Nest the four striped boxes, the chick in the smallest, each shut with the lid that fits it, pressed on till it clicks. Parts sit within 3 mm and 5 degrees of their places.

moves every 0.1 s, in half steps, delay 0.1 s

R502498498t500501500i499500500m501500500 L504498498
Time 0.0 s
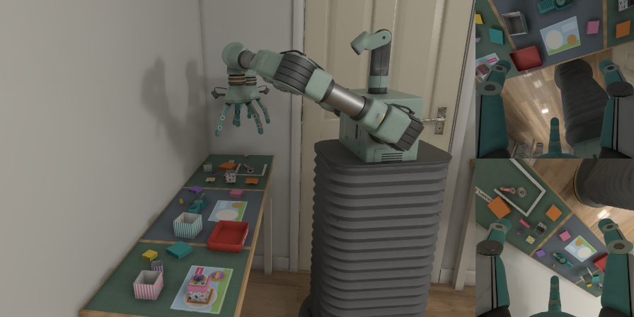C518 R512577623500600500503500400142t500418647i571541647m429541647e557541672 L499567542500600500497500600142t500582647i571459647m429459647e538518484

R500510502t500509500i492496500m508496500 L509498485
R499528508500498500500t500512500i490494500m510494500 L518498465
R495558518500492500500t500511500i491494500m509494500 L528498434
R490586527500486500500t500508499i491495499m509495499 L540498407
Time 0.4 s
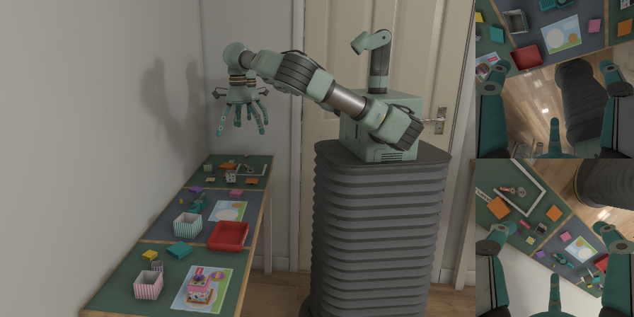C518 R512579625500600500504500400128t500428647i562536647m438536647e557542672 L500567539500600500497500600142t500582647i571459647m429459647e538518482

R486606535500482500500t500506500i491495500m509495500 L549496385
R484618539500480500500t500505500i491495500m509495500 L556496374
R485622541500480502500t500506500i490494500m510494500 L558498372
R485624541500478502500t500507500i490494500m510494500 L558498372
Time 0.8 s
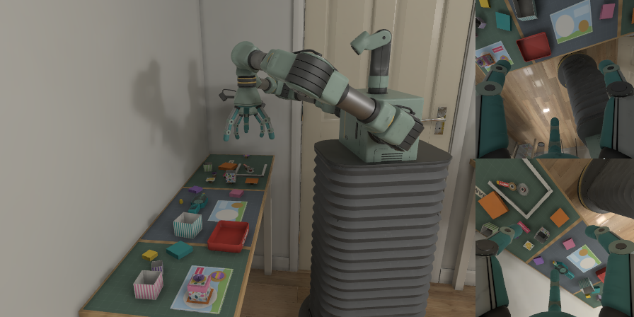C518 R509599631501600500515499401104t500437647i550529647m450529647e560554677 L508567519500600500497500600142t500582647i571459647m429459647e545518459

R485622541500478502500t500508500i490494500m510494500 L556498372
R484620539500478500500t500508500i490494500m510494500 L556498372
R484610537500482500500t500508500i490494500m510494500 L556498370
R486598531t500508500i490494500m510494500 L556498370
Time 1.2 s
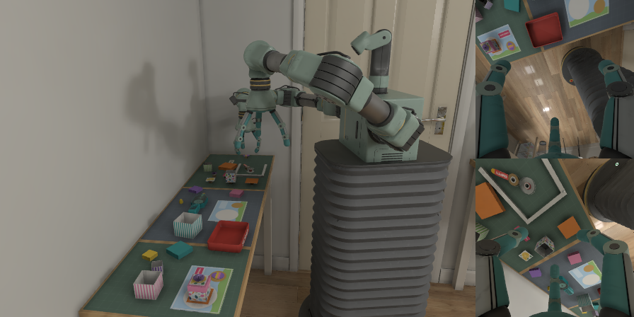C518 R506617637501600499526499403082t500446647i540523647m460523647e563562679 L516567501500600500497500600142t500582647i571459647m429459647e554519445

R491570523502494502500t500508500i489494500m511494500 L558498370
R497538512t500511500i489494500m511494500 L558498372
Rt500512500i489494500m511494500 L556498374
Rt500512500i489494500m511494500 L554498376
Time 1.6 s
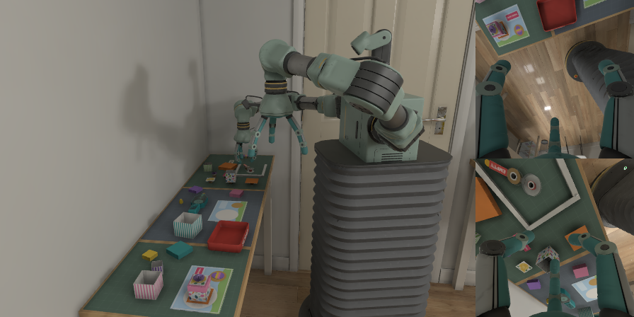C518 R505629641500600500530500404055t500457647i528516647m472516647e564567679 L525567480500600500497500600142t500582647i571459647m429459647e568522428

R502498500t500512500i490494500m510494500 L549498389
Rt500513500i495497500m505497500 L544500405
Rt500513500i497498500m503498500 L532500434
Rt500502500i497498499m503498499 L518498463
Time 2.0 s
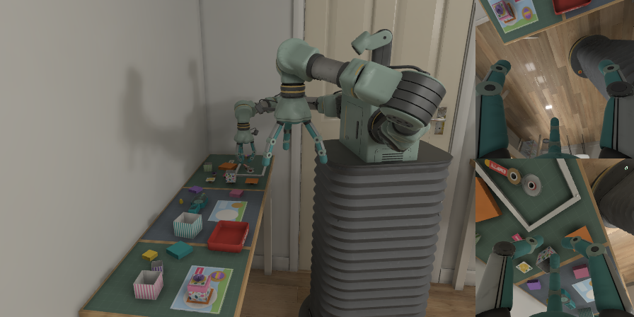C518 R505629641500600500530500404030t500473647i518510647m482510647e564568679 L533567462500600500497500600142t500582647i571459647m429459647e583526417

Rt500506497i489493495m511493495
Rt500504500i499500500m501500500
Rt500507498i495497497m505497497
Rt500510496i490495494m510495494
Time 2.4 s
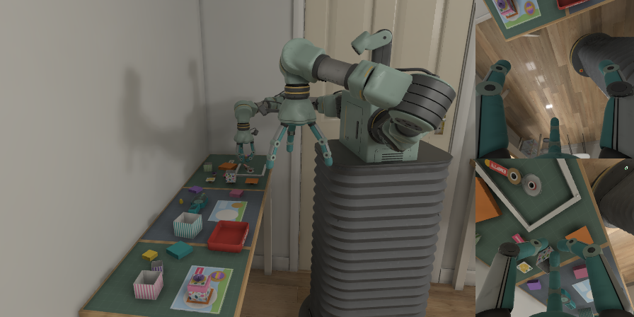C518 R504629641500600500530500404017t500480646i512507645m488507645e564568679 L534567459500600500497500600142t500582647i571459647m429459647e586528415

Rt500500501i504502501m496502501
hold
R504496500 L504496500
R504494500
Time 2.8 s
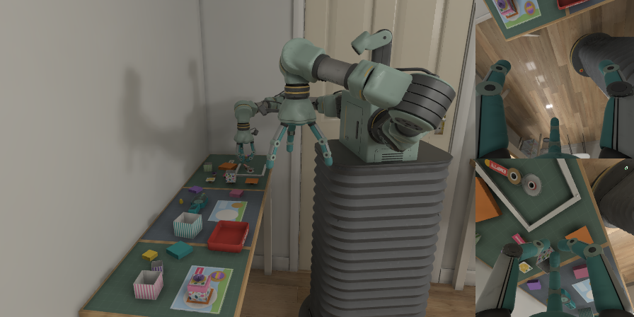C518 R505629641500600500530500404018t500482646i514508645m486508645e564568679 L534567459500600500497500600142t500582647i571459647m429459647e586528415

L504496500
L504496500
hold
hold
B501502500
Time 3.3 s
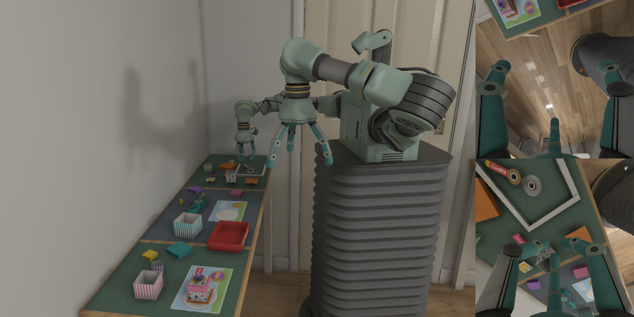C518 R505628641500600500530500404022t500481647i516509646m484509646e564567680 L534567459500600500497500600142t500582647i571459647m429459647e586528415

B504508500
B509516500
B515525499
B520534499
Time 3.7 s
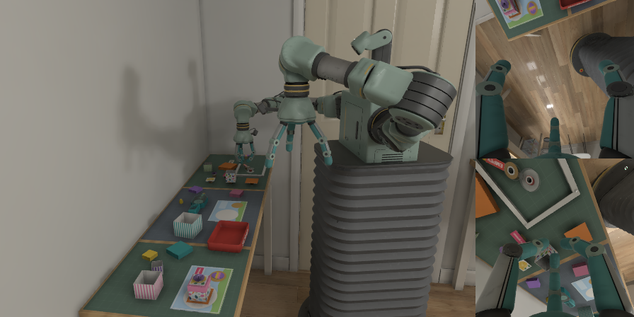C518 R503629638500600500529500404022t500481647i516509646m484509646e562567676 L532566456500600499497501600142t500582647i571459647m429459647e585528412

B524542499
B527548500
B530553499
R504496500 B532557499
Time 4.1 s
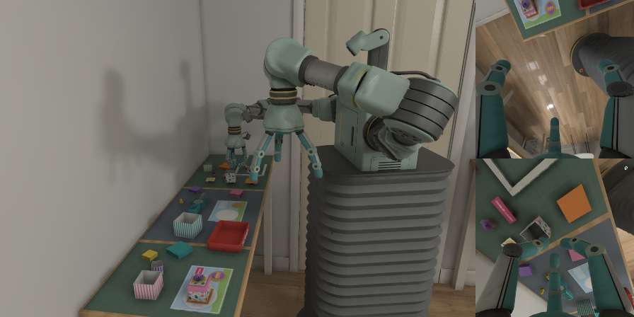C518 R493628618500600500529500404022t500481647i516509646m484509646e553567659 L522567436500600500497500600142t500582647i571459647m429459647e575528396

B534560499
B535561499
B535562499
B534561499
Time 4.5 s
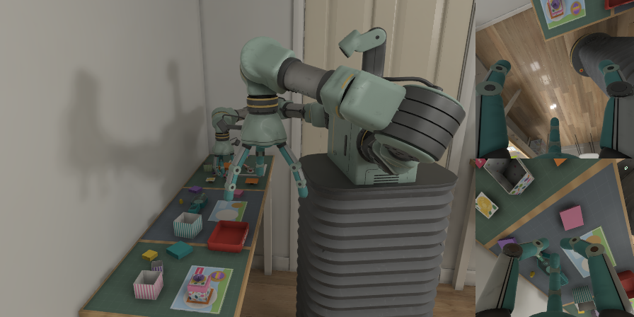C518 R478628590500600500529500404022t500481647i516509646m484509646e537567628 L506567408500600500497500600142t500582647i571459647m429459647e558528364

B533559499
B532555499
B529551499
B525545499
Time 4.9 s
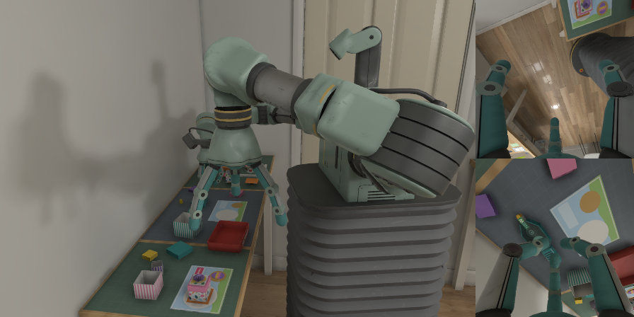C518 R466628566500600501529501404022t500481647i516509646m484509646e525567605 L493567384500600500498500600142t500582647i571459647m429459647e545528341

B521538500
B517530500
B513522500
B508513499
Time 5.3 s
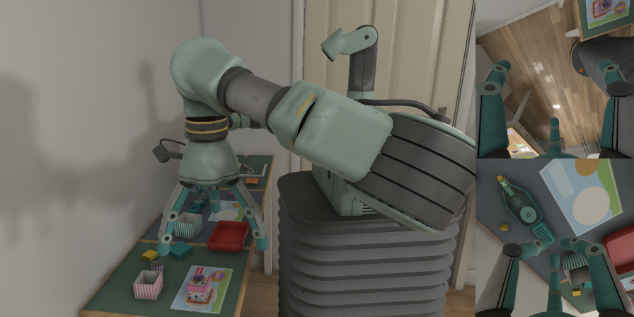C518 R459628553500600501529501404022t500481647i516509646m484509646e519567594 L486567371500600500498500600142t500582647i571459647m429459647e539528329

hold
hold
hold
hold
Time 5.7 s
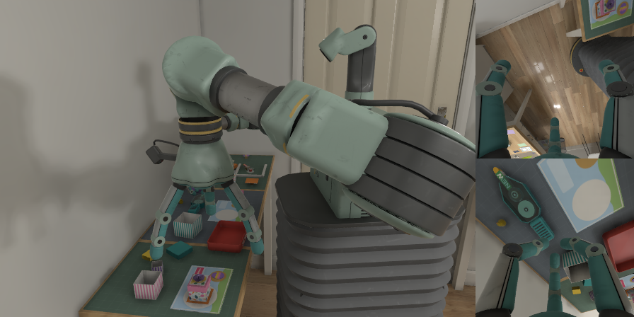C518 R458628552500600500528500404022t500481647i516509646m484509646e518567590 L485567370500600500498500600142t500582647i571459647m429459647e537527326

hold
hold
hold
hold
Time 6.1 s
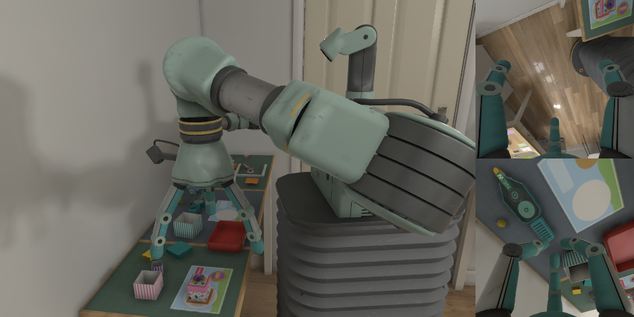C518 R458628552500600500528500404022t500481647i516509646m484509646e517567590 L485567370500600500498500600142t500582647i571459647m429459647e537528326

hold
hold
hold
hold
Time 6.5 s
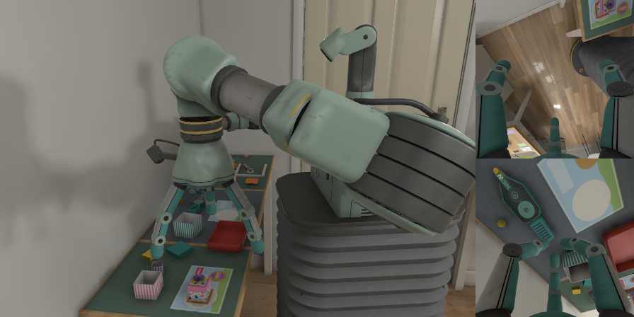C518 R458628552500600500528500404022t500481647i516509646m484509646e517567590 L485567370500600500498500600142t500582647i571459647m429459647e537528326

R483498517500496500500
R464498536500490500500
R436498564500478500500
R417498584500470500500
R406504594500464500500
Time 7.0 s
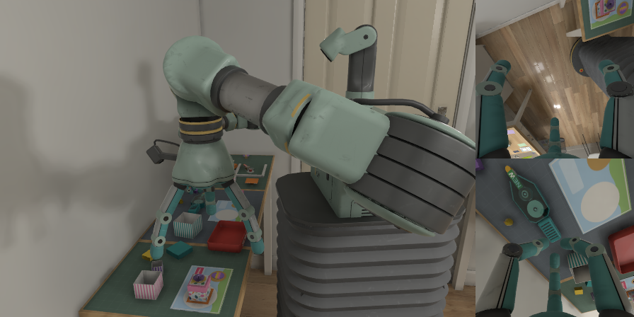C518 R453628557500600500533500406022t500481647i516509646m484509646e516567589 L485567370500600500498500600142t500582647i571459647m429459647e537528326

R408512592500466502500
R429526573500474502500
R451532551502484502500
R476528528
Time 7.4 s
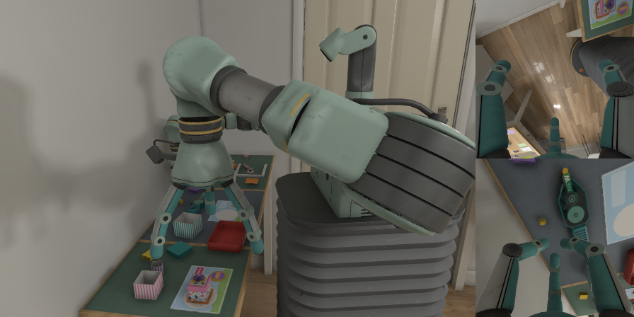C518 R438630571501600499550499413022t500481647i516509646m484509646e508567583 L485567370500600500498500600142t500582647i571459647m429459647e537528326

hold
hold
R502498500
hold
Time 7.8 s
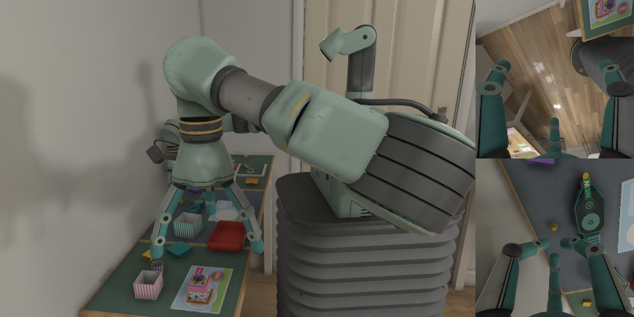C518 R434634575500600500553500415022t500481647i516509646m484509646e505568581 L485567370500600500498500600142t500582647i571459647m429459647e537528326

hold
R504514506
R505534510498500500500
R507552510
R504560506
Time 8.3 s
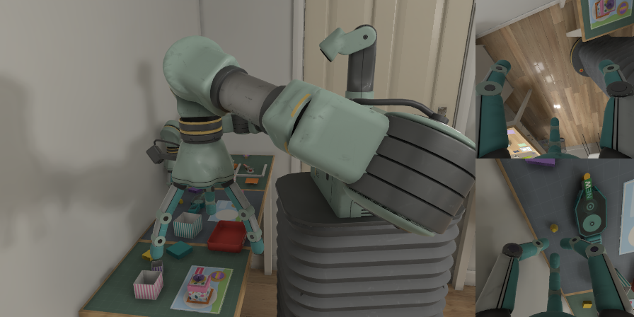C518 R435636576500600500553500415022t500481647i516509646m484509646e505569581 L485567370500600500498500600142t500582647i571459647m429459647e537528326

R504552502
R502542500
R502524500
hold
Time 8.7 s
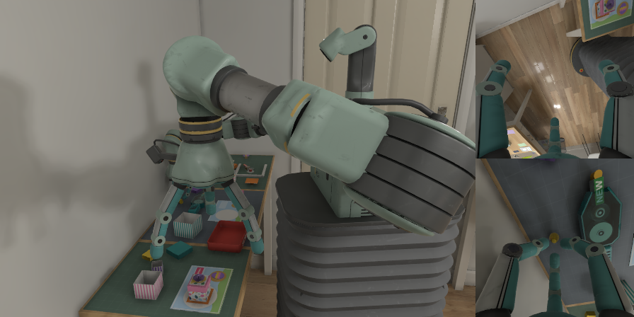C518 R435646577500600500553499415022t500481647i516509646m484509646e505574580 L485567370500600500498500600142t500582647i571459647m429459647e537528326

hold
hold
hold
R502500498
R502502498t500505500i497499501m503499501
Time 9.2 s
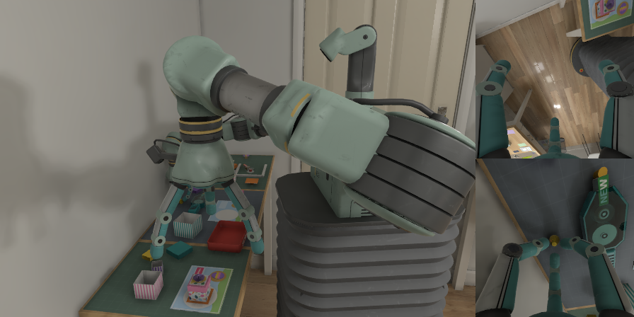C518 R435647577500600500553500415022t500481647i516509646m484509646e505575579 L485567370500600500498500600142t500582647i571459647m429459647e537528326

Ri497498501m503498501
Rt500506500i496498500m504498500
Rt500506500i495497500m505497500
Rt500501499i498499499m502499499
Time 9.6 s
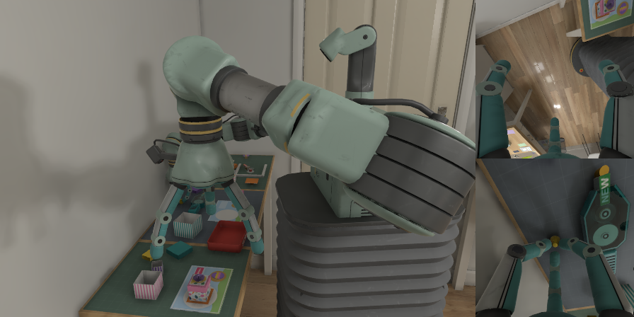C518 R435648576500600500553500415015t500486647i514508647m487508647e504575579 L485567370500600500498500600142t500582647i571459647m429459647e537528326

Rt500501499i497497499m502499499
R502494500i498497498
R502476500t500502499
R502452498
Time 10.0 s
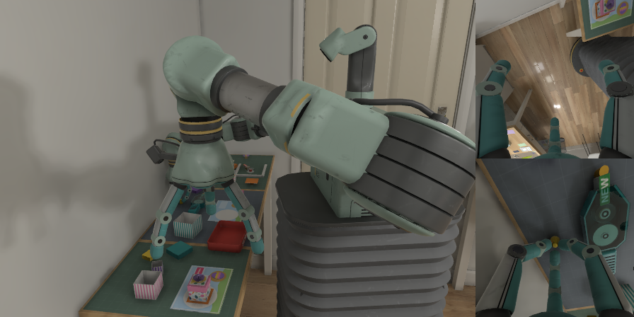C518 R435648576500600500553500415012t500486647i512508647m489506646e504575579 L485567370500600500498500600142t500582647i571459647m429459647e537528326

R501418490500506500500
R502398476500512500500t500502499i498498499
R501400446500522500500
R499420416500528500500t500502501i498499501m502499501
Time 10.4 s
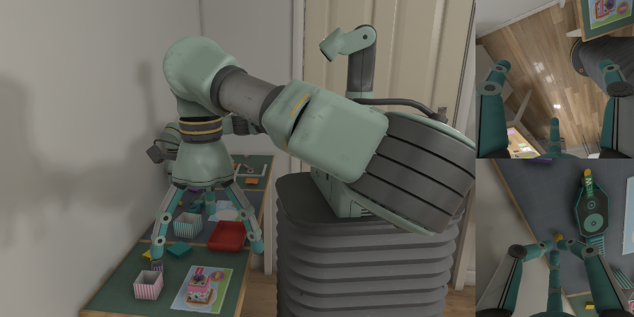C518 R435635574500600500549500413009t500488646i511506646m489506646e505570580 L485567370500600500498500600142t500582647i571459647m429459647e537528326

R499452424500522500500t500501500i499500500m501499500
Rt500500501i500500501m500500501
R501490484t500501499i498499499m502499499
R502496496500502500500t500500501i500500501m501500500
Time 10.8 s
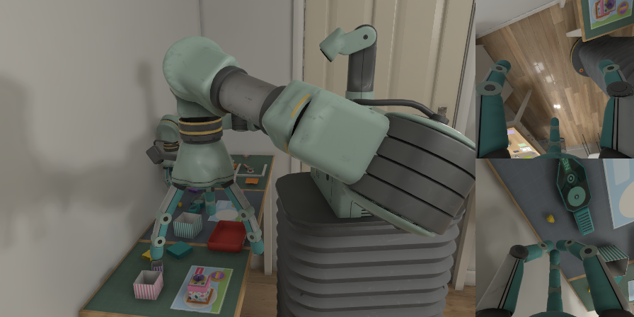C518 R434628564500600500539500408007t500489646i510506646m490506647e504566580 L485567370500600500498500600142t500582647i571459647m429459647e537528326

Rt500501499i498499499m502499499
hold
Rt500501500i499500500m500499500
R504500504500496500500t500493501i506504501m494503501
R507506520500486500500t500491501i508505501m492505501
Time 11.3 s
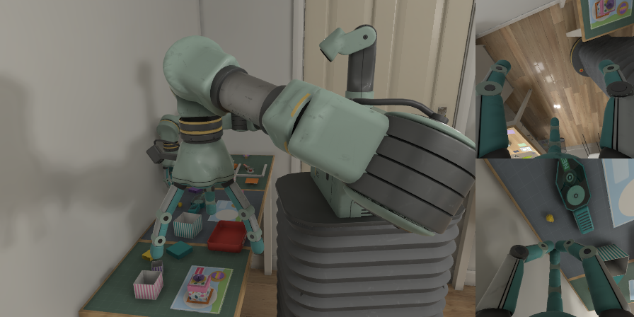C518 R434628564500600500539500408004t500490646i508505646m491505646e503566579 L485567370500600500498500600142t500582647i571459647m429459647e537528326

R510516533500476500500
R510532535500474500500i504502500
R508538526500478500500m498501500
R505530514
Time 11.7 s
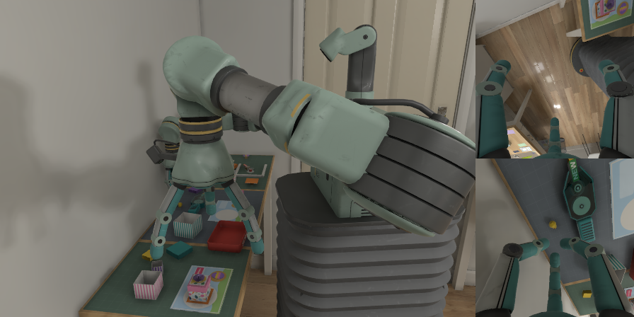C518 R435632568500600500551500414022t500481647i516510647m484510647e505567581 L485567370500600500498500600142t500582647i571459647m429459647e537528326

hold
hold
hold
hold
R504498502
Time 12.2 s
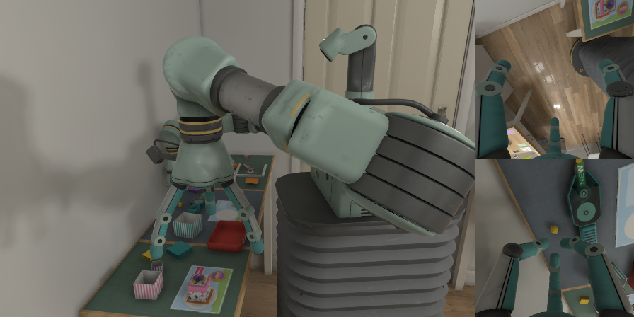C518 R435634569500600500553500415022t500481647i516510647m483510647e505568581 L485567370500600500498500600142t500582647i571459647m429459647e537528326

hold
hold
hold
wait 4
R502502498500486500500t500497500i503501500m497501500
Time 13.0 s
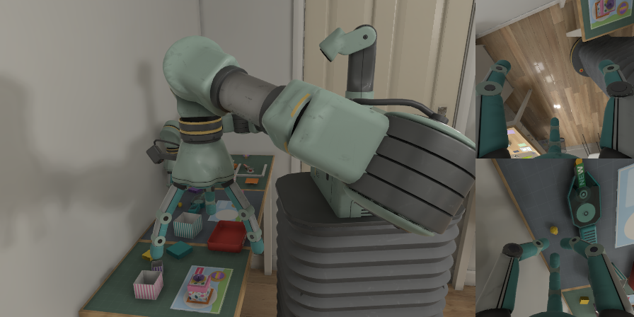C518 R435634569500600500553500415022t500481647i516510647m483510647e505569581 L485567370500600500498500600142t500582647i571459647m429459647e537528326

R502506496500474500500
R504510496500462500500m498501500
R504510498500458500500i501501500
R504510498500456500500
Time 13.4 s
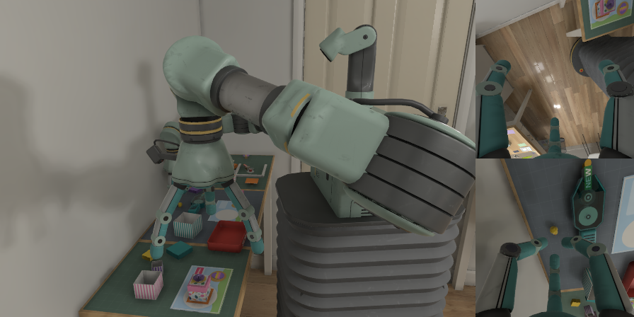C518 R436636569500600500564500423027t500478647i519511647m481511647e505569581 L485567370500600500498500600142t500582647i571459647m429459647e537528326

R504510498500456500500
R504514498500460500500
R504520498500464500500
R502536498
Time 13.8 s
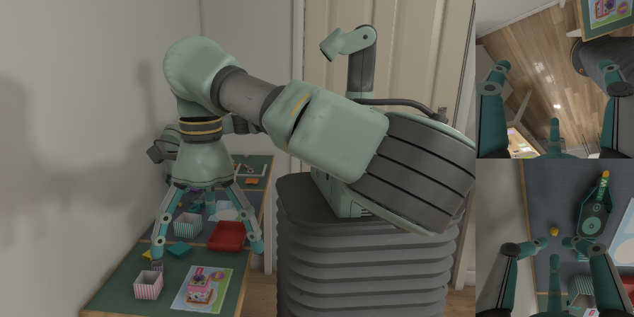C518 R436638569500600500581500441028t500478647i519511647m481511647e505569581 L485567370500600500498500600142t500582647i571459647m429459647e537528326

R502552498500488502500
R502558500
R504550500
R502532500
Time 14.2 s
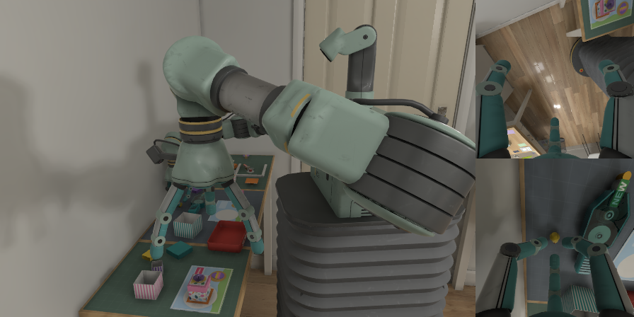C518 R436646568500600500585500447028t500478647i519511647m481511647e505573580 L485567370500600500498500600142t500582647i571459647m429459647e537528326

R502514500500500500500
hold
hold
R504498498
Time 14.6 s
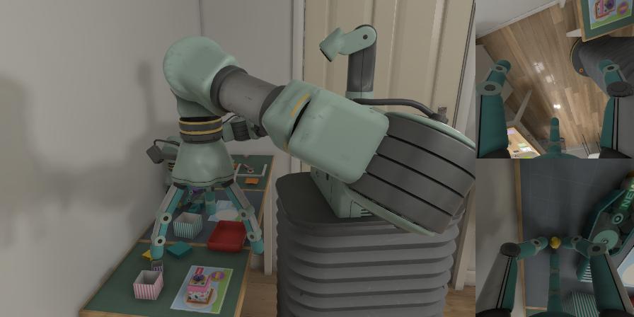C518 R436650569500600500585500447028t500478647i519511647m481511647e504575579 L485567370500600500498500600142t500582647i571459647m429459647e537528326

Rt500505500i496498500m504498500
Ri496497500m505497500
Rt500506500i496497500
Ri498499500m505497500
Rt500502499i498499499m502499499
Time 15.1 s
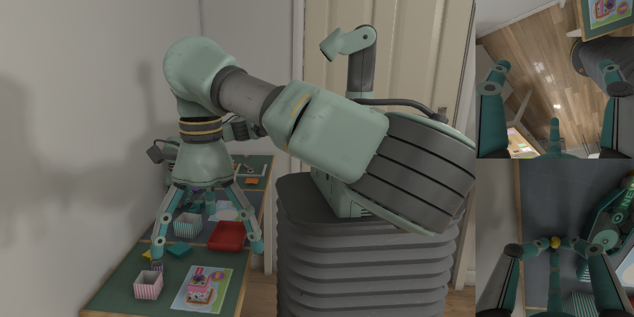C518 R436650568500600500585500447020t500482647i516510647m485508647e504575579 L485567370500600500498500600142t500582647i571459647m429459647e537528326

Rt500503498i495497497m503498498
R502494500
R502472500t500504499i495495498m503499499
R504444500i497495499
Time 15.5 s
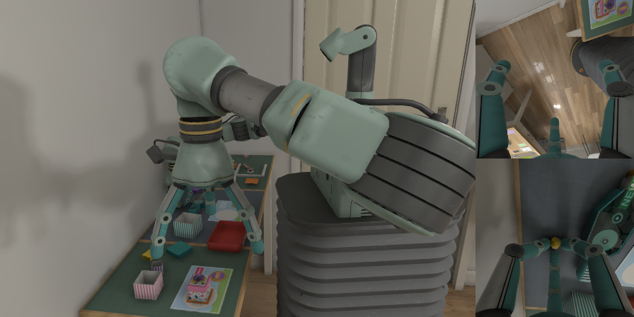C518 R436650568500600500585500447016t500483647i515510646m488506645e504575579 L485567370500600500498500600142t500582647i571459647m429459647e537528326

R512410501500508500500
R526390500500518500500
R552396501500532500500
R578418499500542500500
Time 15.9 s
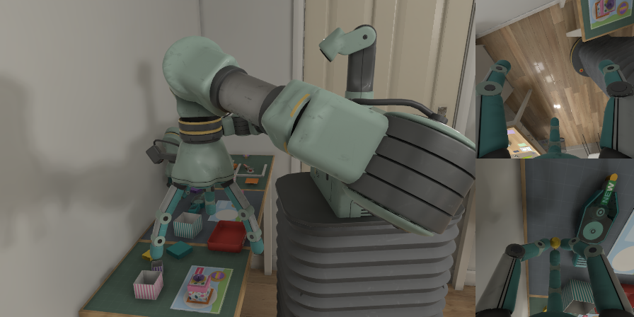C518 R437638569500600500583500444014t500483647i515510647m490506645e506569582 L485567370500600500498500600142t500582647i571459647m429459647e537528326

R600450502500548500500
R610472503500550500500
R616488502500550498500
R618494500500550498500
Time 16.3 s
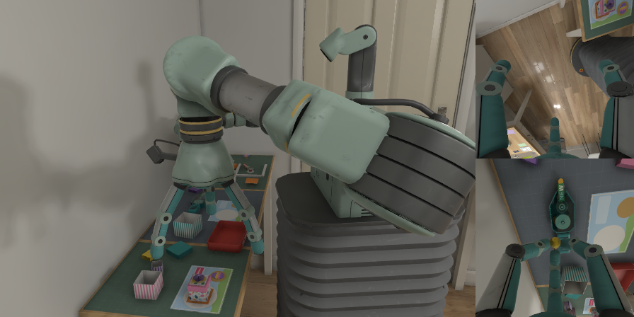C518 R451628569499600500567501426014t500484647i515510647m491506645e518565591 L485567370500600500498500600142t500582647i571459647m429459647e537528326

R618496500500550498500
R618496500498550500500
R618498500498550500500
R618498500498550500500
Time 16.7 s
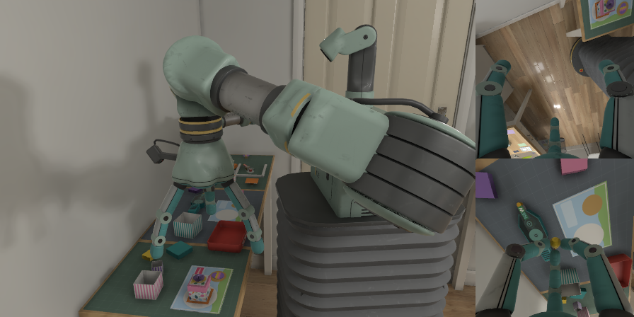C518 R470627569500600501543501410014t500484647i515510647m491506645e534565599 L485567370500600500498500600142t500582647i571459647m429459647e537528326

R618500500500550498500
R618502500500550498500
R614510501500550498500
R610526499500550500500
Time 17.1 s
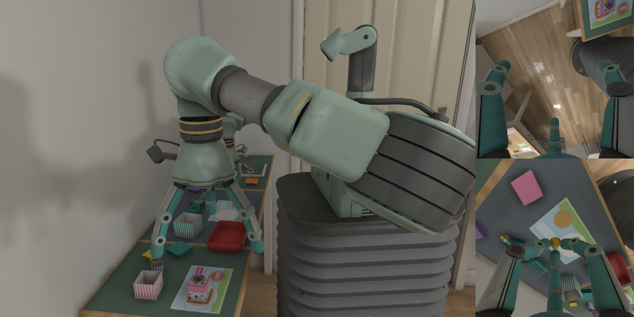C518 R489628569500600500516500401014t500484647i515510647m491506645e551564603 L485567370500600500498500600142t500582647i571459647m429459647e537528326

R588554500500548500500
R564578500500542500500
R536584500498528500500
R518576499498516500500
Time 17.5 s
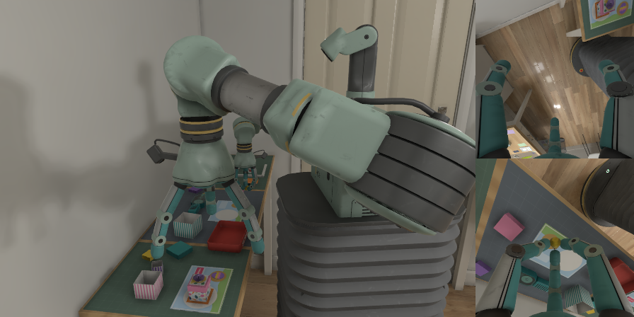C518 R504635569500600501489501401014t500484647i515510647m491506645e564562604 L485567370500600500498500600142t500582647i571459647m429459647e537528326

R508548499
R504524500500502500500
hold
hold
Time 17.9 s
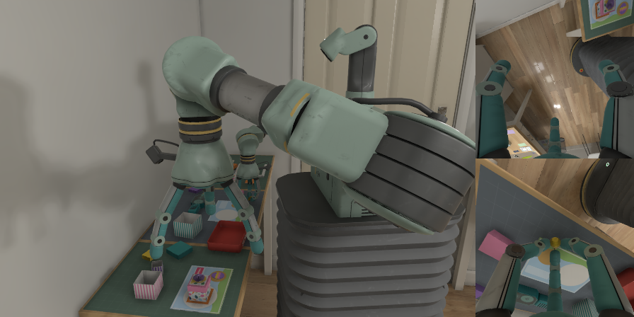C518 R506645569500600500482500402014t500484647i515510647m491506645e563563604 L485567370500600500498500600142t500582647i571459647m429459647e536528326

hold
hold
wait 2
R500498498
hold
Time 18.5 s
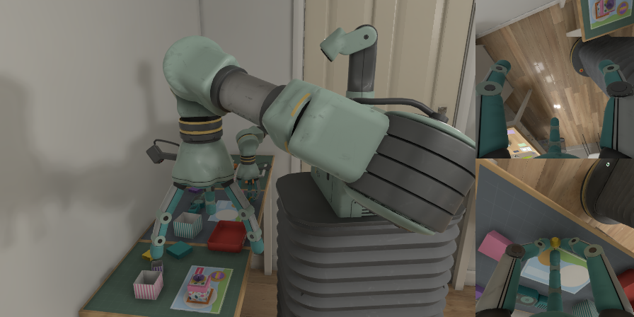C518 R506645569500600500482500402014t500484647i515510647m491506645e563563604 L485567370500600500498500600142t500582647i571459647m429459647e537528326

hold
R500498500
hold
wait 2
R504498500497500512500
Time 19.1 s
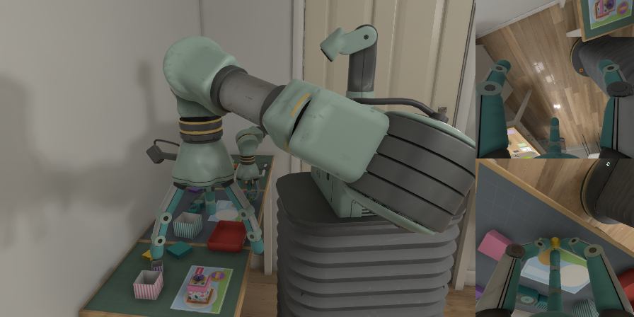C518 R506646569500600500482500402014t500484647i515510647m491506645e563563604 L485567370500600500498500600142t500582647i571459647m429459647e537528326

R506498502491500523500
R508498501488500533500e574484499 Le498498502
R510498501486500537500
R508498501486500539500
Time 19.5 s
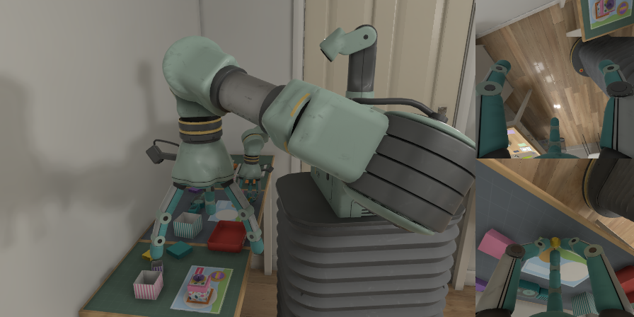C518 R506646570488599496483494402014t500484647i515510647m491506645e569561604 L485567370500600500498500600142t500582647i571459647m429459647e537527326

R508500501484500539500
R508500501484500539500
R508500501484500539500
R508500501487500541500
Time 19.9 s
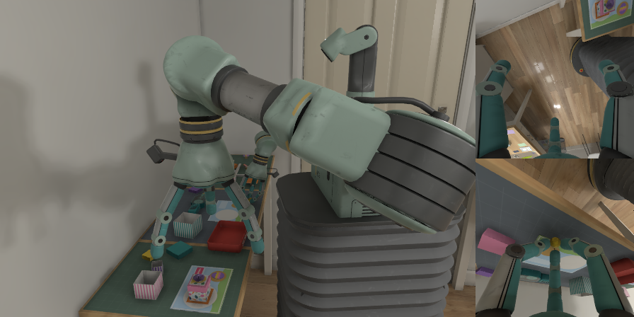C518 R507646570467594488485482403014t500484647i515510647m491506645e582559603 L485567370500600500498500600142t500582647i571459647m429459647e537527326

R508500501487500541500
R510500501486500539500
R510500501484500539500
R510502501484500539500
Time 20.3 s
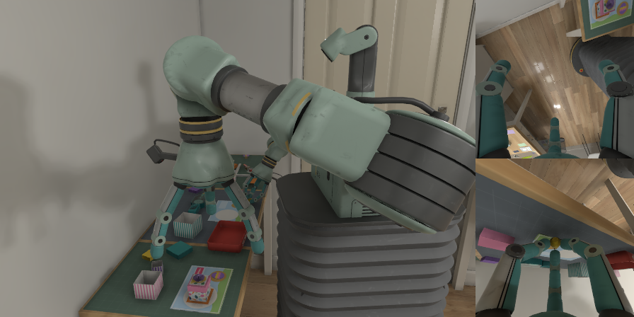C518 R507646570445581480491471405014t500484647i515510647m491506645e595559600 L485567370500600500498500600142t500582647i571459647m429459647e537527326

R508502501484500539500
R508502501486500539500
R508504501486500539500
R506506502488500535500
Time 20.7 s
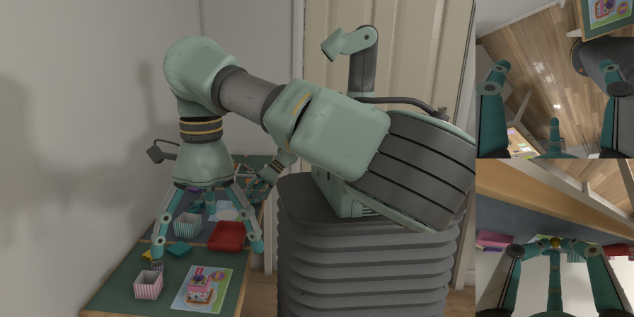C518 R508647570431567475498463407014t500484647i515510647m491506645e600561598 L485567370500600500498500600142t500582647i571459647m429459647e537527326

R506510500492500527500
R504506500495500516500
Rt500503499i498496499
Rt500501500i499499500
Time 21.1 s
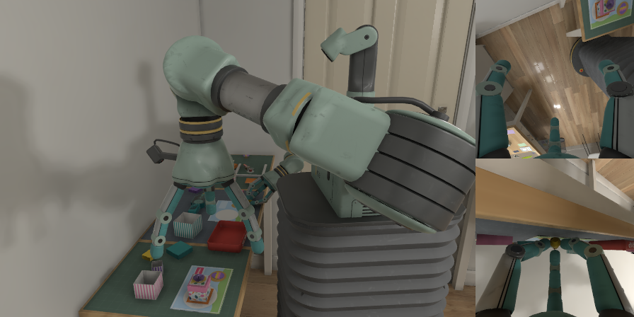C518 R508648570422555472503458409014t500484647i515510647m491506645e603565597 L485567370500600500498500600142t500582647i571459647m429459647e537527326

Rt500499500i501500500m499500500
Rt500498500i502501500m498501500
Rt500496499i503502499m496502500
Rt500495499i504502499m496503500
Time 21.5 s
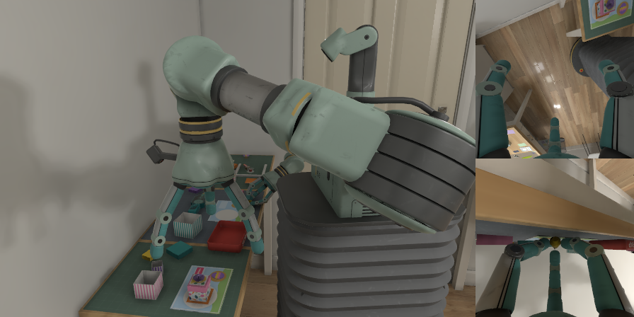C518 R508648570421555472504458409018t500482647i517511648m490506645e603565597 L485567370500600500498500600142t500582647i571459647m429459647e537527326

Ri502501500m494504501
Rt500498500i501500500m494503501
Ri500499500m495502501
Rm497501501
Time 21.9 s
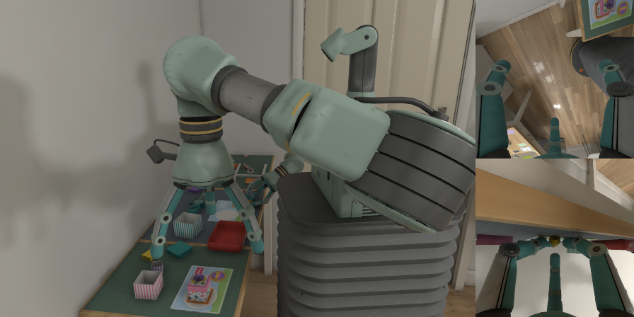C518 R508648570421555472504458409027t500477647i519512647m483510646e603565597 L485567370500600500498500600142t500582647i571459647m429459647e537527326

hold
R502498500
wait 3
R514484503
R527470508
R529460508503500492500
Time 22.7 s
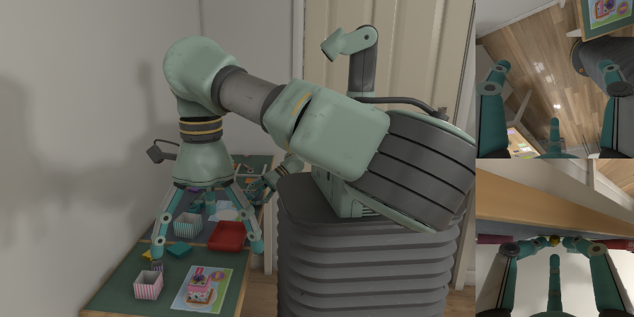C518 R509647570421555471504458409028t500477647i519512647m481511646e603565597 L485567370500600500498500600142t500582647i571459647m429459647e537527326

R520458507507500484500
R508462501510500473500
R500466500512500467500
R494470496514500463500
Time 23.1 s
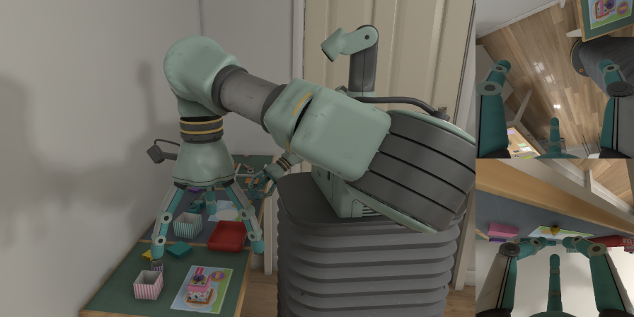C518 R512641572429566474498462407028t500477647i519512647m481511646e602552596 L485567370500600500498500600142t500582647i571459647m429459647e537527326

R492474495514500461500e451444511
R490476495514500461500e441452512
R490476495514500461500e439456512
R488476495514500463500e441468512
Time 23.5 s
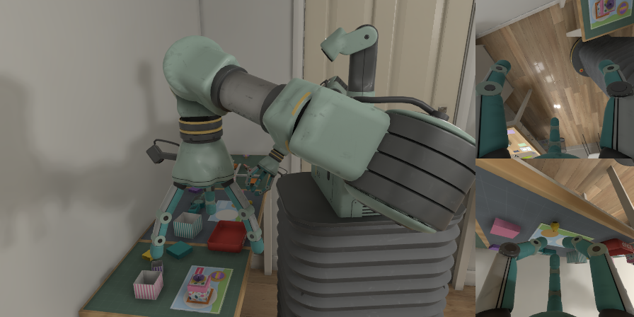C518 R511638571443580479492470405028t500477647i519512647m481511646e597545598 L485567370500600500498500600142t500582647i571459647m429459647e536527326

R488476493514500463500
R488478493514500463500
R488478495516500461500
R488478495516500461500
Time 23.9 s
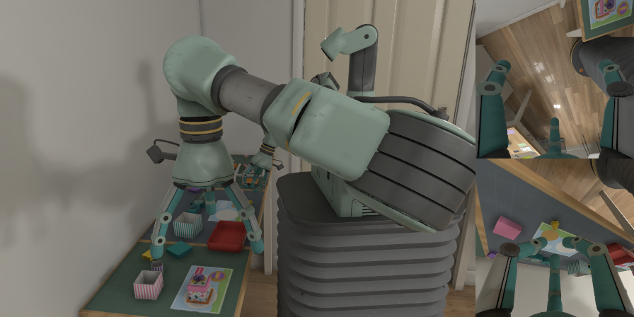C518 R509635571462591486486479403028t500477647i519512647m481511646e587541600 L485567370500600500498500600142t500582647i571459647m429459647e537527326

R488478495514500461500
R488480495514500461500
R490480495514500461500
R490478493514500463500
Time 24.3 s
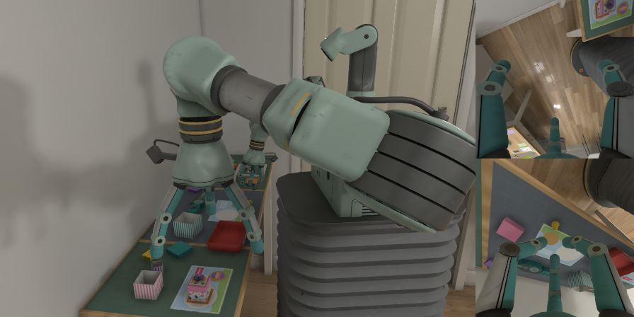C518 R507632570483598494483491402028t500477647i519512647m481511646e577544602 L485567370500600500498500600142t500582647i571459647m429459647e537527326

R490476493512500469500
R494482494509500477500
hold
R502494500502502496500
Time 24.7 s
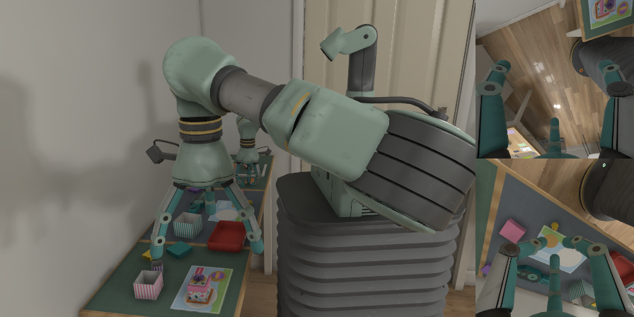C518 R506629569499600500483500401028t500477647i519512647m481511646e566552604 L485567370500600500498500600142t500582647i571459647m429459647e537527326

hold
hold
hold
hold
R500522498
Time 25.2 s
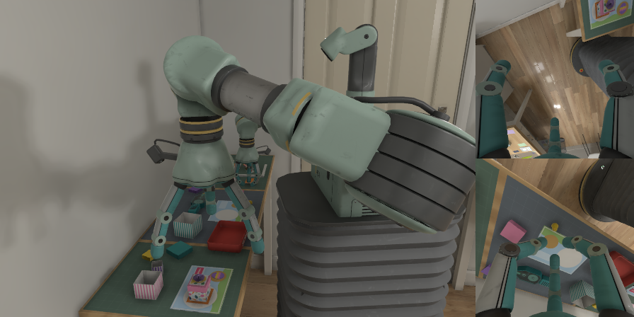C518 R506628569500600500482500402028t500477647i519512647m481511646e565553604 L485567370500600500498500600142t500582647i571459647m429459647e537527326

R500550496500502500500
R500584494
R500600496
R502594498
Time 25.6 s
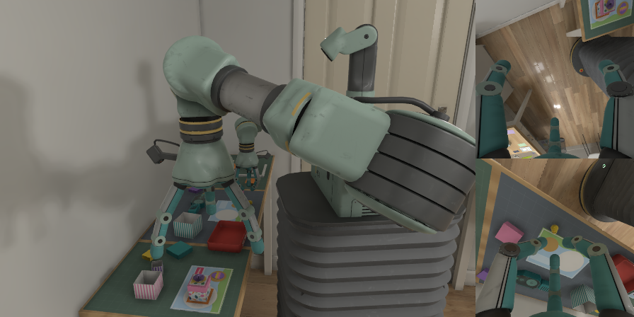C518 R506635569500600500482500402028t500477647i519512647m481511646e563556604 L485567370500600500498500600142t500582647i571459647m429459647e537527326

R504576498
R504546500
hold
R502504500
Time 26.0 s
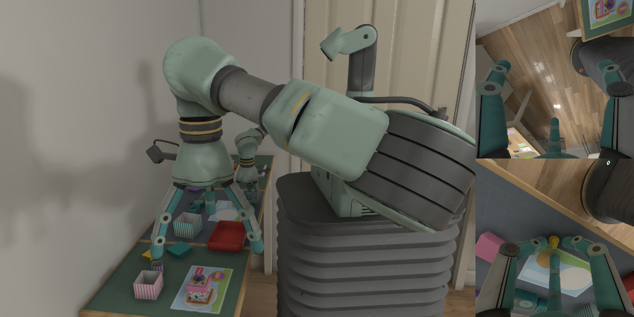C518 R506649569500600500481500402028t500477647i519512647m481511646e559562604 L485567370500600500498500600142t500582647i571459647m429459647e537527326

hold
hold
Rt500509500i495497500m504498500
Rt500511500
Rt500505500i495497500m504498500
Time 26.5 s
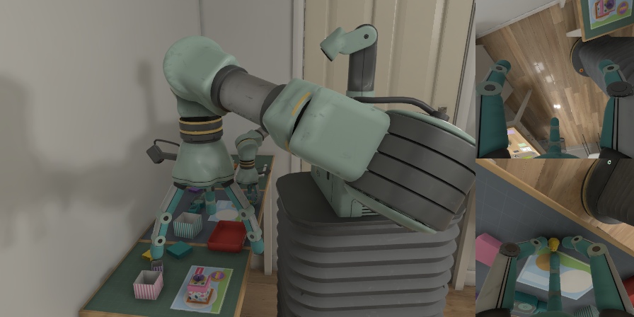C518 R506650569500600500481500402023t500482647i517511647m483510647e559562604 L485567370500600500498500600142t500582647i571459647m429459647e537527326

Rt500499499i499499499m504497500
Rm504497500
Rt500503499i497497499m501500500
Rt500505499i496496499m501499499
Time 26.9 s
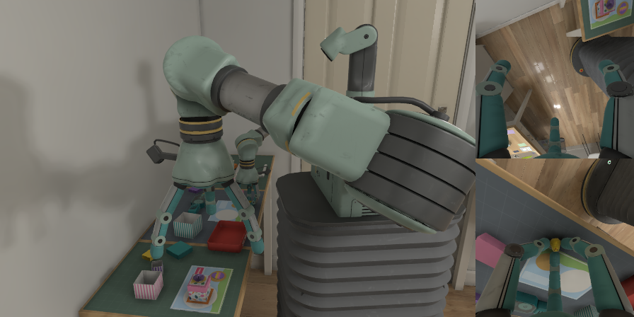C518 R506650569500600500481500402019t500482647i516511647m487507647e559562604 L485567370500600500498500600142t500582647i571459647m429459647e537527326

hold
Ri496496498
hold
hold
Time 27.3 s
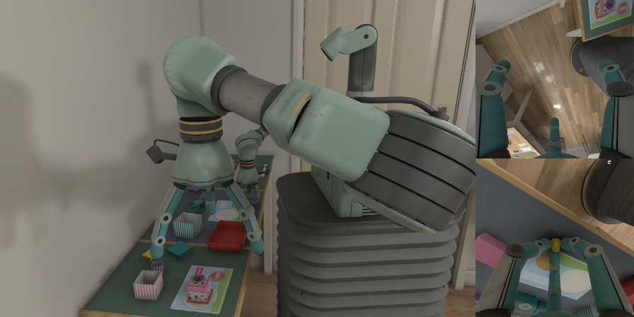C518 R506650569500600500481500402017t500484647i516510648m488507646e559562604 L485567370500600500498500600142t500582647i571459647m429459647e537527326

R502494500499500508500
R504490500495500516500
R506490502492500527500
R508490501488500533500
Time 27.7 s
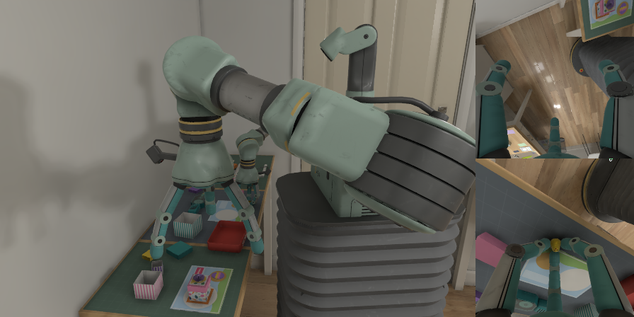C518 R505649569497600499481499402017t500484647i515510647m488506646e561560604 L485567370500600500498500600142t500582647i571459647m429459647e537527326

R508492501486502539500
R510492501485500541500
R510494501485500543500
R510494501485500543500
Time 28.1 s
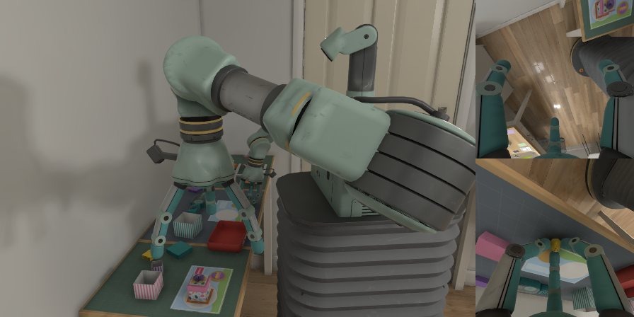C518 R506648569477597493482489402017t500484647i515511647m488506646e568550604 L485567370500600500498500600142t500582647i571459647m429459647e537527326

R508494501485500541500e558488494
R510494499483500541500e568510494
R510496499485498541500e580532493
R510498501484498539500e588548490
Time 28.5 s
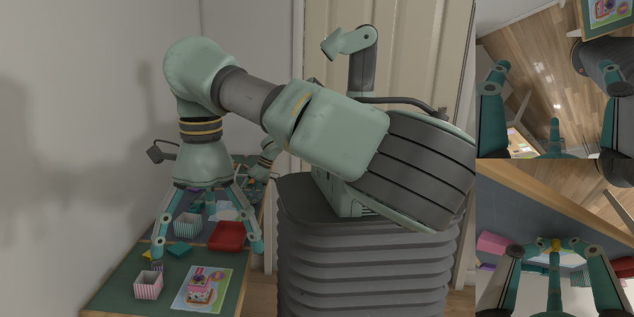C518 R506648570455588485486477404017t500484647i515511647m488506646e577546603 L485567370500600500498500600142t500582647i571459647m429459647e537527326

R512500499486498539500
R510500499486500539500
R510502499484500539500
R508502499484500539500
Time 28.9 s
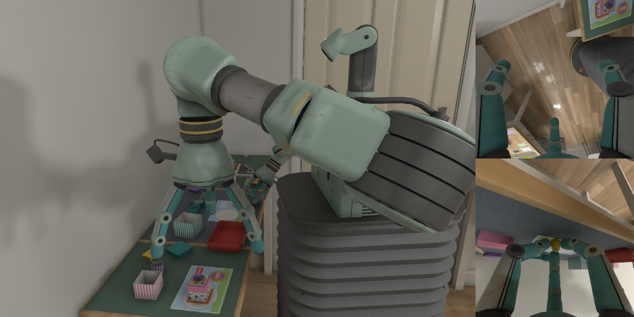C518 R507647570437574478493467406017t500484647i515511647m488506646e593555600 L485567370500600500498500600142t500582647i571459647m429459647e537527326

R508506499486500537500
R506508498488500531500
R506508498493500522500
Ri497496498
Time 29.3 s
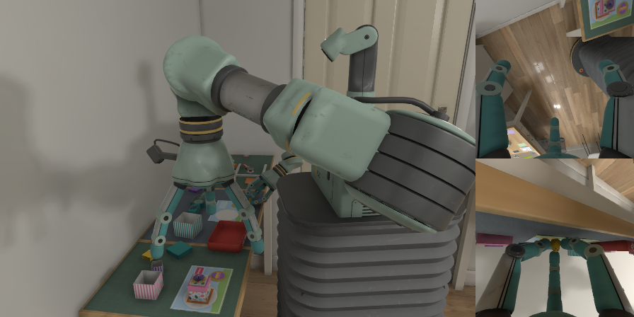C518 R508648570422556473502458409017t500484647i515511647m488506646e608571594 L485567370500600500498500600142t500582647i571459647m429459647e536527326

Rt500501500i499498500
Rt500499500i501500500
Rt500498500i502501500m498501500
Rt500497500i503502500m497502500
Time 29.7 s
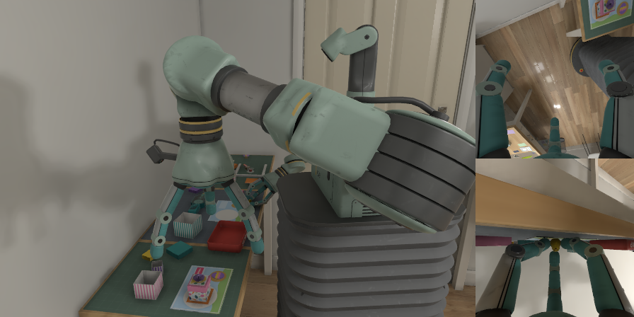C518 R508648570420553472503458409018t500483647i516511648m488506646e609572593 L485567370500600500498500600142t500582647i571459647m429459647e536527326

Rt500496500i503502500m496503500
Ri502501499m495503500
Rt500498499i501500499
Ri500499499m497502501
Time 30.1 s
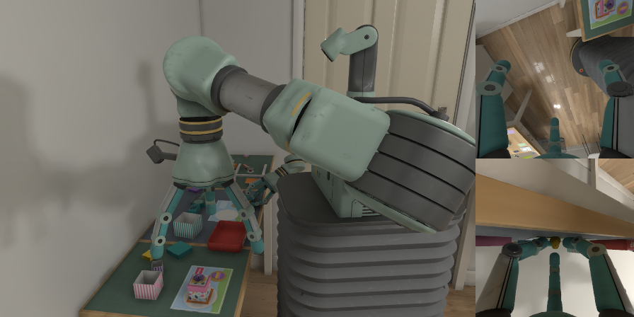C518 R508648570420553472503458409025t500479647i519513648m484509646e609572593 L485567370500600500498500600142t500582647i571459647m429459647e536527326

hold
Ri500499500
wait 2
R514482505e500474502
R527468508500500498500
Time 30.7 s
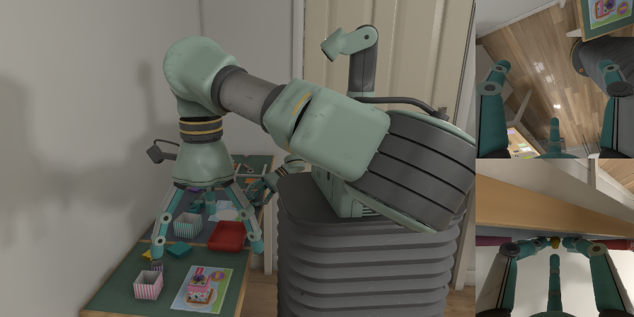C518 R508648570420553472503458409028t500478646i519511647m481511647e609571593 L485567370500600500498500600142t500582647i571459647m429459647e536527326

R529458510501500492500
R520458507505500482500
R508462501510500473500
R498468498512500465500
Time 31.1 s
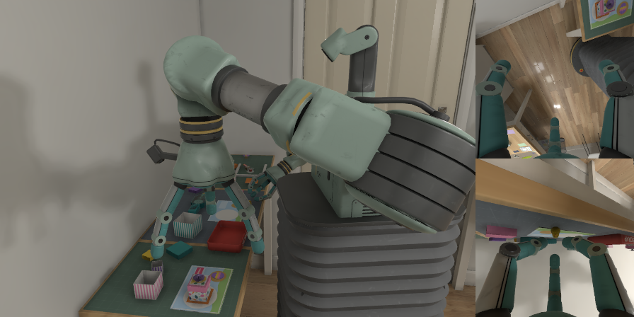C518 R512642571423558473501459409028t500478646i519511647m481511647e609562594 L485567370500600500498500600142t500582647i571459647m429459647e537527326

R494472496514500463500e431414520
R490474495514500461500e425420519
R492476495514500461500
R490476493514500461500
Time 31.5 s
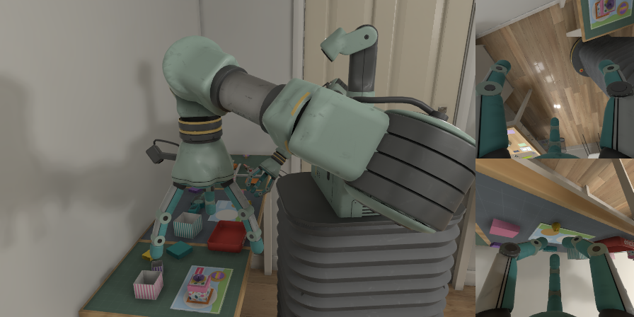C518 R511639571437575478493467406028t500478646i519511647m481511647e599547597 L485567370500600500498500600142t500582647i571459647m429459647e536527326

R490476493514500461500
R488476493514500461500
R486476493514500461500
R486478493514500461500
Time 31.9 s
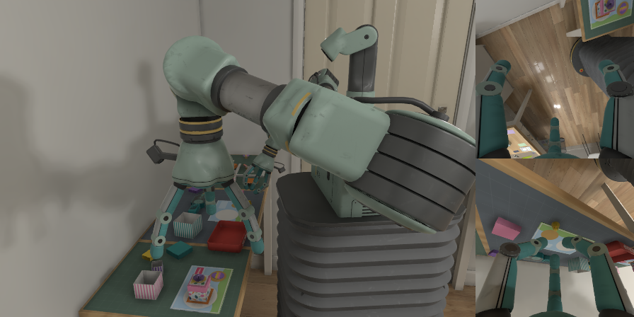C518 R510636571456589485486477404028t500478646i519511647m481511647e586537599 L485567370500600500498500600142t500582647i571459647m429459647e537527326

R486478493514500461500
R488478493516500461500e433516512
R488478493514500461500
R488478493514500461500
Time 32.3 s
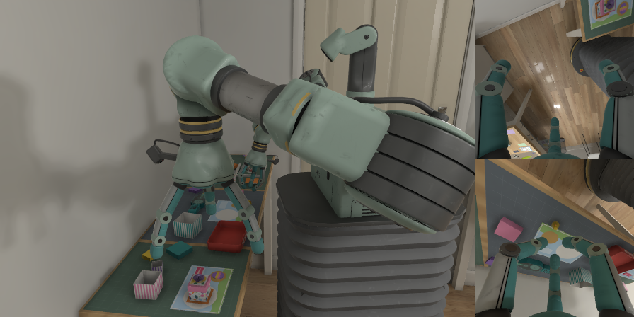C518 R508633570477597492482488402028t500478646i519511647m481511647e576537601 L485567370500600500498500600142t500582647i571459647m429459647e537527326

R488476495514500463500
R490476495512500467500
R494480496
R498488498503500488500
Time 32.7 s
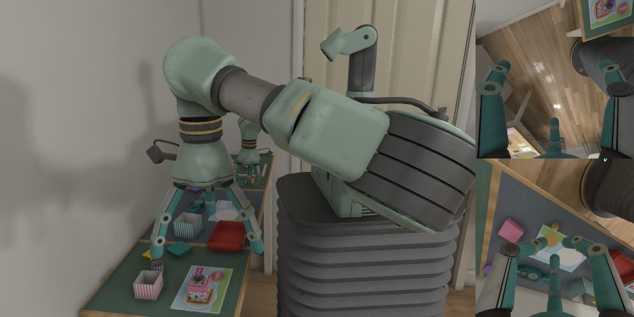C518 R506629569498600500481499402028t500478646i519511647m481511647e564546603 L485567370500600500498500600142t500582647i571459647m429459647e537527326

hold
hold
hold
hold
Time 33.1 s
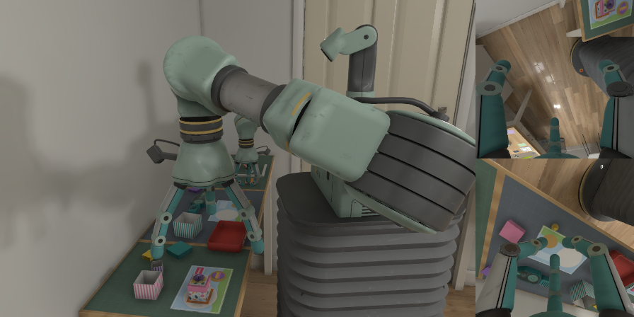C518 R506629569501600500481500402028t500478646i519511647m481511647e563548603 L485567370500600500498500600142t500582647i571459647m429459647e537527326

R502514498500490502500t500501500i498498499m502499499
R502532494500478502500t500502500i497498499m503498499
R501550492500466502500t500501500i498499500m502499500
R499556492500460502500t500502499i498499499m502499499
R502562494500466500500t500501500i499499500m501500500
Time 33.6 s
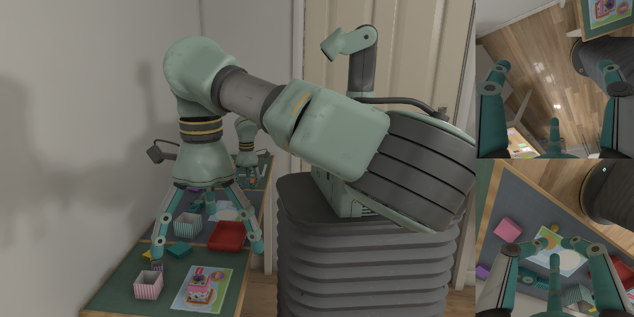C518 R505633568500600500490500400024t500480646i517510646m483510646e562550604 L485567370500600500498500600142t500582647i571459647m429459647e537527326

R502564496500476500500t500502499i498499499m502499499
R502560498t500501500
R502548500t500499501i501501501m498501501
R502528500t500501500i499499500m501500500
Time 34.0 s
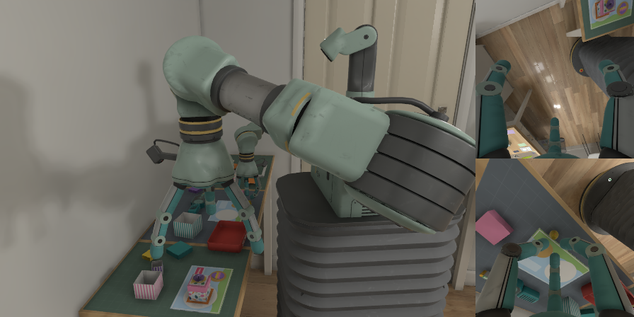C518 R505643567500600500506500400020t500481646i516509646m485509645e559558604 L485567370500600500498500600142t500582647i571459647m429459647e537527326

Rt500501500
Rt500501500i500500501m500500501
Ri501501501m499500501
hold
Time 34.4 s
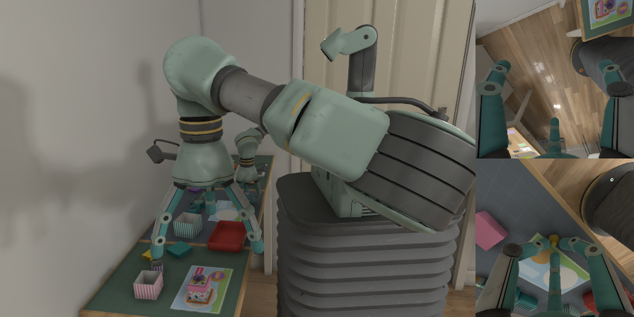C518 R505647567500600500507500400021t500482646i516509647m484509647e559560604 L485567370500600500498500600142t500582647i571459647m429459647e537527326

Rt500499500
hold
R502498500
R500502500
R500506500t500504500i496498500m504498500
Ri495497500
Rt500504500m505497500
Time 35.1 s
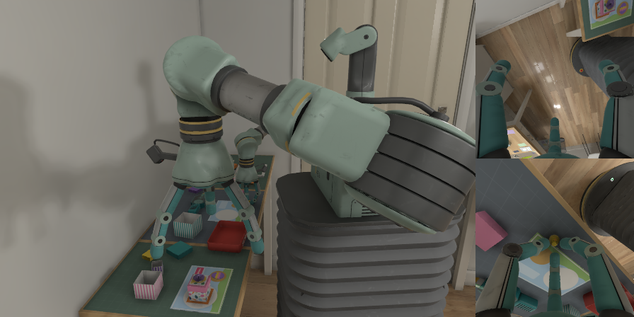C518 R505648567500600500507500400019t500483646i515509647m485509647e559561604 L485567370500600500498500600142t500582647i571459647m429459647e537527326

Rt500504501i495497500m505497500
Rt500501500i497498499m502499499
Rt500501499i498498498
R502494500
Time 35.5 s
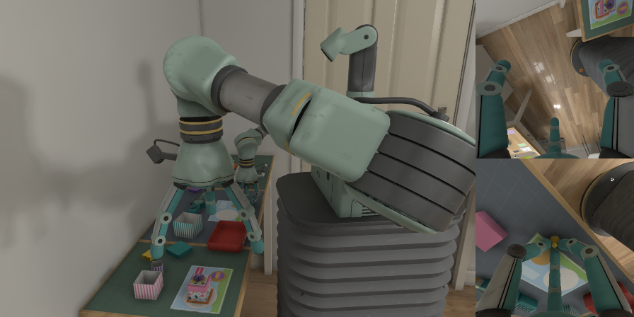C518 R505648567500600500507500400012t500484647i512508648m490506646e558561604 L485567370500600500498500600142t500582647i571459647m429459647e537527326

R502474500
R500446498
R493412486
R482394469
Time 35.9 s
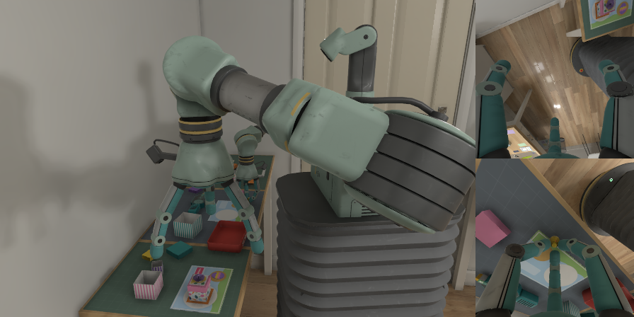C518 R505642567500600500507500400012t500484647i512508647m489506646e559558604 L485567370500600500498500600142t500582647i571459647m429459647e537527326

R466406446
R455432429500502500500
R444462411e396662469
R431480396498504500500e364642449
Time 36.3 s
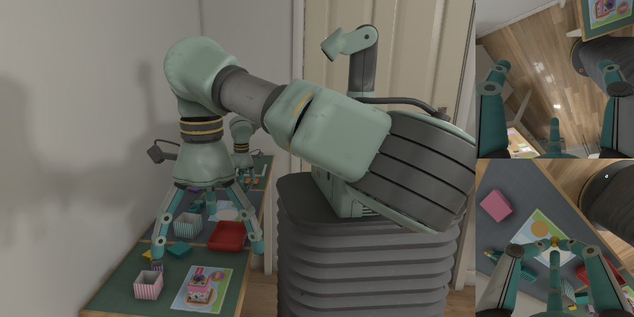C518 R499630559500600500506500400012t500484647i512508647m489506646e556566604 L485567370500600500498500600142t500582647i571459647m429459647e537527326

R422488383500504500500e344600436
R418492375e337556426
R420494373e343520424
R420494373500502500500e352498419
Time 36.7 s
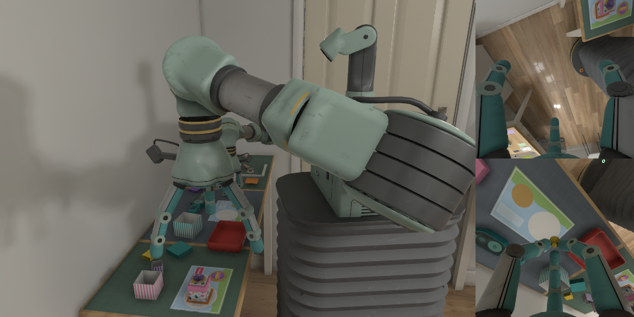C518 R487628541500600500504500400012t500484647i512508647m489506646e533586595 L485567370500600500498500600142t500582647i571459647m429459647e537527326

R420496375500504500500e362486415
R418496377e372480408
R418496379e381480401
R418496379500502502500e391480395
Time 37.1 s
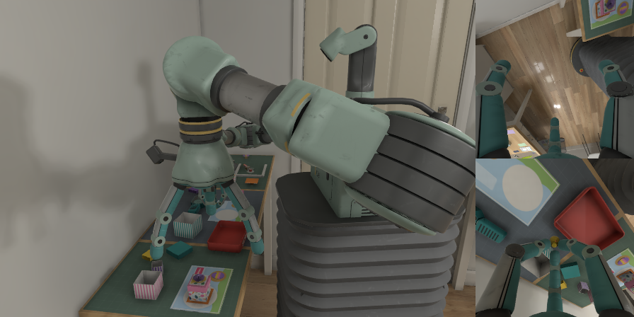C518 R473628520501600500503500400012t500484647i512508647m489506646e510585581 L485567370500600500498500600142t500582647i571459647m429459647e537527326

R418496377500502502500e401486388
R420498377500504502500e408480384
R420498377e418482379
R420498377498504502500e428486374
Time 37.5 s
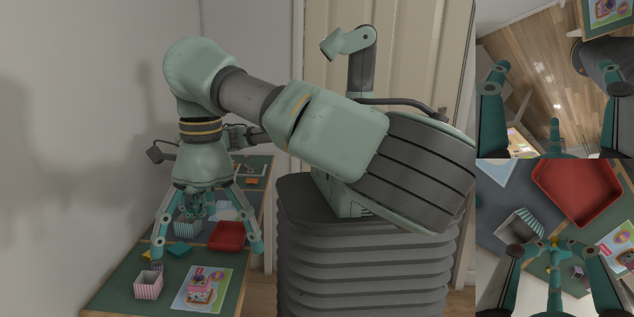C518 R459628500501600501501501400012t500484647i512508647m489506646e492581564 L485567370500600500498500600142t500582647i571459647m429459647e537527326

R418496379
R420498379
R422506383500502500500e453480363
R427518387e463484360
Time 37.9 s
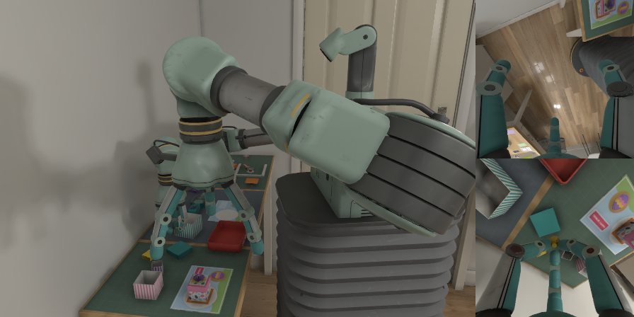C518 R445628480500600500500500400012t500484647i512508647m489506646e481579543 L485567369500600500498500600142t500582647i571459647m429459647e537527326

R438532406500502502500
R456544435
R476544465
R491532487
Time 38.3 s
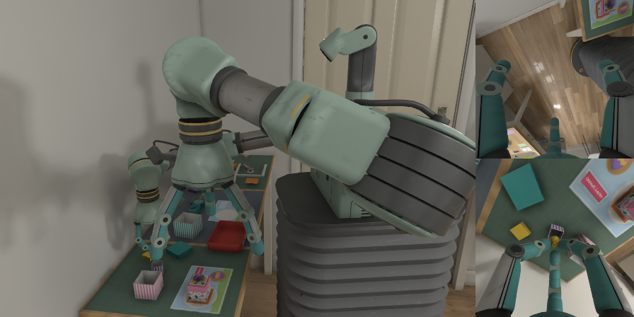C518 R435634464501600501499501400012t500484647i512508647m489506646e477577523 L485567369500600500498500600142t500582647i571459647m429459647e537527326

hold
hold
hold
hold
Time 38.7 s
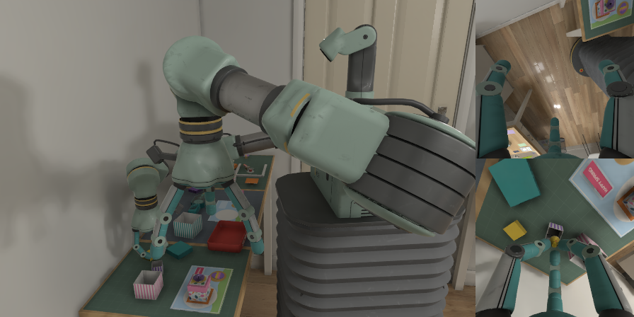C518 R434637463500600500499500400012t500484647i512508647m489506646e477580520 L485567370500600500498500600142t500582647i571459647m429459647e537527326

hold
hold
R504496506
hold
hold
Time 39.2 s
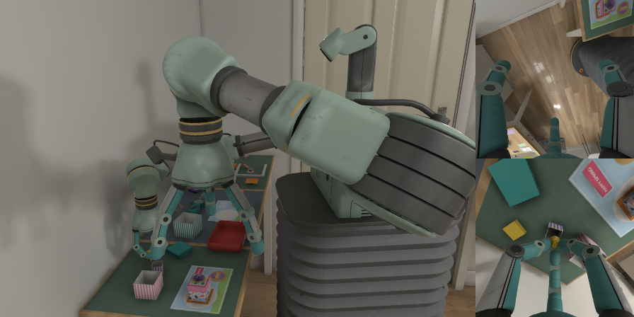C518 R435637463500600500499500400012t500484647i512508647m489506646e477580520 L485567369500600500498500600142t500582647i571459647m429459647e537527326

hold
hold
R500512500500494500500
R500526500498488498500
R500534500498488498500
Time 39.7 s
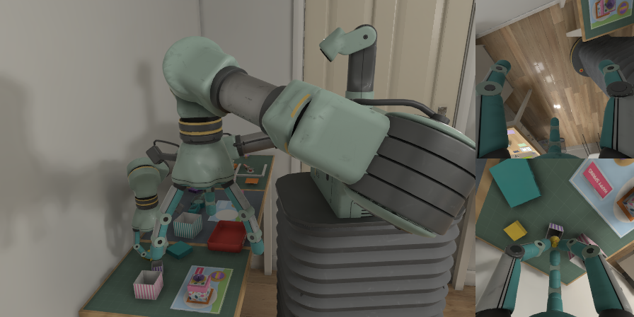C518 R435637464500600500499500400012t500484647i512508647m489506646e477580520 L485567369500600500498500600142t500582647i571459647m429459647e537527326

R502530502
R502518502500496500500
hold
hold
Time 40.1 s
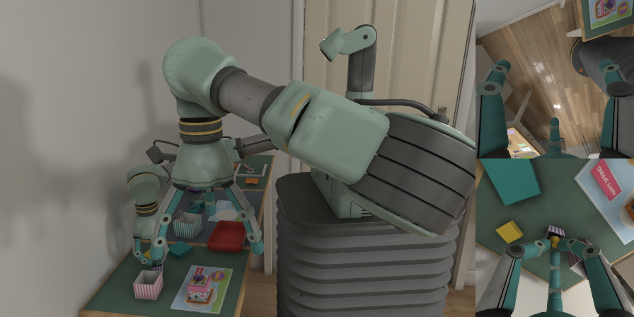C518 R434643463501600500505500400012t500484647i512508647m489506646e477583520 L485567369500600500498500600142t500582647i571459647m429459647e537527326

hold
R502498504
R502498504500502500500
hold
R502498504i500498500
Rt500501500i500499500
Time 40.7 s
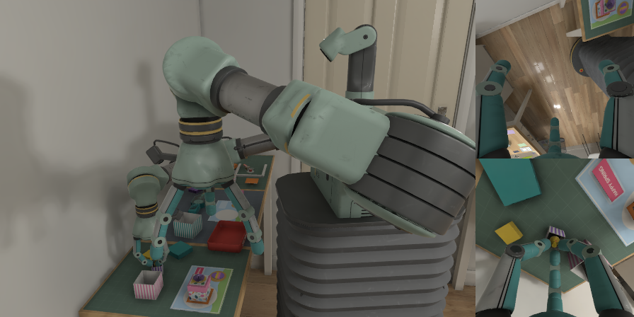C518 R434643464501600500504500400012t500484647i512508647m489506646e477583520 L485567369500600500498500600142t500582647i571459647m429459647e537527326

Rt500499500i501500500m499500500
Rt500498500i502501500m498501500
Rt500496500i503502500m496502500
hold
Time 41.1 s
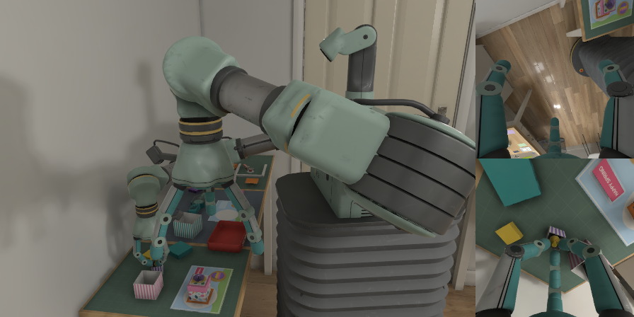C518 R434643464501600500504500400014t500483647i513508647m489506646e477583520 L485567369500600500498500600142t500582647i571459647m429459647e537527326

Rt500498500i503502500m496503501
Ri502501500m497502501
hold
Rm498501500
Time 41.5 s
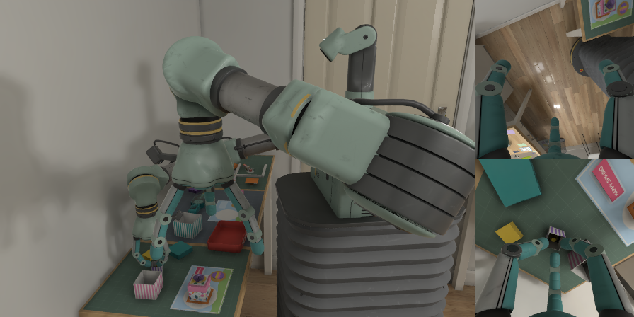C518 R434643464501600500504500400022t500480647i516510647m485509646e477583520 L485567369500600500498500600142t500582647i571459647m429459647e537527326

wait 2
R502476502
R500454504
R497434510500492502500
R493430518500484502500t500496500i504501500m496502500
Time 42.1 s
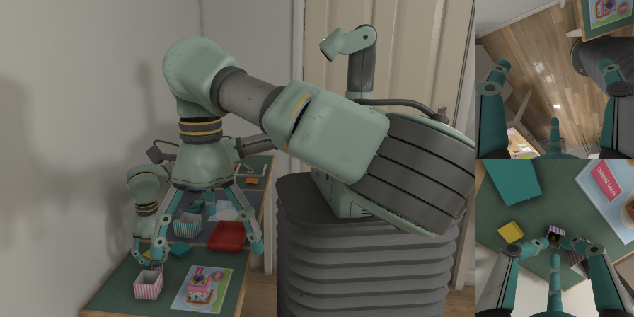C518 R434640464501600500504500400024t500480647i517510647m483510646e477582520 L485567369500600500498500600142t500582647i571459647m429459647e537527326

R484440531500472502500t500488500i511505500m490506500
R479454541498464500500
R473472550498458500500
R470486556500456500500
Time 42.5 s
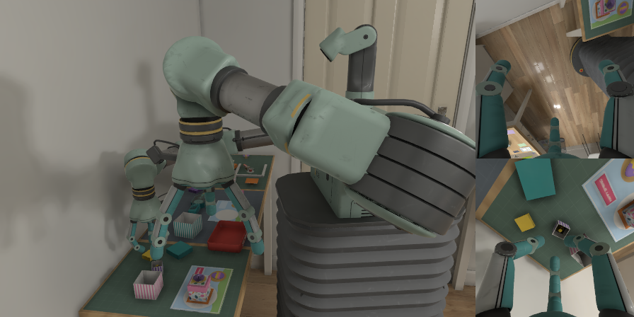C518 R432631468500600500517500401041t500471647i524514647m476514646e476574523 L485567369500600500498500600142t500582647i571459647m429459647e537527326

R468498556500454500500
R469508554500456500500
R475522546500466500500
R482532535500480502500
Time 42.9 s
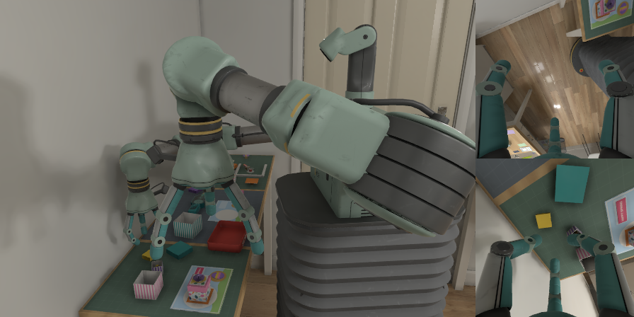C518 R426630476500600500541500409047t500468647i527516647m473516646e476571527 L485567369500600500498500600142t500582647i571459647m429459647e537527326

R491528521
hold
R502502504500498500500
hold
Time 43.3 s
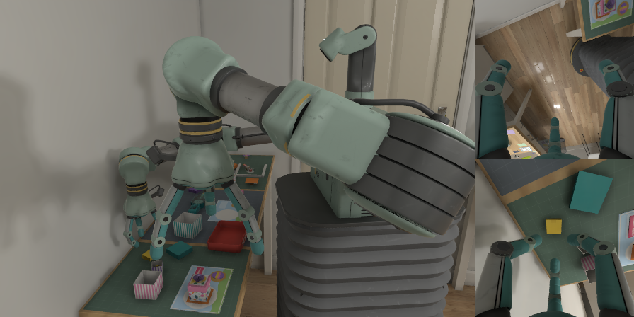C518 R424635480500600500549500413047t500468647i528516647m473516646e477573528 L485567369500600500498500600142t500582647i571459647m429459647e537527326

hold
R502498502
hold
R502510502
R502530502
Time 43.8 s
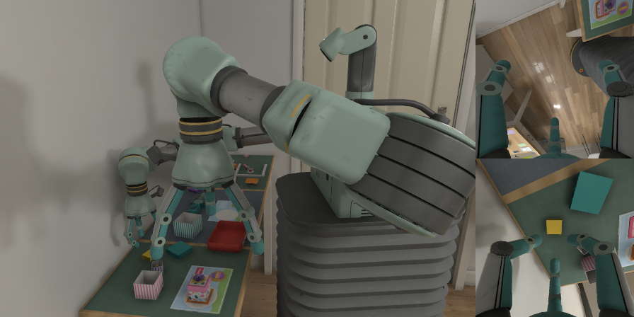C518 R424635481500600500549500413047t500468647i528516647m473516646e477573528 L485567369500600500498500600142t500582647i571459647m429459647e537527326

R502552502
R502568502
R502570502
R502558502
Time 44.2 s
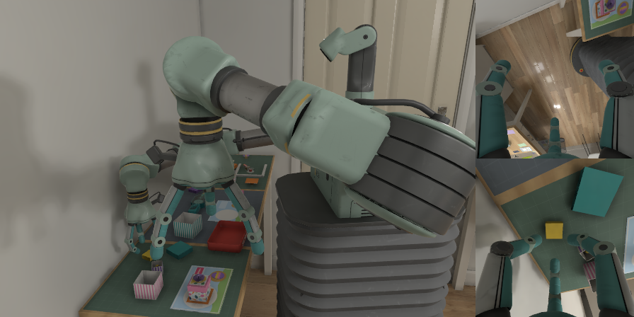C518 R424642481500600500549500413047t500468647i528516647m473516646e477578527 L485567369500600500498500600142t500582647i571459647m429459647e537527326

R502540502
hold
hold
hold
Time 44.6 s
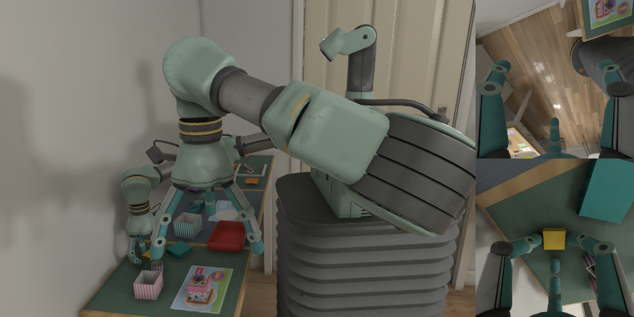C518 R424650480500600500550500413047t500468647i528516647m473516646e478583526 L485567369500600500498500600142t500582647i571459647m429459647e537527326

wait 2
Rt500504500i495498500m503498500
Rt500505500i495497500m508495500
Rt500505500i495497500m504498500
Rt500505500i495497500m504498500
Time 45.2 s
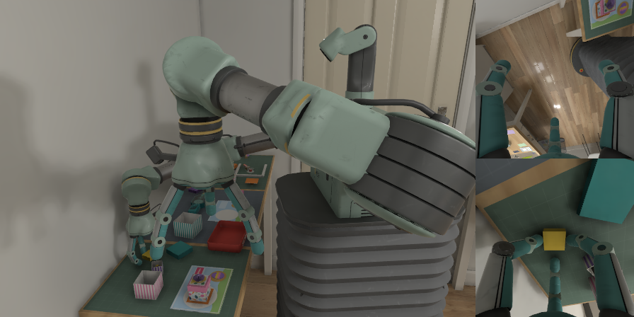C518 R424650480500600500549500413041t500471647i525514647m475514646e478583526 L485567369500600500498500600142t500582647i571459647m429459647e537527326

R502498502t500502500i497498499
Rt500504498i493496497m505497498
Rt500507497i490493495m509495496
Rt500509496i489492494m509494495
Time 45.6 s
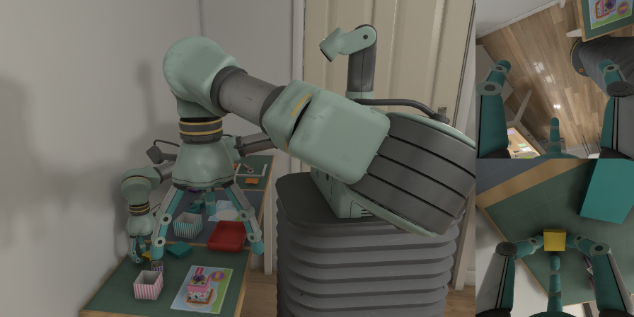C518 R424650481500600500549500413035t500473647i522514647m480512646e478583526 L485567369500600500498500600142t500582647i571459647m429459647e537527326

R504494502t500510497i491491496m507495497
R504474502
R504448504i494489497m502499500
R502430502500510500500i493488496
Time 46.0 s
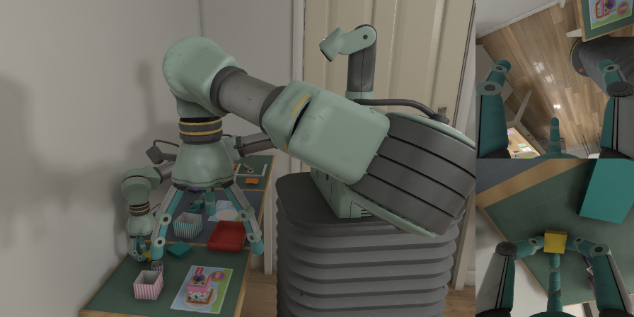C518 R424650480500600500549500413026t500475646i519515646m489506642e478582526 L485567369500600500498500600142t500582647i571459647m429459647e537527326

R504424500500522500500
R506428496500534500500
R509436489500542500500
R513444483500548500500
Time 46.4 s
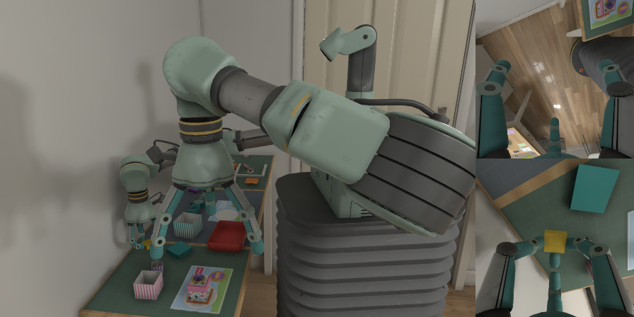C518 R424638480500600500541500409025t500475646i519515646m489506642e477576527 L485567369500600500498500600142t500582647i571459647m429459647e537527326

R516454475500550500500i493487496
R522464465500550500500
R525476458500550500500e496504472
R527488454500550500500e498516468
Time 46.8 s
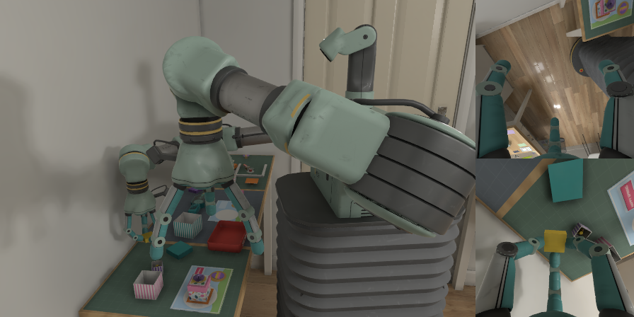C518 R426631476500600500515500401025t500475647i520514647m489506642e476573526 L485567369500600500498500600142t500582647i571459647m429459647e537527326

R527500454500550500500
R525512456500550500500
R525524460500548500500
R520538471500538500500e502526476
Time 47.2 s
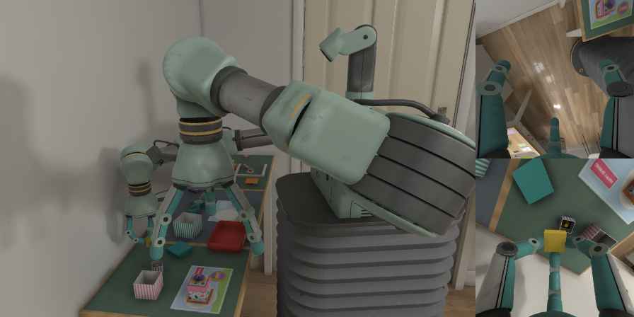C518 R430630469500600500486500401025t500475647i520514647m489506642e476575522 L485567369500600500498500600142t500582647i571459647m429459647e537527326

R515546479498524500500e503526482
R509538489498512500500i493487495
hold
hold
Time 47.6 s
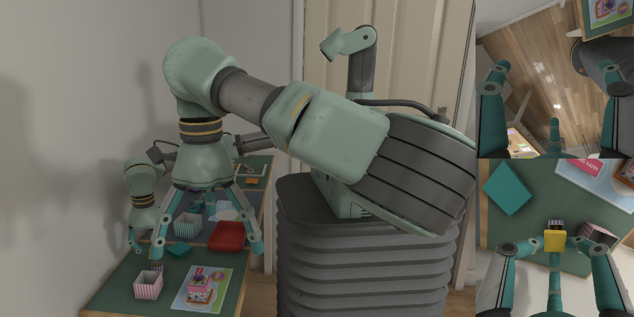C518 R432637464500600500469500405026t500475647i520514647m489506642e477580519 L485567369500600500498500600142t500582647i571459647m429459647e537527326

hold
hold
R502508502500498500500
R502518502500496500500
R504524502502494500500
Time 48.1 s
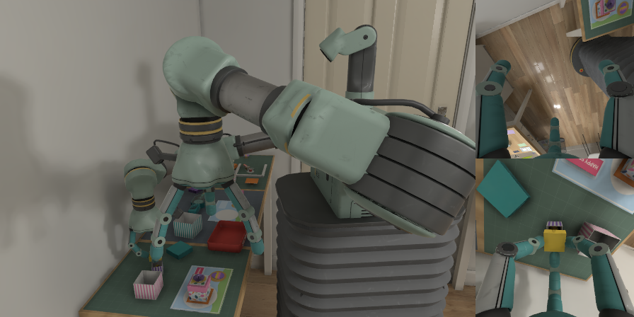C518 R432639464500600500469500405026t500474647i521513647m489506642e477581519 L485567369500600500498500600142t500582647i571459647m429459647e537527326

R504522502
R502514502
hold
R502500502
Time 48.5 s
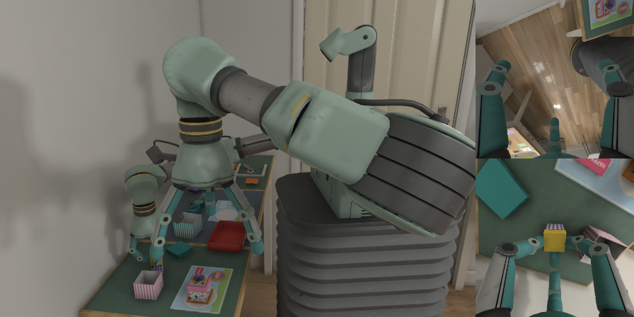C518 R432642464500600501471501404026t500474647i521513647m489506642e477582519 L485567369500600500498500600142t500582647i571459647m429459647e537527326

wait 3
R504498502
R504500502
R504502502
R502506502
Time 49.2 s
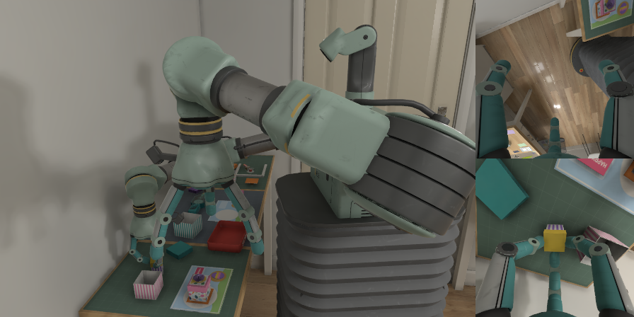C518 R433643464500600501471501404026t500474647i521513647m489506642e477583519 L485567369500600500498500600142t500582647i571459647m429459647e537527326

R502508502
R502508502
R504508502
R504508502
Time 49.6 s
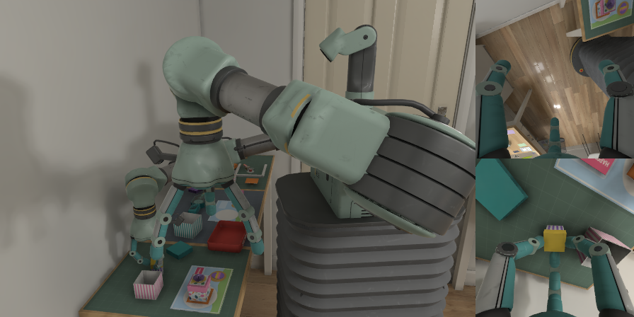C518 R433644464500600501471501404026t500474647i521513647m489506642e477584518 L485567369500600500498500600142t500582647i571459647m429459647e537527326

R502508502
R502508502
R502508502
R502508502t499509496i494488495
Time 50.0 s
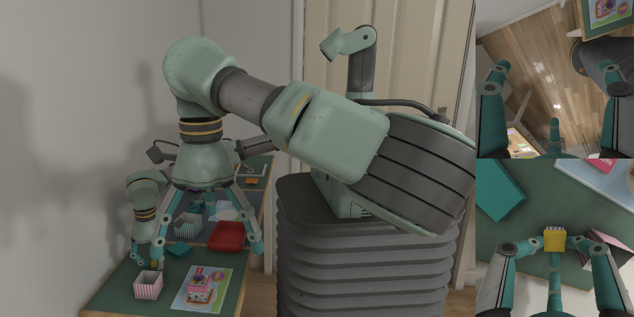C518 R433646464500600501471501404026t500474647i521513647m489506642e478585518 L485567369500600500498500600142t500582647i571459647m429459647e537527326

R502506502
hold
hold
hold
R502478502
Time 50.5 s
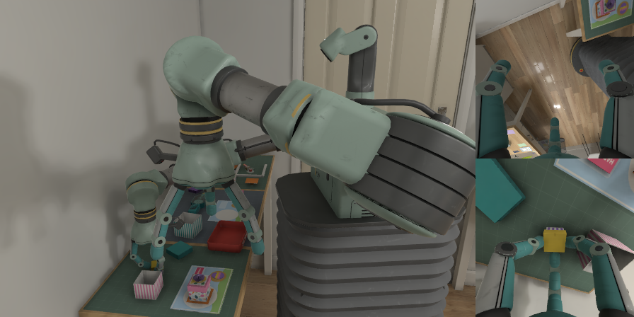C518 R433647464500600501471501404026t500474646i521513646m489506642e478585518 L485567369500600500498500600142t500582647i571459647m429459647e537527326

R502450504
R503414514498494500500
R504390530498486500500
R506396562498474500500
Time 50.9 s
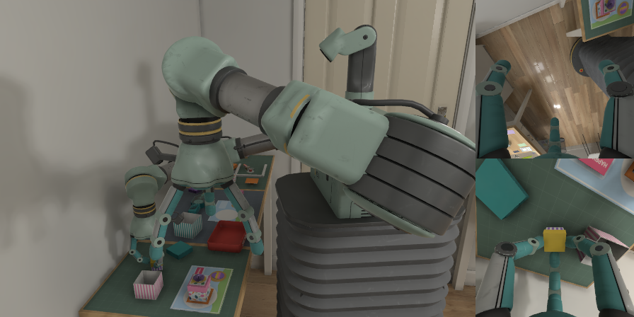C518 R433641464500600501472501404026t500474646i522513646m489506642e477581519 L485567369500600500498500600142t500582647i571459647m429459647e537527326

R508418594500462500500
R510452622500456500500
R511474636500452500500
R511490642500452498500
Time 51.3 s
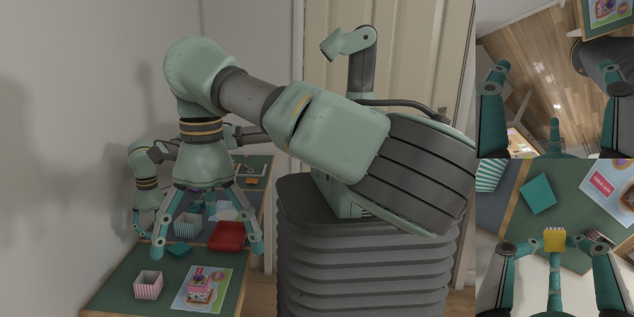C518 R433627477500600500490500401026t500474646i522513646m489506642e477571532 L485567369500600500498500600142t500582647i571459647m429459647e537527326

R511494642500450498500
R511496642500450498500
R511498642500450500500
R511498642500452500500
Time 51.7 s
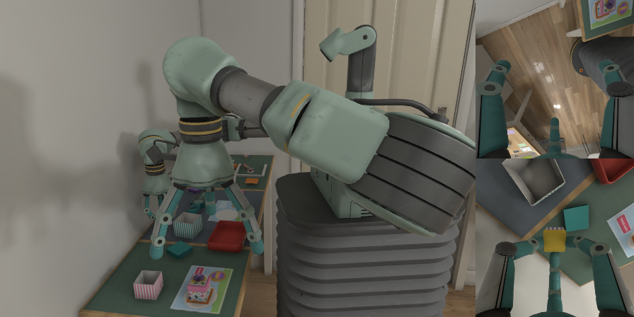C518 R435626502500600500521500402026t500474646i522513646m489506642e485568555 L485567369500600500498500600142t500582647i571459647m429459647e537527326

R511498642500452500500
R511498642500452500500
R511498642500452500500
R511498640500454500500
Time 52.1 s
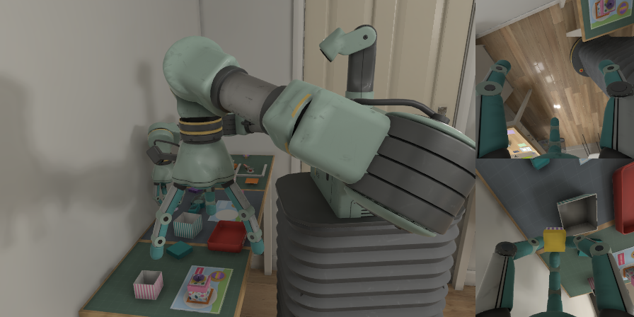C518 R436626522500600500543500410026t500474646i522513646m489506642e492566566 L485567370500600500498500600142t500582647i571459647m429459647e537527326

R511496638502458500500
R510496626502468500500
R509498608502480500500
R507498570
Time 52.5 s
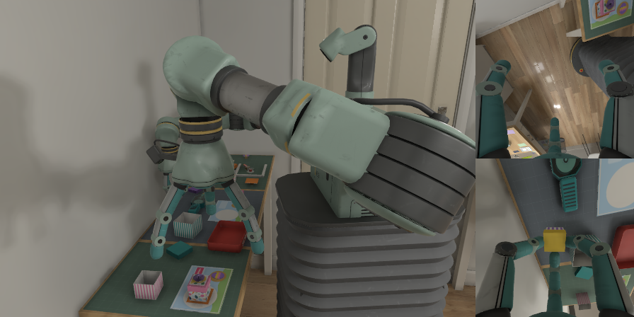C518 R438626547501600500565500424026t500474646i522513646m489506642e502563578 L485567370500600500498500600142t500582647i571459647m429459647e537527326

R504498536
hold
hold
hold
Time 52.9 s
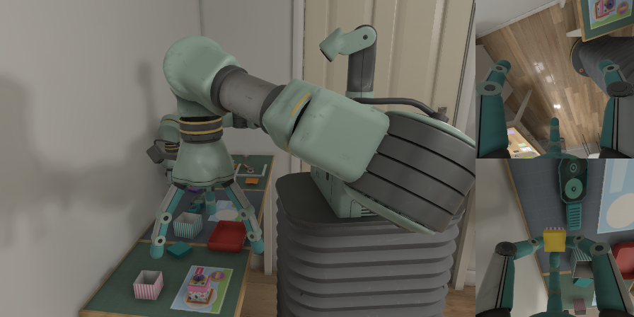C518 R438626554501600500567500426026t500474646i522513646m489506642e504563580 L485567370500600500498500600142t500582647i571459647m429459647e537527326

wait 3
R502496498
hold
hold
R502498498
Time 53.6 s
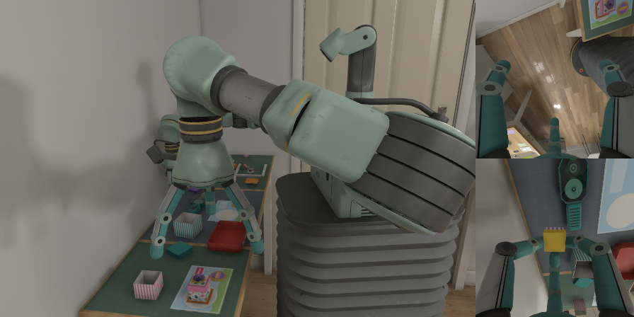C518 R438626554501600501567500425026t500474646i522513646m489506642e503563580 L485567370500600500498500600142t500582647i571459647m429459647e537527326

hold
B500499500
B499497500
R502498500498500500500 B499494500
R504498502 B499493500
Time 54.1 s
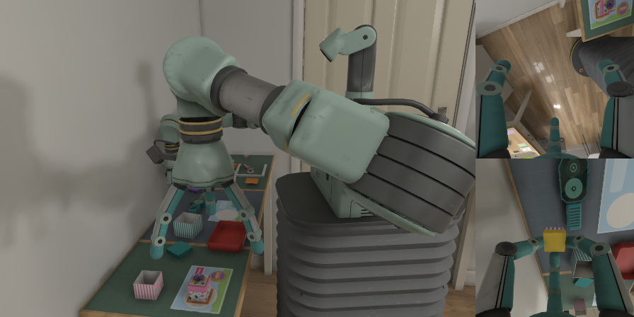C518 R438626554501600501567500425026t500474646i522513646m489506642e503563580 L485567370500600500498500600142t500582647i571459647m429459647e537527326

B499495500
hold
hold
B500499500
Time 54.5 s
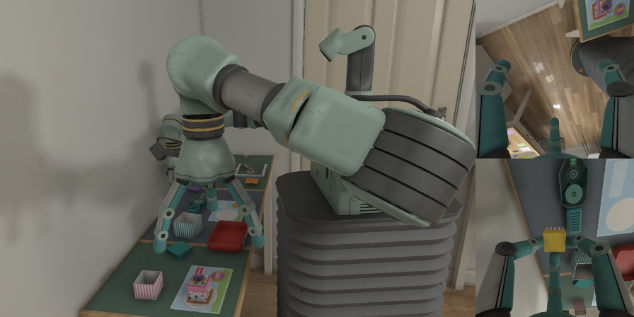C518 R438626557501600499567499425026t500474646i522513646m489506642e504563582 L486567373500600500498500600142t500582647i571459647m429459647e537527328

hold
B500499500
B500498500
hold
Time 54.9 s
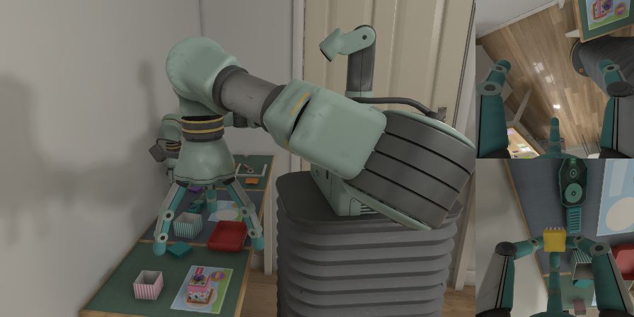C518 R438626556501600500567499425026t500474646i522513646m489506642e504563583 L486567372500600500498500600142t500582647i571459647m429459647e537527329

B499497500
B499497500
B499497500
B499497500
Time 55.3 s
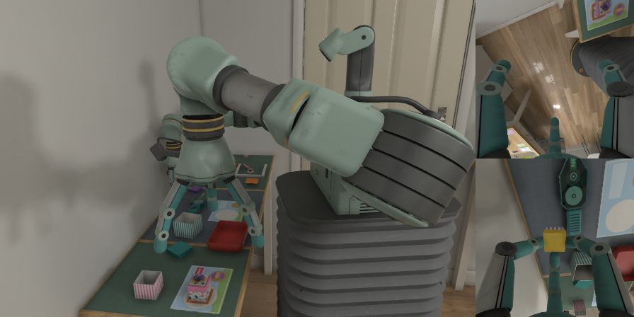C518 R439626557501600500567499425026t500474646i522513646m489506642e504563584 L486567374500600500498500600142t500582647i571459647m429459647e538527330

B499496500
B499496500
B499496500
B499495500
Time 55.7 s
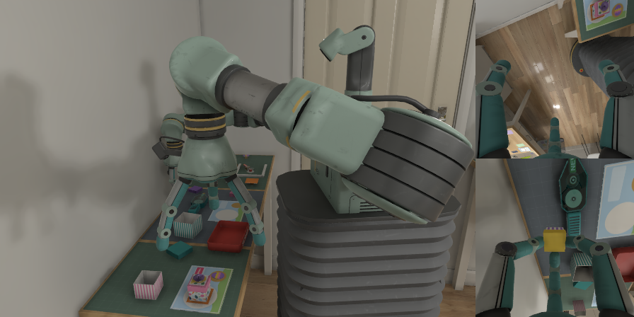C518 R439626559501600500567499425026t500474646i522513646m489506642e505563585 L486567375500600500498500600142t500582647i571459647m429459647e538527331

B499495500
B499495500
B499495500
B499495500
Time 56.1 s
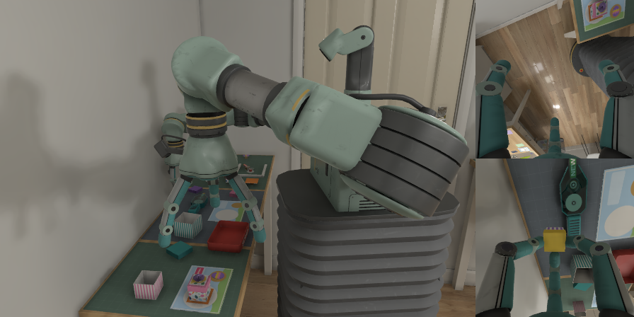C518 R439626561501600500567499425026t500474646i522513646m489506642e505563587 L487567377500600500498500600142t500582647i571459647m429459647e538527333

B499495500
B499495500
B499494500
B499494500
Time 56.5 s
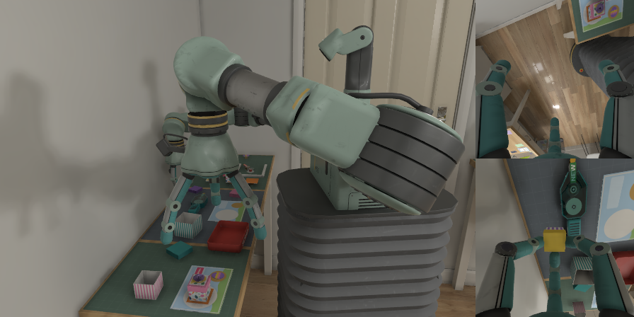C518 R440626563501600500567499425026t500474646i522513646m489506642e505563589 L487567379500600500498500600142t500582647i571459647m429459647e539527336

B499494500
B499495500
B499495500
B499495500
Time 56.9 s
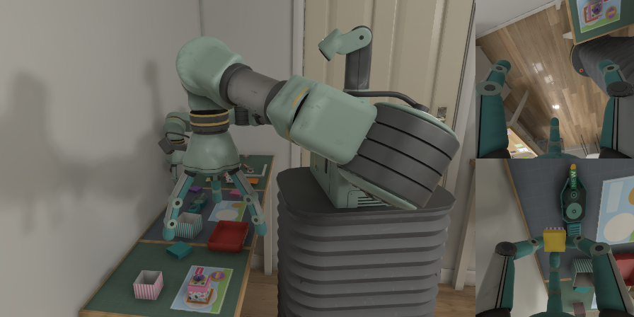C518 R440626566501600500567499425026t500474646i522513646m489506642e506563592 L487567382500600500498500600142t500582647i571459647m429459647e539527338

B499494500
B499494500
B499495500
B499495500
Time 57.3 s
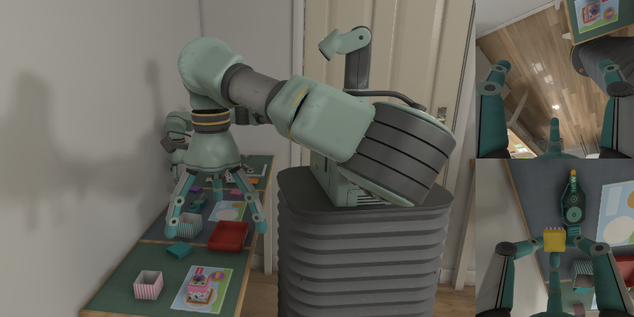C518 R440626568501600500567499425026t500474646i522513646m489506642e506563594 L488567384500600500498500600142t500582647i571459647m429459647e539527340

B499495500
B499495500
B499496500
B499496500
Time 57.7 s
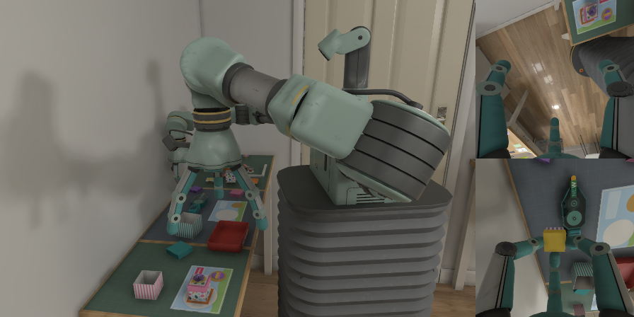C518 R441626570501600500567499425026t500474646i522513646m489506642e506563596 L488567386500600500498500600142t500582647i571459647m429459647e540527342

B499496500
B499496500
B499497500
B499497500
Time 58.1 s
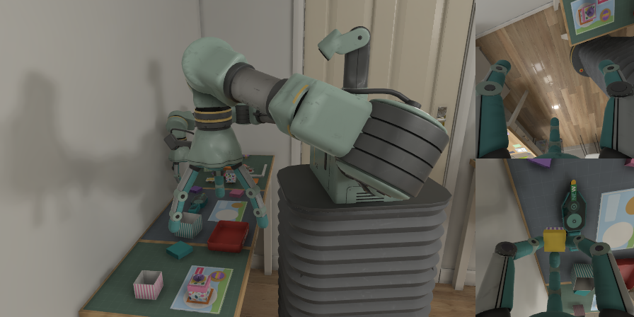C518 R441626572501600500567499425026t500474646i522513646m489506642e507563598 L488567388500600500498500600142t500582647i571459647m429459647e540527344

hold
B500498500
B500498500
hold
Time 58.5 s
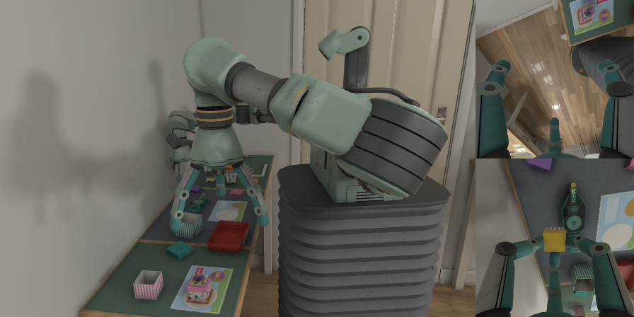C518 R442626573501600500567499425026t500474646i522513646m489506642e507563599 L489567389500600500498500600142t500582647i571459647m429459647e540527345

B500498500
hold
hold
hold
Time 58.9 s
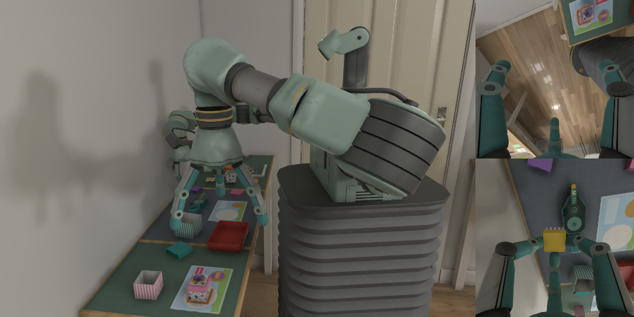C518 R441626573501600500567499425026t500474646i522513646m489506642e507563599 L489567389500600500498500600142t500582647i571459647m429459647e540527346

B499498500
B498495500
B498493501
B499495500
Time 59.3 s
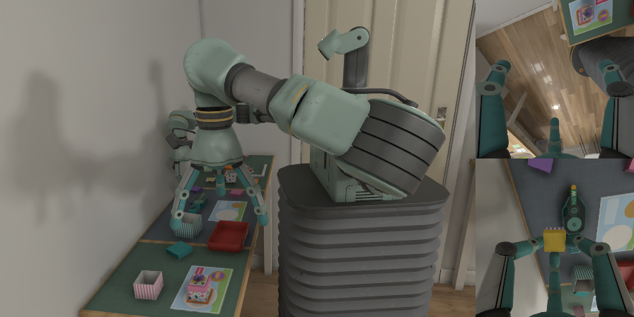C518 R442626574501600500567499425026t500474646i522513646m489506642e507563600 L489567390500600500498500600142t500582647i571459647m429459647e541527347

hold
hold
B500499501
hold
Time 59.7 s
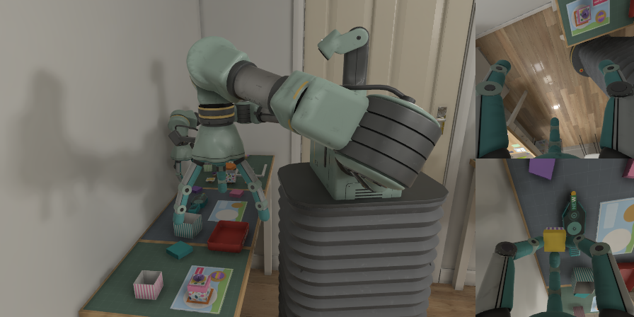C518 R442626576501600499567499425026t500474646i522513646m489506642e508563602 L489567392500600500498500600142t500582647i571459647m429459647e541527348

B500499500
B500498499
B500497500
B499497500
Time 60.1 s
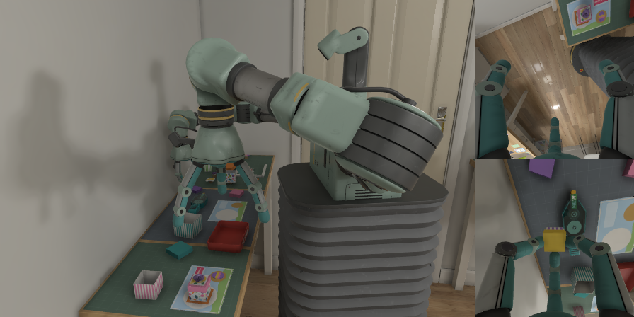C518 R442626576501600500567499425026t500474646i522513646m489506642e508563602 L489567392500600500498500600142t500582647i571459647m429459647e541527348

B499497500
B499497500
B500497500
B499497500
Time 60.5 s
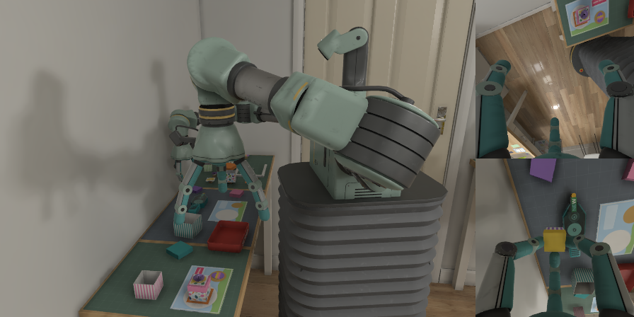C518 R442626577501600500567499426026t500474646i522513646m489506642e508563603 L490567394500600500498500600142t500582647i571459647m429459647e541527350

B499496500
B499495500
B499495500
B499495500
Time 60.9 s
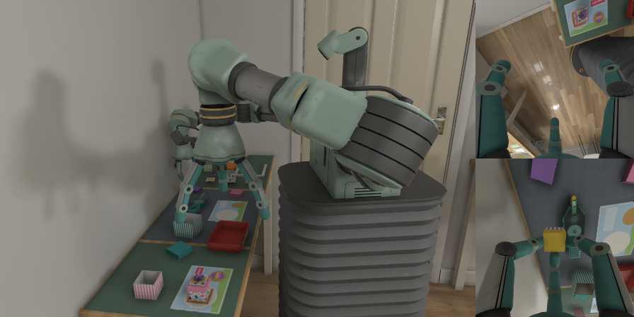C518 R443626579501600500567499426026t500474646i522513646m489506642e508563605 L490567395500600500498500600142t500582647i571459647m429459647e542527351

B499495500
B499495500
B499495500
B499495500
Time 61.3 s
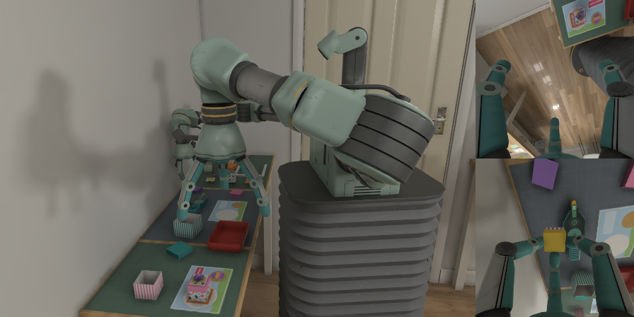C518 R443626581501600500567499426026t500474646i522513646m489506642e509563607 L490567397500600500498500600142t500582647i571459647m429459647e542527353

B499495500
B499495500
B499494500
B499494500
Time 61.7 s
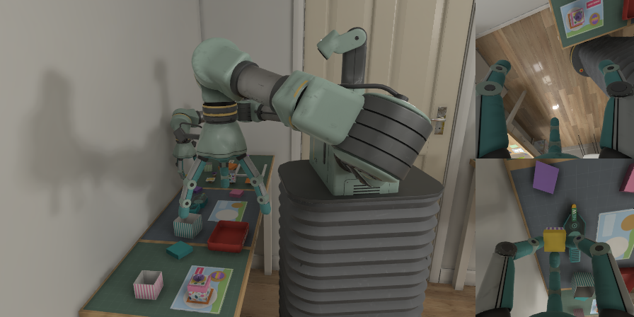C518 R443626583501600500567499426026t500474646i522513646m489506642e509563609 L491567399500600500498500600142t500582647i571459647m429459647e542527356

B499494500
B499495500
B499495500
B499495500
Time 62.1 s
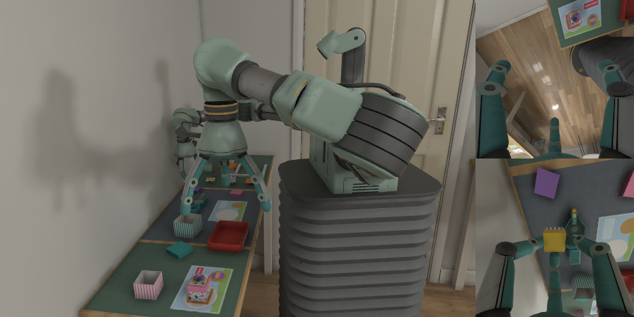C518 R444626586501600500567499426026t500474646i522513646m489506642e509563612 L491567402500600500498500600142t500582647i571459647m429459647e543527359

B499494500
B499495500
B499495500
B499495500
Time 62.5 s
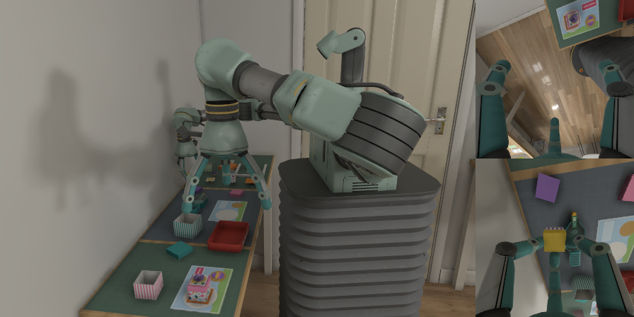C518 R444626588501600500567499426026t500474646i522513646m489506642e510563614 L491567404500600500498500600142t500582647i571459647m429459647e543527361

B499495501
B499496500
B499496500
B499496500
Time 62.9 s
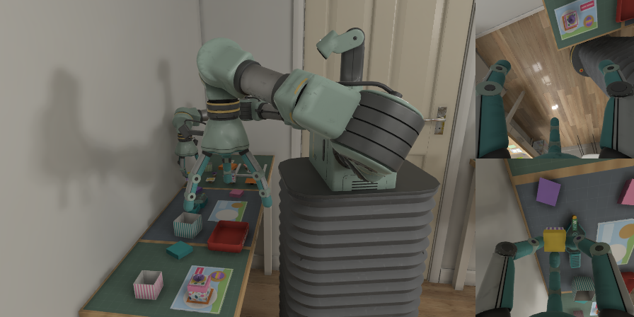C518 R444626590501600500567499426026t500474646i522513646m489506642e510563616 L492567406500600500498500600142t500582647i571459647m429459647e544527362

B499496500
B499497500
B499497500
B500497500
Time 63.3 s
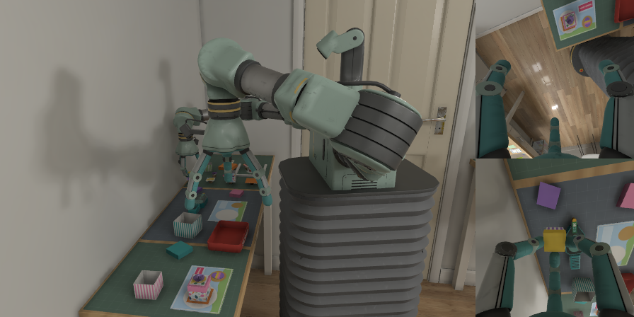C518 R445626591501600500567499426026t500474646i522513646m489506642e510563617 L492567408500600500498500600142t500582647i571459647m429459647e544527364

hold
B500498500
hold
B499499500
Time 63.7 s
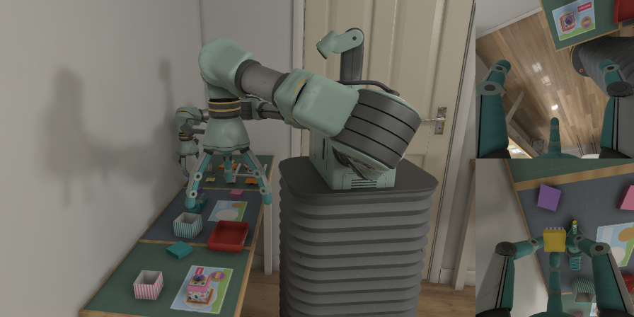C518 R445626592501600500567499426026t500474646i522513646m489506642e510563618 L492567409500600500498500600142t500582647i571459647m429459647e544527365

hold
hold
B500499500
B500496500
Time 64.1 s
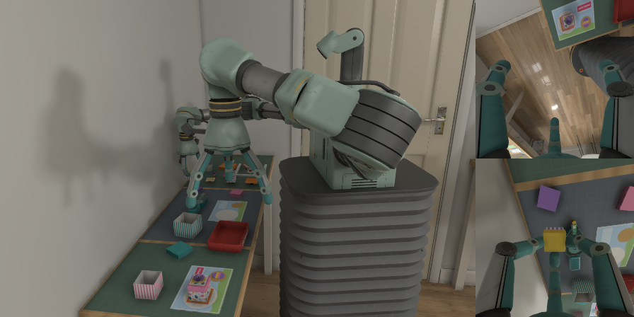C518 R445626592501600500567499426026t500474646i522513646m489506642e511563619 L493567409500600500498500600142t500582647i571459647m429459647e544527365

B499494500
B499493500
B499495500
hold
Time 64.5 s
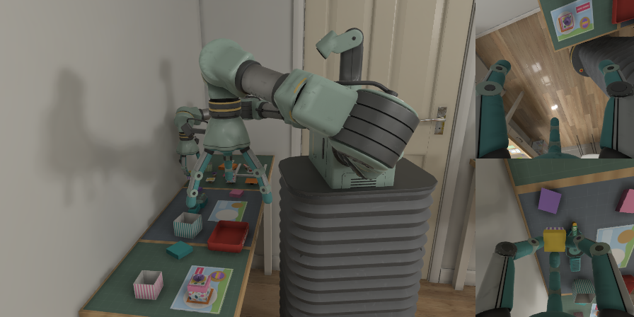C518 R445626594501600500567499426026t500474646i522513646m489506642e511563621 L492567411500600500498500600142t500582647i571459647m429459647e545527367

hold
hold
B500499500
hold
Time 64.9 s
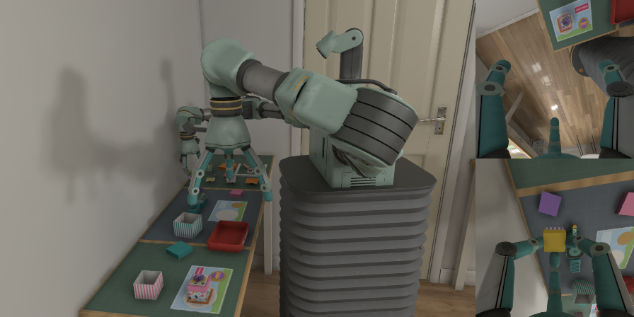C518 R445626595501600500567499426026t500474646i522513646m489506642e511563621 L493567411500600500498500600142t500582647i571459647m429459647e545527368

B499498500
B499498500
B499497500
R502496500 B500497500
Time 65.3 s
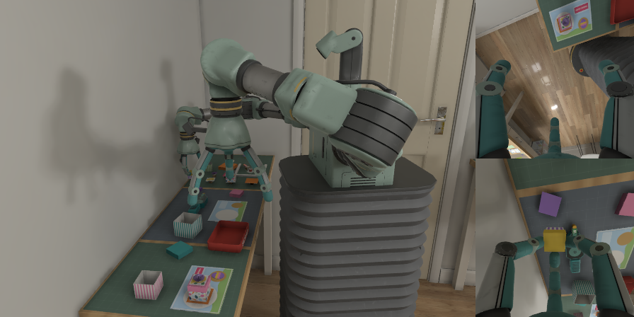C518 R446626596501600500567499426026t500474646i522513646m489506642e511563622 L493567412500600500498500600142t500582647i571459647m429459647e545527368

B500497500
B499497500
B499496500
B499496500
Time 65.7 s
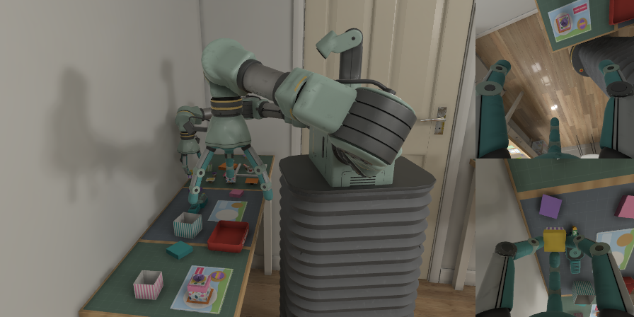C518 R446626597501600500567499426026t500474646i522513646m489506642e511563624 L493567413500600500498500600142t500582647i571459647m429459647e545527370

B499496500
B499495500
B499495500
B499495500
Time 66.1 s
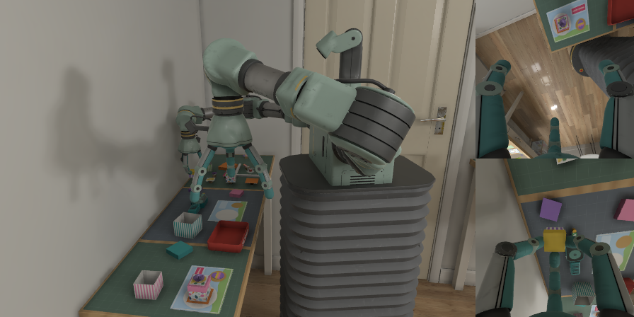C518 R446626599501600500567499426026t500474646i522513646m489506642e512563626 L494567415500600500498500600142t500582647i571459647m429459647e546527372

B499495500
B499495500
B499495500
B499495500
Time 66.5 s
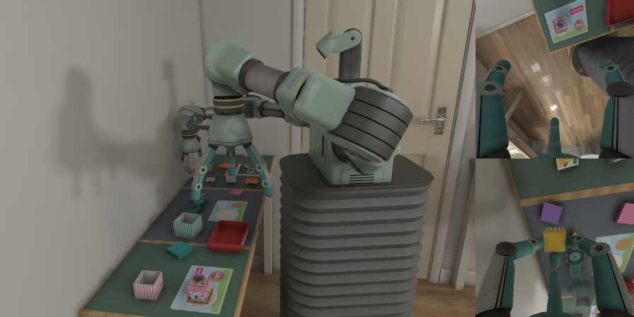C518 R446626601501600500567499426026t500474646i522513646m489506642e512563627 L494567417500600500498500600142t500582647i571459647m429459647e546527373

B499494501
B499494500
B499494500
B499495500
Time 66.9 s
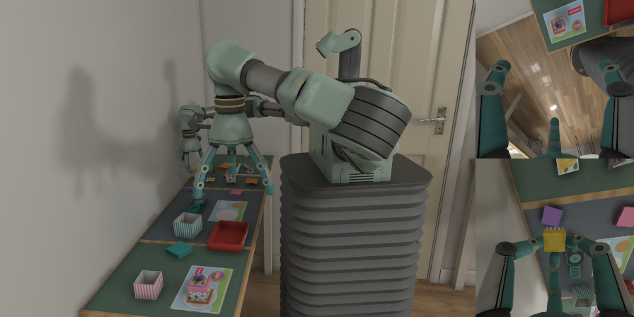C518 R447626603501600500567499426026t500474646i522513646m489506642e512563629 L494567419500600500498500600142t500582647i571459647m429459647e546527376

B499495500
B499494500
B499494500
B499495500
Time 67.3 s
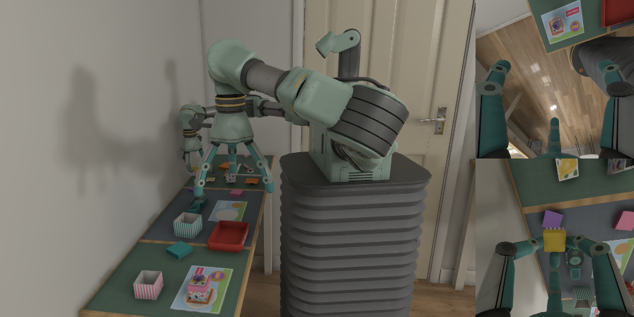C518 R447626606501600500567499426026t500474646i522513646m489506642e513563632 L495567422500600500498500600142t500582647i571459647m429459647e547527379

B499495500
B499495500
B499495500
B499495500
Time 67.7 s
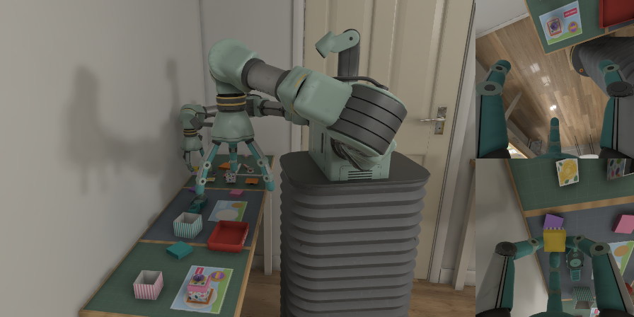C518 R448626608501600500567499426026t500474646i522513646m489506642e513563634 L495567424500600500498500600142t500582647i571459647m429459647e547527380

B499495500
B499496500
B499497500
B499497500
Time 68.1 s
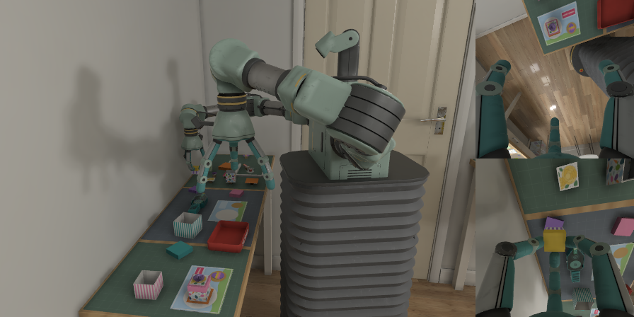C518 R448626610501600500567499426026t500474646i522513646m489506642e514563636 L495567426500600500498500600142t500582647i571459647m429459647e547527382

B499496500
hold
B500497500
hold
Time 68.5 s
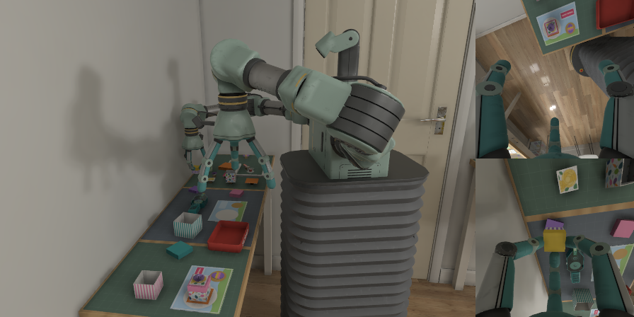C518 R448626611501600500567499426026t500474646i522513646m489506642e514563637 L496567427500600500498500600142t500582647i571459647m429459647e548527384

B499498500
B499498500
hold
hold
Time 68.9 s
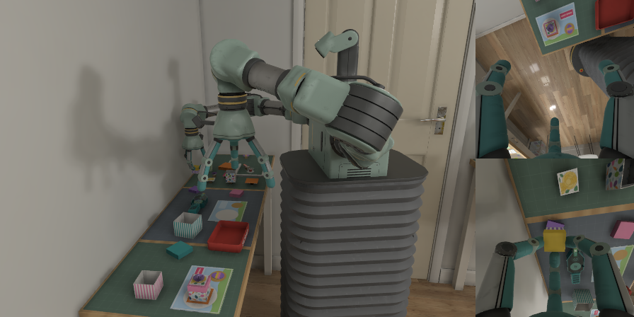C518 R448626612501600500567499426026t500474646i522513646m489506642e514563638 L496567428500600500498500600142t500582647i571459647m429459647e548527384

hold
B500499500
B500497500
B499495500
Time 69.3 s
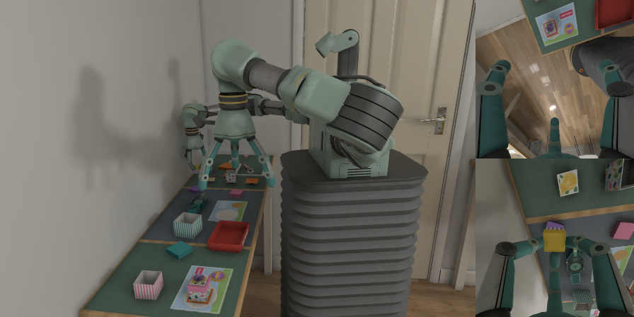C518 R448626612501600500567499426026t500474646i522513646m489506642e514563639 L496567428500600500498500600142t500582647i571459647m429459647e548527385

B499494500
B499495500
hold
hold
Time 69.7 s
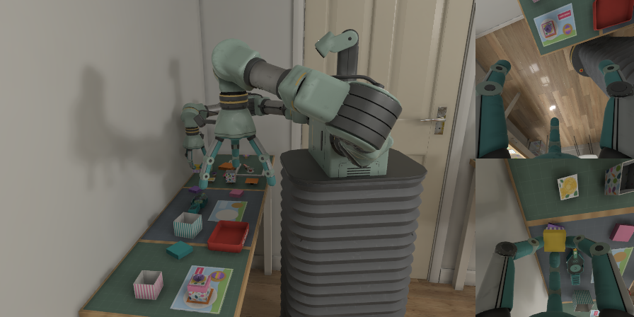C518 R449626615501600500567499426026t500474646i522513646m489506642e514563641 L496567431500600500498500600142t500582647i571459647m429459647e548527387

hold
B500499500
hold
B499498500
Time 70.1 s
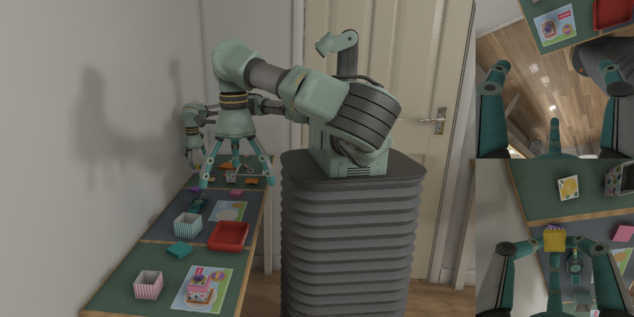C518 R449626614501600500567499426026t500474646i522513646m489506642e514563641 L496567430500600500498500600142t500582647i571459647m429459647e548527387

B499498500
B499497500
B500497500
B499497500
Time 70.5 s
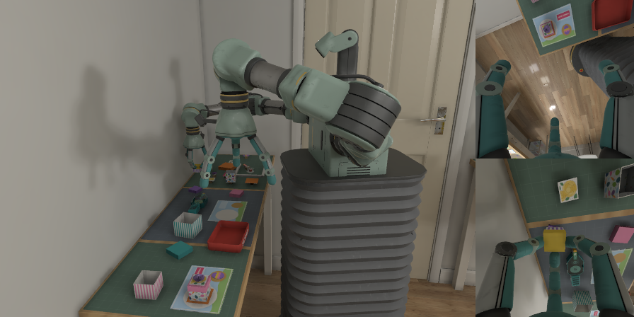C518 R449626616501600500567499426026t500474646i522513646m489506642e515563642 L497567432500600500498500600142t500582647i571459647m429459647e549527388

B499497500
B499496500
B500496500
B499495500
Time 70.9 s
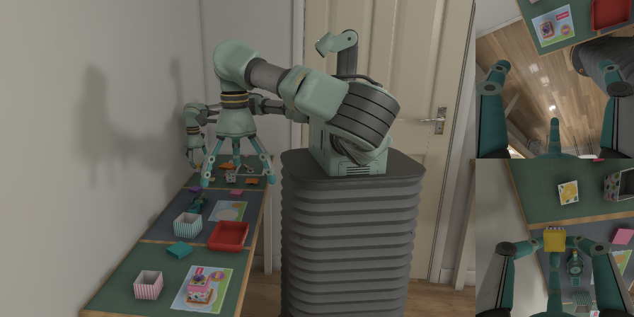C518 R449626617501600500567499426026t500474646i522513646m489506642e515563643 L497567433500600500498500600142t500582647i571459647m429459647e549527389

B499495500
B499495500
B499495500
B499495500
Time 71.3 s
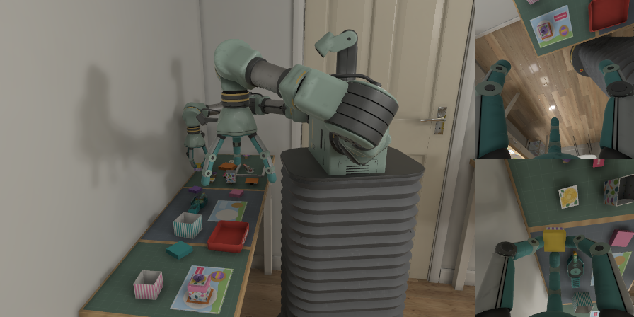C518 R450626619501600500567499426026t500474646i522513646m489506642e515563646 L497567435500600500498500600142t500582647i571459647m429459647e549527392

B499495501
B499495500
B499495500
B499494500
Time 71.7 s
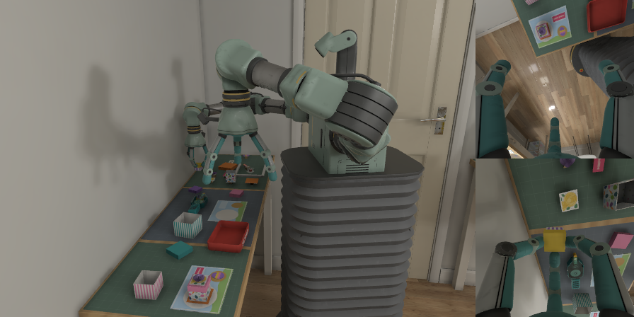C518 R450626621501600500567499426026t500474646i522513646m489506642e515563647 L498567437500600500498500600142t500582647i571459647m429459647e550527393

B499494500
B499494500
B499495500
B499495500
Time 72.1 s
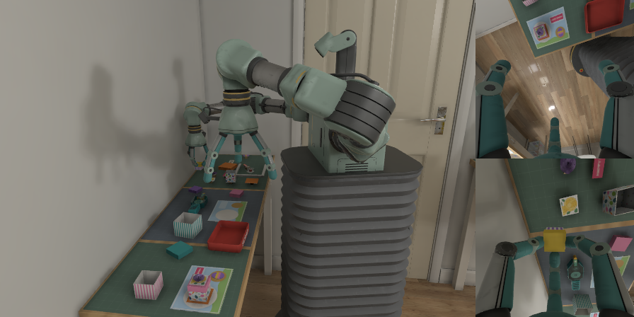C518 R450626623501600500567499426026t500474646i522513646m489506642e516563649 L498567440500600500498500600142t500582647i571459647m429459647e550527396

B499495500
B499494500
B499494500
B499495500
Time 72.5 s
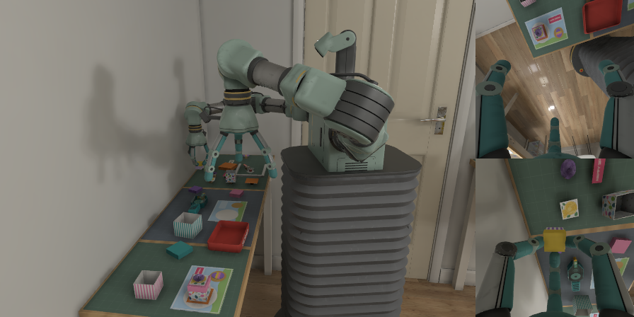C518 R451626625501600500567499426026t500474646i522513646m489506642e516563652 L498567442500600500498500600142t500582647i571459647m429459647e550527398

B499495500
B499495500
B499495500
B499496500
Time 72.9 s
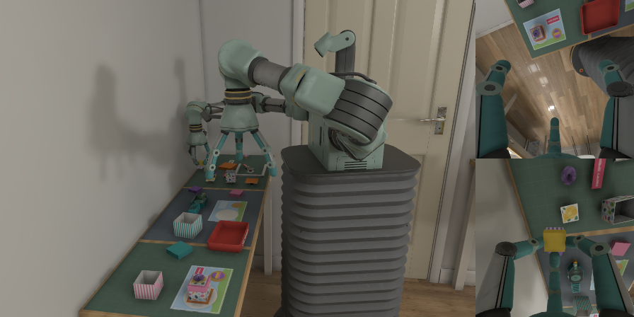C518 R451626628501600500567499426026t500474646i522513646m489506642e517563654 L499567444500600500498500600142t500582647i571459647m429459647e551527400

B499496500
B499496500
B499497500
B499497500
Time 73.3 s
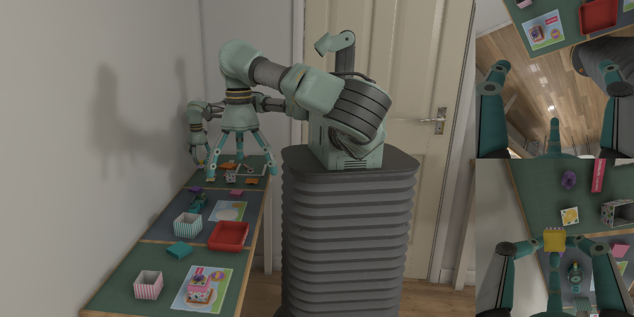C518 R451626629501600500567499426026t500474646i522513646m489506642e517563656 L499567446500600500498500600142t500582647i571459647m429459647e551527402

B499497500
B500497500
B500498500
B500498500
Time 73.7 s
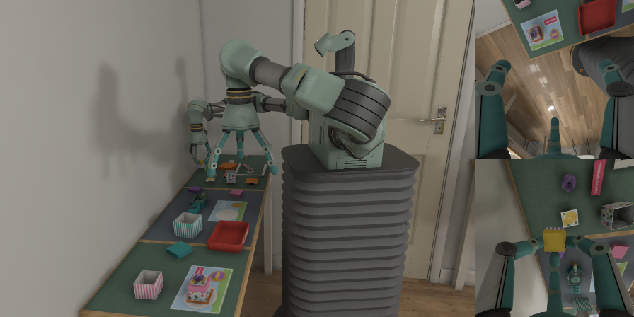C518 R452626631501600500567499426026t500474646i522513646m489506642e517563657 L499567447500600500498500600142t500582647i571459647m429459647e551527403

hold
B499499500
hold
hold
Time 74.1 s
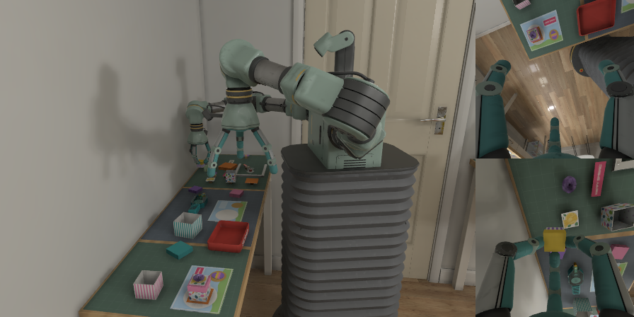C518 R452626631501600500567499426026t500474646i522513646m489506642e517563657 L499567448500600500498500600142t500582647i571459647m429459647e551527404

B500499500
B500496500
B499494500
B499493500
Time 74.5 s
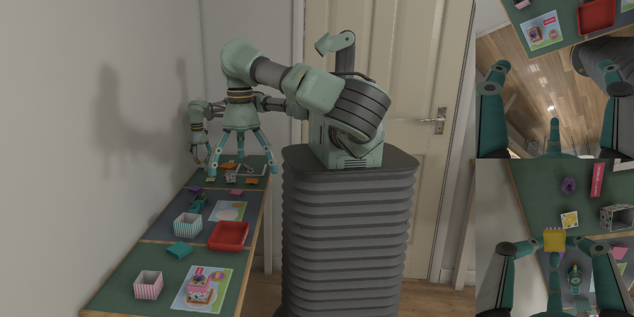C518 R452626632501600500567499426026t500474646i522513646m489506642e518563658 L500567448500600500498500600142t500582647i571459647m429459647e552527405

hold
hold
B499499500
hold
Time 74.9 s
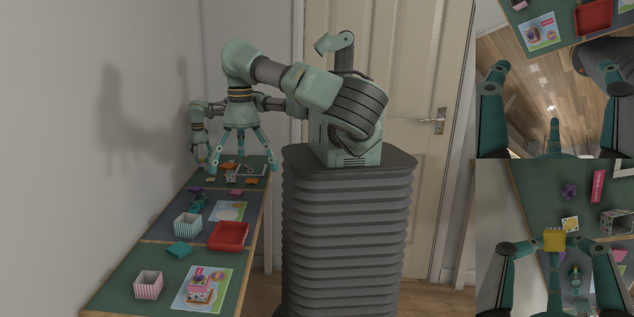C518 R452626634501600499567499426026t500474646i522513646m489506642e518563660 L500567451500600500498500600142t500582647i571459647m429459647e552527406

B500499501
B500498500
Rt499510497i493489497 B499497500
B499497500
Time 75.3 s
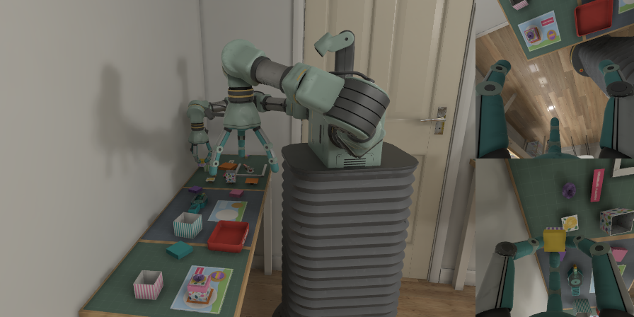C518 R452626634501600500567499426026t500474646i522513646m489506642e518563660 L500567450500600500498500600142t500582647i571459647m429459647e552527407

B500496500
B500496500
Ri490489495 B499495500
B499495500
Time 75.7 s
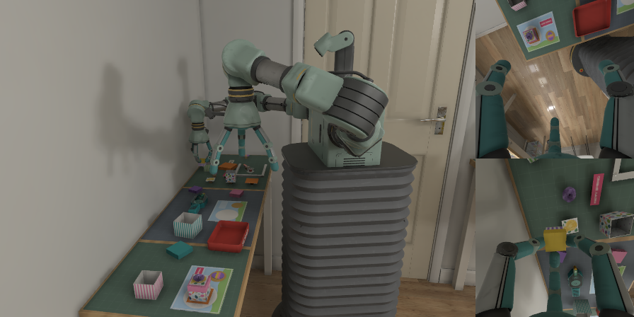C518 R453626636501600500567499426027t500476646i523513648m489506642e518563663 L500567452500600500498500600142t500582647i571459647m429459647e552527409

B499495500
B499495500
B498495500
B499495500
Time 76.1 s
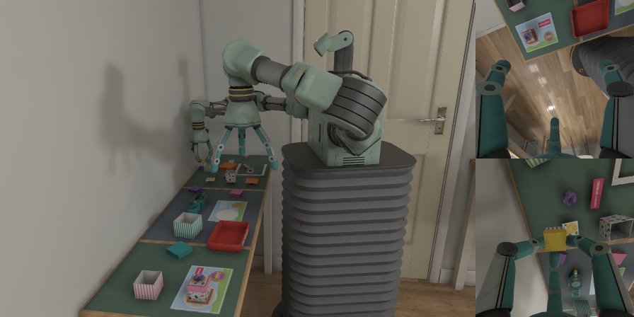C518 R453626638501600500567499426026t500476646i523513647m489506642e518563664 L501567454500600500498500600142t500582647i571459647m429459647e553527411

B499495500
B499494500
B499494500
B499495500
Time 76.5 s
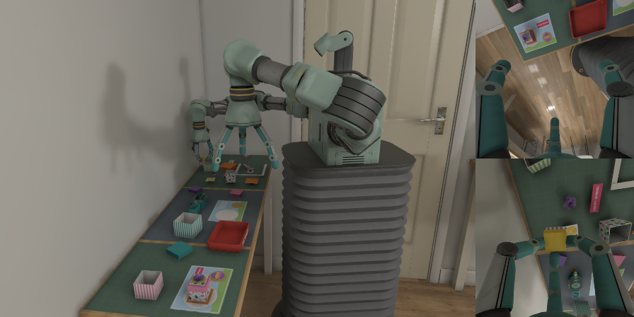C518 R453626640501600500567499426026t500476646i523513647m489506642e519563666 L501567456500600500498500600142t500582647i571459647m429459647e553527413

B499495500
Rt500508497i489489495 B499495500
B499496500
B499497500
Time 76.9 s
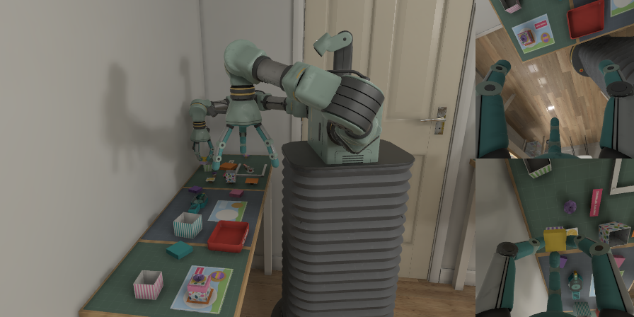C518 R454626642501600500567499426026t500475646i523513647m489506642e519563669 L502567459500600500498500600142t500582647i571459647m429459647e553527415

B499497500
B499497500
B500497500
hold
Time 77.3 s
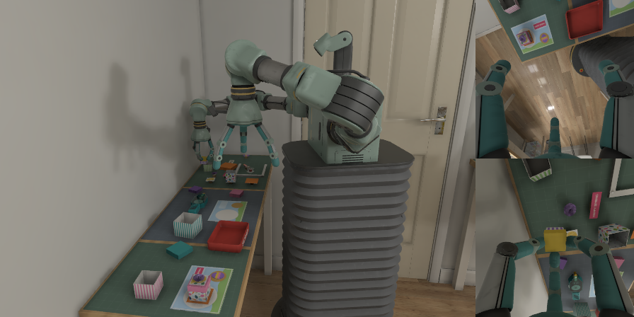C518 R454626644501600500567499426026t500475646i522514647m489506642e520563670 L502567460500600500498500600142t500582647i571459647m429459647e554527416

B500498500
hold
hold
hold
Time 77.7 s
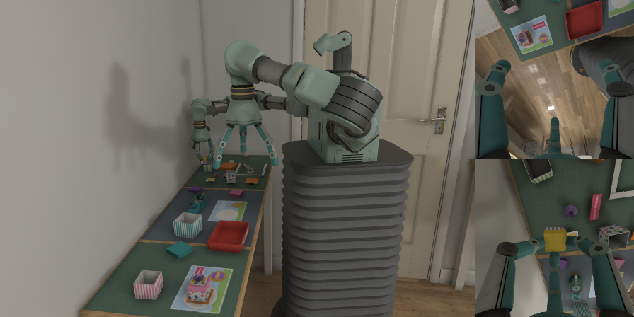C518 R454626644501600500567499426026t500475646i522514647m489506642e520563671 L502567461500600500498500600142t500582647i571459647m429459647e554527417

hold
hold
hold
R502498504
R504496524500494500500
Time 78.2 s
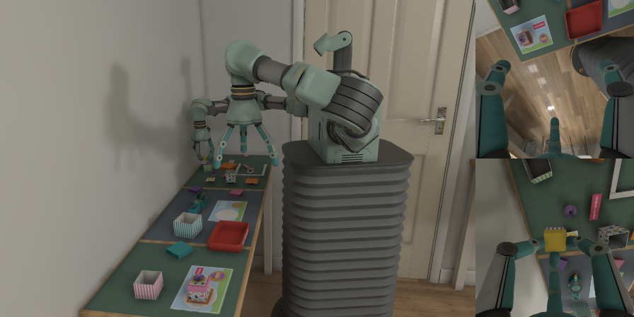C518 R454626644501600500567499426026t500475646i522514647m489506642e520563671 L502567461500600500498500600142t500582647i571459647m429459647e554527417

R505496550500486500500
R507496584500472500500
R509498606500462502500
R510504618500456502500
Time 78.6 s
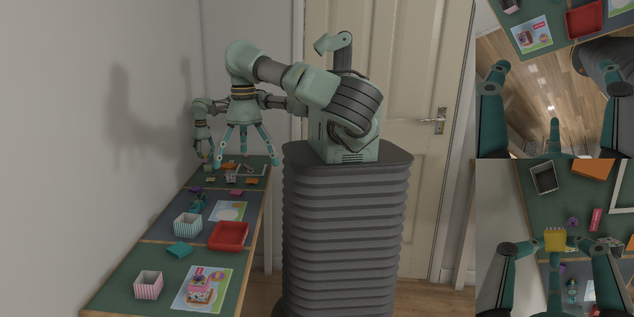C518 R454626653501600500574499432026t500475646i522514647m489506642e521563672 L502567461500600500498500600142t500582647i571459647m429459647e554527417

R509514616500456502500
R508526592500466500500
R506534564500478500500
R504528534t500507497i489489494
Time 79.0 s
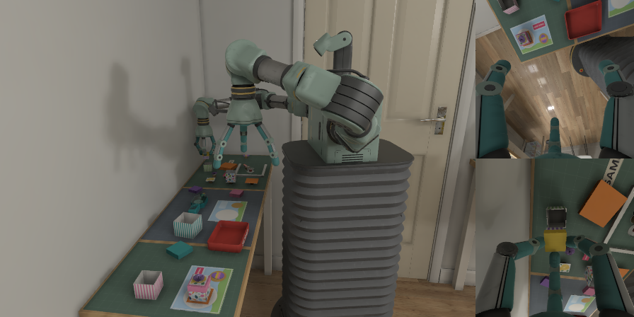C518 R456628671500600499587499450026t500475646i522514647m489506642e526563676 L502567461500600500498500600142t500582647i571459647m429459647e554527417

hold
hold
hold
hold
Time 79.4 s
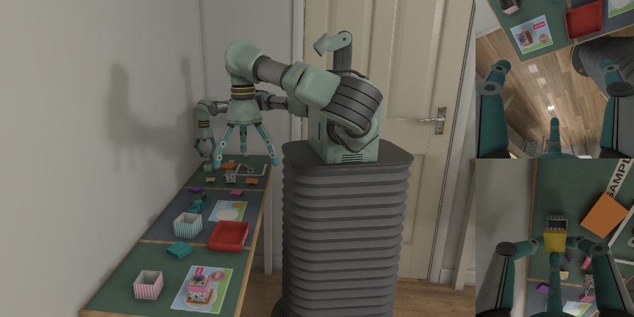C518 R456632674500600500588500453026t500474646i521514647m489506642e526564676 L502567461500600500498500600142t500582647i571459647m429459647e554527417

Rt500509497i492488495
R504508500502498500500
R510528501502494500500
R512544501502492502500
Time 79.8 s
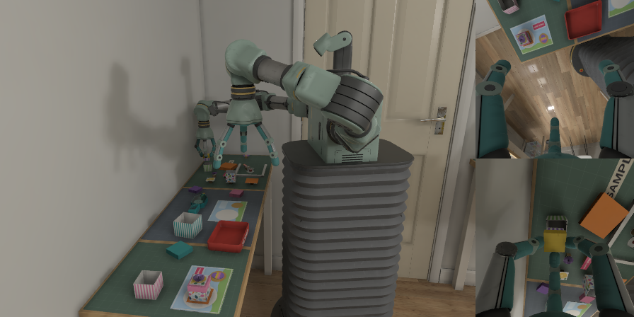C518 R456632674500600500588500453026t500474646i521514647m489506642e526564676 L502567461500600500498500600142t500582647i571459647m429459647e554527417

R510548501
R506536502
R504520500
R502508500500500500500
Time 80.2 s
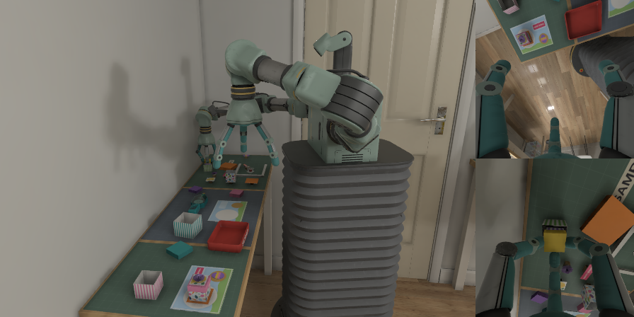C518 R457640674500600501590501456026t500474646i521514647m489506642e527568677 L502567461500600500498500600142t500582647i571459647m429459647e554527417

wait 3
R504496500
hold
hold
Rt500507498i493492497
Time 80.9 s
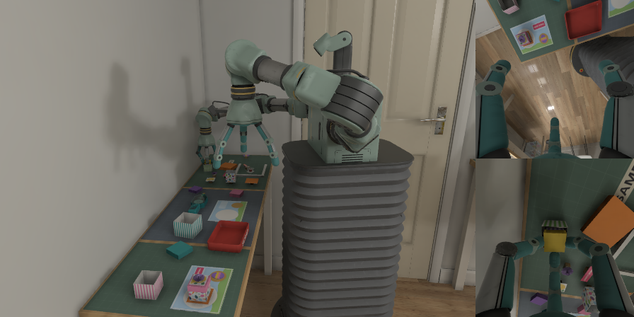C518 R457641674500600501590500456026t500474646i521514647m489506642e527569677 L502567461500600500498500600142t500582647i571459647m429459647e554527417

Rt500502499i498497499
Rt500499500i501500500m499500500
Rt500498500i502501500m498501500
Rt500497500i503501500m497502501
Rt500496500i504502500m496503501
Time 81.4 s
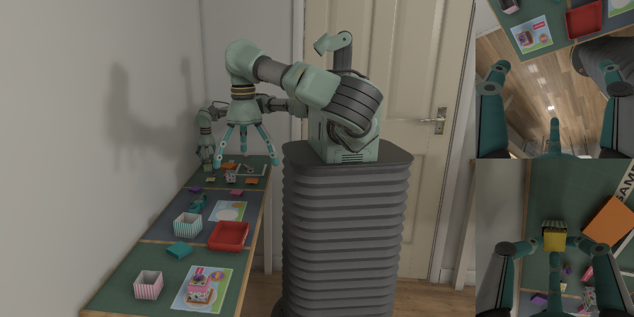C518 R457640674500600501590500456029t500472647i522515647m489506642e527569677 L502567461500600500498500600142t500582647i571459647m429459647e554527417

Rt500495500i505501500m489507503
Rt500498500m488507503
Rm489506503
hold
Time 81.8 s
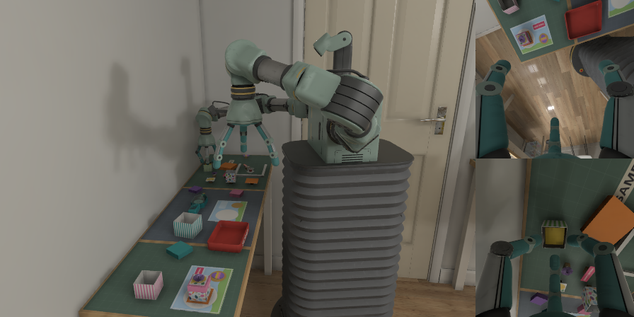C518 R457640674500600501590500456042t500468647i527516647m480512645e527569677 L502567461500600500498500600142t500582647i571459647m429459647e554527417

Rm496502501
hold
hold
R502474498
R501452490
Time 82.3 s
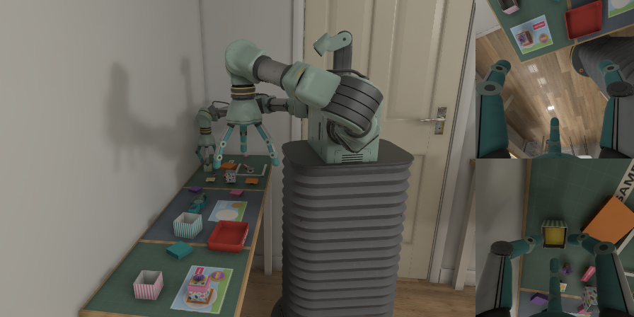C518 R457640674500600501590500456047t500468647i528516647m473515646e527569677 L502567461500600500498500600142t500582647i571459647m429459647e554527417

R495434460500506500500
R491434424500514500500t500496500i503502500m496502500
R483450391500526500500t500493500i506503500m494504500
R480468373500534500500
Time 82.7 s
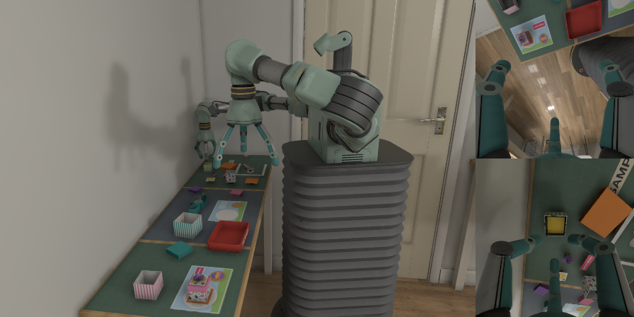C518 R456632669500600500589500454049t500468647i528517647m472516646e526565677 L502567461500600500498500600142t500582647i571459647m429459647e554527417

R479486363500540500500m496502500
R479494361500544500500
R479498361498544500500
R479498361498544500500
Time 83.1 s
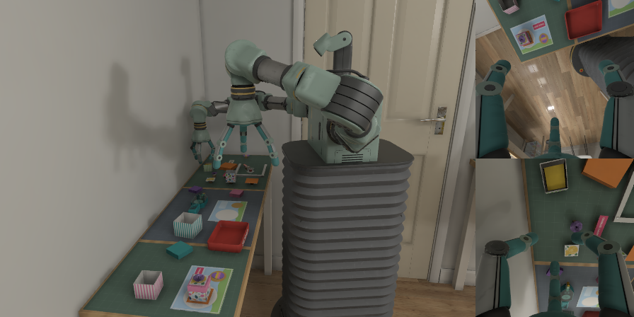C518 R453629648500600501577501436061t500461647i533519647m467519646e520564671 L502567461500600500498500600142t500582647i571459647m429459647e554527417

R479498361498544500500
R479498361498544500500
R481504367500540500500
R482512377500536500500
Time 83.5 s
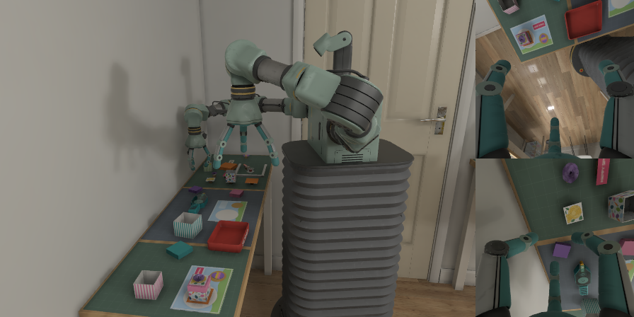C518 R449629625500600500559500419061t500461647i534519647m466519646e510566660 L502567461500600500498500600142t500582647i571459647m429459647e554527417

R486524405500524500500
R492530434
R498526466
hold
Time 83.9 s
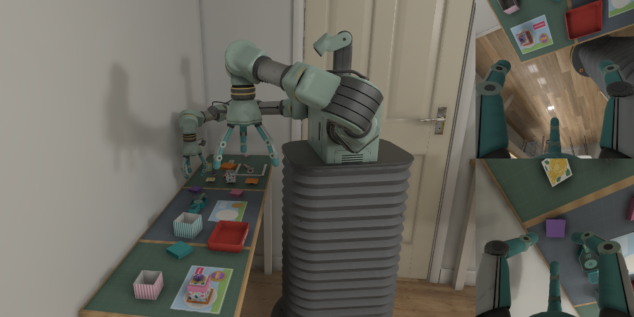C518 R446633607501600501545500411061t500461647i534519647m466519646e503570648 L502567460500600500498500600142t500582647i571459647m429459647e554527417

hold
R502498500
hold
hold
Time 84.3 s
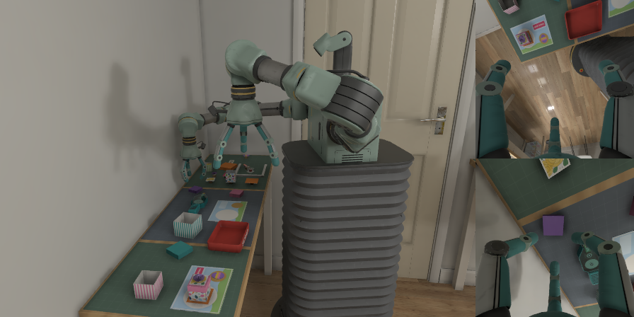C518 R446634606500600500545500411061t500461647i534519647m466519646e503571648 L502567461500600500498500600142t500582647i571459647m429459647e554527417

R500520502500502500500
R498542502
R498566502
R498572502
R500566502
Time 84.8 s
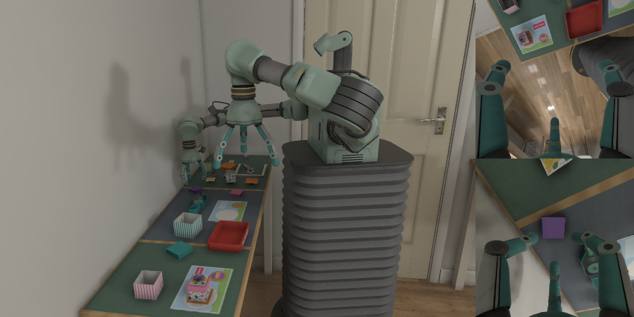C518 R445640606500600500544500410061t500461647i534519647m466519646e502574647 L502567461500600500498500600142t500582647i571459647m429459647e554527417

R502550502498502502500
R504530502
hold
R502504502500500500500
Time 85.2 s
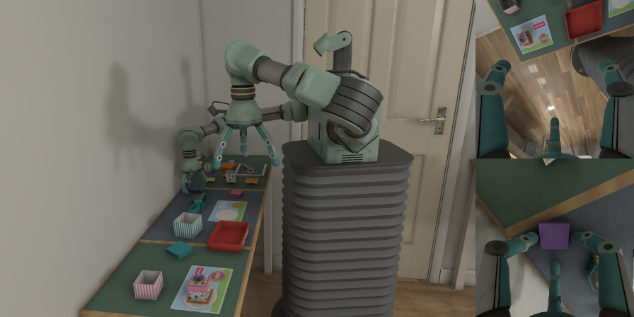C518 R445649606500600500544500410061t500461647i534519647m466519646e503580646 L502567461500600500498500600142t500582647i571459647m429459647e554527417

hold
R502498500
hold
hold
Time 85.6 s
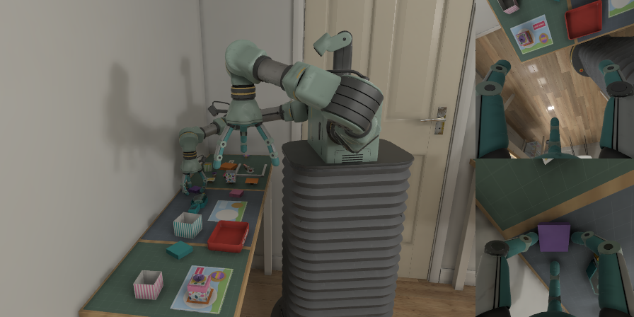C518 R445650606500600500544500410061t500461647i534519647m466519646e503580646 L502567461500600500498500600142t500582647i571459647m429459647e554527417

R502496502500498500500
Rt500508500i495497500m507496500
Rt500510500m509495500
R502498502t500505500i495497500m504498500
Rt500499500i499500500m504498500
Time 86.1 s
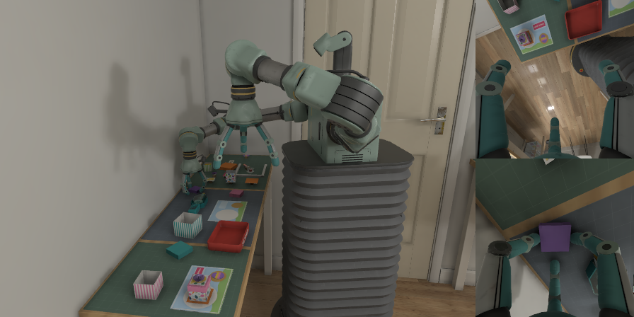C518 R445650606500600500544500410052t500467647i531518647m471516647e503580646 L502567461500600500498500600142t500582647i571459647m429459647e554527417

Rt500503499i495496498m503499499
Rt500508498i491494497m507496498
Rt500511497i488492496m510494496
hold
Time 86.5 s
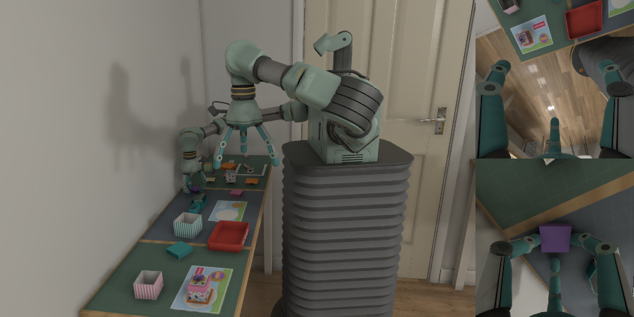C518 R445650606500600500544500410047t500468647i529518647m476514646e503580645 L502567461500600500498500600142t500582647i571459647m429459647e554527417

R502486502t500510497i490490496
R502464502i491488496
R502434506500498502500
R505406512500494502500
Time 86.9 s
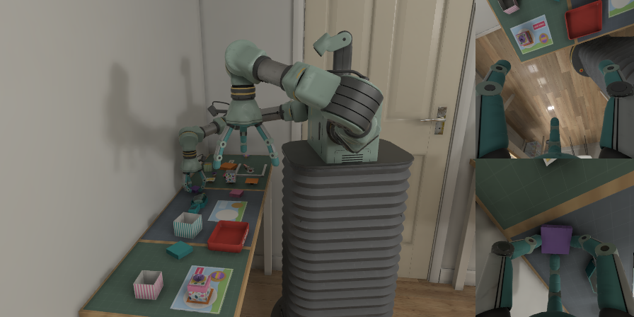C518 R445649606500600500544500410039t500470646i526519646m484509643e503579646 L502567461500600500498500600142t500582647i571459647m429459647e554527417

R510396535500486500500
R514406567500476500500i492487496
R520432599500468498500
R524460621500464498500
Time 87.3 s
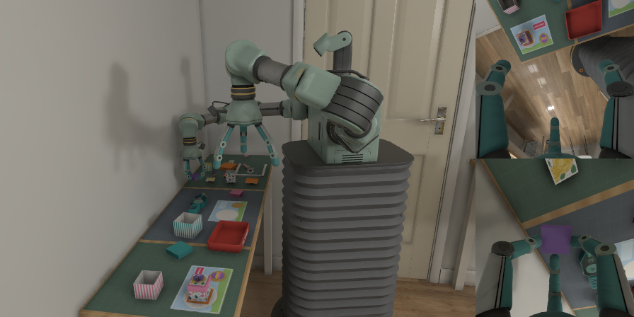C518 R446634611500600500550500413038t500470646i526519646m484509643e504570651 L502567460500600500498500600142t500582647i571459647m429459647e554527417

R526480631500464500500
R527490635500464500500i492487496
R527496635500464500500
R527496635500464500500
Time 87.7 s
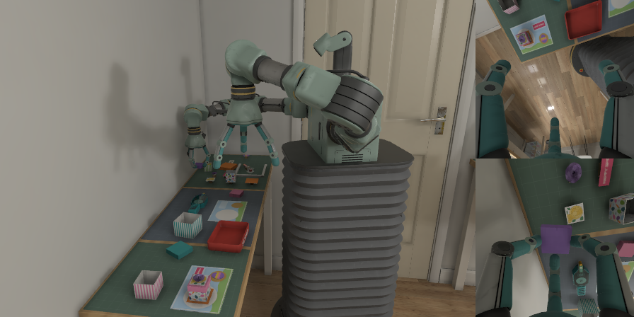C518 R449629631500600500567500425039t500470646i527519646m484509643e512565663 L502567461500600500498500600142t500582647i571459647m429459647e554527417

R527498635500464500500
R527500635500462500500i493487496
R524504629502464500500
R524512623502470500500
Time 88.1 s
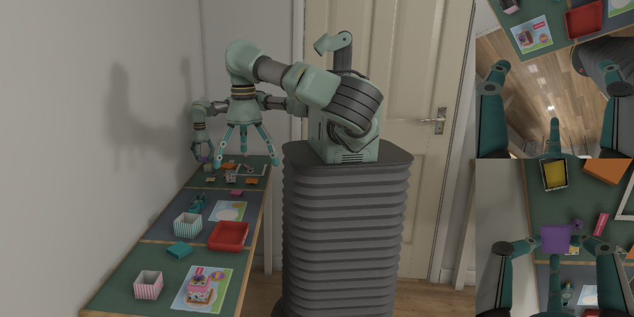C518 R453629653500600500580500441039t500469646i527518646m484509643e521564672 L502567461500600500498500600142t500582647i571459647m429459647e554527417

R521524601502478500500
R517534573
R511532543
R507520520500498500500
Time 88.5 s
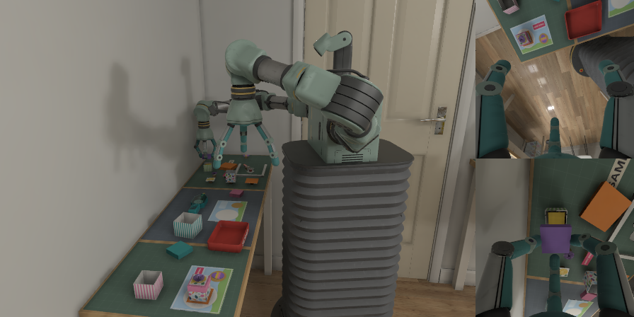C518 R456632671500600500588500453039t500470646i528518646m484509643e526565676 L502567461500600500498500600142t500582647i571459647m429459647e554527417

R502506506
hold
hold
hold
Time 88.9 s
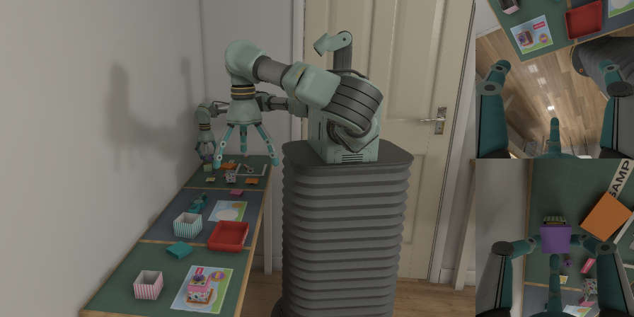C518 R457635673500600500589500454039t500470646i528518646m484509643e527566677 L502567461500600500498500600142t500582647i571459647m429459647e554527417

R502508500
R500518500500502502500
R500524500
R500520500
R502512498
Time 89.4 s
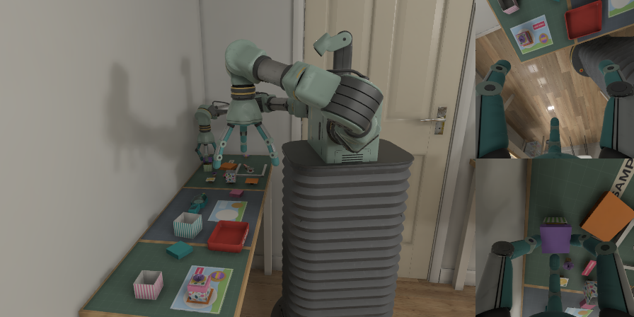C518 R457638673500600500588500453039t500470646i528518646m484509643e527567676 L502567461500600500498500600142t500582647i571459647m429459647e554527417

R502506498
hold
hold
hold
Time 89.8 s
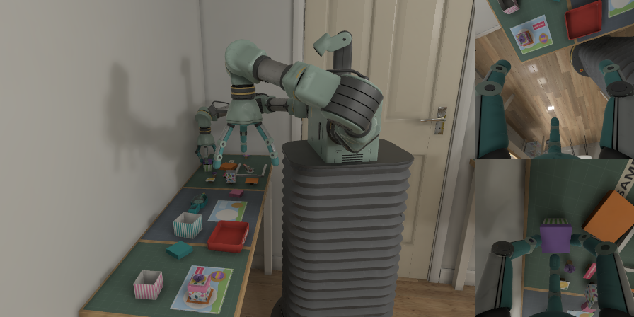C518 R456640673500600500588500453039t500469646i529518646m484509643e526568676 L502567461500600500498500600142t500582647i571459647m429459647e554527417

hold
R502498500
R502500502
R502502502
R502506500
R502508500
R502508498
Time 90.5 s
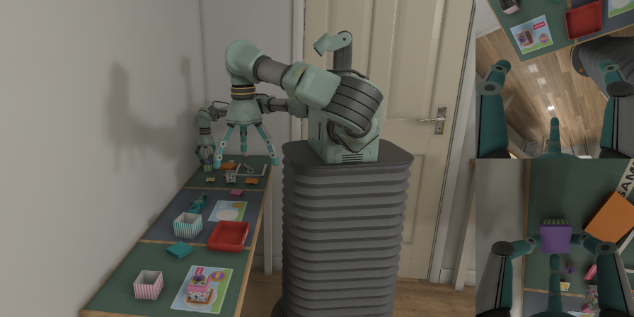C518 R456641674500600500588500453039t500469646i529518646m484509643e526569676 L502567461500600500498500600142t500582647i571459647m429459647e554527417

R502508500
R504508498
R504508500
R502508500
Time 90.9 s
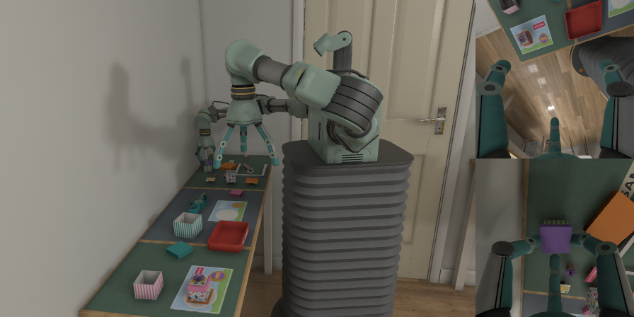C518 R456642673500600500588500453039t500469646i529518646m484509643e526570676 L502567461500600500498500600142t500582647i571459647m429459647e554527417

R502508500
R502508498
hold
hold
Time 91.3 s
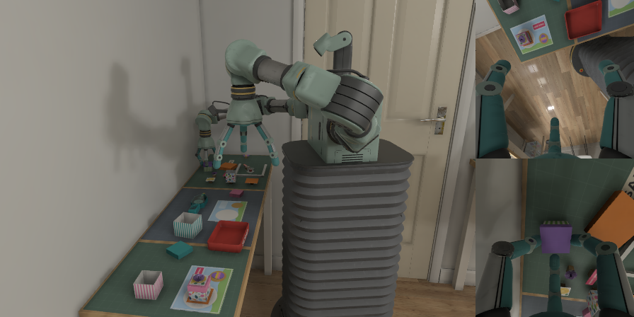C518 R456644674500600500588500453039t500470646i529518646m484509643e526570676 L502567461500600500498500600142t500582647i571459647m429459647e554527417

hold
R502502500
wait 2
R502480500
R504454500
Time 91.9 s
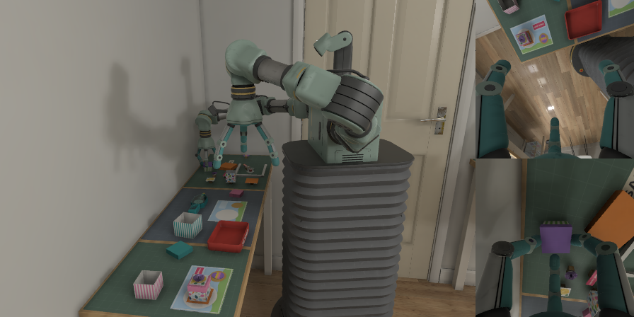C518 R456644673499600500588501453039t500470646i529518646m484509643e526571676 L502567461500600500498500600142t500582647i571459647m429459647e554527417

R504418498500496500500
R507392491500490500500
R518384469500482500500
R532394444500476500500
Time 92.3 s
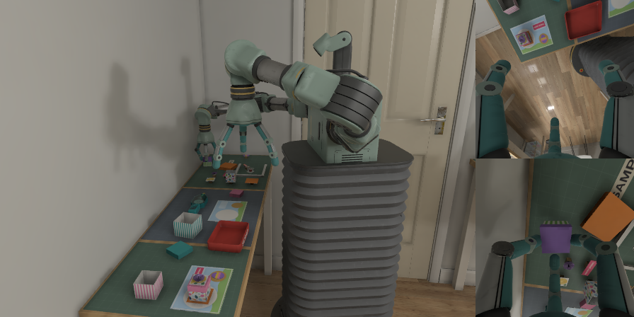C518 R456634673500600500589500454039t500469646i529518646m484509643e527566677 L502567461500600500498500600142t500582647i571459647m429459647e554527417

R549424415500472500500
R559454396500470498500
R565478386500468498500i492487497
R568490381500468498500
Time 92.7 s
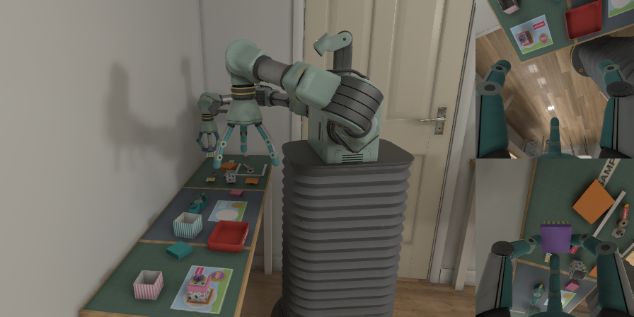C518 R463621662499600500595501468039t500469646i529518646m484509643e531559680 L502567461500600500498500600142t500582647i571459647m429459647e554527417

R568494379498468498500
R568496379498468498500
R568498379498468498500
R567498383500472500500
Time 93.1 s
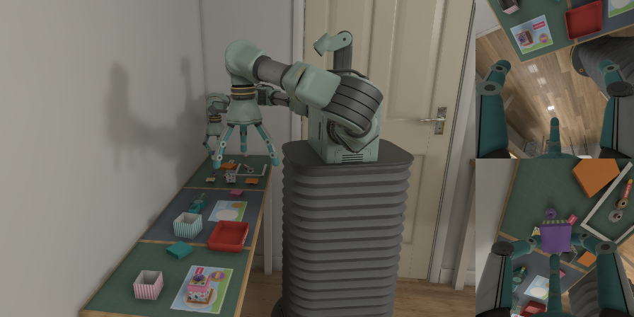C518 R473620642500600500599500485040t500470646i530517647m484509643e532559681 L502567461500600500498500600142t500582647i571459647m429459647e554527417

R559498396500478500500
R550498413
R534498444
hold
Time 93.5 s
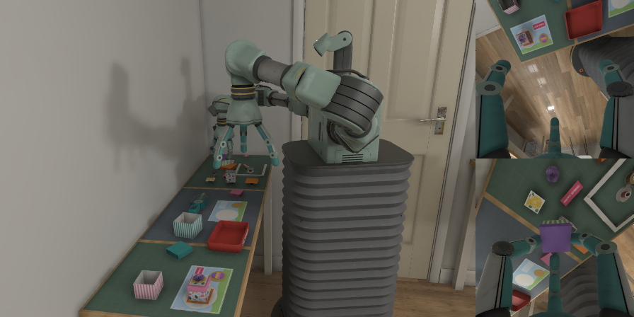C518 R483620625500600501600500499040t500470646i530517647m484509643e529559678 L502567461500600500498500600142t500582647i571459647m429459647e554527417

Ri489488496
hold
R502498500
hold
B501503502
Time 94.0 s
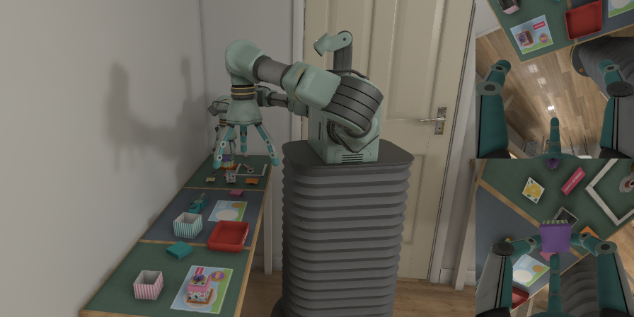C518 R485620621500600500600500500040t500470646i530517647m484509643e527560677 L502567461500600500498500600142t500582647i571459647m429459647e554527417

B503510508
B506522517
B509534526
B511544534
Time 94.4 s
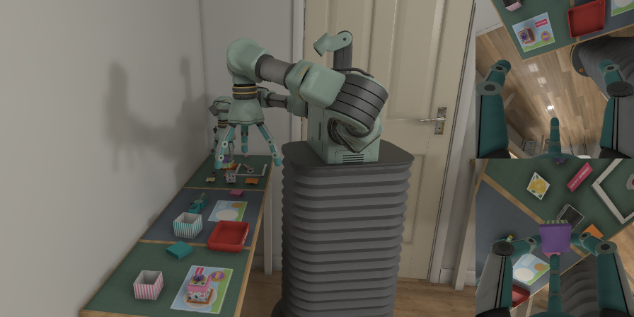C518 R482620613500600499600500503040t500470646i530517647m484509643e520560666 L504566454500600499495501600142t500582647i571459647m429459647e558528407

B513553541
B514560547
B515564550
R504496502 B515566552
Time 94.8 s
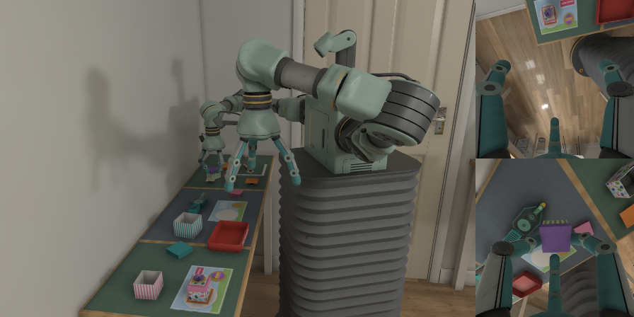C518 R471620580500600500599500513040t500470646i530517647m484509643e505559641 L510567423500600500484500599142t500582647i571459647m429459647e568528387

B515566552
B515564550
B514559546
B513552541
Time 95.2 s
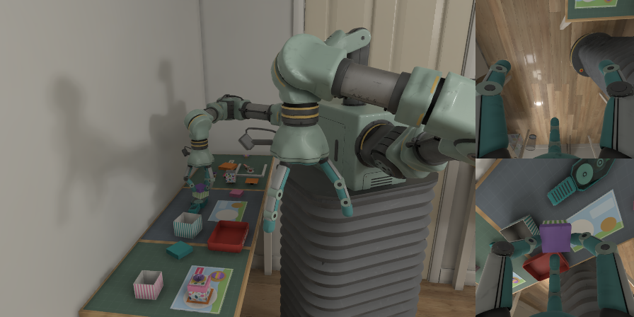C518 R464620533500600501596500528040t500470646i530517647m484509643e488559600 L525567385500600500469500595142t500582647i571459647m429459647e587527358

Ri488489495 B511544534
B509534526
B506522518
B503510509
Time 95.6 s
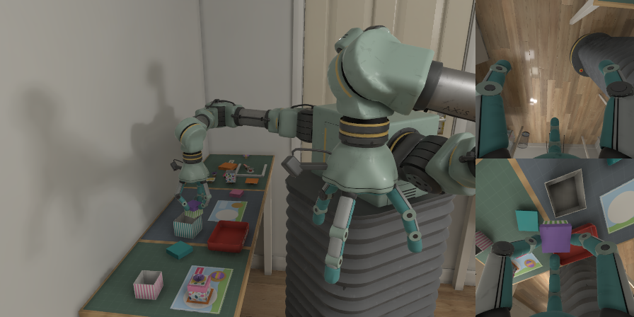C518 R462619500500600501593500538040t500470646i529518647m484509643e480559570 L539567358500600501460499592142t500582647i571459647m429459647e603527339

hold
hold
Ri490487496
hold
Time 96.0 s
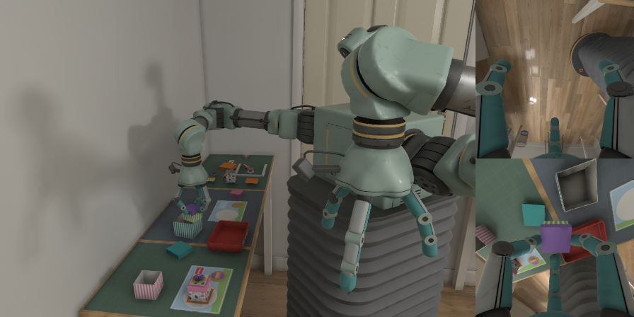C518 R462620497500600500592500539039t500470646i529518647m484509643e479560565 L541567357500600500459500591142t500582647i571459647m429459647e605527336

hold
hold
hold
hold
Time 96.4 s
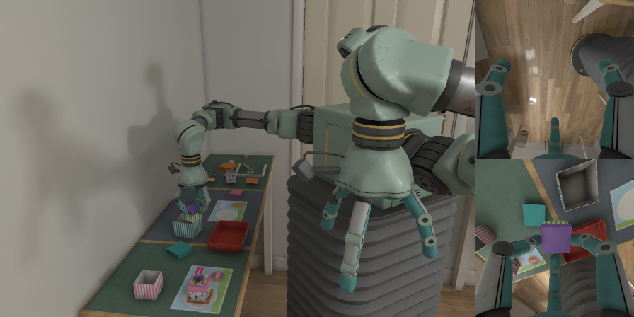C518 R462620496500600501592500539039t500470646i529518647m484509643e479559565 L541567355500600500458500591142t500582647i571459647m429459647e606527336

hold
hold
hold
hold
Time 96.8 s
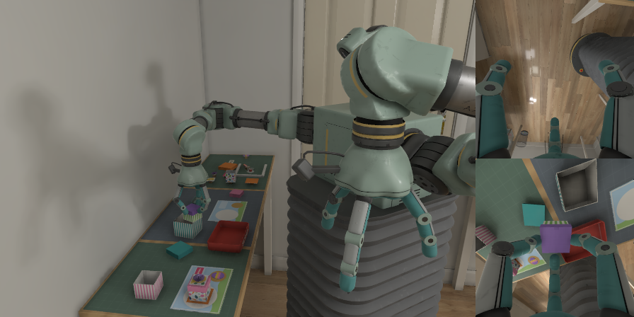C518 R462620497500600500592500539039t500470646i529518647m484509643e479559565 L541567356500600500458500591142t500582647i571459647m429459647e606527336

R495498482500498500500
R485498461500494500500
R473496428500486500500
R464496404500476500500
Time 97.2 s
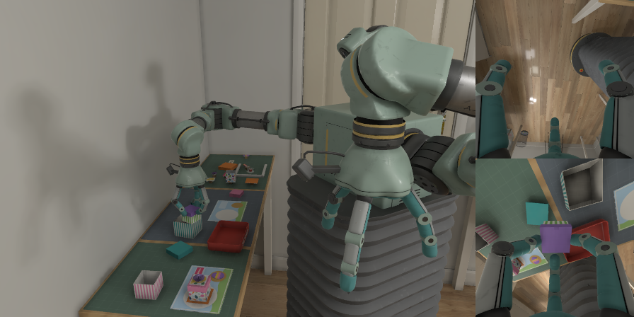C518 R461620493500600500591500541039t500470646i529518647m484509643e477559563 L541567356500600500458500591142t500582647i571459647m429459647e606527336

R457496389500468500500
R454496383500466502500
R454496379498464502500
R454496379498464502500
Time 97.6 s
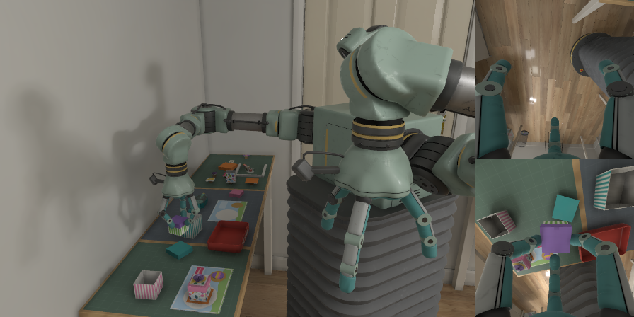C518 R453619475500600501583499556039t500470646i529518647m484509643e471558546 L541567356500600500458500591142t500582647i571459647m429459647e605527336

R454498381498464500500i491487496
R454500383498464500500
R457512389498468500500
R462524402500472502500
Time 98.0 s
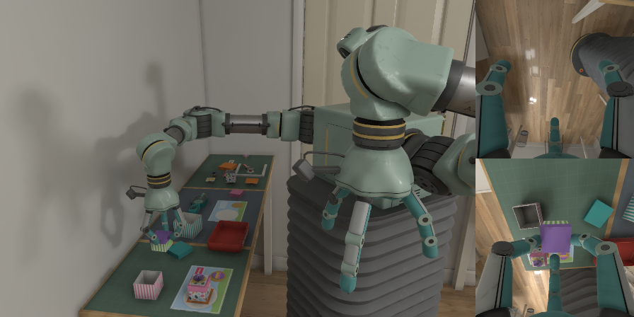C518 R446620455501600500570499571039t500469646i529518647m484509643e467557525 L541567356500600500458500591142t500582647i571459647m429459647e606527336

R473538430500482502500
R483540457
R493530482
hold
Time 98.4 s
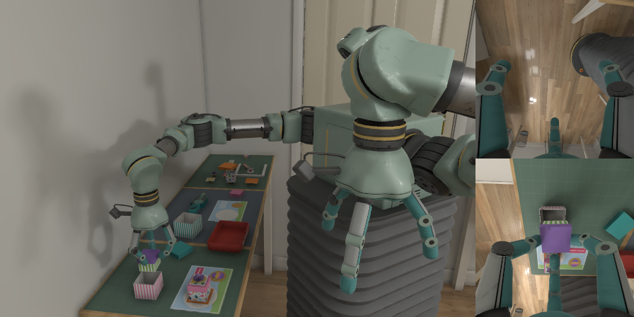C518 R441626443500600501562499578039t500469646i529518647m484509643e467561508 L541567356500600500458500591142t500582647i571459647m429459647e606527336

hold
R502498502
hold
hold
R494512500
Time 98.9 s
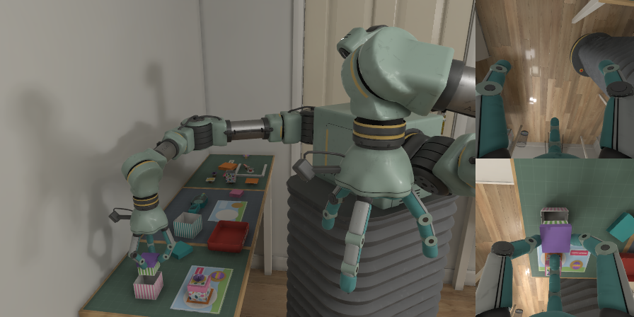C518 R441627443500600500563500578039t500469646i529518647m484509643e467561508 L541567356500600500458500591142t500582647i571459647m429459647e606527336

R488528501498502500500
R488544501
R492550503
R498546502
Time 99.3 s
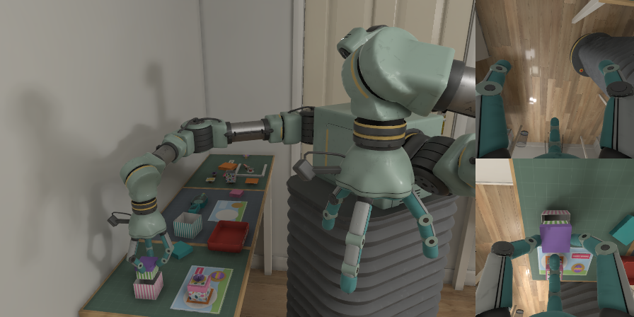C518 R439632442500600500563500578039t500469646i529518647m484509643e468565507 L541567356500600500458500591142t500582647i571459647m429459647e606527336

R500536504
R502522504
hold
hold
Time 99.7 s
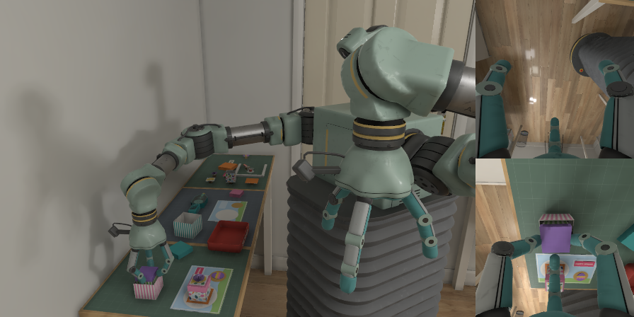C518 R439638442500600500563500578039t500469646i529518647m484509643e468568506 L541567356500600500458500591142t500582647i571459647m429459647e606527336

hold
hold
hold
hold
R500498504
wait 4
R502496504500502500500
hold
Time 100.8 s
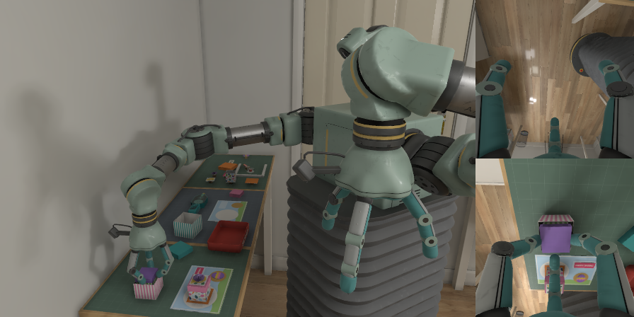C518 R438638443500600500563500578039t500469646i529518647m484509643e468568507 L541567356500600500458500591142t500582647i571459647m429459647e606527336

hold
Rt500507498i492492497
Rt500503499i498497499
Rt500499500i501500500m499500500
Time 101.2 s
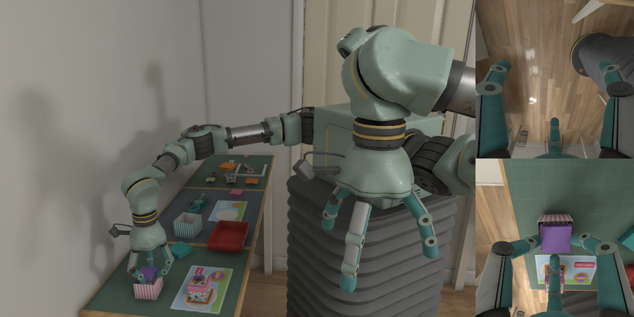C518 R439638443500600500564500577040t500469646i529518647m484509643e468568507 L541567356500600500458500591142t500582647i571459647m429459647e606527336

Rt500498500i502500500m498501500
Rt500497500i503501500m497502500
Rt500496500i504501500m496503501
Rt500494500i505502500m488507503
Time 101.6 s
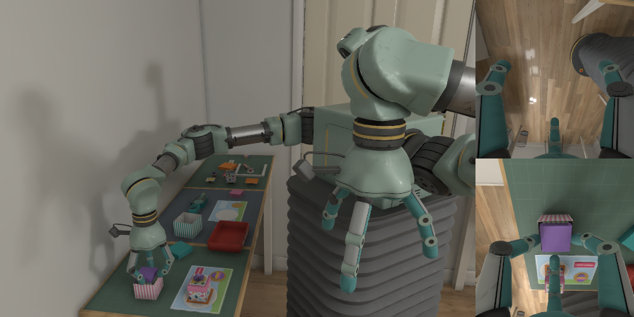C518 R438638443500600500564500577045t500466647i532519647m482510643e468568507 L541567356500600500458500591142t500582647i571459647m429459647e606527336

Ri502501500m487507503
Ri500499500m489506503
Ri499499500
Rm497502501
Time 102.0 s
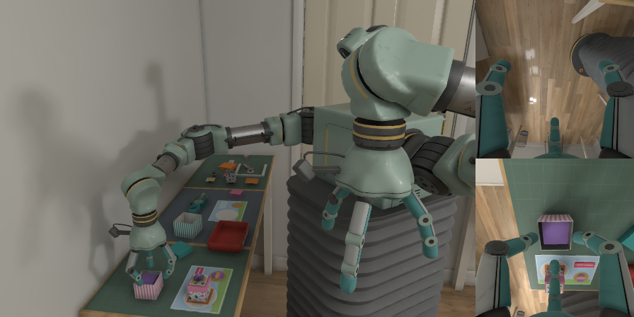C518 R439638443500600500564500577060t500461647i534520647m469517646e468568507 L541567356500600500458500591142t500582647i571459647m429459647e606527336

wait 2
R502494502m499501500
R500492506
R498490524
R495494546
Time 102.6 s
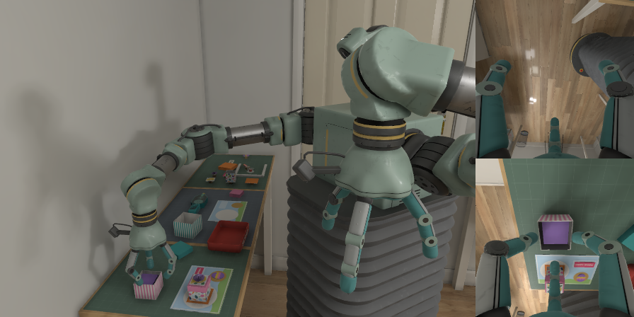C518 R439638443500600500564500577062t500461647i534520647m467519647e468568507 L541567356500600500458500591142t500582647i571459647m429459647e606527336

R492496559
R492500559
R495508540
R499518522
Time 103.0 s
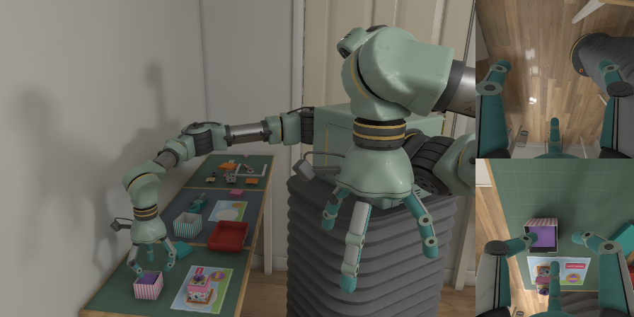C518 R437637451500600500564500577062t500461647i534520647m467519647e467567516 L541567356500600500458500591142t500582647i571459647m429459647e606527336

R501518510
hold
R502502502
hold
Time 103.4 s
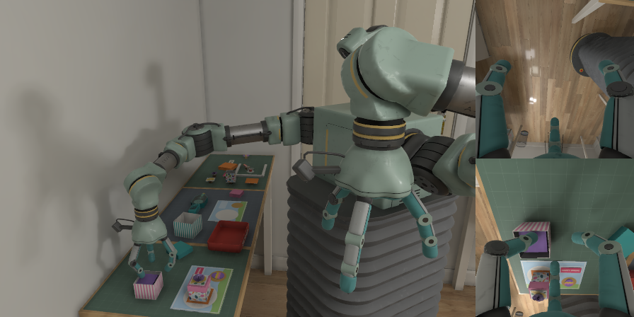C518 R437640453500600500564500577062t500461647i534520647m467519647e467569516 L541567356500600500458500591142t500582647i571459647m429459647e606527336

R502498502
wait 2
R502500502
R502502502
R502504502
R502504502
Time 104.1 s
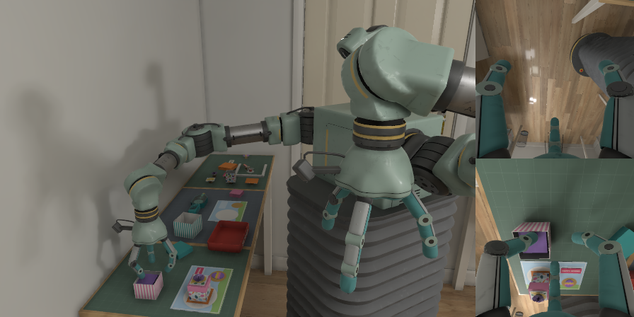C518 R437641453500600500564500577062t500461647i534520647m467519647e467569516 L541567356500600500458500591142t500582647i571459647m429459647e606527336

R504506502
R506504502
R508504501
R510504501
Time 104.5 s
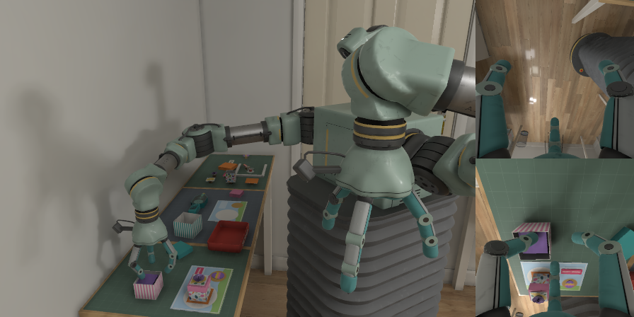C518 R437641453499600499564501577061t500461646i534520647m467519647e467570516 L541567356500600500458500591142t500582647i571459647m429459647e606527336

R512502499
R512504499
R512504499
R512504501t500500501
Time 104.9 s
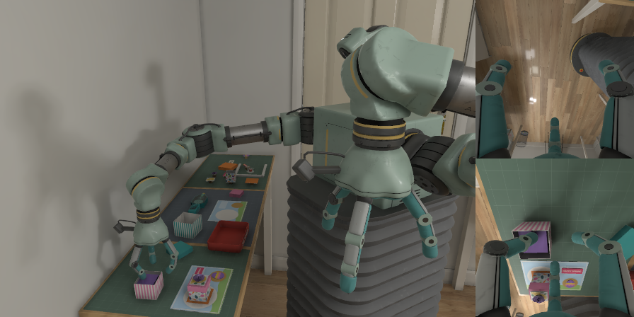C518 R438641452499600499564501577062t500461646i534520647m467519647e467570516 L541567356500600500458500591142t500582647i571459647m429459647e606527336

R510502501
R510502501
R510504501
R510504501
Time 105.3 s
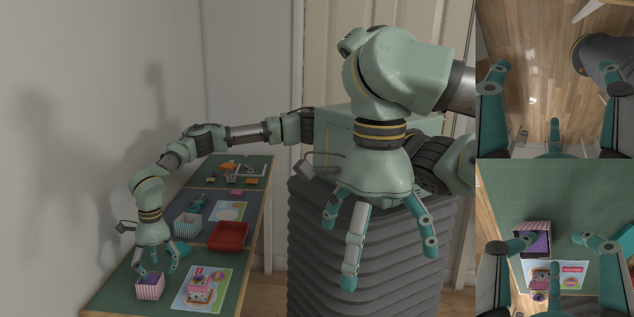C518 R439641452499600499564501577062t500461647i534520647m467519647e467570517 L541567356500600500458500591142t500582647i571459647m429459647e606527336

hold
hold
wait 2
R502486504
R504478500
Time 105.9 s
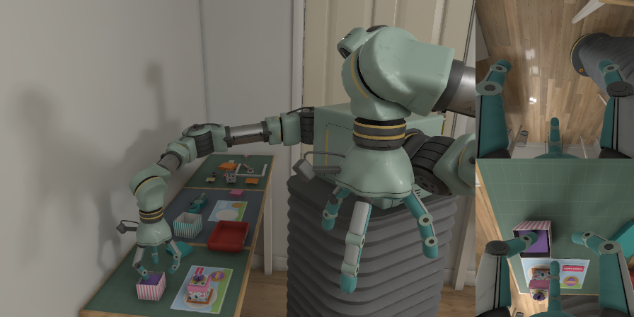C518 R440641451499600499564501577062t500461647i534520647m467519647e467570517 L541567356500600500458500591142t500582647i571459647m429459647e606527336

R501476484
R500484464
R497492454t500500499
R497496454
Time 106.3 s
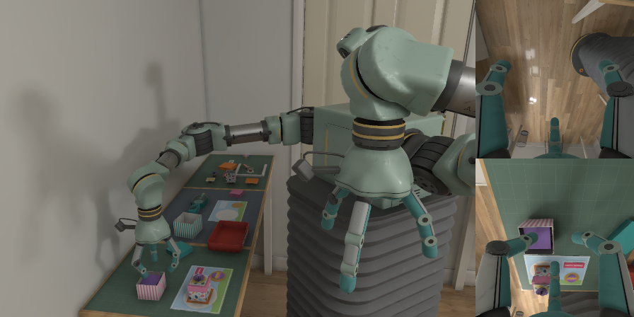C518 R440638448500600500564500577062t500461647i534520647m467519647e467568512 L541567356500600500458500591142t500582647i571459647m429459647e606527336

R498498468
hold
hold
hold
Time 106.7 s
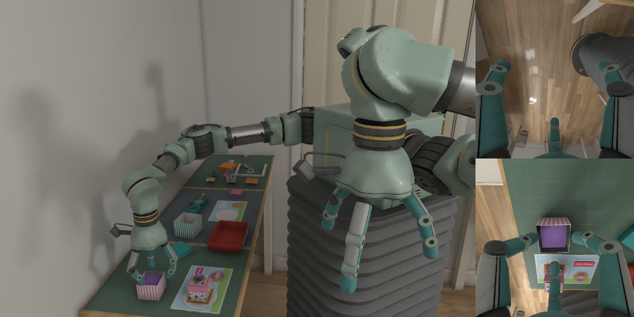C518 R439638443500600500564500577062t500461646i534520647m467519647e468568507 L541567355500600500458500591142t500582647i571459647m429459647e606527336

hold
hold
R502478504
R503458510500502500500
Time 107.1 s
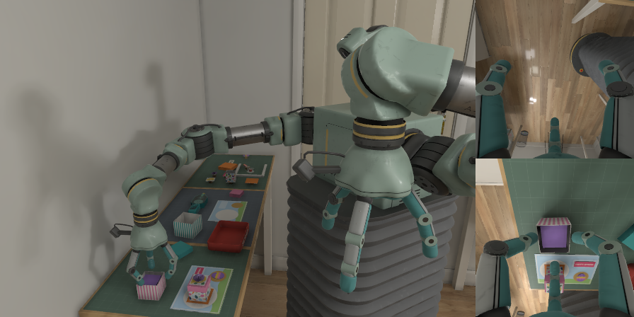C518 R439638443500600500564500577062t500461646i534520647m467519647e468568507 L541567356500600500458500591142t500582647i571459647m429459647e606527336

R510446535500508500500
R520448565500514500500t500496500i503502500m496502500
R528462590500526500500t500492500i506504500m493504500
R531476600500534500500
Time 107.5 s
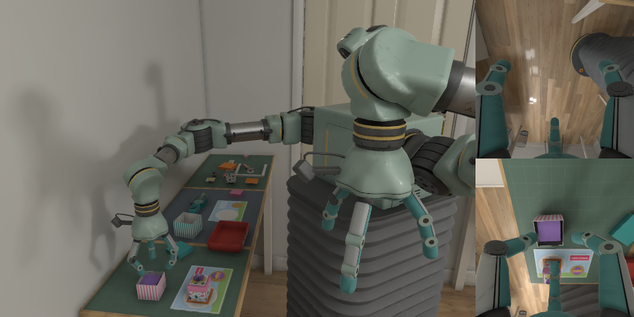C518 R440632447500600500566500575063t500460646i534520647m466520647e467564512 L541567355500600500458500591142t500582647i571459647m429459647e606527336

R531488604500542498500
R533496604500544498500i502501500
R533498604500544498500
R533502604500542500500
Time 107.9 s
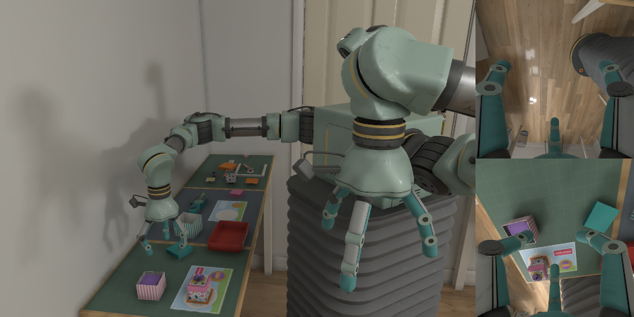C518 R445629463500600500581500559076t500453646i540523647m460523647e467563530 L541567356500600500458500591142t500582647i571459647m429459647e606527336

R531506602500540500500
R530514596500536500500
R523524577500526500500
R517530553
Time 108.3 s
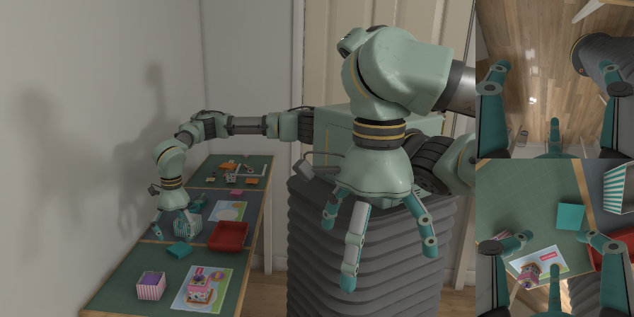C518 R450630479499600499592501539077t500453646i540523647m460523647e471564547 L541567356500600500458500591142t500582647i571459647m429459647e606527336

R510524529
hold
hold
hold
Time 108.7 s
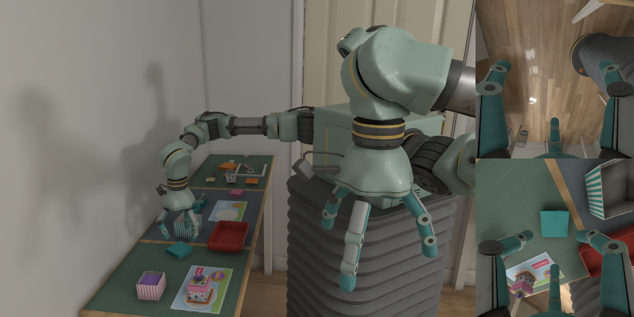C518 R452634486500600499594501533077t500453646i540523647m460523647e473567553 L541567356500600500458500591142t500582647i571459647m429459647e606527336

hold
R502518500502502498500
R502540498
R504562498
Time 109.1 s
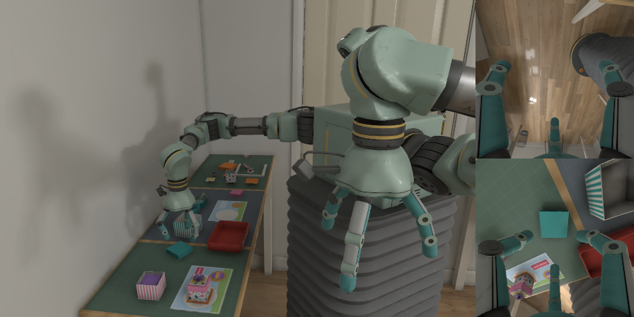C518 R452636486500600500594500533077t500453646i540523647m460523647e473567553 L541567356500600500458500591142t500582647i571459647m429459647e606527336

R502570498
R502564500
R502550502
R502530502
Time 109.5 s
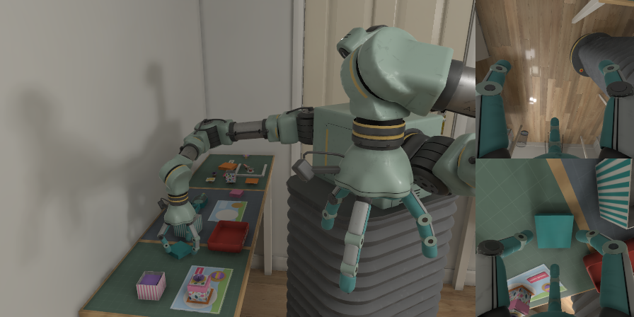C518 R452647486501600501595499532077t500453646i540523647m460523647e473573551 L541567356500600500458500591142t500582647i571459647m429459647e606527336

R502512502
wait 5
R500498500
hold
hold
hold
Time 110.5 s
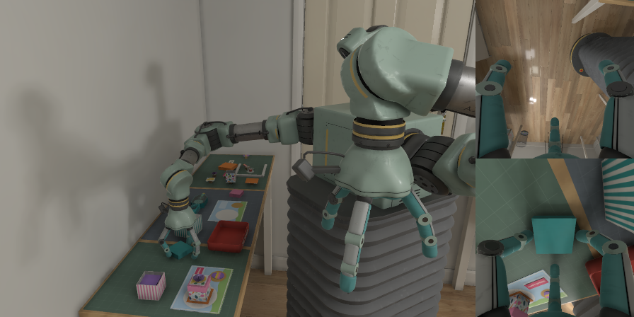C518 R452650486501600500595499532077t500453646i540523647m460523647e473575551 L541567356500600500458500591142t500582647i571459647m429459647e606527336

hold
R502496502500498500500t500504500i496498500m504498500
Rt500510500i496497500
Rt500505500i496497500m504497500
Rt500505500i495497500m504497500
Rt500499500i500499500m504497500
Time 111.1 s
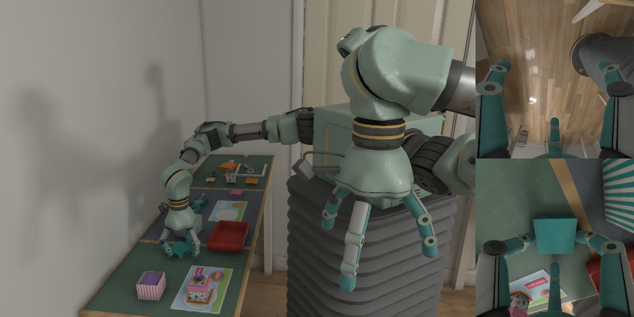C518 R452649486501600500594499533068t500459646i538522647m463521647e473575551 L541567356500600500458500591142t500582647i571459647m429459647e606527336

Rt500502500i498498499m502499500
Rt500506499i494495498m505497499
Rt500509498i489493497m509495497
R502494500t500510498i489492497m509495497
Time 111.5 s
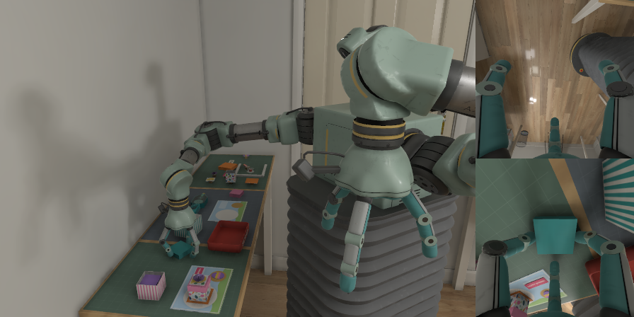C518 R452649486501600500594499533065t500459647i536522647m467519646e473575551 L541567356500600500458500591142t500582647i571459647m429459647e606527336

R502476500t500511498i489490498m508496498
R502452500i490489498
R500420494500492500500
R497398482500484500500i491488497
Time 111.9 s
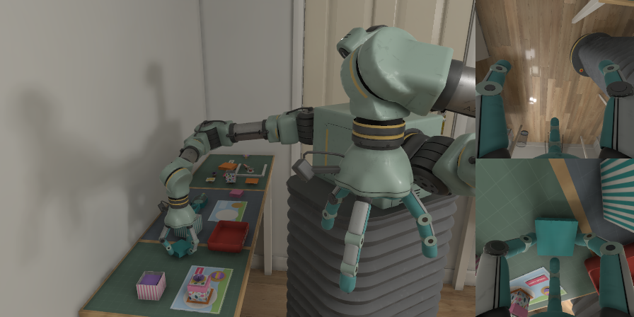C518 R452647486501600500594499533055t500462646i533523646m477514644e473574551 L541567356500600500458500591142t500582647i571459647m429459647e606527336

R491400454500472500500t500508499i493488498m499501501
R485418425500462500500t500507499i494489498m497501501
R479446399500456500500i495489498m497502501
R477470385500454500500t500506499i496491499m497502501
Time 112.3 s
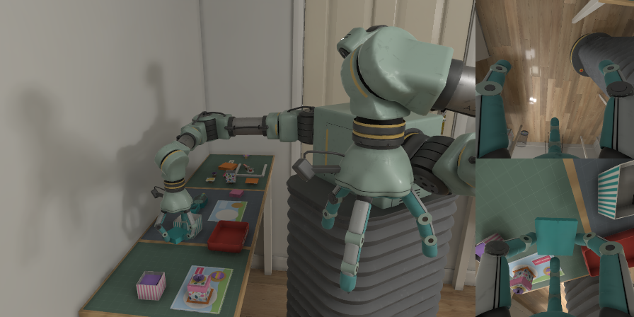C518 R451632480501600500589499545055t500461647i534522647m477514644e471565547 L541567356500600500458500591142t500582647i571459647m429459647e606527336

R476486379500454500500m497502501
R476494377498454502500t500507498i495491498m499501500
R476502381498456502500t500508498i493490498m501499500
R479508389498462502500t500509498i492490497m502498499
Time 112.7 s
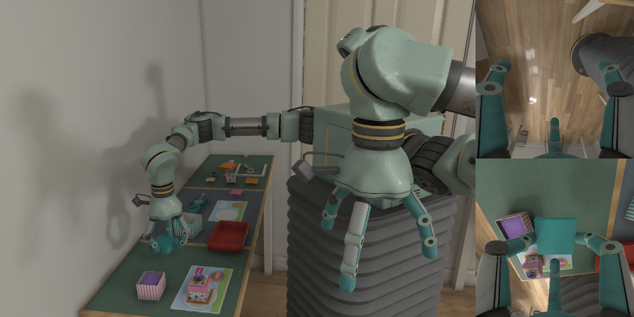C518 R446628460501600501575499567058t500461647i535522647m473516645e467562527 L541567356500600500458500591142t500582647i571459647m429459647e606527336

R482516411498474502500t500510498i490488497m503498499
R488522437498484500500m503498499
R494520466
R499512486500498500500t500509498i491489497m501500500
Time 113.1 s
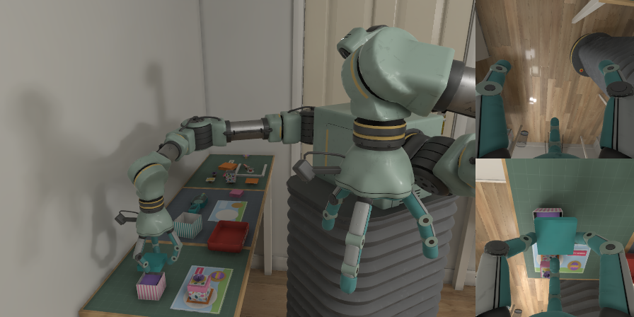C518 R443631444500600500562500579056t500461647i535522647m476514644e467563510 L541567356500600500458500591142t500582647i571459647m429459647e606527336

Rt500508498i492490498m499501500
Ri493490498m498502501
Rt500507498i494490498
Rm498501500
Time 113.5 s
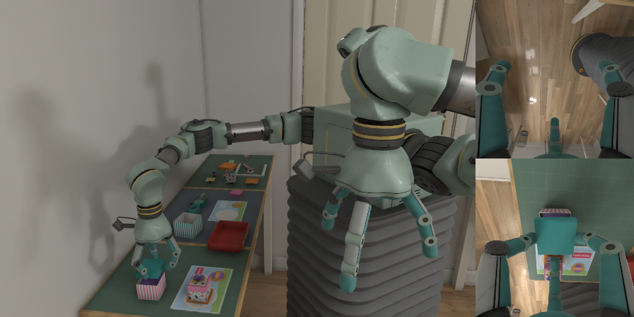C518 R443632442500600500561499579056t500461647i535522647m476514645e468564507 L541567356500600500458500591142t500582647i571459647m429459647e606527336

R498502502i493490498m499500500
R494512502498502502500t500509498i491489497m501499499
R492520505t500510498i490488497m503498499
R496522504
R498516504498502500500
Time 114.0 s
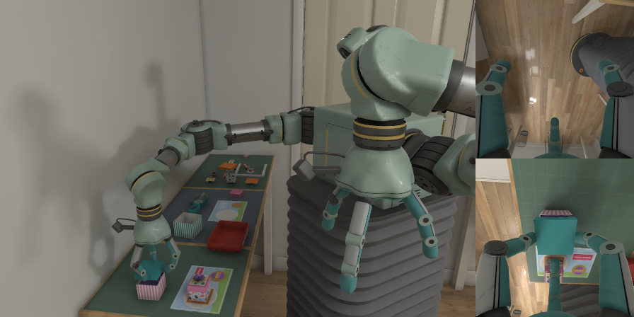C518 R442634442500600500561500579056t500461646i535521647m476514644e468565507 L541567356500600500458500591142t500582647i571459647m429459647e606527336

Rt500510498
hold
hold
Ri491489497m499500500
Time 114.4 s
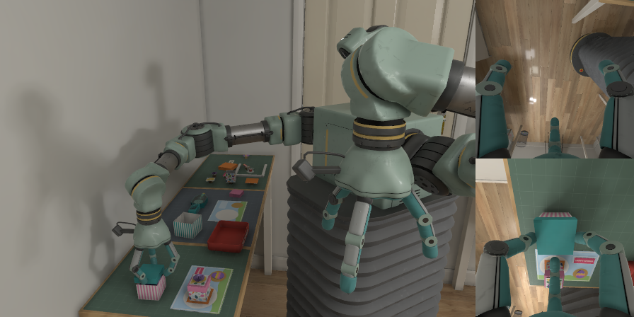C518 R441636442500600499562501578055t500461646i535521647m477513644e468567508 L541567356500600500458500591142t500582647i571459647m429459647e606527336

hold
hold
hold
hold
R502498504
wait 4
R502502502
R502506502
R502508502i491487497m501500500
R502510502
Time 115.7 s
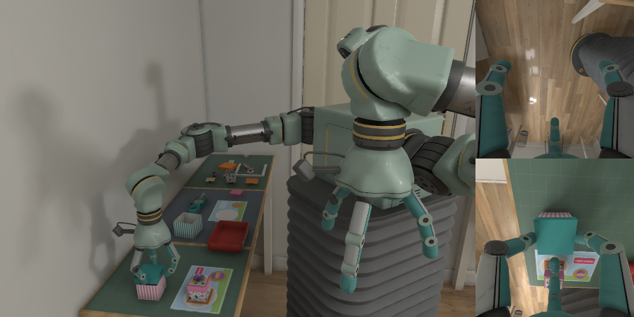C518 R442637442500600499562501578056t500461646i535522647m477513644e468567508 L541567356500600500458500591142t500582647i571459647m429459647e606527336

R502510504
R502512504
R502510504
R502510502
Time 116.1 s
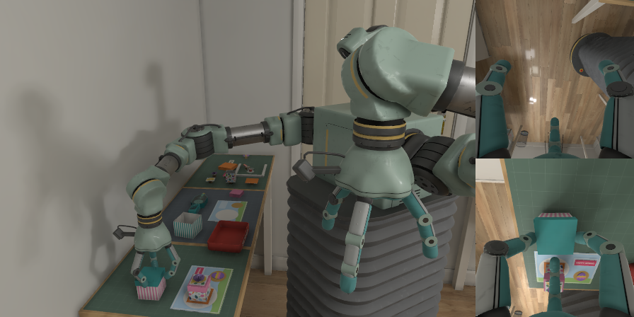C518 R442639442500600499562501578055t500461646i536521647m477513644e468568508 L541567356500600500458500591142t500582647i571459647m429459647e606527336

R500510502
R500510502
R500510502
R502508502i492488498m499500501
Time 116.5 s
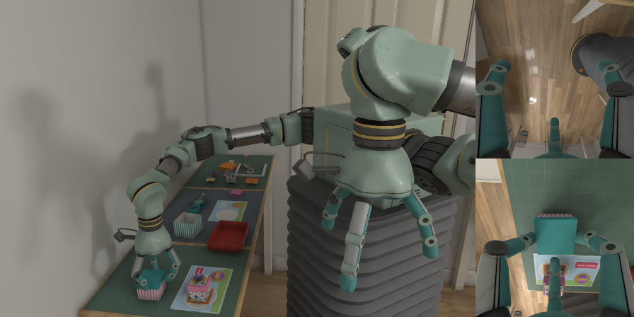C518 R442641442500600499562501578055t500461646i536521647m477513644e468570507 L541567356500600500458500591142t500582647i571459647m429459647e606527336

R502506504
hold
hold
R502480504t500509498i492489498m499501500
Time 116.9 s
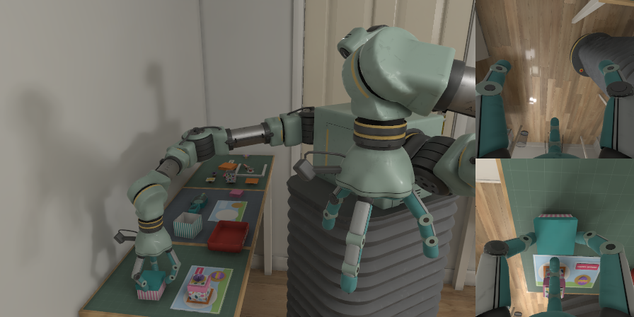C518 R442642442499600499562501578056t500461646i536521647m476513645e468570507 L541567356500600500458500591142t500582647i571459647m429459647e606527336

R502452506i493489498
R503414516500502500500
R506388530500504500500i492489498
R514396565500508500500
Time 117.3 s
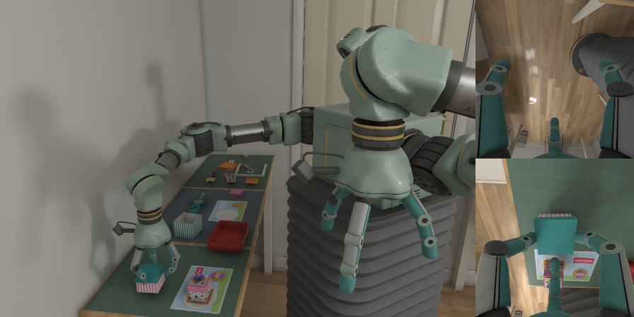C518 R442634443499600499562501578057t500461646i536521647m476514645e468566508 L540567356500600500458500591142t500582647i571459647m429459647e606527336

R520418599500510498500t500510498i491488497m501499499
R526452627500512498500
R527476641500512498500
R530490646502512498500
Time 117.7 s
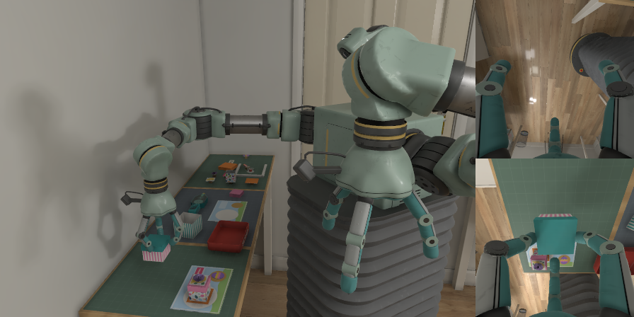C518 R445622458499600499567501575056t500461646i536522647m476513644e467557523 L541567356500600500458500591142t500582647i571459647m429459647e606527336

R530496646502512498500
R529496644502512498500
R529498644502512498500
R529498644500512500500
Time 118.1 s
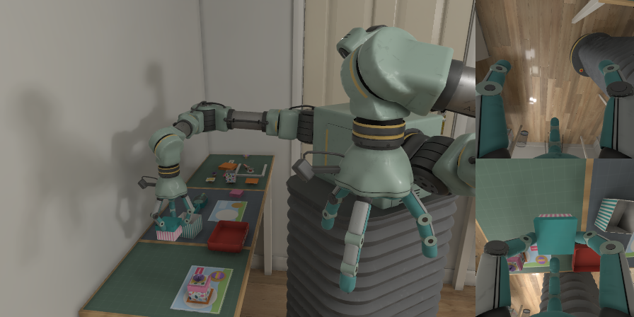C518 R449621482500600500572500570056t500461646i536522647m476513644e471557546 L541567356500600500458500591142t500582647i571459647m429459647e606527336

R529498644500510500500
R529500640500510500500
R528502630502508498500
R523506609502506498500
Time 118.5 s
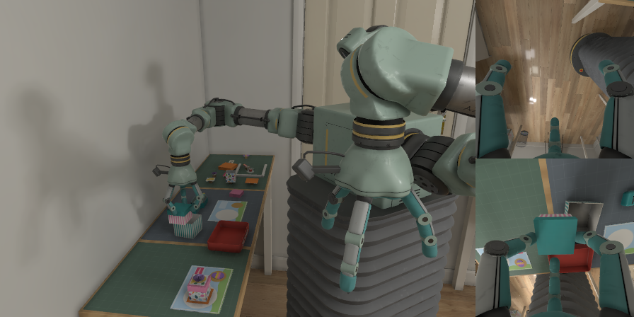C518 R453621505500600500576500565056t500461646i536522647m476513644e480557568 L541567356500600500458500591142t500582647i571459647m429459647e606527336

R519508581
R511508549
hold
R503500508
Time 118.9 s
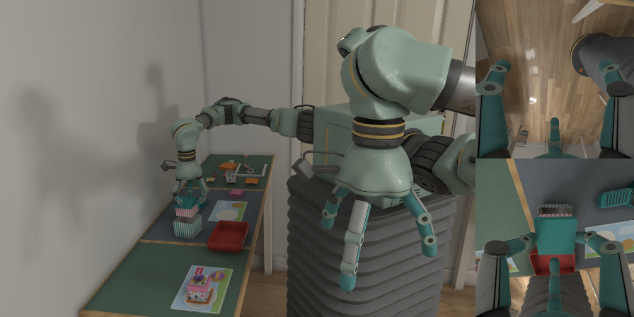C518 R456623518501600500577499564056t500461646i536522647m476513644e489558579 L541567356500600500458500591142t500582647i571459647m429459647e605527336

hold
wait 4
R502496498
hold
hold
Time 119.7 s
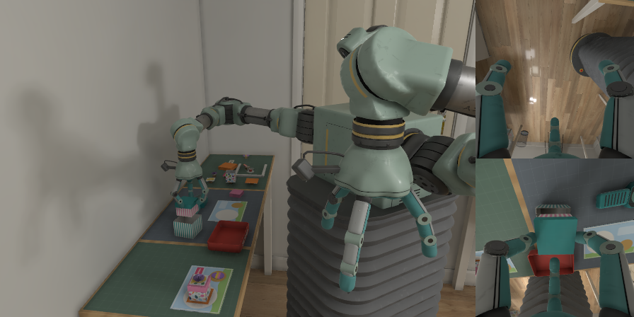C518 R456623519501600500577499564056t500461646i536522647m476513644e490559580 L541567356500600500458500591142t500582647i571459647m429459647e605527336

hold
hold
R500516498500502502500
R498534496498504504500
R498552496
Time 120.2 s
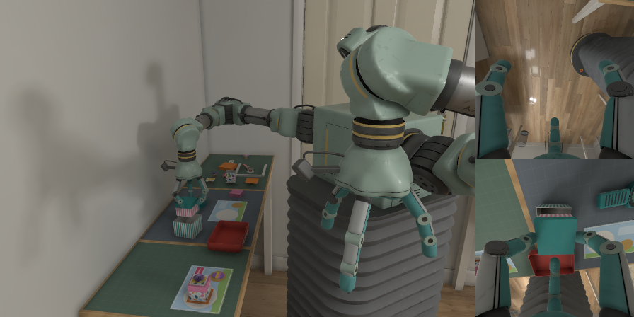C518 R456623518501600500577499564056t500461646i536522647m476513644e489559580 L541567356500600500458500591142t500582647i571459647m429459647e605527336

R500558498
R502552498500500500500
R502542500
R502524500
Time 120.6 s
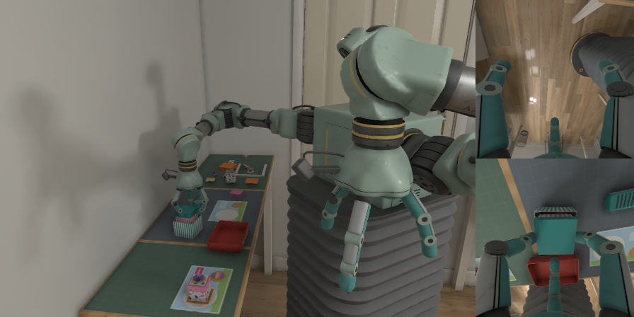C518 R455632518500600500578500562056t500461646i536522647m476513644e489562579 L541567356500600500458500591142t500582647i571459647m429459647e605527336

hold
hold
hold
hold
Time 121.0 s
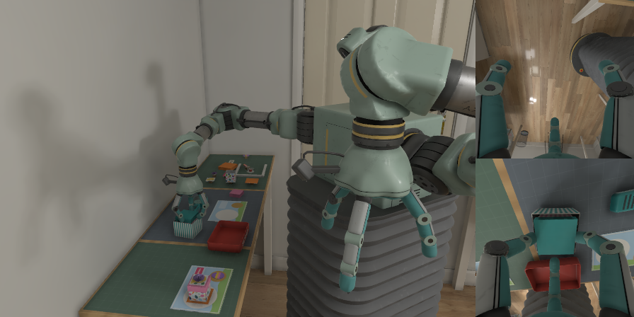C518 R455636518500600500578500563056t500461646i536522647m476513644e488564579 L541567356500600500458500591142t500582647i571459647m429459647e605527336

hold
R500496502
hold
Rt500507498i492492498
Rt500502500i497497500
Rt500499500i501500500m499500500
Rt500498500i502501500m498501500
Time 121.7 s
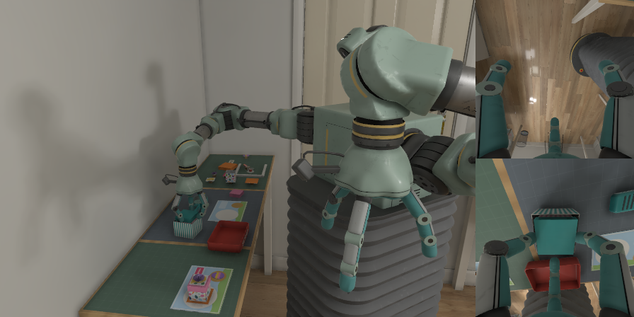C518 R455636518500600500578500563057t500460647i536522647m476513644e488564579 L541567356500600500458500591142t500582647i571459647m429459647e605527336

Rt500497500i503501500m497502500
Rt500496500i504501500m496503501
Rt500494500i506502500m487508502
Rt500496500i503501499m487508502
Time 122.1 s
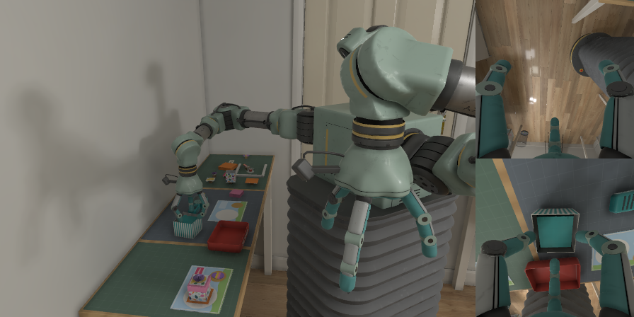C518 R455636518500600500578500563065t500456647i540524647m473515644e488564579 L541567356500600500458500591142t500582647i571459647m429459647e605527336

Ri500500499
Rm494503501
Ri499499500m497502501
hold
hold
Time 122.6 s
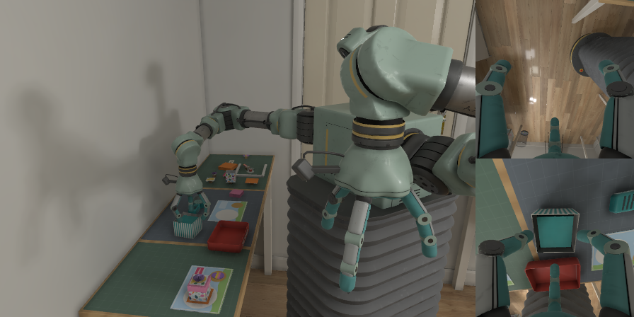C518 R455636518500600500578500563077t500453647i541524646m460523647e488564579 L541567356500600500458500591142t500582647i571459647m429459647e605527336

R502494500
R502492502
R503490516
R502494532
R501496550
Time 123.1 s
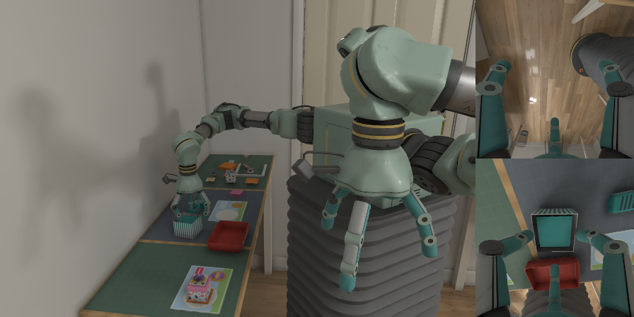C518 R455635519500600500578500563077t500453647i541523646m460523647e489563579 L541567356500600500458500591142t500582647i571459647m429459647e605527336

R502498560
R502498558
R501500546
R502510528
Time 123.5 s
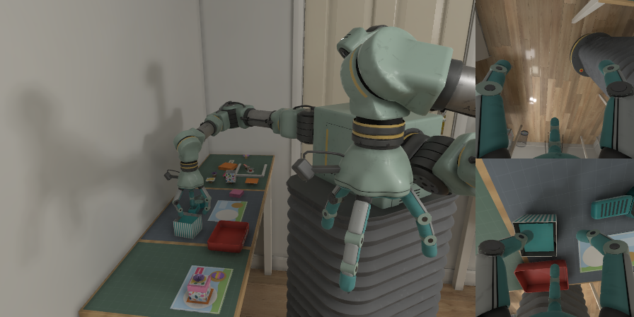C518 R455635528500600500578500563077t500453647i541523646m460523647e494563585 L541567356500600500458500591142t500582647i571459647m429459647e605527336

R501520514
R502520504
hold
hold
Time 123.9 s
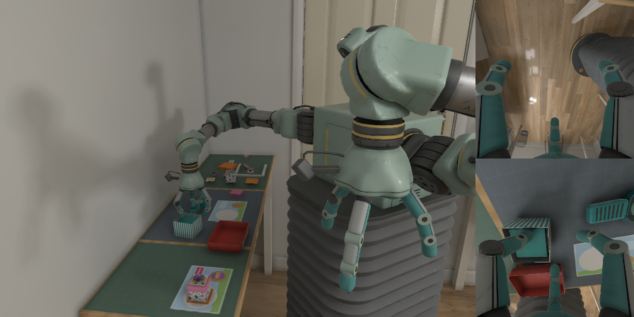C518 R455638530500600500578500563077t500453647i541523646m460523647e496564586 L541567356500600500458500591142t500582647i571459647m429459647e605527336

hold
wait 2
R502500500
R502502500
R502504500
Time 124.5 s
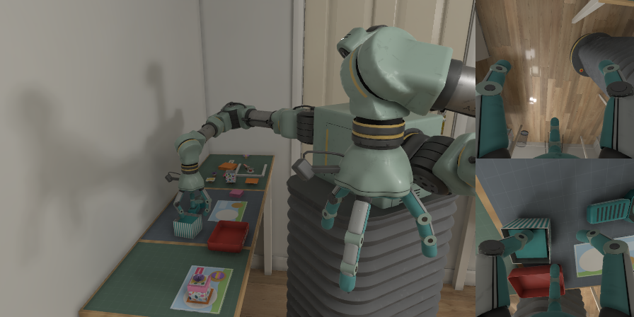C518 R455638530500600500578500563077t500453647i541523646m460523647e496564586 L541567356500600500458500591142t500582647i571459647m429459647e605527336

R504504500
R506504500
R508504499
R508502497
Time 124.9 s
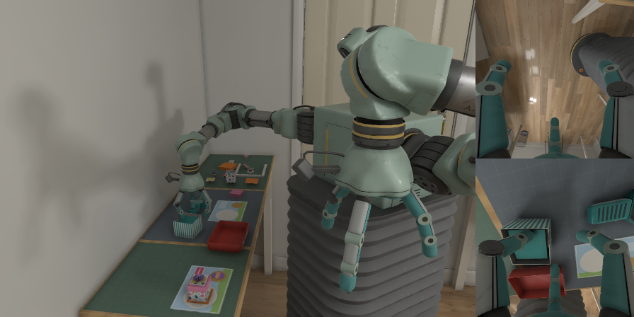C518 R455639530499600500578501562077t500453646i541523646m460523647e496564586 L541567356500600500458500591142t500582647i571459647m429459647e605527336

R508502497
R510502497
R510502497
R510502497
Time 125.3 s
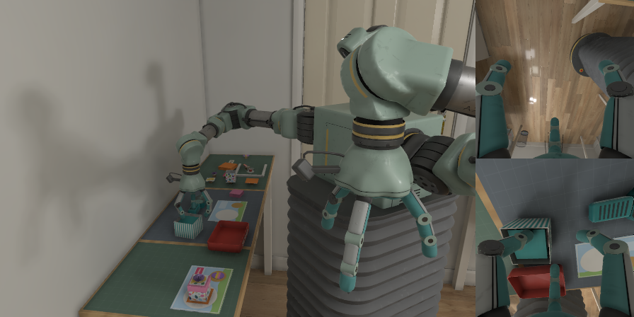C518 R456639529499600499578501563078t500453646i541523646m460523647e496565587 L541567356500600500458500591142t500582647i571459647m429459647e605527336

R510504497
R510502497
R510502497
R510502497
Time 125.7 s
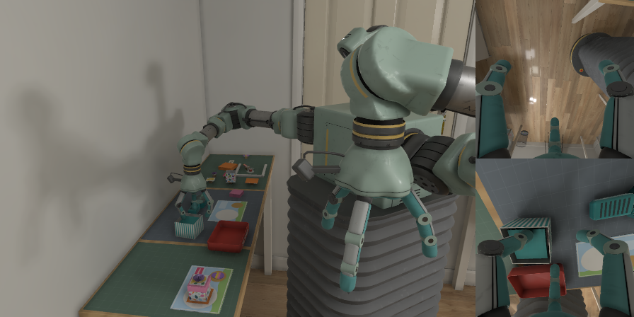C518 R457639529499600499578501562078t500453646i541523646m460523647e496565587 L541567356500600500458500591142t500582647i571459647m429459647e605527336

R510504497
R510504497
hold
R508502499
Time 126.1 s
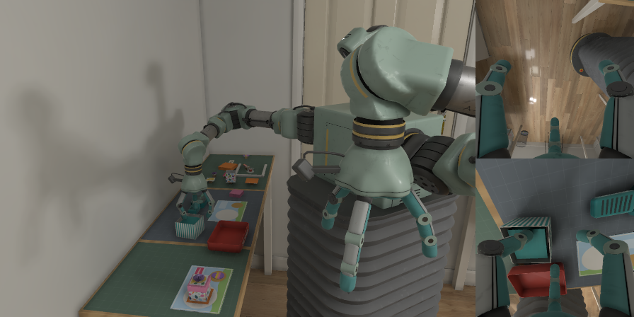C518 R458639528499600499578502562078t500453646i541523646m460523647e496565587 L541567356500600500458500591142t500582647i571459647m429459647e605527336

hold
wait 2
R502492500500500500500t500501501
R504484502502500498500
R504478502
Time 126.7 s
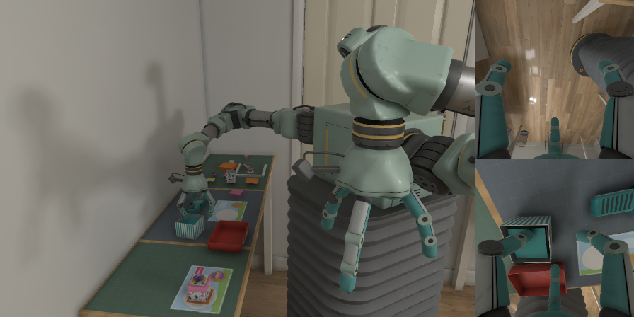C518 R458639528499600499578501562078t500453647i541523646m460523647e496565587 L541567356500600500458500591142t500582647i571459647m429459647e605527336

R502476496
R496482476t500500499
R491488454
R486494441
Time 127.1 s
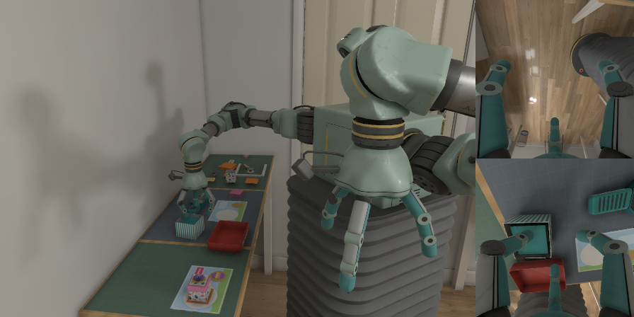C518 R458636527500600500578500562077t500454647i541523646m460523647e495564586 L541567356500600500458500591142t500582647i571459647m429459647e605527336

R488496443
R491498460
hold
R502498494
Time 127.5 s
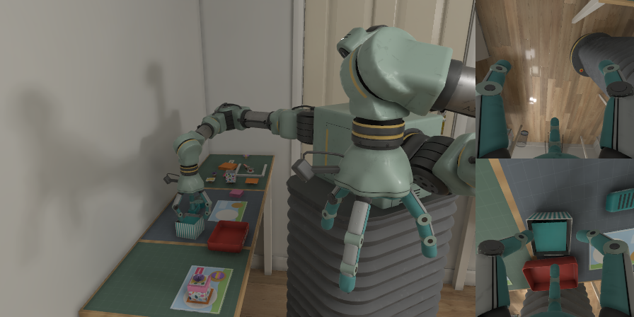C518 R456635518500600500578500562077t500454646i541523646m460523647e489564580 L540567356500600500458500591142t500582647i571459647m429459647e605527336

hold
hold
hold
R502476502
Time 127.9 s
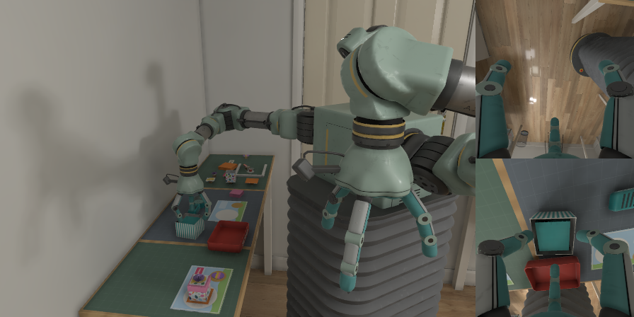C518 R456635518500600500578500562077t500454646i541523646m460523647e489564579 L541567356500600500458500591142t500582647i571459647m429459647e605527336

R505456508
R518442531498494500500
R534442558498490500500t500496500i503502500m496502500
R545458575500488500500t500490500i508505500m492505500
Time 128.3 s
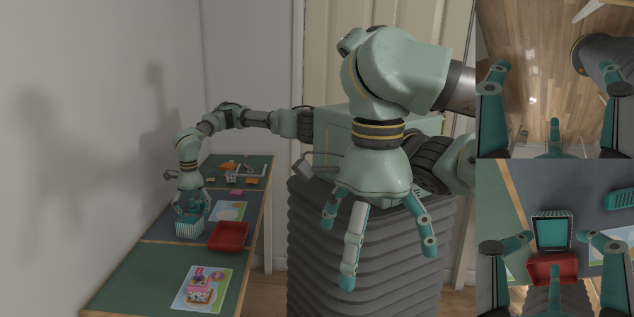C518 R457630519500600500578500563077t500454646i541523646m460523647e490562581 L541567356500600500458500591142t500582647i571459647m429459647e605527336

R545474575500490500500
R531488552i505503500
R518496527500496498500
hold
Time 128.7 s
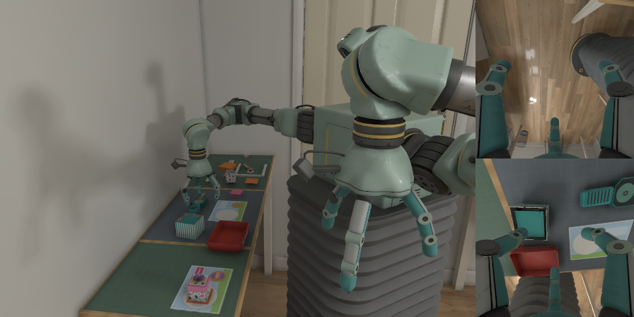C518 R463625530499600499574501567095t500444646i548528647m453528647e500561590 L541567356500600500458500591142t500582647i571459647m429459647e605527336

R502498502
hold
hold
B499497496
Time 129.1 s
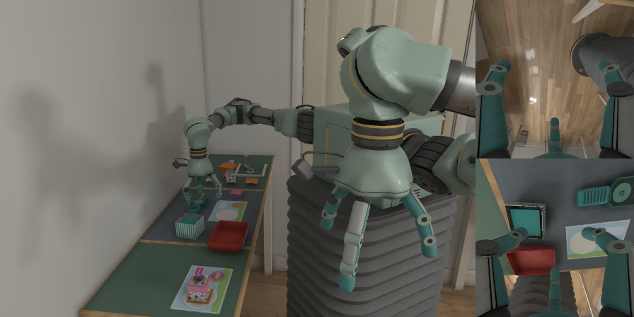C518 R464625531500600500573500568095t500444646i548528647m452528647e501561591 L540567356500600500458500591142t500582647i571459647m429459647e605527336

B495488484
B490476468
B485465452
B481456440
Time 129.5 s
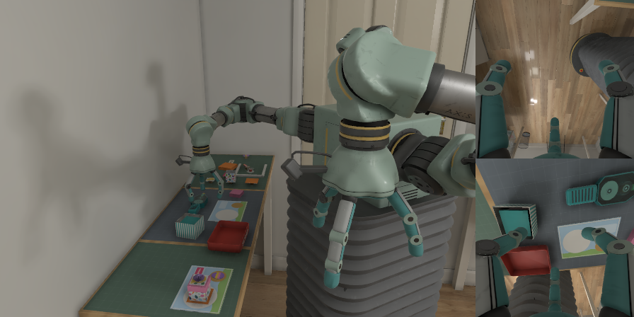C518 R467625544500600500577499563095t500444646i548528647m452528647e511561608 L533568364500600501464499593142t500582647i571459647m429459647e594527345

B477450432
B476447429
B477449431
B480455437
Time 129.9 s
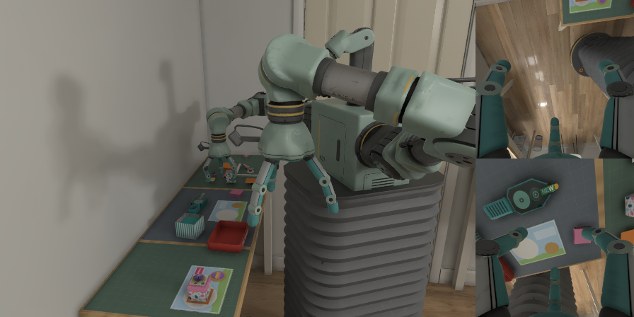C518 R484626592500600499588500547095t500444646i548528647m452528647e540561644 L514567403500600500483500599142t500582647i571459647m429459647e569527370

B483464448
B488474463
B494486481
hold
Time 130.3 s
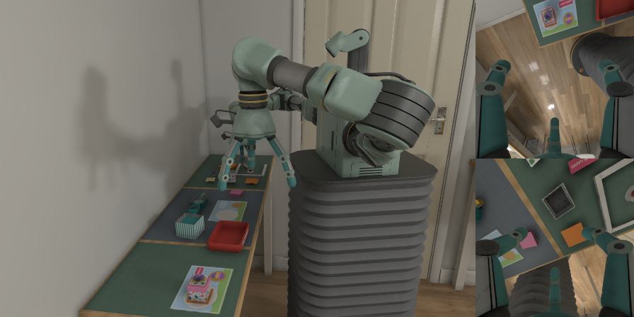C518 R502625621500600499594500535095t500444646i548528647m452528647e559561661 L505566430500600499497501600142t500582647i571459647m429459647e557528386

R497496492502500500500
hold
hold
hold
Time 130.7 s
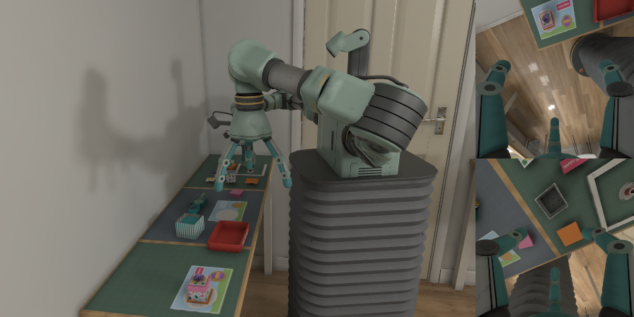C518 R501625619500600500594500535095t500444646i548528647m452528647e558561661 L504567428500600500497500600142t500582647i571459647m429459647e557528386

hold
hold
hold
hold
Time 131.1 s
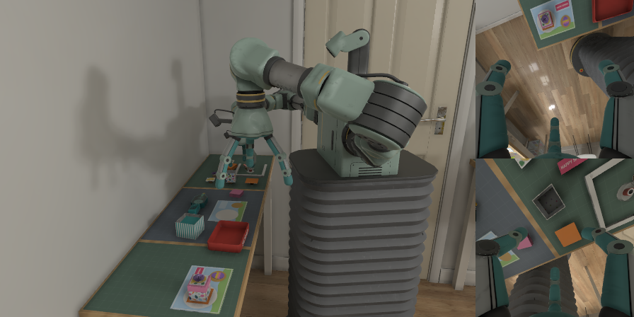C518 R502625621500600500594500534095t500444646i548528647m452528647e559561661 L505567429500600500497500600142t500582647i571459647m429459647e557527386

hold
hold
hold
R497498520
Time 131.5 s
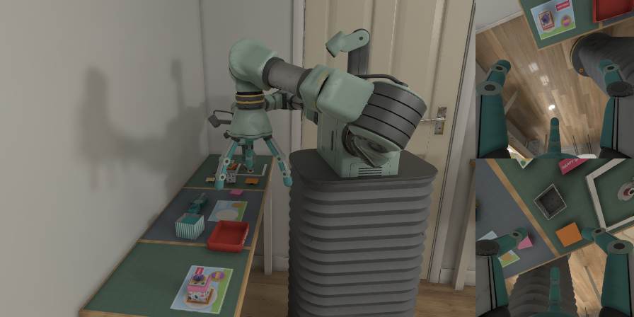C518 R501625620500600500594500534095t500444646i548528647m452528647e559561661 L505567429500600500497500600142t500582647i571459647m429459647e557527386

R491498545500498500500
R483498577500494500500
R477496602500488500500
R472496620500486500500
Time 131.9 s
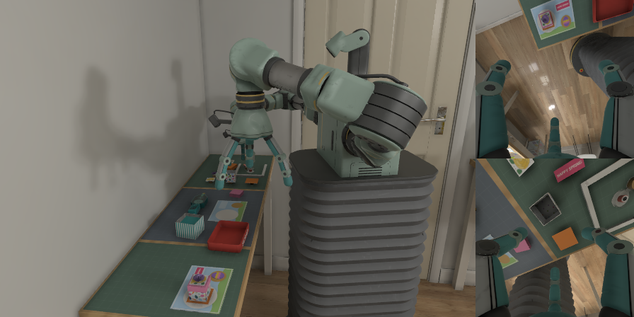C518 R500625626500600500594500535095t500444646i548528647m452528647e561561662 L505567429500600500497500600142t500582647i571459647m429459647e557527386

R470496628500484502500
R470498630502484502500
R470498630502484502500
R470498630502484500500
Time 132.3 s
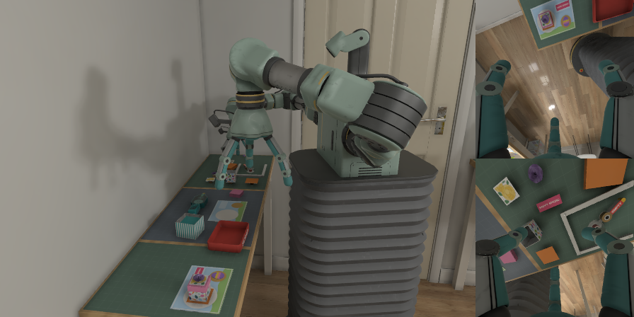C518 R495625646500600499590500543095t500444646i548528647m452528647e564562662 L505567429500600500497500600142t500582647i571459647m429459647e557527386

R470498628502484500500
R472506622502486500500
R475512614502488502500
R482524587502492502500
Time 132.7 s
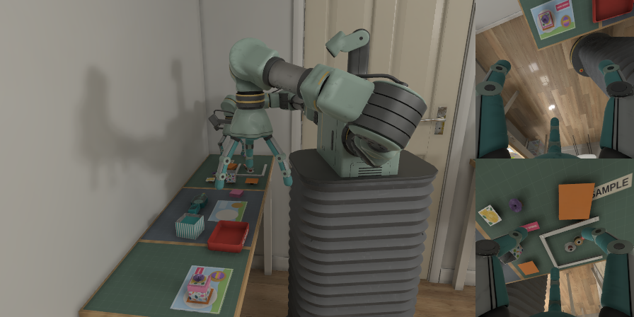C518 R490626667500600499586500551095t500444646i548528647m452528647e560562661 L505567429500600500497500600142t500582647i571459647m429459647e557527386

R490528559
R496522530
hold
R500502504
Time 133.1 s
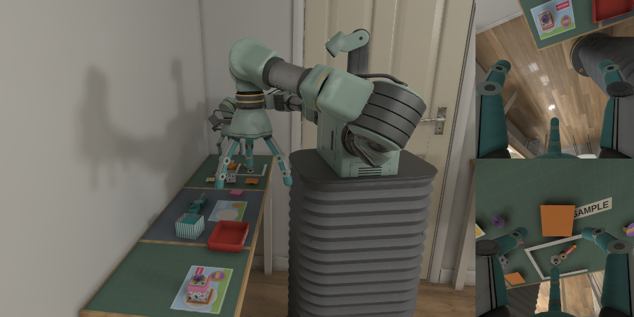C518 R487630680500600500584500554095t500444646i548528647m452528647e554563660 L505567429500600500497500600142t500582647i571459647m429459647e557527386

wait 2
R502496498
hold
R504498498
R506512498
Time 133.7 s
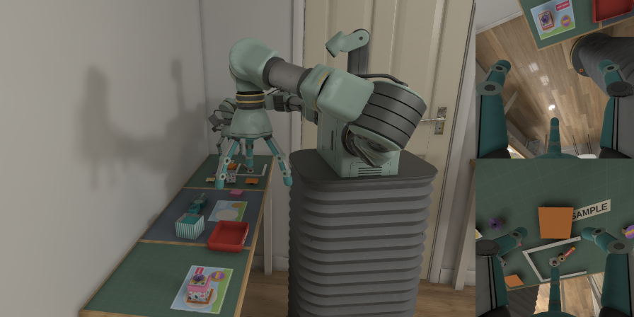C518 R487631680500600500584500554095t500444646i548528647m452528647e554563659 L505567429500600500497500600142t500582647i571459647m429459647e557527386

R510530497
R514552495
R516566495500500498500
R512568497e492516495
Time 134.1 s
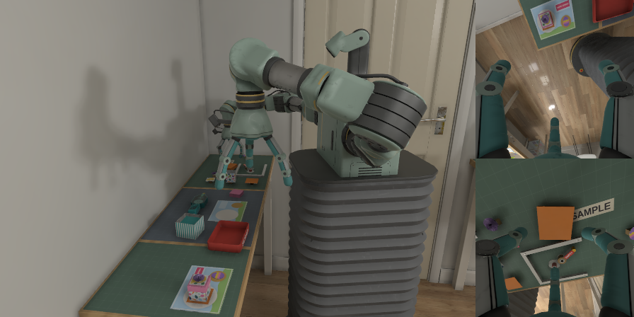C518 R488635680500600500584500554095t500444646i548528647m452528647e555564660 L505567429500600500497500600142t500582647i571459647m429459647e557527386

R508562497e486512493
R504548498e486510493
R502536498
R502522500
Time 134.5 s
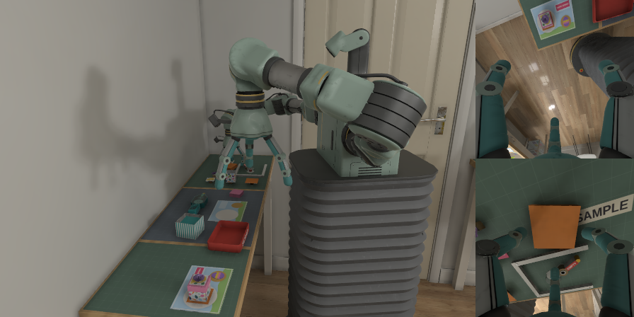C518 R489647679501600500584499554096t500444646i548528647m452528647e553567659 L505567429500600500497500600142t500582647i571459647m429459647e557527386

hold
hold
hold
hold
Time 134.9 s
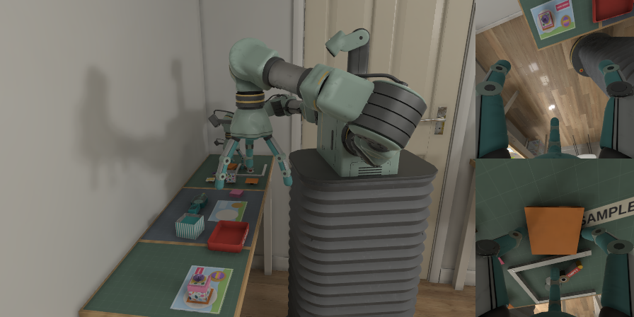C518 R489649680501600500584499554096t500444646i548528647m452528647e552568659 L505567429500600500497500600142t500582647i571459647m429459647e557527386

hold
hold
R502494498
hold
hold
R504496498
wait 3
R500498498
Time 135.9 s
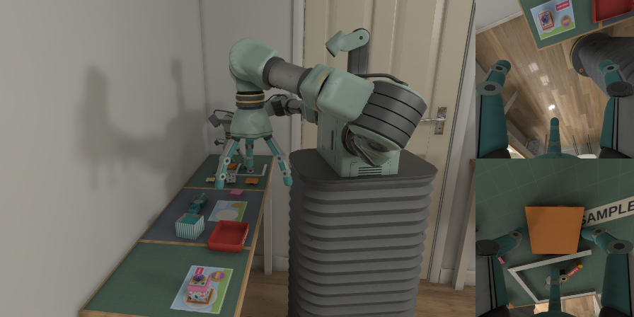C518 R489649679501600500584499554096t500444646i548528647m452528647e553568659 L505567429500600500497500600142t500582647i571459647m429459647e557527386

Rt500505500i496498500m503498500
Rt500506500i496497500m508495500
R502498498i496497500m504497500
Rt500505500i496497500m504497500
Rt500501500i498498500
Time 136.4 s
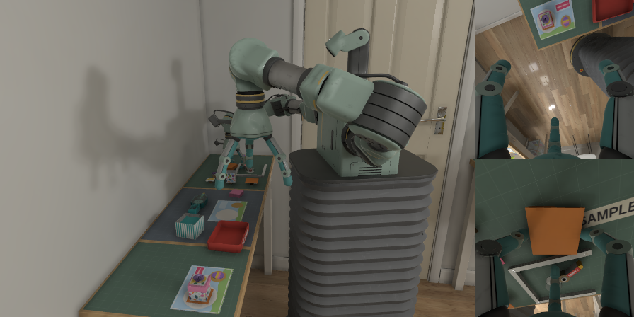C518 R489649679501600500584499554086t500449646i545526647m457525647e552568659 L505567429500600500497500600142t500582647i571459647m429459647e557527386

Rt500505500i493496500m506497499
Rt500508500i489493499m510494499
Rt500509499i488492498m510494498
R502492500t500512499i487490498m510494499
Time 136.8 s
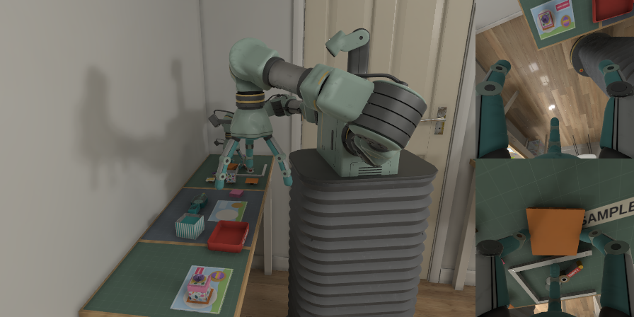C518 R489649679501600500584499554079t500450647i542527647m463522646e552568659 L505567429500600500497500600142t500582647i571459647m429459647e557527386

R500472500m507496499
R500446498t500511499i490489499m505497500
R497412484t500509499i492488499m503498499
R498390464t500506499i496489499m499501500
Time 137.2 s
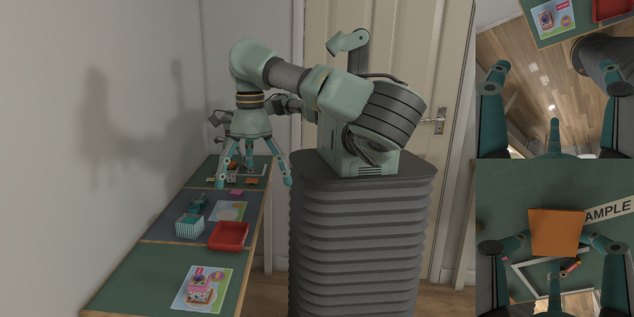C518 R489645679501600500584499554072t500452647i540527646m469518646e553567659 L505567429500600500497500600142t500582647i571459647m429459647e557527386

R491398428t500505499i497491499m496502500
R485422395500498500500t500504500i498493500m495503501
R479454369500496500500t500504500i498494500m495503501
R477476357500496500500t500506499i495492499m499500500
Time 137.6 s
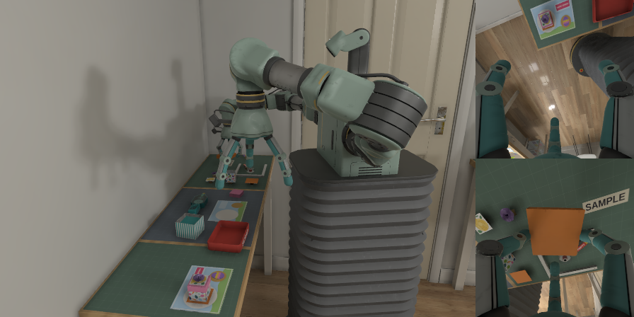C518 R487630668500600500584500554077t500451647i543526647m465520646e556562660 L505567429500600500497500600142t500582647i571459647m429459647e557527386

R476490353500496500500t500509499i490490499m505497499
R476496351500496500500t500511499i488489498m507496499
R478498351498496500500
R478498351498496500500t500509499i490489498m502499499
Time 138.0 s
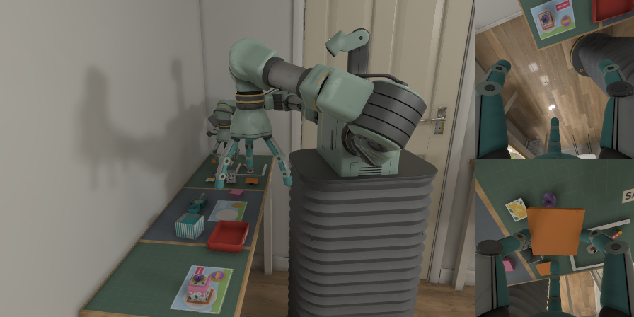C518 R482628644500600501583499556073t500451647i542526647m469518645e552562659 L505567429500600500497500600142t500582647i571459647m429459647e557527386

R478498351498496500500t500507499i494490499m498501500e428498469
R476496351t500505500i496491500m495503501e421498461
R478496351500496500500t500504500i497493500m494504502e417498451
R476496351500496500500t500503500i498494500m494503501e412500446
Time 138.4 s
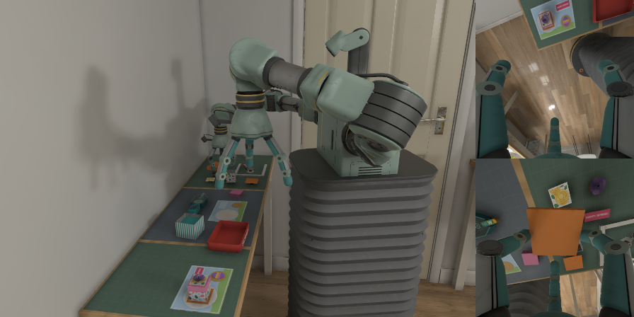C518 R478628620500600500582500558075t500451647i543526647m467519646e542562654 L505567429500600500497500600142t500582647i571459647m429459647e557527386

R478498351500496500500t500506499i494493499m499501500
R476498353498496500500t500509499i490490498m505497499
R478498353498496500500t500511499i488489498m507496499
R476496353498496502500i488489498m506496499
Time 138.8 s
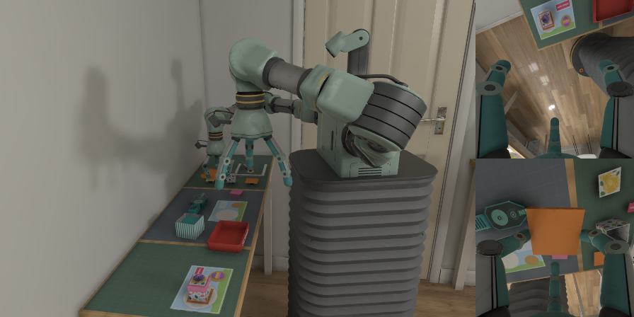C518 R474628593500600500580500560074t500451647i542526647m468519646e524562642 L505567429500600500497500600142t500582647i571459647m429459647e557527386

R478496353500496502500t500509499i491489498m502499499
R476498353500496502500t500507499i494490499m498501500
R476498353500496500500t500505500i496492500m495503501
R476498353498496500500t500504500i498493500m494504501
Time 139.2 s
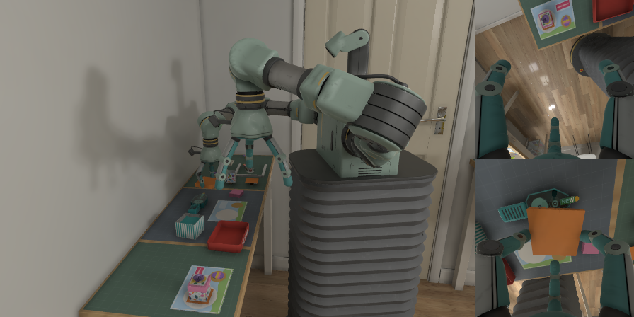C518 R470628572500600501579500561073t500451647i542526647m469518645e513563631 L505567429500600500497500600142t500582647i571459647m429459647e557527386

R478498353498496500500t500503500i498494500m494503501
R478498353498496500500t500506499i495493499m498501500
R478498353498496502500t500509499i490490498m504497499
R479496355500496502500t500511499i488489498m507496499
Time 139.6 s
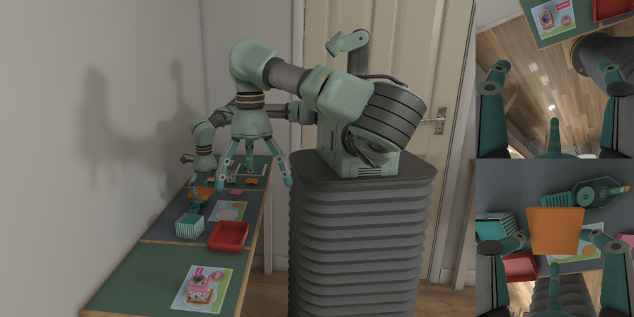C518 R466628547500600500578500563078t500451647i543526647m464521646e501564612 L505567429500600500497500600142t500582647i571459647m429459647e557527386

R479498359500496502500i488489498m507496499
R479500367t500510499i490489499m503498500
R483506389t500507499i493490499m498501500
R489508417t500505499i496491499m495503500
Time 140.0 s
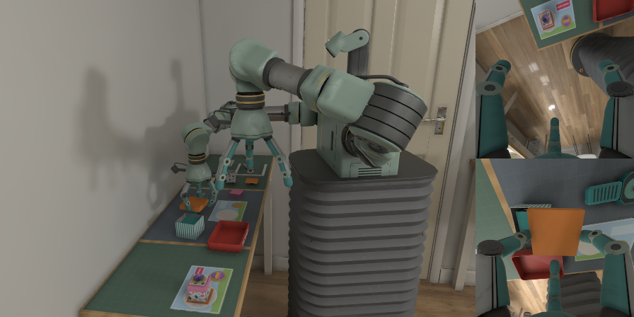C518 R462629524500600500576500565072t500452647i542526647m471517645e494564590 L505567428500600500497500600142t500582647i571459647m429459647e557527386

R495508452t500504500i497493500m494504501
Rt500504500i498494500m495503501
R500500496t500506499i495493499m499501500
Rt500509499i489490498m505497499
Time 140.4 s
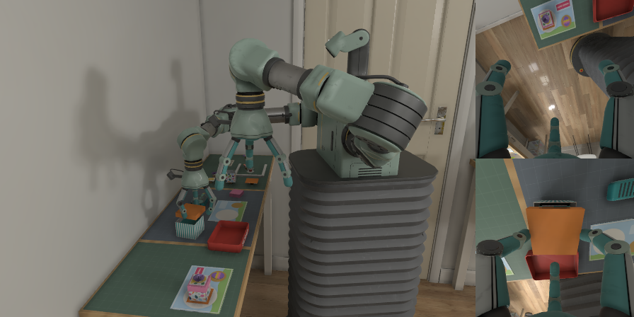C518 R461630515500600500576500565078t500450647i544526647m465520646e493565578 L505567429500600500497500600142t500582647i571459647m429459647e557527386

Rt500511499i487489498m507496499
hold
Rt500509499i491489499m501499500
Rt500507499i495490499m497502500
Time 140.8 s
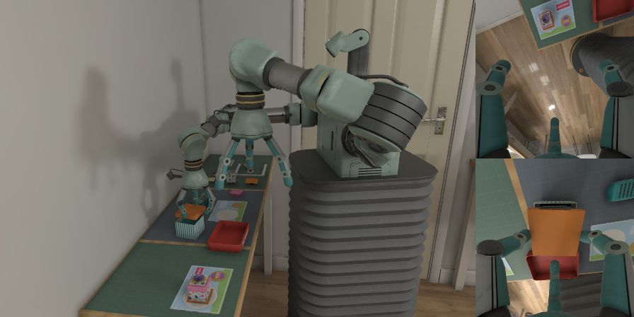C518 R461630515500600500576500565072t500452647i541527646m470517645e493565578 L505567429500600500497500600142t500582647i571459647m429459647e557527386

R504498506t500505500i497492500m495503501
Rt500504500i498493500m494504501
R502498506t500503500i498494500m495503501
Rt500506499i494493499m499501500
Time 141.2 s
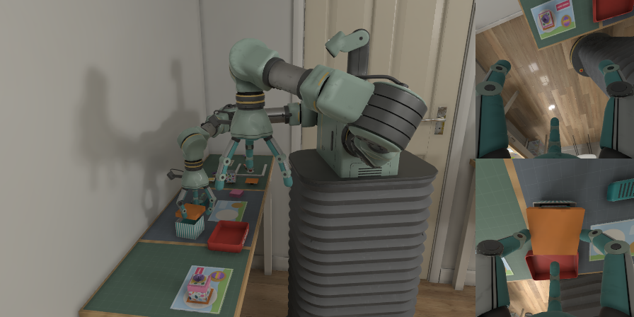C518 R461630516499600500576500565077t500451647i543526647m465520646e493565579 L505567429500600500497500600142t500582647i571459647m429459647e557527386

Rt500509499i489490498m505497499
Rt500511499i487489498m507496499
Rm506496499
R500502502t500509499i491489499m502499500
R494510504500498498500t500506499i495490499m497502500
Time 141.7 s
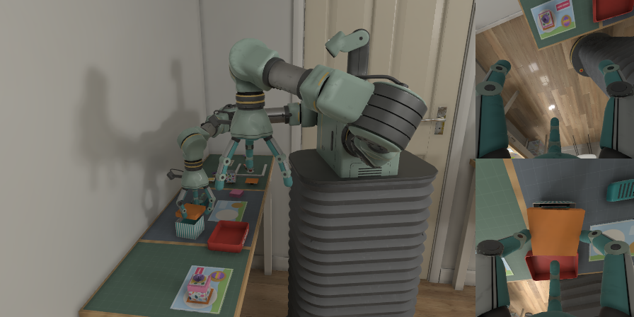C518 R461630516500600500576500565072t500452647i541527647m470518645e493565579 L505567429500600500497500600142t500582647i571459647m429459647e557527386

R492518505t500505500i497492500m495503501
R494520504t500504500i498493500m494504501
R498516502t500504500i498495500m495503501
Rt500506499i494492499m499500500
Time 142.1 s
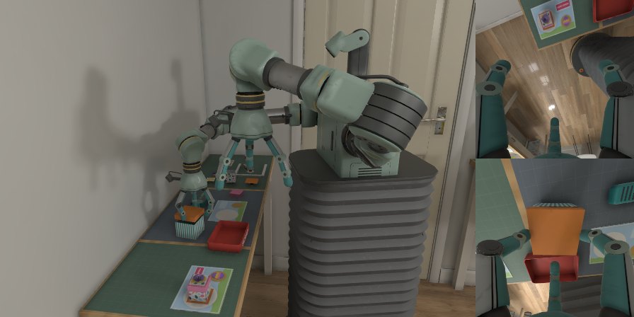C518 R459633516501600500576499565076t500451647i543526647m466520646e493567578 L505567429500600500497500600142t500582647i571459647m429459647e557527386

Rt500510499i489490498m505497499
Rt500511499i487489498m507496499
Rm506496499
Rt500509499i490488499m502499500
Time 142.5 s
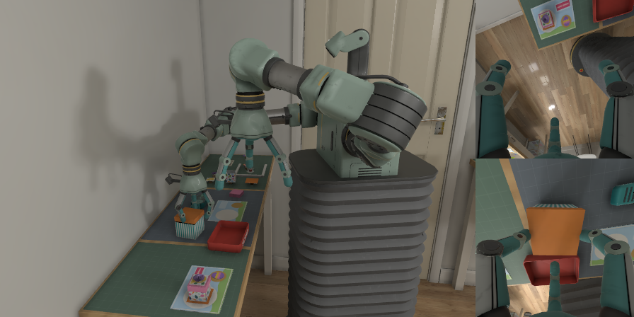C518 R459634516501600500576499565073t500451647i542527647m469518646e493567578 L505567429500600500497500600142t500582647i571459647m429459647e557527386

Rt500506499i495490499m496502500
R502498504500498500500t500505500i497492500m494504501
R500500504t500504500i498493500m493504501
R500504504m496502501
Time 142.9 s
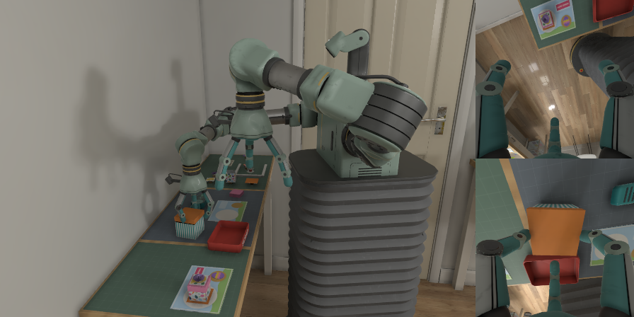C518 R459634516501600500575499566076t500451647i543526647m466519646e493567578 L505567429500600500497500600142t500582647i571459647m429459647e557527386

R500508502t500508499i491490498m502498499
R502510502t500511499i488489498m507496499
R502510502i488489498
R502510502m505498499
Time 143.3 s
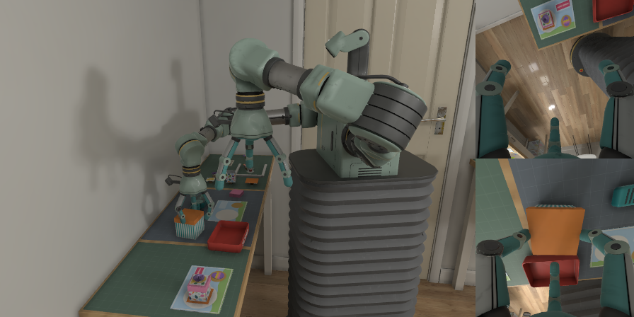C518 R459635516501600500575499566076t500451647i542526647m467519646e493568578 L505567429500600500497500600142t500582647i571459647m429459647e557527386

R502510502t500509499i491489499m500500499
R502510502t500507499i494490499m496502500
R502510502t500505499i497492499m494503501
R504510502t500504499i497493499m494503501
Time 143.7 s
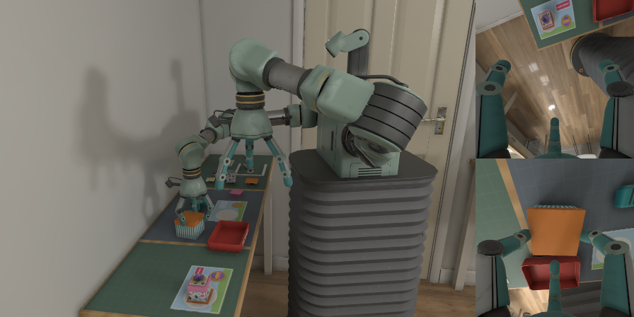C518 R459638516501600500575499566074t500451647i542527647m469518645e493570577 L505567429500600500497500600142t500582647i571459647m429459647e557527386

R504510502t500506500i496492500m497502501
Rt500509499i490490499m503498500
Rt500511499i487488498m507496499
hold
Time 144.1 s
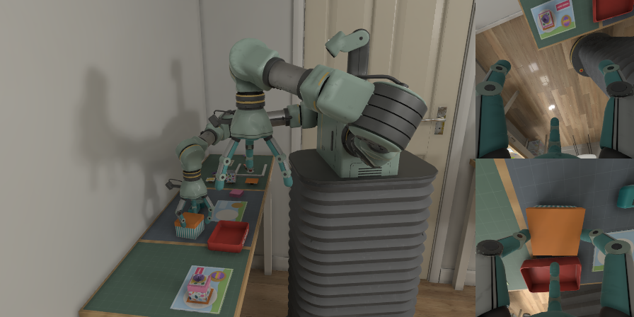C518 R459639516500600500575500566076t500451646i543526646m466519646e493571577 L505567429500600500497500600142t500582647i571459647m429459647e557527386

Rt500509499i489489498m503499499
Rt500508499i492490499m498501500
Rt500506500i495491500m495503501
R502498502500500500500t500505500i496492500m494503501
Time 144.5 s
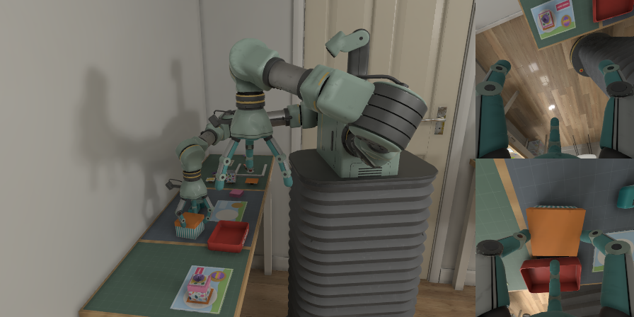C518 R459639516500600500575500566073t500451646i542526646m470517645e493571577 L505567429500600500497500600142t500582647i571459647m429459647e557527386

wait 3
Rt500503500i497495500
Rt500501500i499499500m501500500
Rt500499500i501501500m499500500
Rt500497500i502501500m498501500
Rt500496500i503501500m496502500
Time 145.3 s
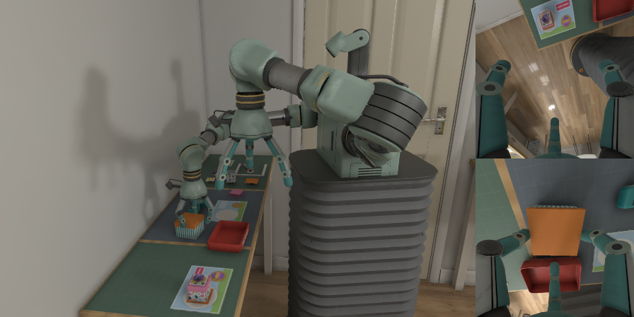C518 R459639516500600500575500566079t500450647i544528647m465520646e493571577 L505567429500600500497500600142t500582647i571459647m429459647e557527386

Ri503501500
Rt500499500m497502500
Rt500501500i500499500m493504501
R502494502i499498500m493504501
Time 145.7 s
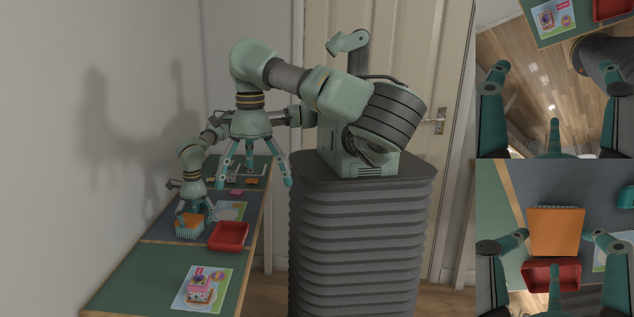C518 R459639516500600500575500566086t500446647i547529647m461522646e493571577 L505567429500600500497500600142t500582647i571459647m429459647e557527386

R504486502
R504480502498498500500
R504476502
R498476504t500507500i494496500m506497500
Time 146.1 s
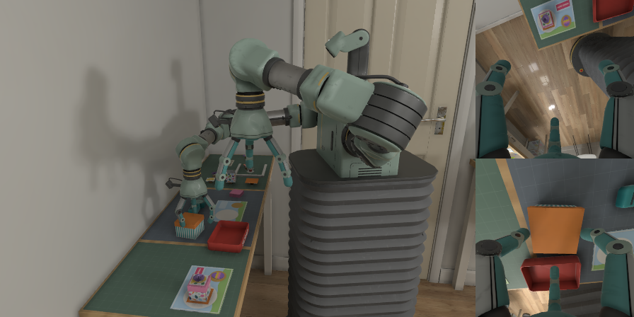C518 R459638516500600500575500566089t500447647i546527647m455526647e493570578 L505567429500600500497500600142t500582647i571459647m429459647e557527386

R489482509t500512500i490494500m510494500
R477490514t500512500i490494500m510494500
R471496516t500512500i490494500m511494500
R473498514t500512500i490494500m511494500
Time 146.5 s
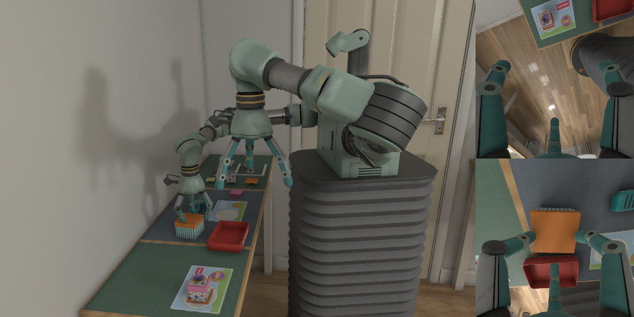C518 R457635517500600500575500567068t500459647i537522647m464520647e493568578 L505567429500600500497500600142t500582647i571459647m429459647e557527386

R483498509t500512500i490494500m511494500
Rt500512500i489494500m511494500
Rt500506500i491495500m505497500
Rt500505500i495497500m505497500
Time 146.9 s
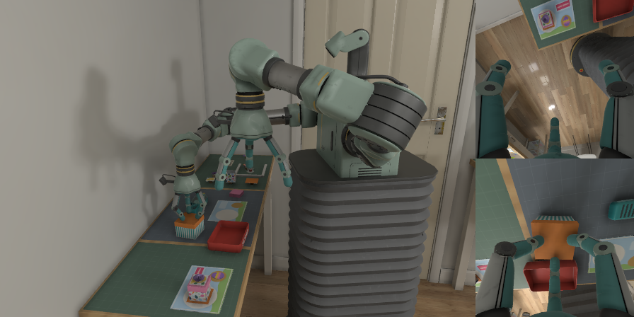C518 R453635518500600500575500567039t500474647i525515647m476514647e493568577 L505567429500600500497500600142t500582647i571459647m429459647e557527386

Rt500502499i498499499m503498499
Rt500506498i495497498m507496497
Rt500501500i499499500m501500500
Rt500499501
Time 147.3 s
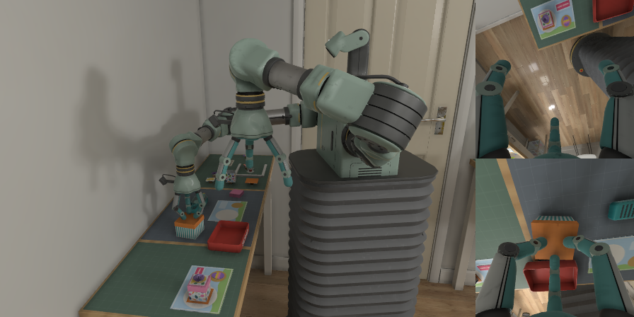C518 R453635518500600500575500567028t500479646i520512646m482510645e493568577 L505567429500600500497500600142t500582647i571459647m429459647e557527386

R502500502
R502504502
R502508502
R502510502
R502510504
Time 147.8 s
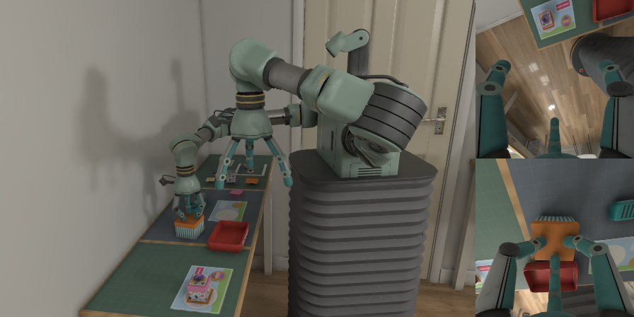C518 R453636518500600500575500567031t500477647i521512646m480512647e493568577 L505567429500600500497500600142t500582647i571459647m429459647e557527386

R502514504
R502518504
R502522504
R502526504
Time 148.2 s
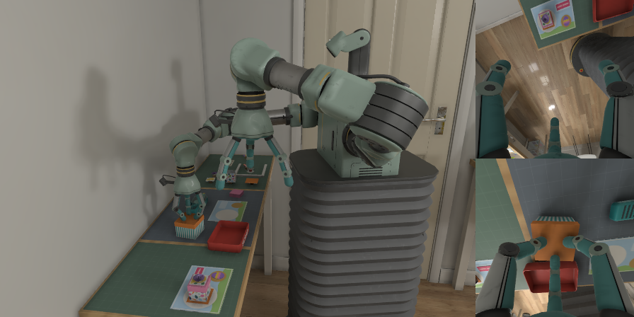C518 R453636518500600499575501567031t500477647i521512646m480512646e493569577 L505567429500600500497500600142t500582647i571459647m429459647e557527386

R500498502500500500500t500499500
R502498502i499499501m499499501
hold
R502500502500500500500
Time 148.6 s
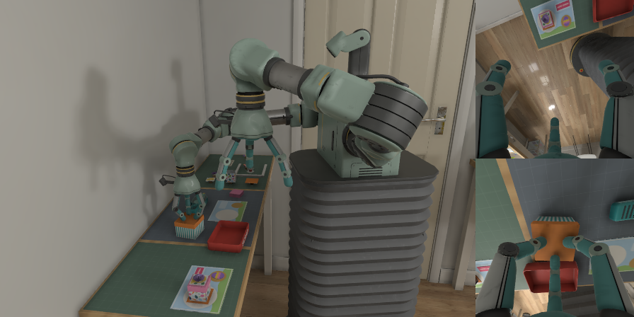C518 R453636518500600499575500567031t500476647i520512646m480512647e493568577 L505567429500600500497500600142t500582647i571459647m429459647e557527386

hold
hold
R504500504i501500500
R504504504
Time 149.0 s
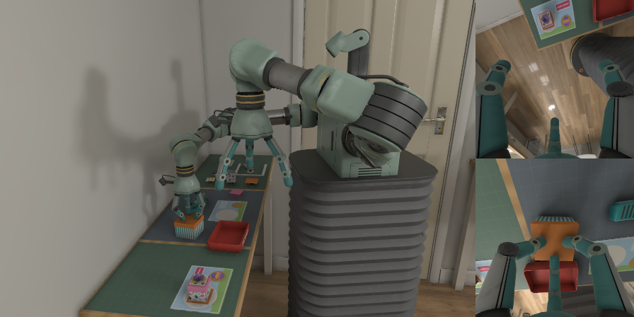C518 R453636518500600500575500566031t500476647i520511647m480511647e493568577 L505567429500600500497500600142t500582647i571459647m429459647e557527386

R504508504
R504512502
R504516502
R504518502i501501501
R502522504t500501500
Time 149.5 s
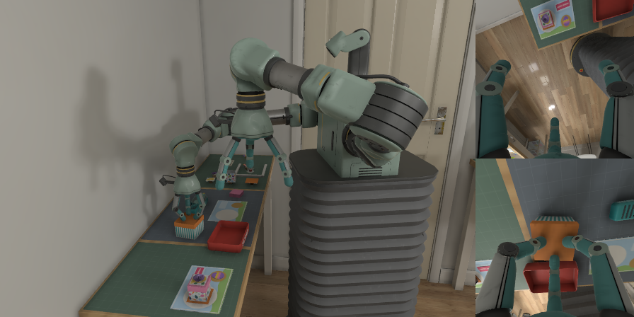C518 R453636518500600499575501566031t500476646i520511646m480511646e493568577 L505567429500600500497500600142t500582647i571459647m429459647e557527386

R500498502
R502498502i501502501
Rm499501500
Ri501502501m499501500
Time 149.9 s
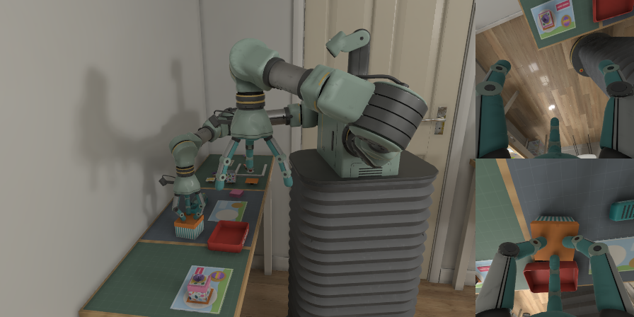C518 R453636518500600500575500566030t500477646i520511646m480512647e493568576 L505567429500600500497500600142t500582647i571459647m429459647e557527386

R504500504
hold
Rm501500500
R504502504
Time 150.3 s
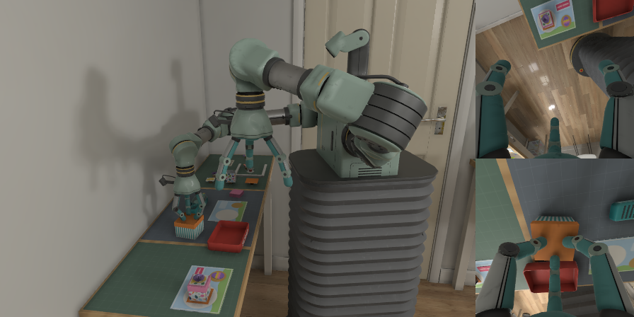C518 R453636518500600500575500567030t500477646i520511646m480512646e493568577 L505567429500600500497500600142t500582647i571459647m429459647e557527386

R504506504
R504510504
R504514504
Rt500499500
R502514502
Ri501503502m500500501
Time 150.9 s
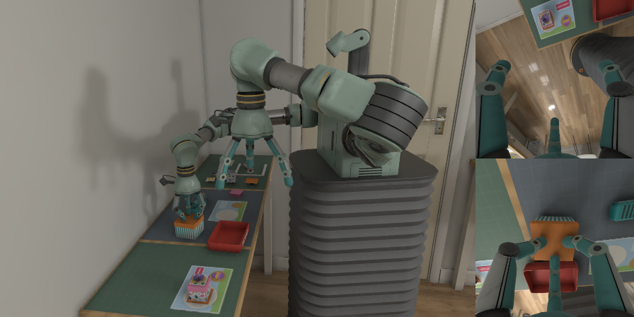C518 R453636518499600499575501567030t500477646i520511646m480512646e493568577 L505567429500600500497500600142t500582647i571459647m429459647e557527386

hold
R502498502
Ri501503502
hold
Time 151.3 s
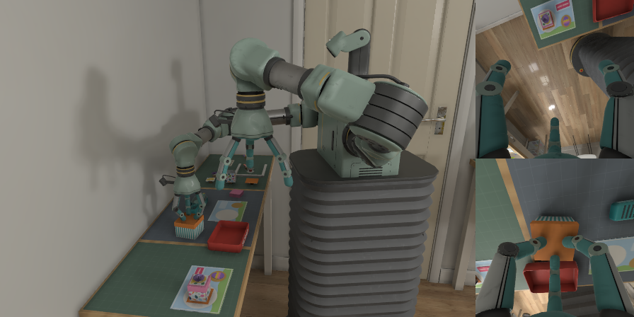C518 R453636518500600500575500566031t500476646i520511646m480512646e493568576 L505567429500600500497500600142t500582647i571459647m429459647e557527386

Ri502503501
Rm500499500
hold
R504496504
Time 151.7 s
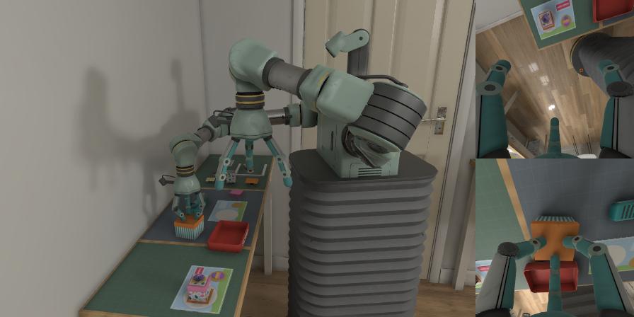C518 R453636518500600500575500567031t500476646i520512647m480512647e493568577 L505567429500600500497500600142t500582647i571459647m429459647e557527386

R504476504
R504450504
R502412504i500500499
R507388510t500495500i503501499m496503500
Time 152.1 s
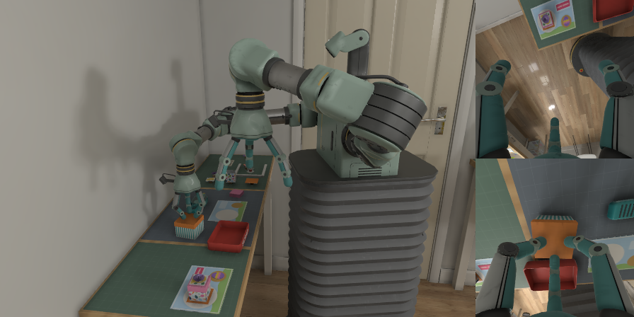C518 R453632519500600500575500567032t500476646i522514648m480511647e493564578 L505567429500600500497500600142t500582647i571459647m429459647e557527386

R520382533t500487500i511505499m488507500
R536396560t500484500i514507500m486508500
R552426587
R559454600
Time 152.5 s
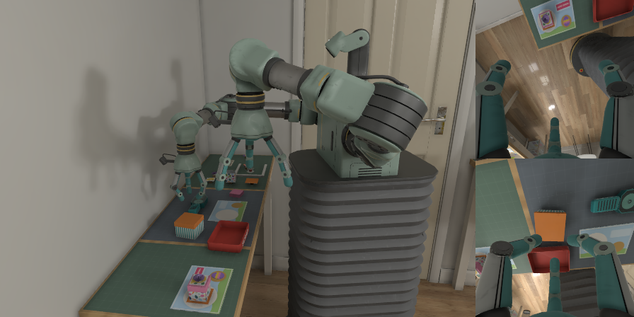C518 R457614524500600499575501567057t500463647i532519647m469518647e494552587 L505567428500600500497500600142t500582647i571459647m429459647e557527386

R556478597i502501500
R547490579
R531498548502500498500
R518498523
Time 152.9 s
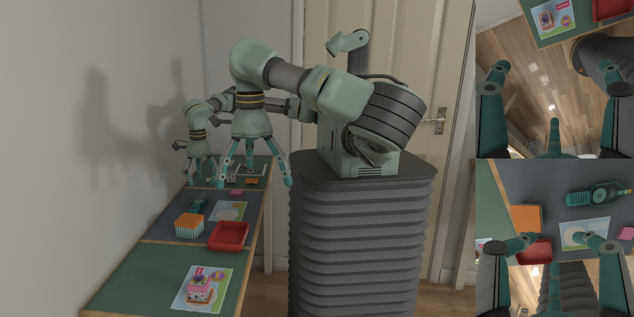C518 R464611537499600499575501566065t500459646i535520647m465520647e498551600 L505567429500600500497500600142t500582647i571459647m429459647e557527386

hold
hold
hold
hold
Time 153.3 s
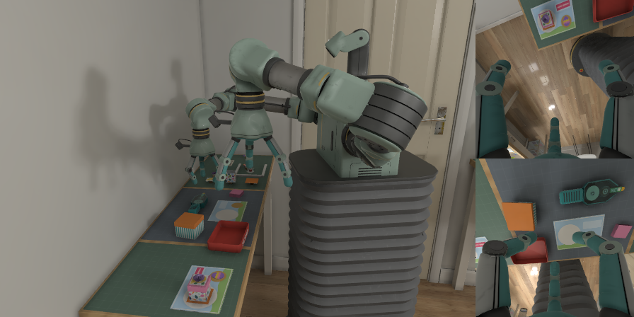C518 R466611540500600500575500567065t500459646i535520647m465520647e498551603 L505567428500600500497500600142t500582647i571459647m429459647e557527386

hold
hold
hold
hold
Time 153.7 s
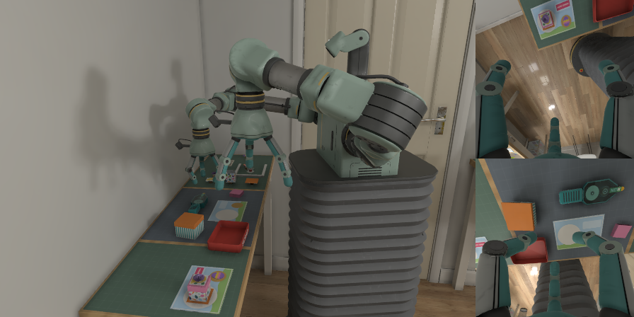C518 R466611540500600500575500567065t500459646i535520647m465520647e498550603 L505567429500600500497500600142t500582647i571459647m429459647e557527386

hold
hold
hold
hold
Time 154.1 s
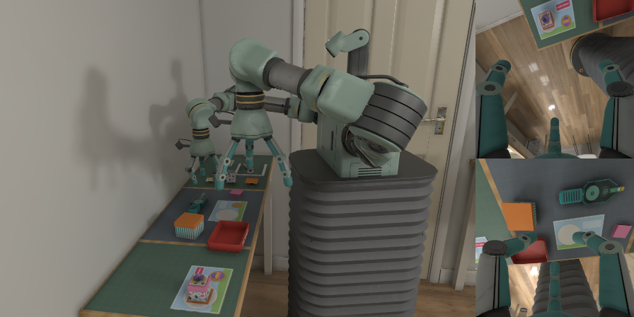C518 R466611540500600500575500567065t500459646i535520647m465520647e498550603 L505567429500600500497500600142t500582647i571459647m429459647e557527386

hold
hold
hold
hold
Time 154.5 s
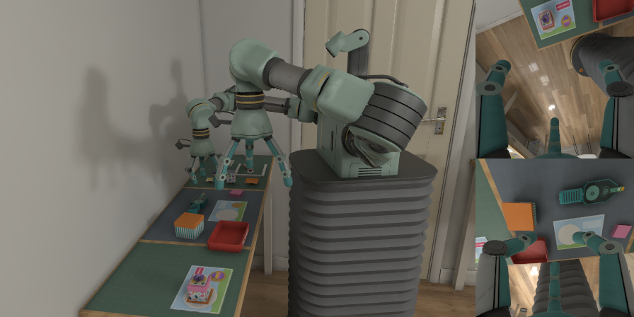C518 R466611540500600500575500567065t500459646i535520647m465520647e498550603 L505567429500600500497500600142t500582647i571459647m429459647e557527386

done
